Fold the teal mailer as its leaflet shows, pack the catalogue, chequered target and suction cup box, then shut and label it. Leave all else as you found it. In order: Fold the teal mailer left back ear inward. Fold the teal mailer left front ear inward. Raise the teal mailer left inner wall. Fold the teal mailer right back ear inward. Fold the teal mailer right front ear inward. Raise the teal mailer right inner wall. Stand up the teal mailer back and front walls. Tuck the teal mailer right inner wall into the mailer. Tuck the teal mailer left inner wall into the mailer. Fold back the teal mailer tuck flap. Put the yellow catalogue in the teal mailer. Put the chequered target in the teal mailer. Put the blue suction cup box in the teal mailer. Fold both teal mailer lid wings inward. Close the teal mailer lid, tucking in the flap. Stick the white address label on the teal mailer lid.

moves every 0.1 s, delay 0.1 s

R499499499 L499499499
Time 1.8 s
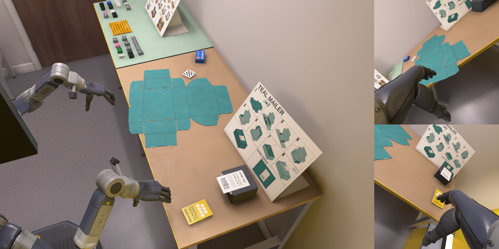C548 R467750385500600500593500536096t515488623i521606624m504606625r487607622l472604602e417747320 L401743497500600500407500464096t515512623i521394624m504394625r487393622l472396602e319742504

B501502499
B503508497
B506516494
B508525490
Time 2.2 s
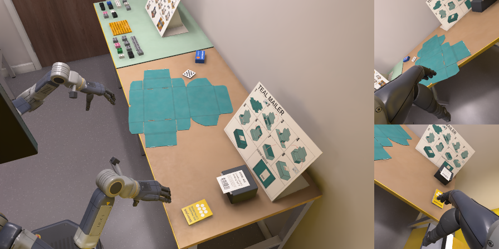C548 R467750386500600500594500535096t515488623i521606624m504606625r487607622l472604602e416747323 L402743499500600500406500465096t515512623i521394624m504394625r487393622l472396602e320742508

B511532487
B514539484
B517545482
B518551480
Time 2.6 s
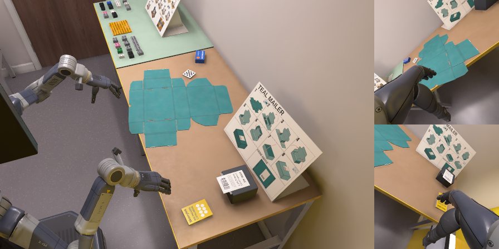C548 R467750397500600500595500531096t515488623i521606624m504606625r487607622l472604602e413747336 L407743513500600500405500469096t515512623i521394624m504394625r487393622l472396602e326742525

B520555478
B522559476
B523562475
B524565474
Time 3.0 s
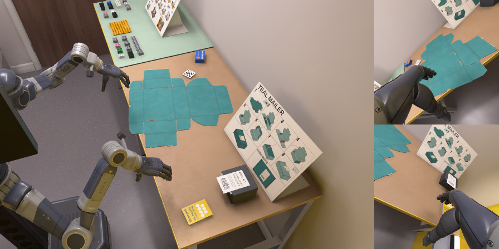C548 R468750414500600500597500524096t515488623i521606624m504606625r487607622l472604602e410747356 L416743534500600500403500476096t515512623i521394624m504394625r487393622l472396602e336742551

B524566473
B524566473
B524564474
B523562475
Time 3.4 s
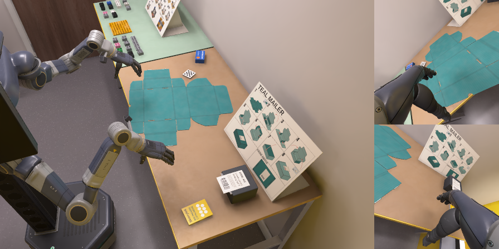C548 R470750433500600500599500516096t515488623i521606624m504606625r487607622l472604602e407747380 L428743556500600500401500484096t515512623i521394624m504394625r487393622l472396602e349742580

B522560476
B520556477
B519551479
B517545482
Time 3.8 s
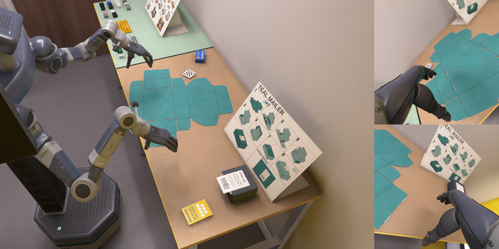C548 R473750449500600500600500509096t515488623i521606624m504606625r487607622l472604602e407747399 L440743574500600500400500491096t515512623i521394624m504394625r487393622l472396602e363742603

B514539484
B511532487
B509525490
B506517493
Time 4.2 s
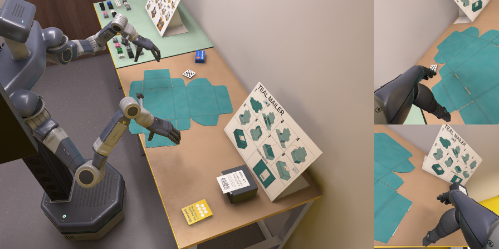C548 R475750457500600500600500505096t515488623i521606624m504606625r487607622l472604602e407747409 L447743584500600500400500495096t515512623i521394624m504394625r487393622l472396602e370742614

B503509496
R499500498
hold
hold
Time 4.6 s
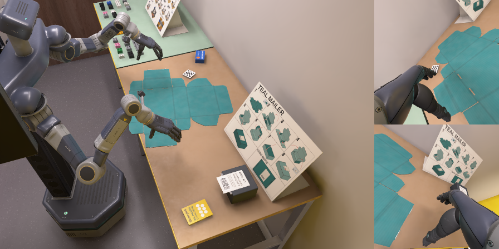C548 R476750458500600500600500504096t515488623i521606624m504606625r487607622l472604602e407747413 L449743586500600500400500496096t515512623i521394624m504394625r487393622l472396602e374742619

hold
hold
Lm500501500
Li498500500m500515500r500508501l500501501
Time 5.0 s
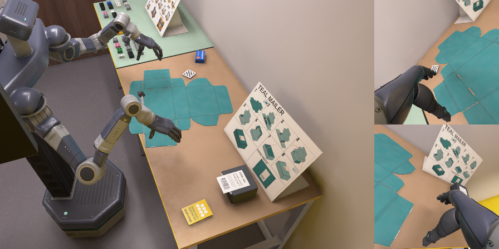C548 R476750459500600500600500504096t515488623i521606624m504606625r487607622l472604602e407747413 L449743586500600500400500496096t515512623i521394624m504394625r487393622l472396602e373742619

Li496500500m500547485r500538496l502520507
Li495500500m501554465r502563471l505552498
L499499499m502540454r502552450l507562471
Li498500500m502517465r502525452l505540452
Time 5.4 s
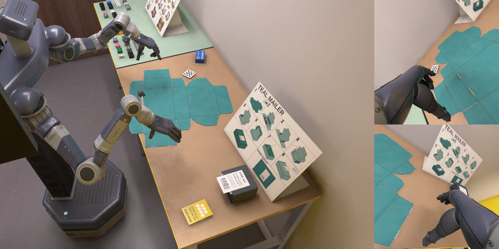C548 R476750458500600500600500504096t515488623i521606624m504606625r487607622l472604602e407747413 L449743586500600500400500496073t515512623i516396624m505452591r489456593l477449599e373742619

Lr501504474l502512464
Ll500499484
Lm500500499
R497503508500498500500m500499500 L503503500500503500500t500497501i500503501r500500499l500500497
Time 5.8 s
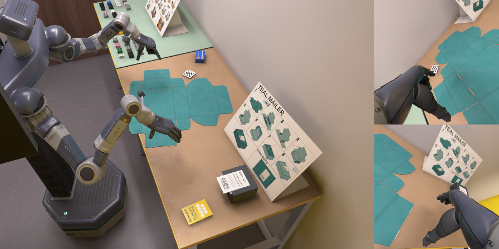C548 R476750458500600500600500504096t515488623i521606624m504606625r487607622l472604602e407747413 L449743586500600500400500496072t515512623i515394624m506457574r490460567l478461562e373742619

R495508523500495500500 L510508502500507499500t500486504i500514504m500500498r500500497l501500497
R493511534499493500500t500503501i500498501r500499500l500499500 L514513503500511499500t500496501i500504501m500499500r500500499l500500499
R493512538499492499500t500508502i500496501m500498500 L516514503499512499500t500497501i500505501m500499500
R493513537500492499500t500503501i500499500m500499500r500499500l500499500 L516514503499512498500t500492501i500510501m500500498r500499499l500499498
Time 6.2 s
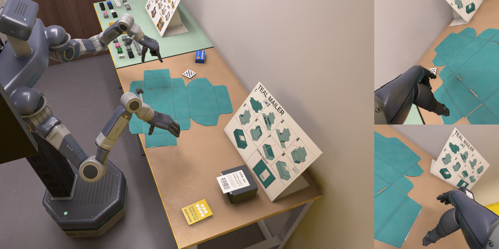C548 R474754471500600499599500514096t515491624i521603625m504605625r487606622l472603603e409750418 L455748587501600499401501510060t515505625i515405627m506456574r490460565l478461560e373745617

R492513536500493500500t500498500r500499500l500498501e505503513 L516514503500511498500t500498500i500498499m500501500r500499501l501500500
R492513536500493500500t500497499i500501500m500499500r500499500 L516513502500511498500t500500499r500500501
R493513536500492499500 L516513502499512499500t500502498l500500501
R493513537500492499500r500499500l501499501 L516513503499512499500t500499499i500500498
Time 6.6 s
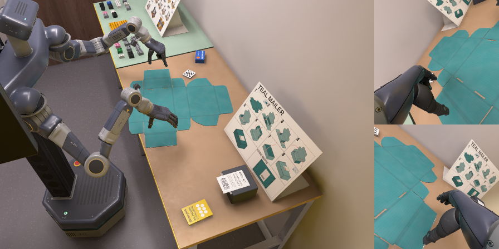C548 R471760487501600499597499525096t515491624i521604625m504604625r488605622l472601603e411751425 L462754588502600498404503528055t515502625i515408627m506457574r490460566l479461560e375747615

R492512537499492500500 L516513503500511498500t500496500
R492512537500492500500t500501500i500499500m500499500r500499500l500499501 L515513502500511498500t500495499i500503497
R492513536500492499500l499501500e506500516 L515513502500511498500t500495498
R493512536500492499500i500499500m500499500r500499500 L516513502500512498500t499495496i499504493
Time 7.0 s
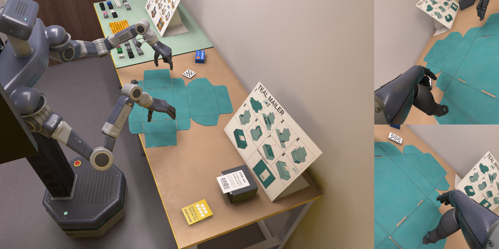C548 R468765502501600498594500535096t515491624i521602625m504603625r488604622l472601604e412752431 L469760590503600497409504542048t515497624i516411625m506457574r490460566l478461560e377747614

R493512536500493500500m500499500r500499500 L516513502499512499500t499495493i499505492
R493512536500493500500t500501500i500499500m500498500r500499500l501500500 L516513502499511499500i500504492
R492513536500492499500m500499500r500499500l501500500 L516513503500511498500t500496493i500504493
R493514530500493499500l500501500 L516513502500512498500t501495491i501504492e515492495
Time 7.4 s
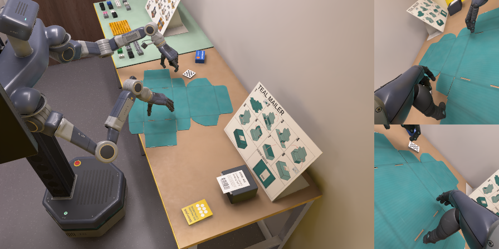C548 R465772520502600497588500547094t515492624i521601625m504602625r488602622l473601604e415752441 L477767591505600495419507559038t515491616i515417615m506457574r490460566l478461560e384746611

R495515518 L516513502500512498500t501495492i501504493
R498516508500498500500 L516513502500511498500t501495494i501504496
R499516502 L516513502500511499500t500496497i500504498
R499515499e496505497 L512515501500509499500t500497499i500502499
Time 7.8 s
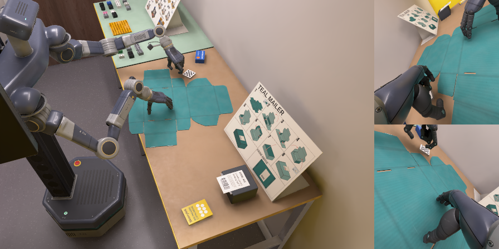C548 R464779526502600497586500551094t515493624i521601625m504602625r488602622l472600605e414754444 L485773593506600494431508572029t516484607i516423608m506457574r490460566l478461560e392742608

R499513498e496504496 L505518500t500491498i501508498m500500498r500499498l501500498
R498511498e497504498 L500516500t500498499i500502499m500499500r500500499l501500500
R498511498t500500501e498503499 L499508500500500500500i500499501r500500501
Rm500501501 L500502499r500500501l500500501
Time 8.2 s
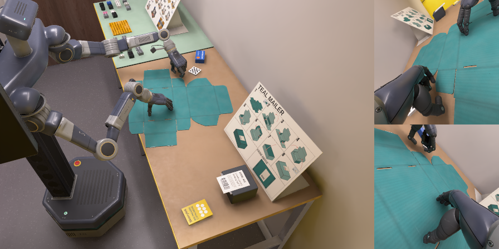C548 R464780526503600498586498551094t515492624i521601625m504601624r488602622l472600605e414755444 L486779593506600493434509575023t516480606i517426607m506456573r490460566l479461559e394742606

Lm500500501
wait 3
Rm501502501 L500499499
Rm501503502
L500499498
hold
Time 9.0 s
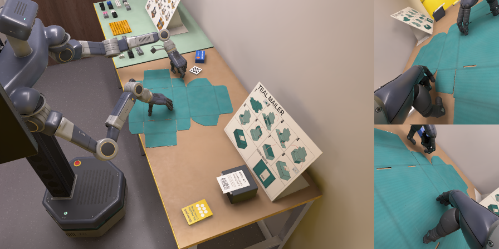C548 R464780526504600498586498551094t515492624i521601625m504600625r488602622l472600605e414755443 L486779593506600493434509575025t516481606i516425608m506456574r490460566l479461560e394742606

hold
R498514498 L499510497
R498516498499500502500m500504501 L498519495
L499516494
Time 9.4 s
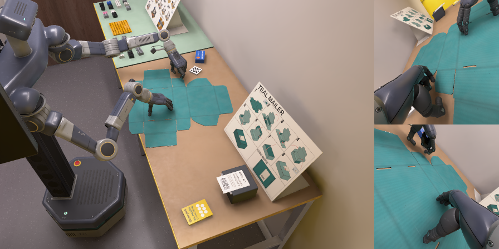C548 R464780526505600498586497551094t515492624i521601625m504600626r488602622l472600605e414755443 L486781592506600493434509575025t516481606i516425608m506456574r490460566l479461560e394743605

L501507494
Rt501501500 L502502493
Rm501505500 L501502491t501501501
Rm501506500 L501501491
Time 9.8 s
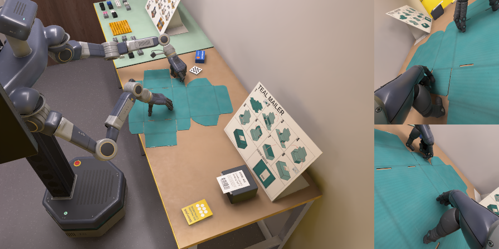C548 R464780526505600498586497551094t514492624i521601625m504600626r488602622l472600605e414755444 L486785590506600493434509575025t515481606i516425608m506456574r490460566l479461560e394745604

L501501492
Rt502502501 L501498493
Rm501507501 L500494494499500500500t503499500
L501489495496500500500t504498499
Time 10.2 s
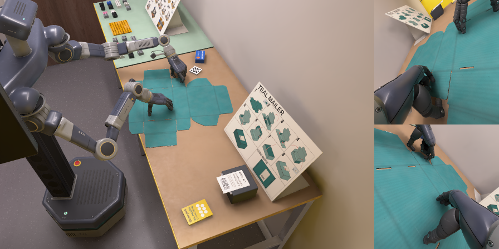C548 R464780526504600498586497551094t514491624i521601625m504600625r488602622l472600605e414755444 L486784588506600494434509575028t514483608i516425608m506456574r490460566l479461560e394746604

L501485494492500499500
Rt503503501m501508501 L501482492490500499500t505497498
L501481490488500499500
Rm501508500 L501481486488500499500t506497498e501498501
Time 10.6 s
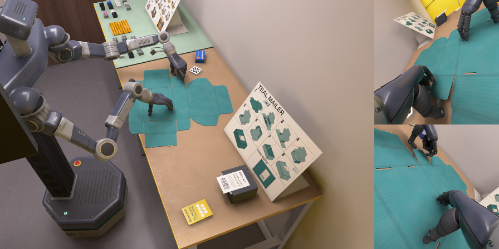C548 R464780526505600498586497551094t514492624i521601625m504600625r488602622l472600605e413755443 L486777587507598483434518573027t514483607i516425608m506456574r490460566l479461560e394745604

Rm501509500 L501482483488500499500t506497499
L502485480488500500500
L503490477488500500500
L507497477487498500500t504500500
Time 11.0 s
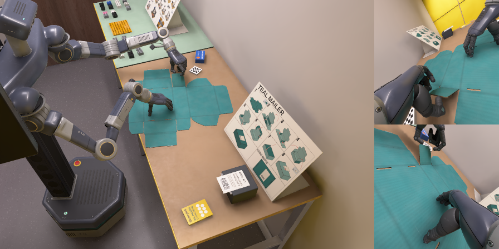C548 R464780526504600498586497551093t515493624i521601625m504601625r488602622l472600605e414755443 L487768581509594466435532569024t517479605i516425608m506456574r490460566l479461560e395744603

Rm501509500 L511503477487496501500
R499516498t503501500 L512508474491492503500t501502501
L510505472496489504500t499502501
L505506469499491503500t498502501
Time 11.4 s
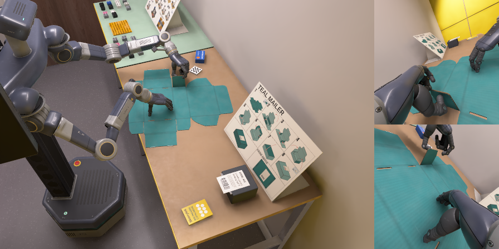C548 R464780526504600498586497551094t515492624i521601625m505601625r488602622l472600605e414755443 L491769570510588453429539558025t521480606i516425608m506456574r490460566l479461560e395750599

L504512467499494502500t497501501
L503520470t497501501e497512491
Rm500507500 L503525476500499500500t497500501
L502523485
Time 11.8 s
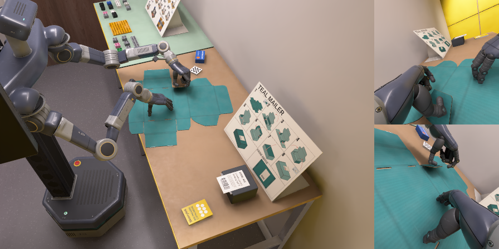C548 R464780526504600498586498551095t515492624i521601625m505603625r488602622l472600605e414755444 L493775558511588453423538552026t517482607i516425608m506456574r490460566l479461560e394755595

Rt502503501 L501517493t499500500
Rm499506500 L501508498
Rm499505500 L500503500
Rm500504500 L500487505
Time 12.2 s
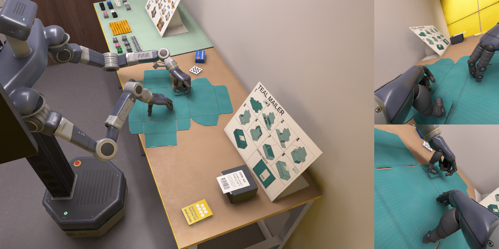C548 R464780526504600498586498551096t515492624i521601625m504604625r488602622l472600605e414755444 L493779555511588453423538552026t516481607i516425608m506456574r490460566l479461560e394756594

Rm500503500 L499469513
Rm500502501 L498459521
L495462525501500500500e501482517
Rt502504501m500501501 L487473521507502500500
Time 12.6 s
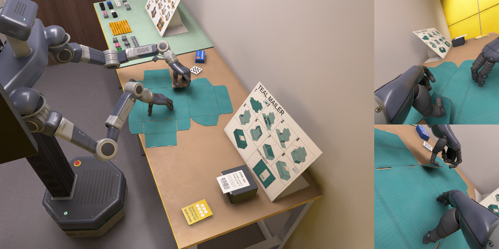C548 R464780526504600498586498551096t515491624i521601625m504604625r488602622l472600605e414755444 L493766562512588454423538552026t516482607i516425608m506456574r490460566l479461560e394751599

L477485517513504500500
Rm500500501 L471491515516505500500
L468493516516504501500
Rm500499501 L463498518512503501500
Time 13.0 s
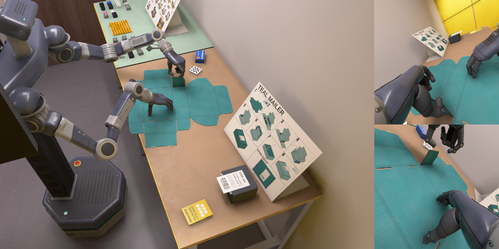C548 R464780526504600498586498551096t515491624i521601625m504604625r488602622l472600605e414755444 L482760570510595471426527562026t516482607i516425608m506456574r490460566l479461560e388748607

Rt502505502 L459503521508503501500e470507515
Rm500498502 L457507523e465512512
L457510522e464516506
Rt503506502m500497502 L458515517502502501500
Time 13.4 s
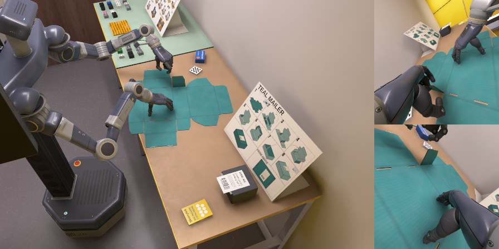C548 R464780526504600498586498551096t515491624i521601625m504604625r488602622l472600605e414755444 L464761580509598481428520567026t516482607i516425608m506456574r490460566l479461560e373754611

L458520511504503501500
L459525507505503501500
Rm500496502 L460527504506504501500
L460528502507505501500e466519486
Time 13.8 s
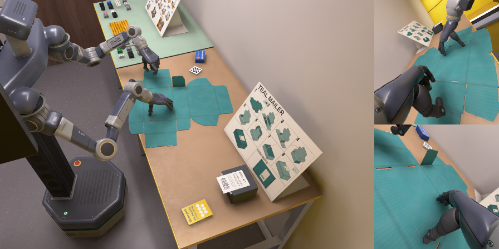C548 R464780526504600498586497551096t515492624i521601625m504604625r488602622l472600605e414755444 L445771585507599486430515570026t516482607i516425608m506456574r490460566l479461560e358763607

Rm500495502 L462526502507505501500e468517485
L477516501e481510490
Rm500494501 L493505499
Rt503506501
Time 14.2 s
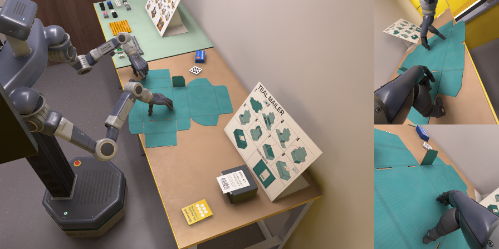C548 R464780526504600498586497551096t515492624i521601625m504604625r488602622l472600605e414755444 L432779586507600493434509575026t516482607i516425608m506456574r490460566l479461560e349768602

Rm500493501
Rt503507502
Rt503508502m500493502
Rt503509502 L500500500
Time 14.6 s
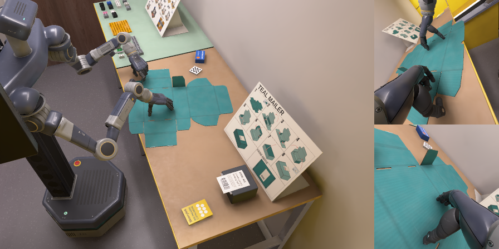C548 R464780526504600498586498551096t515491624i521601625m504603625r488602622l472600605e414755444 L432779586506600493434509575026t516482607i516425608m506456574r490460566l479461560e349768603

Rm500492502 L500501500
Rt503509502
hold
Rt503510502m500491502
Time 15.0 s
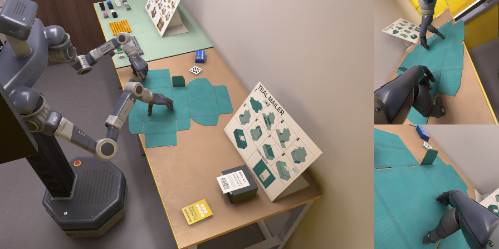C548 R464780526504600498586498551096t515491624i521601625m504603625r488602622l472600605e414755444 L432780586506600493434509575026t516482607i516425608m506456574r490460566l479461560e349768602

hold
Rm500490502 L501505499
Rt503511503 L501515498
Rm500489502 L500518497
L500511496
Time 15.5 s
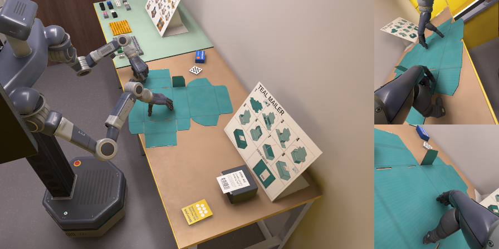C548 R464780526504600498586497551096t515491624i521601625m504603625r488602622l472600605e414755444 L432784585506600493434509575026t516482607i516425608m506456574r490460566l479461560e348770600

Rt503511503 L501504494
Rm501488502 L502503490t501500500
Rt503511502 L502503489t502500500
Rm501487501 L501503491
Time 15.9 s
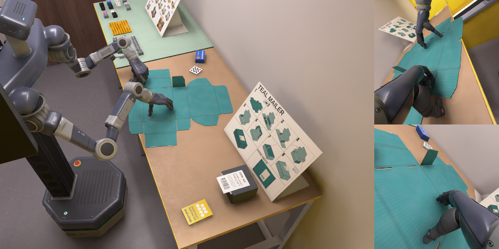C548 R464780526504600498586497551096t515492624i521601625m504603625r488602622l472600605e414755444 L433785583506600494434508574026t515482606i516425608m506456574r490460566l479461560e348771599

L501500493
L501497493t504499500
Rm501487502 L501492494497500500500
Rt504514503m501487502 L500487494494500499500
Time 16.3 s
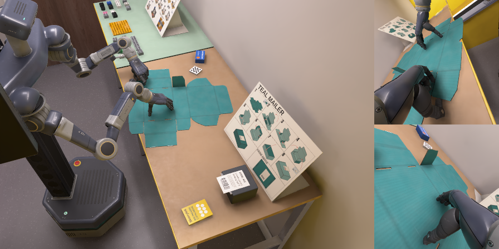C548 R464780526504600498586497551096t514490624i521601625m504602625r488602622l472600605e414755444 L433783582506600493434509574028t515484608i516425608m506456574r490460566l479461560e349771599

L500484493491500499500
L501482491489500499500t504497498
Rt504515503 L502481489488501499500t504496498
Rt505515503 L502481485488501499500
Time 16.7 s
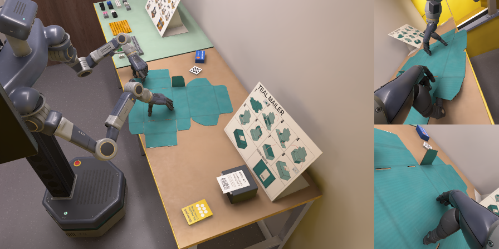C548 R464780526505600498586497551096t514490624i521601625m504601625r488602622l472600605e414755443 L433775580508597478434521572028t516483607i516425608m506456574r490460566l479461560e350770600

L502483482488500499500e501501498
Rt505516503m501488502 L503486479487500499500t503497499
L504492476487499499500
Rt506516503 L505499475486497500500t502499500
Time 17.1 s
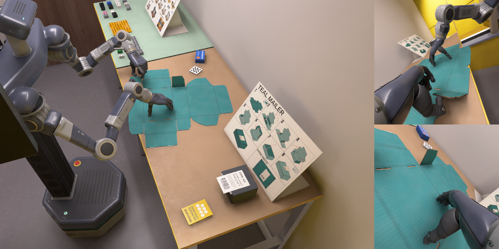C548 R464780526504600498586497551095t514491624i521601625m504602625r488602622l472600605e414755443 L434767573510592461434535567023t519479605i516425608m506456574r490460566l479461560e351771599

Rm500487502 L506505473489494501500
Rt506516503 L507508471494491504500t499504502
L507506469497490504500t498503501
L505509467499492502500t498502501
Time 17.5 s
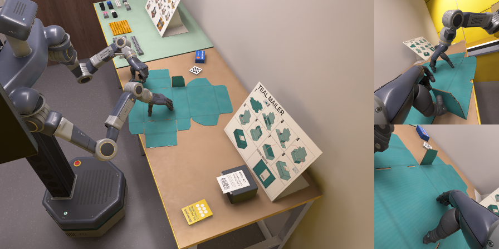C548 R464780526504600498586497551095t515491624i521601625m505602625r488602622l472600605e414755443 L436769561511588453426538555025t519480606i516425608m506456574r490460566l479461560e350776590

Rm500487502 L504516468500496501500t498502501e494511476
Rm500486502 L503522473t498501501e493510476
L502524482e493509477
Rt505516503 L502519490
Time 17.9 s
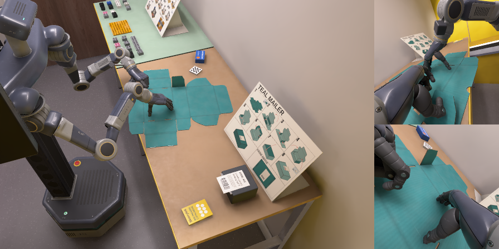C548 R464780526504600498586497551095t515491624i521601625m505602625r488602622l472600605e414755443 L437778550511588453424538552026t516482607i516425608m506456574r490460566l479461560e348781579

Rt505515503m499486502 L501512495
hold
Rt505514503 L501497502
L501478508
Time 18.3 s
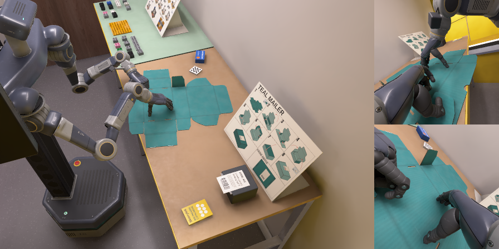C548 R464780526505600498586497552095t514491624i521601625m504602626r488602622l472600605e414755443 L437779549511588454424537553026t516481607i516425608m506456574r490460566l479461560e348781579

Rt506513503m500486501 L499463517
L497460524
L498468524503501500500
L500480520510503500500
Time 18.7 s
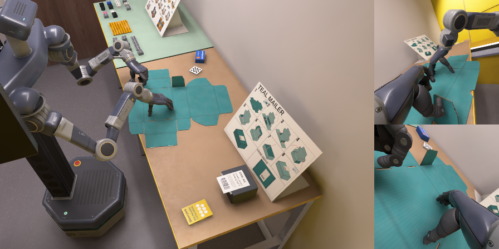C548 R464780526505600498586497552096t515491624i521601625m504601625r488602622l472600605e414755443 L437763558511589455424536554026t516482607i516425608m506456574r490460566l479461560e352775593

L502489518514504500500e512477533
Rt506514503 L503492519516504500500
L506495526514504500500
Rm500488501 L511499536510503500500
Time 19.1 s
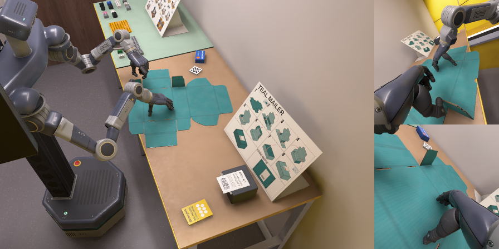C548 R464780526505600498586497552096t515491624i521601625m504601625r488602622l472600605e414755443 L438760569509596475427523565026t516482607i516425608m506456574r490460566l479461560e357765606

Rt506515503 L515504542506501501500
L516508544
L518512543502501500500e505487510
L519516540503502500500e507486510
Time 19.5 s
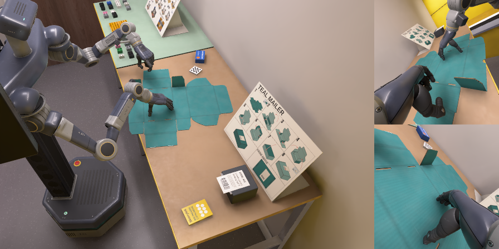C548 R464780526504600498586497552095t515491624i521601625m504601625r488602622l472600605e414755443 L445763588508598481428519567026t516482607i516425608m506456574r490460566l479461560e360759611

Rt506514503 L520521537505503500500
L520525534506504500500
L521527532507504500500
L521528532508504500500
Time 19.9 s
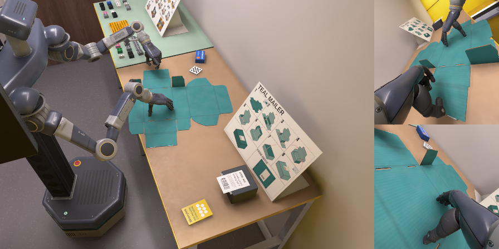C548 R464780526505600498586497552096t515491624i521601625m504601625r488602622l472600605e414755443 L453774604506599488432513572026t516482607i516425608m506456574r490460566l479461560e366753614

L515522525507503500500
L507510511
Rm499488502
Rt506514503
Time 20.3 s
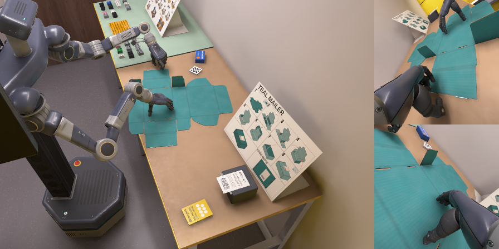C548 R464780526505600498586497552096t515491624i521601625m504601625r488602622l472600605e414755443 L457779611506600493434509575026t516482607i516425608m506456574r490460566l479461560e370751614

hold
Rm500488502 L499506499
L498516497500499500500
L498518496
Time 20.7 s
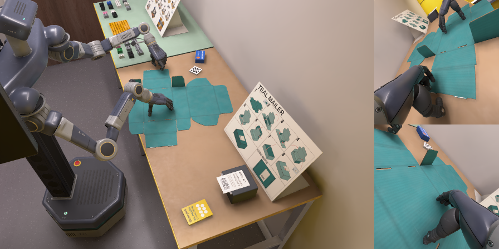C548 R464780526505600498586497552095t515491624i521601625m504601625r488602622l472600605e414755443 L457783610506600494434509574026t516482607i516425608m506456574r490460566l479461560e369753613

Rm500489502 L499511495
Rt506513503 L500504494
L501504491t501500500e498502500
L502503490
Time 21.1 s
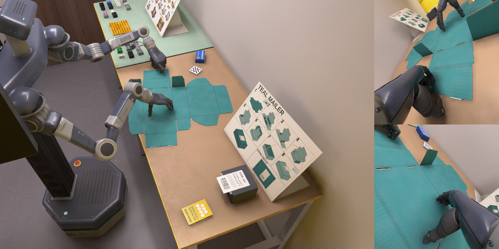C548 R464780526505600498586497552095t515491624i521601625m504601625r488602622l472600605e414755443 L457785608506600494433509574026t515482606i516425608m506456574r490460566l479461560e368754613

L501503491t502500500
L501500493
L501497493t503499500
L501491493496500500500t504499500
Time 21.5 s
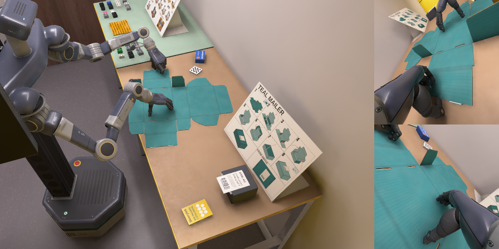C548 R464780526505600498586497552095t514491624i521601625m504601625r488602622l472600605e414755443 L457784607506600494433508574027t514483607i516425608m506456574r490460566l479461560e368754613

L501485493491500499500
Rt507514503 L501481492486500498500t505497499
L501479489484500498500t506496498
L501479486484500499500
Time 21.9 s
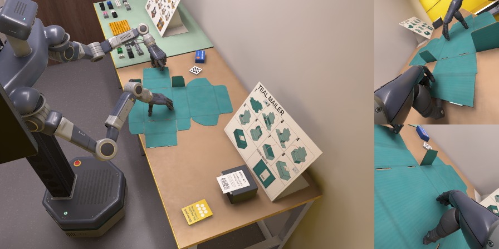C548 R464780526505600498586497552095t514491624i521601625m504601625r488602622l472600605e414755443 L457776606509597477434523571028t514484607i516425608m506456574r490460566l479461560e369754613

L502480483483501499500
Rm500490501 L502488490487501499500t507496499
L502499506496500500500t506497499
L501511519503499501500e501492505
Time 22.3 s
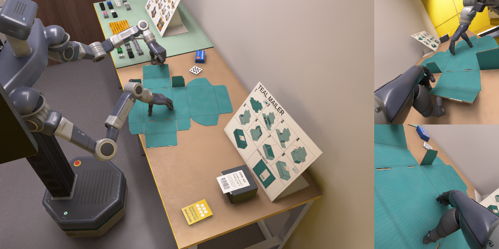C548 R464780526504600498586497552095t515491624i521601625m504601625r488602622l472600605e414755443 L458771604509592462435534568024t519480606i516425608m506456574r490460566l479461560e372753613

L499519522507499501500t499501500e499493505
Rm499490502 L498524516508500500500t497502501e498498502
L499526506508500500500t496502501
L500521497506500501500
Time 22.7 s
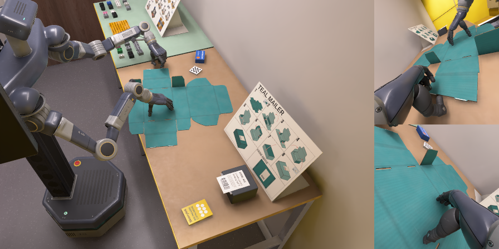C548 R464780526504600498586497552095t515491624i521601625m504601625r488602622l472600605e414755443 L457779611509595471434528570025t518481606i516425608m506456574r490460566l479461560e371751614

L502511488
L503504482501500500500
L503502480
L502496483499500500500
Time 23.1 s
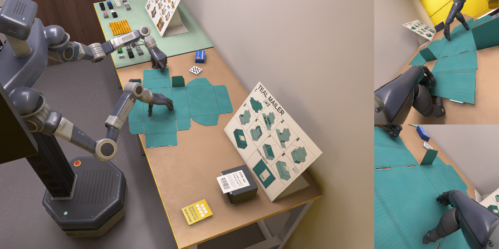C548 R464780526504600498586497552095t515491624i521601625m504601625r488602622l472600605e414755443 L458783607509597476434524571027t514482607i516425608m506456574r490460566l479461560e370755611

L501487487496500500500
L502478488493500499500t505498500
L502474486490501499500
L502476484488501499500t507497499
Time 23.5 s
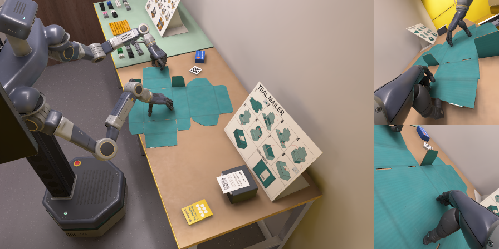C548 R464780526505600498586497552095t514491624i521601625m503601625r488602622l472600605e413755443 L458775604510594467434531569028t513483607i516425608m506456574r490460566l479461560e371754612

Rt507513503 L502480483488500499500e502501499
Rt507513503 L502483482488500499500t506497499e501503498
L502481484489500499500e501503497
L502479482492500499500
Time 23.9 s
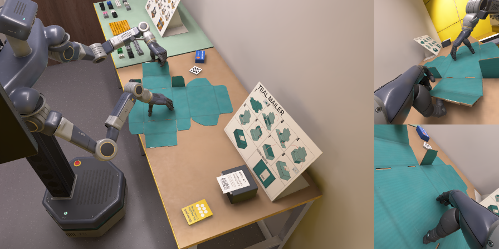C548 R464780526504600498586497552095t515491624i521601625m504601625r488602622l472600605e414755443 L459766597511587452435543563026t518481606i516425608m506456574r490459566l479461560e372754611

L502478477495500500500
L503478471497500500500t501499500
Rm500491502 L504478465
L506480460
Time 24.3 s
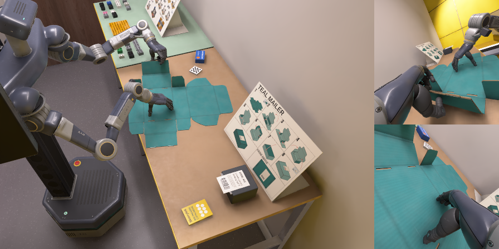C548 R464780526505600498586497552095t515491624i521601625m504601625r488602622l472600605e414755443 L460756586512585449436546561028t515483607i516425608m506455575r490460566l479461560e373755610

L507485456t504497499m500502499e505504495
L507490454m500501500e504505494
L505495453e505507491
L505501454t500499500e505508489
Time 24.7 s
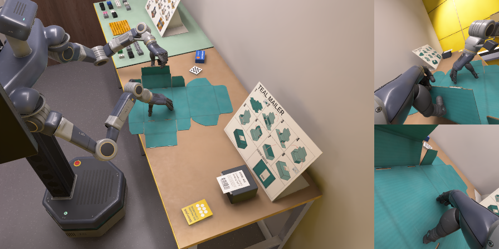C548 R464780526505600498586497552095t515491624i521601625m504601625r488602622l472600605e414755443 L462751567512585448435546561024t518480606i516425608m506457574r490460566l479461560e376757607

L505507458
L502504477501500500500t499500500
L499494508502500500500
R497511498 L497486531505500501500t499501501
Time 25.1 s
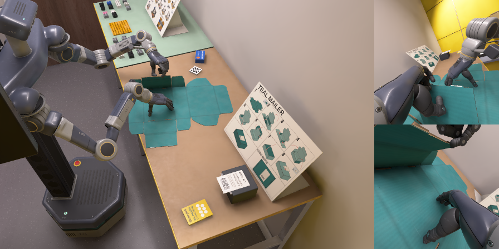C548 R464780526504600498586497552095t515491624i521601625m505601625r488602622l472600605e414755443 L463751558511586450435545562024t518480606i516425608m506457574r490460566l479461560e377758605

R497502498 L496486539509500501500t499501501
R498492499t505512502m499490501 L496481535512500501500t499501501
R498481499 L496470526514500502500t499501500e508464522
R498478498t498497499m500502499 L496470515512500501500
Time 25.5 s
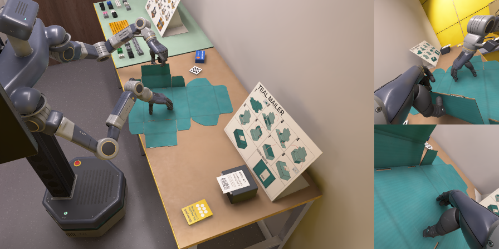C548 R464776526503600497586499551078t521504627i521601625m504593627r488602622l472600605e415753444 L462742574509593464434533568025t517481607i516425608m506457574r490460566l479461560e379747613

Rt495490498m500507499 L497484505507500500500
R498497499t495490498m500508499 L498496500
hold
Rt499497499
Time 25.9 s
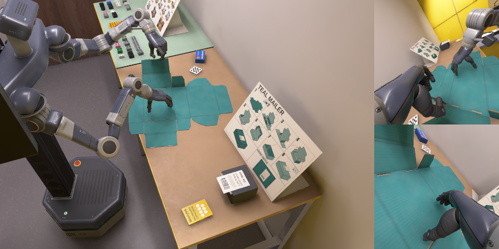C548 R463773526502600497586499551092t516494625i521601625m504600625r488602622l472600605e416752444 L462738576509595470434528570026t516482607i516425608m506457574r490460566l479461560e380742615

hold
hold
R498499498 L498500498
L498500498
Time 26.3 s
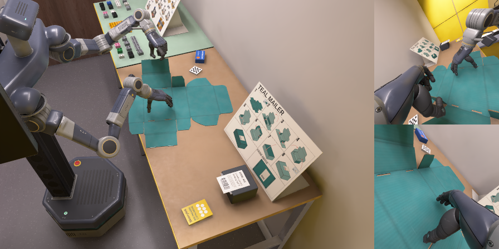C548 R463773526503600497586499551094t515493624i521601625m504601625r488602622l472600605e416752444 L461739576509595470434528570026t516482607i516425608m506457574r490460566l479461560e380743615

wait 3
Lt501501503i500497505m500500504r500501501
Lt502509512i500487514m499497520r500503512l501502505
Lt501520517i502477516m498476542r498488541l501500525
Lt499526512i504476509m498445544r497460553l497476545
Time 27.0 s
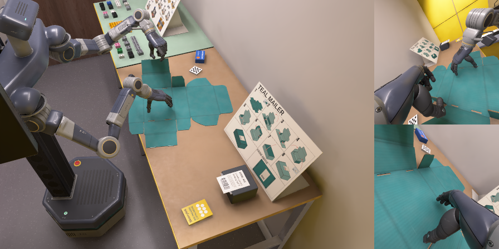C548 R463773526502600497586499551094t515493624i521601625m504601625r488602622l472600605e416752444 L461739576509595470434528570037t518487615i516415619m506456589r490463575l480463563e380743615

Lt500520504i505486502m499448527r497435539l491442538
Lt499510500i503494499m500464508r500453515l493442517
Lt498504499m500484500r501477500
Lr500488498l500486495
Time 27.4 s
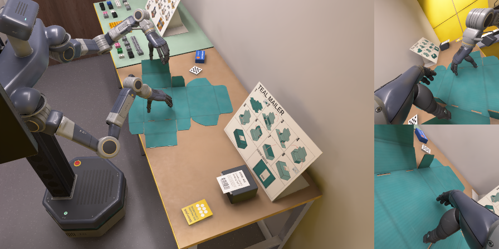C548 R463773526502600497586499551094t515493624i521601625m504601625r488602622l472600605e416752444 L461739576509595470434528570096t517511623i521395624m504399626r488403624l472406607e380743615

Ll500492496
hold
Lm500499500r500499499
Rm500499500
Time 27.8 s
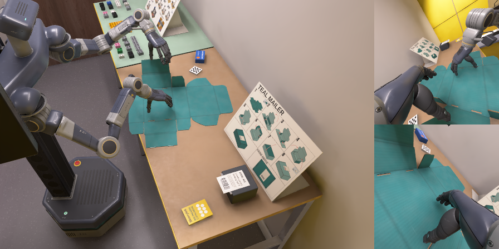C548 R463773526502600497586499551094t515493624i521601625m504601625r488602622l472600605e416752444 L461739576509595470434528570096t515512623i521396625m504394625r487393622l472396602e380743615

Rt499499500i498501500m500486499r500492501l500499500
Rt499497499i496503499m501458484r500464494l502480505
Rt500496499i495504499m502448461r501445472l505451495
Rm502463455r502452448l506442468
Rm502486467l504464452
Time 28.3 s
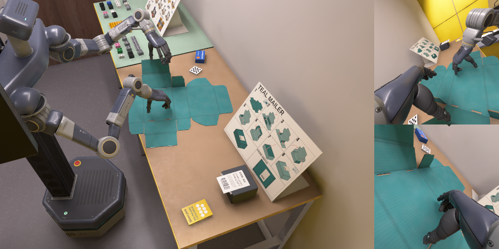C548 R463773526502600497586499551073t515489623i516605624m505550597r489553604l476561606e416752444 L461739576509595470434528570096t515512623i521396625m504394625r487393621l472396602e380743615

Rt500499500i499500500m501497486r501495475l501490463
hold
Rr500501497l501500498
Rm500500499r500500498l501500498
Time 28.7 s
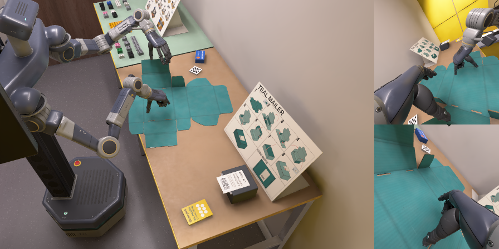C548 R463773526503600497586499551072t515488623i515606624m506544575r490540568l478539561e416752444 L461739576509595470434528570096t515512623i521396625m504394625r487393621l472396602e380743615

R503499496501499500500t500503501i500497501l500501498 L497503488502496501500i500499500m500501500r500501500
R509499491501496500500t500513503i500487503m500500498r500500497l500500497 L495509469505491502500
R513499487501494499500t500504501i500496501m499500500r501500500l500500499 L494516459507487503500t500499501i500501500m500502500r500502500l500501501
R514499485501493499500t500501500m500500501r500500501 L494522461508486504500i500501500r500501500e500506496
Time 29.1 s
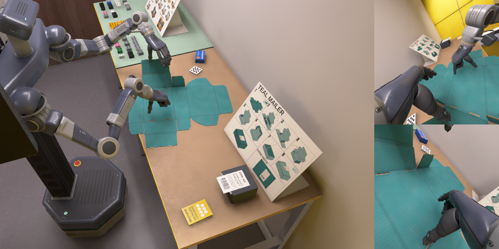C548 R466773524503600498584499554061t515495625i515597626m506544573r490540565l479539559e415752442 L460742568509597475428523565096t515512623i521395625m504394625r488394621l472396602e379746614

R514500486501493500500t500499500i499500500m500500501r500500501 L495529470508486504500t500497501i500501501m500502500r500501500e499507496
R514499488501494500500t500509502i500489502m500500498r500501499l500501499 L497536481508486503500t500498501r500501500e497511494
R514499487501494499500t500504500i500495500m500499500r500501500l500500501 L498542489508486503500t500497501i500503501m500501500r500502500l500501501e495515492
R514499487501493499500t500501499m500500501 L498545494508486503500t500493502i500505501m500501500e494517491
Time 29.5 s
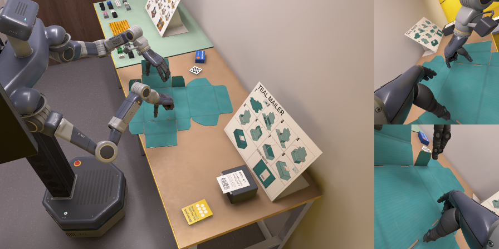C548 R473773518503600499578498562055t515498626i515593627m506544573r490540565l478539559e415751437 L459756557507599489414511550096t515510624i521398625m504396625r488396621l472397603e378750612

R514500486502493500500t500498499i500501499m500500501r500500501 L499546497508486503500t500496501i500499500r500502500l500502501e494517490
R514499487502494500500t500501499 L500547498508486503500t500490502i500501500m500503500e495517488
R514499487501494499500t500503500i500496499 L500540498506490503500t500483503i500503501m500505501e496514489
R514500487501493499500t500503500 L499526499503495501500t500502500i500496499m500501500e496510493
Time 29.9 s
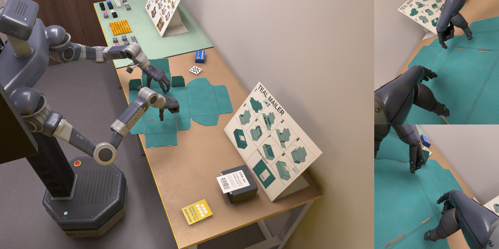C548 R479773513504600502572496570054t515499625i515593626m506543574r490541566l478539560e415750435 L459777557502600501405502532085t515501626i521404627m504399625r488398621l472401605e375757607

R514500487501493500500t500504499i500496495 L499515500t500499500i500497499m500501500
R514501487501494500500i500497495 L498515500t500510498i500493498m500499499
R514502488501494499500t500504496i500496492 L497517501t501502500i500499500m500501500
R514504489501494499500t500505493i500497494 Lt503511498i500498500m500499500
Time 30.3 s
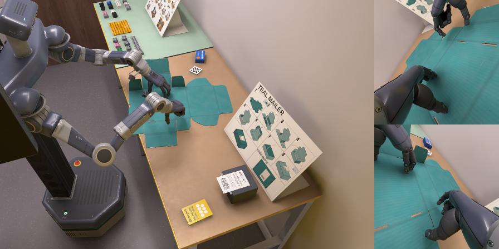C548 R485773508504600503565495576047t515503624i515587621m506543574r490541566l478539560e416748433 L460780556502600503404501529083t513498626i521401626m504400625r488398621l472401605e376758606

R514504490501493499500t500504493i500495492 Lt504512497
R514505490501493500500t500505493 Lt504513497m500498501
R514506490501494500500t500505491i501495493 Lt505514497
R514506490501494499500t500505492 Lt505514496m500497501
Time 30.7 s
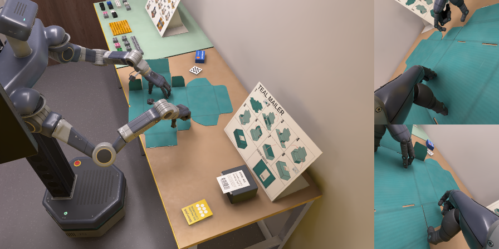C548 R492776502504600506556493583037t516510615i515580611m506543574r490541566l478539560e417746434 L460780556502600504404501529087t512502626i521399626m504401625r488398621l472401605e376758606

R513507490501493499500t500504493i501496497 Lt506514496
R513507490501493500500t500504497 Lt505509497m499497501
R511506492500495500500t500502500 Lt505508497
Rt501507499i501493499m500500498r500500498l501501498
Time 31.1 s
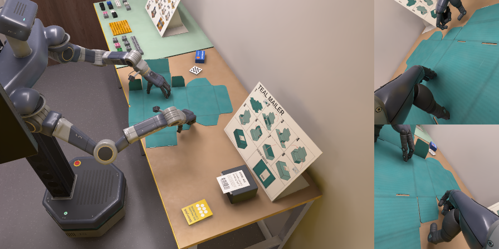C548 R498779497504600508547491588028t516516607i516576607m506543574r490541566l478539560e419744436 L460780556504600503404502529096t515511623i521398625m505399624r488398621l472401605e374759606

Rt501502499i500498500m500500499r500499500l501500499 Lt504503499
Rt501507498i501494499m500500498r500500498l500500498 Lt506502500m498498502
Rt500498500i499503501m500500501r500500501l500500501 Lt506500500i500501500
Lt507500500
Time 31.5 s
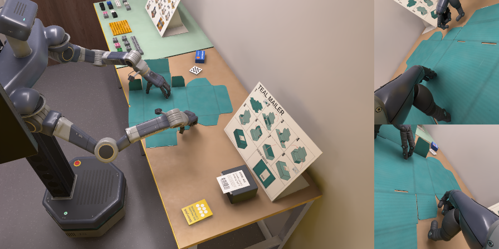C548 R499779497504600508546491588020t516522606i517571607m506544573r490540565l479539558e419744436 L459780556504600503405503530096t515513623i521398625m505399625r488398621l472401605e374759606

Lt505499501
R502501501i500502500 Lt505498501
R502501502 L498514502t505497501
Lt504496501m498498502
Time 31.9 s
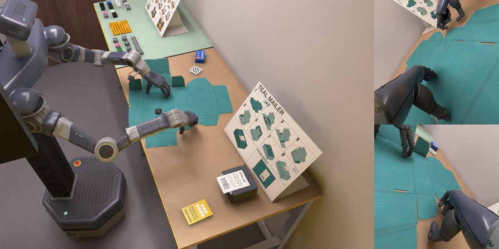C548 R499780497504600507547492588026t516518607i516575608m506544574r490540566l479539560e419744436 L459780556504600503405503530096t516512623i521399625m504399625r488398621l472400605e374759606

Lt504495502
Lt504494502
R500502500 Lt504494502
R500510501 Lt504493502
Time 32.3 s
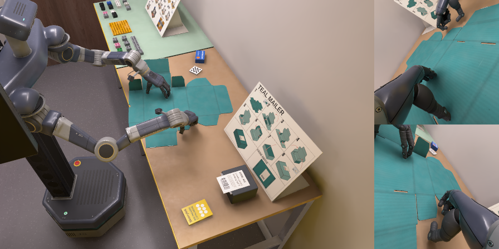C548 R499780497504600507547491588026t516518607i516575608m506544574r490540566l479539560e419744436 L459780556505600503405504530096t516511623i521399625m504398626r488398621l472400605e374759606

R500518503 Lm497499501
R500516504 Lt503492502
R499509505e500501500 Lt503491502
R499504507
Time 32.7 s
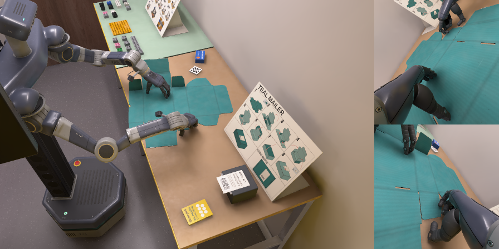C548 R499784498504600507547491588026t516518606i516575608m506544574r490540566l479539560e419745437 L459780556504600503405503530096t515511623i521399625m504398625r488398621l472400605e374759606

R499504509 Lt504490502
R500503510t501500500 Lt504490503
R500502508 Lt504489503m499500501
R499499506 Lt504488503
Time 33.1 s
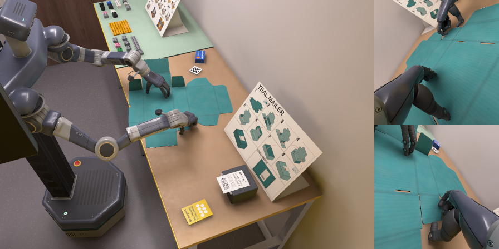C548 R498784500504600507547492588027t515517607i516575608m506544574r490540566l479539560e419744438 L459780556504600503405503530096t515511623i521399625m503398625r488398621l472400605e374759606

R499495506501500500500t502502500 Lm499501501
R500490505505500501500t503502499 Lt504487503
R500485506508500501500 Lt504486503
R499483507510500501500t505503499
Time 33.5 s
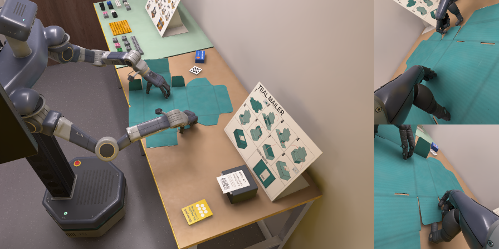C548 R499782501503599511547488588027t514517607i516575608m506544574r490540566l479539560e419744438 L459780556504600503405503530096t515511623i521399625m503398625r488398621l472400605e374759606

R498482510512500501500t505503499 Lt504485503
R498482513512500502500t505503499 Lm500502501
R497482517512500502500t505503499 Lt504484504m500502502
R497485520512500502500t506503499 Lt504483504
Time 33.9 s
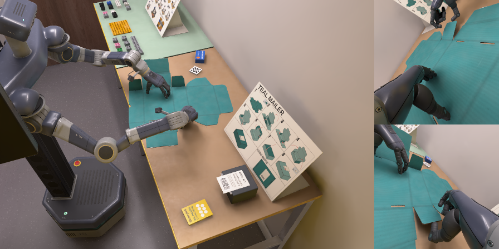C548 R498773504502596527547475585027t515518606i516575608m506544574r490540566l479539560e419745437 L459780556504600503404503529096t515510623i521399625m503397625r488398621l472400605e374759606

R496489523512500502500 Lm500503502
R497497525512502503500 Lt504484503
R498503525512504504500 Lt504484503
R499508528508508505500t502497502 Lm500504502
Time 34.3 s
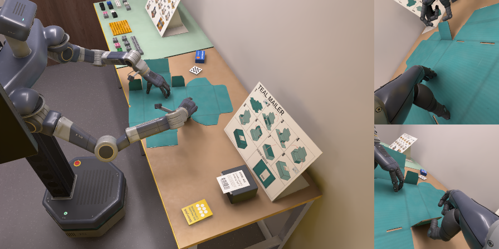C548 R497766513500590544549461578021t519524604i516575608m506544574r490540566l479539560e418747440 L459780556504600503404503529096t515509624i521399625m504397625r488398621l472400605e374759606

R499511530503511505500t500495502e495510507 Lt504484503m500505502
R499508533500509503500t499497501e498504509 Lt504483503
R498513533500506502500t498497501e499503514 Lt503483503m499506502
R497521530t497498501e498505516 Lm499506501
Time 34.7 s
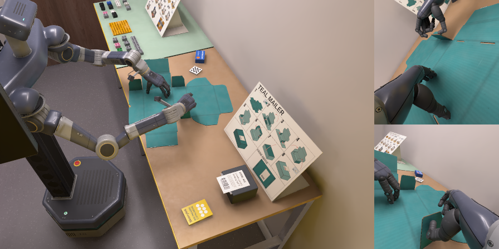C548 R496771528500588548562462569026t519518607i516575608m506544574r490540566l479539560e417750446 L459780556504600503404503529096t516509624i521399625m504397625r488398621l472400605e374759606

R498525524 Lt503482502
R499523515t498500500 Lm499507501
R500516507 Lt502481503
R500509502
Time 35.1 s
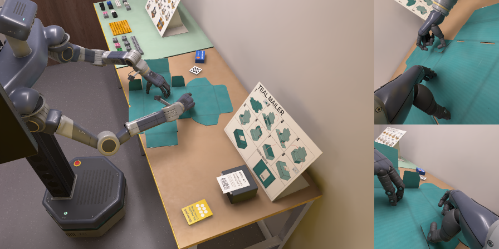C548 R495779534500587549562462568027t517517607i516575608m506544574r490540566l479539560e416752451 L459780556503600503404502529096t516509624i521399625m504397625r488398621l472400605e375759606

R500505500t499501500 Lm500508502
R501489495 Lt502480503
R502470488 Lm500509502
R504459479 Li501500500
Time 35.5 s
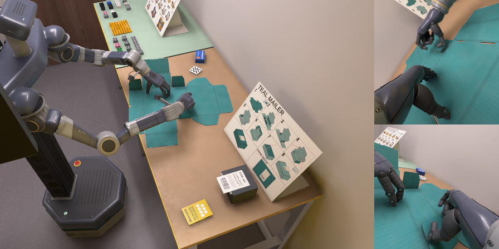C548 R496775533500588548562462569026t516518607i516575608m506544574r490540566l479539560e416752450 L459780556503600503404502529096t516509624i521399625m504397625r488398621l472400605e375759606

R502463474499500500500 Lm499510502
R492474476493498499500e504490478 Lt502479503
R480486479486496498500
R474491479483495497500 Lt502478503m500511502
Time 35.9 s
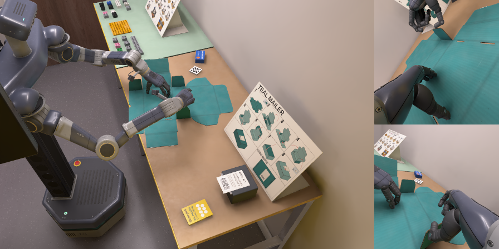C548 R492761521501592539560468574026t516518607i516575608m506544574r490540566l479539560e418747439 L459780556503600503404502529096t515509624i521399625m504397625r488398621l472400605e374759606

R471493476484495497500
R467498472488496498500
R463504469493498500500
R462508468e474520471 Lt501480503i499500500m500512502
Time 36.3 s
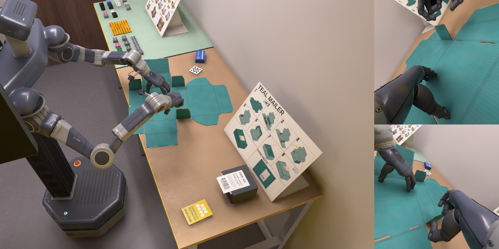C548 R478760508504597522555480581026t516518607i516575608m506544574r490540566l479539560e413750428 L459780556503600503404502529096t516509624i521399625m504397625r488398621l472400605e375759606

R462511469500499501500e468524473
R460516474504497501500e460531480 Lt500481503m500513502
R457520479507496501500e452536487 Lt500482503
R456522483509496501500 Lt500483503m500513503
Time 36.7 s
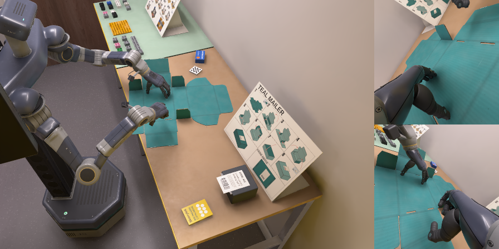C548 R460766496503596527553476581026t516518607i516575608m506544574r490540566l479539560e396763419 L459780556504600503404503529096t515510624i521399625m504397625r488398621l472400605e374759606

R456524486510496501500 Lt500483503m500513503
R456525487511496501500 Lt500484503
R460523488511496501500 Lm500513502
R475513494507497501500 Lt500485503
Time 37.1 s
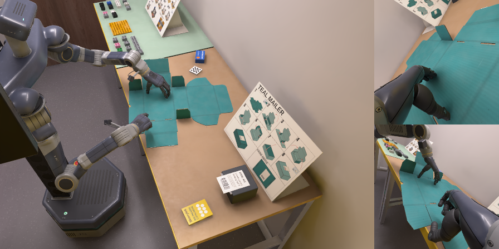C548 R443775491501591540549464579026t516518607i516575608m506544574r490540566l479539560e375776422 L459780556504600503404503529096t515510623i521399625m504398626r488398621l472400605e374759606

R492505500
hold
hold
Lm501513501
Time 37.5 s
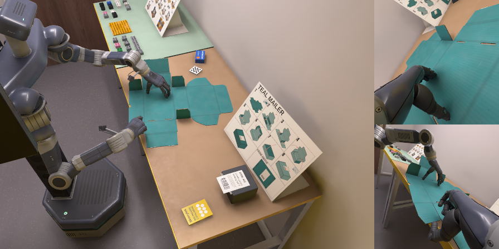C548 R439777490500590544548461579026t516518607i516575608m506544574r490540566l479539560e366780427 L459780556505600503404503529096t515511623i521399625m504399626r488398621l472400605e374759606

hold
hold
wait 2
R502514500507499501500
R504525500513499501500
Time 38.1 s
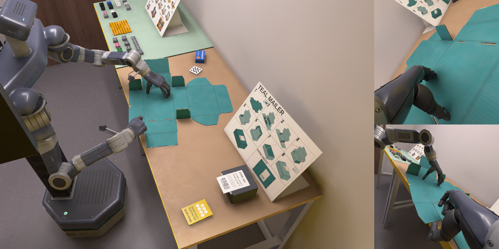C548 R439779490499588548548459578026t516518607i516575608m506544574r490540566l479539560e364781429 L459780556504600503404503529096t515511623i521399625m504399625r488398621l472400605e374759606

R502522504512500501500
R500513510508500501500
R499505516504500501500
R499499519
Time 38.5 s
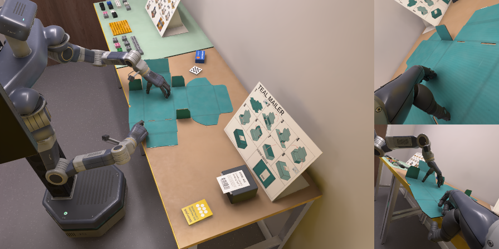C548 R439785493497581559548450572026t516518607i516575608m506544574r490540566l479539560e360783435 L459780556504600503404503529096t515511623i521399625m504399625r488398621l472400605e374759606

R500491515498500500500 Lm500513501
R502485508496500499500
R504480506495500499500t501500500e517493481
R506476509495500500500
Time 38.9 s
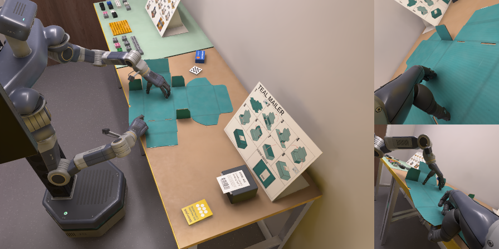C548 R440779498498583555548453574027t516518607i516575608m506544574r490540566l479539560e364781431 L459780556504600503404503529096t515511623i521399625m504399625r488398621l472400605e374759606

R506476513496500500500
R505478518496500499500t500501499 Lm501513501
R504482522496502500500
R504487525497504502500
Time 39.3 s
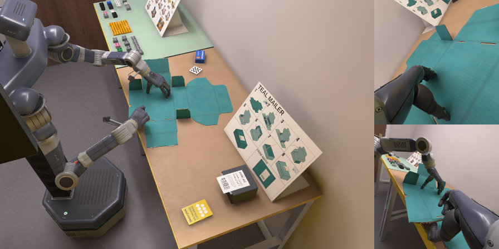C548 R442770505498587549548458576026t517518606i516575608m506544574r490540566l479539560e376777425 L459780556504600503404503529096t515511623i521399625m504399625r488398621l472400605e374759606

R502494527499508503500
R500500528499511504500
R498507531500509504500
R497513534500506503500 Lm501513502
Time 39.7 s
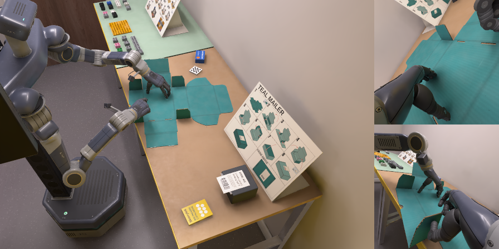C548 R442770517499588548560462570026t516519606i516575608m506544574r490540566l479539560e380776429 L459780556504600503404503529096t515511623i521399625m504399625r488398621l472400605e375759606

R496521530
R497525524e494505508
R499523515
R500517507
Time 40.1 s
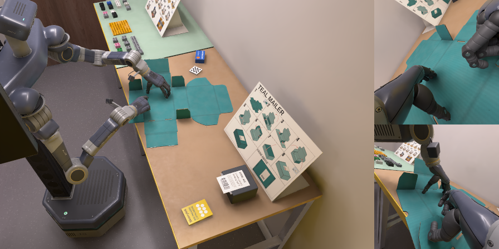C548 R440779527499588548562463569026t516519606i516575608m506544574r490540566l479539560e379778433 L459780556504600503404503529096t515511623i521399625m504399625r488398621l472400605e374759606

R500509503t501500500
R500504501 Lm500514502
R501488496t501499501
R502469489
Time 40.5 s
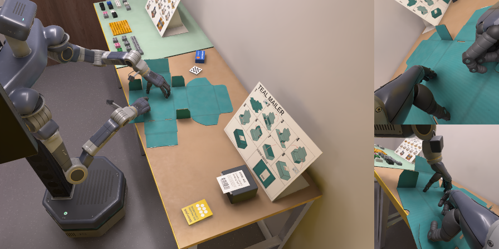C548 R440778527499588547562463569025t517519606i516575608m506544574r490540566l479539560e380778432 L459780556504600503404503529096t515511623i521399625m504399625r488398621l472400605e374759606

R503460481t500499501
R503463476499500499500t499500500
R505474478493498498500 Lt499485503
R506485482487496498500e530477483
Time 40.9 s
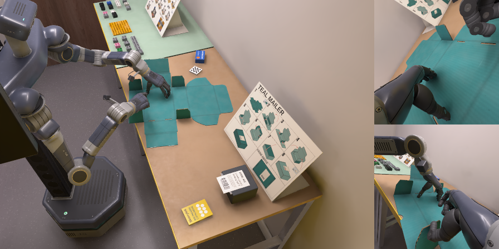C548 R442762517501590544561465571026t517519607i516575608m506544574r490540566l479539560e388773427 L459780556504600503404503529096t515510623i521399625m504399625r488398621l472400605e374759606

R507491483485495498500e531474484
R509493480485495497500
R515497472488496497500
R522502465492498498500
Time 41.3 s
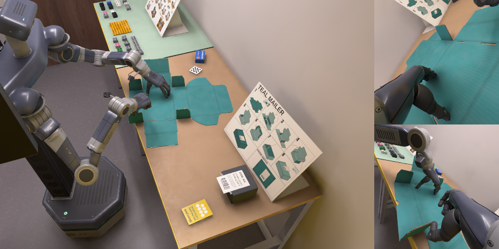C548 R446760507503597525554478581026t517519607i516575608m506544574r490540566l479539560e398763421 L459780556504600503404503529096t515511623i521399625m504399625r488398621l472400605e374759606

R526507461496499500500
R527510461498499500500
R527514464498499500500
R527519467496498499500
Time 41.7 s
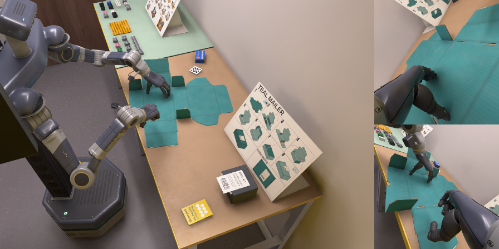C548 R456763491503598521553481583026t517519607i516575608m506544574r490540566l479539560e396762417 L459780556504600503404503529096t515511623i521399625m504399625r488398621l472400605e374759606

R528524470494497499500e501493492
R528527472493496499500
R528528473493496499500
R526527476493496499500
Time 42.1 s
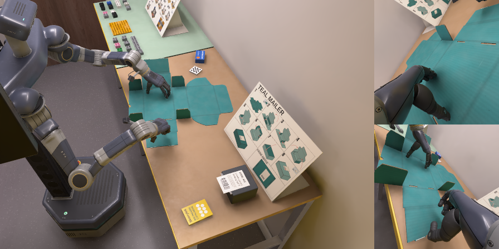C548 R470775476503599512548488587026t517519607i516575608m506544574r490540566l479539560e397759414 L459780556504600503404503529096t515511623i521399625m504399625r488398621l472400605e374759606

R516517486
R505505496
R500500501
hold
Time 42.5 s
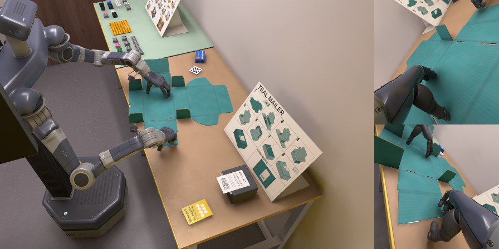C548 R474779472504600508546491588026t517519607i516575608m506544574r490540566l479539560e398758414 L459780556504600503404503529096t515511623i521399625m504399625r488398621l472400605e374759606

hold
Lm501513501
R500506502
R499515503
R499517504
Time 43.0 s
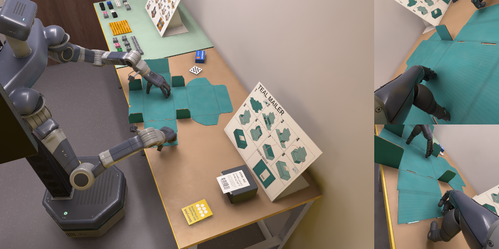C548 R474781472504600508546491588026t517519607i516575608m506544574r490540566l479539560e397759414 L460780556504600503404503529096t515511623i521399625m504399625r488398621l472400605e374759606

R500511504
R499505507 Lm500512502
R499504510
R499504511
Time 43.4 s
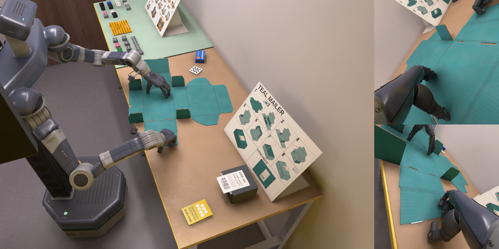C548 R474785473504600508546491588026t516519606i516575608m506544574r490540566l479539560e397760415 L459780556504600503404503529096t514511623i521399625m504399625r488398621l472400605e374759606

R499503509
R499501508 Lm501513502
R500498507
R500492507504500500500t503501500
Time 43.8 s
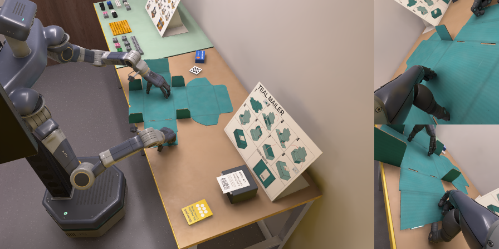C548 R473784475504600507546492588027t514517607i516575608m506544574r490540566l479539560e398760416 L459780556504600503404503529096t514511623i521399625m503399625r488398621l472400605e374759606

R500486507509500501500t504502499
R499481508513500501500e498501498
R498478511516500502500 Lt501484503m502512502
R498478515517500502500t505504498
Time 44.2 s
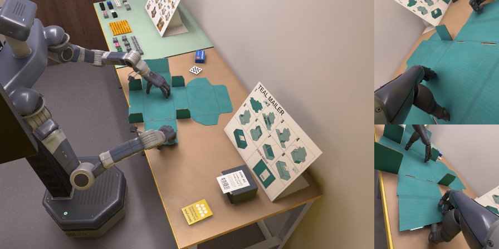C548 R474778476503598521546480586029t514516608i516575608m506544574r490540566l479539560e397760415 L459780556505600503404503529096t514511623i521399625m503399625r488398621l472400605e374759606

R498480518517500502500t505505498
R499488510512500502500t505505498
R505497488503501501500t500501500
R506508476496500500500t498498501 Lm501512501
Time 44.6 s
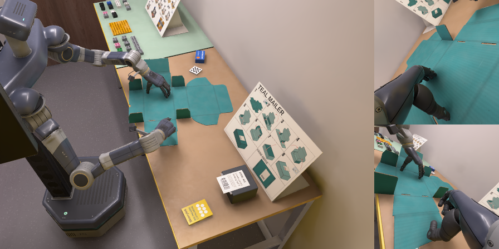C548 R473771481500592540547465581024t519521605i516575608m506544574r490540566l479539560e396762417 L459780557504600503404503529096t515510623i521399625m505399626r488398621l472400605e374759606

R504519477493500499500 Lt500485503
R502525485492500499500 Lm500512501
R501526495492500499500
R500521504494500499500
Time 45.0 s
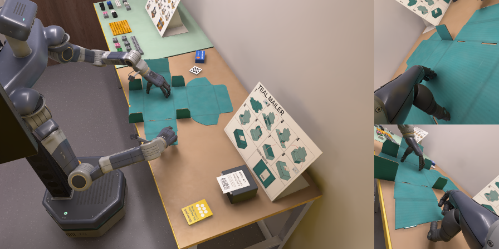C548 R475779472501595530546473584026t517519606i516575608m506544574r490540566l479539560e395762416 L460780556504600503404503529096t514511623i521399625m504399625r488398621l472400605e374759606

R499512512
R498504517499500500500e501500502
R497503521
R498497518501500500500
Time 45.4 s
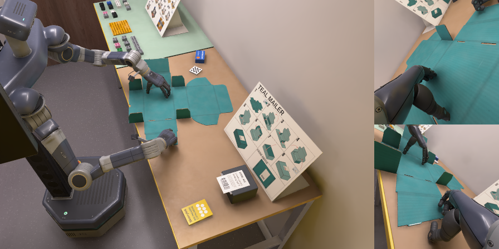C548 R474783475502596526546476585026t516519606i516575608m506544574r490540566l479539560e395763416 L459780556504600503404503529096t514511623i521399625m504399625r488398621l472400605e374759606

R498488512503500501500
R500480507506500501500
R500474506510500501500
R499475508511500501500 Lt501484503m501511502
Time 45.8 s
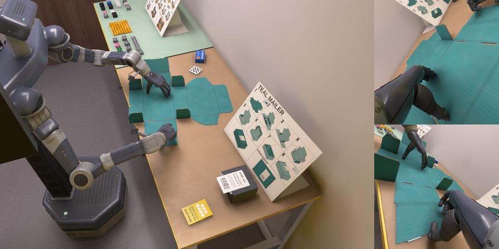C548 R474777480501595532547471584026t516519606i516575608m506544574r490540566l479539560e396762417 L460780556504600503404503529096t514511623i521399625m504399625r488398621l472400605e374759606

R499478511511500501500
R499481513511500501500
R499482514510500502500
R498481517508500501500 Lt502485503
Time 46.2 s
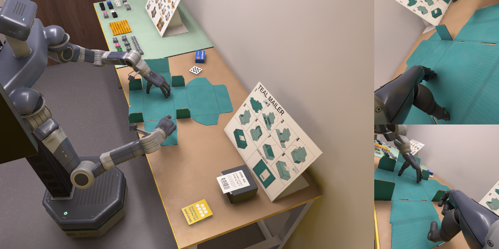C548 R473767485499588547547459578026t517518606i516575608m506544574r490540566l479539560e397763419 L459780556504600503404503529096t514511623i521399625m504399625r488398621l472400605e374759606

R498479521505500501500
R497478527e510493502
R497477532501500500500e513491503
R496480538
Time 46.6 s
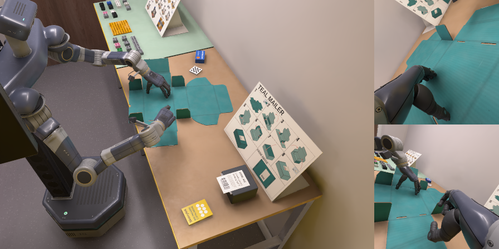C548 R472759494498585553548455575026t517518606i516575608m506544574r490540566l479539560e399761421 L459780556504600503404503529096t514511623i521399625m504399625r488398621l472400605e374759606

R496483541
R495489544
R495495545 Lm501511502
R495501544
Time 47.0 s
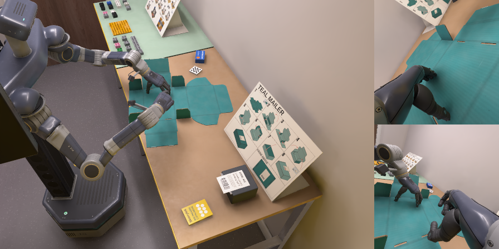C548 R470751511498585553548454575026t517518606i516575608m506544574r490540566l479539560e406758426 L459780556504600503404503529096t515511623i521399625m504399625r488398621l472400605e374759606

R495507541e507499515
R497504522499500499500
R501494492497500499500 Lm501511502
R504486469495501499500 L498510500
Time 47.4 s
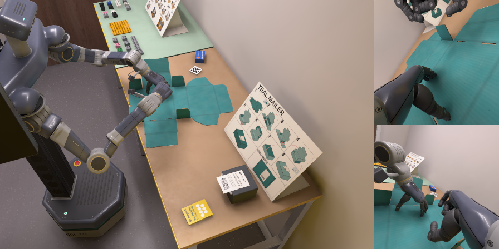C548 R468752526498585552547455576026t517518606i516575608m506544574r490540566l479539560e409756431 L459780557504600503404503529096t515511623i521399625m504399625r488398621l472400605e374759606

R505486461492500499500 L498501500
R505481465488500499500 L498490500
R503470473485500499500 L498480500
R500470483488500498500e517465491 L498478500t500504500m499496499
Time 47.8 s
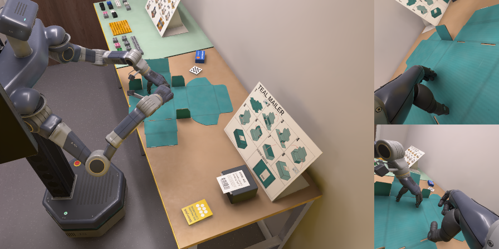C548 R471745511500592539547466581026t517518606i516575608m506544574r490540566l479539560e414747424 L459778556502600503404501529078t516497626i521399625m505409627r488398621l472400605e377757607

R498484492494500499500 L497488500t499509498m499491498
R498497498 Lt499509498m499491498
Lt499506499
hold
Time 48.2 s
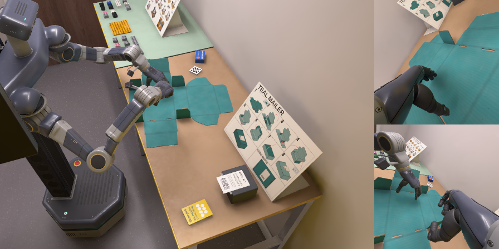C548 R470738507501595531547472584026t517518606i516575608m506544574r490540566l479539560e416742423 L459773557502600503404501529091t515505625i521399625m504400625r488398621l472400605e378755608

Lm500499500
hold
R497499499 L499499501
hold
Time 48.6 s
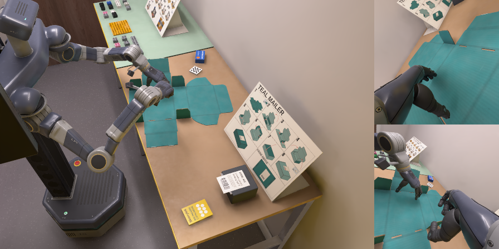C548 R470739507501595531547472584026t517518606i516575608m506544574r490540566l479539560e416742423 L459773557502600503404501529093t515507624i521399625m504399625r488398621l472400605e378755608

R498500499
hold
R499500499
R499499497 L499501500
R501495484498500500500 L499511500
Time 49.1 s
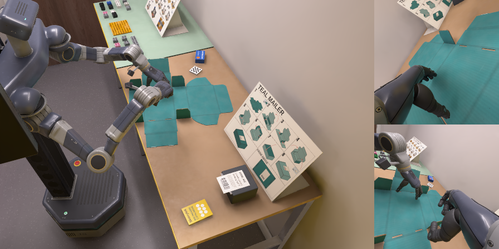C548 R470739507501595531547472584026t517518606i516575608m506544574r490540566l479539560e416742422 L459773557502600503404501529093t515507624i521399625m504399625r488398621l472400605e377755608

R502491467496500499500 L499522499
R503492456496500499500 L499524499e491509496
R503497452496500499500 L499521500
R504502451496500500500e490495480 L498515500
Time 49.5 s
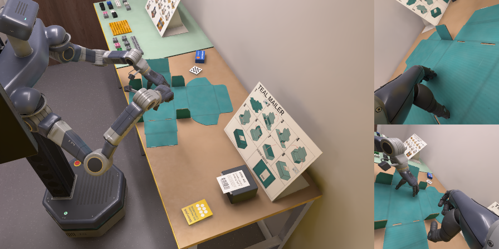C548 R471736495502596527547475585026t517518606i516575608m506544574r490540566l479539560e414740417 L459780557503600503404502529094t515508624i521399625m504400625r488398621l472400605e374759606

R505508454495499500500
R505521466494500500500 Li501500500
R503535479494500500500 Lt502498500
R502544491495500500500 Lm501498502
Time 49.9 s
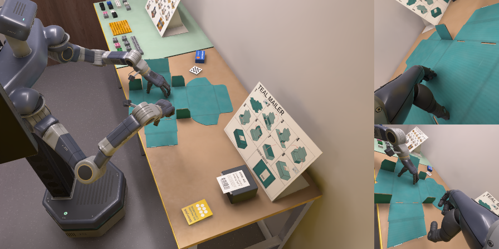C548 R473742474503598519547482587026t517518606i516575608m506544574r490540566l479539560e407742410 L459780557503600503404502529094t514509624i521399625m504400624r488398621l472400605e374758606

R501548499495500499500 Lt502497501
R500549502495500499500e486521502 Lt503496501
R500549502495500499500e487519502 Lm500497502
R500549502495500500500e487519504 Lt503496501
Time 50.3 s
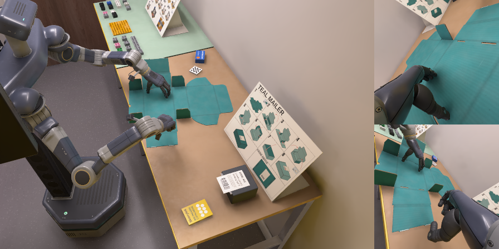C548 R474763472503599513546487588026t517518606i516575608m506544574r490540566l479539560e401752411 L459780557503600503404502529095t514509624i521399625m504400625r488398621l472400605e374759606

R500548502496500500500e487518506
R500539502e489515505 Lt503495502
R500528503 Lm500496501
R500516504
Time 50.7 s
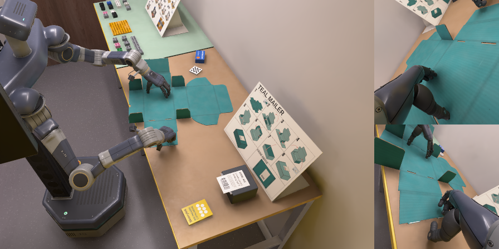C548 R473782472503600508546491588026t517518606i516575608m506544574r490540566l479539560e397759413 L459780557504600503404503529094t514509624i521399625m504400625r488398621l472400605e374759606

R500507506 Lt503495501
R499504508499500500500 Lm500496501
R499504510 Lt503495501
R499503509 L499515500
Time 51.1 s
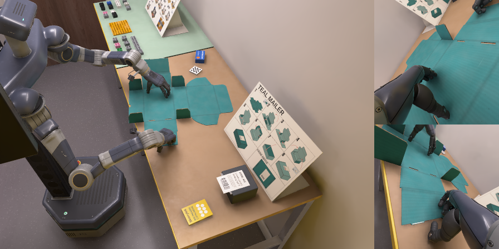C548 R473785474504600507546492588026t516519606i516575608m506544574r490540566l479539560e397759414 L459780557504600503404502529094t514508624i521399625m504399625r488398621l472400605e374759606

R499502508 Lt504495502m500496501
R499499508
R500495507502500500500 Lt504494502
R500489507506500501500 Lm501495501
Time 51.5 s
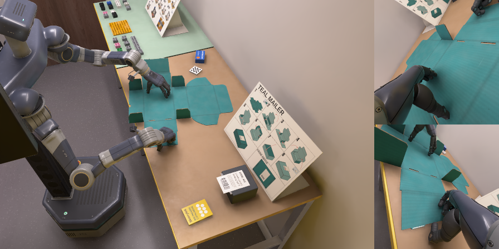C548 R473784476504600507546492588028t514517607i516575608m506544574r490540566l479539560e398759414 L459780557504600504404503529094t514508624i521399625m504400625r488398621l472400605e374759606

R499483507511500501500t504502499 Lt505494502
R499479509515500502500t504503498
R498478512516500502500t505504498
R498479515517500502500 Lt505494502m501494501
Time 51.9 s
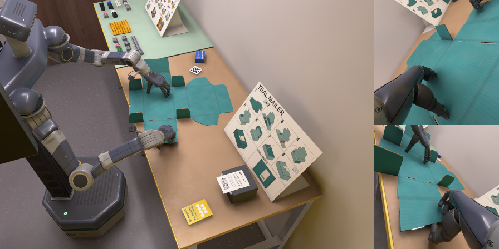C548 R473777477502597524547478586028t514516607i516575608m506544574r490540566l479539560e396760415 L459780557504600504404503529094t514508624i521399625m504400625r488398621l472400605e374759606

R498482517516500503500t505505498
R501492505 Lt506493501m501494500
R504504489501499501500e498497495
R506514479495500499500t502501500 Lm501494500
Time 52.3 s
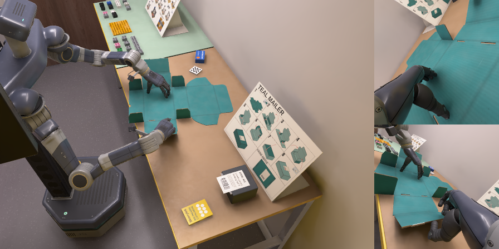C548 R473770480500592539547466581024t517520605i516575608m506544574r490540566l479539560e396761416 L459780557504600504404503529094t514508624i521399625m504399626r488398621l472400605e374759606

R504521479492501499500t499498501
R501526488492500499500t498498501
R501526498493500499500t498498501
R500517507t498499501 Lt504493502m499495500
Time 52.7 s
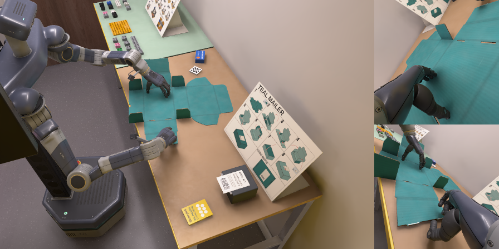C548 R474780472501596529546474585025t518519606i516575608m506544574r490540566l479539560e394762414 L459780557503600504404502529094t515508624i521399625m505399625r488398621l472400605e374759606

R499508515498500500500
R499502518
R498501519 Lm499495501
R499493515502500500500
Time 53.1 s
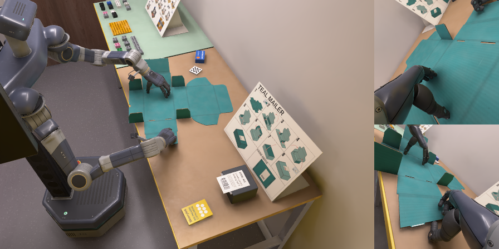C548 R474783476502597526547476585026t515519606i516575608m506544574r490540566l479539560e395762416 L459780557503600504404502529094t515508624i521399625m504399625r488398621l472400605e374758606

R499483512505500501500e504497499 Lt505492502
R499476513508500501500t505502499e504496498
R498475515510499501500t505503499 Lm501494501
R498477517512499502500t506503499 Lt507491503
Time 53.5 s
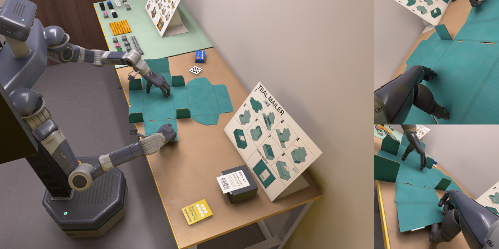C548 R474777478501595532547472583028t513517607i516575608m506544574r490540566l479539560e396761415 L459780557504600504404502529094t514508624i521399625m503399625r488398621l472400605e374759606

R499480516512500502500 Lm501494501
R500481513511501502500
R499481514510501501500
R498480520507500501500
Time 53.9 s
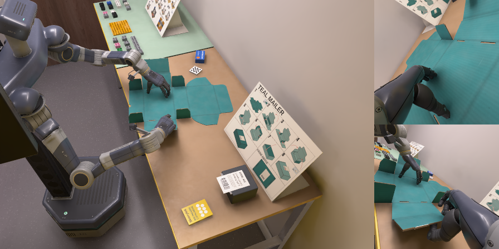C548 R472766486499587549548458577026t518518607i516575608m506544574r490540566l479539560e397762418 L459780557504600504404503529093t515507625i521399625m504399626r488398621l472400605e374759606

R498479526504500501500t501502499
R497478532t501502499 Lm500494500
R496479537t501503499e514491505
R496483542 Lt506493501
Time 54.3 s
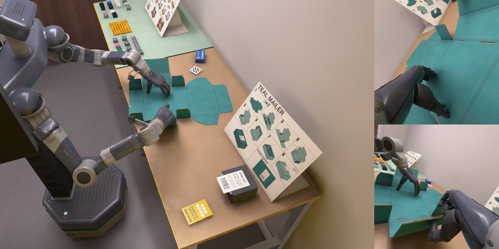C548 R471755496499585553548454575028t515517607i516575608m506545575r490540566l479539560e401759420 L459780557504600504404503529093t515507625i521399625m504398626r488398621l472400605e374759606

R497488546
R497493547t503503499m500499500
R496498547m500499500 Lm500495500
R495504544
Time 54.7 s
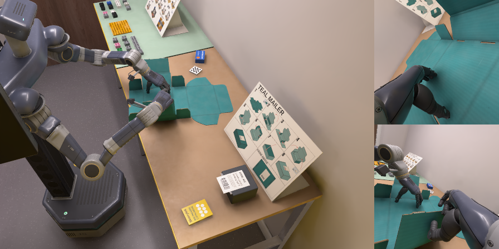C548 R469751515498585553548454575024t518521606i516575608m506543574r490540566l479539560e408757427 L459780557503600504404502529094t515508624i521399625m505398625r488398621l472400605e374759606

R496508537t500499500e507499514
R499501511499500500500
R503490481496500499500t499499500m500501500 L499514499t505492502
R505486464493500499500t499499501 L499507499t504492502
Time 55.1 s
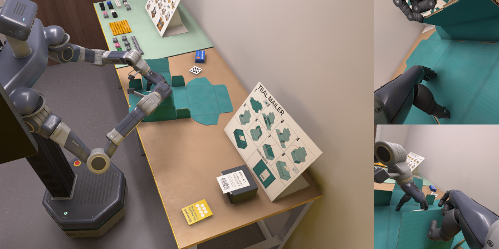C548 R467752526498585552548455575024t518520606i516575608m506543574r490540566l479539560e410756431 L459780557503600503404502529094t516508624i521399625m505398625r488398621l472400605e375759607

R506485461490500499500 L499497499m499495501
R504477468487500498500t500499501 L500486499m499496501
R501468477486500498500t500499500 L499477499t502497501m499501500
R498475487490500499500e513470493 L497481499t497504499m500504500
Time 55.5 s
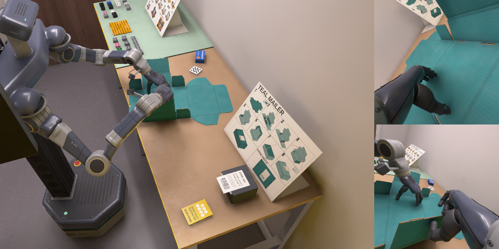C548 R470743510500593537547467582026t517519607i516575608m506544574r490540566l479539560e415744423 L460777557502600503404501529089t519501626i521399625m504394626r488398621l472400605e377756607

R498490495t499500500 Lt496506499m500504500
R499499499 Lt496506499m500503500
L500500500
hold
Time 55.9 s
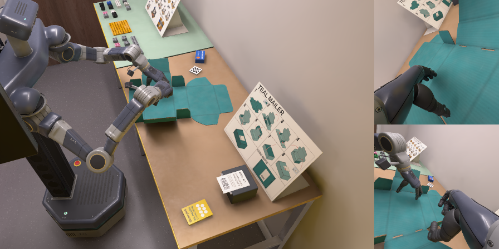C548 R470738507501595531547472584026t516519607i516575608m506544574r490540566l479539560e416741422 L459773557502600503404501529093t516506625i521399625m504398626r488398621l472400605e378755608

hold
Rt500499501i500501502m500500501
Rt501496507i500506509m500500510r500499503
Rt501487515i501517516m499508530r499500521l502496510
Rt500477515i502522514m498536546r497523548l499507536
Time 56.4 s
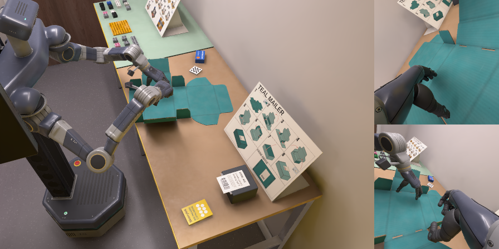C548 R470738507501595531547472584031t517516611i516580615m506543581r490539569l479539560e416741422 L459773557502600503404501529093t515507624i521399625m504398626r488398621l472400605e378755608

Rt497475508i505521506m498558538r497552551l495538547
Rt499484502i503511500m499551518r498564530l491565529
Rt499493500i502505499m500527503r500539507l492554506
Rt500497499m500510499r501518498l499527495
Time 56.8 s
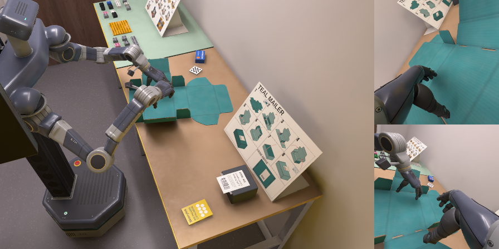C548 R470739507501595531547472584096t515489623i520604624m504600626r487595624l472587609e416741422 L459773557502600503404501529093t515507624i521399625m504398626r488398621l472400605e378755608

Ri501501500r500507498l501507497
Rt500499500l501503498
R495500500498499496500t500502501i500498501m500499500r500500499l500502499 L500494501500504500500t500498501i500502501r500502500l500499500
R487502499496496490500t500502501r500499500l500501500 L502483502501511499500t500491502i499505501m500502500
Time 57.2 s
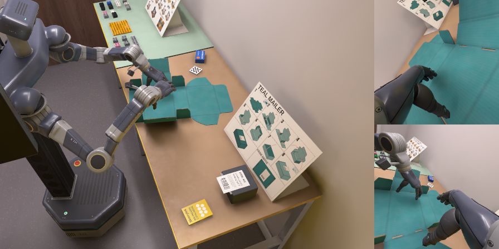C548 R470739507501595531547472584096t515488623i521606624m504606625r487606622l472602603e416741421 L459773557502600503405501530093t515507624i521399625m504398626r488398621l472400605e378755608

R482503499494494486500t500505501i500499500m500499500r500497500l500499501 L504474503501516499500t500498500i500502500m501500500r500503500l500501501e510479511
R480503499493494485500t500511503i500497501m500498501 L504472503501518499500t500490502i500505501m500503500
R480503499493494485500t500504501i500496501m500496500r500497500l500498501 L504472504501518499500t500503499i500500499m500503500r500503500l500501500
R481503499493494485500t500506501i500494501m500498500r500497500l500498501 L504472504501517499500t500501499i500501499m500504500l500501501
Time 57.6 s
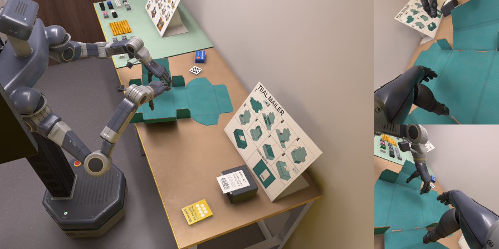C548 R463740507519595523534472590093t515496625i521603625m504604626r487603621l472602604e412744418 L461762559504600504414502552083t515500626i521404626m504401626r488402621l472402606e382746612

R481503499493494485500t500514502i500491502m500496500r500496500l500497502 L505473505501517498500t500498500i500501500m500501500r500503500l500501501
R481503499493493485500t500500499i500498500m500499500l500498501 L507476506501518498500t500502499i500501500m500502500
R481504499493493485500t500503500i500498500m500497500r500496500l500497502e493503491 L509480508501518499500t500499499i500503500m500505500r500503500l500503501
R481504499493494485500t500491498i500502499m500497500l500498501 L512484510502517499500
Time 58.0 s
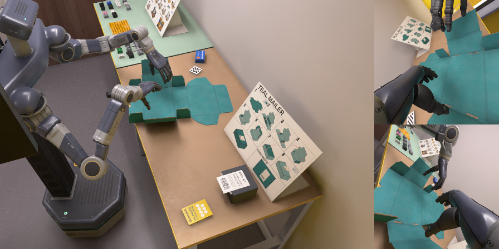C548 R456741506539591516518475595081t515502627i521596626m504600625r488599621l472597606e409746415 L464751561508600504431502573082t515501625i521405626m504404626r488405621l473405607e387738613

R481504498493494485500t500497498i500499499m500495500r500495500l500498501 L515487513502517499500t500498500i500503500m500504500r500503500l500501500
R481504499493494485500i500498499m500495500r500497500 L517490515501518499500t500497500i500501500m500501500
R481505499493494485500t500501499i500497500m500495500r500496500l500497501 L518493516501518499500t500487501i500506501m500503500r500503500l499499500
R481505498493494485500t500504500i500496500m500495500 L519494517501517498500t500499500i500502500e518480493
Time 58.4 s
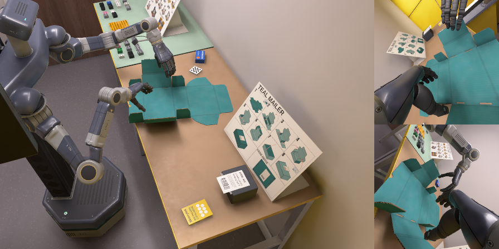C548 R449743506558581512504483598081t515499624i521594625m504594625r488594621l472595607e405748412 L472746567510599503453502588075t515498625i521408626m504408626r488408621l474410609e395732611

R481505498493494485500t500505500i500495500m500495500r500495500l500497501 L520495517501517498500t500498499i500502499m500505499r500504500l499500500
R481507499493494485500t500505500m500496500l500497501 L520497517502516498500m500503500
R482509499494494487500t500504500i500495500m500495500r500495500l501495501 L518502514502514499500t500498500i500503500m500504500r500505500l500504500
R483511498495495489500t500505500 L515507510501511499500t500497500m500501500
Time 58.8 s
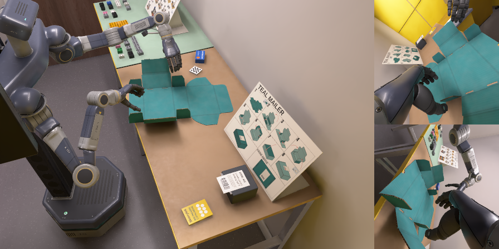C548 R442745505574567510492493599070t515504624i521589625m504589625r488589621l472591608e400752409 L481745575513599502477501597067t515494624i521412625m504413625r488412621l472411609e403723606

R485514499496496491500t500505500i500495500m500495500r500495500l500495501 L512511506501508499500t500488500i500507500m500504500r500505500l500504500
R487516500497498494500t500504500i500496500 L510515504501505499500t500496500i500504500m500504500
R489517500498499497500t500504500i500495500m500495500r500495500l500495500 L508517502t500496500i500504500m500505500r500505500l500504500
R491519500t500504500i500496500m500496500 L506518500i500501500m500501500
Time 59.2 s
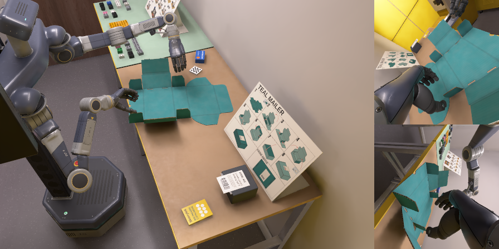C548 R436751505581558510487500599059t515509624i521583625m504583625r488583621l472585610e392758407 L486751578514599502487500599054t515487625i521418625m504417625r488417621l472415609e407722602

R493519501t500504500i500495500m500495500r500495500l500496500 L504518498t500489499i500506500m500502500r500505500l500504500
R494519500t500504500m500496500 L503518498t500498500i500503500m500503500r500503500l500503500
R495518500t500504500i500495500m500495500r500495500l500495500 L502516499t500496500i500505500m500505500r500505500l500505500
R496516500t500504500 L500515499i500505500m500505500
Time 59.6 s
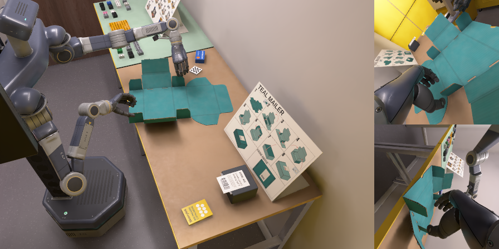C548 R434760505581558510487500599049t515514624i521578625m504578625r488578621l472580609e384763407 L489759577514599502487500599045t515481624i521422626m504421625r488423621l472420609e408725600

R497515500t500504500i500495500m500495500r500495500l500496500 L500514499t500496500i500505500m500505500r500505500l500505500
R498515500t500504500l500497500 L500514499t500496500i500505500m500505500
R499514500t500504500i500495500m500495500r500495500l500495500 L499513499t500496500i500506500m500505500r500505500l500505500
R499514500t500504500 L498511499t500496500i500504500m500505500e500502500
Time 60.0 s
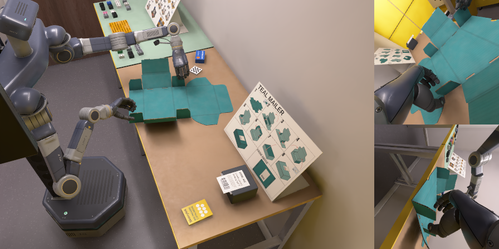C548 R433766505581558510487500599040t515518624i521573625m504573625r488573621l472575609e380765406 L489765577514599502487500599037t515479624i521428626m504426625r488428621l472426609e408727599

R499511500t500505500i500495500m500495500r500495500l500495500 L499507499t500496500i500505500m500505500r500504500l500505500
R498506500t500505500 L499504499t500498500i500502500m500502500r500503500
Rt500505500i500495500m500495500r500495500l500495500 Lt500490497i500507498m500502499r500505500l500504500
R499501500t500505500l500497500 L499501499t499497500i500503500m500503500r500502500
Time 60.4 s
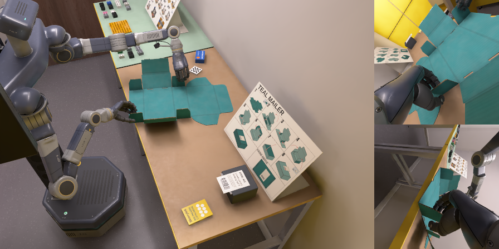C548 R433771506581558510487500599028t515524625i521567625m504567625r488567621l472569609e376765405 L489769577514599502487500599026t516474624i521434626m504432625r488433621l472431609e407728599

R499502500t500505500i500495500m500496500r500496500l500496500 L499501499t499497500i500504500m500504500r500504500l500504500
R499502501t500505500m500497500r500497500l500497500 L499501498m500504501
R499501501t499505500i500495500m500496500r500496500l500495500 Lt500497500i500504500m500505500r500504500l500505500
Rt499505500 Lm500505500r500504500
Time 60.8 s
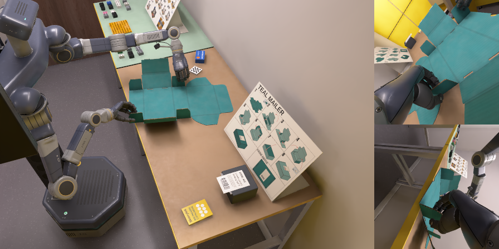C548 R433771506581558510487500599018t516530625i521562626m504562626r488563621l472565609e376765405 L489769577514599502487500599018t515470624i521438625m504436625r488437621l472435609e407729599

R499500501t500505500i500496500m500495500r500495500l500496500 L498499498t500497500i500504500m500505500r500504500l500504500
Rt501504499i500497499m500498499 Lt500497500i500503500m500504500r500504500
R499500501t501513496i500492498m500496499r500493500l500493500 L499499498t500497500i500505500m500505500r500504500l500505500
Rt500504500i500495500m500495500 Lt500497500i500505500m500505500r500505500l501505500
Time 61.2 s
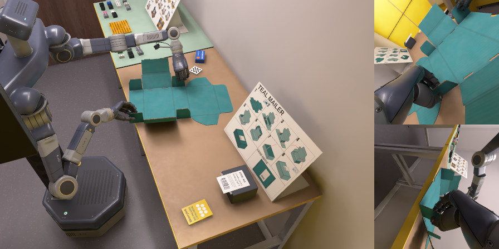C548 R433772506581558510487500599006t515536624i521557625m504558625r488557622l472560609e376766406 L489769576514599502487500599008t515466624i521443625m504442625r488442621l472440609e407729599

R498499501t499499501i500499501r500495500l501494500 L499499498t500497501i500505500m500505500r500505500l501505500
Rt500495501i500503500m500496500 Lt500497501i500504500m500505500r500505500l500504500
Rt501508497i500495498m500498499r500496500l500497500
Rt502522491i499488495m500496497 Lt501487495i499507497m500503498r500505500l500505500
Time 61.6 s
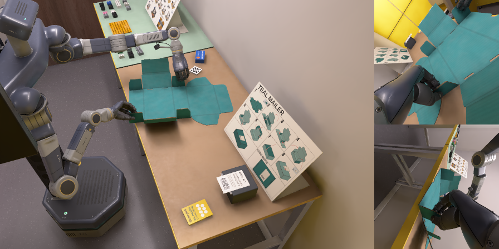C548 R433771507581558510487500599003t515536624i521555625m504553625r488552622l473553609e376766407 L489769576514599502487500599001t515464625i521448626m504448626r488448622l472446609e407729599

Rt504533484i499482492m500493495 Lt503474488i499513494m500506496
Rt504532484i499483492m501492495r501494497 Lt505466481i499517491m501508494
Rt504530485m501492496r501493497 Lt504468483m501509495r501505497
Ri499482492 Li499519491m501511495r501506497
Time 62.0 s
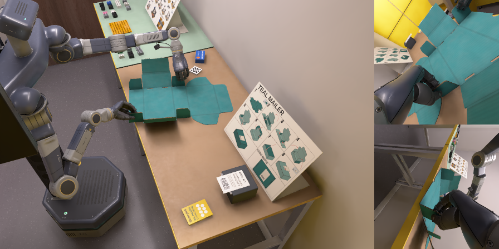C548 R433771507581558510487500599000t516541623i521553625m504552624r488550622l472551609e376766407 L489769576514599502487500599000t515460623i520448625m504448625r487451622l472451609e407729599

Rt503530484 Li500520491
Lm500511494r501504498
R501498499500500503500
R506495500499500511500
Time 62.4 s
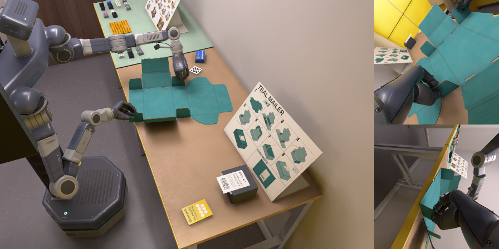C548 R433771507581558510487500599000t516540624i522553625m504552624r487549622l472551609e376766407 L489769576514599502487500599000t515460624i520449625m504448625r487452622l472451609e407729599

R509492500498500516500
R510491501498500518500
R511492501498501519500
R511493502498501519500t502531484i498482491m500494497
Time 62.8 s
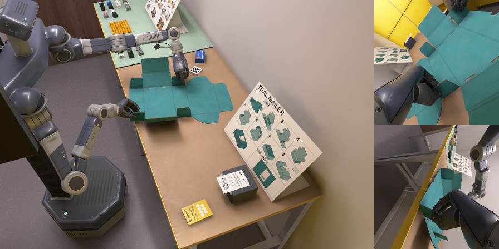C548 R436769507564576509487500599000t517540624i522553625m504551624r488548621l472551609e394758410 L489769576514599502487500599000t515461624i520449625m503448625r488452621l472451609e407729599

R511494502498500519500
R512495501498500519500
R513496501498501519500
R513497502498501519500
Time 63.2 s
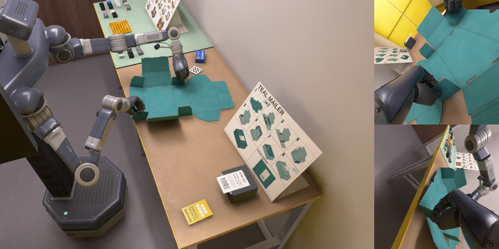C548 R441767508541591505486500599000t516540624i520552625m504551624r488548621l472551609e406750414 L489769576514599502487500599000t515460623i520449626m503448625r488452621l472451609e407729599

R513499502498500519500m501496498r501497498 L497498499500500496500
R514500501498500519500 L492496498501500489500
R514501501497501519500 L486494498502500484500
R513502502497501519500 L484493497502500481500
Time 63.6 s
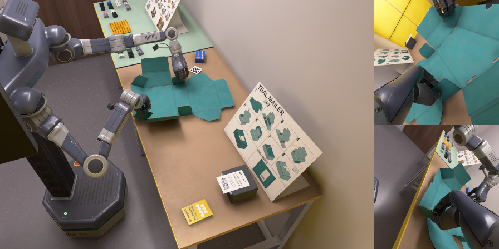C548 R446766509514599502486500599000t516540624i520552625m505551624r488549621l472551609e414744420 L488769576524597504487499599000t515460623i520449626m503448625r488452621l472451609e399736605

R513504502498501519500t502531483r500498499e515488518 L485494496501500481500
R514507501498501520500e514488519 L485496496501500481500
R514509500497501519500 L484497496502501481500
R513511500497501517500 L484498495502501481500e466527503
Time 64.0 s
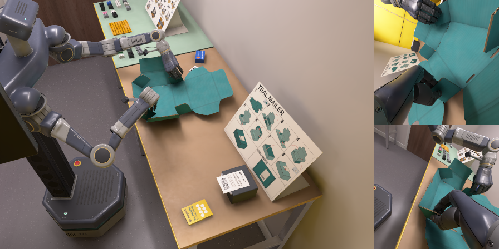C548 R451766510485599499486499599000t516540623i520552625m505551623r487550621l472551609e420738429 L483766575551586507486500599000t515460623i520448626m502448626r488452621l472451609e384748609

R511513500497501513500 L484499495501501481500t503470485i499520490m502512494
R509516499 L484500495501501481500
R507518499 L484501494502501481500
R507521498t504531484i500484492m500494497 L484503494502501481500
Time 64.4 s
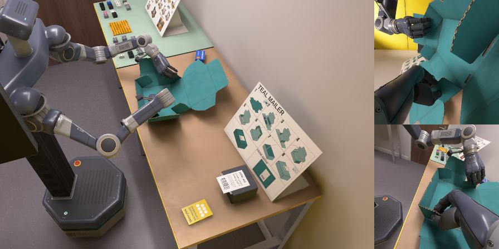C548 R455767511471596497487499599000t516540623i520552624m505552624r487551621l472551609e423736436 L478765575572568510487500599000t515461624i521449625m501449626r488453621l472451609e369761606

R506523497 L488502495502501484500m504512493r500502499
R501521496498500500500 L494501495
L498500497
hold
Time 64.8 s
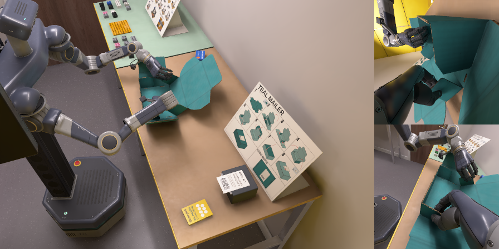C548 R458770511470595497487498599000t516541623i519552624m505552624r487551622l472551609e423736437 L474765574583554511487500599000t515460624i522449625m506448626r488454620l472451609e362768601

R498511497 Lm499511493r501502499
hold
hold
hold
L492502501501499495500
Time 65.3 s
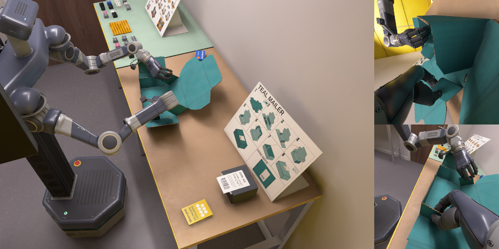C548 R458770511470595497487499599000t516541623i519552624m505552624r487551622l472551609e423736438 L474765574583555511487500599000t516461624i522449625m507448626r489455620l472451609e362768601

L486503504501497492500t503469485m498512493r499500500
L483503505501496491500
R498511496 L484504505502496491500
L485505501502497494500t503470485r501501500e479514477
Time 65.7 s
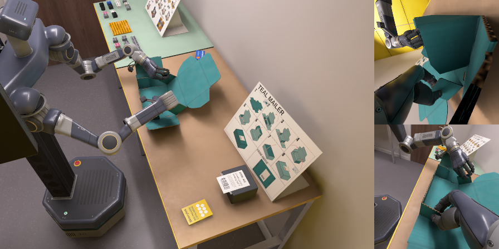C548 R457771511470595497487499599000t516541623i519552624m505553624r487552622l472551609e423736438 L469766576588544516482500598000t516460624i522449625m508448626r488455620l472451609e352775591

L485508498501499497500e484510481
L486511496
L487513496
L489516496t504469485m497512493r499498501
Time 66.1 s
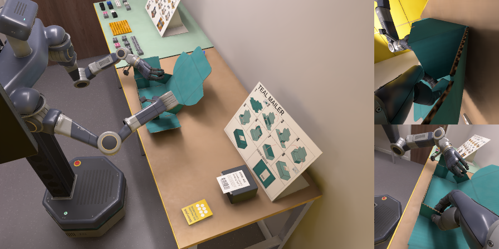C548 R457771511470595498487498599000t516541623i519553624m505553624r487552622l472551609e423736438 L463766575591538519480500598000t515460624i522449625m508448626r489458619l472451609e346779583

L490518497t504468483i497519491m497510495r499498501
L492520498
L495520498
L498518499
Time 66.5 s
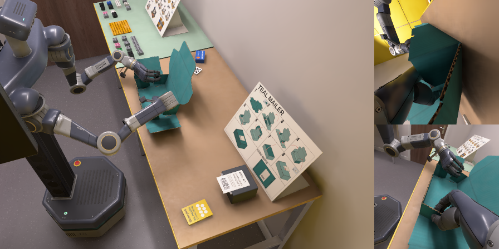C548 R457770511470595498487498599000t516541623i519553624m505553624r487552622l472551609e423736438 L459768574591536519480500598000t515460624i522448626m507448626r489460616l472451609e344782576

hold
L502516501
hold
L502514502499500506500
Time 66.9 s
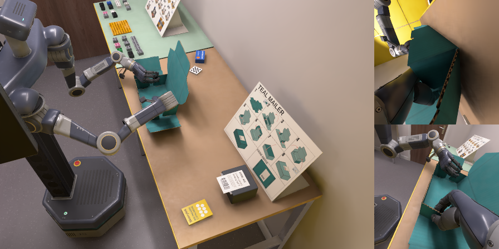C548 R457770511470596498487498599000t516541623i519553624m505553624r487552622l472551609e423736438 L458769573592536519480500598000t515460623i522448626m506448626r489460616l472451609e343782573

L503505506499496506500
L502498510498493506500
L497499507499495504500
L491505501500498502500
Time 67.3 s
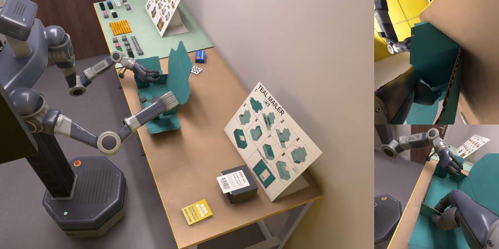C548 R458771511470595497487498599000t516541623i519553624m505553624r487551622l472551609e423736438 L459768576589539524473501596000t514459623i523447626m506447626r489460617l472451609e344782574

L488510498e499506466
L489512497e502505463
L491512496e503503468
L493512497
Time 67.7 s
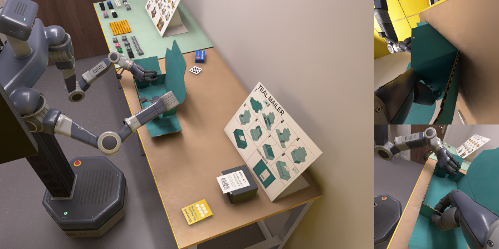C548 R458771511470595497487498599000t516541623i519553624m505553624r487552622l472551609e423736438 L455769575589539525473501596000t514459623i523447626m506447626r489462616l472451609e344784562

L495511498
hold
hold
hold
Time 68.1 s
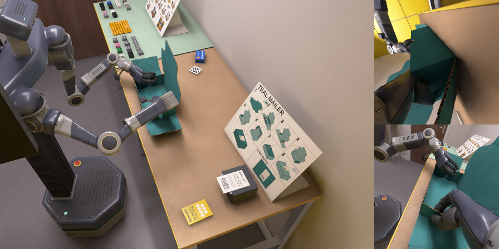C548 R457771511470595498487498599000t516541623i519553624m505553624r487552622l472551609e423736438 L453771574588540525472501596000t514459623i523447626m506447626r490463615l472451609e344784557

R498509500499497498500t502523489i501487494m500494497r501496498 L499508500
R498508504499494497500t501508497i500496498m500498499r500499499
R498507506499493497500t500499500i499501500m500501500r500501500l500501500
R498506506499493497500i499501500
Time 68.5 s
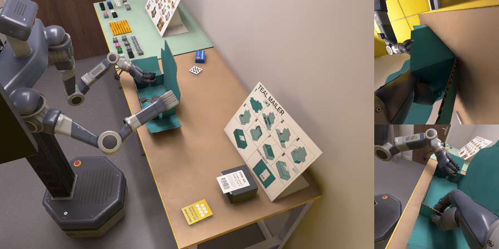C548 R457771512472596497482498598000t516540623i521553624m505553624r487552622l472551609e423736439 L453771574588541526472500596000t514459623i523447626m506447626r490463615l472451609e344785558

R498504505499492497500t500499500i499502500m500502500r500501500l500503500
R499501505499493497500t500501499l500502500
R499497503500496496500t500496499i500506500m500507500r500507500l499507500
R499493500501499495500t499495500i501506501r500507500l500511500
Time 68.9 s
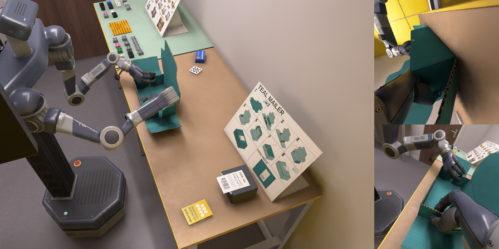C548 R457771515476597493470499596004t516537623i519555624m505555624r487555622l472554609e425734443 L453771574588541525472500596000t514459623i523447626m506447626r490463615l472451609e344785557

R499491499501500495500t499491501i501509501m500508501r501512499l500510500
R499491499501500496500t499494501i501507501m500506501r501508499l501508500
R499490499501500496500t499494501i501507501m500506501r501507500l500507500
R499490499501500495500i501504500e500496492
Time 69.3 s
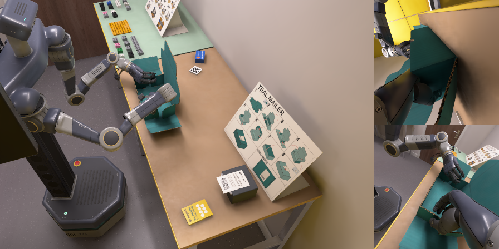C548 R457767515482598495470500595020t515529624i520564625m505564625r487566621l472565609e424734441 L453771574588541526472500596000t514459623i523447626m506447626r490463615l472451609e344785557

R499488499501500494500t500495500i501505500m499505500r500504500l500506500e500495491
R499487499502500494500t500497500i501503500r500502500l500503500e499496490
R498486499502500493500t500495500i500505500m500505500r500504500l500505500
R498485499502500493500
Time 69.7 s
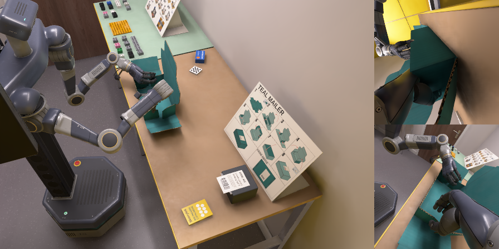C548 R457762514492600498470500595031t515524624i521570625m504570625r488570622l472572609e424732436 L453771574588541525472500596000t514459623i523447626m506447626r490463615l472451609e344784557

R499485499502500493500t500495500i500505500m500505500r500505500l500505500
R499486499502500493500
R499486499502500493500t500495500i500504500m500504500r500505500l500504500
R499487499502500493500m500503500r500503500
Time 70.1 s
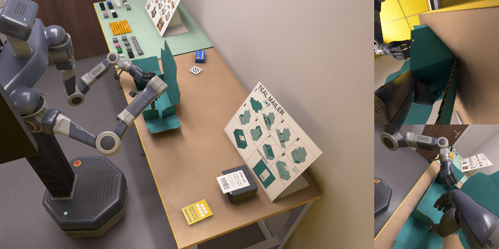C548 R457756514502600500470500595041t515519624i521575625m504575625r488575622l472577609e424731433 L453771574588541525472500596000t514459623i523447626m506447626r490463615l472451609e344784557

R499492499
R499497500501500499500
hold
hold
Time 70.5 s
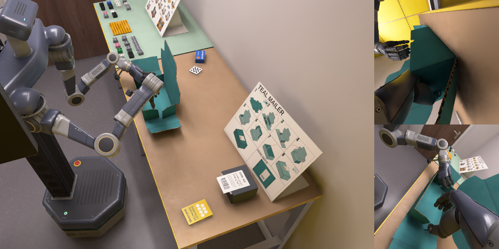C548 R457752513508600503470500595047t515516624i521577625m504578625r488578622l472580609e423730431 L453771574588541525472500596000t514459623i523447626m506447626r490463615l472451609e344784557

hold
hold
R502494498504503495500t500499500i500501500m500501500r500501500l500501500
R505487495508507489500t500498500i500502500m500502500r500502500l500502500
R507485492510509487500l500502500
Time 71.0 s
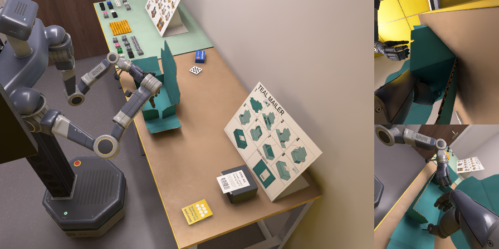C548 R459750513516598508475496597048t515515624i521578625m504579625r488579622l472581610e422732427 L453771574588541525472500596000t514459623i523447626m506447626r490463615l472451609e344784557

R508485491510509487500t500498500i500502500m500502500r500502500l500502500
R510487486510509488500i500502500e485512477
R511489479510510490500t500498500i500502500m500502500r500502500l500502500
R514493467510512493500m500501500
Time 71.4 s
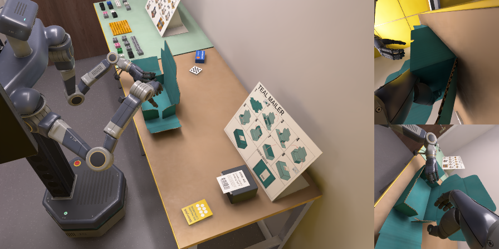C548 R464744507535592519487484598053t515513624i521581625m504581625r488581622l472583610e415738417 L453771574588541525472500596000t514459623i523447626m506447626r490463615l472451609e344785558

R516497458510514495500t500498500i500502500m500502500r500502500l500502500
R518499453511515495500m500501500
R518499453511514496500t501498500i500502500m500502500r500502500l500501500e469521482
R518499453510514496500m500501500
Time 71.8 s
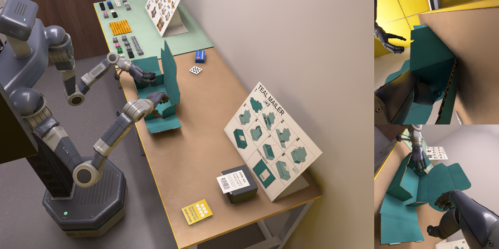C548 R472742487546585525506468595056t515511624i521583625m504583625r488583622l472585609e402749408 L453771574588541525472500596000t514459623i523447626m506447626r490463615l472451609e344784558

R517503455509514496500l500501500
R513518463506510497500
R510535473504506499500
R506545483e477524508
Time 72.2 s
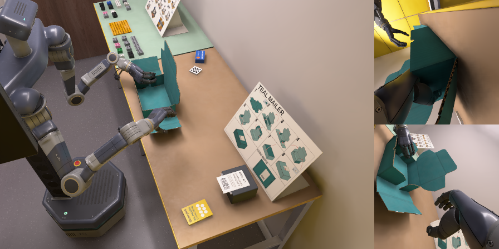C548 R479747472553580526518459589058t515510624i521583625m504583625r488584622l472586609e393756406 L453771574588541525472500596000t514459623i523447626m506447626r490463615l472451609e344784557

R503549490e479521509
R501551496e481521512
R499548501e483519514
R497528508e489512510
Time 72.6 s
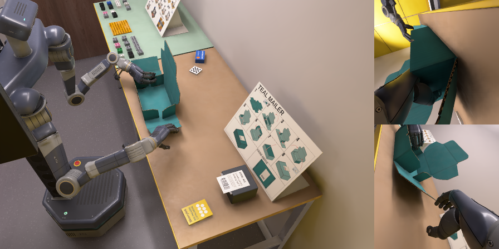C548 R480772468553580527520457588058t515510624i521583625m504583625r488584622l472586609e381768412 L453771574588541525472500596000t514459623i523447626m506447626r490463615l472451609e344785558

R495505514e498504505
R495486518500497499500e508496499
R496475520501493499500e516489495
R495472524501491500500
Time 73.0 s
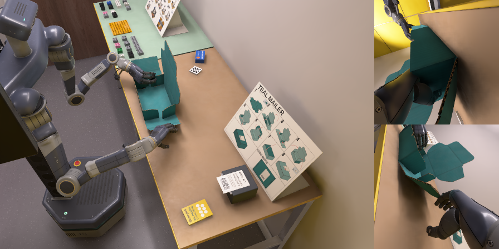C548 R478768474553580530515457589058t515510624i521583625m504583625r488584622l472586609e384767412 L453771574588540526472500596000t514459623i523447626m506447626r490463615l472451609e344785558

R494473527501491500500
R493476530501491500500
R493478533502492500500i501502500
R493482535502492500500
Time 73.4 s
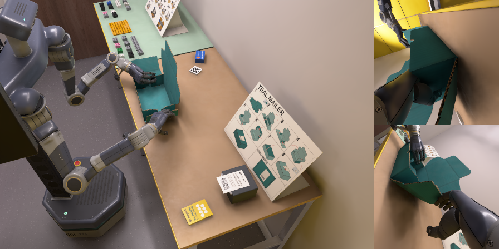C548 R475758487548579538503455589058t515510624i521583625m504583625r488584622l472586609e392762413 L453771574588540525472501596000t514459623i523447626m506447626r490463615l472451609e344785557

R492486537502491500500i500501500
R491490538501491500500e517492509
R491493539501492500500e516492510
R491497537502492500500e514495512
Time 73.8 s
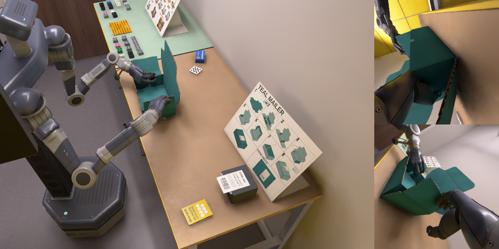C548 R472753502543579544493454588058t515510624i521583625m504583625r488584622l472586609e398759416 L453771574588541525472500596000t514459623i523447626m506447626r490463615l472451609e344784557

R493501534502491499500
R495506527502491500500
R496511521502491500500i500501500
R497515518501492500500
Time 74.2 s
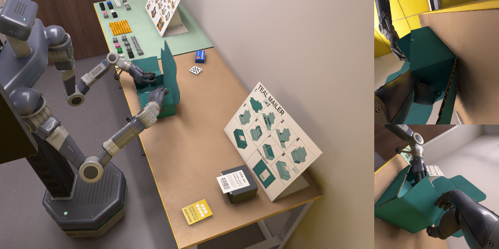C548 R469755516536577553480451585057t515510624i520581625m504583625r488584622l472586609e404758423 L453771574588541525472500596000t514459623i523447626m506447626r490463615l472451609e344784557

R497517516500492500500t500501500i501502500m500499500r500499500l500499500
R497518513497495499500
R498518510493498498500t500503500i501499500m500497500r500497500l500497500
R498517508488500496500t500507500i500496500m500498500
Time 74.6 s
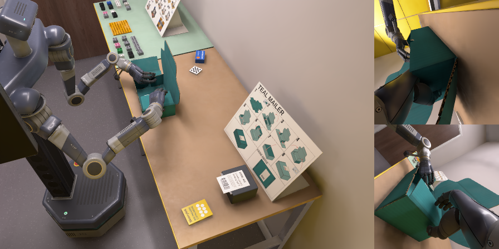C548 R468763521533579552473455585056t515511624i521583625m504582625r488583622l472584610e406758427 L453771574588541525472500596000t514459623i523447626m506447626r490463615l472451609e344784557

R499516504484500495500t500515499i500491500m500497500r500495500l500495500e511487497
R499514502487500496500t501522497i500488499m500495499r500495500l500495500e510487497
R500511501491500497500t502513498i500492499m500497499e506492499
R500510501493500498500t504512498i500491499m500496499r500495500l500495500
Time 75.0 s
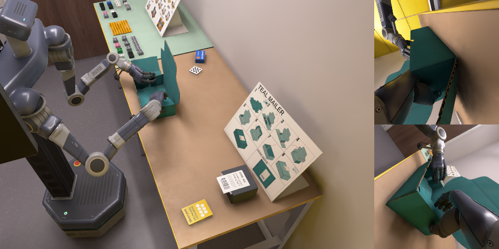C548 R468768521538585537471473592040t513521623i521576625m504577625r488577622l472579610e409754426 L453771574588541525472500596000t514459623i523447626m506447626r490463615l472451609e344784557

R499511502493500499500t505512499i500490499m500495500r500495500
R498509501495499502500t504513498i500490499r500495500l500495500
R497507501497498505500t504515498i500491499m500495500r500495500l500496500
R497507501498498507500t505517496i500491498m500495499r500495500l500495500
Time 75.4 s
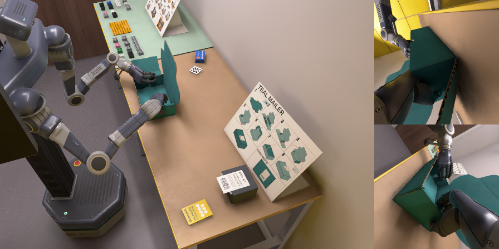C548 R468771520537588530471480594030t513526623i521570625m504572625r488571622l472573610e411752426 L453771574588541525472500596000t514459623i523447626m506447626r490463615l472451609e344784557

R496507501498498508500t506517496i500490498m500495499r500496500l500496500
R497508502494498511500t507518496i500490498m500496500r500497500l500496500
R500508503489497512500t506517496i500490498m500496500r500497500l500497500
R500508503487497512500t506517496i500491498m500496500r500497500l500497500
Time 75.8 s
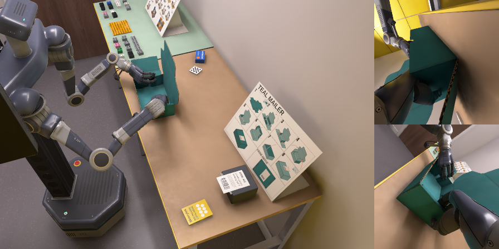C548 R468773519524595523471485594018t514532622i521565624m504566624r488566622l472568610e416746430 L453771574588540525472500596000t515459623i523447626m506447626r490463615l472451609e344784557

R499509502488498510500t505517495i500489497m500496499r500497500l500497500
R499510501490499505500t505519494i500487497m500496499r500497500l500497500
R499511500491500501500t503521492m500495499
R499511499t504523492r500496499
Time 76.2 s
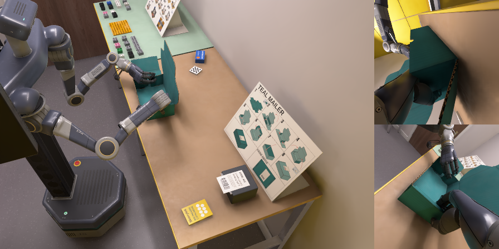C548 R468773519517598509470496595017t514532623i521565624m504564624r488563622l472565610e421739435 L453771574588540525472501596000t514459623i523447626m506447626r490463615l472451609e344784557

R499511497t504524491i500486496r500496499
R499511496500500502500
R500511495502500502500t504526489i499485495m501495498r500496499
R500511494504500503500
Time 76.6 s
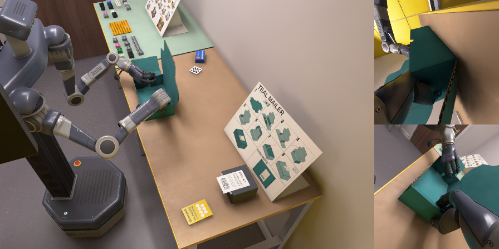C548 R468773519516598511470494595017t514533623i521565624m504565624r487563622l472564610e421740435 L453771574588540525472501596000t514459623i523447626m506447626r490463615l472451609e344784557

R500510494504500503500t505527488i500484495m501494498r501495498
R501510494505500503500
R501509494505500503500
R500509494503500503500
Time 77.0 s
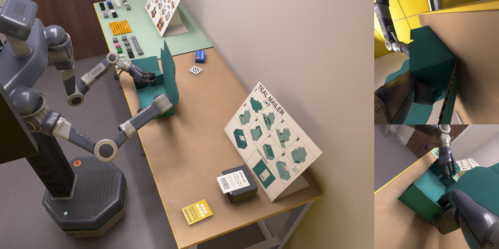C548 R469773518513597520470485594015t514536622i521566625m505566624r488565622l472564610e419743433 L453771574588540525472501596000t514459623i523447626m506447626r490463615l472451609e344784557

R500509495501500502500
R499509496497500501500i499481494m500492497r500494498e500498497
R499508497494501500500
hold
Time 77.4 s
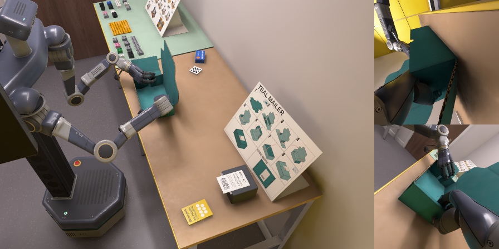C548 R468773518513597519470486594015t514536621i521566625m504566624r487565622l472564610e419742433 L453771574588540525472501596000t514459623i523447626m506447626r490463615l472451609e344785557

R500509496498500500500
R500509496
hold
R500509496499501501500
R500508494505500503500
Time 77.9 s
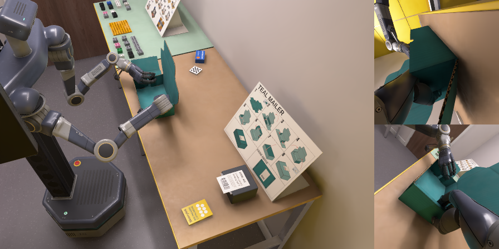C548 R468773518513597519470486594015t514536621i520566625m504566624r487565622l472564610e419742433 L453771574588540525472501596000t514459623i523447626m506447626r490463615l472451609e344785557

R501508491512500505500
R502507490515501506500
R502506490513501505500t505523490l500497499
R501505493501501501500
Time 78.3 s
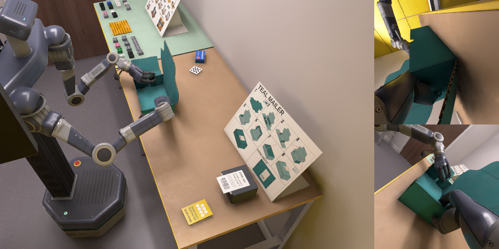C548 R468773517507593536471468590015t513538621i520568626m504568625r487567623l472567610e415749432 L453771574588541525472501596000t514459623i523447626m506447626r490463615l472451609e344785557

R501505497489501497500t505520492m500489496r501491497
R500506500483502496500
R500507501483502496500
R500508500489501497500t504522491r501493498e506489501
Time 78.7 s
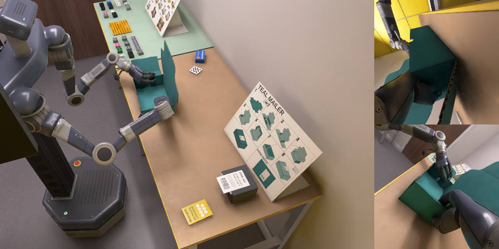C548 R468773517512597522470482594015t514537621i520567625m504567624r487566622l472564609e419743433 L453771574588541525472501596000t514459623i523447626m506447626r490463615l472451609e344785557

hold
R501509496498501501500t504525489i500482494m501493498r500496499
hold
R501509497t503519492i500486496m500494498r500497499
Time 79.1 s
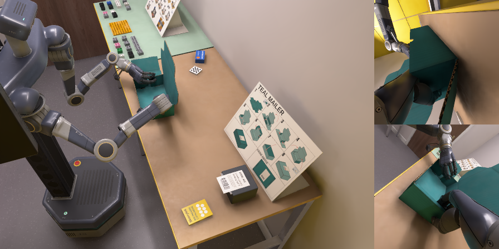C548 R468773517514598517470488595015t514536622i521566625m504566624r487565622l472562609e420741433 L453771574588540525472501596000t514459623i523447626m506447626r490463615l472451609e344784557

R500510501495501499500t501507498i500495499m500498499r500499500
R498510505490501498500t500499500i500501500m499500500r501500500l500501500
R498512506487500497500
R498511506485500497500t502501501i500498500m500501501r500499500l500503500
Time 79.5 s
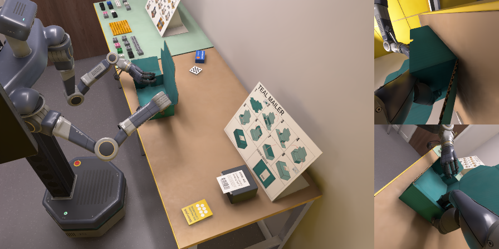C548 R468774518516598510470495595018t514533623i521567625m504566624r487565622l472562609e421740434 L453771574588540525472500596000t514459623i523447626m506447626r490463615l472451609e344784557

R499506503488500497500t503517496i500490498m501498500
R499504501492500498500t505530488i499484495m501494498r500497499
R500504500495500499500t505535485i499482495m501493498r500495498
R500504499498500500500
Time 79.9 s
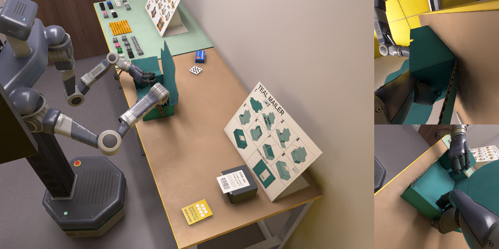C548 R468776519520598493470513595021t515531624i521567625m504567624r488564621l473565609e424735439 L453771574588540525472500596000t514459623i523447626m506447626r490463615l472451609e344785557

R500504498501500501500i500483495m500493498r500497499
R500503498504500501500t504532485
R500502498508500502500r500497500
R500501498512500504500
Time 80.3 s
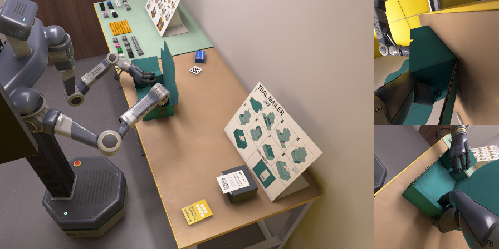C548 R468776517520598497470509595012t514537622i521564624m504564624r487562621l473565609e422737436 L453771574588540525472500596000t514459623i523447626m506447626r490463615l472451609e344785557

R500500498515500505500t504525487m500495498r501496499
R500498498516500505500t504522489i499486495m500494498r501496499l500497500
R501496497517500505500e490514491
R501495496517501505500t504521490i499485495
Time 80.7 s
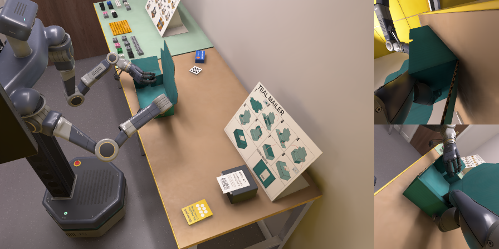C548 R468776516512598518470487594004t514543620i521561624m504562623r488562621l472564609e418744433 L453771574588540525472500596000t515459623i523447626m506447626r490463615l472451609e344785556

R502496495517501505500t504522490m501493498r500494498
R502497494514501504500i500485494r500493497
R502496496503501501500
R501496499492501497500t504524488i500487495m500495497
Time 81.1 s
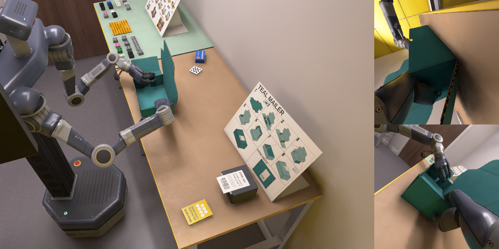C548 R468776516507593535471468590004t514541621i520560624m504561624r487561622l472566609e415749432 L453771574588540525472501596000t515459623i523447626m506447626r490463615l472451609e344784556

R500497503486501495500
R499499505486501495500
R500500504491501497500
hold
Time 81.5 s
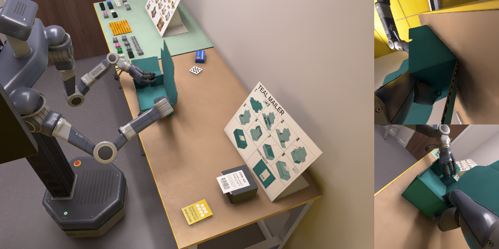C548 R468775516513598516470489595004t515542622i521560624m504561623r487561621l473563609e419742433 L453771574588540525472501596000t515459623i523447626m506447626r490463615l472451609e345784556

Rr501496499l500499500
hold
R499500501500500499500t502522490i499489496m500495498
R498501502500500493500t502518492i499491497m500496499
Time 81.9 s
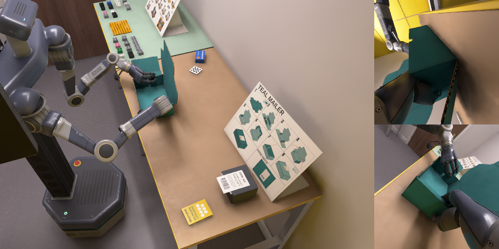C548 R469775516514598515470490595004t515541622i521560624m504561623r488561621l473563609e419743433 L453771574588540525472501596000t515459623i523447626m506447626r490463615l472451609e345784556

R496502504500501486500t501515494i499492498m500497499e492507486
R495502504500502483500t501513494i500494498m500498499r500497499e490508484
R495502503499501482500t501513495i500495499e489510485
R495503503500500481500t501513495i500496499m500499499e487513486
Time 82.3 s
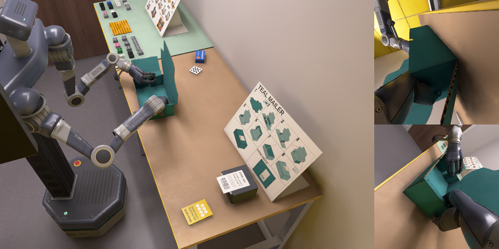C548 R468776516536592514470497596005t515540622i521559624m504560624r488560621l473562609e415746427 L453771574588540526472500596000t515459623i523447626m506447626r490463615l472451609e345784556

R495504502502500481500t501512495i500497499e484516486
R496505502504500482500t501512496
R496507502505500482500t501511496
R496509502505499483500
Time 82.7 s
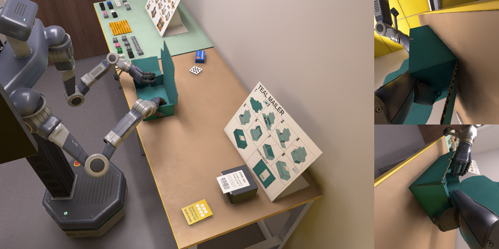C548 R468777516557580518471500596005t514540622i521560624m504561623r488560621l473562609e410751422 L453771574588540526472500596000t515459623i523447626m506447626r490463615l472451609e344785556

R497511502504499486500i500498500m500499500
R497512502501499491500t502511496i499496499m500500501r500499500
hold
R497510503
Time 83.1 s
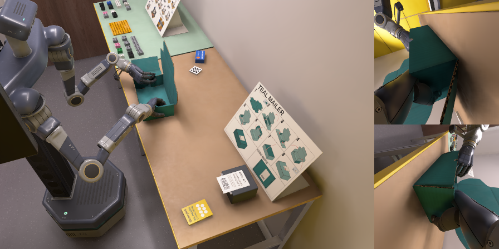C548 R468776517567571520472499596006t516539623i520559624m504561624r488560621l473562609e403757420 L453771574588540526472500596000t515459623i523447626m506447626r490463615l472451609e344785556

R497507503
R497506503
hold
hold
L500506503500500501500t502484493i498511495m499506497r499497503
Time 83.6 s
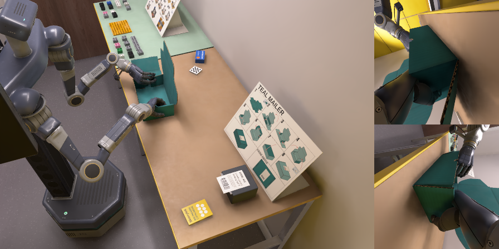C548 R468776517568571520471500596006t516539623i520559624m504561624r488559621l473562609e404757420 L453771574588540525472500596000t515459623i523447626m506447626r490463615l472451609e344785557

L499505503499500503500t499500500i500501500m500501500r500499500
L498504503499500503500t500501500i500498500m500499500r500498500l500498500
L498503503499500503500i500499500r500498500l500499500e501499504
L499502503499499503500t500501499i500496500m501499499r499496501l500498500
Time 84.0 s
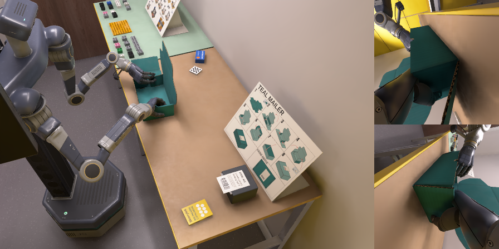C548 R468776517568571520471500596006t516539623i520559624m504560624r488559621l473562609e403757420 L452771574586544526471501596001t514461624i523446627m506446626r490464613l472450609e344785559

L499501502499499504500t500499500i500499500m501500500r500497502l500499500
L499497502499500504500t500508500i501488499m500491500r498481506l500487501
L500493501499500504500t500505500i500493497m499494499r497478507l500493500
L500490501499500505500t500510501i499490495m499491499r497472507l500486500
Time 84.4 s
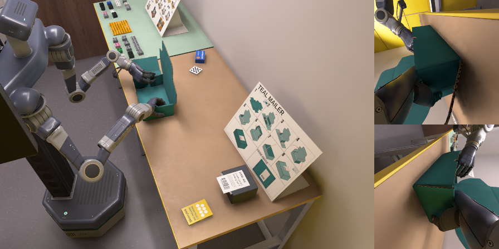C548 R468776517568571521471500596006t516539623i520559624m504561624r488559621l473562609e403757420 L452770575583549526470500595014t514467623i523437626m506438626r489453616l472441610e345784566

Rt500513496i500495499m500499500 L500489500499500505500t501502501i499492497m499496499r497476506l500494499
L500489500499501504500t501506501i498490497m498494498r497472505l501492500
L500489499499501504500t500506500i497494498m498496497r498474505l500493500
Rt500513495 L500488500499500506500t500506500m498499497r498474503l500493500
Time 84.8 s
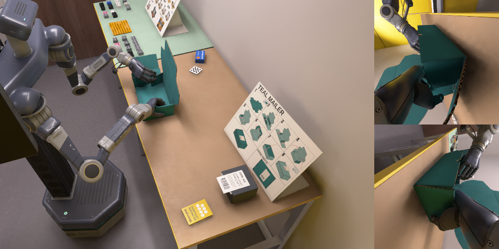C548 R468776517568570521471500596006t516539623i520559624m504560624r488559621l473562609e403758420 L452765575580555525470500596036t515473624i521420623m504424626r487438618l473431609e347781578

Rr500499500 L500487500498500507500t500506500i499501500m499501497r499472502l500493500
L500485500498501507500i499505500m499504497r499471502
L499485500498501507500t500505500i500505501m500504497r500470502l500495500
Rr500499500 L500485499498501507500i500508501m500508497r500470502
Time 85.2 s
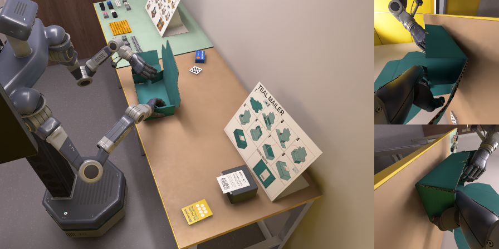C548 R468776517569569522470500596006t516538623i520559624m504560624r488558621l473562609e402758419 L452759576574563523470500595048t515479624i520415624m502416625r487429618l473424609e353775591

L500486499498501507500t500505500i500508501m501508497r500469501l500496500
L500486500499501508500i500510500m501510497r500469501
Rr500499500 L499487500499501507500t501494499i500504500m501503499r500485504l500497500
L499492498499501504500t501485497i500508500m501505499r500493504
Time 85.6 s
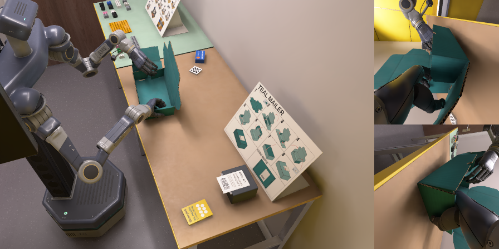C548 R468777517570568522470500595006t516538623i520559625m504560624r488557621l473562609e402758419 L452753576568570521469500595052t515481624i521415625m504413625r487425619l472420609e359768601

Rt500514495 Lt502475494i500514499m501509499r500495503
Lt502474492i500517499m500511499r500495502
Lt499516503i500504500m500507500l500501500
Lm500506500r500489502
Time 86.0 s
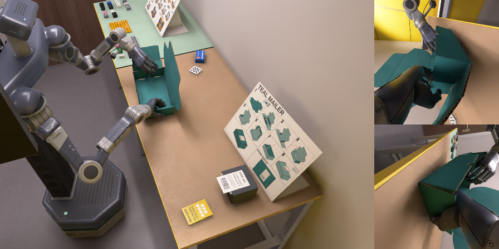C548 R468777517570568522470500595006t516539623i520560625m504560624r488556621l473562609e402759419 L452752576567571521470501595020t517456618i521423625m504419625r488432620l472419609e360768602

hold
L499500500500501501500m500506500r500486502
Lt500503500i499503500m500507499r499484502
Lm500508499r499482502
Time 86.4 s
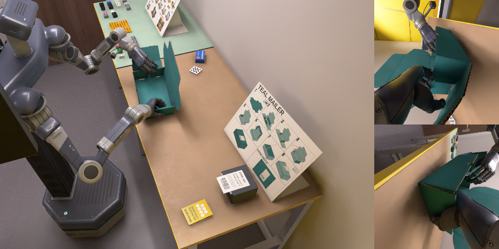C548 R468777517570568522470500595006t516539623i520560625m504560624r488556621l473562609e402759419 L452752576567572520470501595049t515483625i521420626m504418626r488430620l472420609e360767602

L500497500500501502500t500502500i499503500r499480502l500499500
L502487503496502507500m499509498r499479502
L503478505492504512500t500502500r500477501l500499500
L503474506491505514500m500510497r500476501l500499500
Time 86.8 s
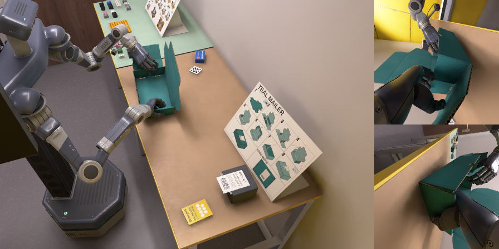C548 R468777517570568522470499595006t516539623i520561625m504560624r488556621l473562609e402759419 L453748577560579514473504596051t515484624i521420626m504417627r488427621l472419609e366761608

Rt499512495i501492497 L503473507491504513500t501504500i500502499m500510497r500474500l500498500e525465520
L504472509489501511500m500512497r500475499e519470515
Rt498510496i501490497m500499499 L504475512488498508500t501505500i500499500m500512497r500475498l500498500
L503482515488493502500t500505500i500497500m500514496
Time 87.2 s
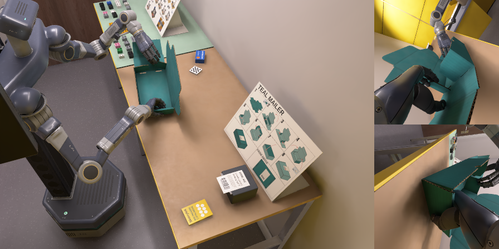C548 R467777518570567524469498595006t517541622i520565625m504560624r488556621l473562609e401759419 L454737581546589499472515595052t515487624i521422625m505418626r487411621l472417609e374749614

L502489518489489497500t500503500i500496500m499510496r501490499l500498500
Ri500489497 L502496518491487494500t499500500m500495501r500512501
L502499517492487493500i500497500m500490502r500515501
L502501517492486493500t500499500m500491502r500513501
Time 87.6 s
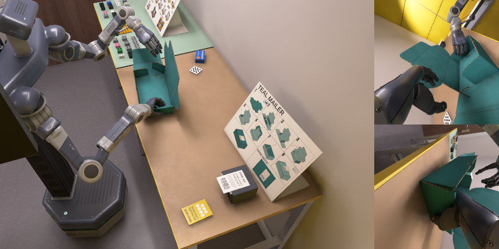C548 R467776518569568522470499595005t516541623i521562625m504560624r488556621l473562609e402758420 L456734589552585494458532585055t515489624i521418625m504421624r487410621l472415609e369754612

L502507518493487494500t500501500m500495501l501499500
L501520520495490495500t500501500
L500533519497494496500
L499542511499497498500e482524479
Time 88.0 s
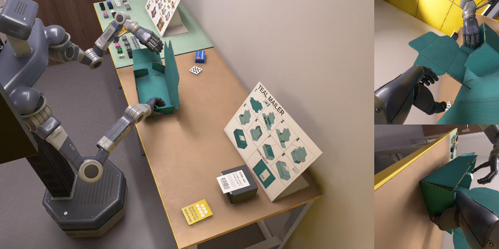C548 R467776518569569522470500595005t516541623i521562625m504560624r488556621l473562609e402758420 L456742597560580496449542575058t515490624i521417625m504417625r488416622l473414609e363764605

L499541499e486520481
L500522490
L502504482500502500500
L504497474499509499500
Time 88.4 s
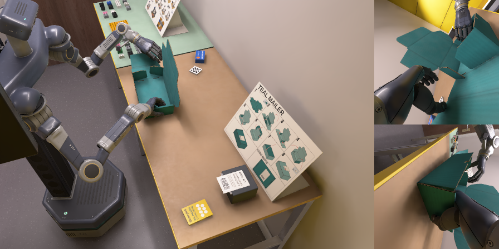C548 R467776518569569521471500596005t516540623i521561625m504560624r488557621l473562609e402758420 L457753596560580496449543574058t515490624i521417625m504417625r488416622l473414609e359770599

L506497468498515499500
L507499468498517499500
L507503470497517499500
L507508476497517499500
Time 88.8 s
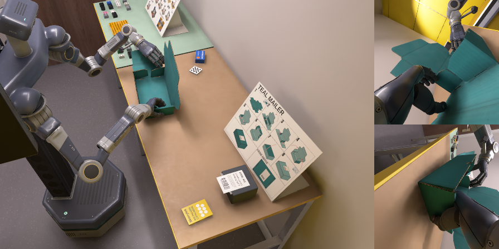C548 R468777517569569522470500596006t516540623i521561625m504559623r488557621l473562609e402758420 L460753583559579481466545582058t514490624i520417625m504417625r488416622l473415610e364769600

L507512482497518499500t501500500i501499500
L507515485497518500500
L506517487499515500500t500499500i500501500m500500501r500501500l500501500e513492503
L503517489504508500500t500499500
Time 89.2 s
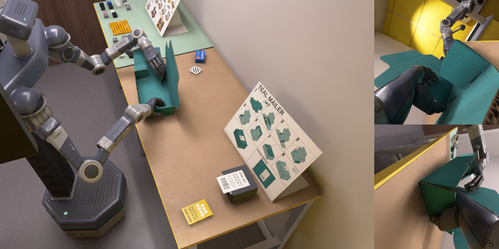C548 R468776518570569521471500596006t516539623i521560625m504559623r488557621l473562609e402758420 L463759574551577461491550586058t515490624i521416625m504417625r487416622l473414610e372765601

L501517491509502501500r500501500l499503500
L500518492514500502500t500492499i500504500m500502499
Rt500514495r500499500 L501517495516499502500i500504500l498504500
Ri499494498 L501513499513499501500t500493499i500504500m500503499
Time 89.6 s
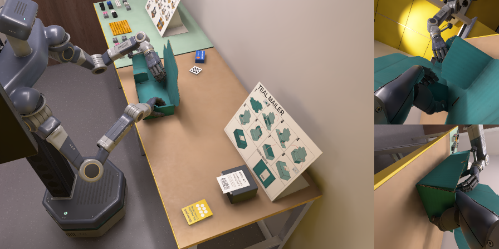C548 R468776518569569519472501596006t515537624i521558624m504559623r488556621l473562609e403758420 L463767571550583474493534594049t515484624i521420625m504419625r487416621l475418609e372765601

L501510501510499501500t500495500i500504500m500503500l498505500
Rt502515495 L501509501508499502500t500496500i500504500m500503500l497504500
Ri500496499 L501510501507500504500t500496500m500503500l497505500
Ri500497499 L500512501506501509500t500496500i500503500m500504500r501501500
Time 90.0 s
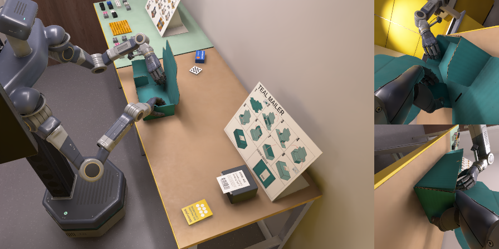C548 R468776518569570518473502596007t514536624i520557624m504559623r488556621l473562609e403758420 L462771572548586484493522597040t515478623i521425625m504422625r487416621l476422609e372764601

Ri500498499 L499512501505501514500i500503500
Rt503517494 L500511501507500514500t500496500i500504500m499504501
L503514500509500513500t500495499i500504499m499504500l499503501
L505517499510500513500t501493499i500505500m500505500r501502500l500504501
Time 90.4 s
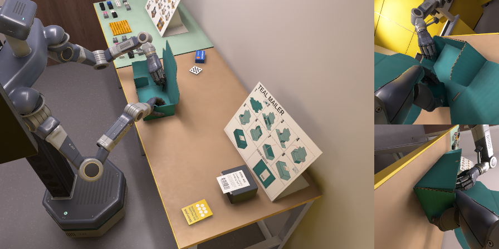C548 R468776518570569518473502596007t514536624i520557624m504559623r488557622l473562609e403758421 L461770573536592488493515599031t515474623i521429625m504426625r487415621l472422608e377759604

L505521499511499515500t501493498i500505499m500505499l500505501e517484505
L506525498514499517500t499506502i500498501m500501501r500504500l500503501
L507528498516499518500t499507502i500498501m499499501r500506500l500506501
L506530499515498516500t500501501i500501500m499500500r500513500
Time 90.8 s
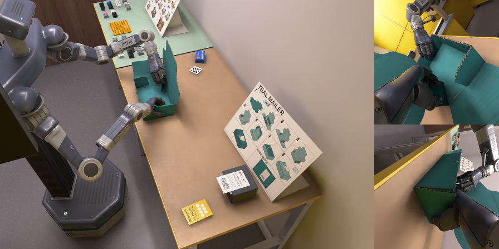C548 R468776517570569518473502596007t514537624i520557624m504559623r488557622l473562609e403757421 L461769572529596499493503600029t515474624i521430625m504430625r487419621l472425608e382753607

Rt504517493 L506532502512497514500t501488497i500507498m500503499r500515500l500507502
R505503500500500501500 L505503501500500501500t501484496i500509498m500503499r500511500l501507501
Rt504518494i500496499r500498499 Lt500493498i500503500m500501500r501505500l501505501
Rt504516494m500499500r500497499 Lt499507502i500496501m500499501r501500500l500499501
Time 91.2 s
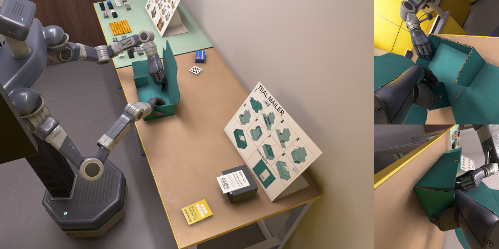C548 R469776517569571516475502597006t514538623i520558624m504559623r488558622l473562609e404757421 L463769571532595499495502600011t516461621i521438624m504433624r487431622l473433608e381755606

Lt499514503i500492501m500497501r501499499l500496501
Lt499512502i500494501l498496501
Lt500507501m499497501l498496500
R497504499499499498500 Lt500500501m499499500r500503500l499500500
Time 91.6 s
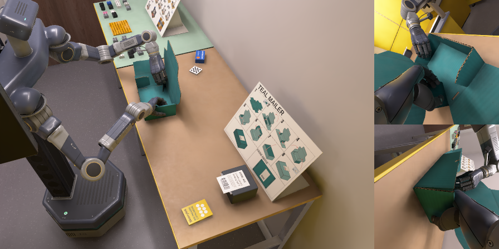C548 R469776517569570517474502597006t515538624i521558624m504559624r487558622l473562609e404757421 L462769572528596501494501600029t515474624i521431625m505431625r487429622l474429609e383753607

R495508500493498495500 Lt501493499i500502500m499501500l499501500
R493511500490498493500t504516494 L498496499t500499500i500501500m500501500r501502500l499501500
R493511500493498495500 L495487499t500502500r501502499
Rt502515494i500494498m500499500 L493477500499499499500t500506501i500498500m500498501r501500499l499497500
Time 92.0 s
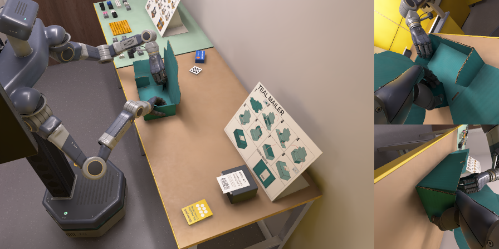C548 R469776517573568511473513596006t514538624i520559625m504559624r488556621l473562609e406755422 L461767572527596502494500600027t515473624i521431625m505432625r487429622l473429609e383752607

L491473501499497498500t500504500m499497501e497493507
Ri500493498 L489475502498495497500t500505500i500496500m499494500r501498500l499496500e493496507
Rt503515495 L488479504497492496500t500503500m499494500
L488482505496490495500t500504500i500496500m498491500r502500499l500496500
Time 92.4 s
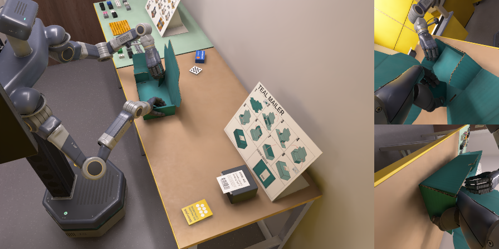C548 R468777517573567513472512595006t514539623i520560625m504558624r488555621l473562609e405756421 L458758572530595502488502599034t515478624i521428625m505430625r487423623l472425609e381750609

L488484505496489494500t500503500m498490501
L487486505496489494500t500505500i500496500m498487502r502503498l500496500
L487487505496489494500m499494501
L490489503496490495500m501501500r499498500l500498500
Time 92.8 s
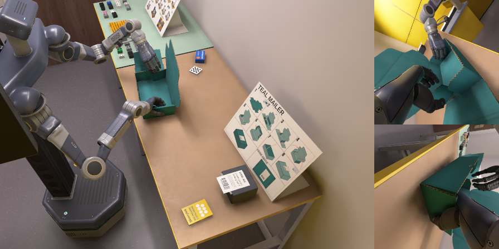C548 R468777518573567512473512595006t514539624i520561625m504558624r488555621l473562609e405756422 L452751575539592502471510595047t515483624i521423625m503419626r488423621l472420609e372756609

L495494501498494497500
Lm501503500
hold
hold
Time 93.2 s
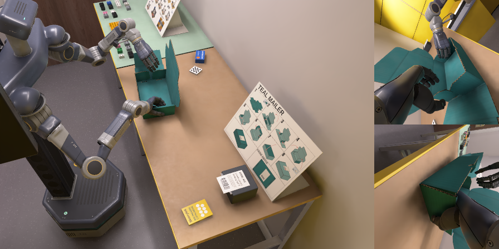C548 R468777518573567512473513595006t514539624i520561625m504558624r488555621l473562609e405756422 L451749576542591503466513593047t515484624i521423625m504422626r487422621l472420609e370758609

Ri500490497
hold
R498509499497500499500
R497509500493501498500
R496509502491501497500
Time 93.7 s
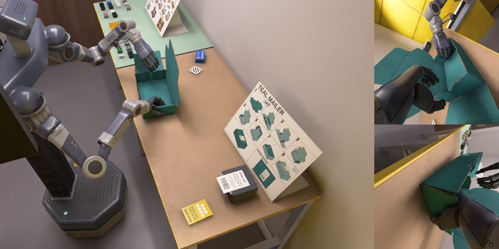C548 R468777518574567508474517595006t514539624i520561625m504558624r488555621l473562609e407755423 L451749576542591503466513593047t515484624i521423625m504422626r487422621l472420609e370758609

R495509502491501497500i500492498
R494509501491501497500
R493509501491501497500
R494508501494501497500
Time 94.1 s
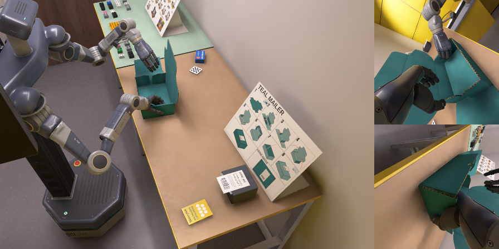C548 R467777519576565500476528593006t513539624i520560625m504559624r488555621l473562609e410753426 L451749576541591503466513593047t515484624i521423625m504422626r487422621l472420609e370758609

hold
hold
L488488514499499501500t500501500i500498500m500499500r500498500l500499500
L478479529497496501500t500503500i500496500m500496500r500496500l500496500
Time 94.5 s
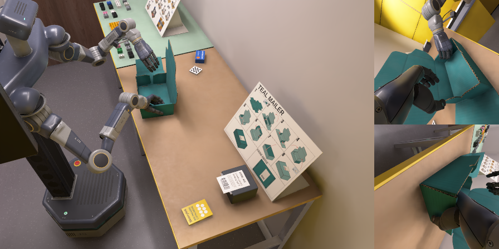C548 R466777519576565498477530593006t514539624i520561625m504558624r488555621l473562609e411752427 L449747578541591502466513593047t515484624i521422625m504422626r487421621l472419609e370757610

L480482541495492498500l500497500e480498509
L487491546494488495500t500503500i500497500l500497500e476506502
L492496549493486493500r500499500e477511497
L494498549493486492500t500502500i500498500m500498500r500498500l500498500e480511494
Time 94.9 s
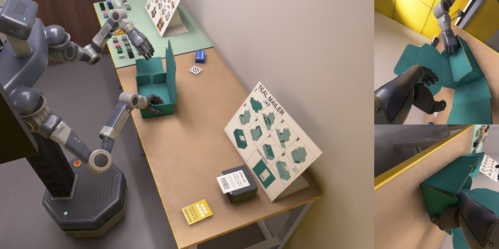C548 R466777519576565498477530593006t514539624i520561625m504558624r488555621l473562609e411752427 L443742597547588501452524585054t515488624i521418625m504418626r487418621l472415609e360759611

L494499549494486491500l500499500e482510493
L494500548494486491500t500502500
L493512543495488493500
L494526535496491495500
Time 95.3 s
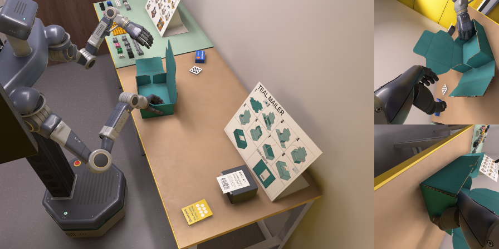C548 R466777519576565498477530593006t514539624i520561625m504558624r488555621l473562609e411752427 L440743618557582504441538571058t515490624i521417625m504417626r487416621l472414609e353763607

L496538525498495498500
L496547515
L497551506
L499547500e492516479
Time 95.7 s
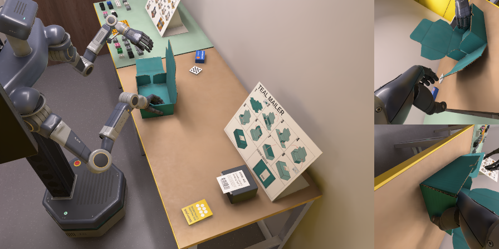C548 R466777519576565498477530593006t514539624i520561625m504558624r488555621l473562609e411752427 L439763626559581504439541567058t515490624i521417625m504417626r487416621l472414609e350771598

L501528493
L502506486
L505485479500504499500
L507474475499508499500
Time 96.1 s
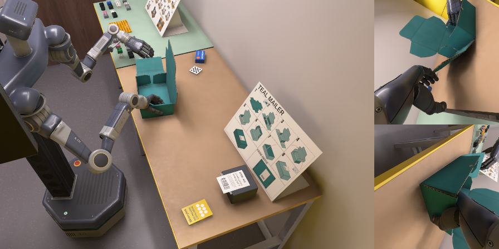C548 R466777519576565498477530593006t514539624i520561625m504558624r488555621l473562609e411752427 L440769622559581504439541568058t515490624i521417625m504417626r487416621l472414609e349774594

L509471472498510499500
L510474468498510499500
L510478464499510499500
L511482461499510499500e510495506
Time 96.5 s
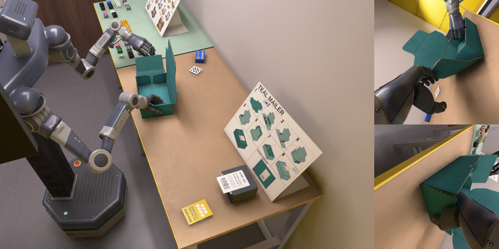C548 R466777519576565498477530593006t514539624i520561625m504558624r488555621l473562609e411752427 L445756606560580493452543576058t515490624i521417625m504417626r487416621l472414609e354771598

L511487459498510500500e510496503
L511491458498510499500i500499500e511498499
L511496460498510499500e511500497
L510501463498510499500e511501496
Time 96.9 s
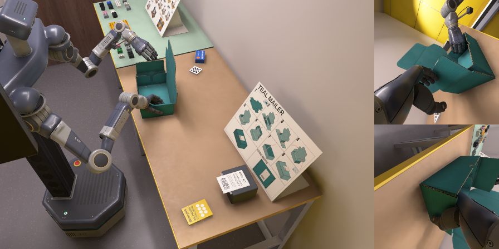C548 R466777519576565498477530593006t514539624i520561625m504558624r488555621l473562609e411752427 L450752588558579482464545581058t515490624i521417625m504417626r487416621l472414609e359770598

L509506471498510499500e509501496
L507511480498509499500e508501497
L506515485498510500500i501497500
L506518486499509500500t500499500i501499500m500501500r500501500l500501500
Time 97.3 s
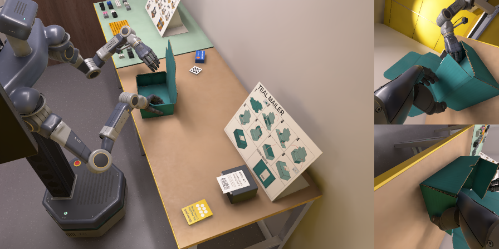C548 R466777519576565498477530593006t514539624i520561625m504558624r488555621l473562609e411752427 L453757578556578471476548584057t515490624i520418625m504417626r487416621l472414609e362770597

L504518488503506501500
L502517490508502502500t500497500i500502500m500503500r500503500l500503500
L501517493513500502500t501492499i500504500m500502499
L500517496515500503500t501484498i500509500m500504499r500504500l500504500
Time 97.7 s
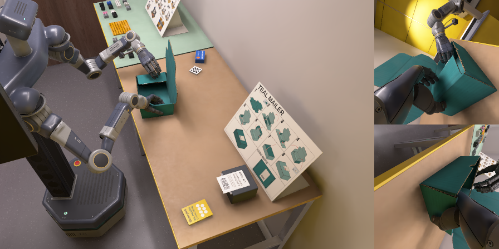C548 R466777519576565498477530593006t514539624i520561625m504558624r488555621l473562609e411752427 L455764574552582477480539590053t515487624i521419625m504419625r487419621l473417609e363771596

L499514499513500503500t502474495i500514498m500507498r500506500l500505500
L499510500509500502500t503481497i500511498m500505499
L500509499507501502500t505481497i500512498m500506500r500507500l500506500
L500510498507501503500t506482497i500511499m500505500r500506500l500506500
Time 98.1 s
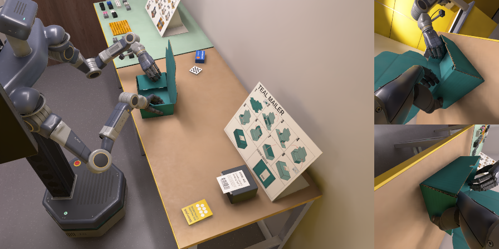C548 R466777519576565498477530593006t514539624i520560625m504558624r488555621l473562609e411752427 L454769576550586490479523595034t512476622i521427624m504426624r487425621l473423609e364770597

L499513498505502508500t506482496i500512498m500506499r500505500l500506500
L497514497502503513500t506481495i500512498m500506499r500504500l500505500
L498512496502502514500t506481495r500504500l500504500
L499509495504502512500t505489498i500503500m500501500r500502500l500502500
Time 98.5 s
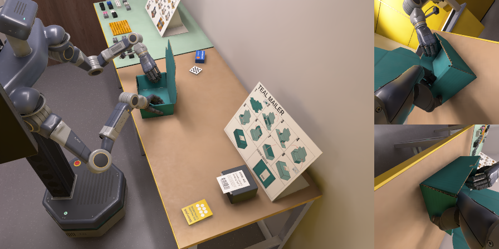C548 R466777519576565498477530593006t514539624i520560625m504558624r488555621l473562609e411752427 L453773576538592494478515596022t512471622i521436623m504432623r487431621l473429609e366767600

L500508494505502511500t502498500i500498500m500498500r500499500l500499500e513487510
L501508494506501511500t501500500m500499500
L502507495508501511500i500499500
L502506497510501511500t504503502i500495502m500499502
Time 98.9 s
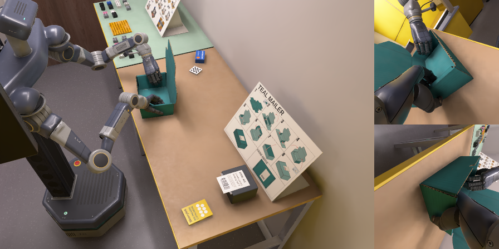C548 R466777519576565498477530593006t514539624i520560625m504558624r488555621l473562609e411752427 L453776575521598504479501598027t511476623i521434623m504432623r487431621l473429609e374760605

L501504499508500507500t504492500i500499501r500503500l500503500
L500501501505499503500t504480496i500507499m500501500
L499499502504500501500t503469490i500515496m500506498
L498499501503501501500t503469488i500517494m500507497
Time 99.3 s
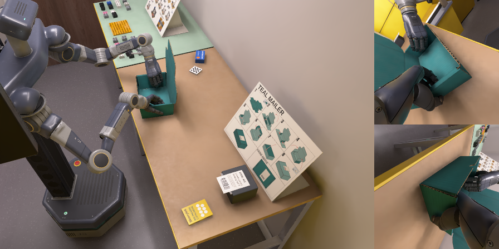C548 R466777519576565498477530593006t514539624i520560625m504558624r488555621l473562609e411752427 L453777577514598514479489597023t514471623i521433625m504432624r487434621l473432609e377757606

L499498500502500500500t503470488i499519494m500508498r500503500l500502500
L499498500502500500500i499520494l500503500
L499497500500500500500t503471488m500507498r500503500l500503500
L499497500498500500500t503471488i500517494m501506499r500503500l500504500
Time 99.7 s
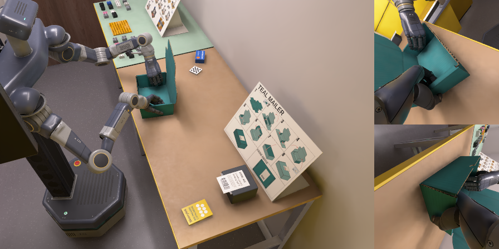C548 R466777519576565498477530593006t514539624i520560625m504558624r488555621l473562609e411752427 L453777578513598516479487597012t513465622i520439624m504438623r487437621l473435609e377757606

L499496500496500499500i500515494m501505499r500503500
L499496499494501498500t504475489i500511496m500504500r500504500l500503500
L499496500491501498500t504475488i499513495m500504499l500503500
L499496501489500497500t504474489i499514495m500505499r500503500
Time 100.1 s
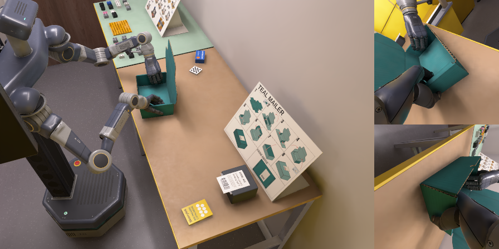C548 R466777519576565499477530593006t514539624i520561625m504558624r488555621l473562609e411752427 L453776579515599508479496598004t513461622i521443623m504441623r487440622l473439609e376758606

L498496502487500497500t503474488i499516494m500506498r501505498l500503500
L499496503487500497500m500507497
L499496503490500498500i500517493m500508497r501506498
L499496502494500498500r500505498l501504499
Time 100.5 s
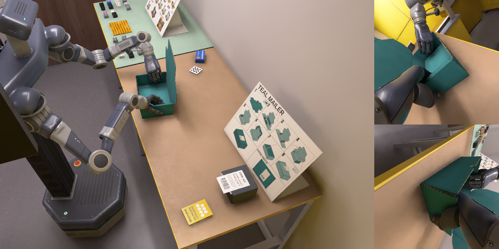C548 R466777519576565499476529593006t514539624i520561625m504558624r488555621l473562609e411752427 L452775579518598491479513597004t512461622i519443624m504441624r488440622l473439610e373761605

L500498500500499499500
L500499499505499501500
L500498499
L500498499502499500500
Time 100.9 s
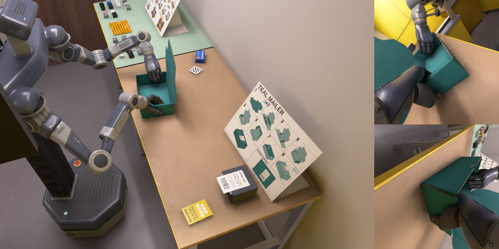C548 R466777519576565499476529593006t514539624i520561625m504558624r488555621l473562609e411752427 L453775579517598494479509597003t512461622i519443624m504442624r487441622l473439610e374760605

hold
hold
L500500499502500493500t503477490i501515493m501507496
L500501498506501487500t502481492i501513494m501506496l500503499
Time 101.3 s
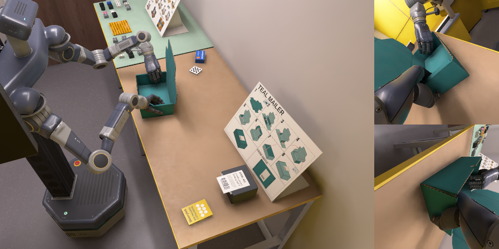C548 R466777519576565499476529593006t514539624i520561625m504558624r488555621l473562609e411752427 L453775579521598496479508597004t512461622i520443624m504442624r487441622l473439610e373761604

L498501497509500485500t501483494i500511496m500505497r501504499e482512494
L497501497509499484500t500485495i499509497r500502499
L497502498508500483500t499485494i499508497m500503498l501501500
L497503498506500482500t499486494i499507497l501500500
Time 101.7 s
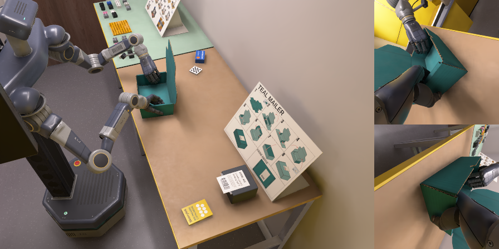C548 R466777519576565498477530593006t514539624i520561625m504558624r488555621l473562609e411752427 L453776579543590509480500598005t513463623i521444624m504443623r487442621l473442609e364767600

L497504499505500482500t499486495r500501500l500501500
L497506499504500482500t499487495i499506498m500502499l499500500
L498507499503501483500
L498508499503501486500i500507498m500503499
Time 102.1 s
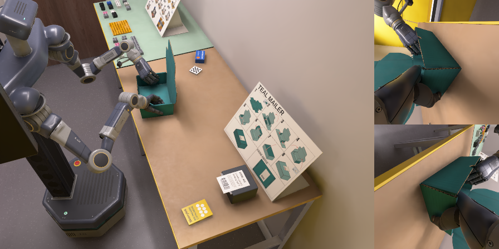C548 R466777519576565498477530593006t514539624i520561625m504558624r488555621l473562609e411752427 L453777579566574514480499598005t512463623i521444624m504442623r487442621l473442609e353777588

L499508499502500492500t500487496
R499509500498500499500 Lt504485495i500505498m500501501r500502499
L499505500501502497500
L500501500t503489496i499504498r500501500
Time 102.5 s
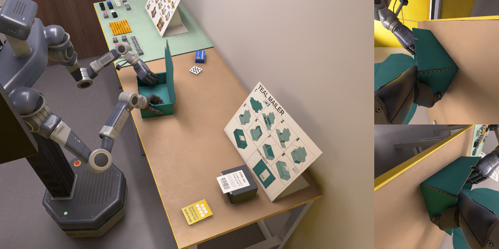C548 R466777519576565497477530593006t514539624i520561625m504558624r488555621l473562609e411752428 L453777579568572516479498598005t513464623i521444624m504443624r487443621l473442609e352778586

L500498499500502497500t500496499i500502500m500500499
L500495499499501498500t499501500i501500500r500499500l500499500
L500494499499501499500t498502500i500498500m500498499r500497500l500498500
L500494499499501501500t499499500i500500499m500500499r500499500l500499500
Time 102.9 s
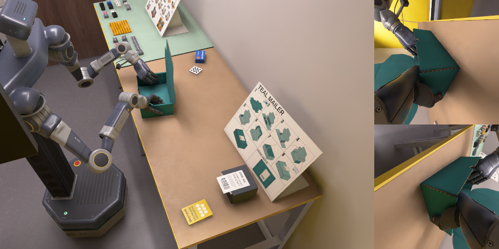C548 R466777519576565498477530593006t514539624i520560625m504558624r488555621l473562609e411752427 L453775578568571515480499598009t513466624i522443624m504442623r487442621l473441609e353777587

L500494499499500502500t499500500i500499500m500499500r500498500l500499500
L500494499500500503500t499503499i500496500m500496500r500496500l500496500e505493513
L499489498499500505500t501507500i500493501m500494502r500492500l500492500
L498483498499500506500r500495500
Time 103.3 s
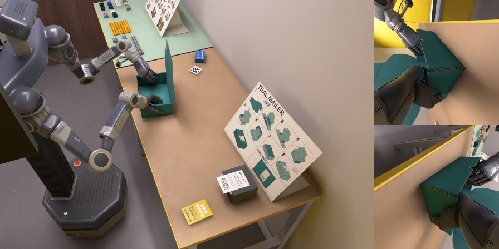C548 R466777519576565497477530593006t514539624i520560625m504558624r488555621l473562609e411752428 L452772578564575514480499598016t512470624i521439624m504438623r487437621l473436609e355774592

L498480499499500506500t502506501i500493501m500494502r500494500l500493500
L497479499499500507500m500495501l500495500
L493471499498500510500t501504500i500494500m500494500r500494500l500494500
L490466499497500512500t501503500
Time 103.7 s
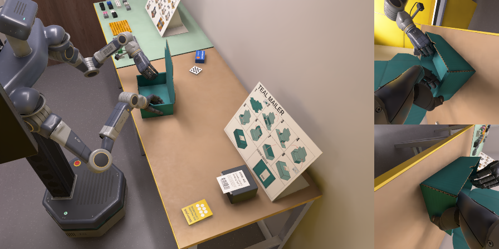C548 R466777519576565497477530593006t514539624i520560625m504558624r488555621l473562609e411752428 L450762577555583512480498598029t514476625i521431625m504431625r487430621l473428609e363767602

L493476500498500508500m500497500
L497492500
hold
hold
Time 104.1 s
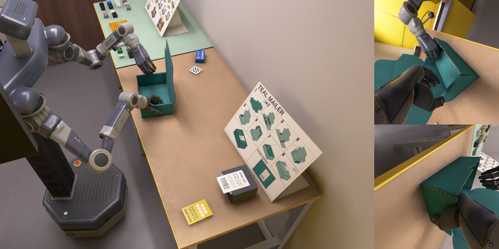C548 R466777519576565497477530593006t514539624i520560625m504558624r488555621l473562609e411752428 L448756577549586511480499598034t515478624i522429625m504429625r487428621l473426609e367762606

L500500500
hold
hold
L501500500
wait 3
L499488498496493499500
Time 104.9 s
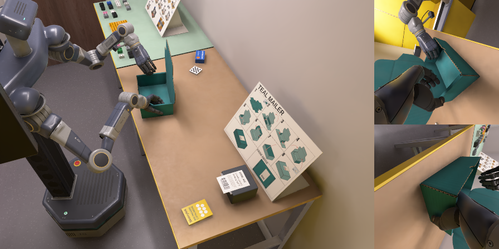C548 R466777519576565497477530593006t514539624i520560625m504558624r488555621l473562609e411752428 L449756577549586511480499598034t515478624i522429625m504429625r487428621l473426609e367762606

L498477495493487498500i499499500
L497473493492485498500
L498473493491485499500e503495504
L499473494491485499500e505494505
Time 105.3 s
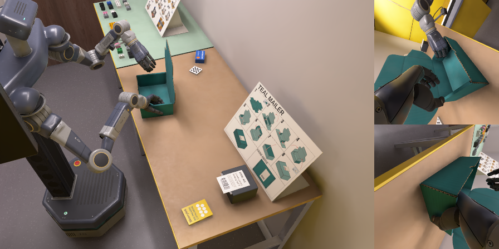C548 R466777519576565497477530593006t514539624i520560625m504558624r488555621l473562609e411752428 L448747575549586511463509592034t515478624i521428625m504429625r487428621l473426609e368761607

L498473494492485498500t500501500m500499500e506494504
L498473493492485498500e507493505
L499473494491484498500
L499473494491485498500
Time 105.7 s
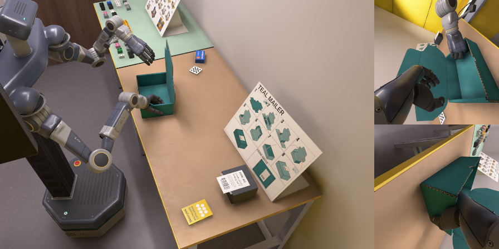C548 R466777519576565497477530593006t514539624i520560625m504558624r488555621l473562609e411752428 L447735572549587511443522579035t515478624i521428625m504428625r487428621l473426609e371757609

L500474493491485498500
L502475493491485498500
L504476493492485498500l500499500
L508478493492484499500
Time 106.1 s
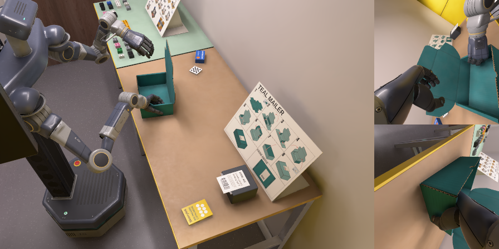C548 R466777519576565497477530593006t514539624i520560625m504558624r488555621l473562609e411752428 L448724570549587511428533561035t515478624i521428625m504428625r487428621l473426609e378751611

L511479492491484499500
L514480491491485498500
L516481490492485498500i500499500r500499500
L517482490492485498500
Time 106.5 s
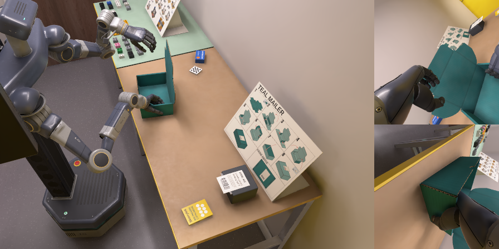C548 R466777519576565497477530593006t514539624i520560625m504558624r488555621l473562609e411752428 L453715566548587511417541537035t515478624i521428625m504428625r487428621l473425609e389743610

L518482490492485498500
L519482491492485498500e524478491
L519482491491485498500e522477491
L519483491491485498500e522479487
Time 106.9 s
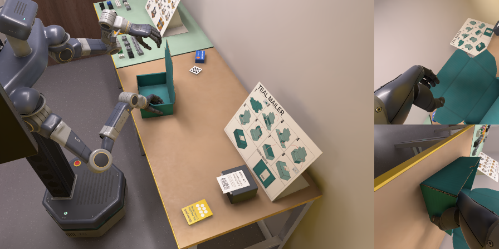C548 R466777519576565497477530593006t514539624i520560625m504558624r488555621l473562609e411752428 L460708563548587511412546515036t515478624i521427625m504428625r487427621l473425609e397736607

L520486491492485498500t500498500i500502500m500502500r500502500l500502500
L522494492493486500500t501494499m500501500
L522502495494489501500t500496500m500503500r500503500l500503500
L518511498496494502500t500496499m500501500r500503500l500503500
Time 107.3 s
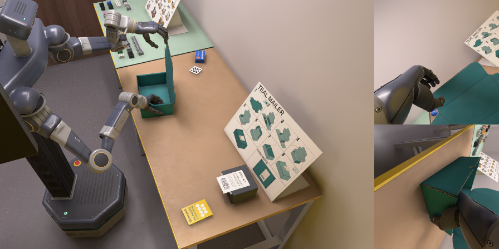C548 R466777519576565497477530593006t514539624i520560625m504558624r488555621l473562609e411752428 L471703559546588510413547487031t515475624i521429625m504429625r487428621l473427609e407727599

L514517501498498502500t501488497i500506499m500504499r500505500l500505500
L508514502500500502500t500498500i500504500m500504500
L503508502500500501500t500500501m500504500r500505500l500505500
L502504501t499502502i500502501m500504501
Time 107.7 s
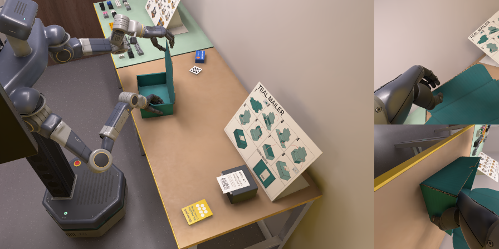C548 R466777519576565497477530593006t514539624i520560625m504558624r488555621l473562609e411752428 L476708559543590510412544483020t516469623i521433625m504433625r487434621l473432609e407730598

L502504500500500501500t500499501i500503501m500504501r500505500l500505500
L502504500t500497500i500504500m500505500
L501504500t500498500i500504500m500501500
Lt501490497i500506498m500503498
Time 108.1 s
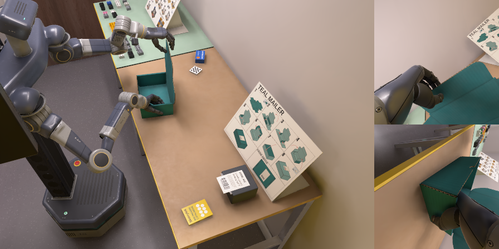C548 R466777519576565497477530593006t514539624i520560625m504558624r488555621l473562609e411752428 L477710559542590510411543483016t515468624i520437626m504438625r487439621l473437609e407731598

Lt500498500i501503500m500501500
L500500500t500495498i500503499m500502499r500503500l499503500
Lt501487496i500507498m500504499
Lt503475489i499513495m500508497l500502500
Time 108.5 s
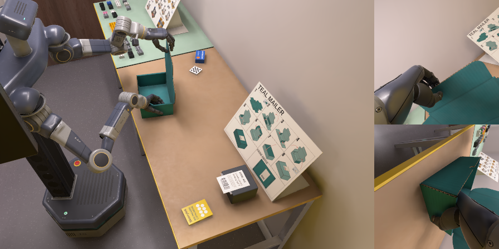C548 R466777519576565497477530593006t514539624i520560625m504558624r488555621l473562609e411752428 L477710559542590510411543483007t516463623i521441625m504440625r487441621l472439609e407732598

Lt503472486i499514494m500508497r500503500l501502500
Li499513495m500506498r500504500l501504499
Lt503476488m500506498r501505498
Li500514494m500507497r501506498
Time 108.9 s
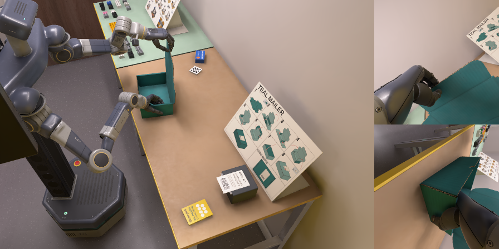C548 R466777519576565497477530593006t514539624i520561625m504558624r488555621l473562609e411752428 L477711559542590510411543483000t515458622i520445624m504444624r487442622l472438610e407732598

Lt504475487i500515494m501508497
Lt504474487
Li500514494
Ll500503499
L499500500500499499500r501505498
L494501499501499493500
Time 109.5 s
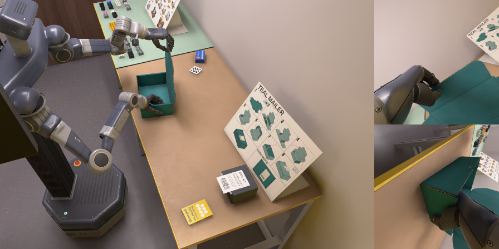C548 R466777519576565497477530593006t514539624i520560625m504558624r488555621l473562609e411752428 L477710559542590510411543483000t516458622i522446624m505445624r487444622l472439609e407732598

L488503498502500486500e485519509
L485506498503500482500
L486508498503499482500
L487512498503499483500
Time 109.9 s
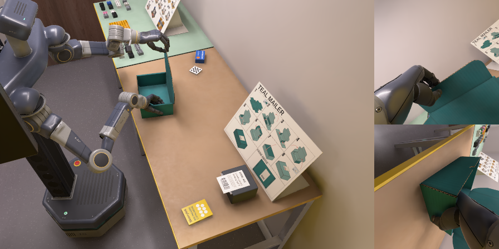C548 R466777519576565497477530593006t514539624i520561625m504558624r488555621l473562609e411752428 L473711558560579513422561486000t516458622i522446624m505445624r488443622l472439609e401739601

L489516498503500483500
L491519499503500484500
L493523499502499484500l501503500e458540496
L496526500502499484500e453541491
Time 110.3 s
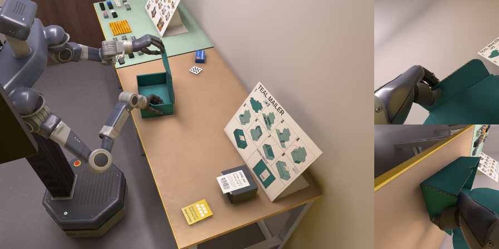C548 R466777519576565497477530593006t514539624i520561625m504558624r488555621l473562609e411752428 L467715557580557517444582490000t516456622i522444624m505444625r488443622l472439609e384757602

L497525501502500484500
L499524501502500484500
L500524501502500483500
L502523502502500484500t503474486r500503499l500501500e453528467
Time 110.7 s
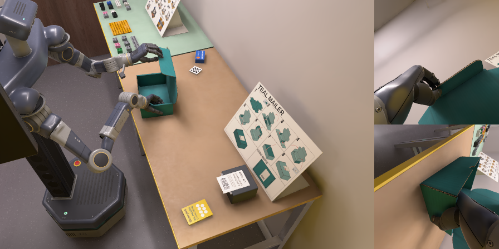C548 R466777519576565497477530593006t514539624i520561625m504558624r488555621l473562609e411752428 L466721557591536519464593494000t517457622i522445624m505444624r488444621l473441609e368770596

L504523502503500485500e467516476
L507524502503500485500e482505494
L509525502503500485500e497496509
L511522502502501489500e506493512
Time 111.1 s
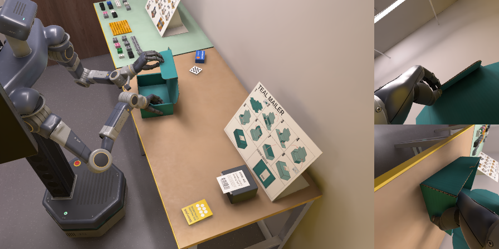C548 R466777519576565497477530593006t514539624i520561625m504558624r488555621l473562609e411752428 L468730558597509521491600499000t517458622i522445624m505444624r487445621l473442609e354777588

L512517502t502476488i498512495m500506498l500501500
L503506500499500503500t501489496i499505498m500503499r500501500
L490493498498500508500t500500499i501500500m500501500r500499500l500499500
R498507499498501499500 L481483497498500512500t500501500i501499500m500499500r500498500l500497500
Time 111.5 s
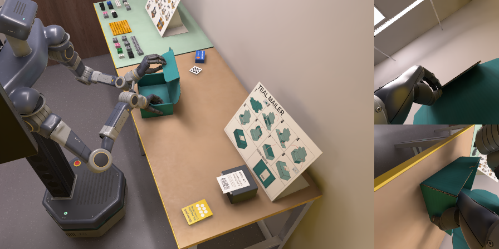C548 R466777519576565497477530593006t514539624i520560625m504558624r488555621l473562609e411752428 L470732558598507521493600500001t516459623i522444624m505443624r487445622l473442609e355776589

R497505500498502499500 L477476496497500514500t500502500i500497500m500497500r500497500l500496500e486513472
R496504500498503499500t501508497i500495498 L475471496497500514500t500500499i500499500m500499500r500499500l500499500e501505487
R495502500498503500500t500501500i500499500 L472471495497500514500t500503500i500497500m500497500r500496500l500496500e519495510
R495500501499503501500t500498500i500501500m500501500r500502500l500502500 L475478494498500513500t499512501i500490501m500491501r500491500l500491500e526490519
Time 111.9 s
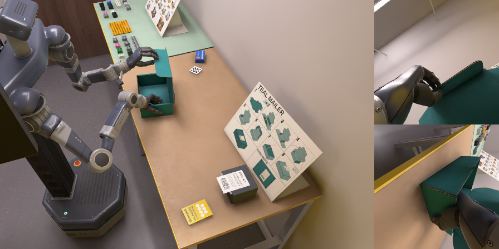C548 R465777519576565495480531593007t514538624i520562625m504559624r488555621l473562609e412752428 L458720556594529520472596494005t516461622i522441624m505441624r487441622l473439609e353779583

R497498501500503502500t500497500i500502500m500503500r500503500l500503500 L486490496t499513502i499491501r500491500e517493511
R499496500501502503500t500499500i500500499m500501500r500502500l500501500 L496498498500500502500t499510501i499493500m499493500r500492500l499494500e505498502
R499495500502501503500t500499500i500501500m500502500r500502500l500502500 Lt499505501i499498500m499497500l499497500
R499492500504501504500t500492500i500505500m500506500r500509500l500505500
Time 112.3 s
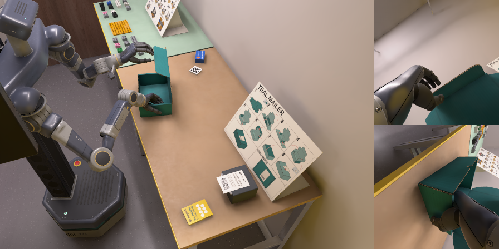C548 R464775520572569494481528594011t514536624i520563625m504561624r488558621l473564609e412752429 L455718555592535519465594493027t515474624i521432625m504432625r487431622l473429609e358778585

R497486499506501506500t501492500i501506500m500505501 Li500499500
R497481498507501508500t501491500i501506500m500506501r500509501l500505500
R497479498508501508500i501501500
R496480498508502509500t500496500i500501500m500504500r500504500l500503500
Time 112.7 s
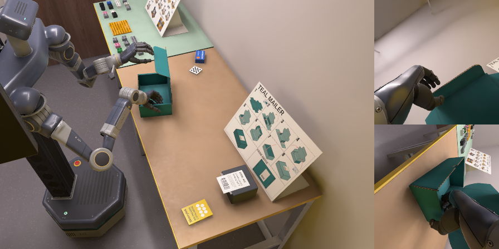C548 R463768520565576501480516597028t515526624i521570625m504568625r488568622l473571609e413751428 L455718555592535519465594494029t515475625i521431625m504431625r487430622l472429609e358778585

R494480497508501509500
R493479496508500508500t500497500i500502500m500503500r500503500l500503500
R493479495507500508500e502494494
R494483497505501507500
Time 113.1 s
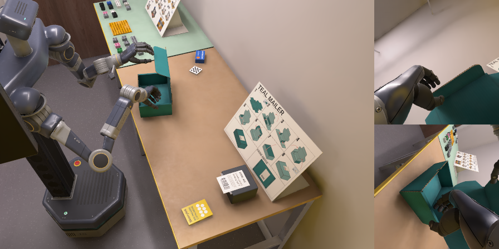C548 R460760519554584509479502598033t515523624i521571625m504571625r488571622l473574609e413749426 L455718555592535519465594494029t515475625i521431625m504431625r487430622l472429609e358778585

R497491498
R498498500501500501500
R499500500
hold
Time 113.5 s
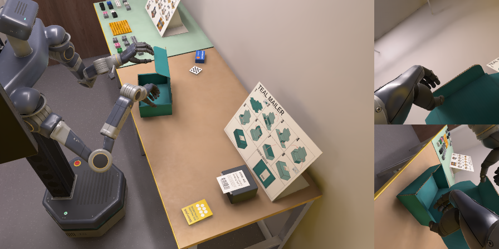C548 R459758518551585511480499598034t515523624i521571625m504571625r488572622l473574609e413748426 L455718555592535519465594494029t515475625i521431625m504431625r487430622l472429609e358778585

hold
hold
L498499500
hold
L498499499
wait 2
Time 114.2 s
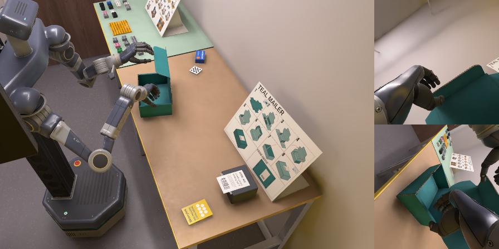C548 R459758518551585511480499598034t515523624i521571625m504571625r488572622l473574609e413748426 L455718555592535519465594494029t515475625i521431625m504431625r487430622l472429609e358778585

R494488491502504506500 L495493519500496503500
R489476482504508512500 L491487539499493505500
R487471479505509514500 L489484546498492505500e507485526
R486474479505509515500 L489485546498491506500e508481530
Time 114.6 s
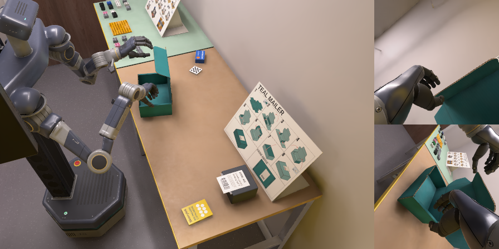C548 R455750512540591511490492599034t515523624i521571625m504571625r488572622l473574609e413746423 L452714568588541526461591489029t515475625i521431625m504431625r487430622l472429609e359774592

R486480477504509515500 L491488547498492508500e503478531
R486486476504510515500 L492493547498494510500e494478531
R486494475504510514500 L493500547498498512500e484478531
R484503474504509514500 L494506546497502514500e475477529
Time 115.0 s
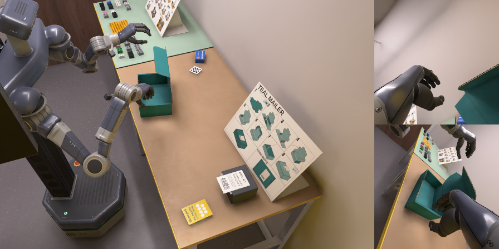C548 R449744502521597513507485599034t515523624i521571625m504571625r488572622l473574609e411746418 L448711589578554531449584483029t515475625i521431625m504431625r487430622l472429609e356764606

R484510473505509515500 L495511543496504516500e471477525
R485513474504508514500 L496514540495506516500e471477520
R490509483502505508500 L497515539495506516500e475478517
R496503494501502503500 L497514539495506516500e480477516
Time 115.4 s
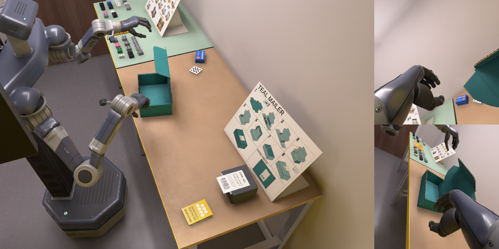C548 R443748492504598517521482596034t515523624i521571625m504571625r488572622l473574609e402753413 L446718608565573522429568482029t515475625i521431625m504431625r487430622l472429609e344754615

L498515539495506516500e485477515
L498515540495506515500e490478513
L497515539495506515500
L497513535496506514500
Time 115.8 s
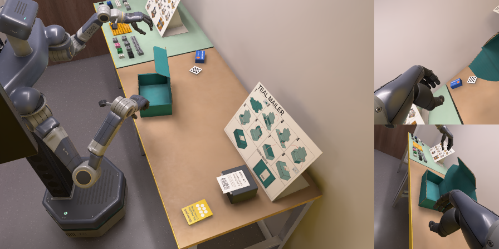C548 R443748492504598517521482596034t515523624i521571625m504571625r488572622l473574609e402753413 L444725625547588510414548485029t515475625i521431625m504431625r487430622l472429609e339745621

L498508521498504509500
hold
L499499499
hold
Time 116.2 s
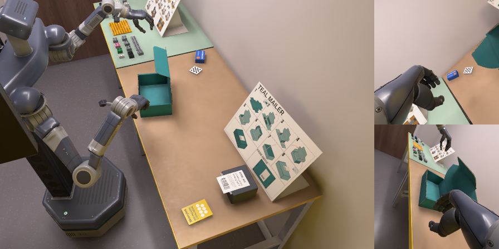C548 R443748492504598517521482596034t515523624i521571625m504571625r488572622l473574609e402753413 L444728631540591507410541487029t515475625i521431625m504431625r487430622l472429609e340741623

hold
hold
B500497503
B500488513
B501475526
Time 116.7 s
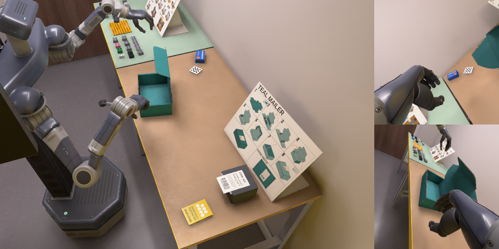C548 R443748493504598517520483596034t515523624i521571625m504571625r488572622l473574609e403753412 L443728631540591507410541486029t515475625i521431625m504431625r487430622l472429609e338741621

B502462538
B503452548
B504444556
B505439561
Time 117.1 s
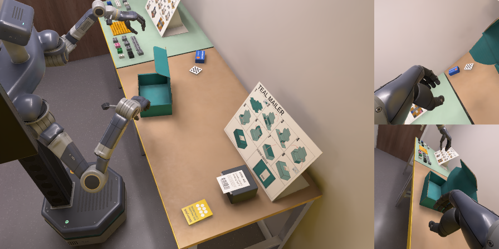C548 R445748488501598518508482598034t515523624i521571625m504571625r488572622l473574609e417754403 L428727626539591512412541476029t515475625i521431625m504431625r487430622l472429609e324741601

B505438563
B505439562
B504443558
B503450551
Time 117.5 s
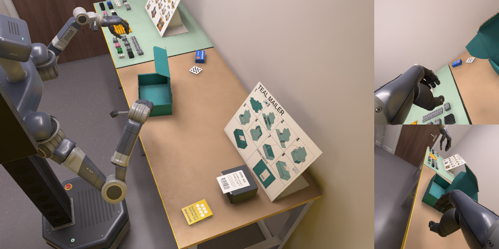C548 R450748483498598518490482598034t515523624i521571625m504571625r488572622l473574609e439753395 L408727615536591519418541459029t515475625i521431625m504431625r487430622l472429609e310741571

B502460541
B502471529
B501484517
hold
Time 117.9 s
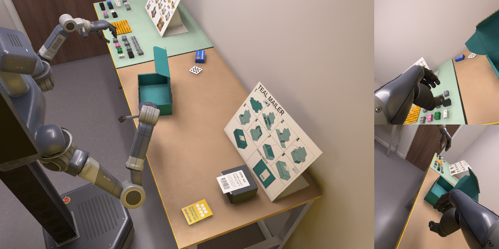C548 R454748480496598518479482596034t515523624i521571625m504571625r488572622l473574609e450753392 L397727606534591524424541451029t515475625i521431625m504431625r487430622l472429609e305742555

hold
hold
hold
hold
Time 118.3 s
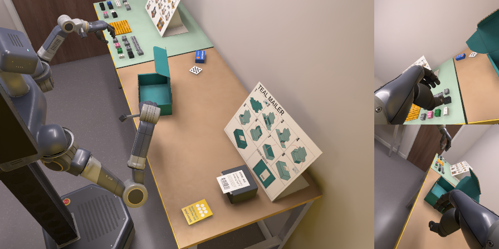C548 R453748482496598517478482596034t515523624i521571625m504571625r488572622l473574609e450753393 L395728608534591523424541450029t515475625i521431625m504431625r487430622l472429609e305741556

hold
hold
hold
R510503481500499498500t500496500i500503500m500503500r500503500l500503500
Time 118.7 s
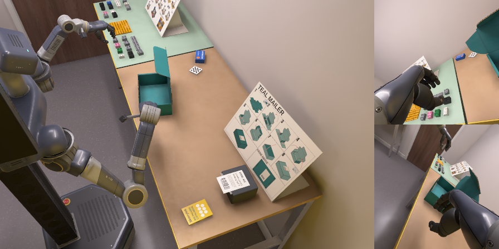C548 R454748481496598517478482596034t515523624i521571625m504571625r488572622l473574609e450753392 L396727607534591524424541450029t515475625i521431625m504431625r487430622l472429609e305741556

R520507462500498496500t500495500i500505500m500505500r500505500l500504500
R524508454499498495500t500494500i500506500m500506500r500506500l500506500
R524508454499497495500
R524508456499497495500t500495500i500505500m500505500r500505500l500505500e488501477
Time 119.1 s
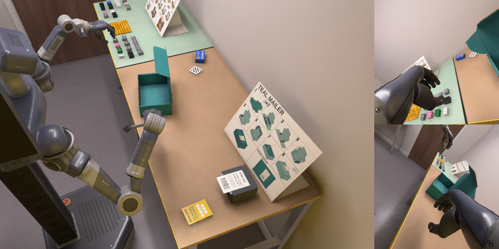C548 R462751466501599517475484595045t515517624i521577625m504577625r488577622l473579609e444757383 L396727607534591524424541450029t515475625i521431625m504431625r487430622l472429609e305741556

R524508457499498495500
R524508456499498494500t500494500i500506500m500506500r500506500l500505500
R524508456499497494500t501496500i500503500m500503500r500503500
R524508456498497495500t501493500i500506500m500506500r500506500l500504500
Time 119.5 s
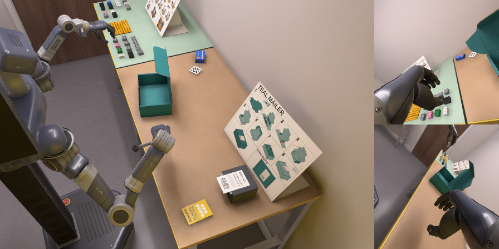C548 R472755450508598516471486595054t514513624i521582625m504582625r488582622l473584609e440757376 L396728607534591524424541450029t515475625i521431625m504431625r487430622l472429609e305741556

R524508456498498495500t500497500i500503500m500503500r500503500e494492480
R524508456499498495500t500494500i500506500m500506500r500506500l500504500e494485473
R524507456499498495500t500497500i500503500m500503500r500503500l500501500e494483474
R524508456499498495500t500493500i500507500m500507500r500507500l500504499e495487482
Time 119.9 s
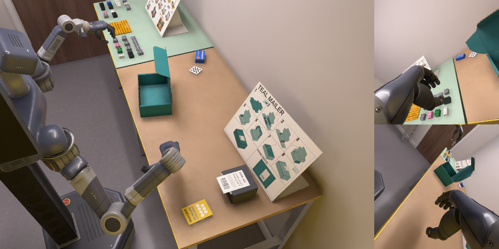C548 R484758431515598515466490594065t515507624i521587625m504587625r487588622l473589609e437754367 L396728607534591524424541450029t515475625i521431625m504431625r487430622l472429609e305742556

R524508457499497495500t500497500i500503500m500503500r500503500e497490488
R524508457499497494500t500493500i500507500m500507500r500507500l499507497e499491490
R524508457499498494500t500497500i500503500m500503500r500503500l500504498e501490491
R524508456498498495500t500493500i500506500m500507500r500507500l499506497e502488492
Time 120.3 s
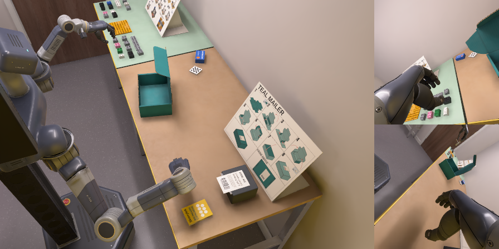C548 R495762412522596515462494592078t515501624i521594626m504593625r487594622l473594608e435749360 L396727607534591524424541450029t515475625i521431625m504431625r487430622l472429609e305741556

R524508456498498495500t500497500i500503500m500503500r500503500l499505498e505485493
R523508457499498494500t500493500i500504500m500507500r500507500l499506497e506485494
R521507460499498495500i500504500l499507497e507485496
R513504475499499497500
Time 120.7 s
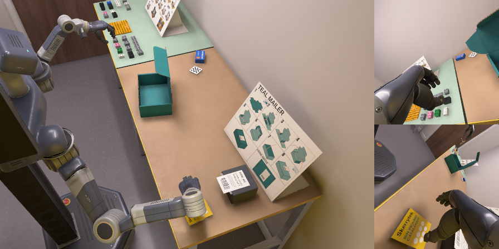C548 R506766393528595515458498591091t515494624i521600626m504600625r487600622l472598606e437744357 L396727607534591524424541450029t515475625i521431625m504431625r487430622l472429609e305741556

R504501492
hold
hold
hold
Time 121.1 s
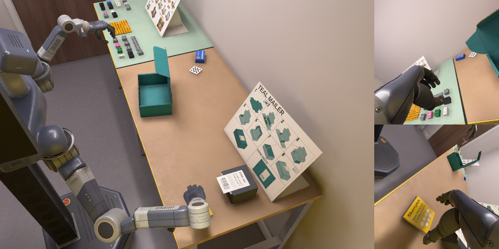C548 R510767387531594515457500590096t515491624i521601626m504603625r487604622l472601604e438741357 L396727607534591524424541450029t515475625i521431625m504431625r487430622l472429609e305741556

hold
R499517499
R498534499500501500500
R498533500
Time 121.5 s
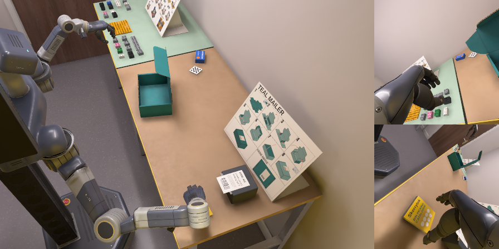C548 R510770387531594514458500591096t515490624i521601626m504604625r487604622l472601604e437742357 L396727607534591524424541450029t515475625i521431625m504431625r487430622l472429609e305741556

R499523500
R499512500
hold
Ri500502499
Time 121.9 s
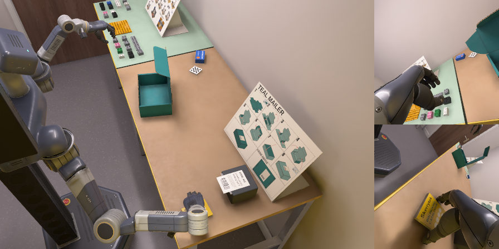C548 R510781387531594514458500591096t515490624i521601626m504604625r487604622l472601604e435747359 L396727607534591524424541450029t515475625i521431625m504431625r487430622l472429609e305741556

Rt500506500i500499499m500495500r500497500l500496502
Rt500514500i501492499m500487500r500489500l500490505
Rt500513500i501492499m500487500r500489500l500489504
Rt500512500i501491499m500488500r500489500l500490503
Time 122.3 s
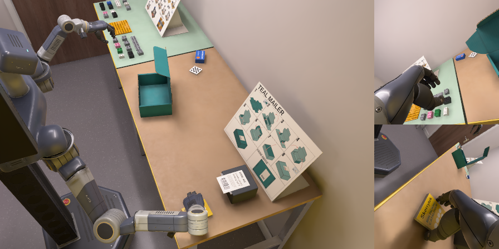C548 R510780387531594515458499591077t515503624i520597625m504592625r487595622l472592608e435747359 L396727607534591524424541450029t515475625i521431625m504431625r487430622l472429609e305741556

Ri501488500m500495500r500489500
Ri500497501m500499500r500495500l500500501
Rt500512500i500495501m501497500
Rt500519499i500494501m501494500
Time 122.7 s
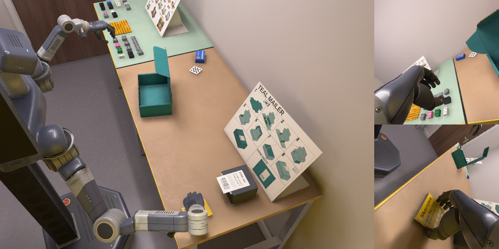C548 R510780387530594515458499591071t515506624i520592625m504592625r487586622l472589609e436747359 L396727607534591524424541450029t515475625i521431625m504431625r487430622l472429609e305741556

R500500499t500519499i501492501m501493500
R500495499i501491501m500491500r500499500l500499500
R500488499i500490501m500490499
R499476500e502489494
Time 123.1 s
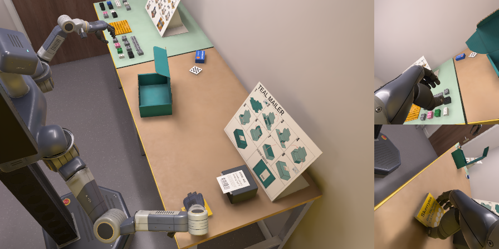C548 R510778387531594514458500591069t515508624i521592626m504592626r487586622l472588609e436746358 L396727607534591524424541450029t515475625i521431625m504431625r487430622l472429609e305741556

R497467504500501499500
R490474520
R482486539500502500500
R479492549500503500500
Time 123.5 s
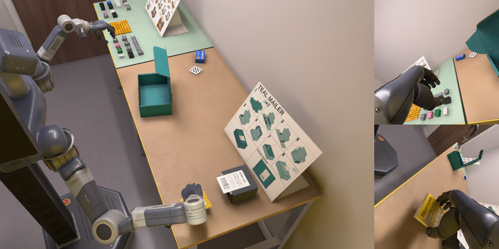C548 R506768396531594513460500592067t515509625i521593626m504588625r487586622l472588609e435747358 L396727607534591524424541450029t515475625i521431625m504431625r487430622l472429609e305741556

R479492550500503500500t501518498i500489500m500495500e494516508
R478492550501502500500e497512508
R478492549501502500500e499511510
R478493549501503500500e502510512
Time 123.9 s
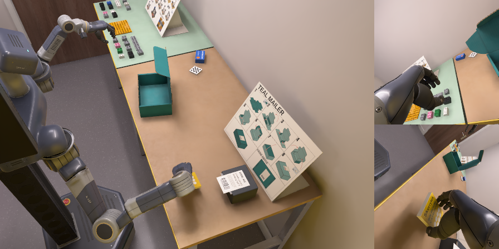C548 R497765418532594512464501593067t515509624i521593625m504589625r487586622l472588609e433753362 L396727607534591524424541450029t515475625i521431625m504431625r487430622l472429609e305741556

R478493549501503500500e505508513
R478492548500502500500e508505514
R479492548500502500500e511502515
R479492549501503500500e513501517
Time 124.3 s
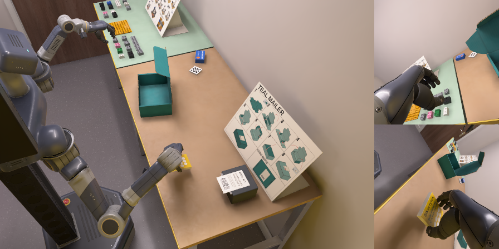C548 R487762439533594510468501595067t515509624i521593625m504589625r487586622l472588609e436755368 L396727607534591524424541450029t515475625i521431625m504431625r487430622l472429609e305741556

R478493549501503500500e515500518
R478493548501502500500e517497520
R479492548501502500500
R479492548500503500500
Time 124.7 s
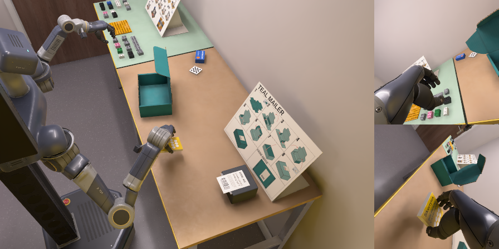C548 R478759461533594509472500596067t515509624i521593625m504589625r487586622l472588609e444754377 L396727607534591524424541450029t515475625i521431625m504431625r487430622l472429609e305741556

R478492548500503500500
R478492548501503500500
R479492549e519487534
R479492548501502500500e518485537
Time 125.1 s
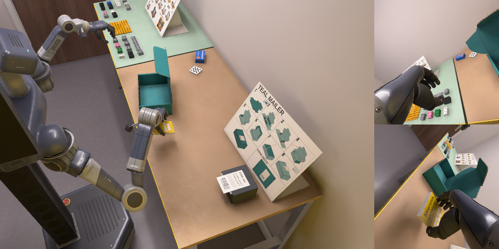C548 R470756480533594508476500597067t515509624i521593625m504589625r487586622l472588609e450751387 L396727607534591524424541450029t515475625i521431625m504431625r487430622l472429609e305741556

R479492548501503500500e516485540
R478493548500503500500
R478492548500502499500
R479492548501502499500
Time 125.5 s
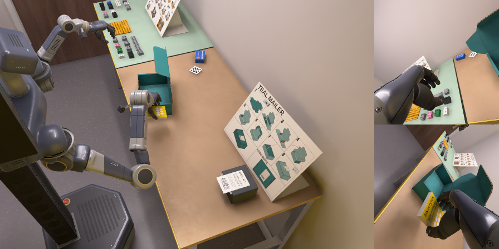C548 R459753504533594506480501598067t515509624i521593625m504589625r487586622l472588609e458742410 L396728607534591524424541450029t515475625i521431625m504431625r487430622l472429609e305741556

R481493548501503500500
R485496549501503500500
R491500550501503500500e494484543
R502507549501503499500e492486538
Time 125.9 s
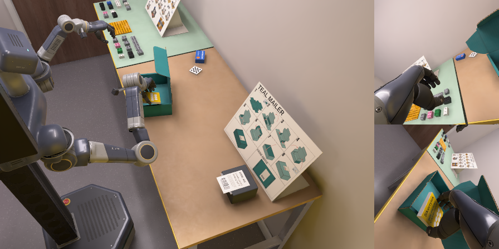C548 R453751524533594505484501599067t515509624i521593625m504589625r487586622l472588609e458737426 L396728607534591524424541450029t515475625i521431625m504431625r487430622l472429609e305741556

R511511544501502499500
R510508526501501500500t501516499i498488501m501494500
R505502507
hold
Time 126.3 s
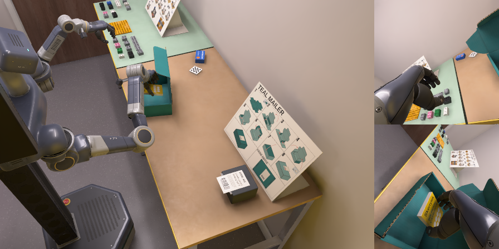C548 R455755540534594504486501599067t516509624i521593626m504589625r487586622l472588609e454733440 L396728607534591524424541450029t515475625i521431625m504431625r487430622l472429609e305741556

hold
hold
hold
hold
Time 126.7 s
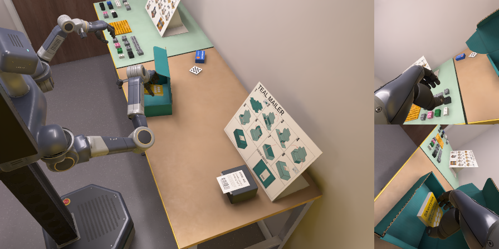C548 R456755539534594505486500599067t516509624i521593626m504588625r487586622l472588609e454733439 L396727607534591524424541450029t515475625i521431625m504431625r487430622l472429609e305741556

R501499498
hold
hold
hold
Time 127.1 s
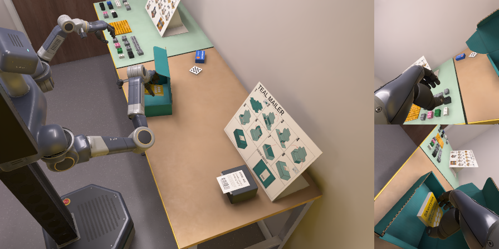C548 R456755539534594505486500599067t516509624i521593626m504588625r487586622l472588609e454733439 L396727607534591524424541450029t515475625i521431625m504431625r487430622l472429609e305741556

R499518499
R499538498
R500549498
R500548499e492522493
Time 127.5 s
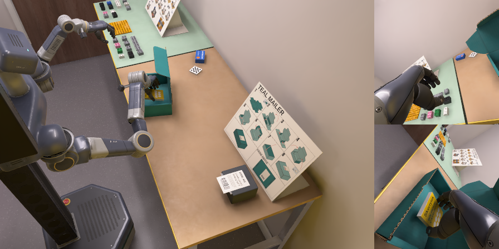C548 R456769539534594504487500599067t516509624i521593626m504588625r487586622l472588609e452741437 L396728607534591524424541450029t515475625i521431625m504431625r487430622l472429609e305741556

R499536499e495514494
R499519498t500513499i499491500m501496499
R500508498t500504500i500497500m500499500
R500504498t500499500i500501500m500501500r500501500l500501500
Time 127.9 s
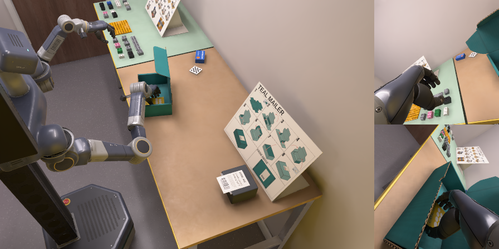C548 R456778539534594506486499599067t516508624i520593625m504588625r487586622l472588609e450745435 L396727607534591524424541450029t515475625i521431625m504431625r487430622l472429609e305741556

Rt500498500i500502500m500503501r500503500
Rt500497500i500503500m500504501r500504500l500502500
Rt500497500i500504500m500506501r500505500l500504499
Rt500489500i500507500m501511501r500510500l500509496
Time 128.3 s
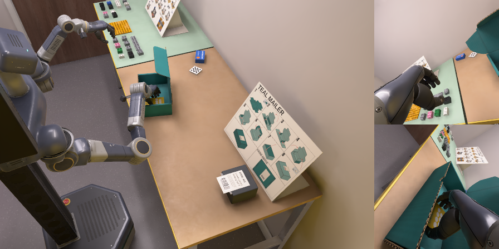C548 R456779539534594505486499599075t516505624i520597625m503592625r487590622l472590609e450745435 L396728607534591524424541450029t515475625i521431625m504431625r487430622l472429609e305741556

Rt499491500i500504500m501509500
Ri501500500m501504500
Rm500499500l500501500
Ri501498500l500501500
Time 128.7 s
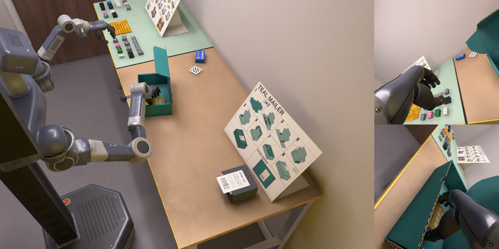C548 R456779539534594505486500599089t515496624i521600625m504599625r487598622l472598605e450745435 L396727607534591524424541450029t515475625i521431625m504431625r487430622l472429609e305741556

hold
hold
R500489498i500499500
R500476498
R500462499i500499500
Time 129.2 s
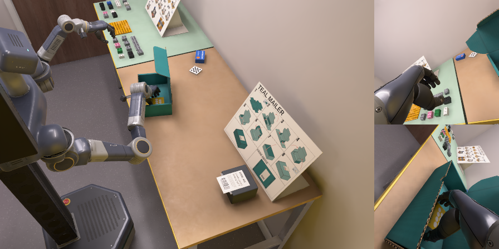C548 R456778539534594505486500599088t515496624i521599625m504598625r487598622l472599605e450744435 L396728607534591524424541450029t515475625i521431625m504431625r487430622l472429609e305741556

R499453499
R499455499
R500464496500501500500
R503479478502505502500e508496486
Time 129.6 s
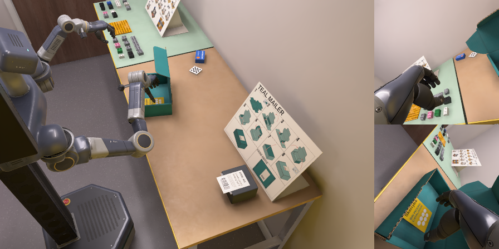C548 R456760539534594505486500599087t515496624i521598625m504598625r487598622l472599605e453737438 L396727607534591524424541450029t515475625i521431625m504431625r487430622l472429609e305741556

R506491458504509503500e511509465
R509497448504512504500
R509497448503512504500
R508497449503512505500
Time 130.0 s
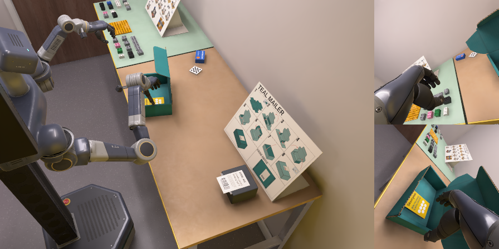C548 R459754521530595505501494600087t515496624i521598625m504598625r487598622l472599605e457741422 L396727607534591524424541450029t515475625i521431625m504431625r487430622l472429609e305741556

R507498449504512505500
R508498449504512504500
R509497449503512504500e492515461
R508497448503512505500e490514462
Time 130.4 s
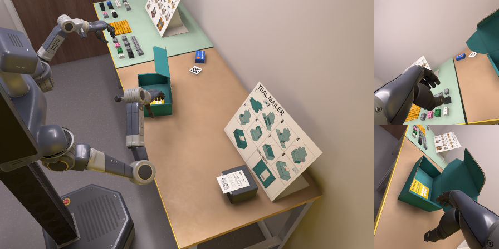C548 R463753500525597506519489598087t515496624i521598625m504598625r487598622l472599605e454749405 L396728607534591523424541450029t515475625i521431625m504431625r487430622l472429609e305741556

R508498448503512505500e486516463
R511498449504513504500e482515466
R515497451504513504500
R521496453504513505500
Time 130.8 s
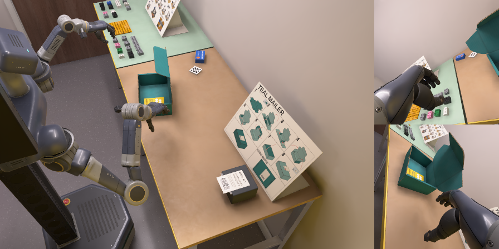C548 R466752481521598508535485592087t515496624i521598625m504598625r487598622l472599605e449755392 L396727607534591524424541450029t515475625i521431625m504431625r487430622l472429609e305741556

R526495456503513505500
R532495461503512505500
R537495465504512504500
R539494467504512504500e497496486
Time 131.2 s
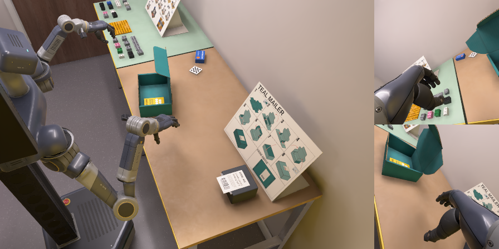C548 R480750461514598511555483582087t515496624i521598625m504598625r487598622l472599605e441759381 L396727607534591524424541450029t515475625i521431625m504431625r487430622l472429609e305741556

R537494470503511504500e501493488
R523496481502507502500
hold
hold
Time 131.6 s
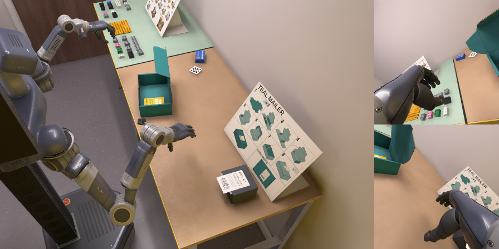C548 R492748451511598513566483573087t515496624i521598625m504598625r487598622l472599605e442757378 L396727607534591524424541450029t515475625i521431625m504431625r487430622l472429609e305741556

hold
hold
hold
hold
hold
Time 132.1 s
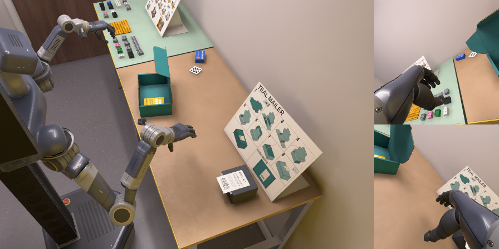C548 R492748451512598513566483573087t515496624i521598625m504598625r487598622l472599605e442757378 L396727607534591524424541450029t515475625i521431625m504431625r487430622l472429609e305741556

B501503498
B504510494
B508520488
B513530482
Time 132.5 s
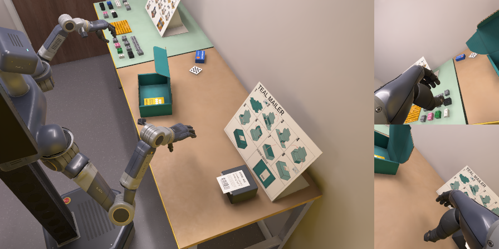C548 R492748452512598513567482572087t515496624i521598625m504598625r487598622l472599605e440757381 L398727610534591524423541452029t515475625i521431625m504431625r487430622l472429609e307741561

R498499504 B517540476
B520548471
B523553468
B525557466
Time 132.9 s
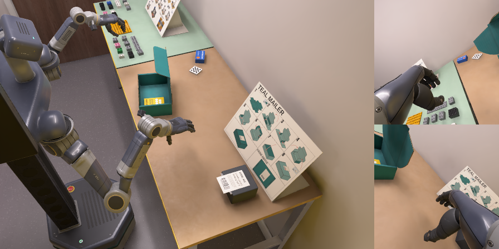C548 R491748461513598512572483567087t515496624i521598625m504598625r487598622l472599605e435757391 L409727625536591521420541457029t515475625i521431625m504431625r487430622l472429609e313741578

B526559464
B526559463
B525558465
B523554467
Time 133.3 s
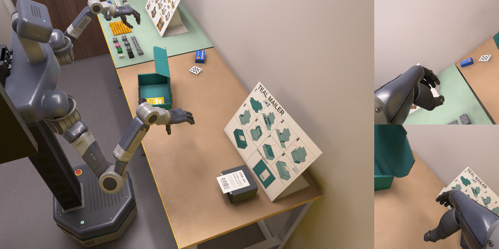C548 R491748475514598510580483558087t515496624i521598625m504598625r487598622l472599605e426757414 L429728648538591516415541467029t515475625i521431625m504431625r487430622l472429609e330741617

B521548470
B518541475
B514533481
B509522486
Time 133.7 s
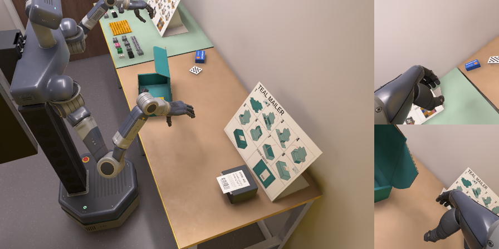C548 R492748485515599509584483551087t515496624i521598625m504598625r487598622l472599605e422757428 L444728662539591513413541474029t515475625i521431625m504431625r487430622l472429609e342741638

B505512493
hold
hold
hold
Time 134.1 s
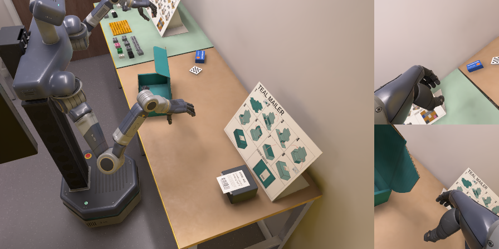C548 R491748485515598509585483550087t515496624i521598625m504598625r487598622l472599605e421757431 L446727663539591513412541475029t515475625i521431625m504431625r487430622l472429609e344741641

hold
hold
hold
hold
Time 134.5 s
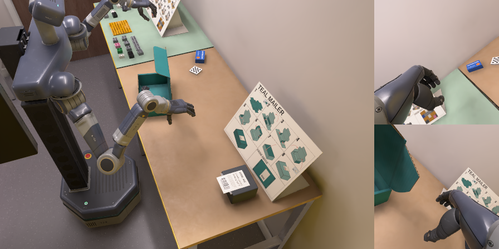C548 R492748486515598509585483550087t515496624i521598625m504598625r487598622l472599605e422757431 L446728663539591512412541475029t515475625i521431625m504431625r487430622l472429609e344741641

hold
L515508486501506503500t500504500i500497500m500497500r500497500l500497500
L531518473501513506500m500496500l500496500
L538522468501515507500t500506500i500495500m500494500r500494500l500494500
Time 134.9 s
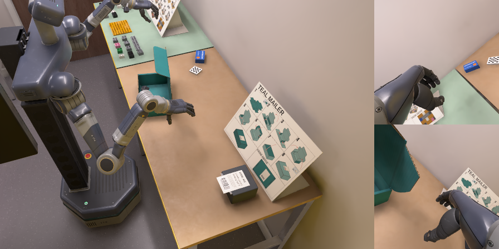C548 R491748486515598509585483550087t515496624i521598625m504598625r487598622l472599605e422757431 L453731658536593509409537484034t515478625i521429625m504429625r487428622l472426609e349741642

L537522468501515507500t500503500m500497500r500497500l500497500e530494507
L536521467501515507500t500506500i500494500m500495500r500494500l500495500e531492506
L535520467502514506500t500503500i500497500m500497500r500497500l500498500
L535520468502514506500t500507500i500494500m500494500r500494500l500495500
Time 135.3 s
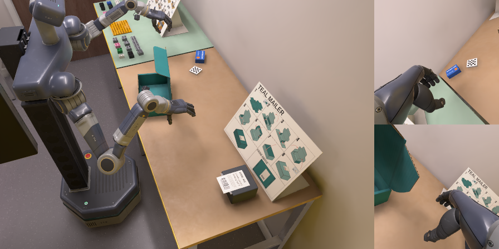C548 R492748486515598509585483550087t515496624i521598625m504598625r487598622l472599605e422757431 L469741644527596504404527506045t514483625i522423625m504423625r487422622l472421609e363738645

L536521468501515507500t501503500i499498500m500497500r500498500l500497500
L537521468501515507500t501507500i499493500m500493500r500493500l500493500
L537522468501515507500t500503500i500497500m500497500r500497500l500497500e543490494
L536521467501515506500t500507500i500493500m500493500r500493500l500494500
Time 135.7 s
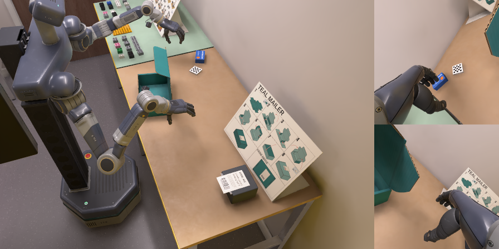C548 R492748486515598509585483550087t515496624i521598625m504598625r487598622l472599605e422757431 L486751630516599500405516528057t515489625i521417625m504417625r487416622l472414609e382735644

L535520468501514506500t500503500i500497500m500497500r500497500l500497500
L536521468501514506500t500507500i500493500m500493500r500493500l501496499
L536521468502514506500t500504500i500496500m500496500r500496500l500497499
L536521467502515507500t500507500i500493500m500493500r500493500l500493497
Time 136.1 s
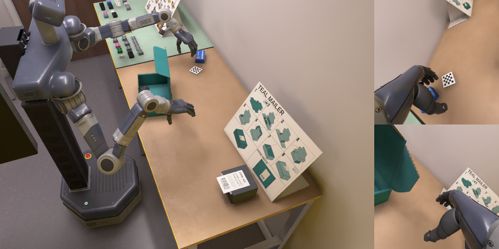C548 R492748486515598509585483550087t515496624i521598625m504598625r487598622l472599605e422757431 L502761616506600499413506548070t515495625i521410625m504410625r487410622l473410609e402731636

L534519470501514506500
L520512481501508503500
L505504494
L498499501
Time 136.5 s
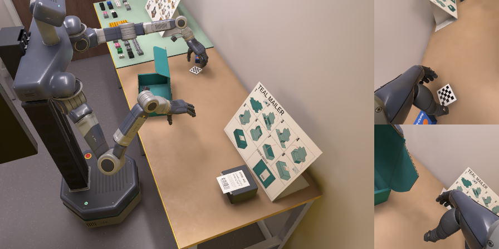C548 R492748485515598509585483550087t515496624i521598625m504598625r487598622l472599605e422757431 L511767607499600500420499560079t515500625i521406625m504406625r487405622l474408608e416728626

hold
hold
hold
L500500500
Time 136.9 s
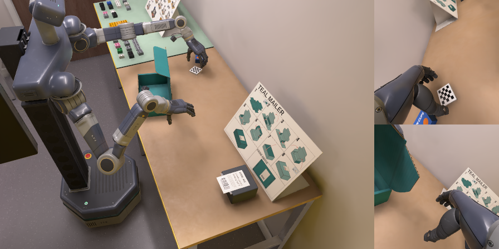C548 R492748485515598509585483550087t515496624i521598625m504598625r487598622l472599605e422757431 L511767608500600501420500560080t515500625i521406625m504406625r487405622l474408608e416728626

hold
hold
hold
L499517500
L499534500e501513495
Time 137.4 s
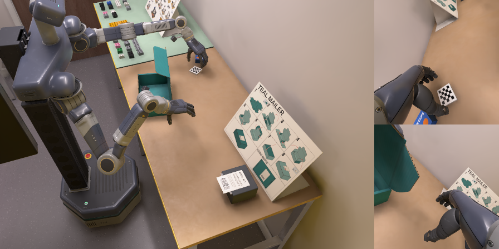C548 R492748485515598509585483550087t515496624i521598625m504598625r487598622l472599605e422757431 L511767608501600501420500559080t515500625i521406625m504406625r487405622l474408608e416729625

L499534500e500512495
L499522500e500508496
L498511499
hold
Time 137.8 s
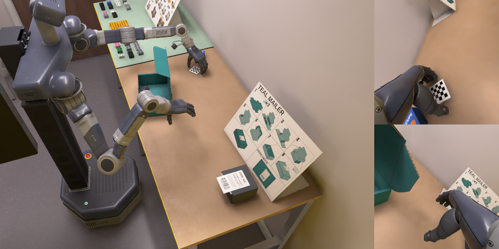C548 R492748485515598509585483550087t515496624i521598625m504598625r487598622l472599605e422757431 L511780608500600500420500559080t515500625i521406625m504406625r487405622l474408608e415733624

hold
Lt500498500i500505500m501504500r500504500l499505501
Lt500490500i500513500m500512500r500512500l499513501
Li500513500m500512500r500512500
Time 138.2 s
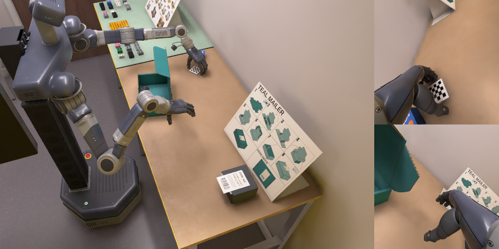C548 R492748485515598509585483550087t515496624i521598625m504598625r487598622l472599605e422757431 L511780608500600500420500559076t515499625i521409625m504407625r487408622l473412610e415733624

Lt500491499i500512500m500512500r500512500l499507499
Lt500491499i500505500m500511500r500506500
Lt500490500i500505500m500505500r500505500l500502500
Lt500502500i501500500m500501500r500501500
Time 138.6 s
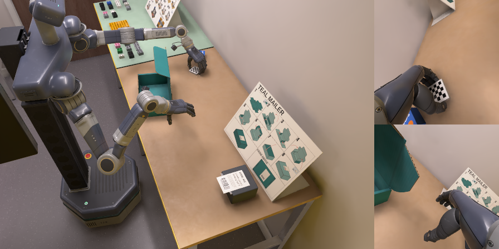C548 R492748485515598509585483550087t515496624i521598625m504598625r487598622l472599605e422757431 L511780608500600500420500559053t515489624i521421625m504421625r487421622l472422609e415733624

Lt500494500i500504500m500501500l500502500
Lt500487498i500507499m500503499r501502500
Lt501481498i499510499m500504499
L499499500r500503499
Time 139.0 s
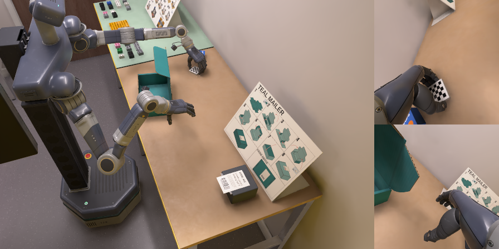C548 R492748485515598509585483550087t515496624i521598625m504598625r487598622l472599605e422757431 L511780608500600500420500559052t516488624i521422625m504421625r487421622l472424609e415733624

L499494500t500482498i500512499m500506499l500502500
L499487500
L499475500l500502500
L496467503
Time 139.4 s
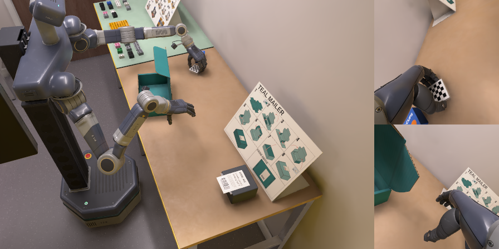C548 R492748486515598509585483550087t515496624i521598625m504598625r487598622l472599605e422757431 L511777608500600500420500559051t516488624i521422626m504422625r487422621l472425609e415732624

L486470518500498500500
L475478534500495500500
L470483543499493500500e473497525
L470484544499494500500e474494523
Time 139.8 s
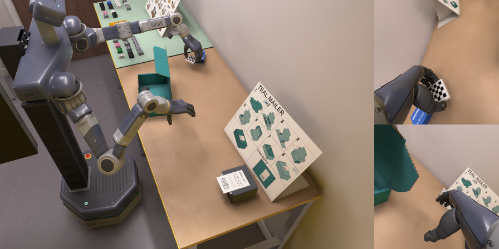C548 R492748485515598509585483550087t515496624i521598625m504598625r487598622l472599605e421757431 L503765620500600500416500554051t516488624i521422626m504422625r487422621l472426609e406729633

L470483543500494500500
L469483541500493501500
L465483536500493501500
L461484527500492500500
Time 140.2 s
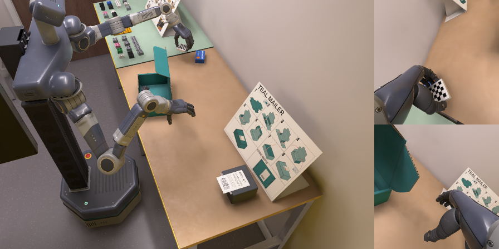C548 R492748486515598509585483550087t515496624i521598625m504598625r487598622l472599605e422757431 L489758638500600500411500545051t516488624i521422626m504422625r487422621l472426609e394728642

L458489503500491500500e461509513
L458493478500492500500e462512509
L462497462500493501500e467512505
L466499456500493501500t499481497m501505499
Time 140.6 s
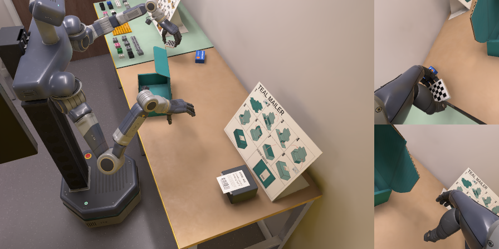C548 R491748486515598509585483550087t515496624i521598625m504598625r487598622l472599605e422757431 L471754632501600500406500534051t516488624i521422626m504422625r487422621l472426609e376733646

L467500455500494500500
L467500455499494500500
L467500455499494501500e485507499
L467500455500494501500e490504499
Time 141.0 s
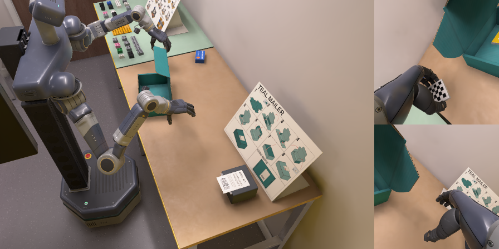C548 R492748486515598509585483550087t515496624i521598625m504598625r487598622l472599605e422757431 L457755613501600500403500524051t515488624i521423626m504422625r487421621l472426609e367738645

L467500456500494500500e492504499
L467500456500494500500
L467500456499494501500
L468499455499494501500
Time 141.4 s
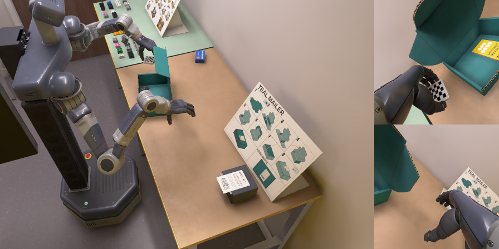C548 R492748485515598509585483550087t515496624i521598625m504598625r487598622l472599605e422757431 L443755593501600500401500515051t515488624i521423626m504422625r487421621l472426609e366740644

L473500452500493501500
L481500450500493500500
L495500449500493500500e572483486
L509500449499493501500e580479475
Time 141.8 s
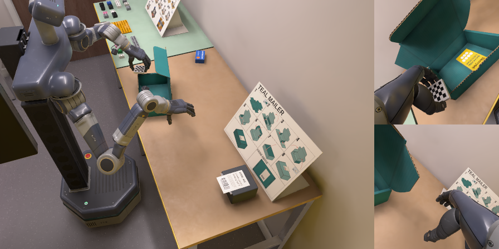C548 R492748486515598509585483550087t515496624i521598625m504598625r487598622l472599605e422757431 L436755572501600501400500505051t515488624i521423626m504422625r487421621l472426609e387735642

L520499450499493501500e577469467
L526499452500493500500e567468461
L528499453500494499500t501481498i499510498r501502500e555468458
L528499454499494500500e544476457
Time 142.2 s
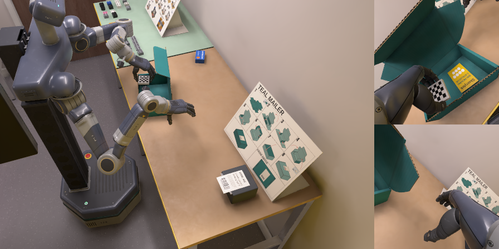C548 R492748485515598509585483550087t515496624i521598625m504598625r487598622l472599605e422757431 L447755551500600501400500494051t515488624i521423626m504422625r487421621l472426609e417722626

L529499455499494500500e536486454
L527500458500494499500e529494454
L516500474e516498471
L504499492499499500500e504500491
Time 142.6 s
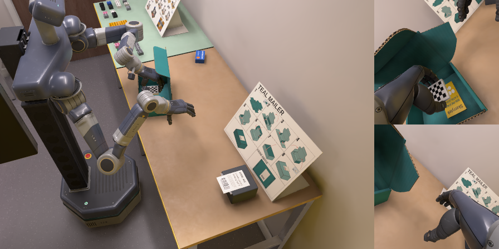C548 R492748485515598509585483550087t515496624i521598625m504598625r487598622l472599605e422757431 L458755534500600501401500487051t515488624i521422625m504422625r488421621l472426609e430718608

L499499501
L498499502499500499500
hold
hold
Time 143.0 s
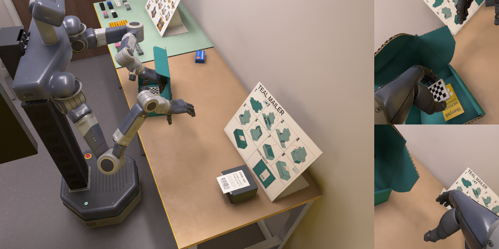C548 R492748485515598509585483550087t515496624i521598625m504598625r487598622l472599605e422757431 L458755534500600500401500486051t515488624i521422625m504422625r488421621l472426609e430718608

L499519501
L499537502
L498543502e494519504
L498539502
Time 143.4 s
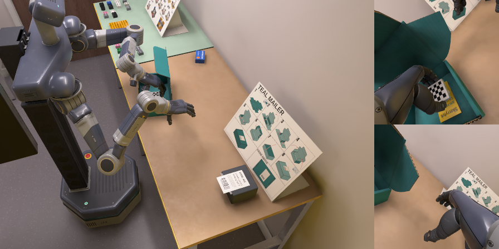C548 R492748485515598509585483550087t515496624i521598625m504598625r487598622l472599605e422757431 L458768535500600500401500486051t515488624i521422625m504422625r488421621l472426609e428724609

L499528501
L499517500t501486499i500508499m500504500r500501500
L499508500t500495500i500503500m500501500
Lt500501500i500499500m500499500r500499500l500499500
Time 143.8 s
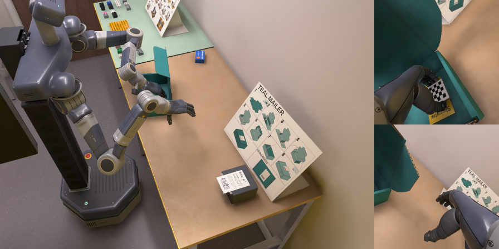C548 R492748485515598509585483550087t515496624i521598625m504598625r487598622l472599605e422757431 L458777535500600500401500486052t515489625i521422625m504422625r488421622l472426609e427729610

Lt500502500i500498500m500498500r500498500l500497500
Lt500503500i500496500m500496500r500496500l500496500
Lt500504500i500496500m500495500r500495500l500495500
Lt500506500i500489500m500490500r500492500l500488500
Lt500504500i500490500m500490500
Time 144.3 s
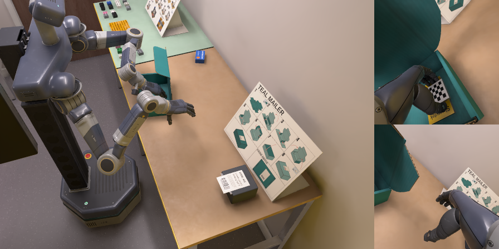C548 R492748485515598509585483550087t515496624i521598625m504598625r487598622l472599605e422757431 L458777535500600500401500486061t515493625i521418626m504417625r488416622l472421609e427729610

Lt500502500i500495500m500492500
Ll501498500
Lt500499500i500502500l500497499
Li500501500
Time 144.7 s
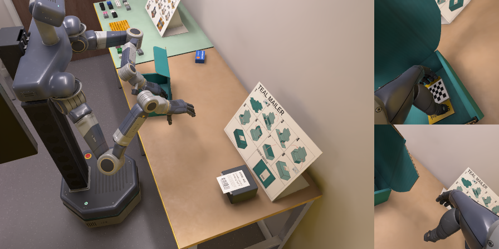C548 R492748485515598509585483550087t515496624i521598625m504598625r487598622l472599605e422757431 L458777535500600500401500486072t515496625i521410626m504408625r488411622l473410609e427729610

Lm500501500
hold
Lm500502500
Lm500503500
hold
L498499501
hold
L499499501
hold
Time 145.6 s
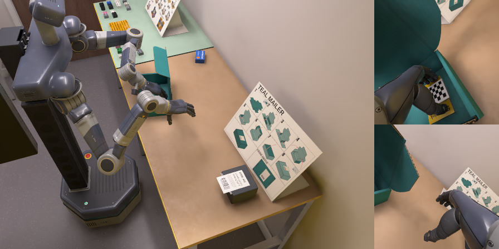C548 R492748485515598509585483550087t515496624i521598625m504598625r487598622l472599605e422757431 L458777535500600500401500486069t515495625i521411626m504411625r488411622l473410609e427729610

hold
L499489501
L499477501
L499468500e505483499
L499464500e506479497
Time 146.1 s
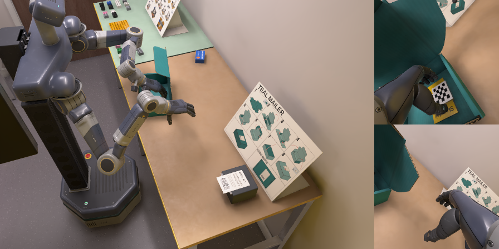C548 R492748485515598509585483550087t515496624i521598625m504598625r487598622l472599605e422757431 L458768535500600500401500486069t515495625i521411626m504411625r488411622l473410609e428725610

L499464500
L496467503r500499500
L486474519501501500500e494479515
L476480536503502500500t500501500e483470535
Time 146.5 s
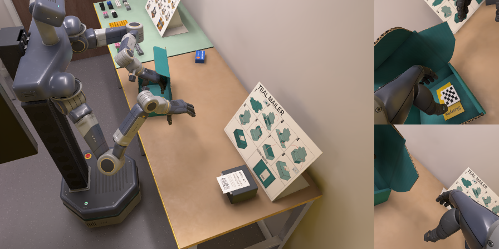C548 R492748485515598509585483550087t515496624i521598625m504598625r487598622l472599605e422757431 L456754538500600501401500487069t515495625i521411626m504411625r488411622l473410609e428716612

Re500499501 L471483544503502500500e474467542
L469484545503502500500i500499500m500499500r500499500e468470542
L469485544503502501500e461476542
L471484543503501501500l500498499e453474543
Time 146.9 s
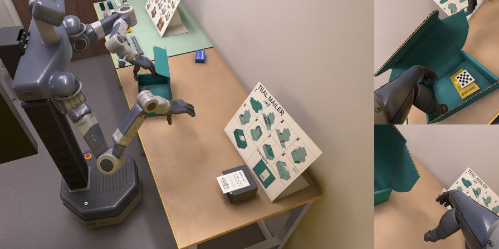C548 R492748485515598509585482550087t515496624i521598625m504598625r487598622l472599605e422757431 L443747557501600505401501490070t515496625i521410626m504410625r488410622l473410609e414703630

L475483545503501501500e445484541
L481481546503502501500t500501500l499497499e440498538
L494479547503502501500l499496499e442508530
L508478546503502500500i500499500m500499500r500499500e450511520
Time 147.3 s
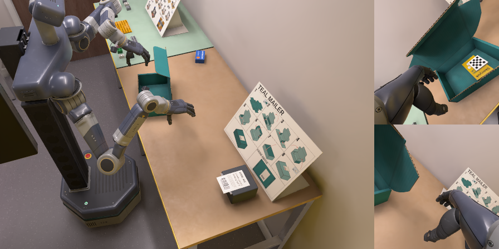C548 R491748485515598509585482550087t515496624i521598625m504598625r487598622l472599605e422757431 L436739577500600509400501493071t515497625i521410626m504410625r488410622l473409609e389701646

L521478543503502500500e463509513
L528479540503502500500t500501500
L531479538504502500500
L532479538504502500500i500499500m500499500r500499500l500499500
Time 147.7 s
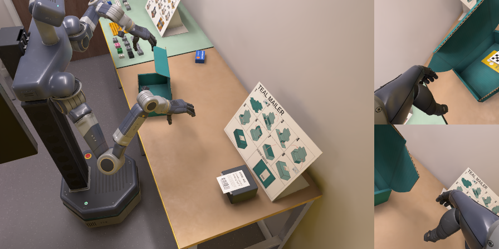C548 R492748485515598509585483550087t515496624i521598625m504598625r487598622l472599605e422757431 L447730595500599514400501496073t515497625i521409626m504409625r488409622l472407608e378704649

L531478538503502500500e499496500
L531478537503502499500e502494499
L531479537503501499500e506493498
L532480537503501499500t500501500e509492497
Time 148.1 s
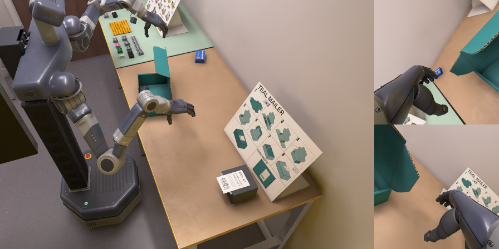C548 R492748486515598509585483550087t515496624i521598625m504598625r487598622l472599605e422757431 L461720612500598517400501498074t515497625i521409626m504409625r488408622l473408608e379701649

L533481537504502499500
L534485536504502499500i500499500m500499500r500499500l500498499
L536499531504502500500
L539513526504502500500t500501500e522504493
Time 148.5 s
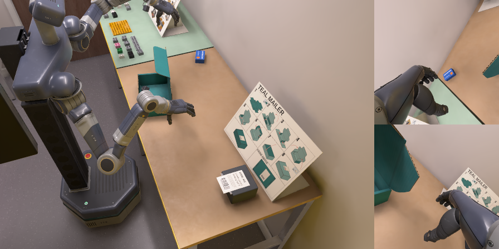C548 R492748486515598509585483550087t515496624i521598625m504598625r487598622l472599605e422757431 L476715628501597522400500501075t515498625i521408626m504408625r488407622l473409608e386699647

L538528517504502499500l499497499e522510493
L535537510503502499500i500499500m500499500r500499500e521516493
L533542505503502499500
L532543504503502499500
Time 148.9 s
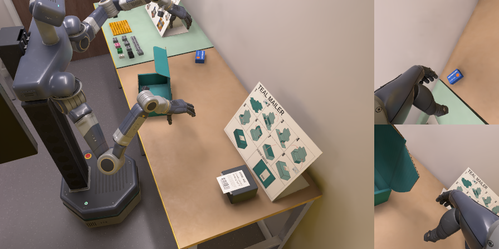C548 R492748486515598509585483550087t515496624i521598625m504598625r487598622l472599605e422757431 L491727635501597526400500504077t515499625i521407626m504407625r488407622l472406608e392703644

L532544503503502499500
L532544503503502499500t500501500l500499500e522518487
L532544502503502499500
L531544503503502499500i500499500m500499500r500499500
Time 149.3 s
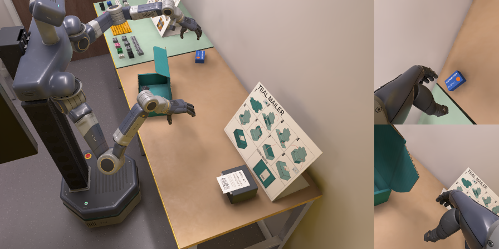C548 R492748486515598509585483550087t515496624i521598625m504598625r487598622l472599605e421757431 L507749638502595530400500507078t515500625i521407626m504407625r488406622l473406607e404713638

L531544503503502499500
L529541502503502499500
L518526500
L506509498501500499500
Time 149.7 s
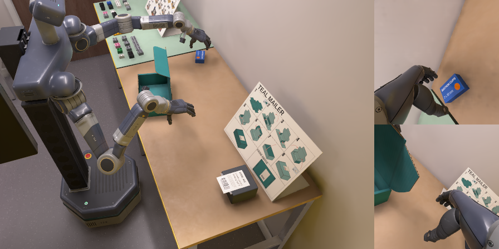C548 R492748486515598509585483550087t515496624i521598625m504598625r487598622l472599605e421757431 L518764640502594534400499509079t515500625i521406626m504406625r488406622l473406608e412719631

hold
hold
hold
hold
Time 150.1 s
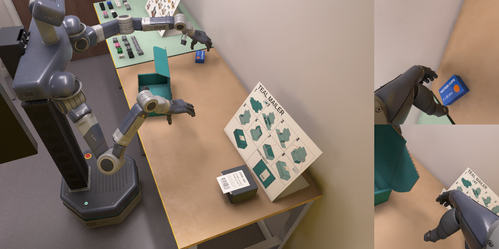C548 R492748485515598509585483550087t515496624i521598625m504598625r487598622l472599605e421757431 L519765639503594534400500509079t515500625i521406626m504406625r488406622l473406608e413720630

hold
L499499498
hold
L499499499
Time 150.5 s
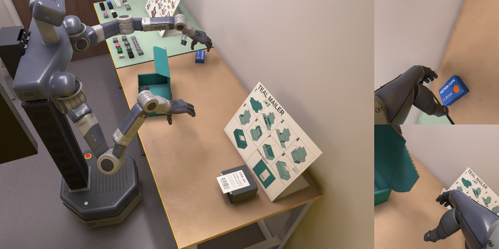C548 R492748485515598509585483550087t515496624i521598625m504598625r487598622l472599605e421757431 L519765639503594534400500509079t515500625i521406626m504406625r488406622l473406608e414720630

hold
hold
L499517500
L499533500e501513496
L499533499
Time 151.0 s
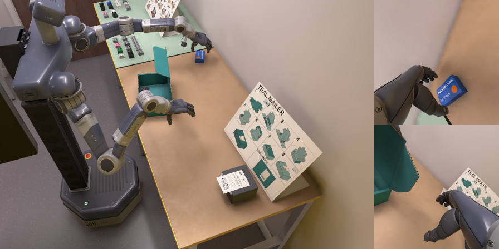C548 R492748485515598509585483550087t515496624i521598625m504598625r487598622l472599605e421757431 L519770639503594534400500509079t515500625i521406626m504406625r488406622l473406608e414722629

L499522500
L498512500
hold
hold
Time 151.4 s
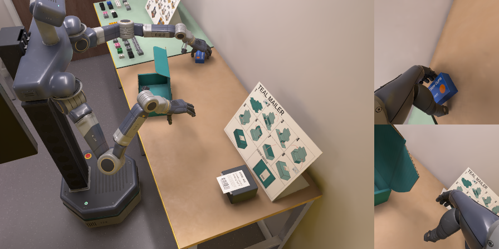C548 R492748485515598509585483550087t515496624i521598625m504598625r487598622l472599605e422757431 L519779639503594534400500509079t515500625i521406626m504406625r488406622l473406608e414726628

Lt500497500i500503500m500504500r500504500l500504502
Lt500489500i500511500m500512500r500512500l500512502
Lt500489500m500512500r500512500
Lt500490500i500510500m500512500r500512500l500511500
Lt500490500i500511500r500506500l500503499
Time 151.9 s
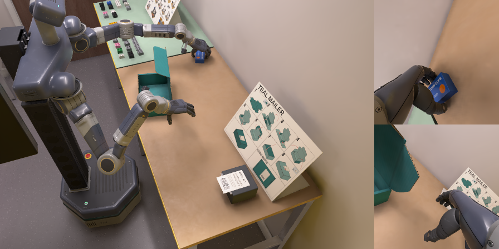C548 R492748485515598509585483550087t515496624i521598625m504598625r487598622l472599605e422757431 L519779639503594534400500509058t515490625i521416626m504418625r488417622l473418610e414726628

Lt500491500i500504500m500505500r500505500l500503500
Lt500501500m500501500r500505500l500503500
Lt501495499i500503499m500502499r500501500
Lt501487498i500507499m500503499r500502500
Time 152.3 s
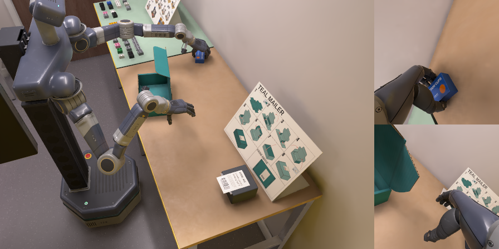C548 R492748485515598509585483550087t515496624i521598625m504598625r487598622l472599605e422757431 L519779639503594534400500509052t515489625i521422626m504422625r487423622l473424609e414726628

Lt501481498i499508499m500504499
L499498499t500483498
L499493499t500482497i500511498m500507499r500503499l500502500
L499486499
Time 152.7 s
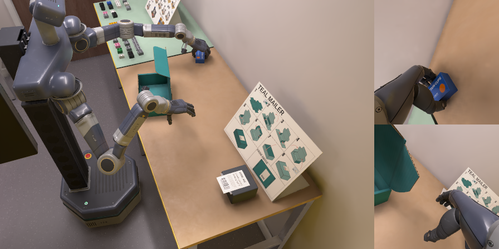C548 R492748485515598509585483550087t515496624i521598625m504598625r487598622l472599605e422757431 L519778639503594534400500509049t516486624i521422625m504422625r487422622l473425609e414726628

L498475500
L495468499500501500500
L475477496500506500500e479494520
L454491492500512500500e458505532
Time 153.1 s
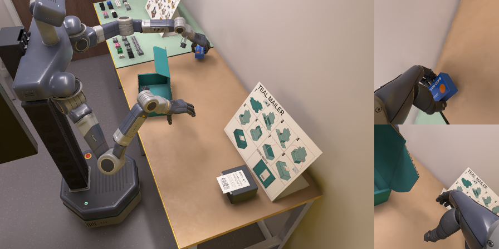C548 R492748485515598509585483550087t515496624i521598625m504598625r487598622l472599605e422757431 L515767638505594534401500513049t516487624i521423625m504423625r487423621l473426609e409722633

L444498489500514500500e450511531
L444496485499514500500e452511524
L446494481499514501500e454508519
L447493479500514501500t499481497i499509499e457507514
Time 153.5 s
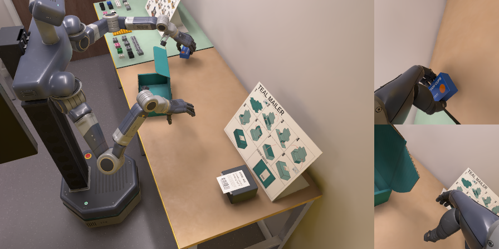C548 R491748486515598509585483550087t515496624i521598625m504598625r487598622l472599605e422757431 L492765632512594533406501533049t516487624i521423625m504423625r487423621l473426609e387726645

L448492477500515501500e457505511
L448491477499515501500e460505507
L448491477499514501500e461503505
L449490477500514501500e461502503
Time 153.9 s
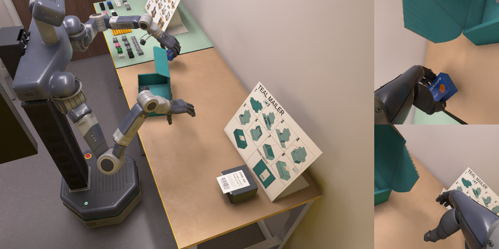C548 R492748486515598509585483550087t515496624i521598625m504598625r487598622l472599605e422757431 L470762622519594529415501553049t515487624i521422625m504423625r487423621l473426609e368728648

L449490477500514501500e462503500
L449490477499514501500e460503498
L448491477499514501500e461503495
L449490476500515501500e463504493
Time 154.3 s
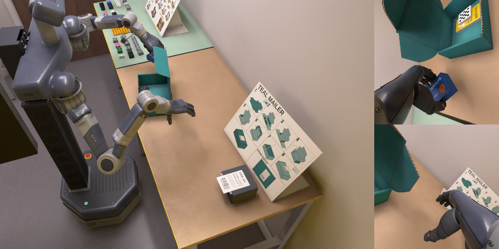C548 R492748486515598509585483550087t515496624i521598625m504598625r487598622l472599605e422757431 L448758612525594525428500569049t515487624i521422625m504423625r487423621l473426609e350730647

L452490473500516501500e468504492
L459491469499516501500e476502494
L476493461499517501500
L496495455500518501500
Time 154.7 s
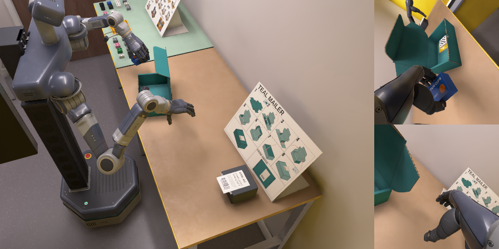C548 R491748486515598509585483550087t515496624i521598625m504598625r487598622l472599605e422757431 L432754597530594519447500585049t515487624i521422625m504423625r487423621l473426609e341731645

L513497452500517501500
L524499452499516500500t498482498i500510499e563489510
L529499453499515500500
L529499454500514500500
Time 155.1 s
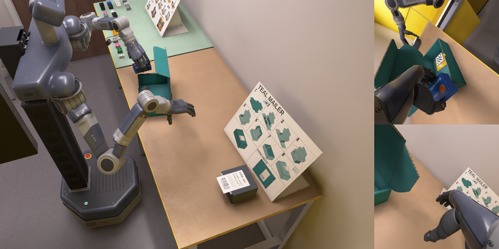C548 R492748486515598509585483550087t515496624i521598625m504598625r487598622l472599605e422757431 L442753577532594511469499595049t514487624i521423625m504423625r487423621l473426609e368726649

L529499454500514499500
L528499457499513499500t501481497i500509499r501502500e558494484
L517499474499508499500
L505499492
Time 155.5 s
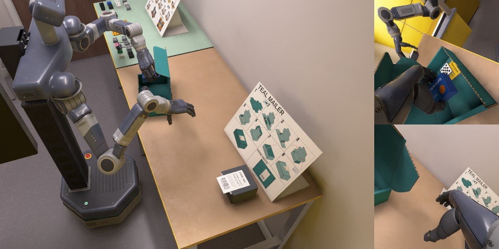C548 R492748485515598509585483550087t515496624i521598625m504598625r487598622l472599605e422757431 L453753560534594505487499599049t514487624i521423626m504423625r488422622l473426609e391723644

hold
L498499501
L499504500
L499523501
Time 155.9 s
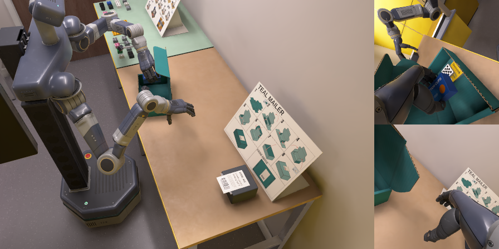C548 R491748485515598509585483550087t515496624i521598625m504598625r487598622l472599605e422757431 L453754560534594505487500599049t514487624i521423626m504423625r488422622l473426609e391724644

L499541501
L499548501e488525497
L498544501
L498531501
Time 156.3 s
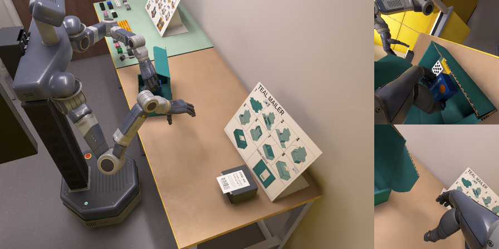C548 R492748485515598509585483550087t515496624i521598625m504598625r487598622l472599605e422757431 L453773560534594505487500599049t514487624i521423626m504423625r488422622l473426609e386735643

L499518499500500500500t501486498i500507499m500505499r500502500
L499508500t500495500i500502500m500502500r500501500
L499502500t500501500i500499500m500499500r500499500l500499500
Lt500502500i500498500m500498500r500497500l500497500
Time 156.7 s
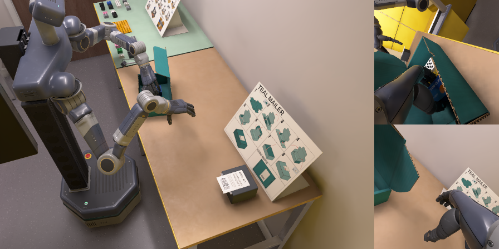C548 R492748485515598509585483550087t515496624i521598625m504598625r487598622l472599605e422757431 L453778560534594505487500599052t514489624i521422626m504422626r488422622l473426609e385738642

Lt500503500i500497500m500496500r500496500l500496500
Lt500503500i500496500m500496500r500495500l500495500
Lt500507500i500491500m500492500r500492500l500488500
Lt500504500m500493500r500493500
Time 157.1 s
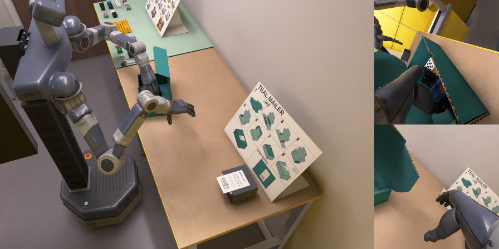C548 R492748485515598509585483550087t515496624i521598625m504598625r487598622l472599605e422757431 L453778560534594505487500599061t514493624i521416626m504416626r488416622l473418610e385738642

Lt501502500
Ll500498500
Ll500498499
Li500499499
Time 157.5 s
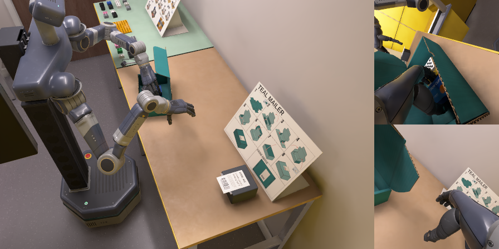C548 R492748485515598509585483550087t515496624i521598625m504598625r487598622l472599605e422757431 L453778560534594505487500599068t515495624i521412626m504412625r488411622l473411609e385738642

hold
Ll499497499
Li499498500
hold
hold
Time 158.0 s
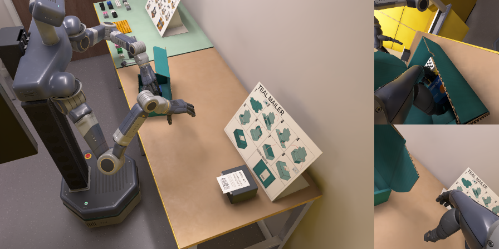C548 R492748485515598509585483550087t515496624i521598625m504598625r487598622l472599605e422757431 L453778560534594505487500599068t515495624i521412625m504412625r488411622l473412610e385738642

Li500499500
L499499501
hold
Li501500500
Li500501500
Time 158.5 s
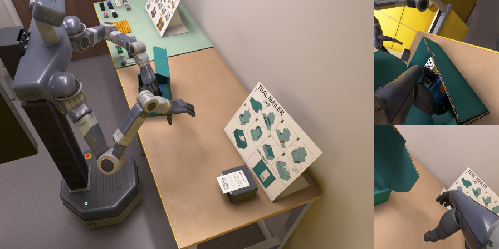C548 R492748485515598509585483550087t515496624i521598625m504598625r487598622l472599605e422757431 L453778560534594505487500599069t515495624i521411625m504412625r488411622l473412609e384738642

Li500501500
L499494500
L499484500
L498472499
L499462499e511478504
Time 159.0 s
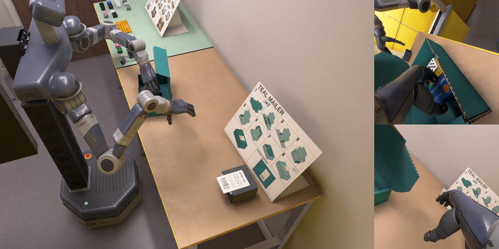C548 R492748485515598509585483550087t515496624i521598625m504598625r487598622l472599605e422757431 L453771560534594505487500599068t515495624i521411625m504412625r488411622l473412609e386735643

L499460499
L499463500
L490472498498498502500
L475484493495494506500
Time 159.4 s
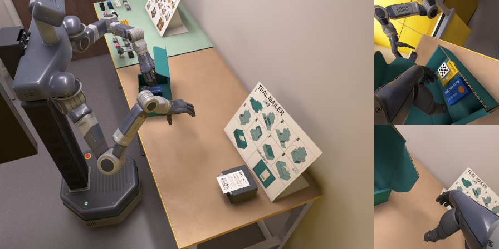C548 R492748485515598509585483550087t515496624i521598625m504598625r487598622l472599605e422757431 L451756560533594504486501599068t515495624i521411625m504412625r488411622l473412609e389726644

L465491490492492509500e487500504
L464493489491491510500e485501505
L470493489491491509500
L480493490491491509500
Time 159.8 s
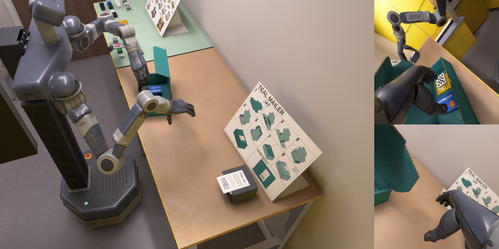C548 R491748485515598509585483550087t515496624i521598625m504598625r487598622l472599605e422757431 L437752555520598495472511595068t515495624i521411625m504412625r488411622l473412609e383727646

L498491492492491510500
L518489495492491510500
L523491497493493508500
L512496498
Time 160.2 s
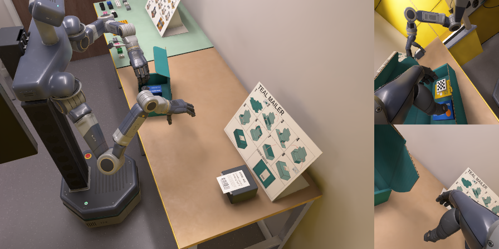C548 R492748485515598509585483550087t515496624i521598625m504598625r487598622l472599605e422757431 L441749552508599485458517589068t515495624i521411625m504412625r488411622l473412609e387728644

hold
hold
hold
hold
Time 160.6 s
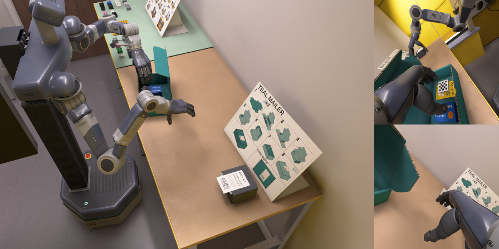C548 R491748485515598509585483550087t515496624i521598625m504598625r487598622l472599605e422757431 L441748552507599485458517589068t515495624i521411625m504412625r488411622l473412609e387728644

hold
B493501500
B481504499
B468506498
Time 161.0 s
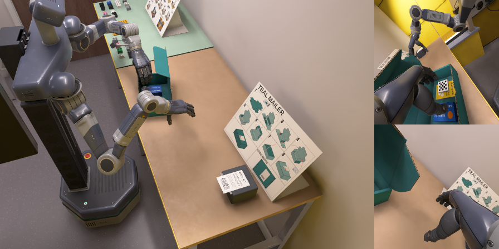C548 R489749485514599509585483550087t515496624i521598625m504598625r487598622l472599605e418757431 L439749552507599485458517589068t515495624i521411625m504412625r488411622l473412609e384728644

B457508497
B448510496
B442512496
B439512496
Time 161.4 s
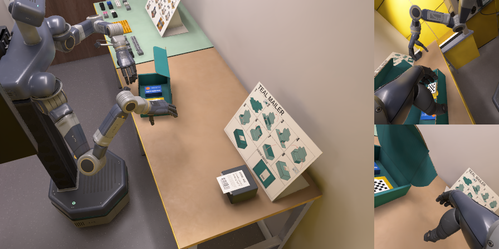C548 R469748484515598509585482549087t515496624i521598625m504598625r487598622l472599605e402757430 L419748551507599485459517589068t515495624i521411625m504412625r488411622l473412609e369728644

B440512496
B444511496
B450510496
B459508497
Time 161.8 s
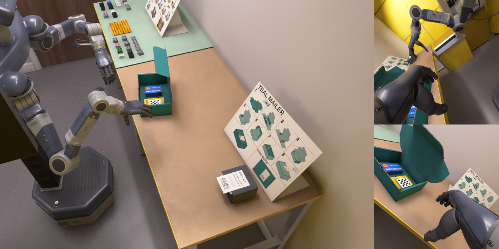C548 R442748483515598509586482548087t515496624i521598625m504598625r487598622l472599605e374757430 L393748551507599484460517590068t515495624i521411625m504412625r488411622l473412609e345728644

B471506498
B484503499
L503501500
hold
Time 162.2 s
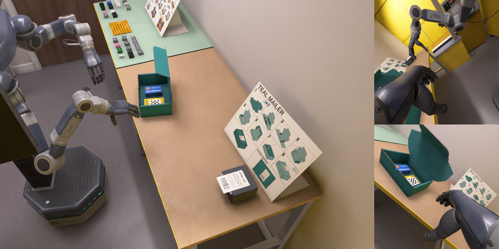C548 R431748483516598508586482548087t515496624i521598625m504598625r487598622l472599605e360757430 L382748551507598484460517590068t515495624i521411625m504412625r488411622l473412609e332728644

hold
hold
hold
hold
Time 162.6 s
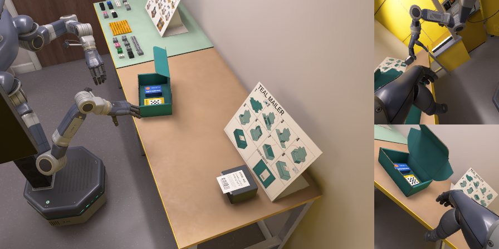C548 R431748483515598508586483548087t515496624i521598625m504598625r487598622l472599605e360757430 L383748551507599484460517590068t515495624i521411625m504412625r488411622l473412609e332728644

hold
hold
hold
hold
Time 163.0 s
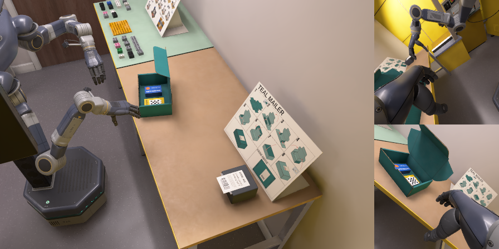C548 R432748483515598508586483548087t515496624i521598625m504598625r487598622l472599605e360757430 L383748551507599484460517590068t515495624i521411625m504412625r488411622l473412609e332728644

Le502508497
Le504524491
Le506535484
Le507537480
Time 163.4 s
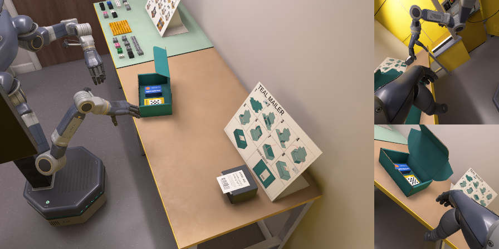C548 R431748483515598508586483548087t515496624i521598625m504598625r487598622l472599605e360757430 L383748551507598484460517590068t515495624i521411625m504412625r488411622l473412609e333737641

Le507535478
Le508533476
Le508531474
Le507528473
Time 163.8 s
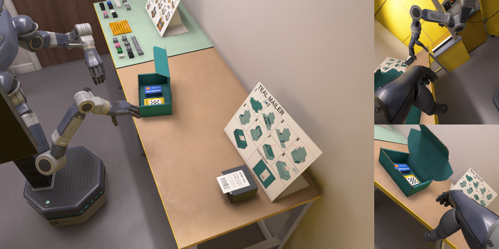C548 R431748483515598508586483548087t515496624i521598625m504598625r487598622l472599605e360757430 L383748551507598484460517590068t515495624i521411625m504412625r488411622l473412609e336752630

Le506520478
hold
hold
R499497500i500499500l500499500 L499496501500499500500t500499500i500502500m500501500r500501500l499498499
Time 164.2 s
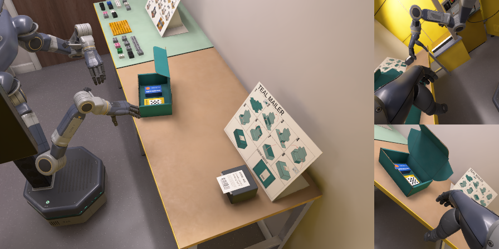C548 R431748483515598508586483548087t515496624i521598625m504598625r487598622l472599605e360757430 L383748551507599484460517590068t515495624i521411625m504412625r488411622l473412609e337757625

R500485500504502500500t500502500i500498500r500498500l500498501 L501478502496494501500t500497500i500503500r500502500l499499500
R502472501508504501500t500508501i500496501m500498500r500495500l500496502 L504460504492488502500t500492500i500505500m500502499r500503500l499501500
R506468503509505501500t500504500i500496500m500495500r500496500l500500501 L515461509491485503500t500499500i500502500m500501500r500503500
R511470505509505501500t500503500i500496500r500496500l500497501 L527471515491484503500t500494500i500504500m500503500r500504500l500502500
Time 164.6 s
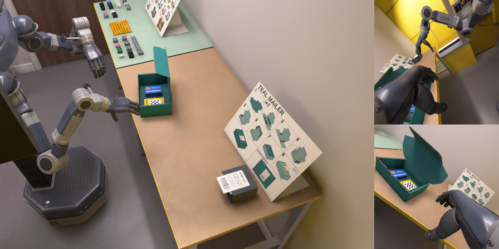C548 R433739483515597517589479542079t515501625i521594626m504596625r487594622l472596607e365753430 L387736552507597477447524581060t515490624i521416625m504413625r488414622l472413610e342751627

R517474508509505501500t500502500m500495500r500496500l500496502 L537479521490484503500t500499500i500502500m500503500
R522478510509506500500t500503500i500496500m500495500r500496500l500495502 L542484524490485503500t500496500i500502500m500501500r500503500l500503500
R525482512509506500500i500496500m500495500r500496500 L544488525491485502500t500491499i500505500m500502500e503494502
R526484513509505500500t500502500i500496500m500495500r500496500l500496501 L545488525491484502500t500501500i500501500r500503500l500503499e504493502
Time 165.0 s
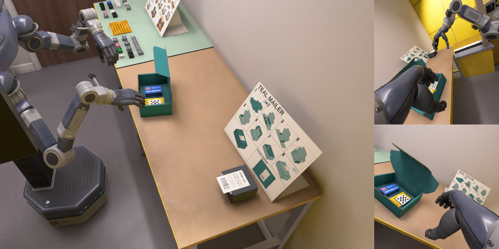C548 R442729488515595529592476531070t515504625i521589626m504589625r487590622l473590609e373747433 L405728562510593465429531563053t515485624i521419625m504416625r488418622l473416610e344748628

R526485513508505500500t500502500i500496500m500495500r500496500 L545488526491484502500t500496500i500503500m500503500e507492500
R527486513508505500500t500502500i500496500m500495500r500495500l500496500 L544488525491485502500t499500500i500502500m500503500r500503500e509491499
R528487513509505500500t500502500i500496500m500496500r500496500 L544488525491485502500t500499500m500505500r500503500l500502500
R528487513509505500500t500506500i500496500m500495500r500495500l500496500 L544488524491484502500t500498500m500501500r500504500l500504500
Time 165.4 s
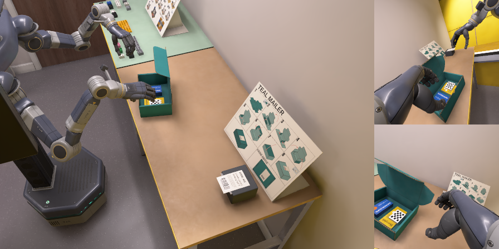C548 R455723495517590540594474521063t515506625i521584626m504583626r487584622l473585609e379742438 L425722573515588455415535540048t515484624i521422625m504420625r488421622l473419609e347744628

R527487513508505500500t500508500i500496500e513487511 L544489524491484502500t501492499i500504500m500502500
R527487513508505500500t500501500i500499500m500499500r500495500l500495500 L544488524491485502500t500497500m500505500r500503500l500503500
R527488513509505500500t500506499i500495499m500496499 L544488525491485503500m500505500
R527490513509505501500t500503500i500495500m500495500r500495500l500496500 L545488524491484503500t499500500i500503500m500505500r500503500l500503500e516481495
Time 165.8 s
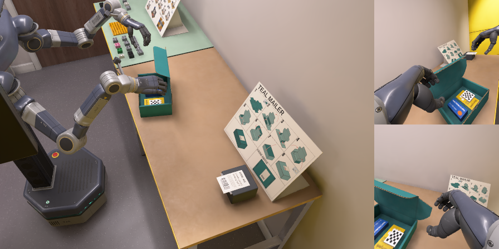C548 R466718500518586548595473512055t515511625i521581626m504580626r487579622l473581609e384737442 L442718582522583448408535518039t515479624i521425625m504424625r488424622l473423609e352740627

R526493512509506501500t500504500i500495500m500495500r500496500l500497500 L544489523491484502500t500498500i500501500m500500499e516480495
R524497511510506500500t500504500i500496500m500495500r500494500l500496500 L542491523492484502500t500492499i500504500m500501500r500504500l500504500
R519506509510506500500t500505500i500495500m500495500l500496500 L537497520491484502500t500501500i501500500
R513515506509506500500t500505500i500495500m500495500r500495500l500496500 L531507516491484502500t500496499i500503499m500503500r500504500l500504500
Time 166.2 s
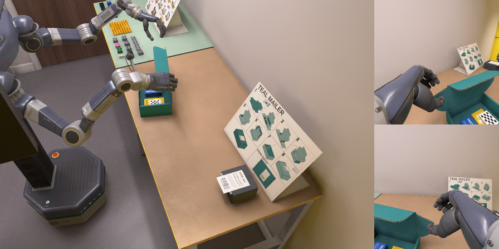C548 R479716507521577560597474499041t515517625i521574625m504573625r488572622l473575609e388735450 L464714594532575442406531488033t515475624i521429625m504426625r488429622l473427609e360731623

R507523503509506500500t500505500i500495500m500496500l500496500 L519525510491484502500t500500501i500502500m500503500
R503526501509505500500t500505500 L507538504492485502500i500503500m500505500
R501518501506503500500t500502500i500499500m499500500 L500528501495490501500t500497500i500501500m500501500
Rt500506499i500497500m500498500 Lt500499500i500501500m500502500
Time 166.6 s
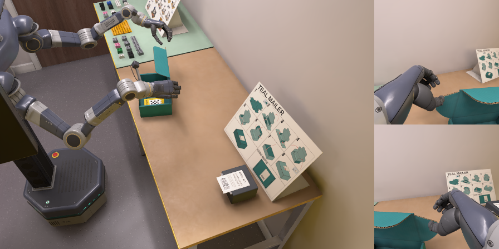C548 R482726508525570567596475489031t515523625i521569625m504569625r488569622l473572609e384744452 L470726597541570441409525466029t515475624i521431625m504430625r488431622l473429609e358739621

Rt500503500i500499500m500499500 L498500499t500495499i500502500
R498499499t500506499i500497500m500498500 Lt500501500i500501500
Rt500499500i500501500m500501500
Rt500499500m500501500 L499499499
hold
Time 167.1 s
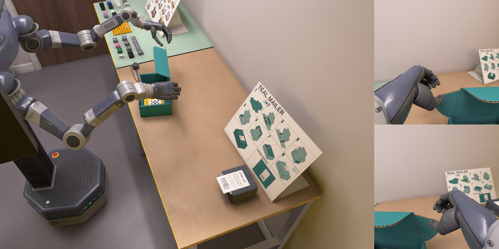C548 R481726508526570567596475489028t515526624i521568625m504569625r488569622l473572609e384744452 L470726597542570442410525465027t515474624i521432625m504431625r488431622l473429609e358740621

hold
hold
R498508508t500503500i500499500m500499500r500497500l499497500 L499508491t500498500r500502500l500502500
R497516515t501511498i500494499m500497499r500494500l499494500 L500516483t501489497i500504499m500503499r500505500l500505500e498509495
R497518516500500501500t500504500i500495500m500495500l500495500 L500518483t500496500i500503500m500504500
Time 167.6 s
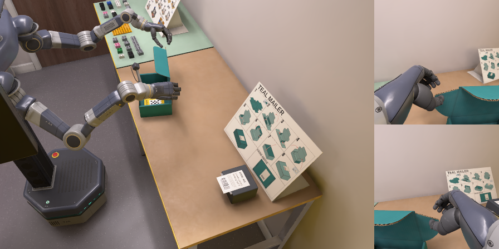C548 R481729511525570567596475489023t516529624i521567625m504568625r488566622l472569609e384746454 L470730593542570442410525465023t515471624i521433625m504432625r488433622l473431609e357742620

R498513512t500502500i500499500m500499500 L500513488i500502501m500504501
R498507507t501513496i500494498m500496499 L499507493i500501501m500503501
Rt500502500i500498500m500499500 Lt500495499i500502500m500501500
Rt501510497i500493499m500496499 Lt502482495i500509498m500505498
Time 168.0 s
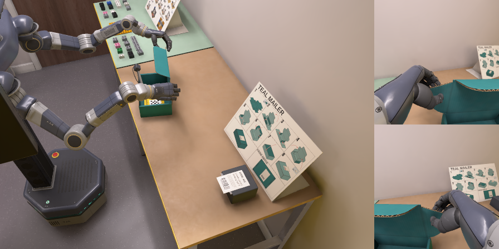C548 R481733515525570567596476489009t516538622i521561624m504564624r488563622l473566609e383748455 L470734590542570442410525465019t515470624i521435625m504436626r488436622l473434609e357744619

Rt499496503i500499502m500497501r500496500l500496500 Lt500498500i500502500m500502500r500504500l500504500
Rt499498502i500498501m500496501r500494500l500495500 Lt500493498i500505499m500504499r500506500l500506500
Rt499497502i500497501m500497501r500494500l500494500 Lt499505503i500502501m500503501l500504500
Rt499503500i500494500m500495500r500494500l500494500 Lm500504500r500505500l500504500
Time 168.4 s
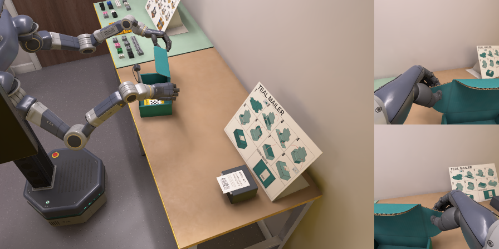C548 R481733515525570567596476489008t515536624i521558626m504559626r488558622l473561609e383748455 L470733590542570442410525465004t516460622i521442625m504441625r488441622l473439609e357744619

Rt500504500i500494500m500495500r500494499l500494500 Lt499502502i500502501m500504501r500505500l500504500
Rt500504500i500494500m500495500r500494499l500494500 Lt500497500i500504500m500505500r500505500l500504500
Rt500499500i500498499m500495500r500499499 Lt500496500i500505500m500505500r500505500l500504500
Rt501509497i499494498m500498499r500498499l500495500 Lt500501500i500505500m500505500r500501499l500504500
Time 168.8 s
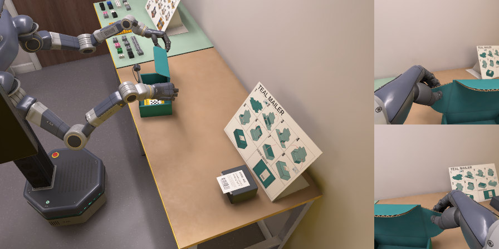C548 R481733514525570567596476489001t515537625i521553626m504554626r487554622l473554610e383748455 L470733590542570442410525465001t515462624i521445626m504446626r488446622l473444609e357744619

Rt502523491i499488495m500496497r501497499 Lt501491497i500504498m500502499r500503499l500505500
Rt504534483i498482492m501493496r501496499 L499500499t503477490i499510495m500504497r500503498
Rt505534482i498481490m501492495r501495498 Lt504466483i499515492m501507495r500504498
Ri497480490m501491495l500499500 Li499516492r501505498
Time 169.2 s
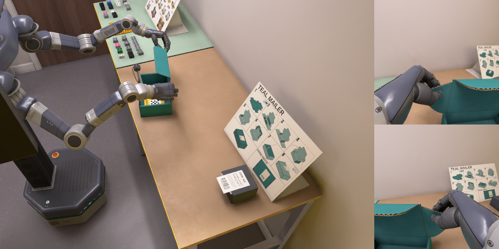C548 R481733514525570567597476489000t516541624i524552626m505553625r488554622l473550610e383748455 L470734590542570442410525466000t515460623i522447625m504447625r487447621l473448609e357744619

R498499500500501500500t503532483 L498499499500499500500i498517492m501509496l500501500
R495499500500506503500i497479490 L495498498499494503500
R492499501500512506500e502497502 L493498498499488506500
R491499501500514507500 L492498498498485507500i502518492m500509495
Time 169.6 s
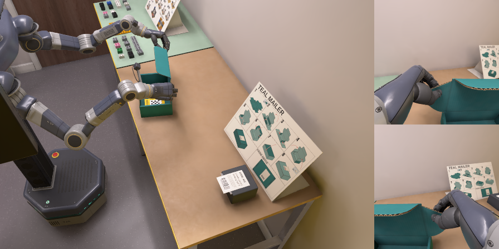C548 R479733515528572564596480481000t515541624i520553626m505553625r488553622l473550610e383748456 L469733589543571445412521457000t515459623i517447625m505447625r488447622l473449609e357744619

R491499501500515507500 L491499497497485507500
R491499502501515508500 L491499496497485507500
R492499503502515508500 L492499495496485507500
R492499503503515507500 L493499494496485507500i497516492r501507497
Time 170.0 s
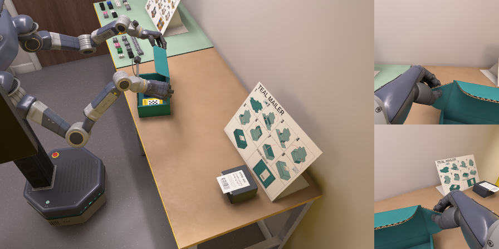C548 R477733515533574558591491459000t515541624i521552626m505553625r487555622l473550610e384747459 L466733589548573452422510438000t516459623i523448625m505447625r488446622l473449609e358744617

R491500504504514506500 L493499493495485506500e509494494
R491500505504514506500 L492499493494485505500
R491500506505515506500 L493500493494485504500
R491501507506515505500 L493500492493485504500
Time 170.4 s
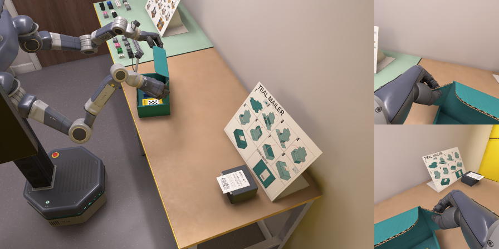C548 R474733516540574555580502440000t514541624i520552625m505553625r487554622l473550610e386746464 L464733587553574458438499421000t515459623i517448624m504447625r488447622l473449609e361742614

R491501507506514504500 L493500491493485503500
R491501507506513504500e503496511 L493501491492485502500
R491502508507514503500t506533483m500492497 L494501491492485502500
R492502508508514502500 L494502491492485501500m500508496r500504498
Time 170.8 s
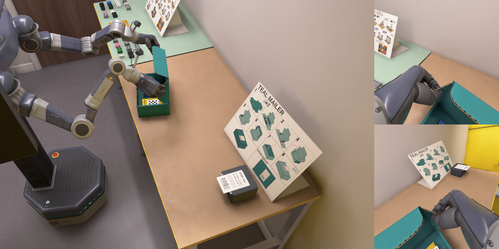C548 R471733518548571552565511425000t515540624i520552625m505553624r488553621l473550610e387745469 L461733584560571463458489410000t515460624i517448624m504448624r488448621l473449609e364742609

R492503508509513502500 L494502491491486499500
R491503509509513501500 L494503490491486498500
R491504509509513499500t506534482i499482491m500493497 L493504490491486497500e502504490
R488506508509511494500 L490506491492488493500
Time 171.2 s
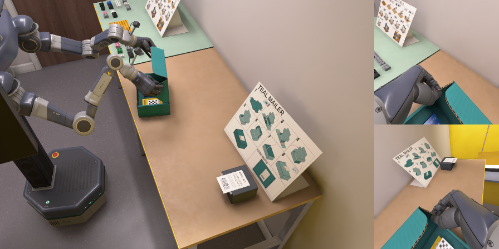C548 R468734520557566549550520416000t515539624i520551625m504552624r488552621l473550610e386746473 L459734581568566468475480405000t514461624i517448624m504447624r487448621l473449609e366743605

R484509507509509489500 L487509491494491488500
R482512506509507487500 L485511490495493485500t504467483r501502499
R483514506509505486500 L485513490495495483500
R484516505508503484500 L485516492496497482500
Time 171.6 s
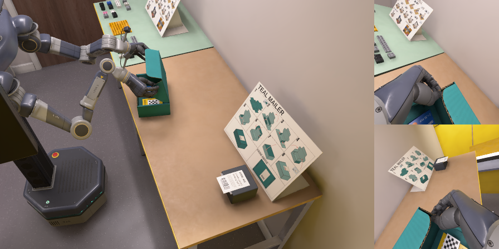C548 R461737521575546547541523412000t514539624i520551625m504554625r488553621l473550610e378758474 L453737579585546476485477404000t514461624i517448624m504446624r488447621l473449609e358755603

R484518504506500482500e467532487 L484517493498500482500
R483519503505499482500e463531485 L484518493500501481500
R484520502504498482500e460529487 L486519493501502481500
R486521502503497482500 L487520494501503482500
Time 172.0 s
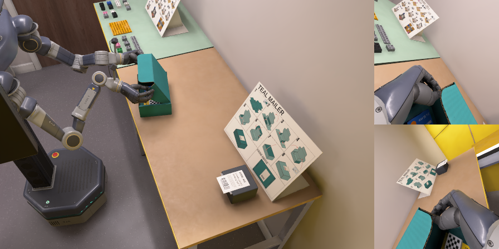C548 R455743520586522547544516412000t514539624i520551625m504554625r488554621l473550610e363771468 L447743578595522479482484403000t514461624i517448624m504446625r488446621l473449609e342769602

R487520502503497483500 L488519494502503483500e460523494
R492514504502497490500 L493513494501503489500
R496506504501497497500 L498505494
hold
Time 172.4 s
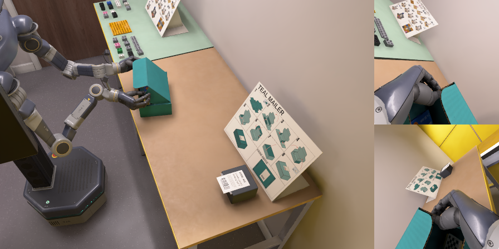C548 R452747520588507547547510412000t514539624i520551625m504554625r488554622l473550610e352777466 L444748577597507478479490403000t514461624i517448624m504446625r488446621l473449609e331776600

R499502505501497500500
hold
Lr500503499
Rt505528487i499486494m500493497r500497499 Lt504470485i503515494m501509497r500502499
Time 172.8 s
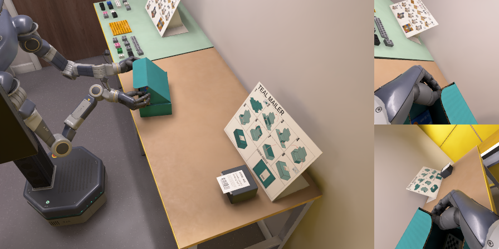C548 R452747520588506547547510412000t514539624i520551625m504554625r488554621l473550610e352777466 L444748577597507479479490403000t514461624i517448624m504446625r488446621l473449609e331776600

Rt502510497i500495498m500498499r500499500 Lt503475489i503511496m501507498
Rt500499500i501501500m500501500r500501500l500501500 Lt502479491i501507497m500506498r500501500
R499502504t500498500i501502500m500502500r500503500l500503500 Lt501482493i497502499
Rt500497500i500503500m500504500r500504500l500504500 Lt501484494m500505498
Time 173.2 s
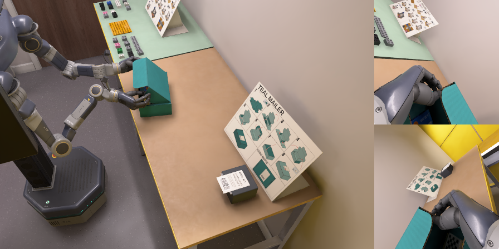C548 R452747520587506548548510413002t514537625i520553626m504555625r487554622l473550610e352777466 L444748577597507478479489403000t514461624i522447625m504445625r487446621l473449609e331776600

Rt500496499i500503499m500505500r500505500l500505500 Lt501486495r500501500
Rt501491500i500511499m500510500r500509500l500515500 Lt501487495m501504498
Ri501513499m500512500r500509500l500512500 Lt501488496
Ri501512499m501510500r500506500l500507500 Lm500505499
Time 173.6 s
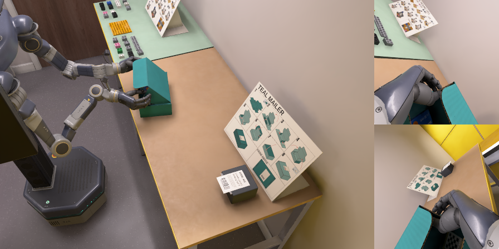C548 R452748521587506549549511413021t515529624i520565625m504566625r487565621l473564610e352777466 L444747576597506477478489403000t514461624i521447625m504445625r487446622l473449609e331776600

Ri501504500m500502500r500504500l500505500 Li500503499
R498500499i500498501m500498500 Lt502488496m500504499
R494499497m500497500 Lt502488496i500502499
R488498495r500499500
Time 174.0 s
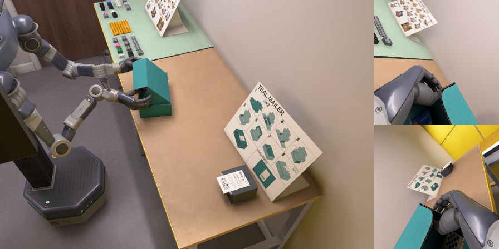C548 R451748521587506550549511413026t515527625i521567625m504568625r487569622l473568610e350778466 L444748576597507477477489403001t514462624i521447625m504445625r487446622l473449609e331776600

R480497495
R475496494t500499500i500501500m500501500r501500500l500502500 Lt502489496
R473496491r500501500
R475497487t500497500i500503500m500502500r500502500l500503500
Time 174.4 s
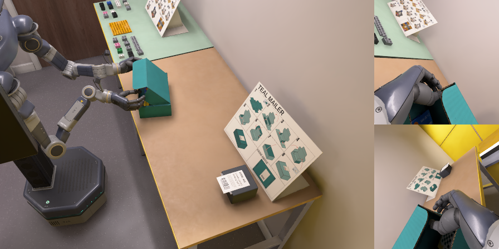C548 R441746518586507550549511413026t515526625i521567625m504568625r488568622l473570610e341781466 L444748576597507476477489403001t515462624i521447625m504446625r487446622l473449609e331776600

R484497477i500502500
R494497469499499500500t500497500i500503500m500503500r500503500l500503500
R502490474495496503500
R507481485490492506500t500497500i500503500m500503500r500503500l500503500e519496487
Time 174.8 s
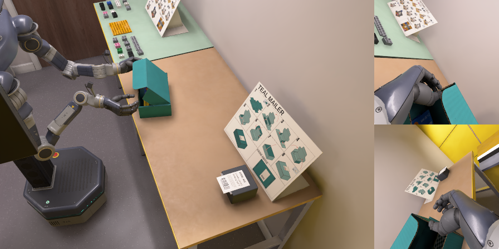C548 R438744507585510552551509414032t515523625i521571625m504571625r488571622l473573610e331783466 L444748576597507476477489403001t515462624i521447625m504446625r487446622l473449609e331776600

R509477491487489507500e535491481
R509477493487489507500t500497500i500503500m500503500r500503500l500503500e539487479
R508478496487489507500r500502500
R507479498486489507500t500497500i500503500m500503500r500503500l499503500
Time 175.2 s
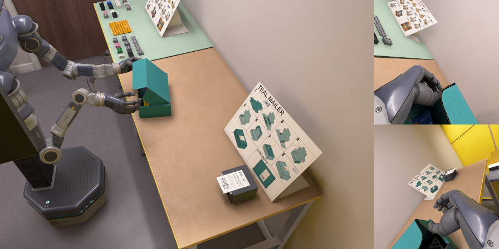C548 R442735505574529561564499423039t515520625i521574625m504574625r488574622l473576610e347778457 L444748576597507476477489403001t515462624i521447625m504446625r487446622l473449609e331776600

R507480502486489508500
R507480505487489508500t500497500i500503500m500503500r500503500l500503500
R506481509487489507500m500502500
R505482512487489507500t500497500i500502500m500503500r500503500l500502499
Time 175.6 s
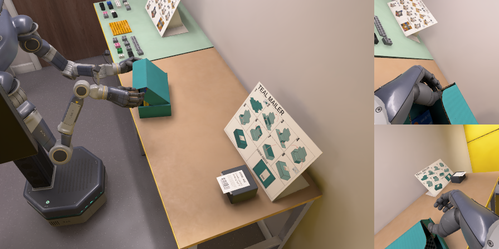C548 R444729506561547564575493434044t515518625i521577625m504577625r488577622l473579610e361769452 L444748576597507476477489403001t515462624i521447625m504446625r487446622l473449609e331776600

R505483515487489507500e536463493
R505484517487489507500t500497500i500503500m500503500r500503500l500503500 Lt502488496i500501500
R505486518487489507500
R504487519487489507500t501497500i500503500m500502500r500503500l500503500
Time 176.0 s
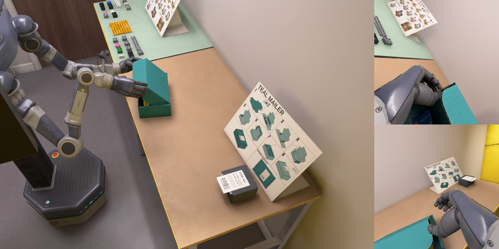C548 R447722514542568561587490452051t514514625i521580625m504580625r487580622l473583609e379750449 L444748576597507476477489403001t515462624i521447625m504446625r487446622l473449609e331776600

R504489520486489507500 L499500500
R503492521487489507500t500497500i500503500m500503500r500503500l500503500
R503495521487490507500l500502500
R503497522487490507500t500497500i500503500m500503500r500503500l500502500
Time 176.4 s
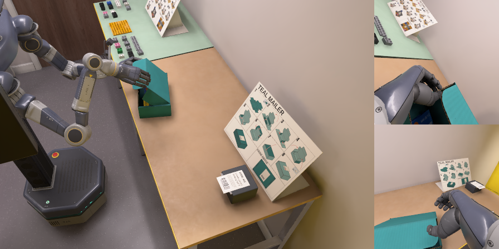C548 R448719523524583550594491468056t515511625i521583625m504583625r487584622l473586609e389736455 L444748576597507476477489403001t515462624i521447625m504446625r487446622l473449609e331776600

R502500523487489507500
R501503523487489507500t500496500i500503500m500503500r500503500
R501504523487489507500t500497500e510475519
R501505523487489507500t500497500i500503500m500503500r500503500l501501500
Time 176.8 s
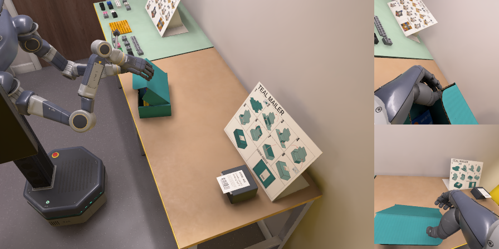C548 R448721532507593535599497486063t515508625i521586625m504586625r487587622l472587609e394725463 L444748576597507476477489403001t515462624i521447625m504446625r487446622l473449609e331776600

R501506523487489507500
R501506524487489507500t500497500i500503500m500503500r500503500l500504499
R501506524487490507500
R500506523487490506500t500497500i500503500m500503500r500502500l499504499
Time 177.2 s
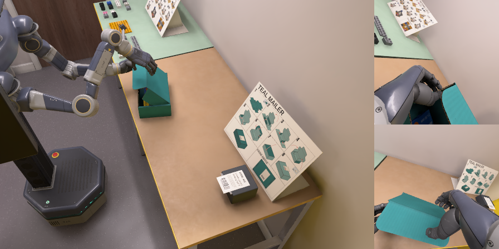C548 R448724542492598515600508502069t515505625i521589626m504589625r487590622l473591608e396716475 L444748576597507476477489403001t515462624i521447625m504446625r487446622l473449609e331776600

R500506523487489506500
R500506522488490506500r500501500
R500503513493494504500
hold
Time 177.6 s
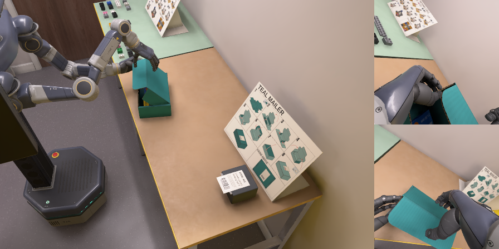C548 R448726550483598497597518514073t515503625i521591626m504591625r487591622l472593608e395708488 L444748576597507476477489403001t515462624i521447625m504446625r487445622l473449609e331776600

hold
R499500498
hold
hold
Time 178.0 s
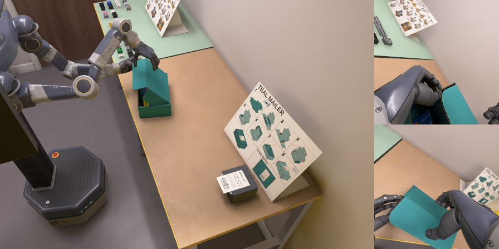C548 R448727550483598497598517514073t515503625i521591626m504591625r487591622l472593608e395708488 L444748576597507476477489403001t515462624i521447625m504446625r487445622l473449609e331776600

R499500496500501500500
R499502492500502500500
R501512493
R503522498
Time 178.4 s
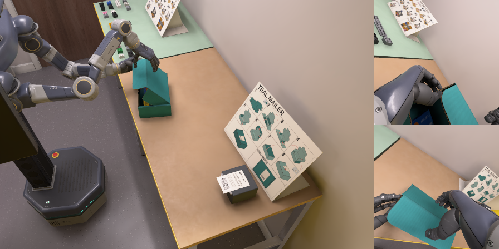C548 R448728548483598498598517512073t515503625i521591626m504591625r487591622l472593608e395709487 L444748576597507476477489403001t515462624i521447625m504446625r487445622l473449609e331776600

R502521500 Lt503488496m500505498r500501500
R500512500e500505496 Lt502491497i499500500m500503498
R499505499 Lt501497499i499500500m500501499r500501500
Lt500501500i500499500m500499500r500499500l500499500
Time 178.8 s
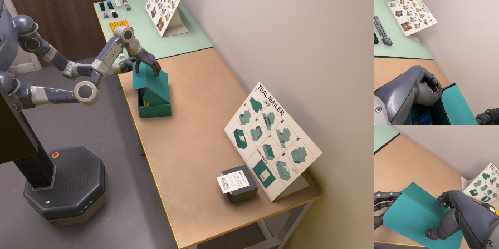C548 R450735548483598498598517512073t515503625i521591626m504591625r487591622l472593608e395713485 L444748576597507476477489403001t515462624i521447625m503446625r487445622l473449609e331776600

Lt500502500i501498500m500498501r500498500l500498500
Lt500503500i501496500m500496501r500496500l500496500
Lt500504500i500495500m500495500r500496500l500495500
Lt500508500i500490500m500490499r500491499l500485500
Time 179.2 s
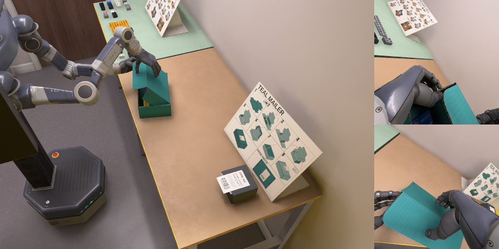C548 R450735548483598498598517512073t515503625i521591626m504591625r487591622l472593608e395713485 L444748576597507476477489403007t514465624i521444625m503442626r487442622l473446609e331776600

Rt500499500 Lr500491500
Li500494500r500494500l499490500
Ll500496500
L498499500
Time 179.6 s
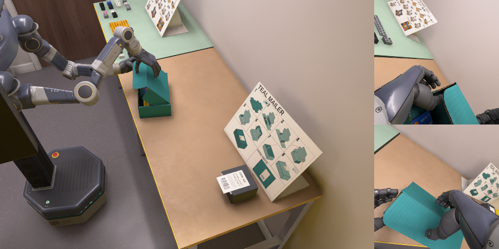C548 R449735548483598498598518512073t515503625i521591626m504591625r487591622l472593608e395713485 L444748576597507476477489403023t514472624i521435625m503433625r487433622l472432609e331776600

L493498500
Rt501500499 L487498501
L479497500
L474496499t500502500i500498500m501499500r500498500l500498500
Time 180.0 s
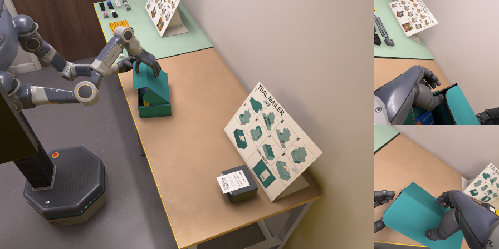C548 R450735548483598498598518512073t515503624i521591626m504591625r487591622l472593608e395713485 L441748576597507476477489403023t515472624i521434625m503433625r487433622l473431609e328777599

L472496501
L473496506t500503500i500497500m500497500r500497500l500497500e472509489
L479497518e470508488
Rt500500501 L486499528e472506487
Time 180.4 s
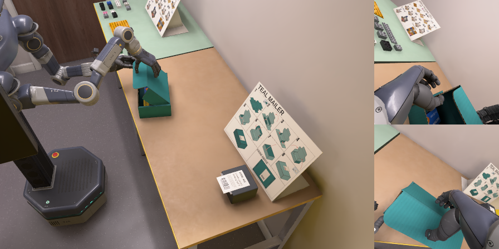C548 R449735548483598498598518512073t515503624i521591626m504591625r487591622l472593608e395713485 L428746580597507476477489403029t514475624i521432625m504431625r487430622l473428609e313782592

L492499520
L496499507
hold
hold
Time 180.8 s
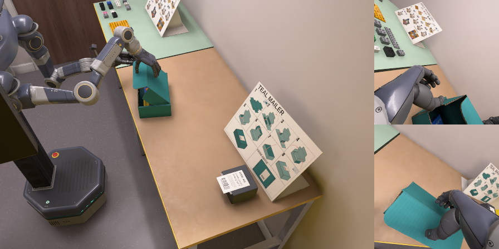C548 R449735548483598498598518512073t515503625i521591626m504591625r487591622l472593608e395713485 L426746585597507476477489403030t514475624i521431625m504430625r487430622l473428609e308783590

R499505499500500499500t500503500i500497500m500497500r500498500l500498501
R499509500500500497500t500507500m500498500r500495500l500495501
R499509500501500492500t500518500i500491500m500495500
R499507499502500487500t501522499i500489500m500494500r500495500l500496500
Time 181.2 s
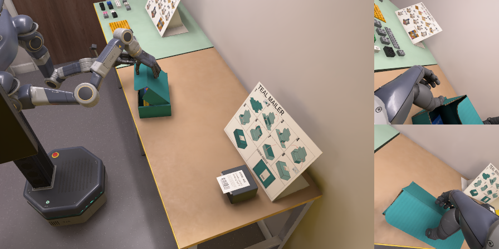C548 R450738548488599498599512512064t515508625i521586626m504588625r487587622l473588609e395717483 L426746585597506476477489403030t514475624i521431625m504430625r487430622l473428609e308783590

R498506498502501485500t501512500i500495500m500497500l500498500
R497507499502501485500t500504499i499493500m500495500r500492500l500493500
R498507499501500487500i499492500m500494500r500491500l500492500
R498506499501500490500l500493500
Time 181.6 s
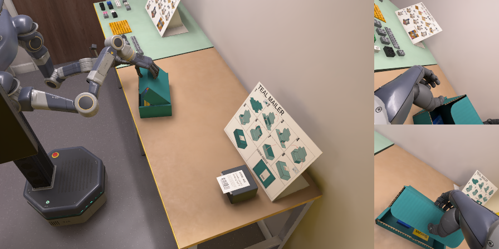C548 R450740548510599501599490512050t515516624i521581626m504582625r487579622l473581609e395724476 L426746585597506476477489403030t514475624i521431625m504430625r487430622l473428609e309783590

R498506499501500492500t500504500m500496500r500496500l500496500
R497506498501500492500t501506500m500497500r500497500l500497500
R495509498501500488500t501507500i500496500m500497500r500497500l500497500e497512488
R493512498501500485500i500496499m500497499r500499500l500497500e495516484
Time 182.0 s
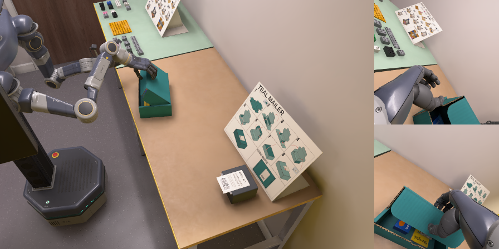C548 R449743548525597503596475512045t515518624i521578626m504578625r487575622l473576609e394729472 L426746585597507476477489403030t514475624i521431625m504430625r487430622l473428609e309783590

R492514498501500484500i500496499r500499500e494518486
R492515498502501484500t500505499m500498500r500499500
R492517498502501485500
R491518498501500487500r500498500
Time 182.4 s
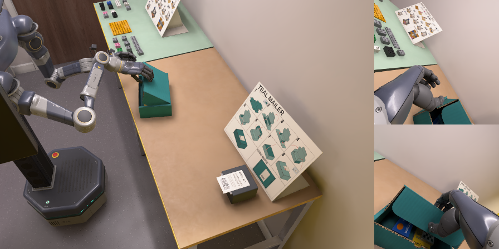C548 R446748548547588505588453510041t515520624i521576625m504576625r487574622l473574609e391737467 L426746585597506476477489403030t514475624i521431625m504430625r487430622l473428609e309783590

R492518498501500489500t500503500
R492517498501500491500t500504500i500497500m500498500r500499500l500499500
R493512498500500500500t500502500i500499500m500499500
R494506498499500509500t500500499i500501500m500501500r500501500l500501500
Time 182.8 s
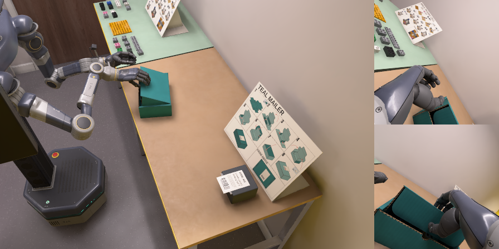C548 R443754548556583507582444510043t515518624i521577625m504577625r487574622l473573609e388743464 L426746585597507476477489403030t514475624i521431625m504430625r487430622l473428609e309783590

R494503498498501513500t500499500i500502500m500502500r500502500l500503500e504492504
R493503498498501514500t500502500i500499500m500499500r500501500l500502500
R492505499499500515500t500499500i500500499m500500499r500501500l500502500
R492509499499500516500t500495500i500503500m500502500r500505500l500505500
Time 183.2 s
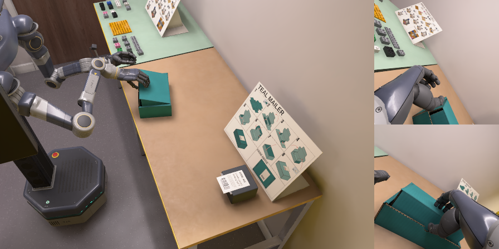C548 R440756547538593504592462511047t515518624i521579625m504580625r487576622l473576609e389740466 L426746585597507476477489403030t514475624i521431625m504430625r487430622l473428609e309783590

R494510499498500517500t500492500i500507500m500506500r500509500l500510500
R495509499498500516500t500495500m500502500r500506500l500507500
R496507499499500511500t500495500m500504500r500505500l500504500
R497506500500500506500
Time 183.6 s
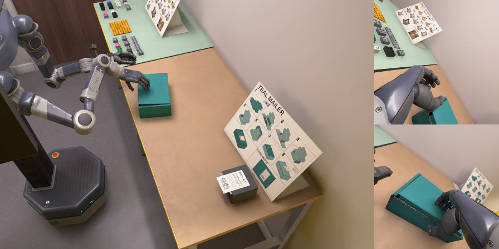C548 R437760547517599502598483512061t515511624i521585625m504588625r487584622l473585609e390739469 L426746585597507476477489403030t514476624i521431625m504430625r487430622l473428609e309783590

R498505500500500503500
R499504499m500499500l500501500
R498498499
R497489499m500497500l500501500e504492500
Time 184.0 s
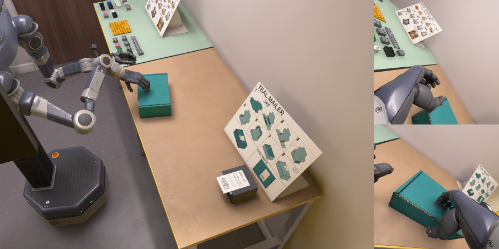C548 R437761547514599502598486512063t515509624i521585625m504588625r487586622l473586609e389740469 L426746585597507476477489403030t514476624i521431625m504430625r487430622l473428609e308783590

R494473499m500497500l500501500e507484502
R491464499l500502500
R492474499
R496490500
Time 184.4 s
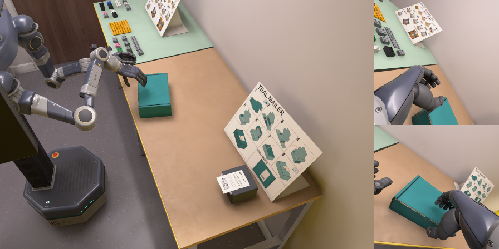C548 R434750546514599502598486512062t515508624i521585625m504586625r487586622l473588609e392734470 L426746585597506476477489403030t514476624i521431625m504430625r487430622l473428609e309783590

hold
hold
hold
hold
R499479499 L499487500
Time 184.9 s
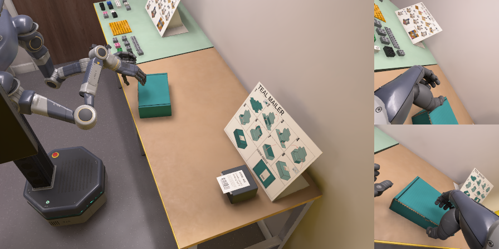C548 R434750546514599502598486512062t515508624i521585625m504586625r487586622l473588609e392734470 L426746585597507476477489403030t514475624i521431625m504430625r487430622l473428609e309783590

R499459499 L499475500
R499451500e508471509 L499470500
R499452500e507469509 L499473500
R499452500e506467510 L499483499
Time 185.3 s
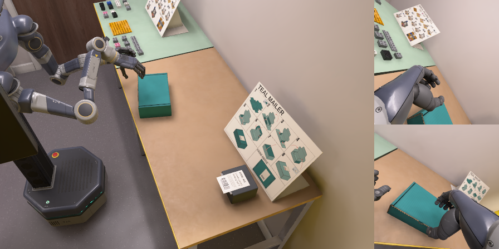C548 R434736546514599502598486512062t515508624i521585625m504586625r487586622l473588609e394726473 L427738585597507476477489403030t514476624i521431625m504430625r487430622l473428609e316781596

R498452499
R498452499 L499498499
R499452500
R499452500
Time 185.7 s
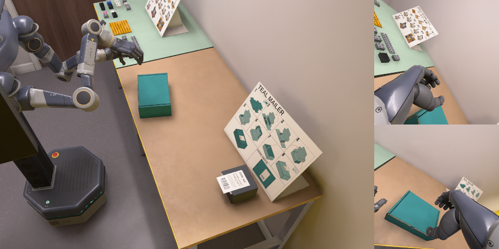C548 R434715546514599502598486512062t515508624i521585625m504586625r487586622l473588609e396712478 L427733585597507476477489403030t514476624i521431625m504430625r487430622l473428609e321779600

R499452499e497465511 L499500500
R498452499e495464510
R499455499e493466509
R498473499e495479506
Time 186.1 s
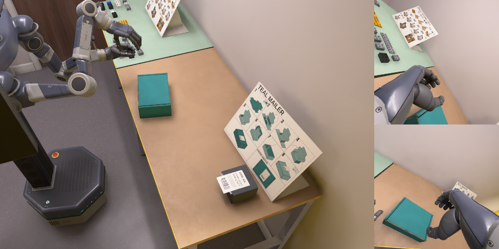C548 R434694546514599502598486512062t515508624i521585625m504586625r487586622l473588609e395697483 L427733585597506476477489403030t514476624i521431625m504430625r487430622l473428609e320779600

R499491499e499494504
hold
hold
hold
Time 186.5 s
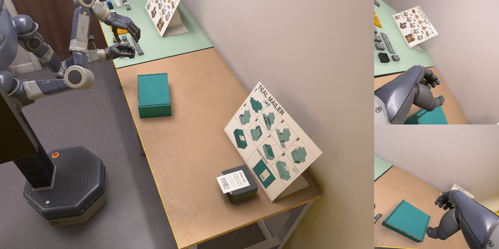C548 R434687547514599502598486512062t515508624i521585625m504586625r487586622l473588609e393692484 L427734585597507476477489403030t514476624i521431625m504430625r487430622l473428609e320779599

hold
R498499499
hold
R499499499
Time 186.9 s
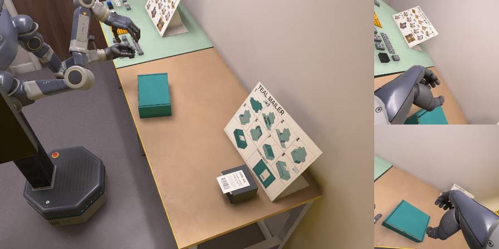C548 R434687546514599502598486512062t515508624i521585625m504586625r487586622l473588609e393692484 L427733585597507476477489403030t514476624i521431625m504430625r487430622l473428609e320779599

hold
R499499499
hold
B501498499
B502493496
B504485493
B507476489
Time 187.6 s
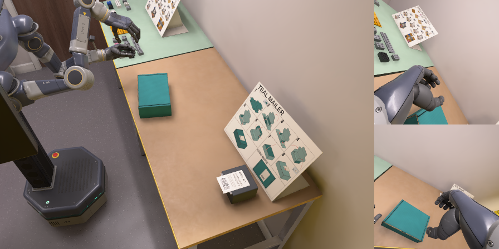C548 R435687544514599501598486511062t515508624i521585625m504586625r487586622l473588609e394692480 L428734583597506475476488404030t514476624i521431625m504430625r487430622l473428609e322779596

B510468484
B511461480
B513455478
B514449475
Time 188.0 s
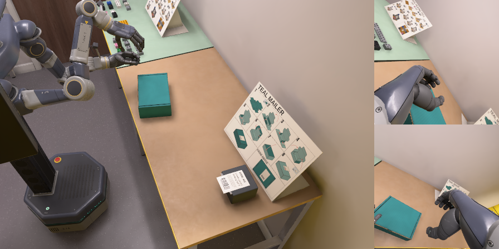C548 R443687522514599501599486506062t515508624i521585625m504586625r487586622l473588609e399692459 L437734561595507470471489405030t514476624i521431625m504430625r487430622l473428609e334779579

B516444472
B517440470
B518437469
B518434468
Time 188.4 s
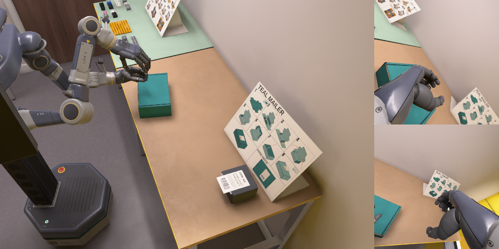C548 R452687486514599500599486498062t515508624i521585625m504586625r487586622l473588609e404692425 L451734525592507462463489408030t514476624i521431625m504430625r487430622l473428609e349779550

B518432467
B518432466
B518434467
B518436468
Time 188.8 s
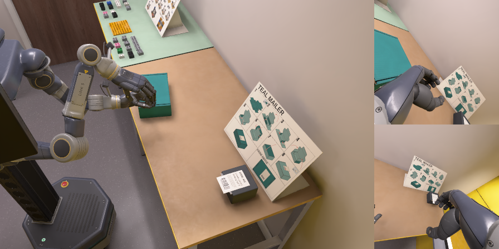C548 R460687441514599498598486487062t515508624i521585625m504586625r487586622l473588609e405692386 L462733480588507453454489412030t514476624i521431625m504430625r487430622l473428609e363779516

B517438469
B516441471
B515446474
B514452476
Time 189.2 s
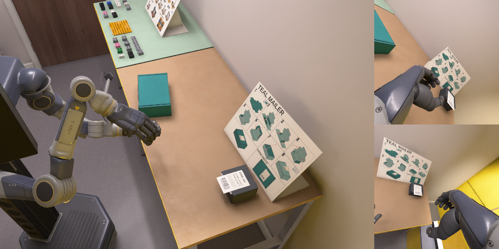C548 R462687400514599497597486479062t515508624i521585625m504586625r487586622l473588609e403692352 L468734439583507445446489416030t514476624i521431625m504430625r487430622l473428609e373779485

B512459479
B510466483
B508473487
B506480490
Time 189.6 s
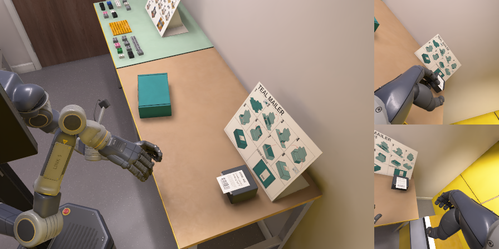C548 R462687374514599496595486473062t515508624i521585625m504586625r487586622l473588609e401692331 L470733413580507440441489420030t514476624i521431625m504430625r487430622l473428609e378779466

B504488494
hold
hold
hold
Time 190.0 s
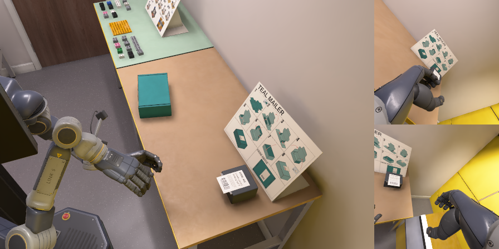C548 R462687367514599496595486471062t515508624i521585625m504586625r487586622l473588609e400692327 L471733406579507439440489421030t514476624i521431625m504430625r487430622l473428609e379779462

hold
hold
hold
hold
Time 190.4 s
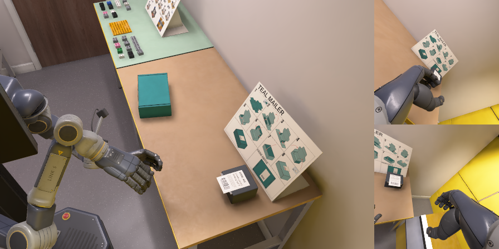C548 R462687368514599496595486472062t515508624i521585625m504586625r487586622l473588609e400692328 L471733407579507439440489421030t514476624i521431625m504430625r487430622l473428609e379779463

hold
L507503500507499500500
L515507499515498501500
L519508498518498501500
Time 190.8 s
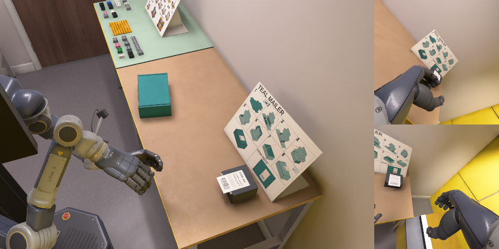C548 R462687368514599496595486472062t515508624i521585625m504586625r487586622l473588609e400692328 L472734407579509440440492420030t514476624i521431625m504430625r487430622l473428609e380778463

L519508498518498501500
L518508498518497502500e524487504
L517508498518497502500e524487504
L518508498518498501500e521488502
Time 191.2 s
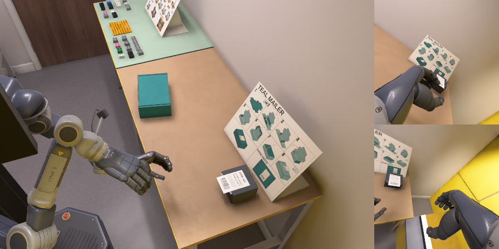C548 R462687368514599496595486472062t515508624i521585625m504586625r487586622l473588609e400692328 L482739406581529449444515419030t514476624i521431625m504430625r487430622l473428609e392772465

L518508497518498501500e519488500
L518508497518497501500e519487499
L518509497517498501500i500499500e518487498
L518509497517498501500e518487498
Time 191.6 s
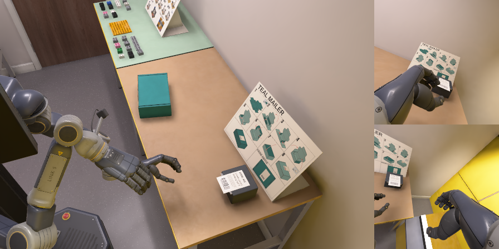C548 R462687368514599496595486472062t515508624i521585625m504586625r487586622l473588609e400692328 L491744406582543462446536424030t514476624i521431625m504430625r487430622l473428609e400767465

L518509497518498501500
L518509497518497501500
L518509497518497502500
L518508497518498502500
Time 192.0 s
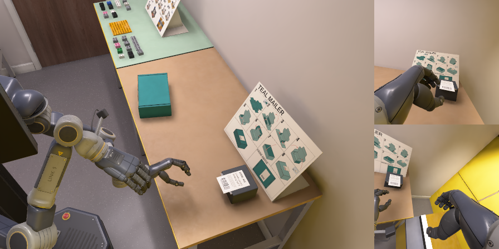C548 R462687368514599496595486472062t515508624i521585625m504586625r487586622l473588609e400692328 L499749405582553478448554434030t514476624i521430625m504430625r487430622l473428609e407762463

L518509497517498501500
L518509497517498501500
L518509497518498501500
L519509497518498501500e515485489
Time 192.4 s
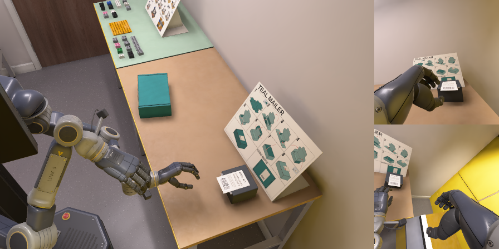C548 R462687368514599496595486472062t515508624i521585625m504586625r487586622l473588609e400692328 L508753405581558496448568449030t514476624i521430625m504430625r487430622l473428609e413757459

L519510497517498501500e514484487
L518510497517498501500
L518509497518498501500t501501500
L518510497518498501500
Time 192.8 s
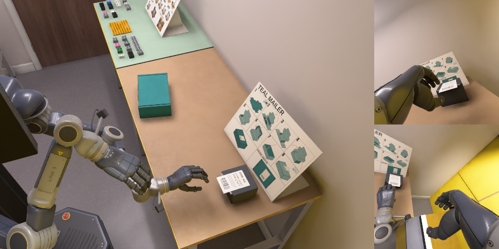C548 R462687368514599496595486472062t515508624i521585625m504586625r487586622l473588609e400692327 L517758404580559514448579467030t514476624i521430625m504430625r487430622l473428609e418751453

L517509497516498501500
L509505498510498501500
L502500499
hold
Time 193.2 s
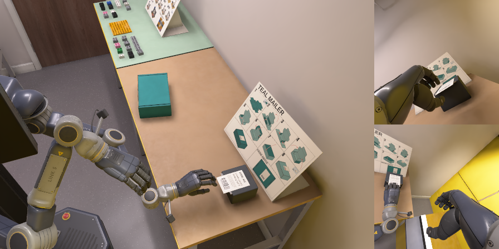C548 R462687368513599496595486472062t515508624i521585625m504586625r487586622l473588609e400692327 L523761404578556528447583481031t515477624i521430625m504430625r487430622l473428609e420748448

hold
hold
hold
L515505506t500498499i500499500r500502500l499502500
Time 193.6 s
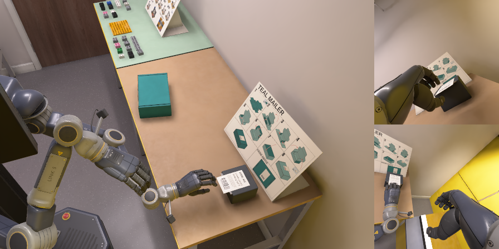C548 R462687368514599496595486472062t515508624i521585625m504586625r487586622l473588609e400692327 L523761404578556528447583481031t515477624i521430625m504430625r487430622l473428609e420748448

L530510511t500494499i500501500m500501500r500504500l499504500
L528507510t500496500i500503500m500504500l500504500
L518501506
L508498503i500503501
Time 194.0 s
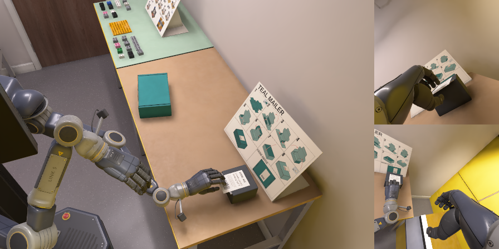C548 R462687368513599496595486472062t515508624i521585625m504586625r487586622l473588609e400692327 L534765408578556528447583481024t515472624i521432625m504433625r487434622l473432609e423743442

L500498501t500498500i499500500m501500500
Lt500492498i500503499m500501500
Lt500499500i500502500m500500501r500505500l500504500
Lt500497499i500504500m500501500l500505500
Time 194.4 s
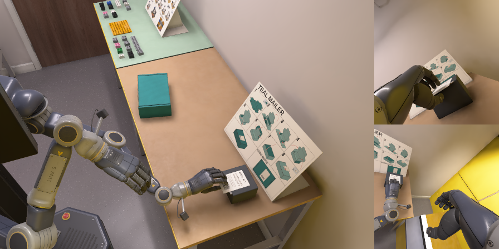C548 R462687368514599496595486472062t515508624i521585625m504586625r487586622l473588609e400692327 L535764408578556528447583481018t515468623i521435625m504434625r487435622l473433609e423743442

Lt500500501m500505500r500506500l500505500
Li500504500r500506500l500505500
Lt500499501i500504500m500505500r500506500l500505500
Lt500497500i500504500m500505500r500506500l500505500
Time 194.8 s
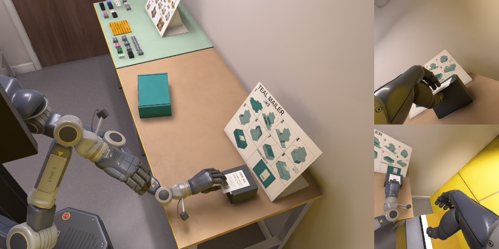C548 R462687368514599496595486472062t515508624i521585625m504586625r487586622l473588609e400692327 L535764408578556528447583481013t515468624i521439625m504439625r487443622l473440609e423743442

Lt500496500i500504500m500505500r500506500l500505500
Lt500496500i500504500m500505500l500505500
Lt500496500i500504500m500505500
Lt500496500i500505500m500505500
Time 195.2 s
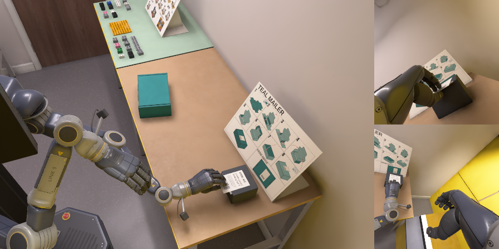C548 R462687368514599496595486472062t515508624i521585625m504586625r487586622l473588609e400692327 L535764408578556528447583481004t515464624i521444625m504445625r487448622l473446609e423743442

Lt500495500i500505500m500501500
Lt500497499i500501500m500502499r501502499l500503500
Lt501492497i500502498m500503498
Lt501487495i500505497m500505498r501503499
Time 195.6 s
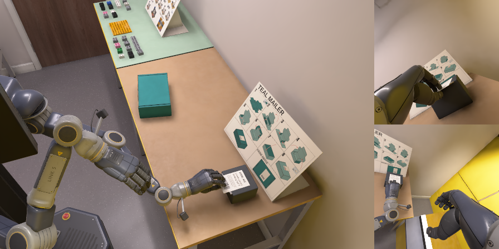C548 R462687368514599496595486472062t515508624i521585625m504586625r487586622l473588609e400692327 L535764408578556528447583481002t515463625i521446625m504446626r487448622l473449609e423743442

L499499501t501485494i499506497r500502499
L499495501t501487496m501506498
L499489501i499506498m501506497r500503499
L499478501
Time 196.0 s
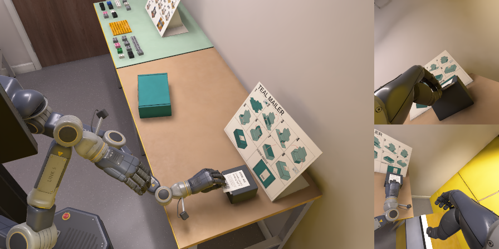C548 R462687368513599496595486472062t515508624i521585625m504586625r487586622l473588609e400692327 L535762408578556528447583481000t515459623i520447624m504447626r487448622l473450609e423743443

L498469500i500506498r501504498
L497460499i500507498r501501499e507487508
L497455499
L496453500
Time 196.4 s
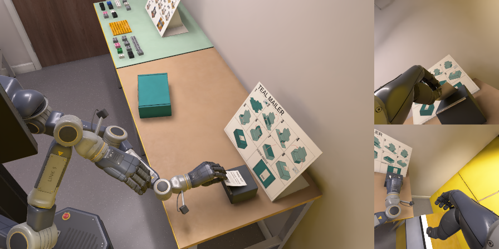C548 R462687368514599496595486472062t515508624i521585625m504586625r487586622l473588609e400692328 L535746408578556528447583481000t516458623i521447625m504448625r488452620l473450609e425738447

L495457499
L496473499
L498490499
L499498500
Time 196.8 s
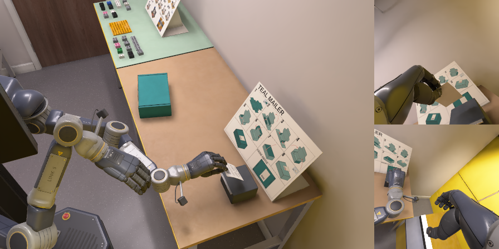C548 R462687368514599496595486472062t515508624i521585625m504586625r487586622l473588609e400692328 L534734408578556528447583481000t516458623i521447625m504448625r488451620l473450609e427735448

hold
R499498500
R498487500
R498476500
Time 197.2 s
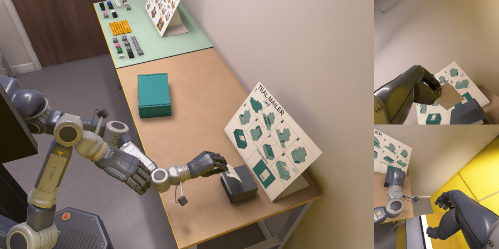C548 R462685368513599496595486472062t515508624i521585625m504586625r487586622l473588609e400690328 L534734408578556528447583481000t516458623i521447625m504448625r488451620l473450609e427735448

R498471500 L498499500
R498473500
R498483500
hold
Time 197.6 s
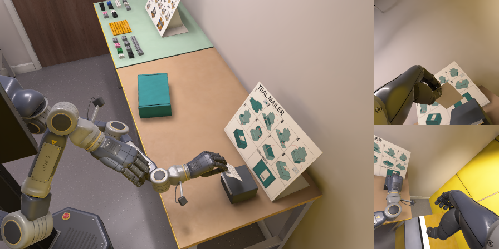C548 R462675368513599496595486472062t515508624i521585625m504586625r487586622l473588609e398683332 L534734408578556528447583481000t516458623i521447625m504448625r488451620l473450609e427735448

hold
hold
hold
Re502504503
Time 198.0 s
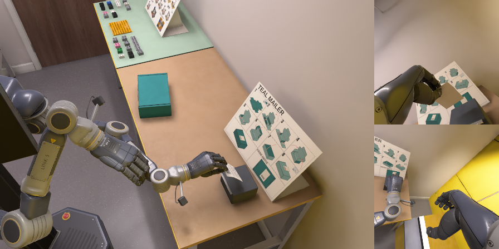C548 R462675368514599496595486472062t515508624i521585625m504586625r487586622l473588609e398683332 L534734408578556528447583481000t516458623i521447625m504448625r488451620l473450609e427735448

Re505509509 Lt500492497i499508496r499499500
Re507513514
Re508514518
Re507514518
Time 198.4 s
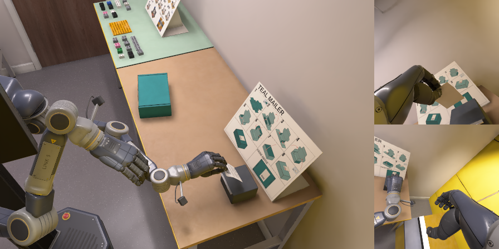C548 R462675368514599496595486472062t515508624i521585625m504586625r487586622l473588609e401687338 L534734408578556528447583481000t515459623i520448625m504448625r487450620l473450609e427735448

Re505514517
Re504509516
hold
hold
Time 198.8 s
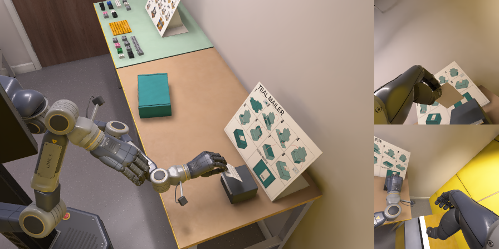C548 R462675368513599496595486472062t515508624i521585625m504586625r487586622l473588609e402691344 L534734408578556528447583481000t515459623i520448624m504448625r487450620l473450609e427735448

hold
B500499504
B501497515
B503494531
B504491546
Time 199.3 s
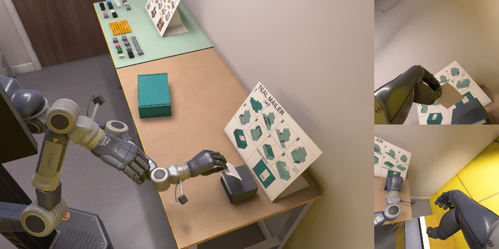C548 R463675370514599496595486473062t515508624i521585625m504586625r487586622l473588609e403691344 L533734411578556529448583480000t515459623i520448624m504448625r487450620l473450609e426735450

B505489558
B506488565
B507487568
B506487567
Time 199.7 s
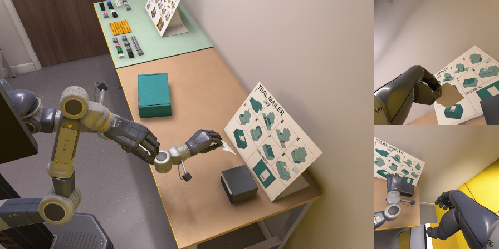C548 R467675389514599499598486489062t515508624i521585625m504586625r487586622l473588609e413691354 L530734441572556542452583472000t515459623i520448624m504448625r487450620l473450609e418735461

R499499499 B506489562
B505491553
B504493540
B502495524
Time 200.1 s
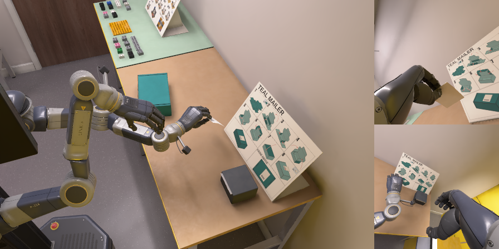C548 R469675413514599501599486510062t515508624i521585625m504586625r487586622l473588609e423691368 L520734476562556555458583462000t515459623i520448624m504448625r487450620l473450609e404735474

hold
hold
hold
hold
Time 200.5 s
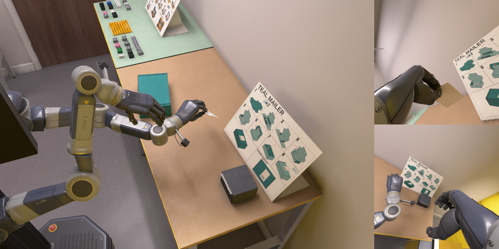C548 R468675415514599502598486512062t515508624i521585625m504586625r487586622l473588609e424691369 L518734480560556557459583461000t515459623i520448624m504448625r487450620l473450609e403735474

hold
hold
hold
L482500515501505499500
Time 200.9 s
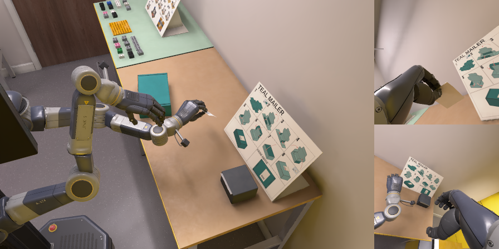C548 R468675415514599502598486512062t515508624i521585625m504586625r487586622l473588609e424691369 L518734481560556557459583461000t515459623i520448624m504448625r487450620l473450609e404735474

L464501530501510498500
L456502539501511498500
L456502538501511497500e446520545
L458502537502512497500e443515539
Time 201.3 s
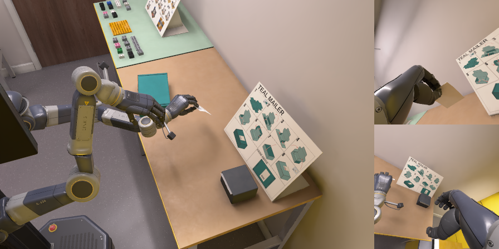C548 R468675416514599502598486512062t515508624i521585625m504586625r487586622l473588609e424691369 L504735493569554549457584468000t515459623i520448624m504448625r487450620l473450609e383745495

L459502535502512498500e441513532
L458502535501512498500e440512524
L457502535501511498500e441510518
L458501536501511498500e443507512
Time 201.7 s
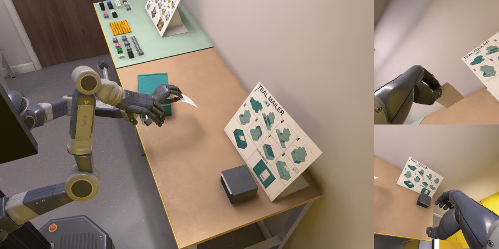C548 R468675415514599502598486512062t515508624i521585625m504586625r487586622l473588609e424691369 L486736508578550537455587478000t515459623i520448624m504448625r487450620l473450609e357750506

L459502536501512498500e446507505
L459501536502512498500e451508499
L459502535502512498500
L459501535501511497500
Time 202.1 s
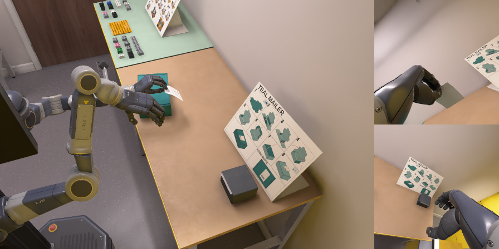C548 R468675416514599502598486512062t515508624i521585625m504586625r487586622l473588609e424691369 L469737523585547524455589488000t515459623i520448624m504448625r487450620l473450609e335754505

L459501535501511497500
L460502535501512498500e483505493
L463502533501511498500
L477500520501507499500
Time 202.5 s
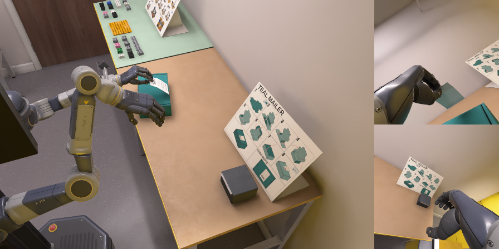C548 R468675415514599502598486512062t515508624i521585625m504586625r487586622l473588609e424691369 L453738537589543512457590496000t515459623i520448624m504448625r487450620l473450609e327757502

L492498505
L499499498
hold
L501498498
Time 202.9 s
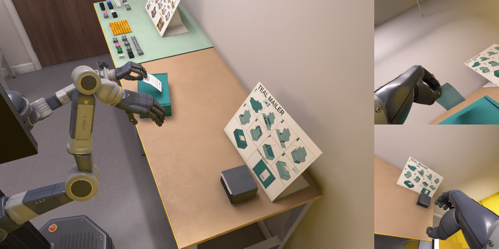C548 R468675415514599502598486512062t515508624i521585625m504586625r487586622l473588609e424691368 L447738542590542507458591499000t515459623i520448624m504448625r487450620l473450609e325756502

L510492498500497500500
L518489497500495500500
L514505497
L504524498
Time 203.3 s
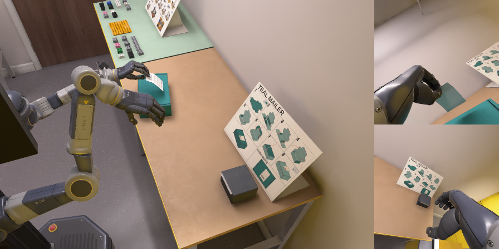C548 R468675416514599502598486512062t515508624i521585625m504586625r487586622l473588609e424691369 L451736542590542510458590498000t515459623i520448624m504448625r487450620l473450609e328755504

L497525499
L493517499
L489514498500499502500
L487515497499500504500
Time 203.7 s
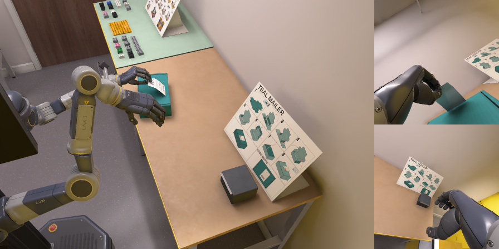C548 R468675416514599502598486512062t515508624i521585625m504586625r487586622l473588609e424691369 L451746542590543511457590497000t515459623i520448624m504448625r487450620l473450609e328761498

L487515497499500507500
L489516497499500510500
L491516498499500512500
L493516498499500514500t500494498i500505498m500503499
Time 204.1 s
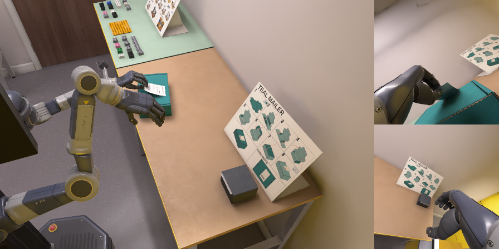C548 R468675416514599502598486512062t515508624i521585625m504586625r487586622l473588609e424691369 L446754540584553511447585496000t515459623i520448624m504448625r487450620l473450609e321756501

L497509499498500516500t500498499i500502499m500501499
L501501499498500518500t500501500i500499500m500499500r500499500l500499500
L503498498498500519500t500502500i500498500m500498500r500498500l500497500
L504498498498500519500t500500499i500499500m500499500r500499500l500499500
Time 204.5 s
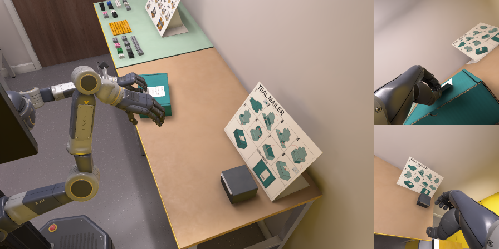C548 R468675416514599502598486512062t515508624i521585625m504586625r487586622l473588609e424691369 L445758540568573509428569493000t515460624i520447625m504447625r487449621l473449609e318732514

L505498498497500519500t500501500i500498500m500498500r500499500l500498500
L505498499498499519500t500504500i500496500m500496500r500496500l500496500
L505498499498499519500t500509501i500492500m500492500r500492500l500491500
L504498500498499517500t500511501i500493501m500493500r500491501l500489500e534450498
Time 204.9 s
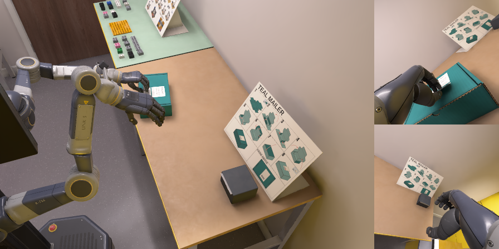C548 R468675416514599502598486512062t515508624i521585625m504586625r487586622l473588609e424691368 L446759540545589506411545490005t515463623i520443624m504443625r487446620l473445609e330699519

L502497500499500511500t500509501r500492501l499491500e520478498
Lt500507501i501498501l500495500e504500500
L498499499m500499500l500498500e498511502
Le495514502
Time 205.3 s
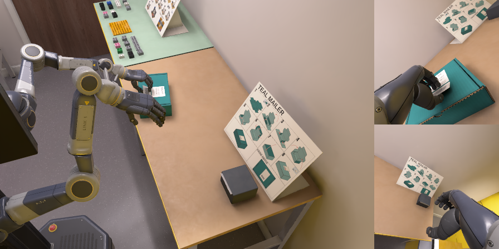C548 R469675415514599502598486512062t515508624i521585625m504586625r487586622l473588609e424691369 L447759540532595504406532490019t515471624i521437625m504438625r487437621l472435609e334694519

L500500499500500504500t500506500i500498499m500497500r500497500l500497500e505505501
L503500499499500512500e521486498
L505500498498500517500t500509500i500496500m500496500r500496500l500496500e532480496
L505499498498499518500e533490497
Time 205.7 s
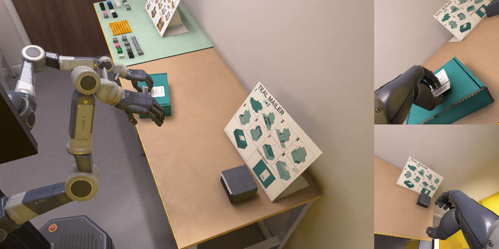C548 R468675416514599502598486512062t515508624i521585625m504586625r487586622l473588609e424691369 L447759541524597503404525489023t516473624i521436625m504435625r487435621l473432609e337694519

L504499499498499518500t500507500i500495500m500496500r500496500l500496500e533498497
L504499500498499519500i500497500e535504496
L504499499498500519500t500506500i500496500m500496500r500496500l500496500e538510495
L505500499498500519500t500504500e541509491
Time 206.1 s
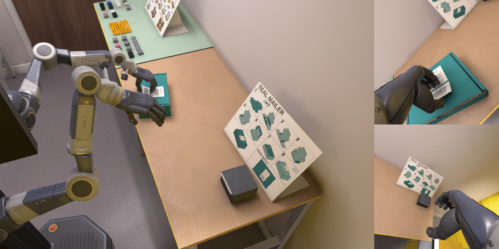C548 R468675416514599502598486512062t515508624i521585625m504586625r487586622l473588609e424691369 L449759541493600499401493488036t515482624i521431625m504430625r487430622l473428609e355693517

L503500498499500514500t500500501i500496500m500496500r500496500l500496500e534506492
L499501498t500497500i500494500
L496501498500500500500t500498500i500491501m500494501r500496500l500496500
L495501498500500498500i500490501
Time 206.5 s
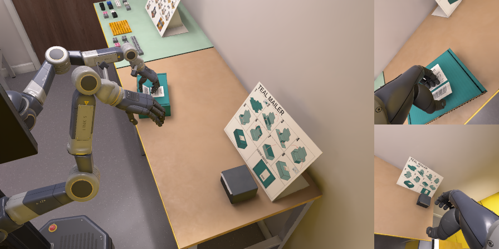C548 R468675415514599502598486512062t515508624i521585625m504586625r487586622l473588609e424691369 L449759540477597497403477488040t515483624i521429624m504427625r487426622l473423609e362694516

L495501498501500497500t500503500i500489501m500493501r500496500l500496500
L496501498i500490500m500494500
L497501498500500498500t500504500i500488500m500492500r500496500l500496500
L497502498500500498500
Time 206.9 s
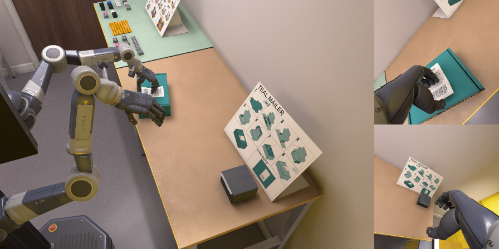C548 R468675416514599502598486512062t515508624i521585625m504586625r487586622l473588609e424691369 L448759540480598498403480487048t515484624i521422625m504421625r487422622l473419609e359693516

L498499499500500496500
L501495499501501493500m500499500
L505495499501501490500t500497500i500504500m500504500r500503500l500504500
L508498500502500487500m500505500
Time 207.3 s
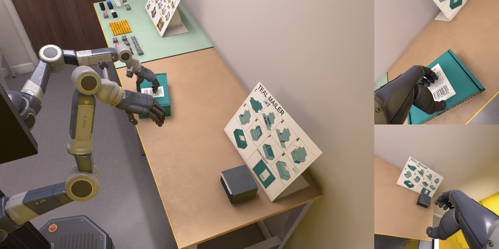C548 R468675416514599502598486512062t515508624i521585625m504586625r487586622l473588609e424691369 L449758540488599498401488488058t515487624i521412625m504415625r487419622l473417609e354694518

L507504500501500489500t500496500i500511500m500505500r500504500l500504500
L503508499i500505500m500505500
L501508498i500505500m500504500
Lt500497500i500501500m500501500
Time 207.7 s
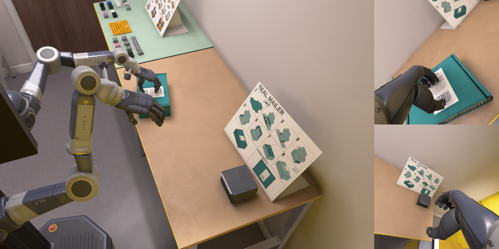C548 R468675416514599502598486512062t515508624i521585625m504586625r487586622l473588609e424691368 L452761541500600500401500488046t515483624i521422625m504422625r487423622l473422609e351697519

L502498499t500492499i500503500m500501500
L508490500t501487498i500506500m500503500
L514489500t500502500i500501500m500501500
L516497500i500498500
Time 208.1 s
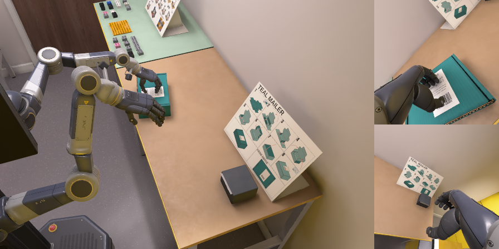C548 R468675416514599502598486512062t515508624i521585625m504586625r487586622l473588609e424691369 L455758541500600499401500488032t516473623i521427625m504425625r487424622l473422609e355697518

L512505500
L505508500
L500506499
L498503499
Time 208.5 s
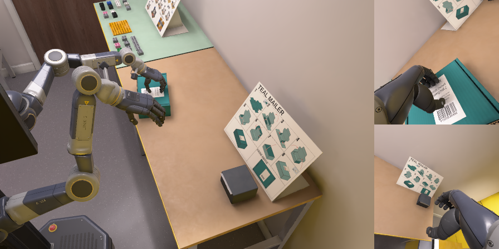C548 R469675415514599502598486512062t515508624i521585625m504586625r487586622l473588609e424691369 L459760541500600499401500488041t515481624i521424625m504425625r487424622l473422609e359699517

L497497499
L496488499m500499501
L492474498
L483461497e484487502
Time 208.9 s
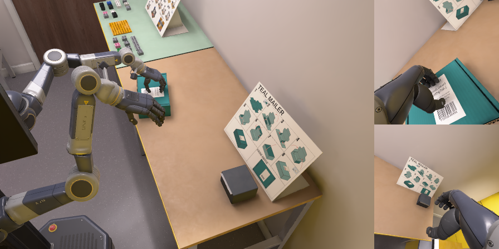C548 R469675416514599502598486512062t515508624i521585625m504586625r487586622l473588609e424691369 L458757541500600499401500488043t515482624i521424625m504424626r487424622l473422609e357696517

L473457495501500499500t500504500i500497500m500497499r500497500l500497500e472490504
L464462495501500497500e460491504
L469475496500500497500e467493502
L484489498e486499501
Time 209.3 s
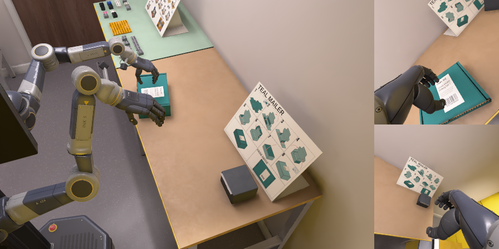C548 R468675415514599502598486512062t515508624i521585625m504586625r487586622l473588609e424691369 L448742540502600501401502488047t515484624i521422625m504422625r487421622l473419609e345692519

hold
L501500498
hold
hold
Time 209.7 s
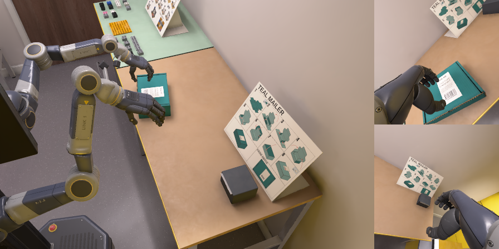C548 R469675416514599502598486512062t515508624i521585625m504586625r487586622l473588609e424691368 L445740540503600500401503488049t515485624i521421625m504421625r487421622l473419609e341692519

hold
hold
hold
hold
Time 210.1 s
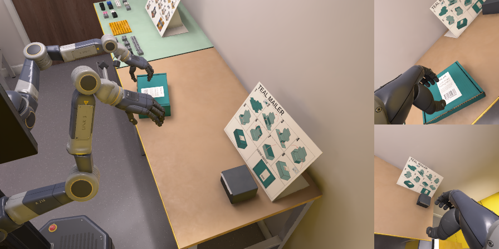C548 R468675416514599502598486512062t515508624i521585625m504586625r487586622l473588609e424691368 L444740540503600500401503488049t515485624i521421625m504421625r487421622l473419609e341692519

hold
hold
hold
hold
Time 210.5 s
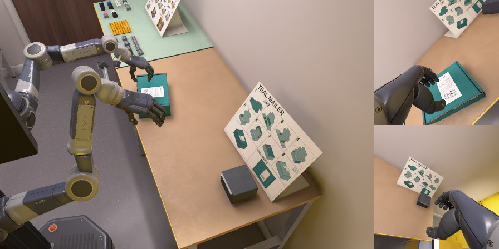C548 R468675416514599502598486512062t515508624i521585625m504586625r487586622l473588609e424691368 L445740540503600500401503488049t515485624i521421625m504421625r487421622l473419609e341692519

hold
hold
hold
hold
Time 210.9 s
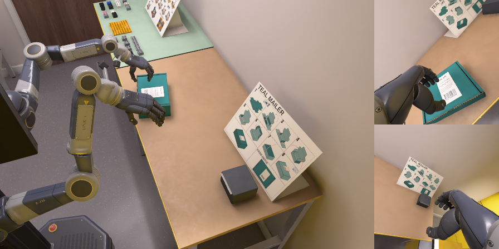C548 R468675416514599502598486512062t515508624i521585625m504586625r487586622l473588609e424691368 L445740540503600500401503488049t515485624i521421625m504421625r487421622l473419609e341692519

done
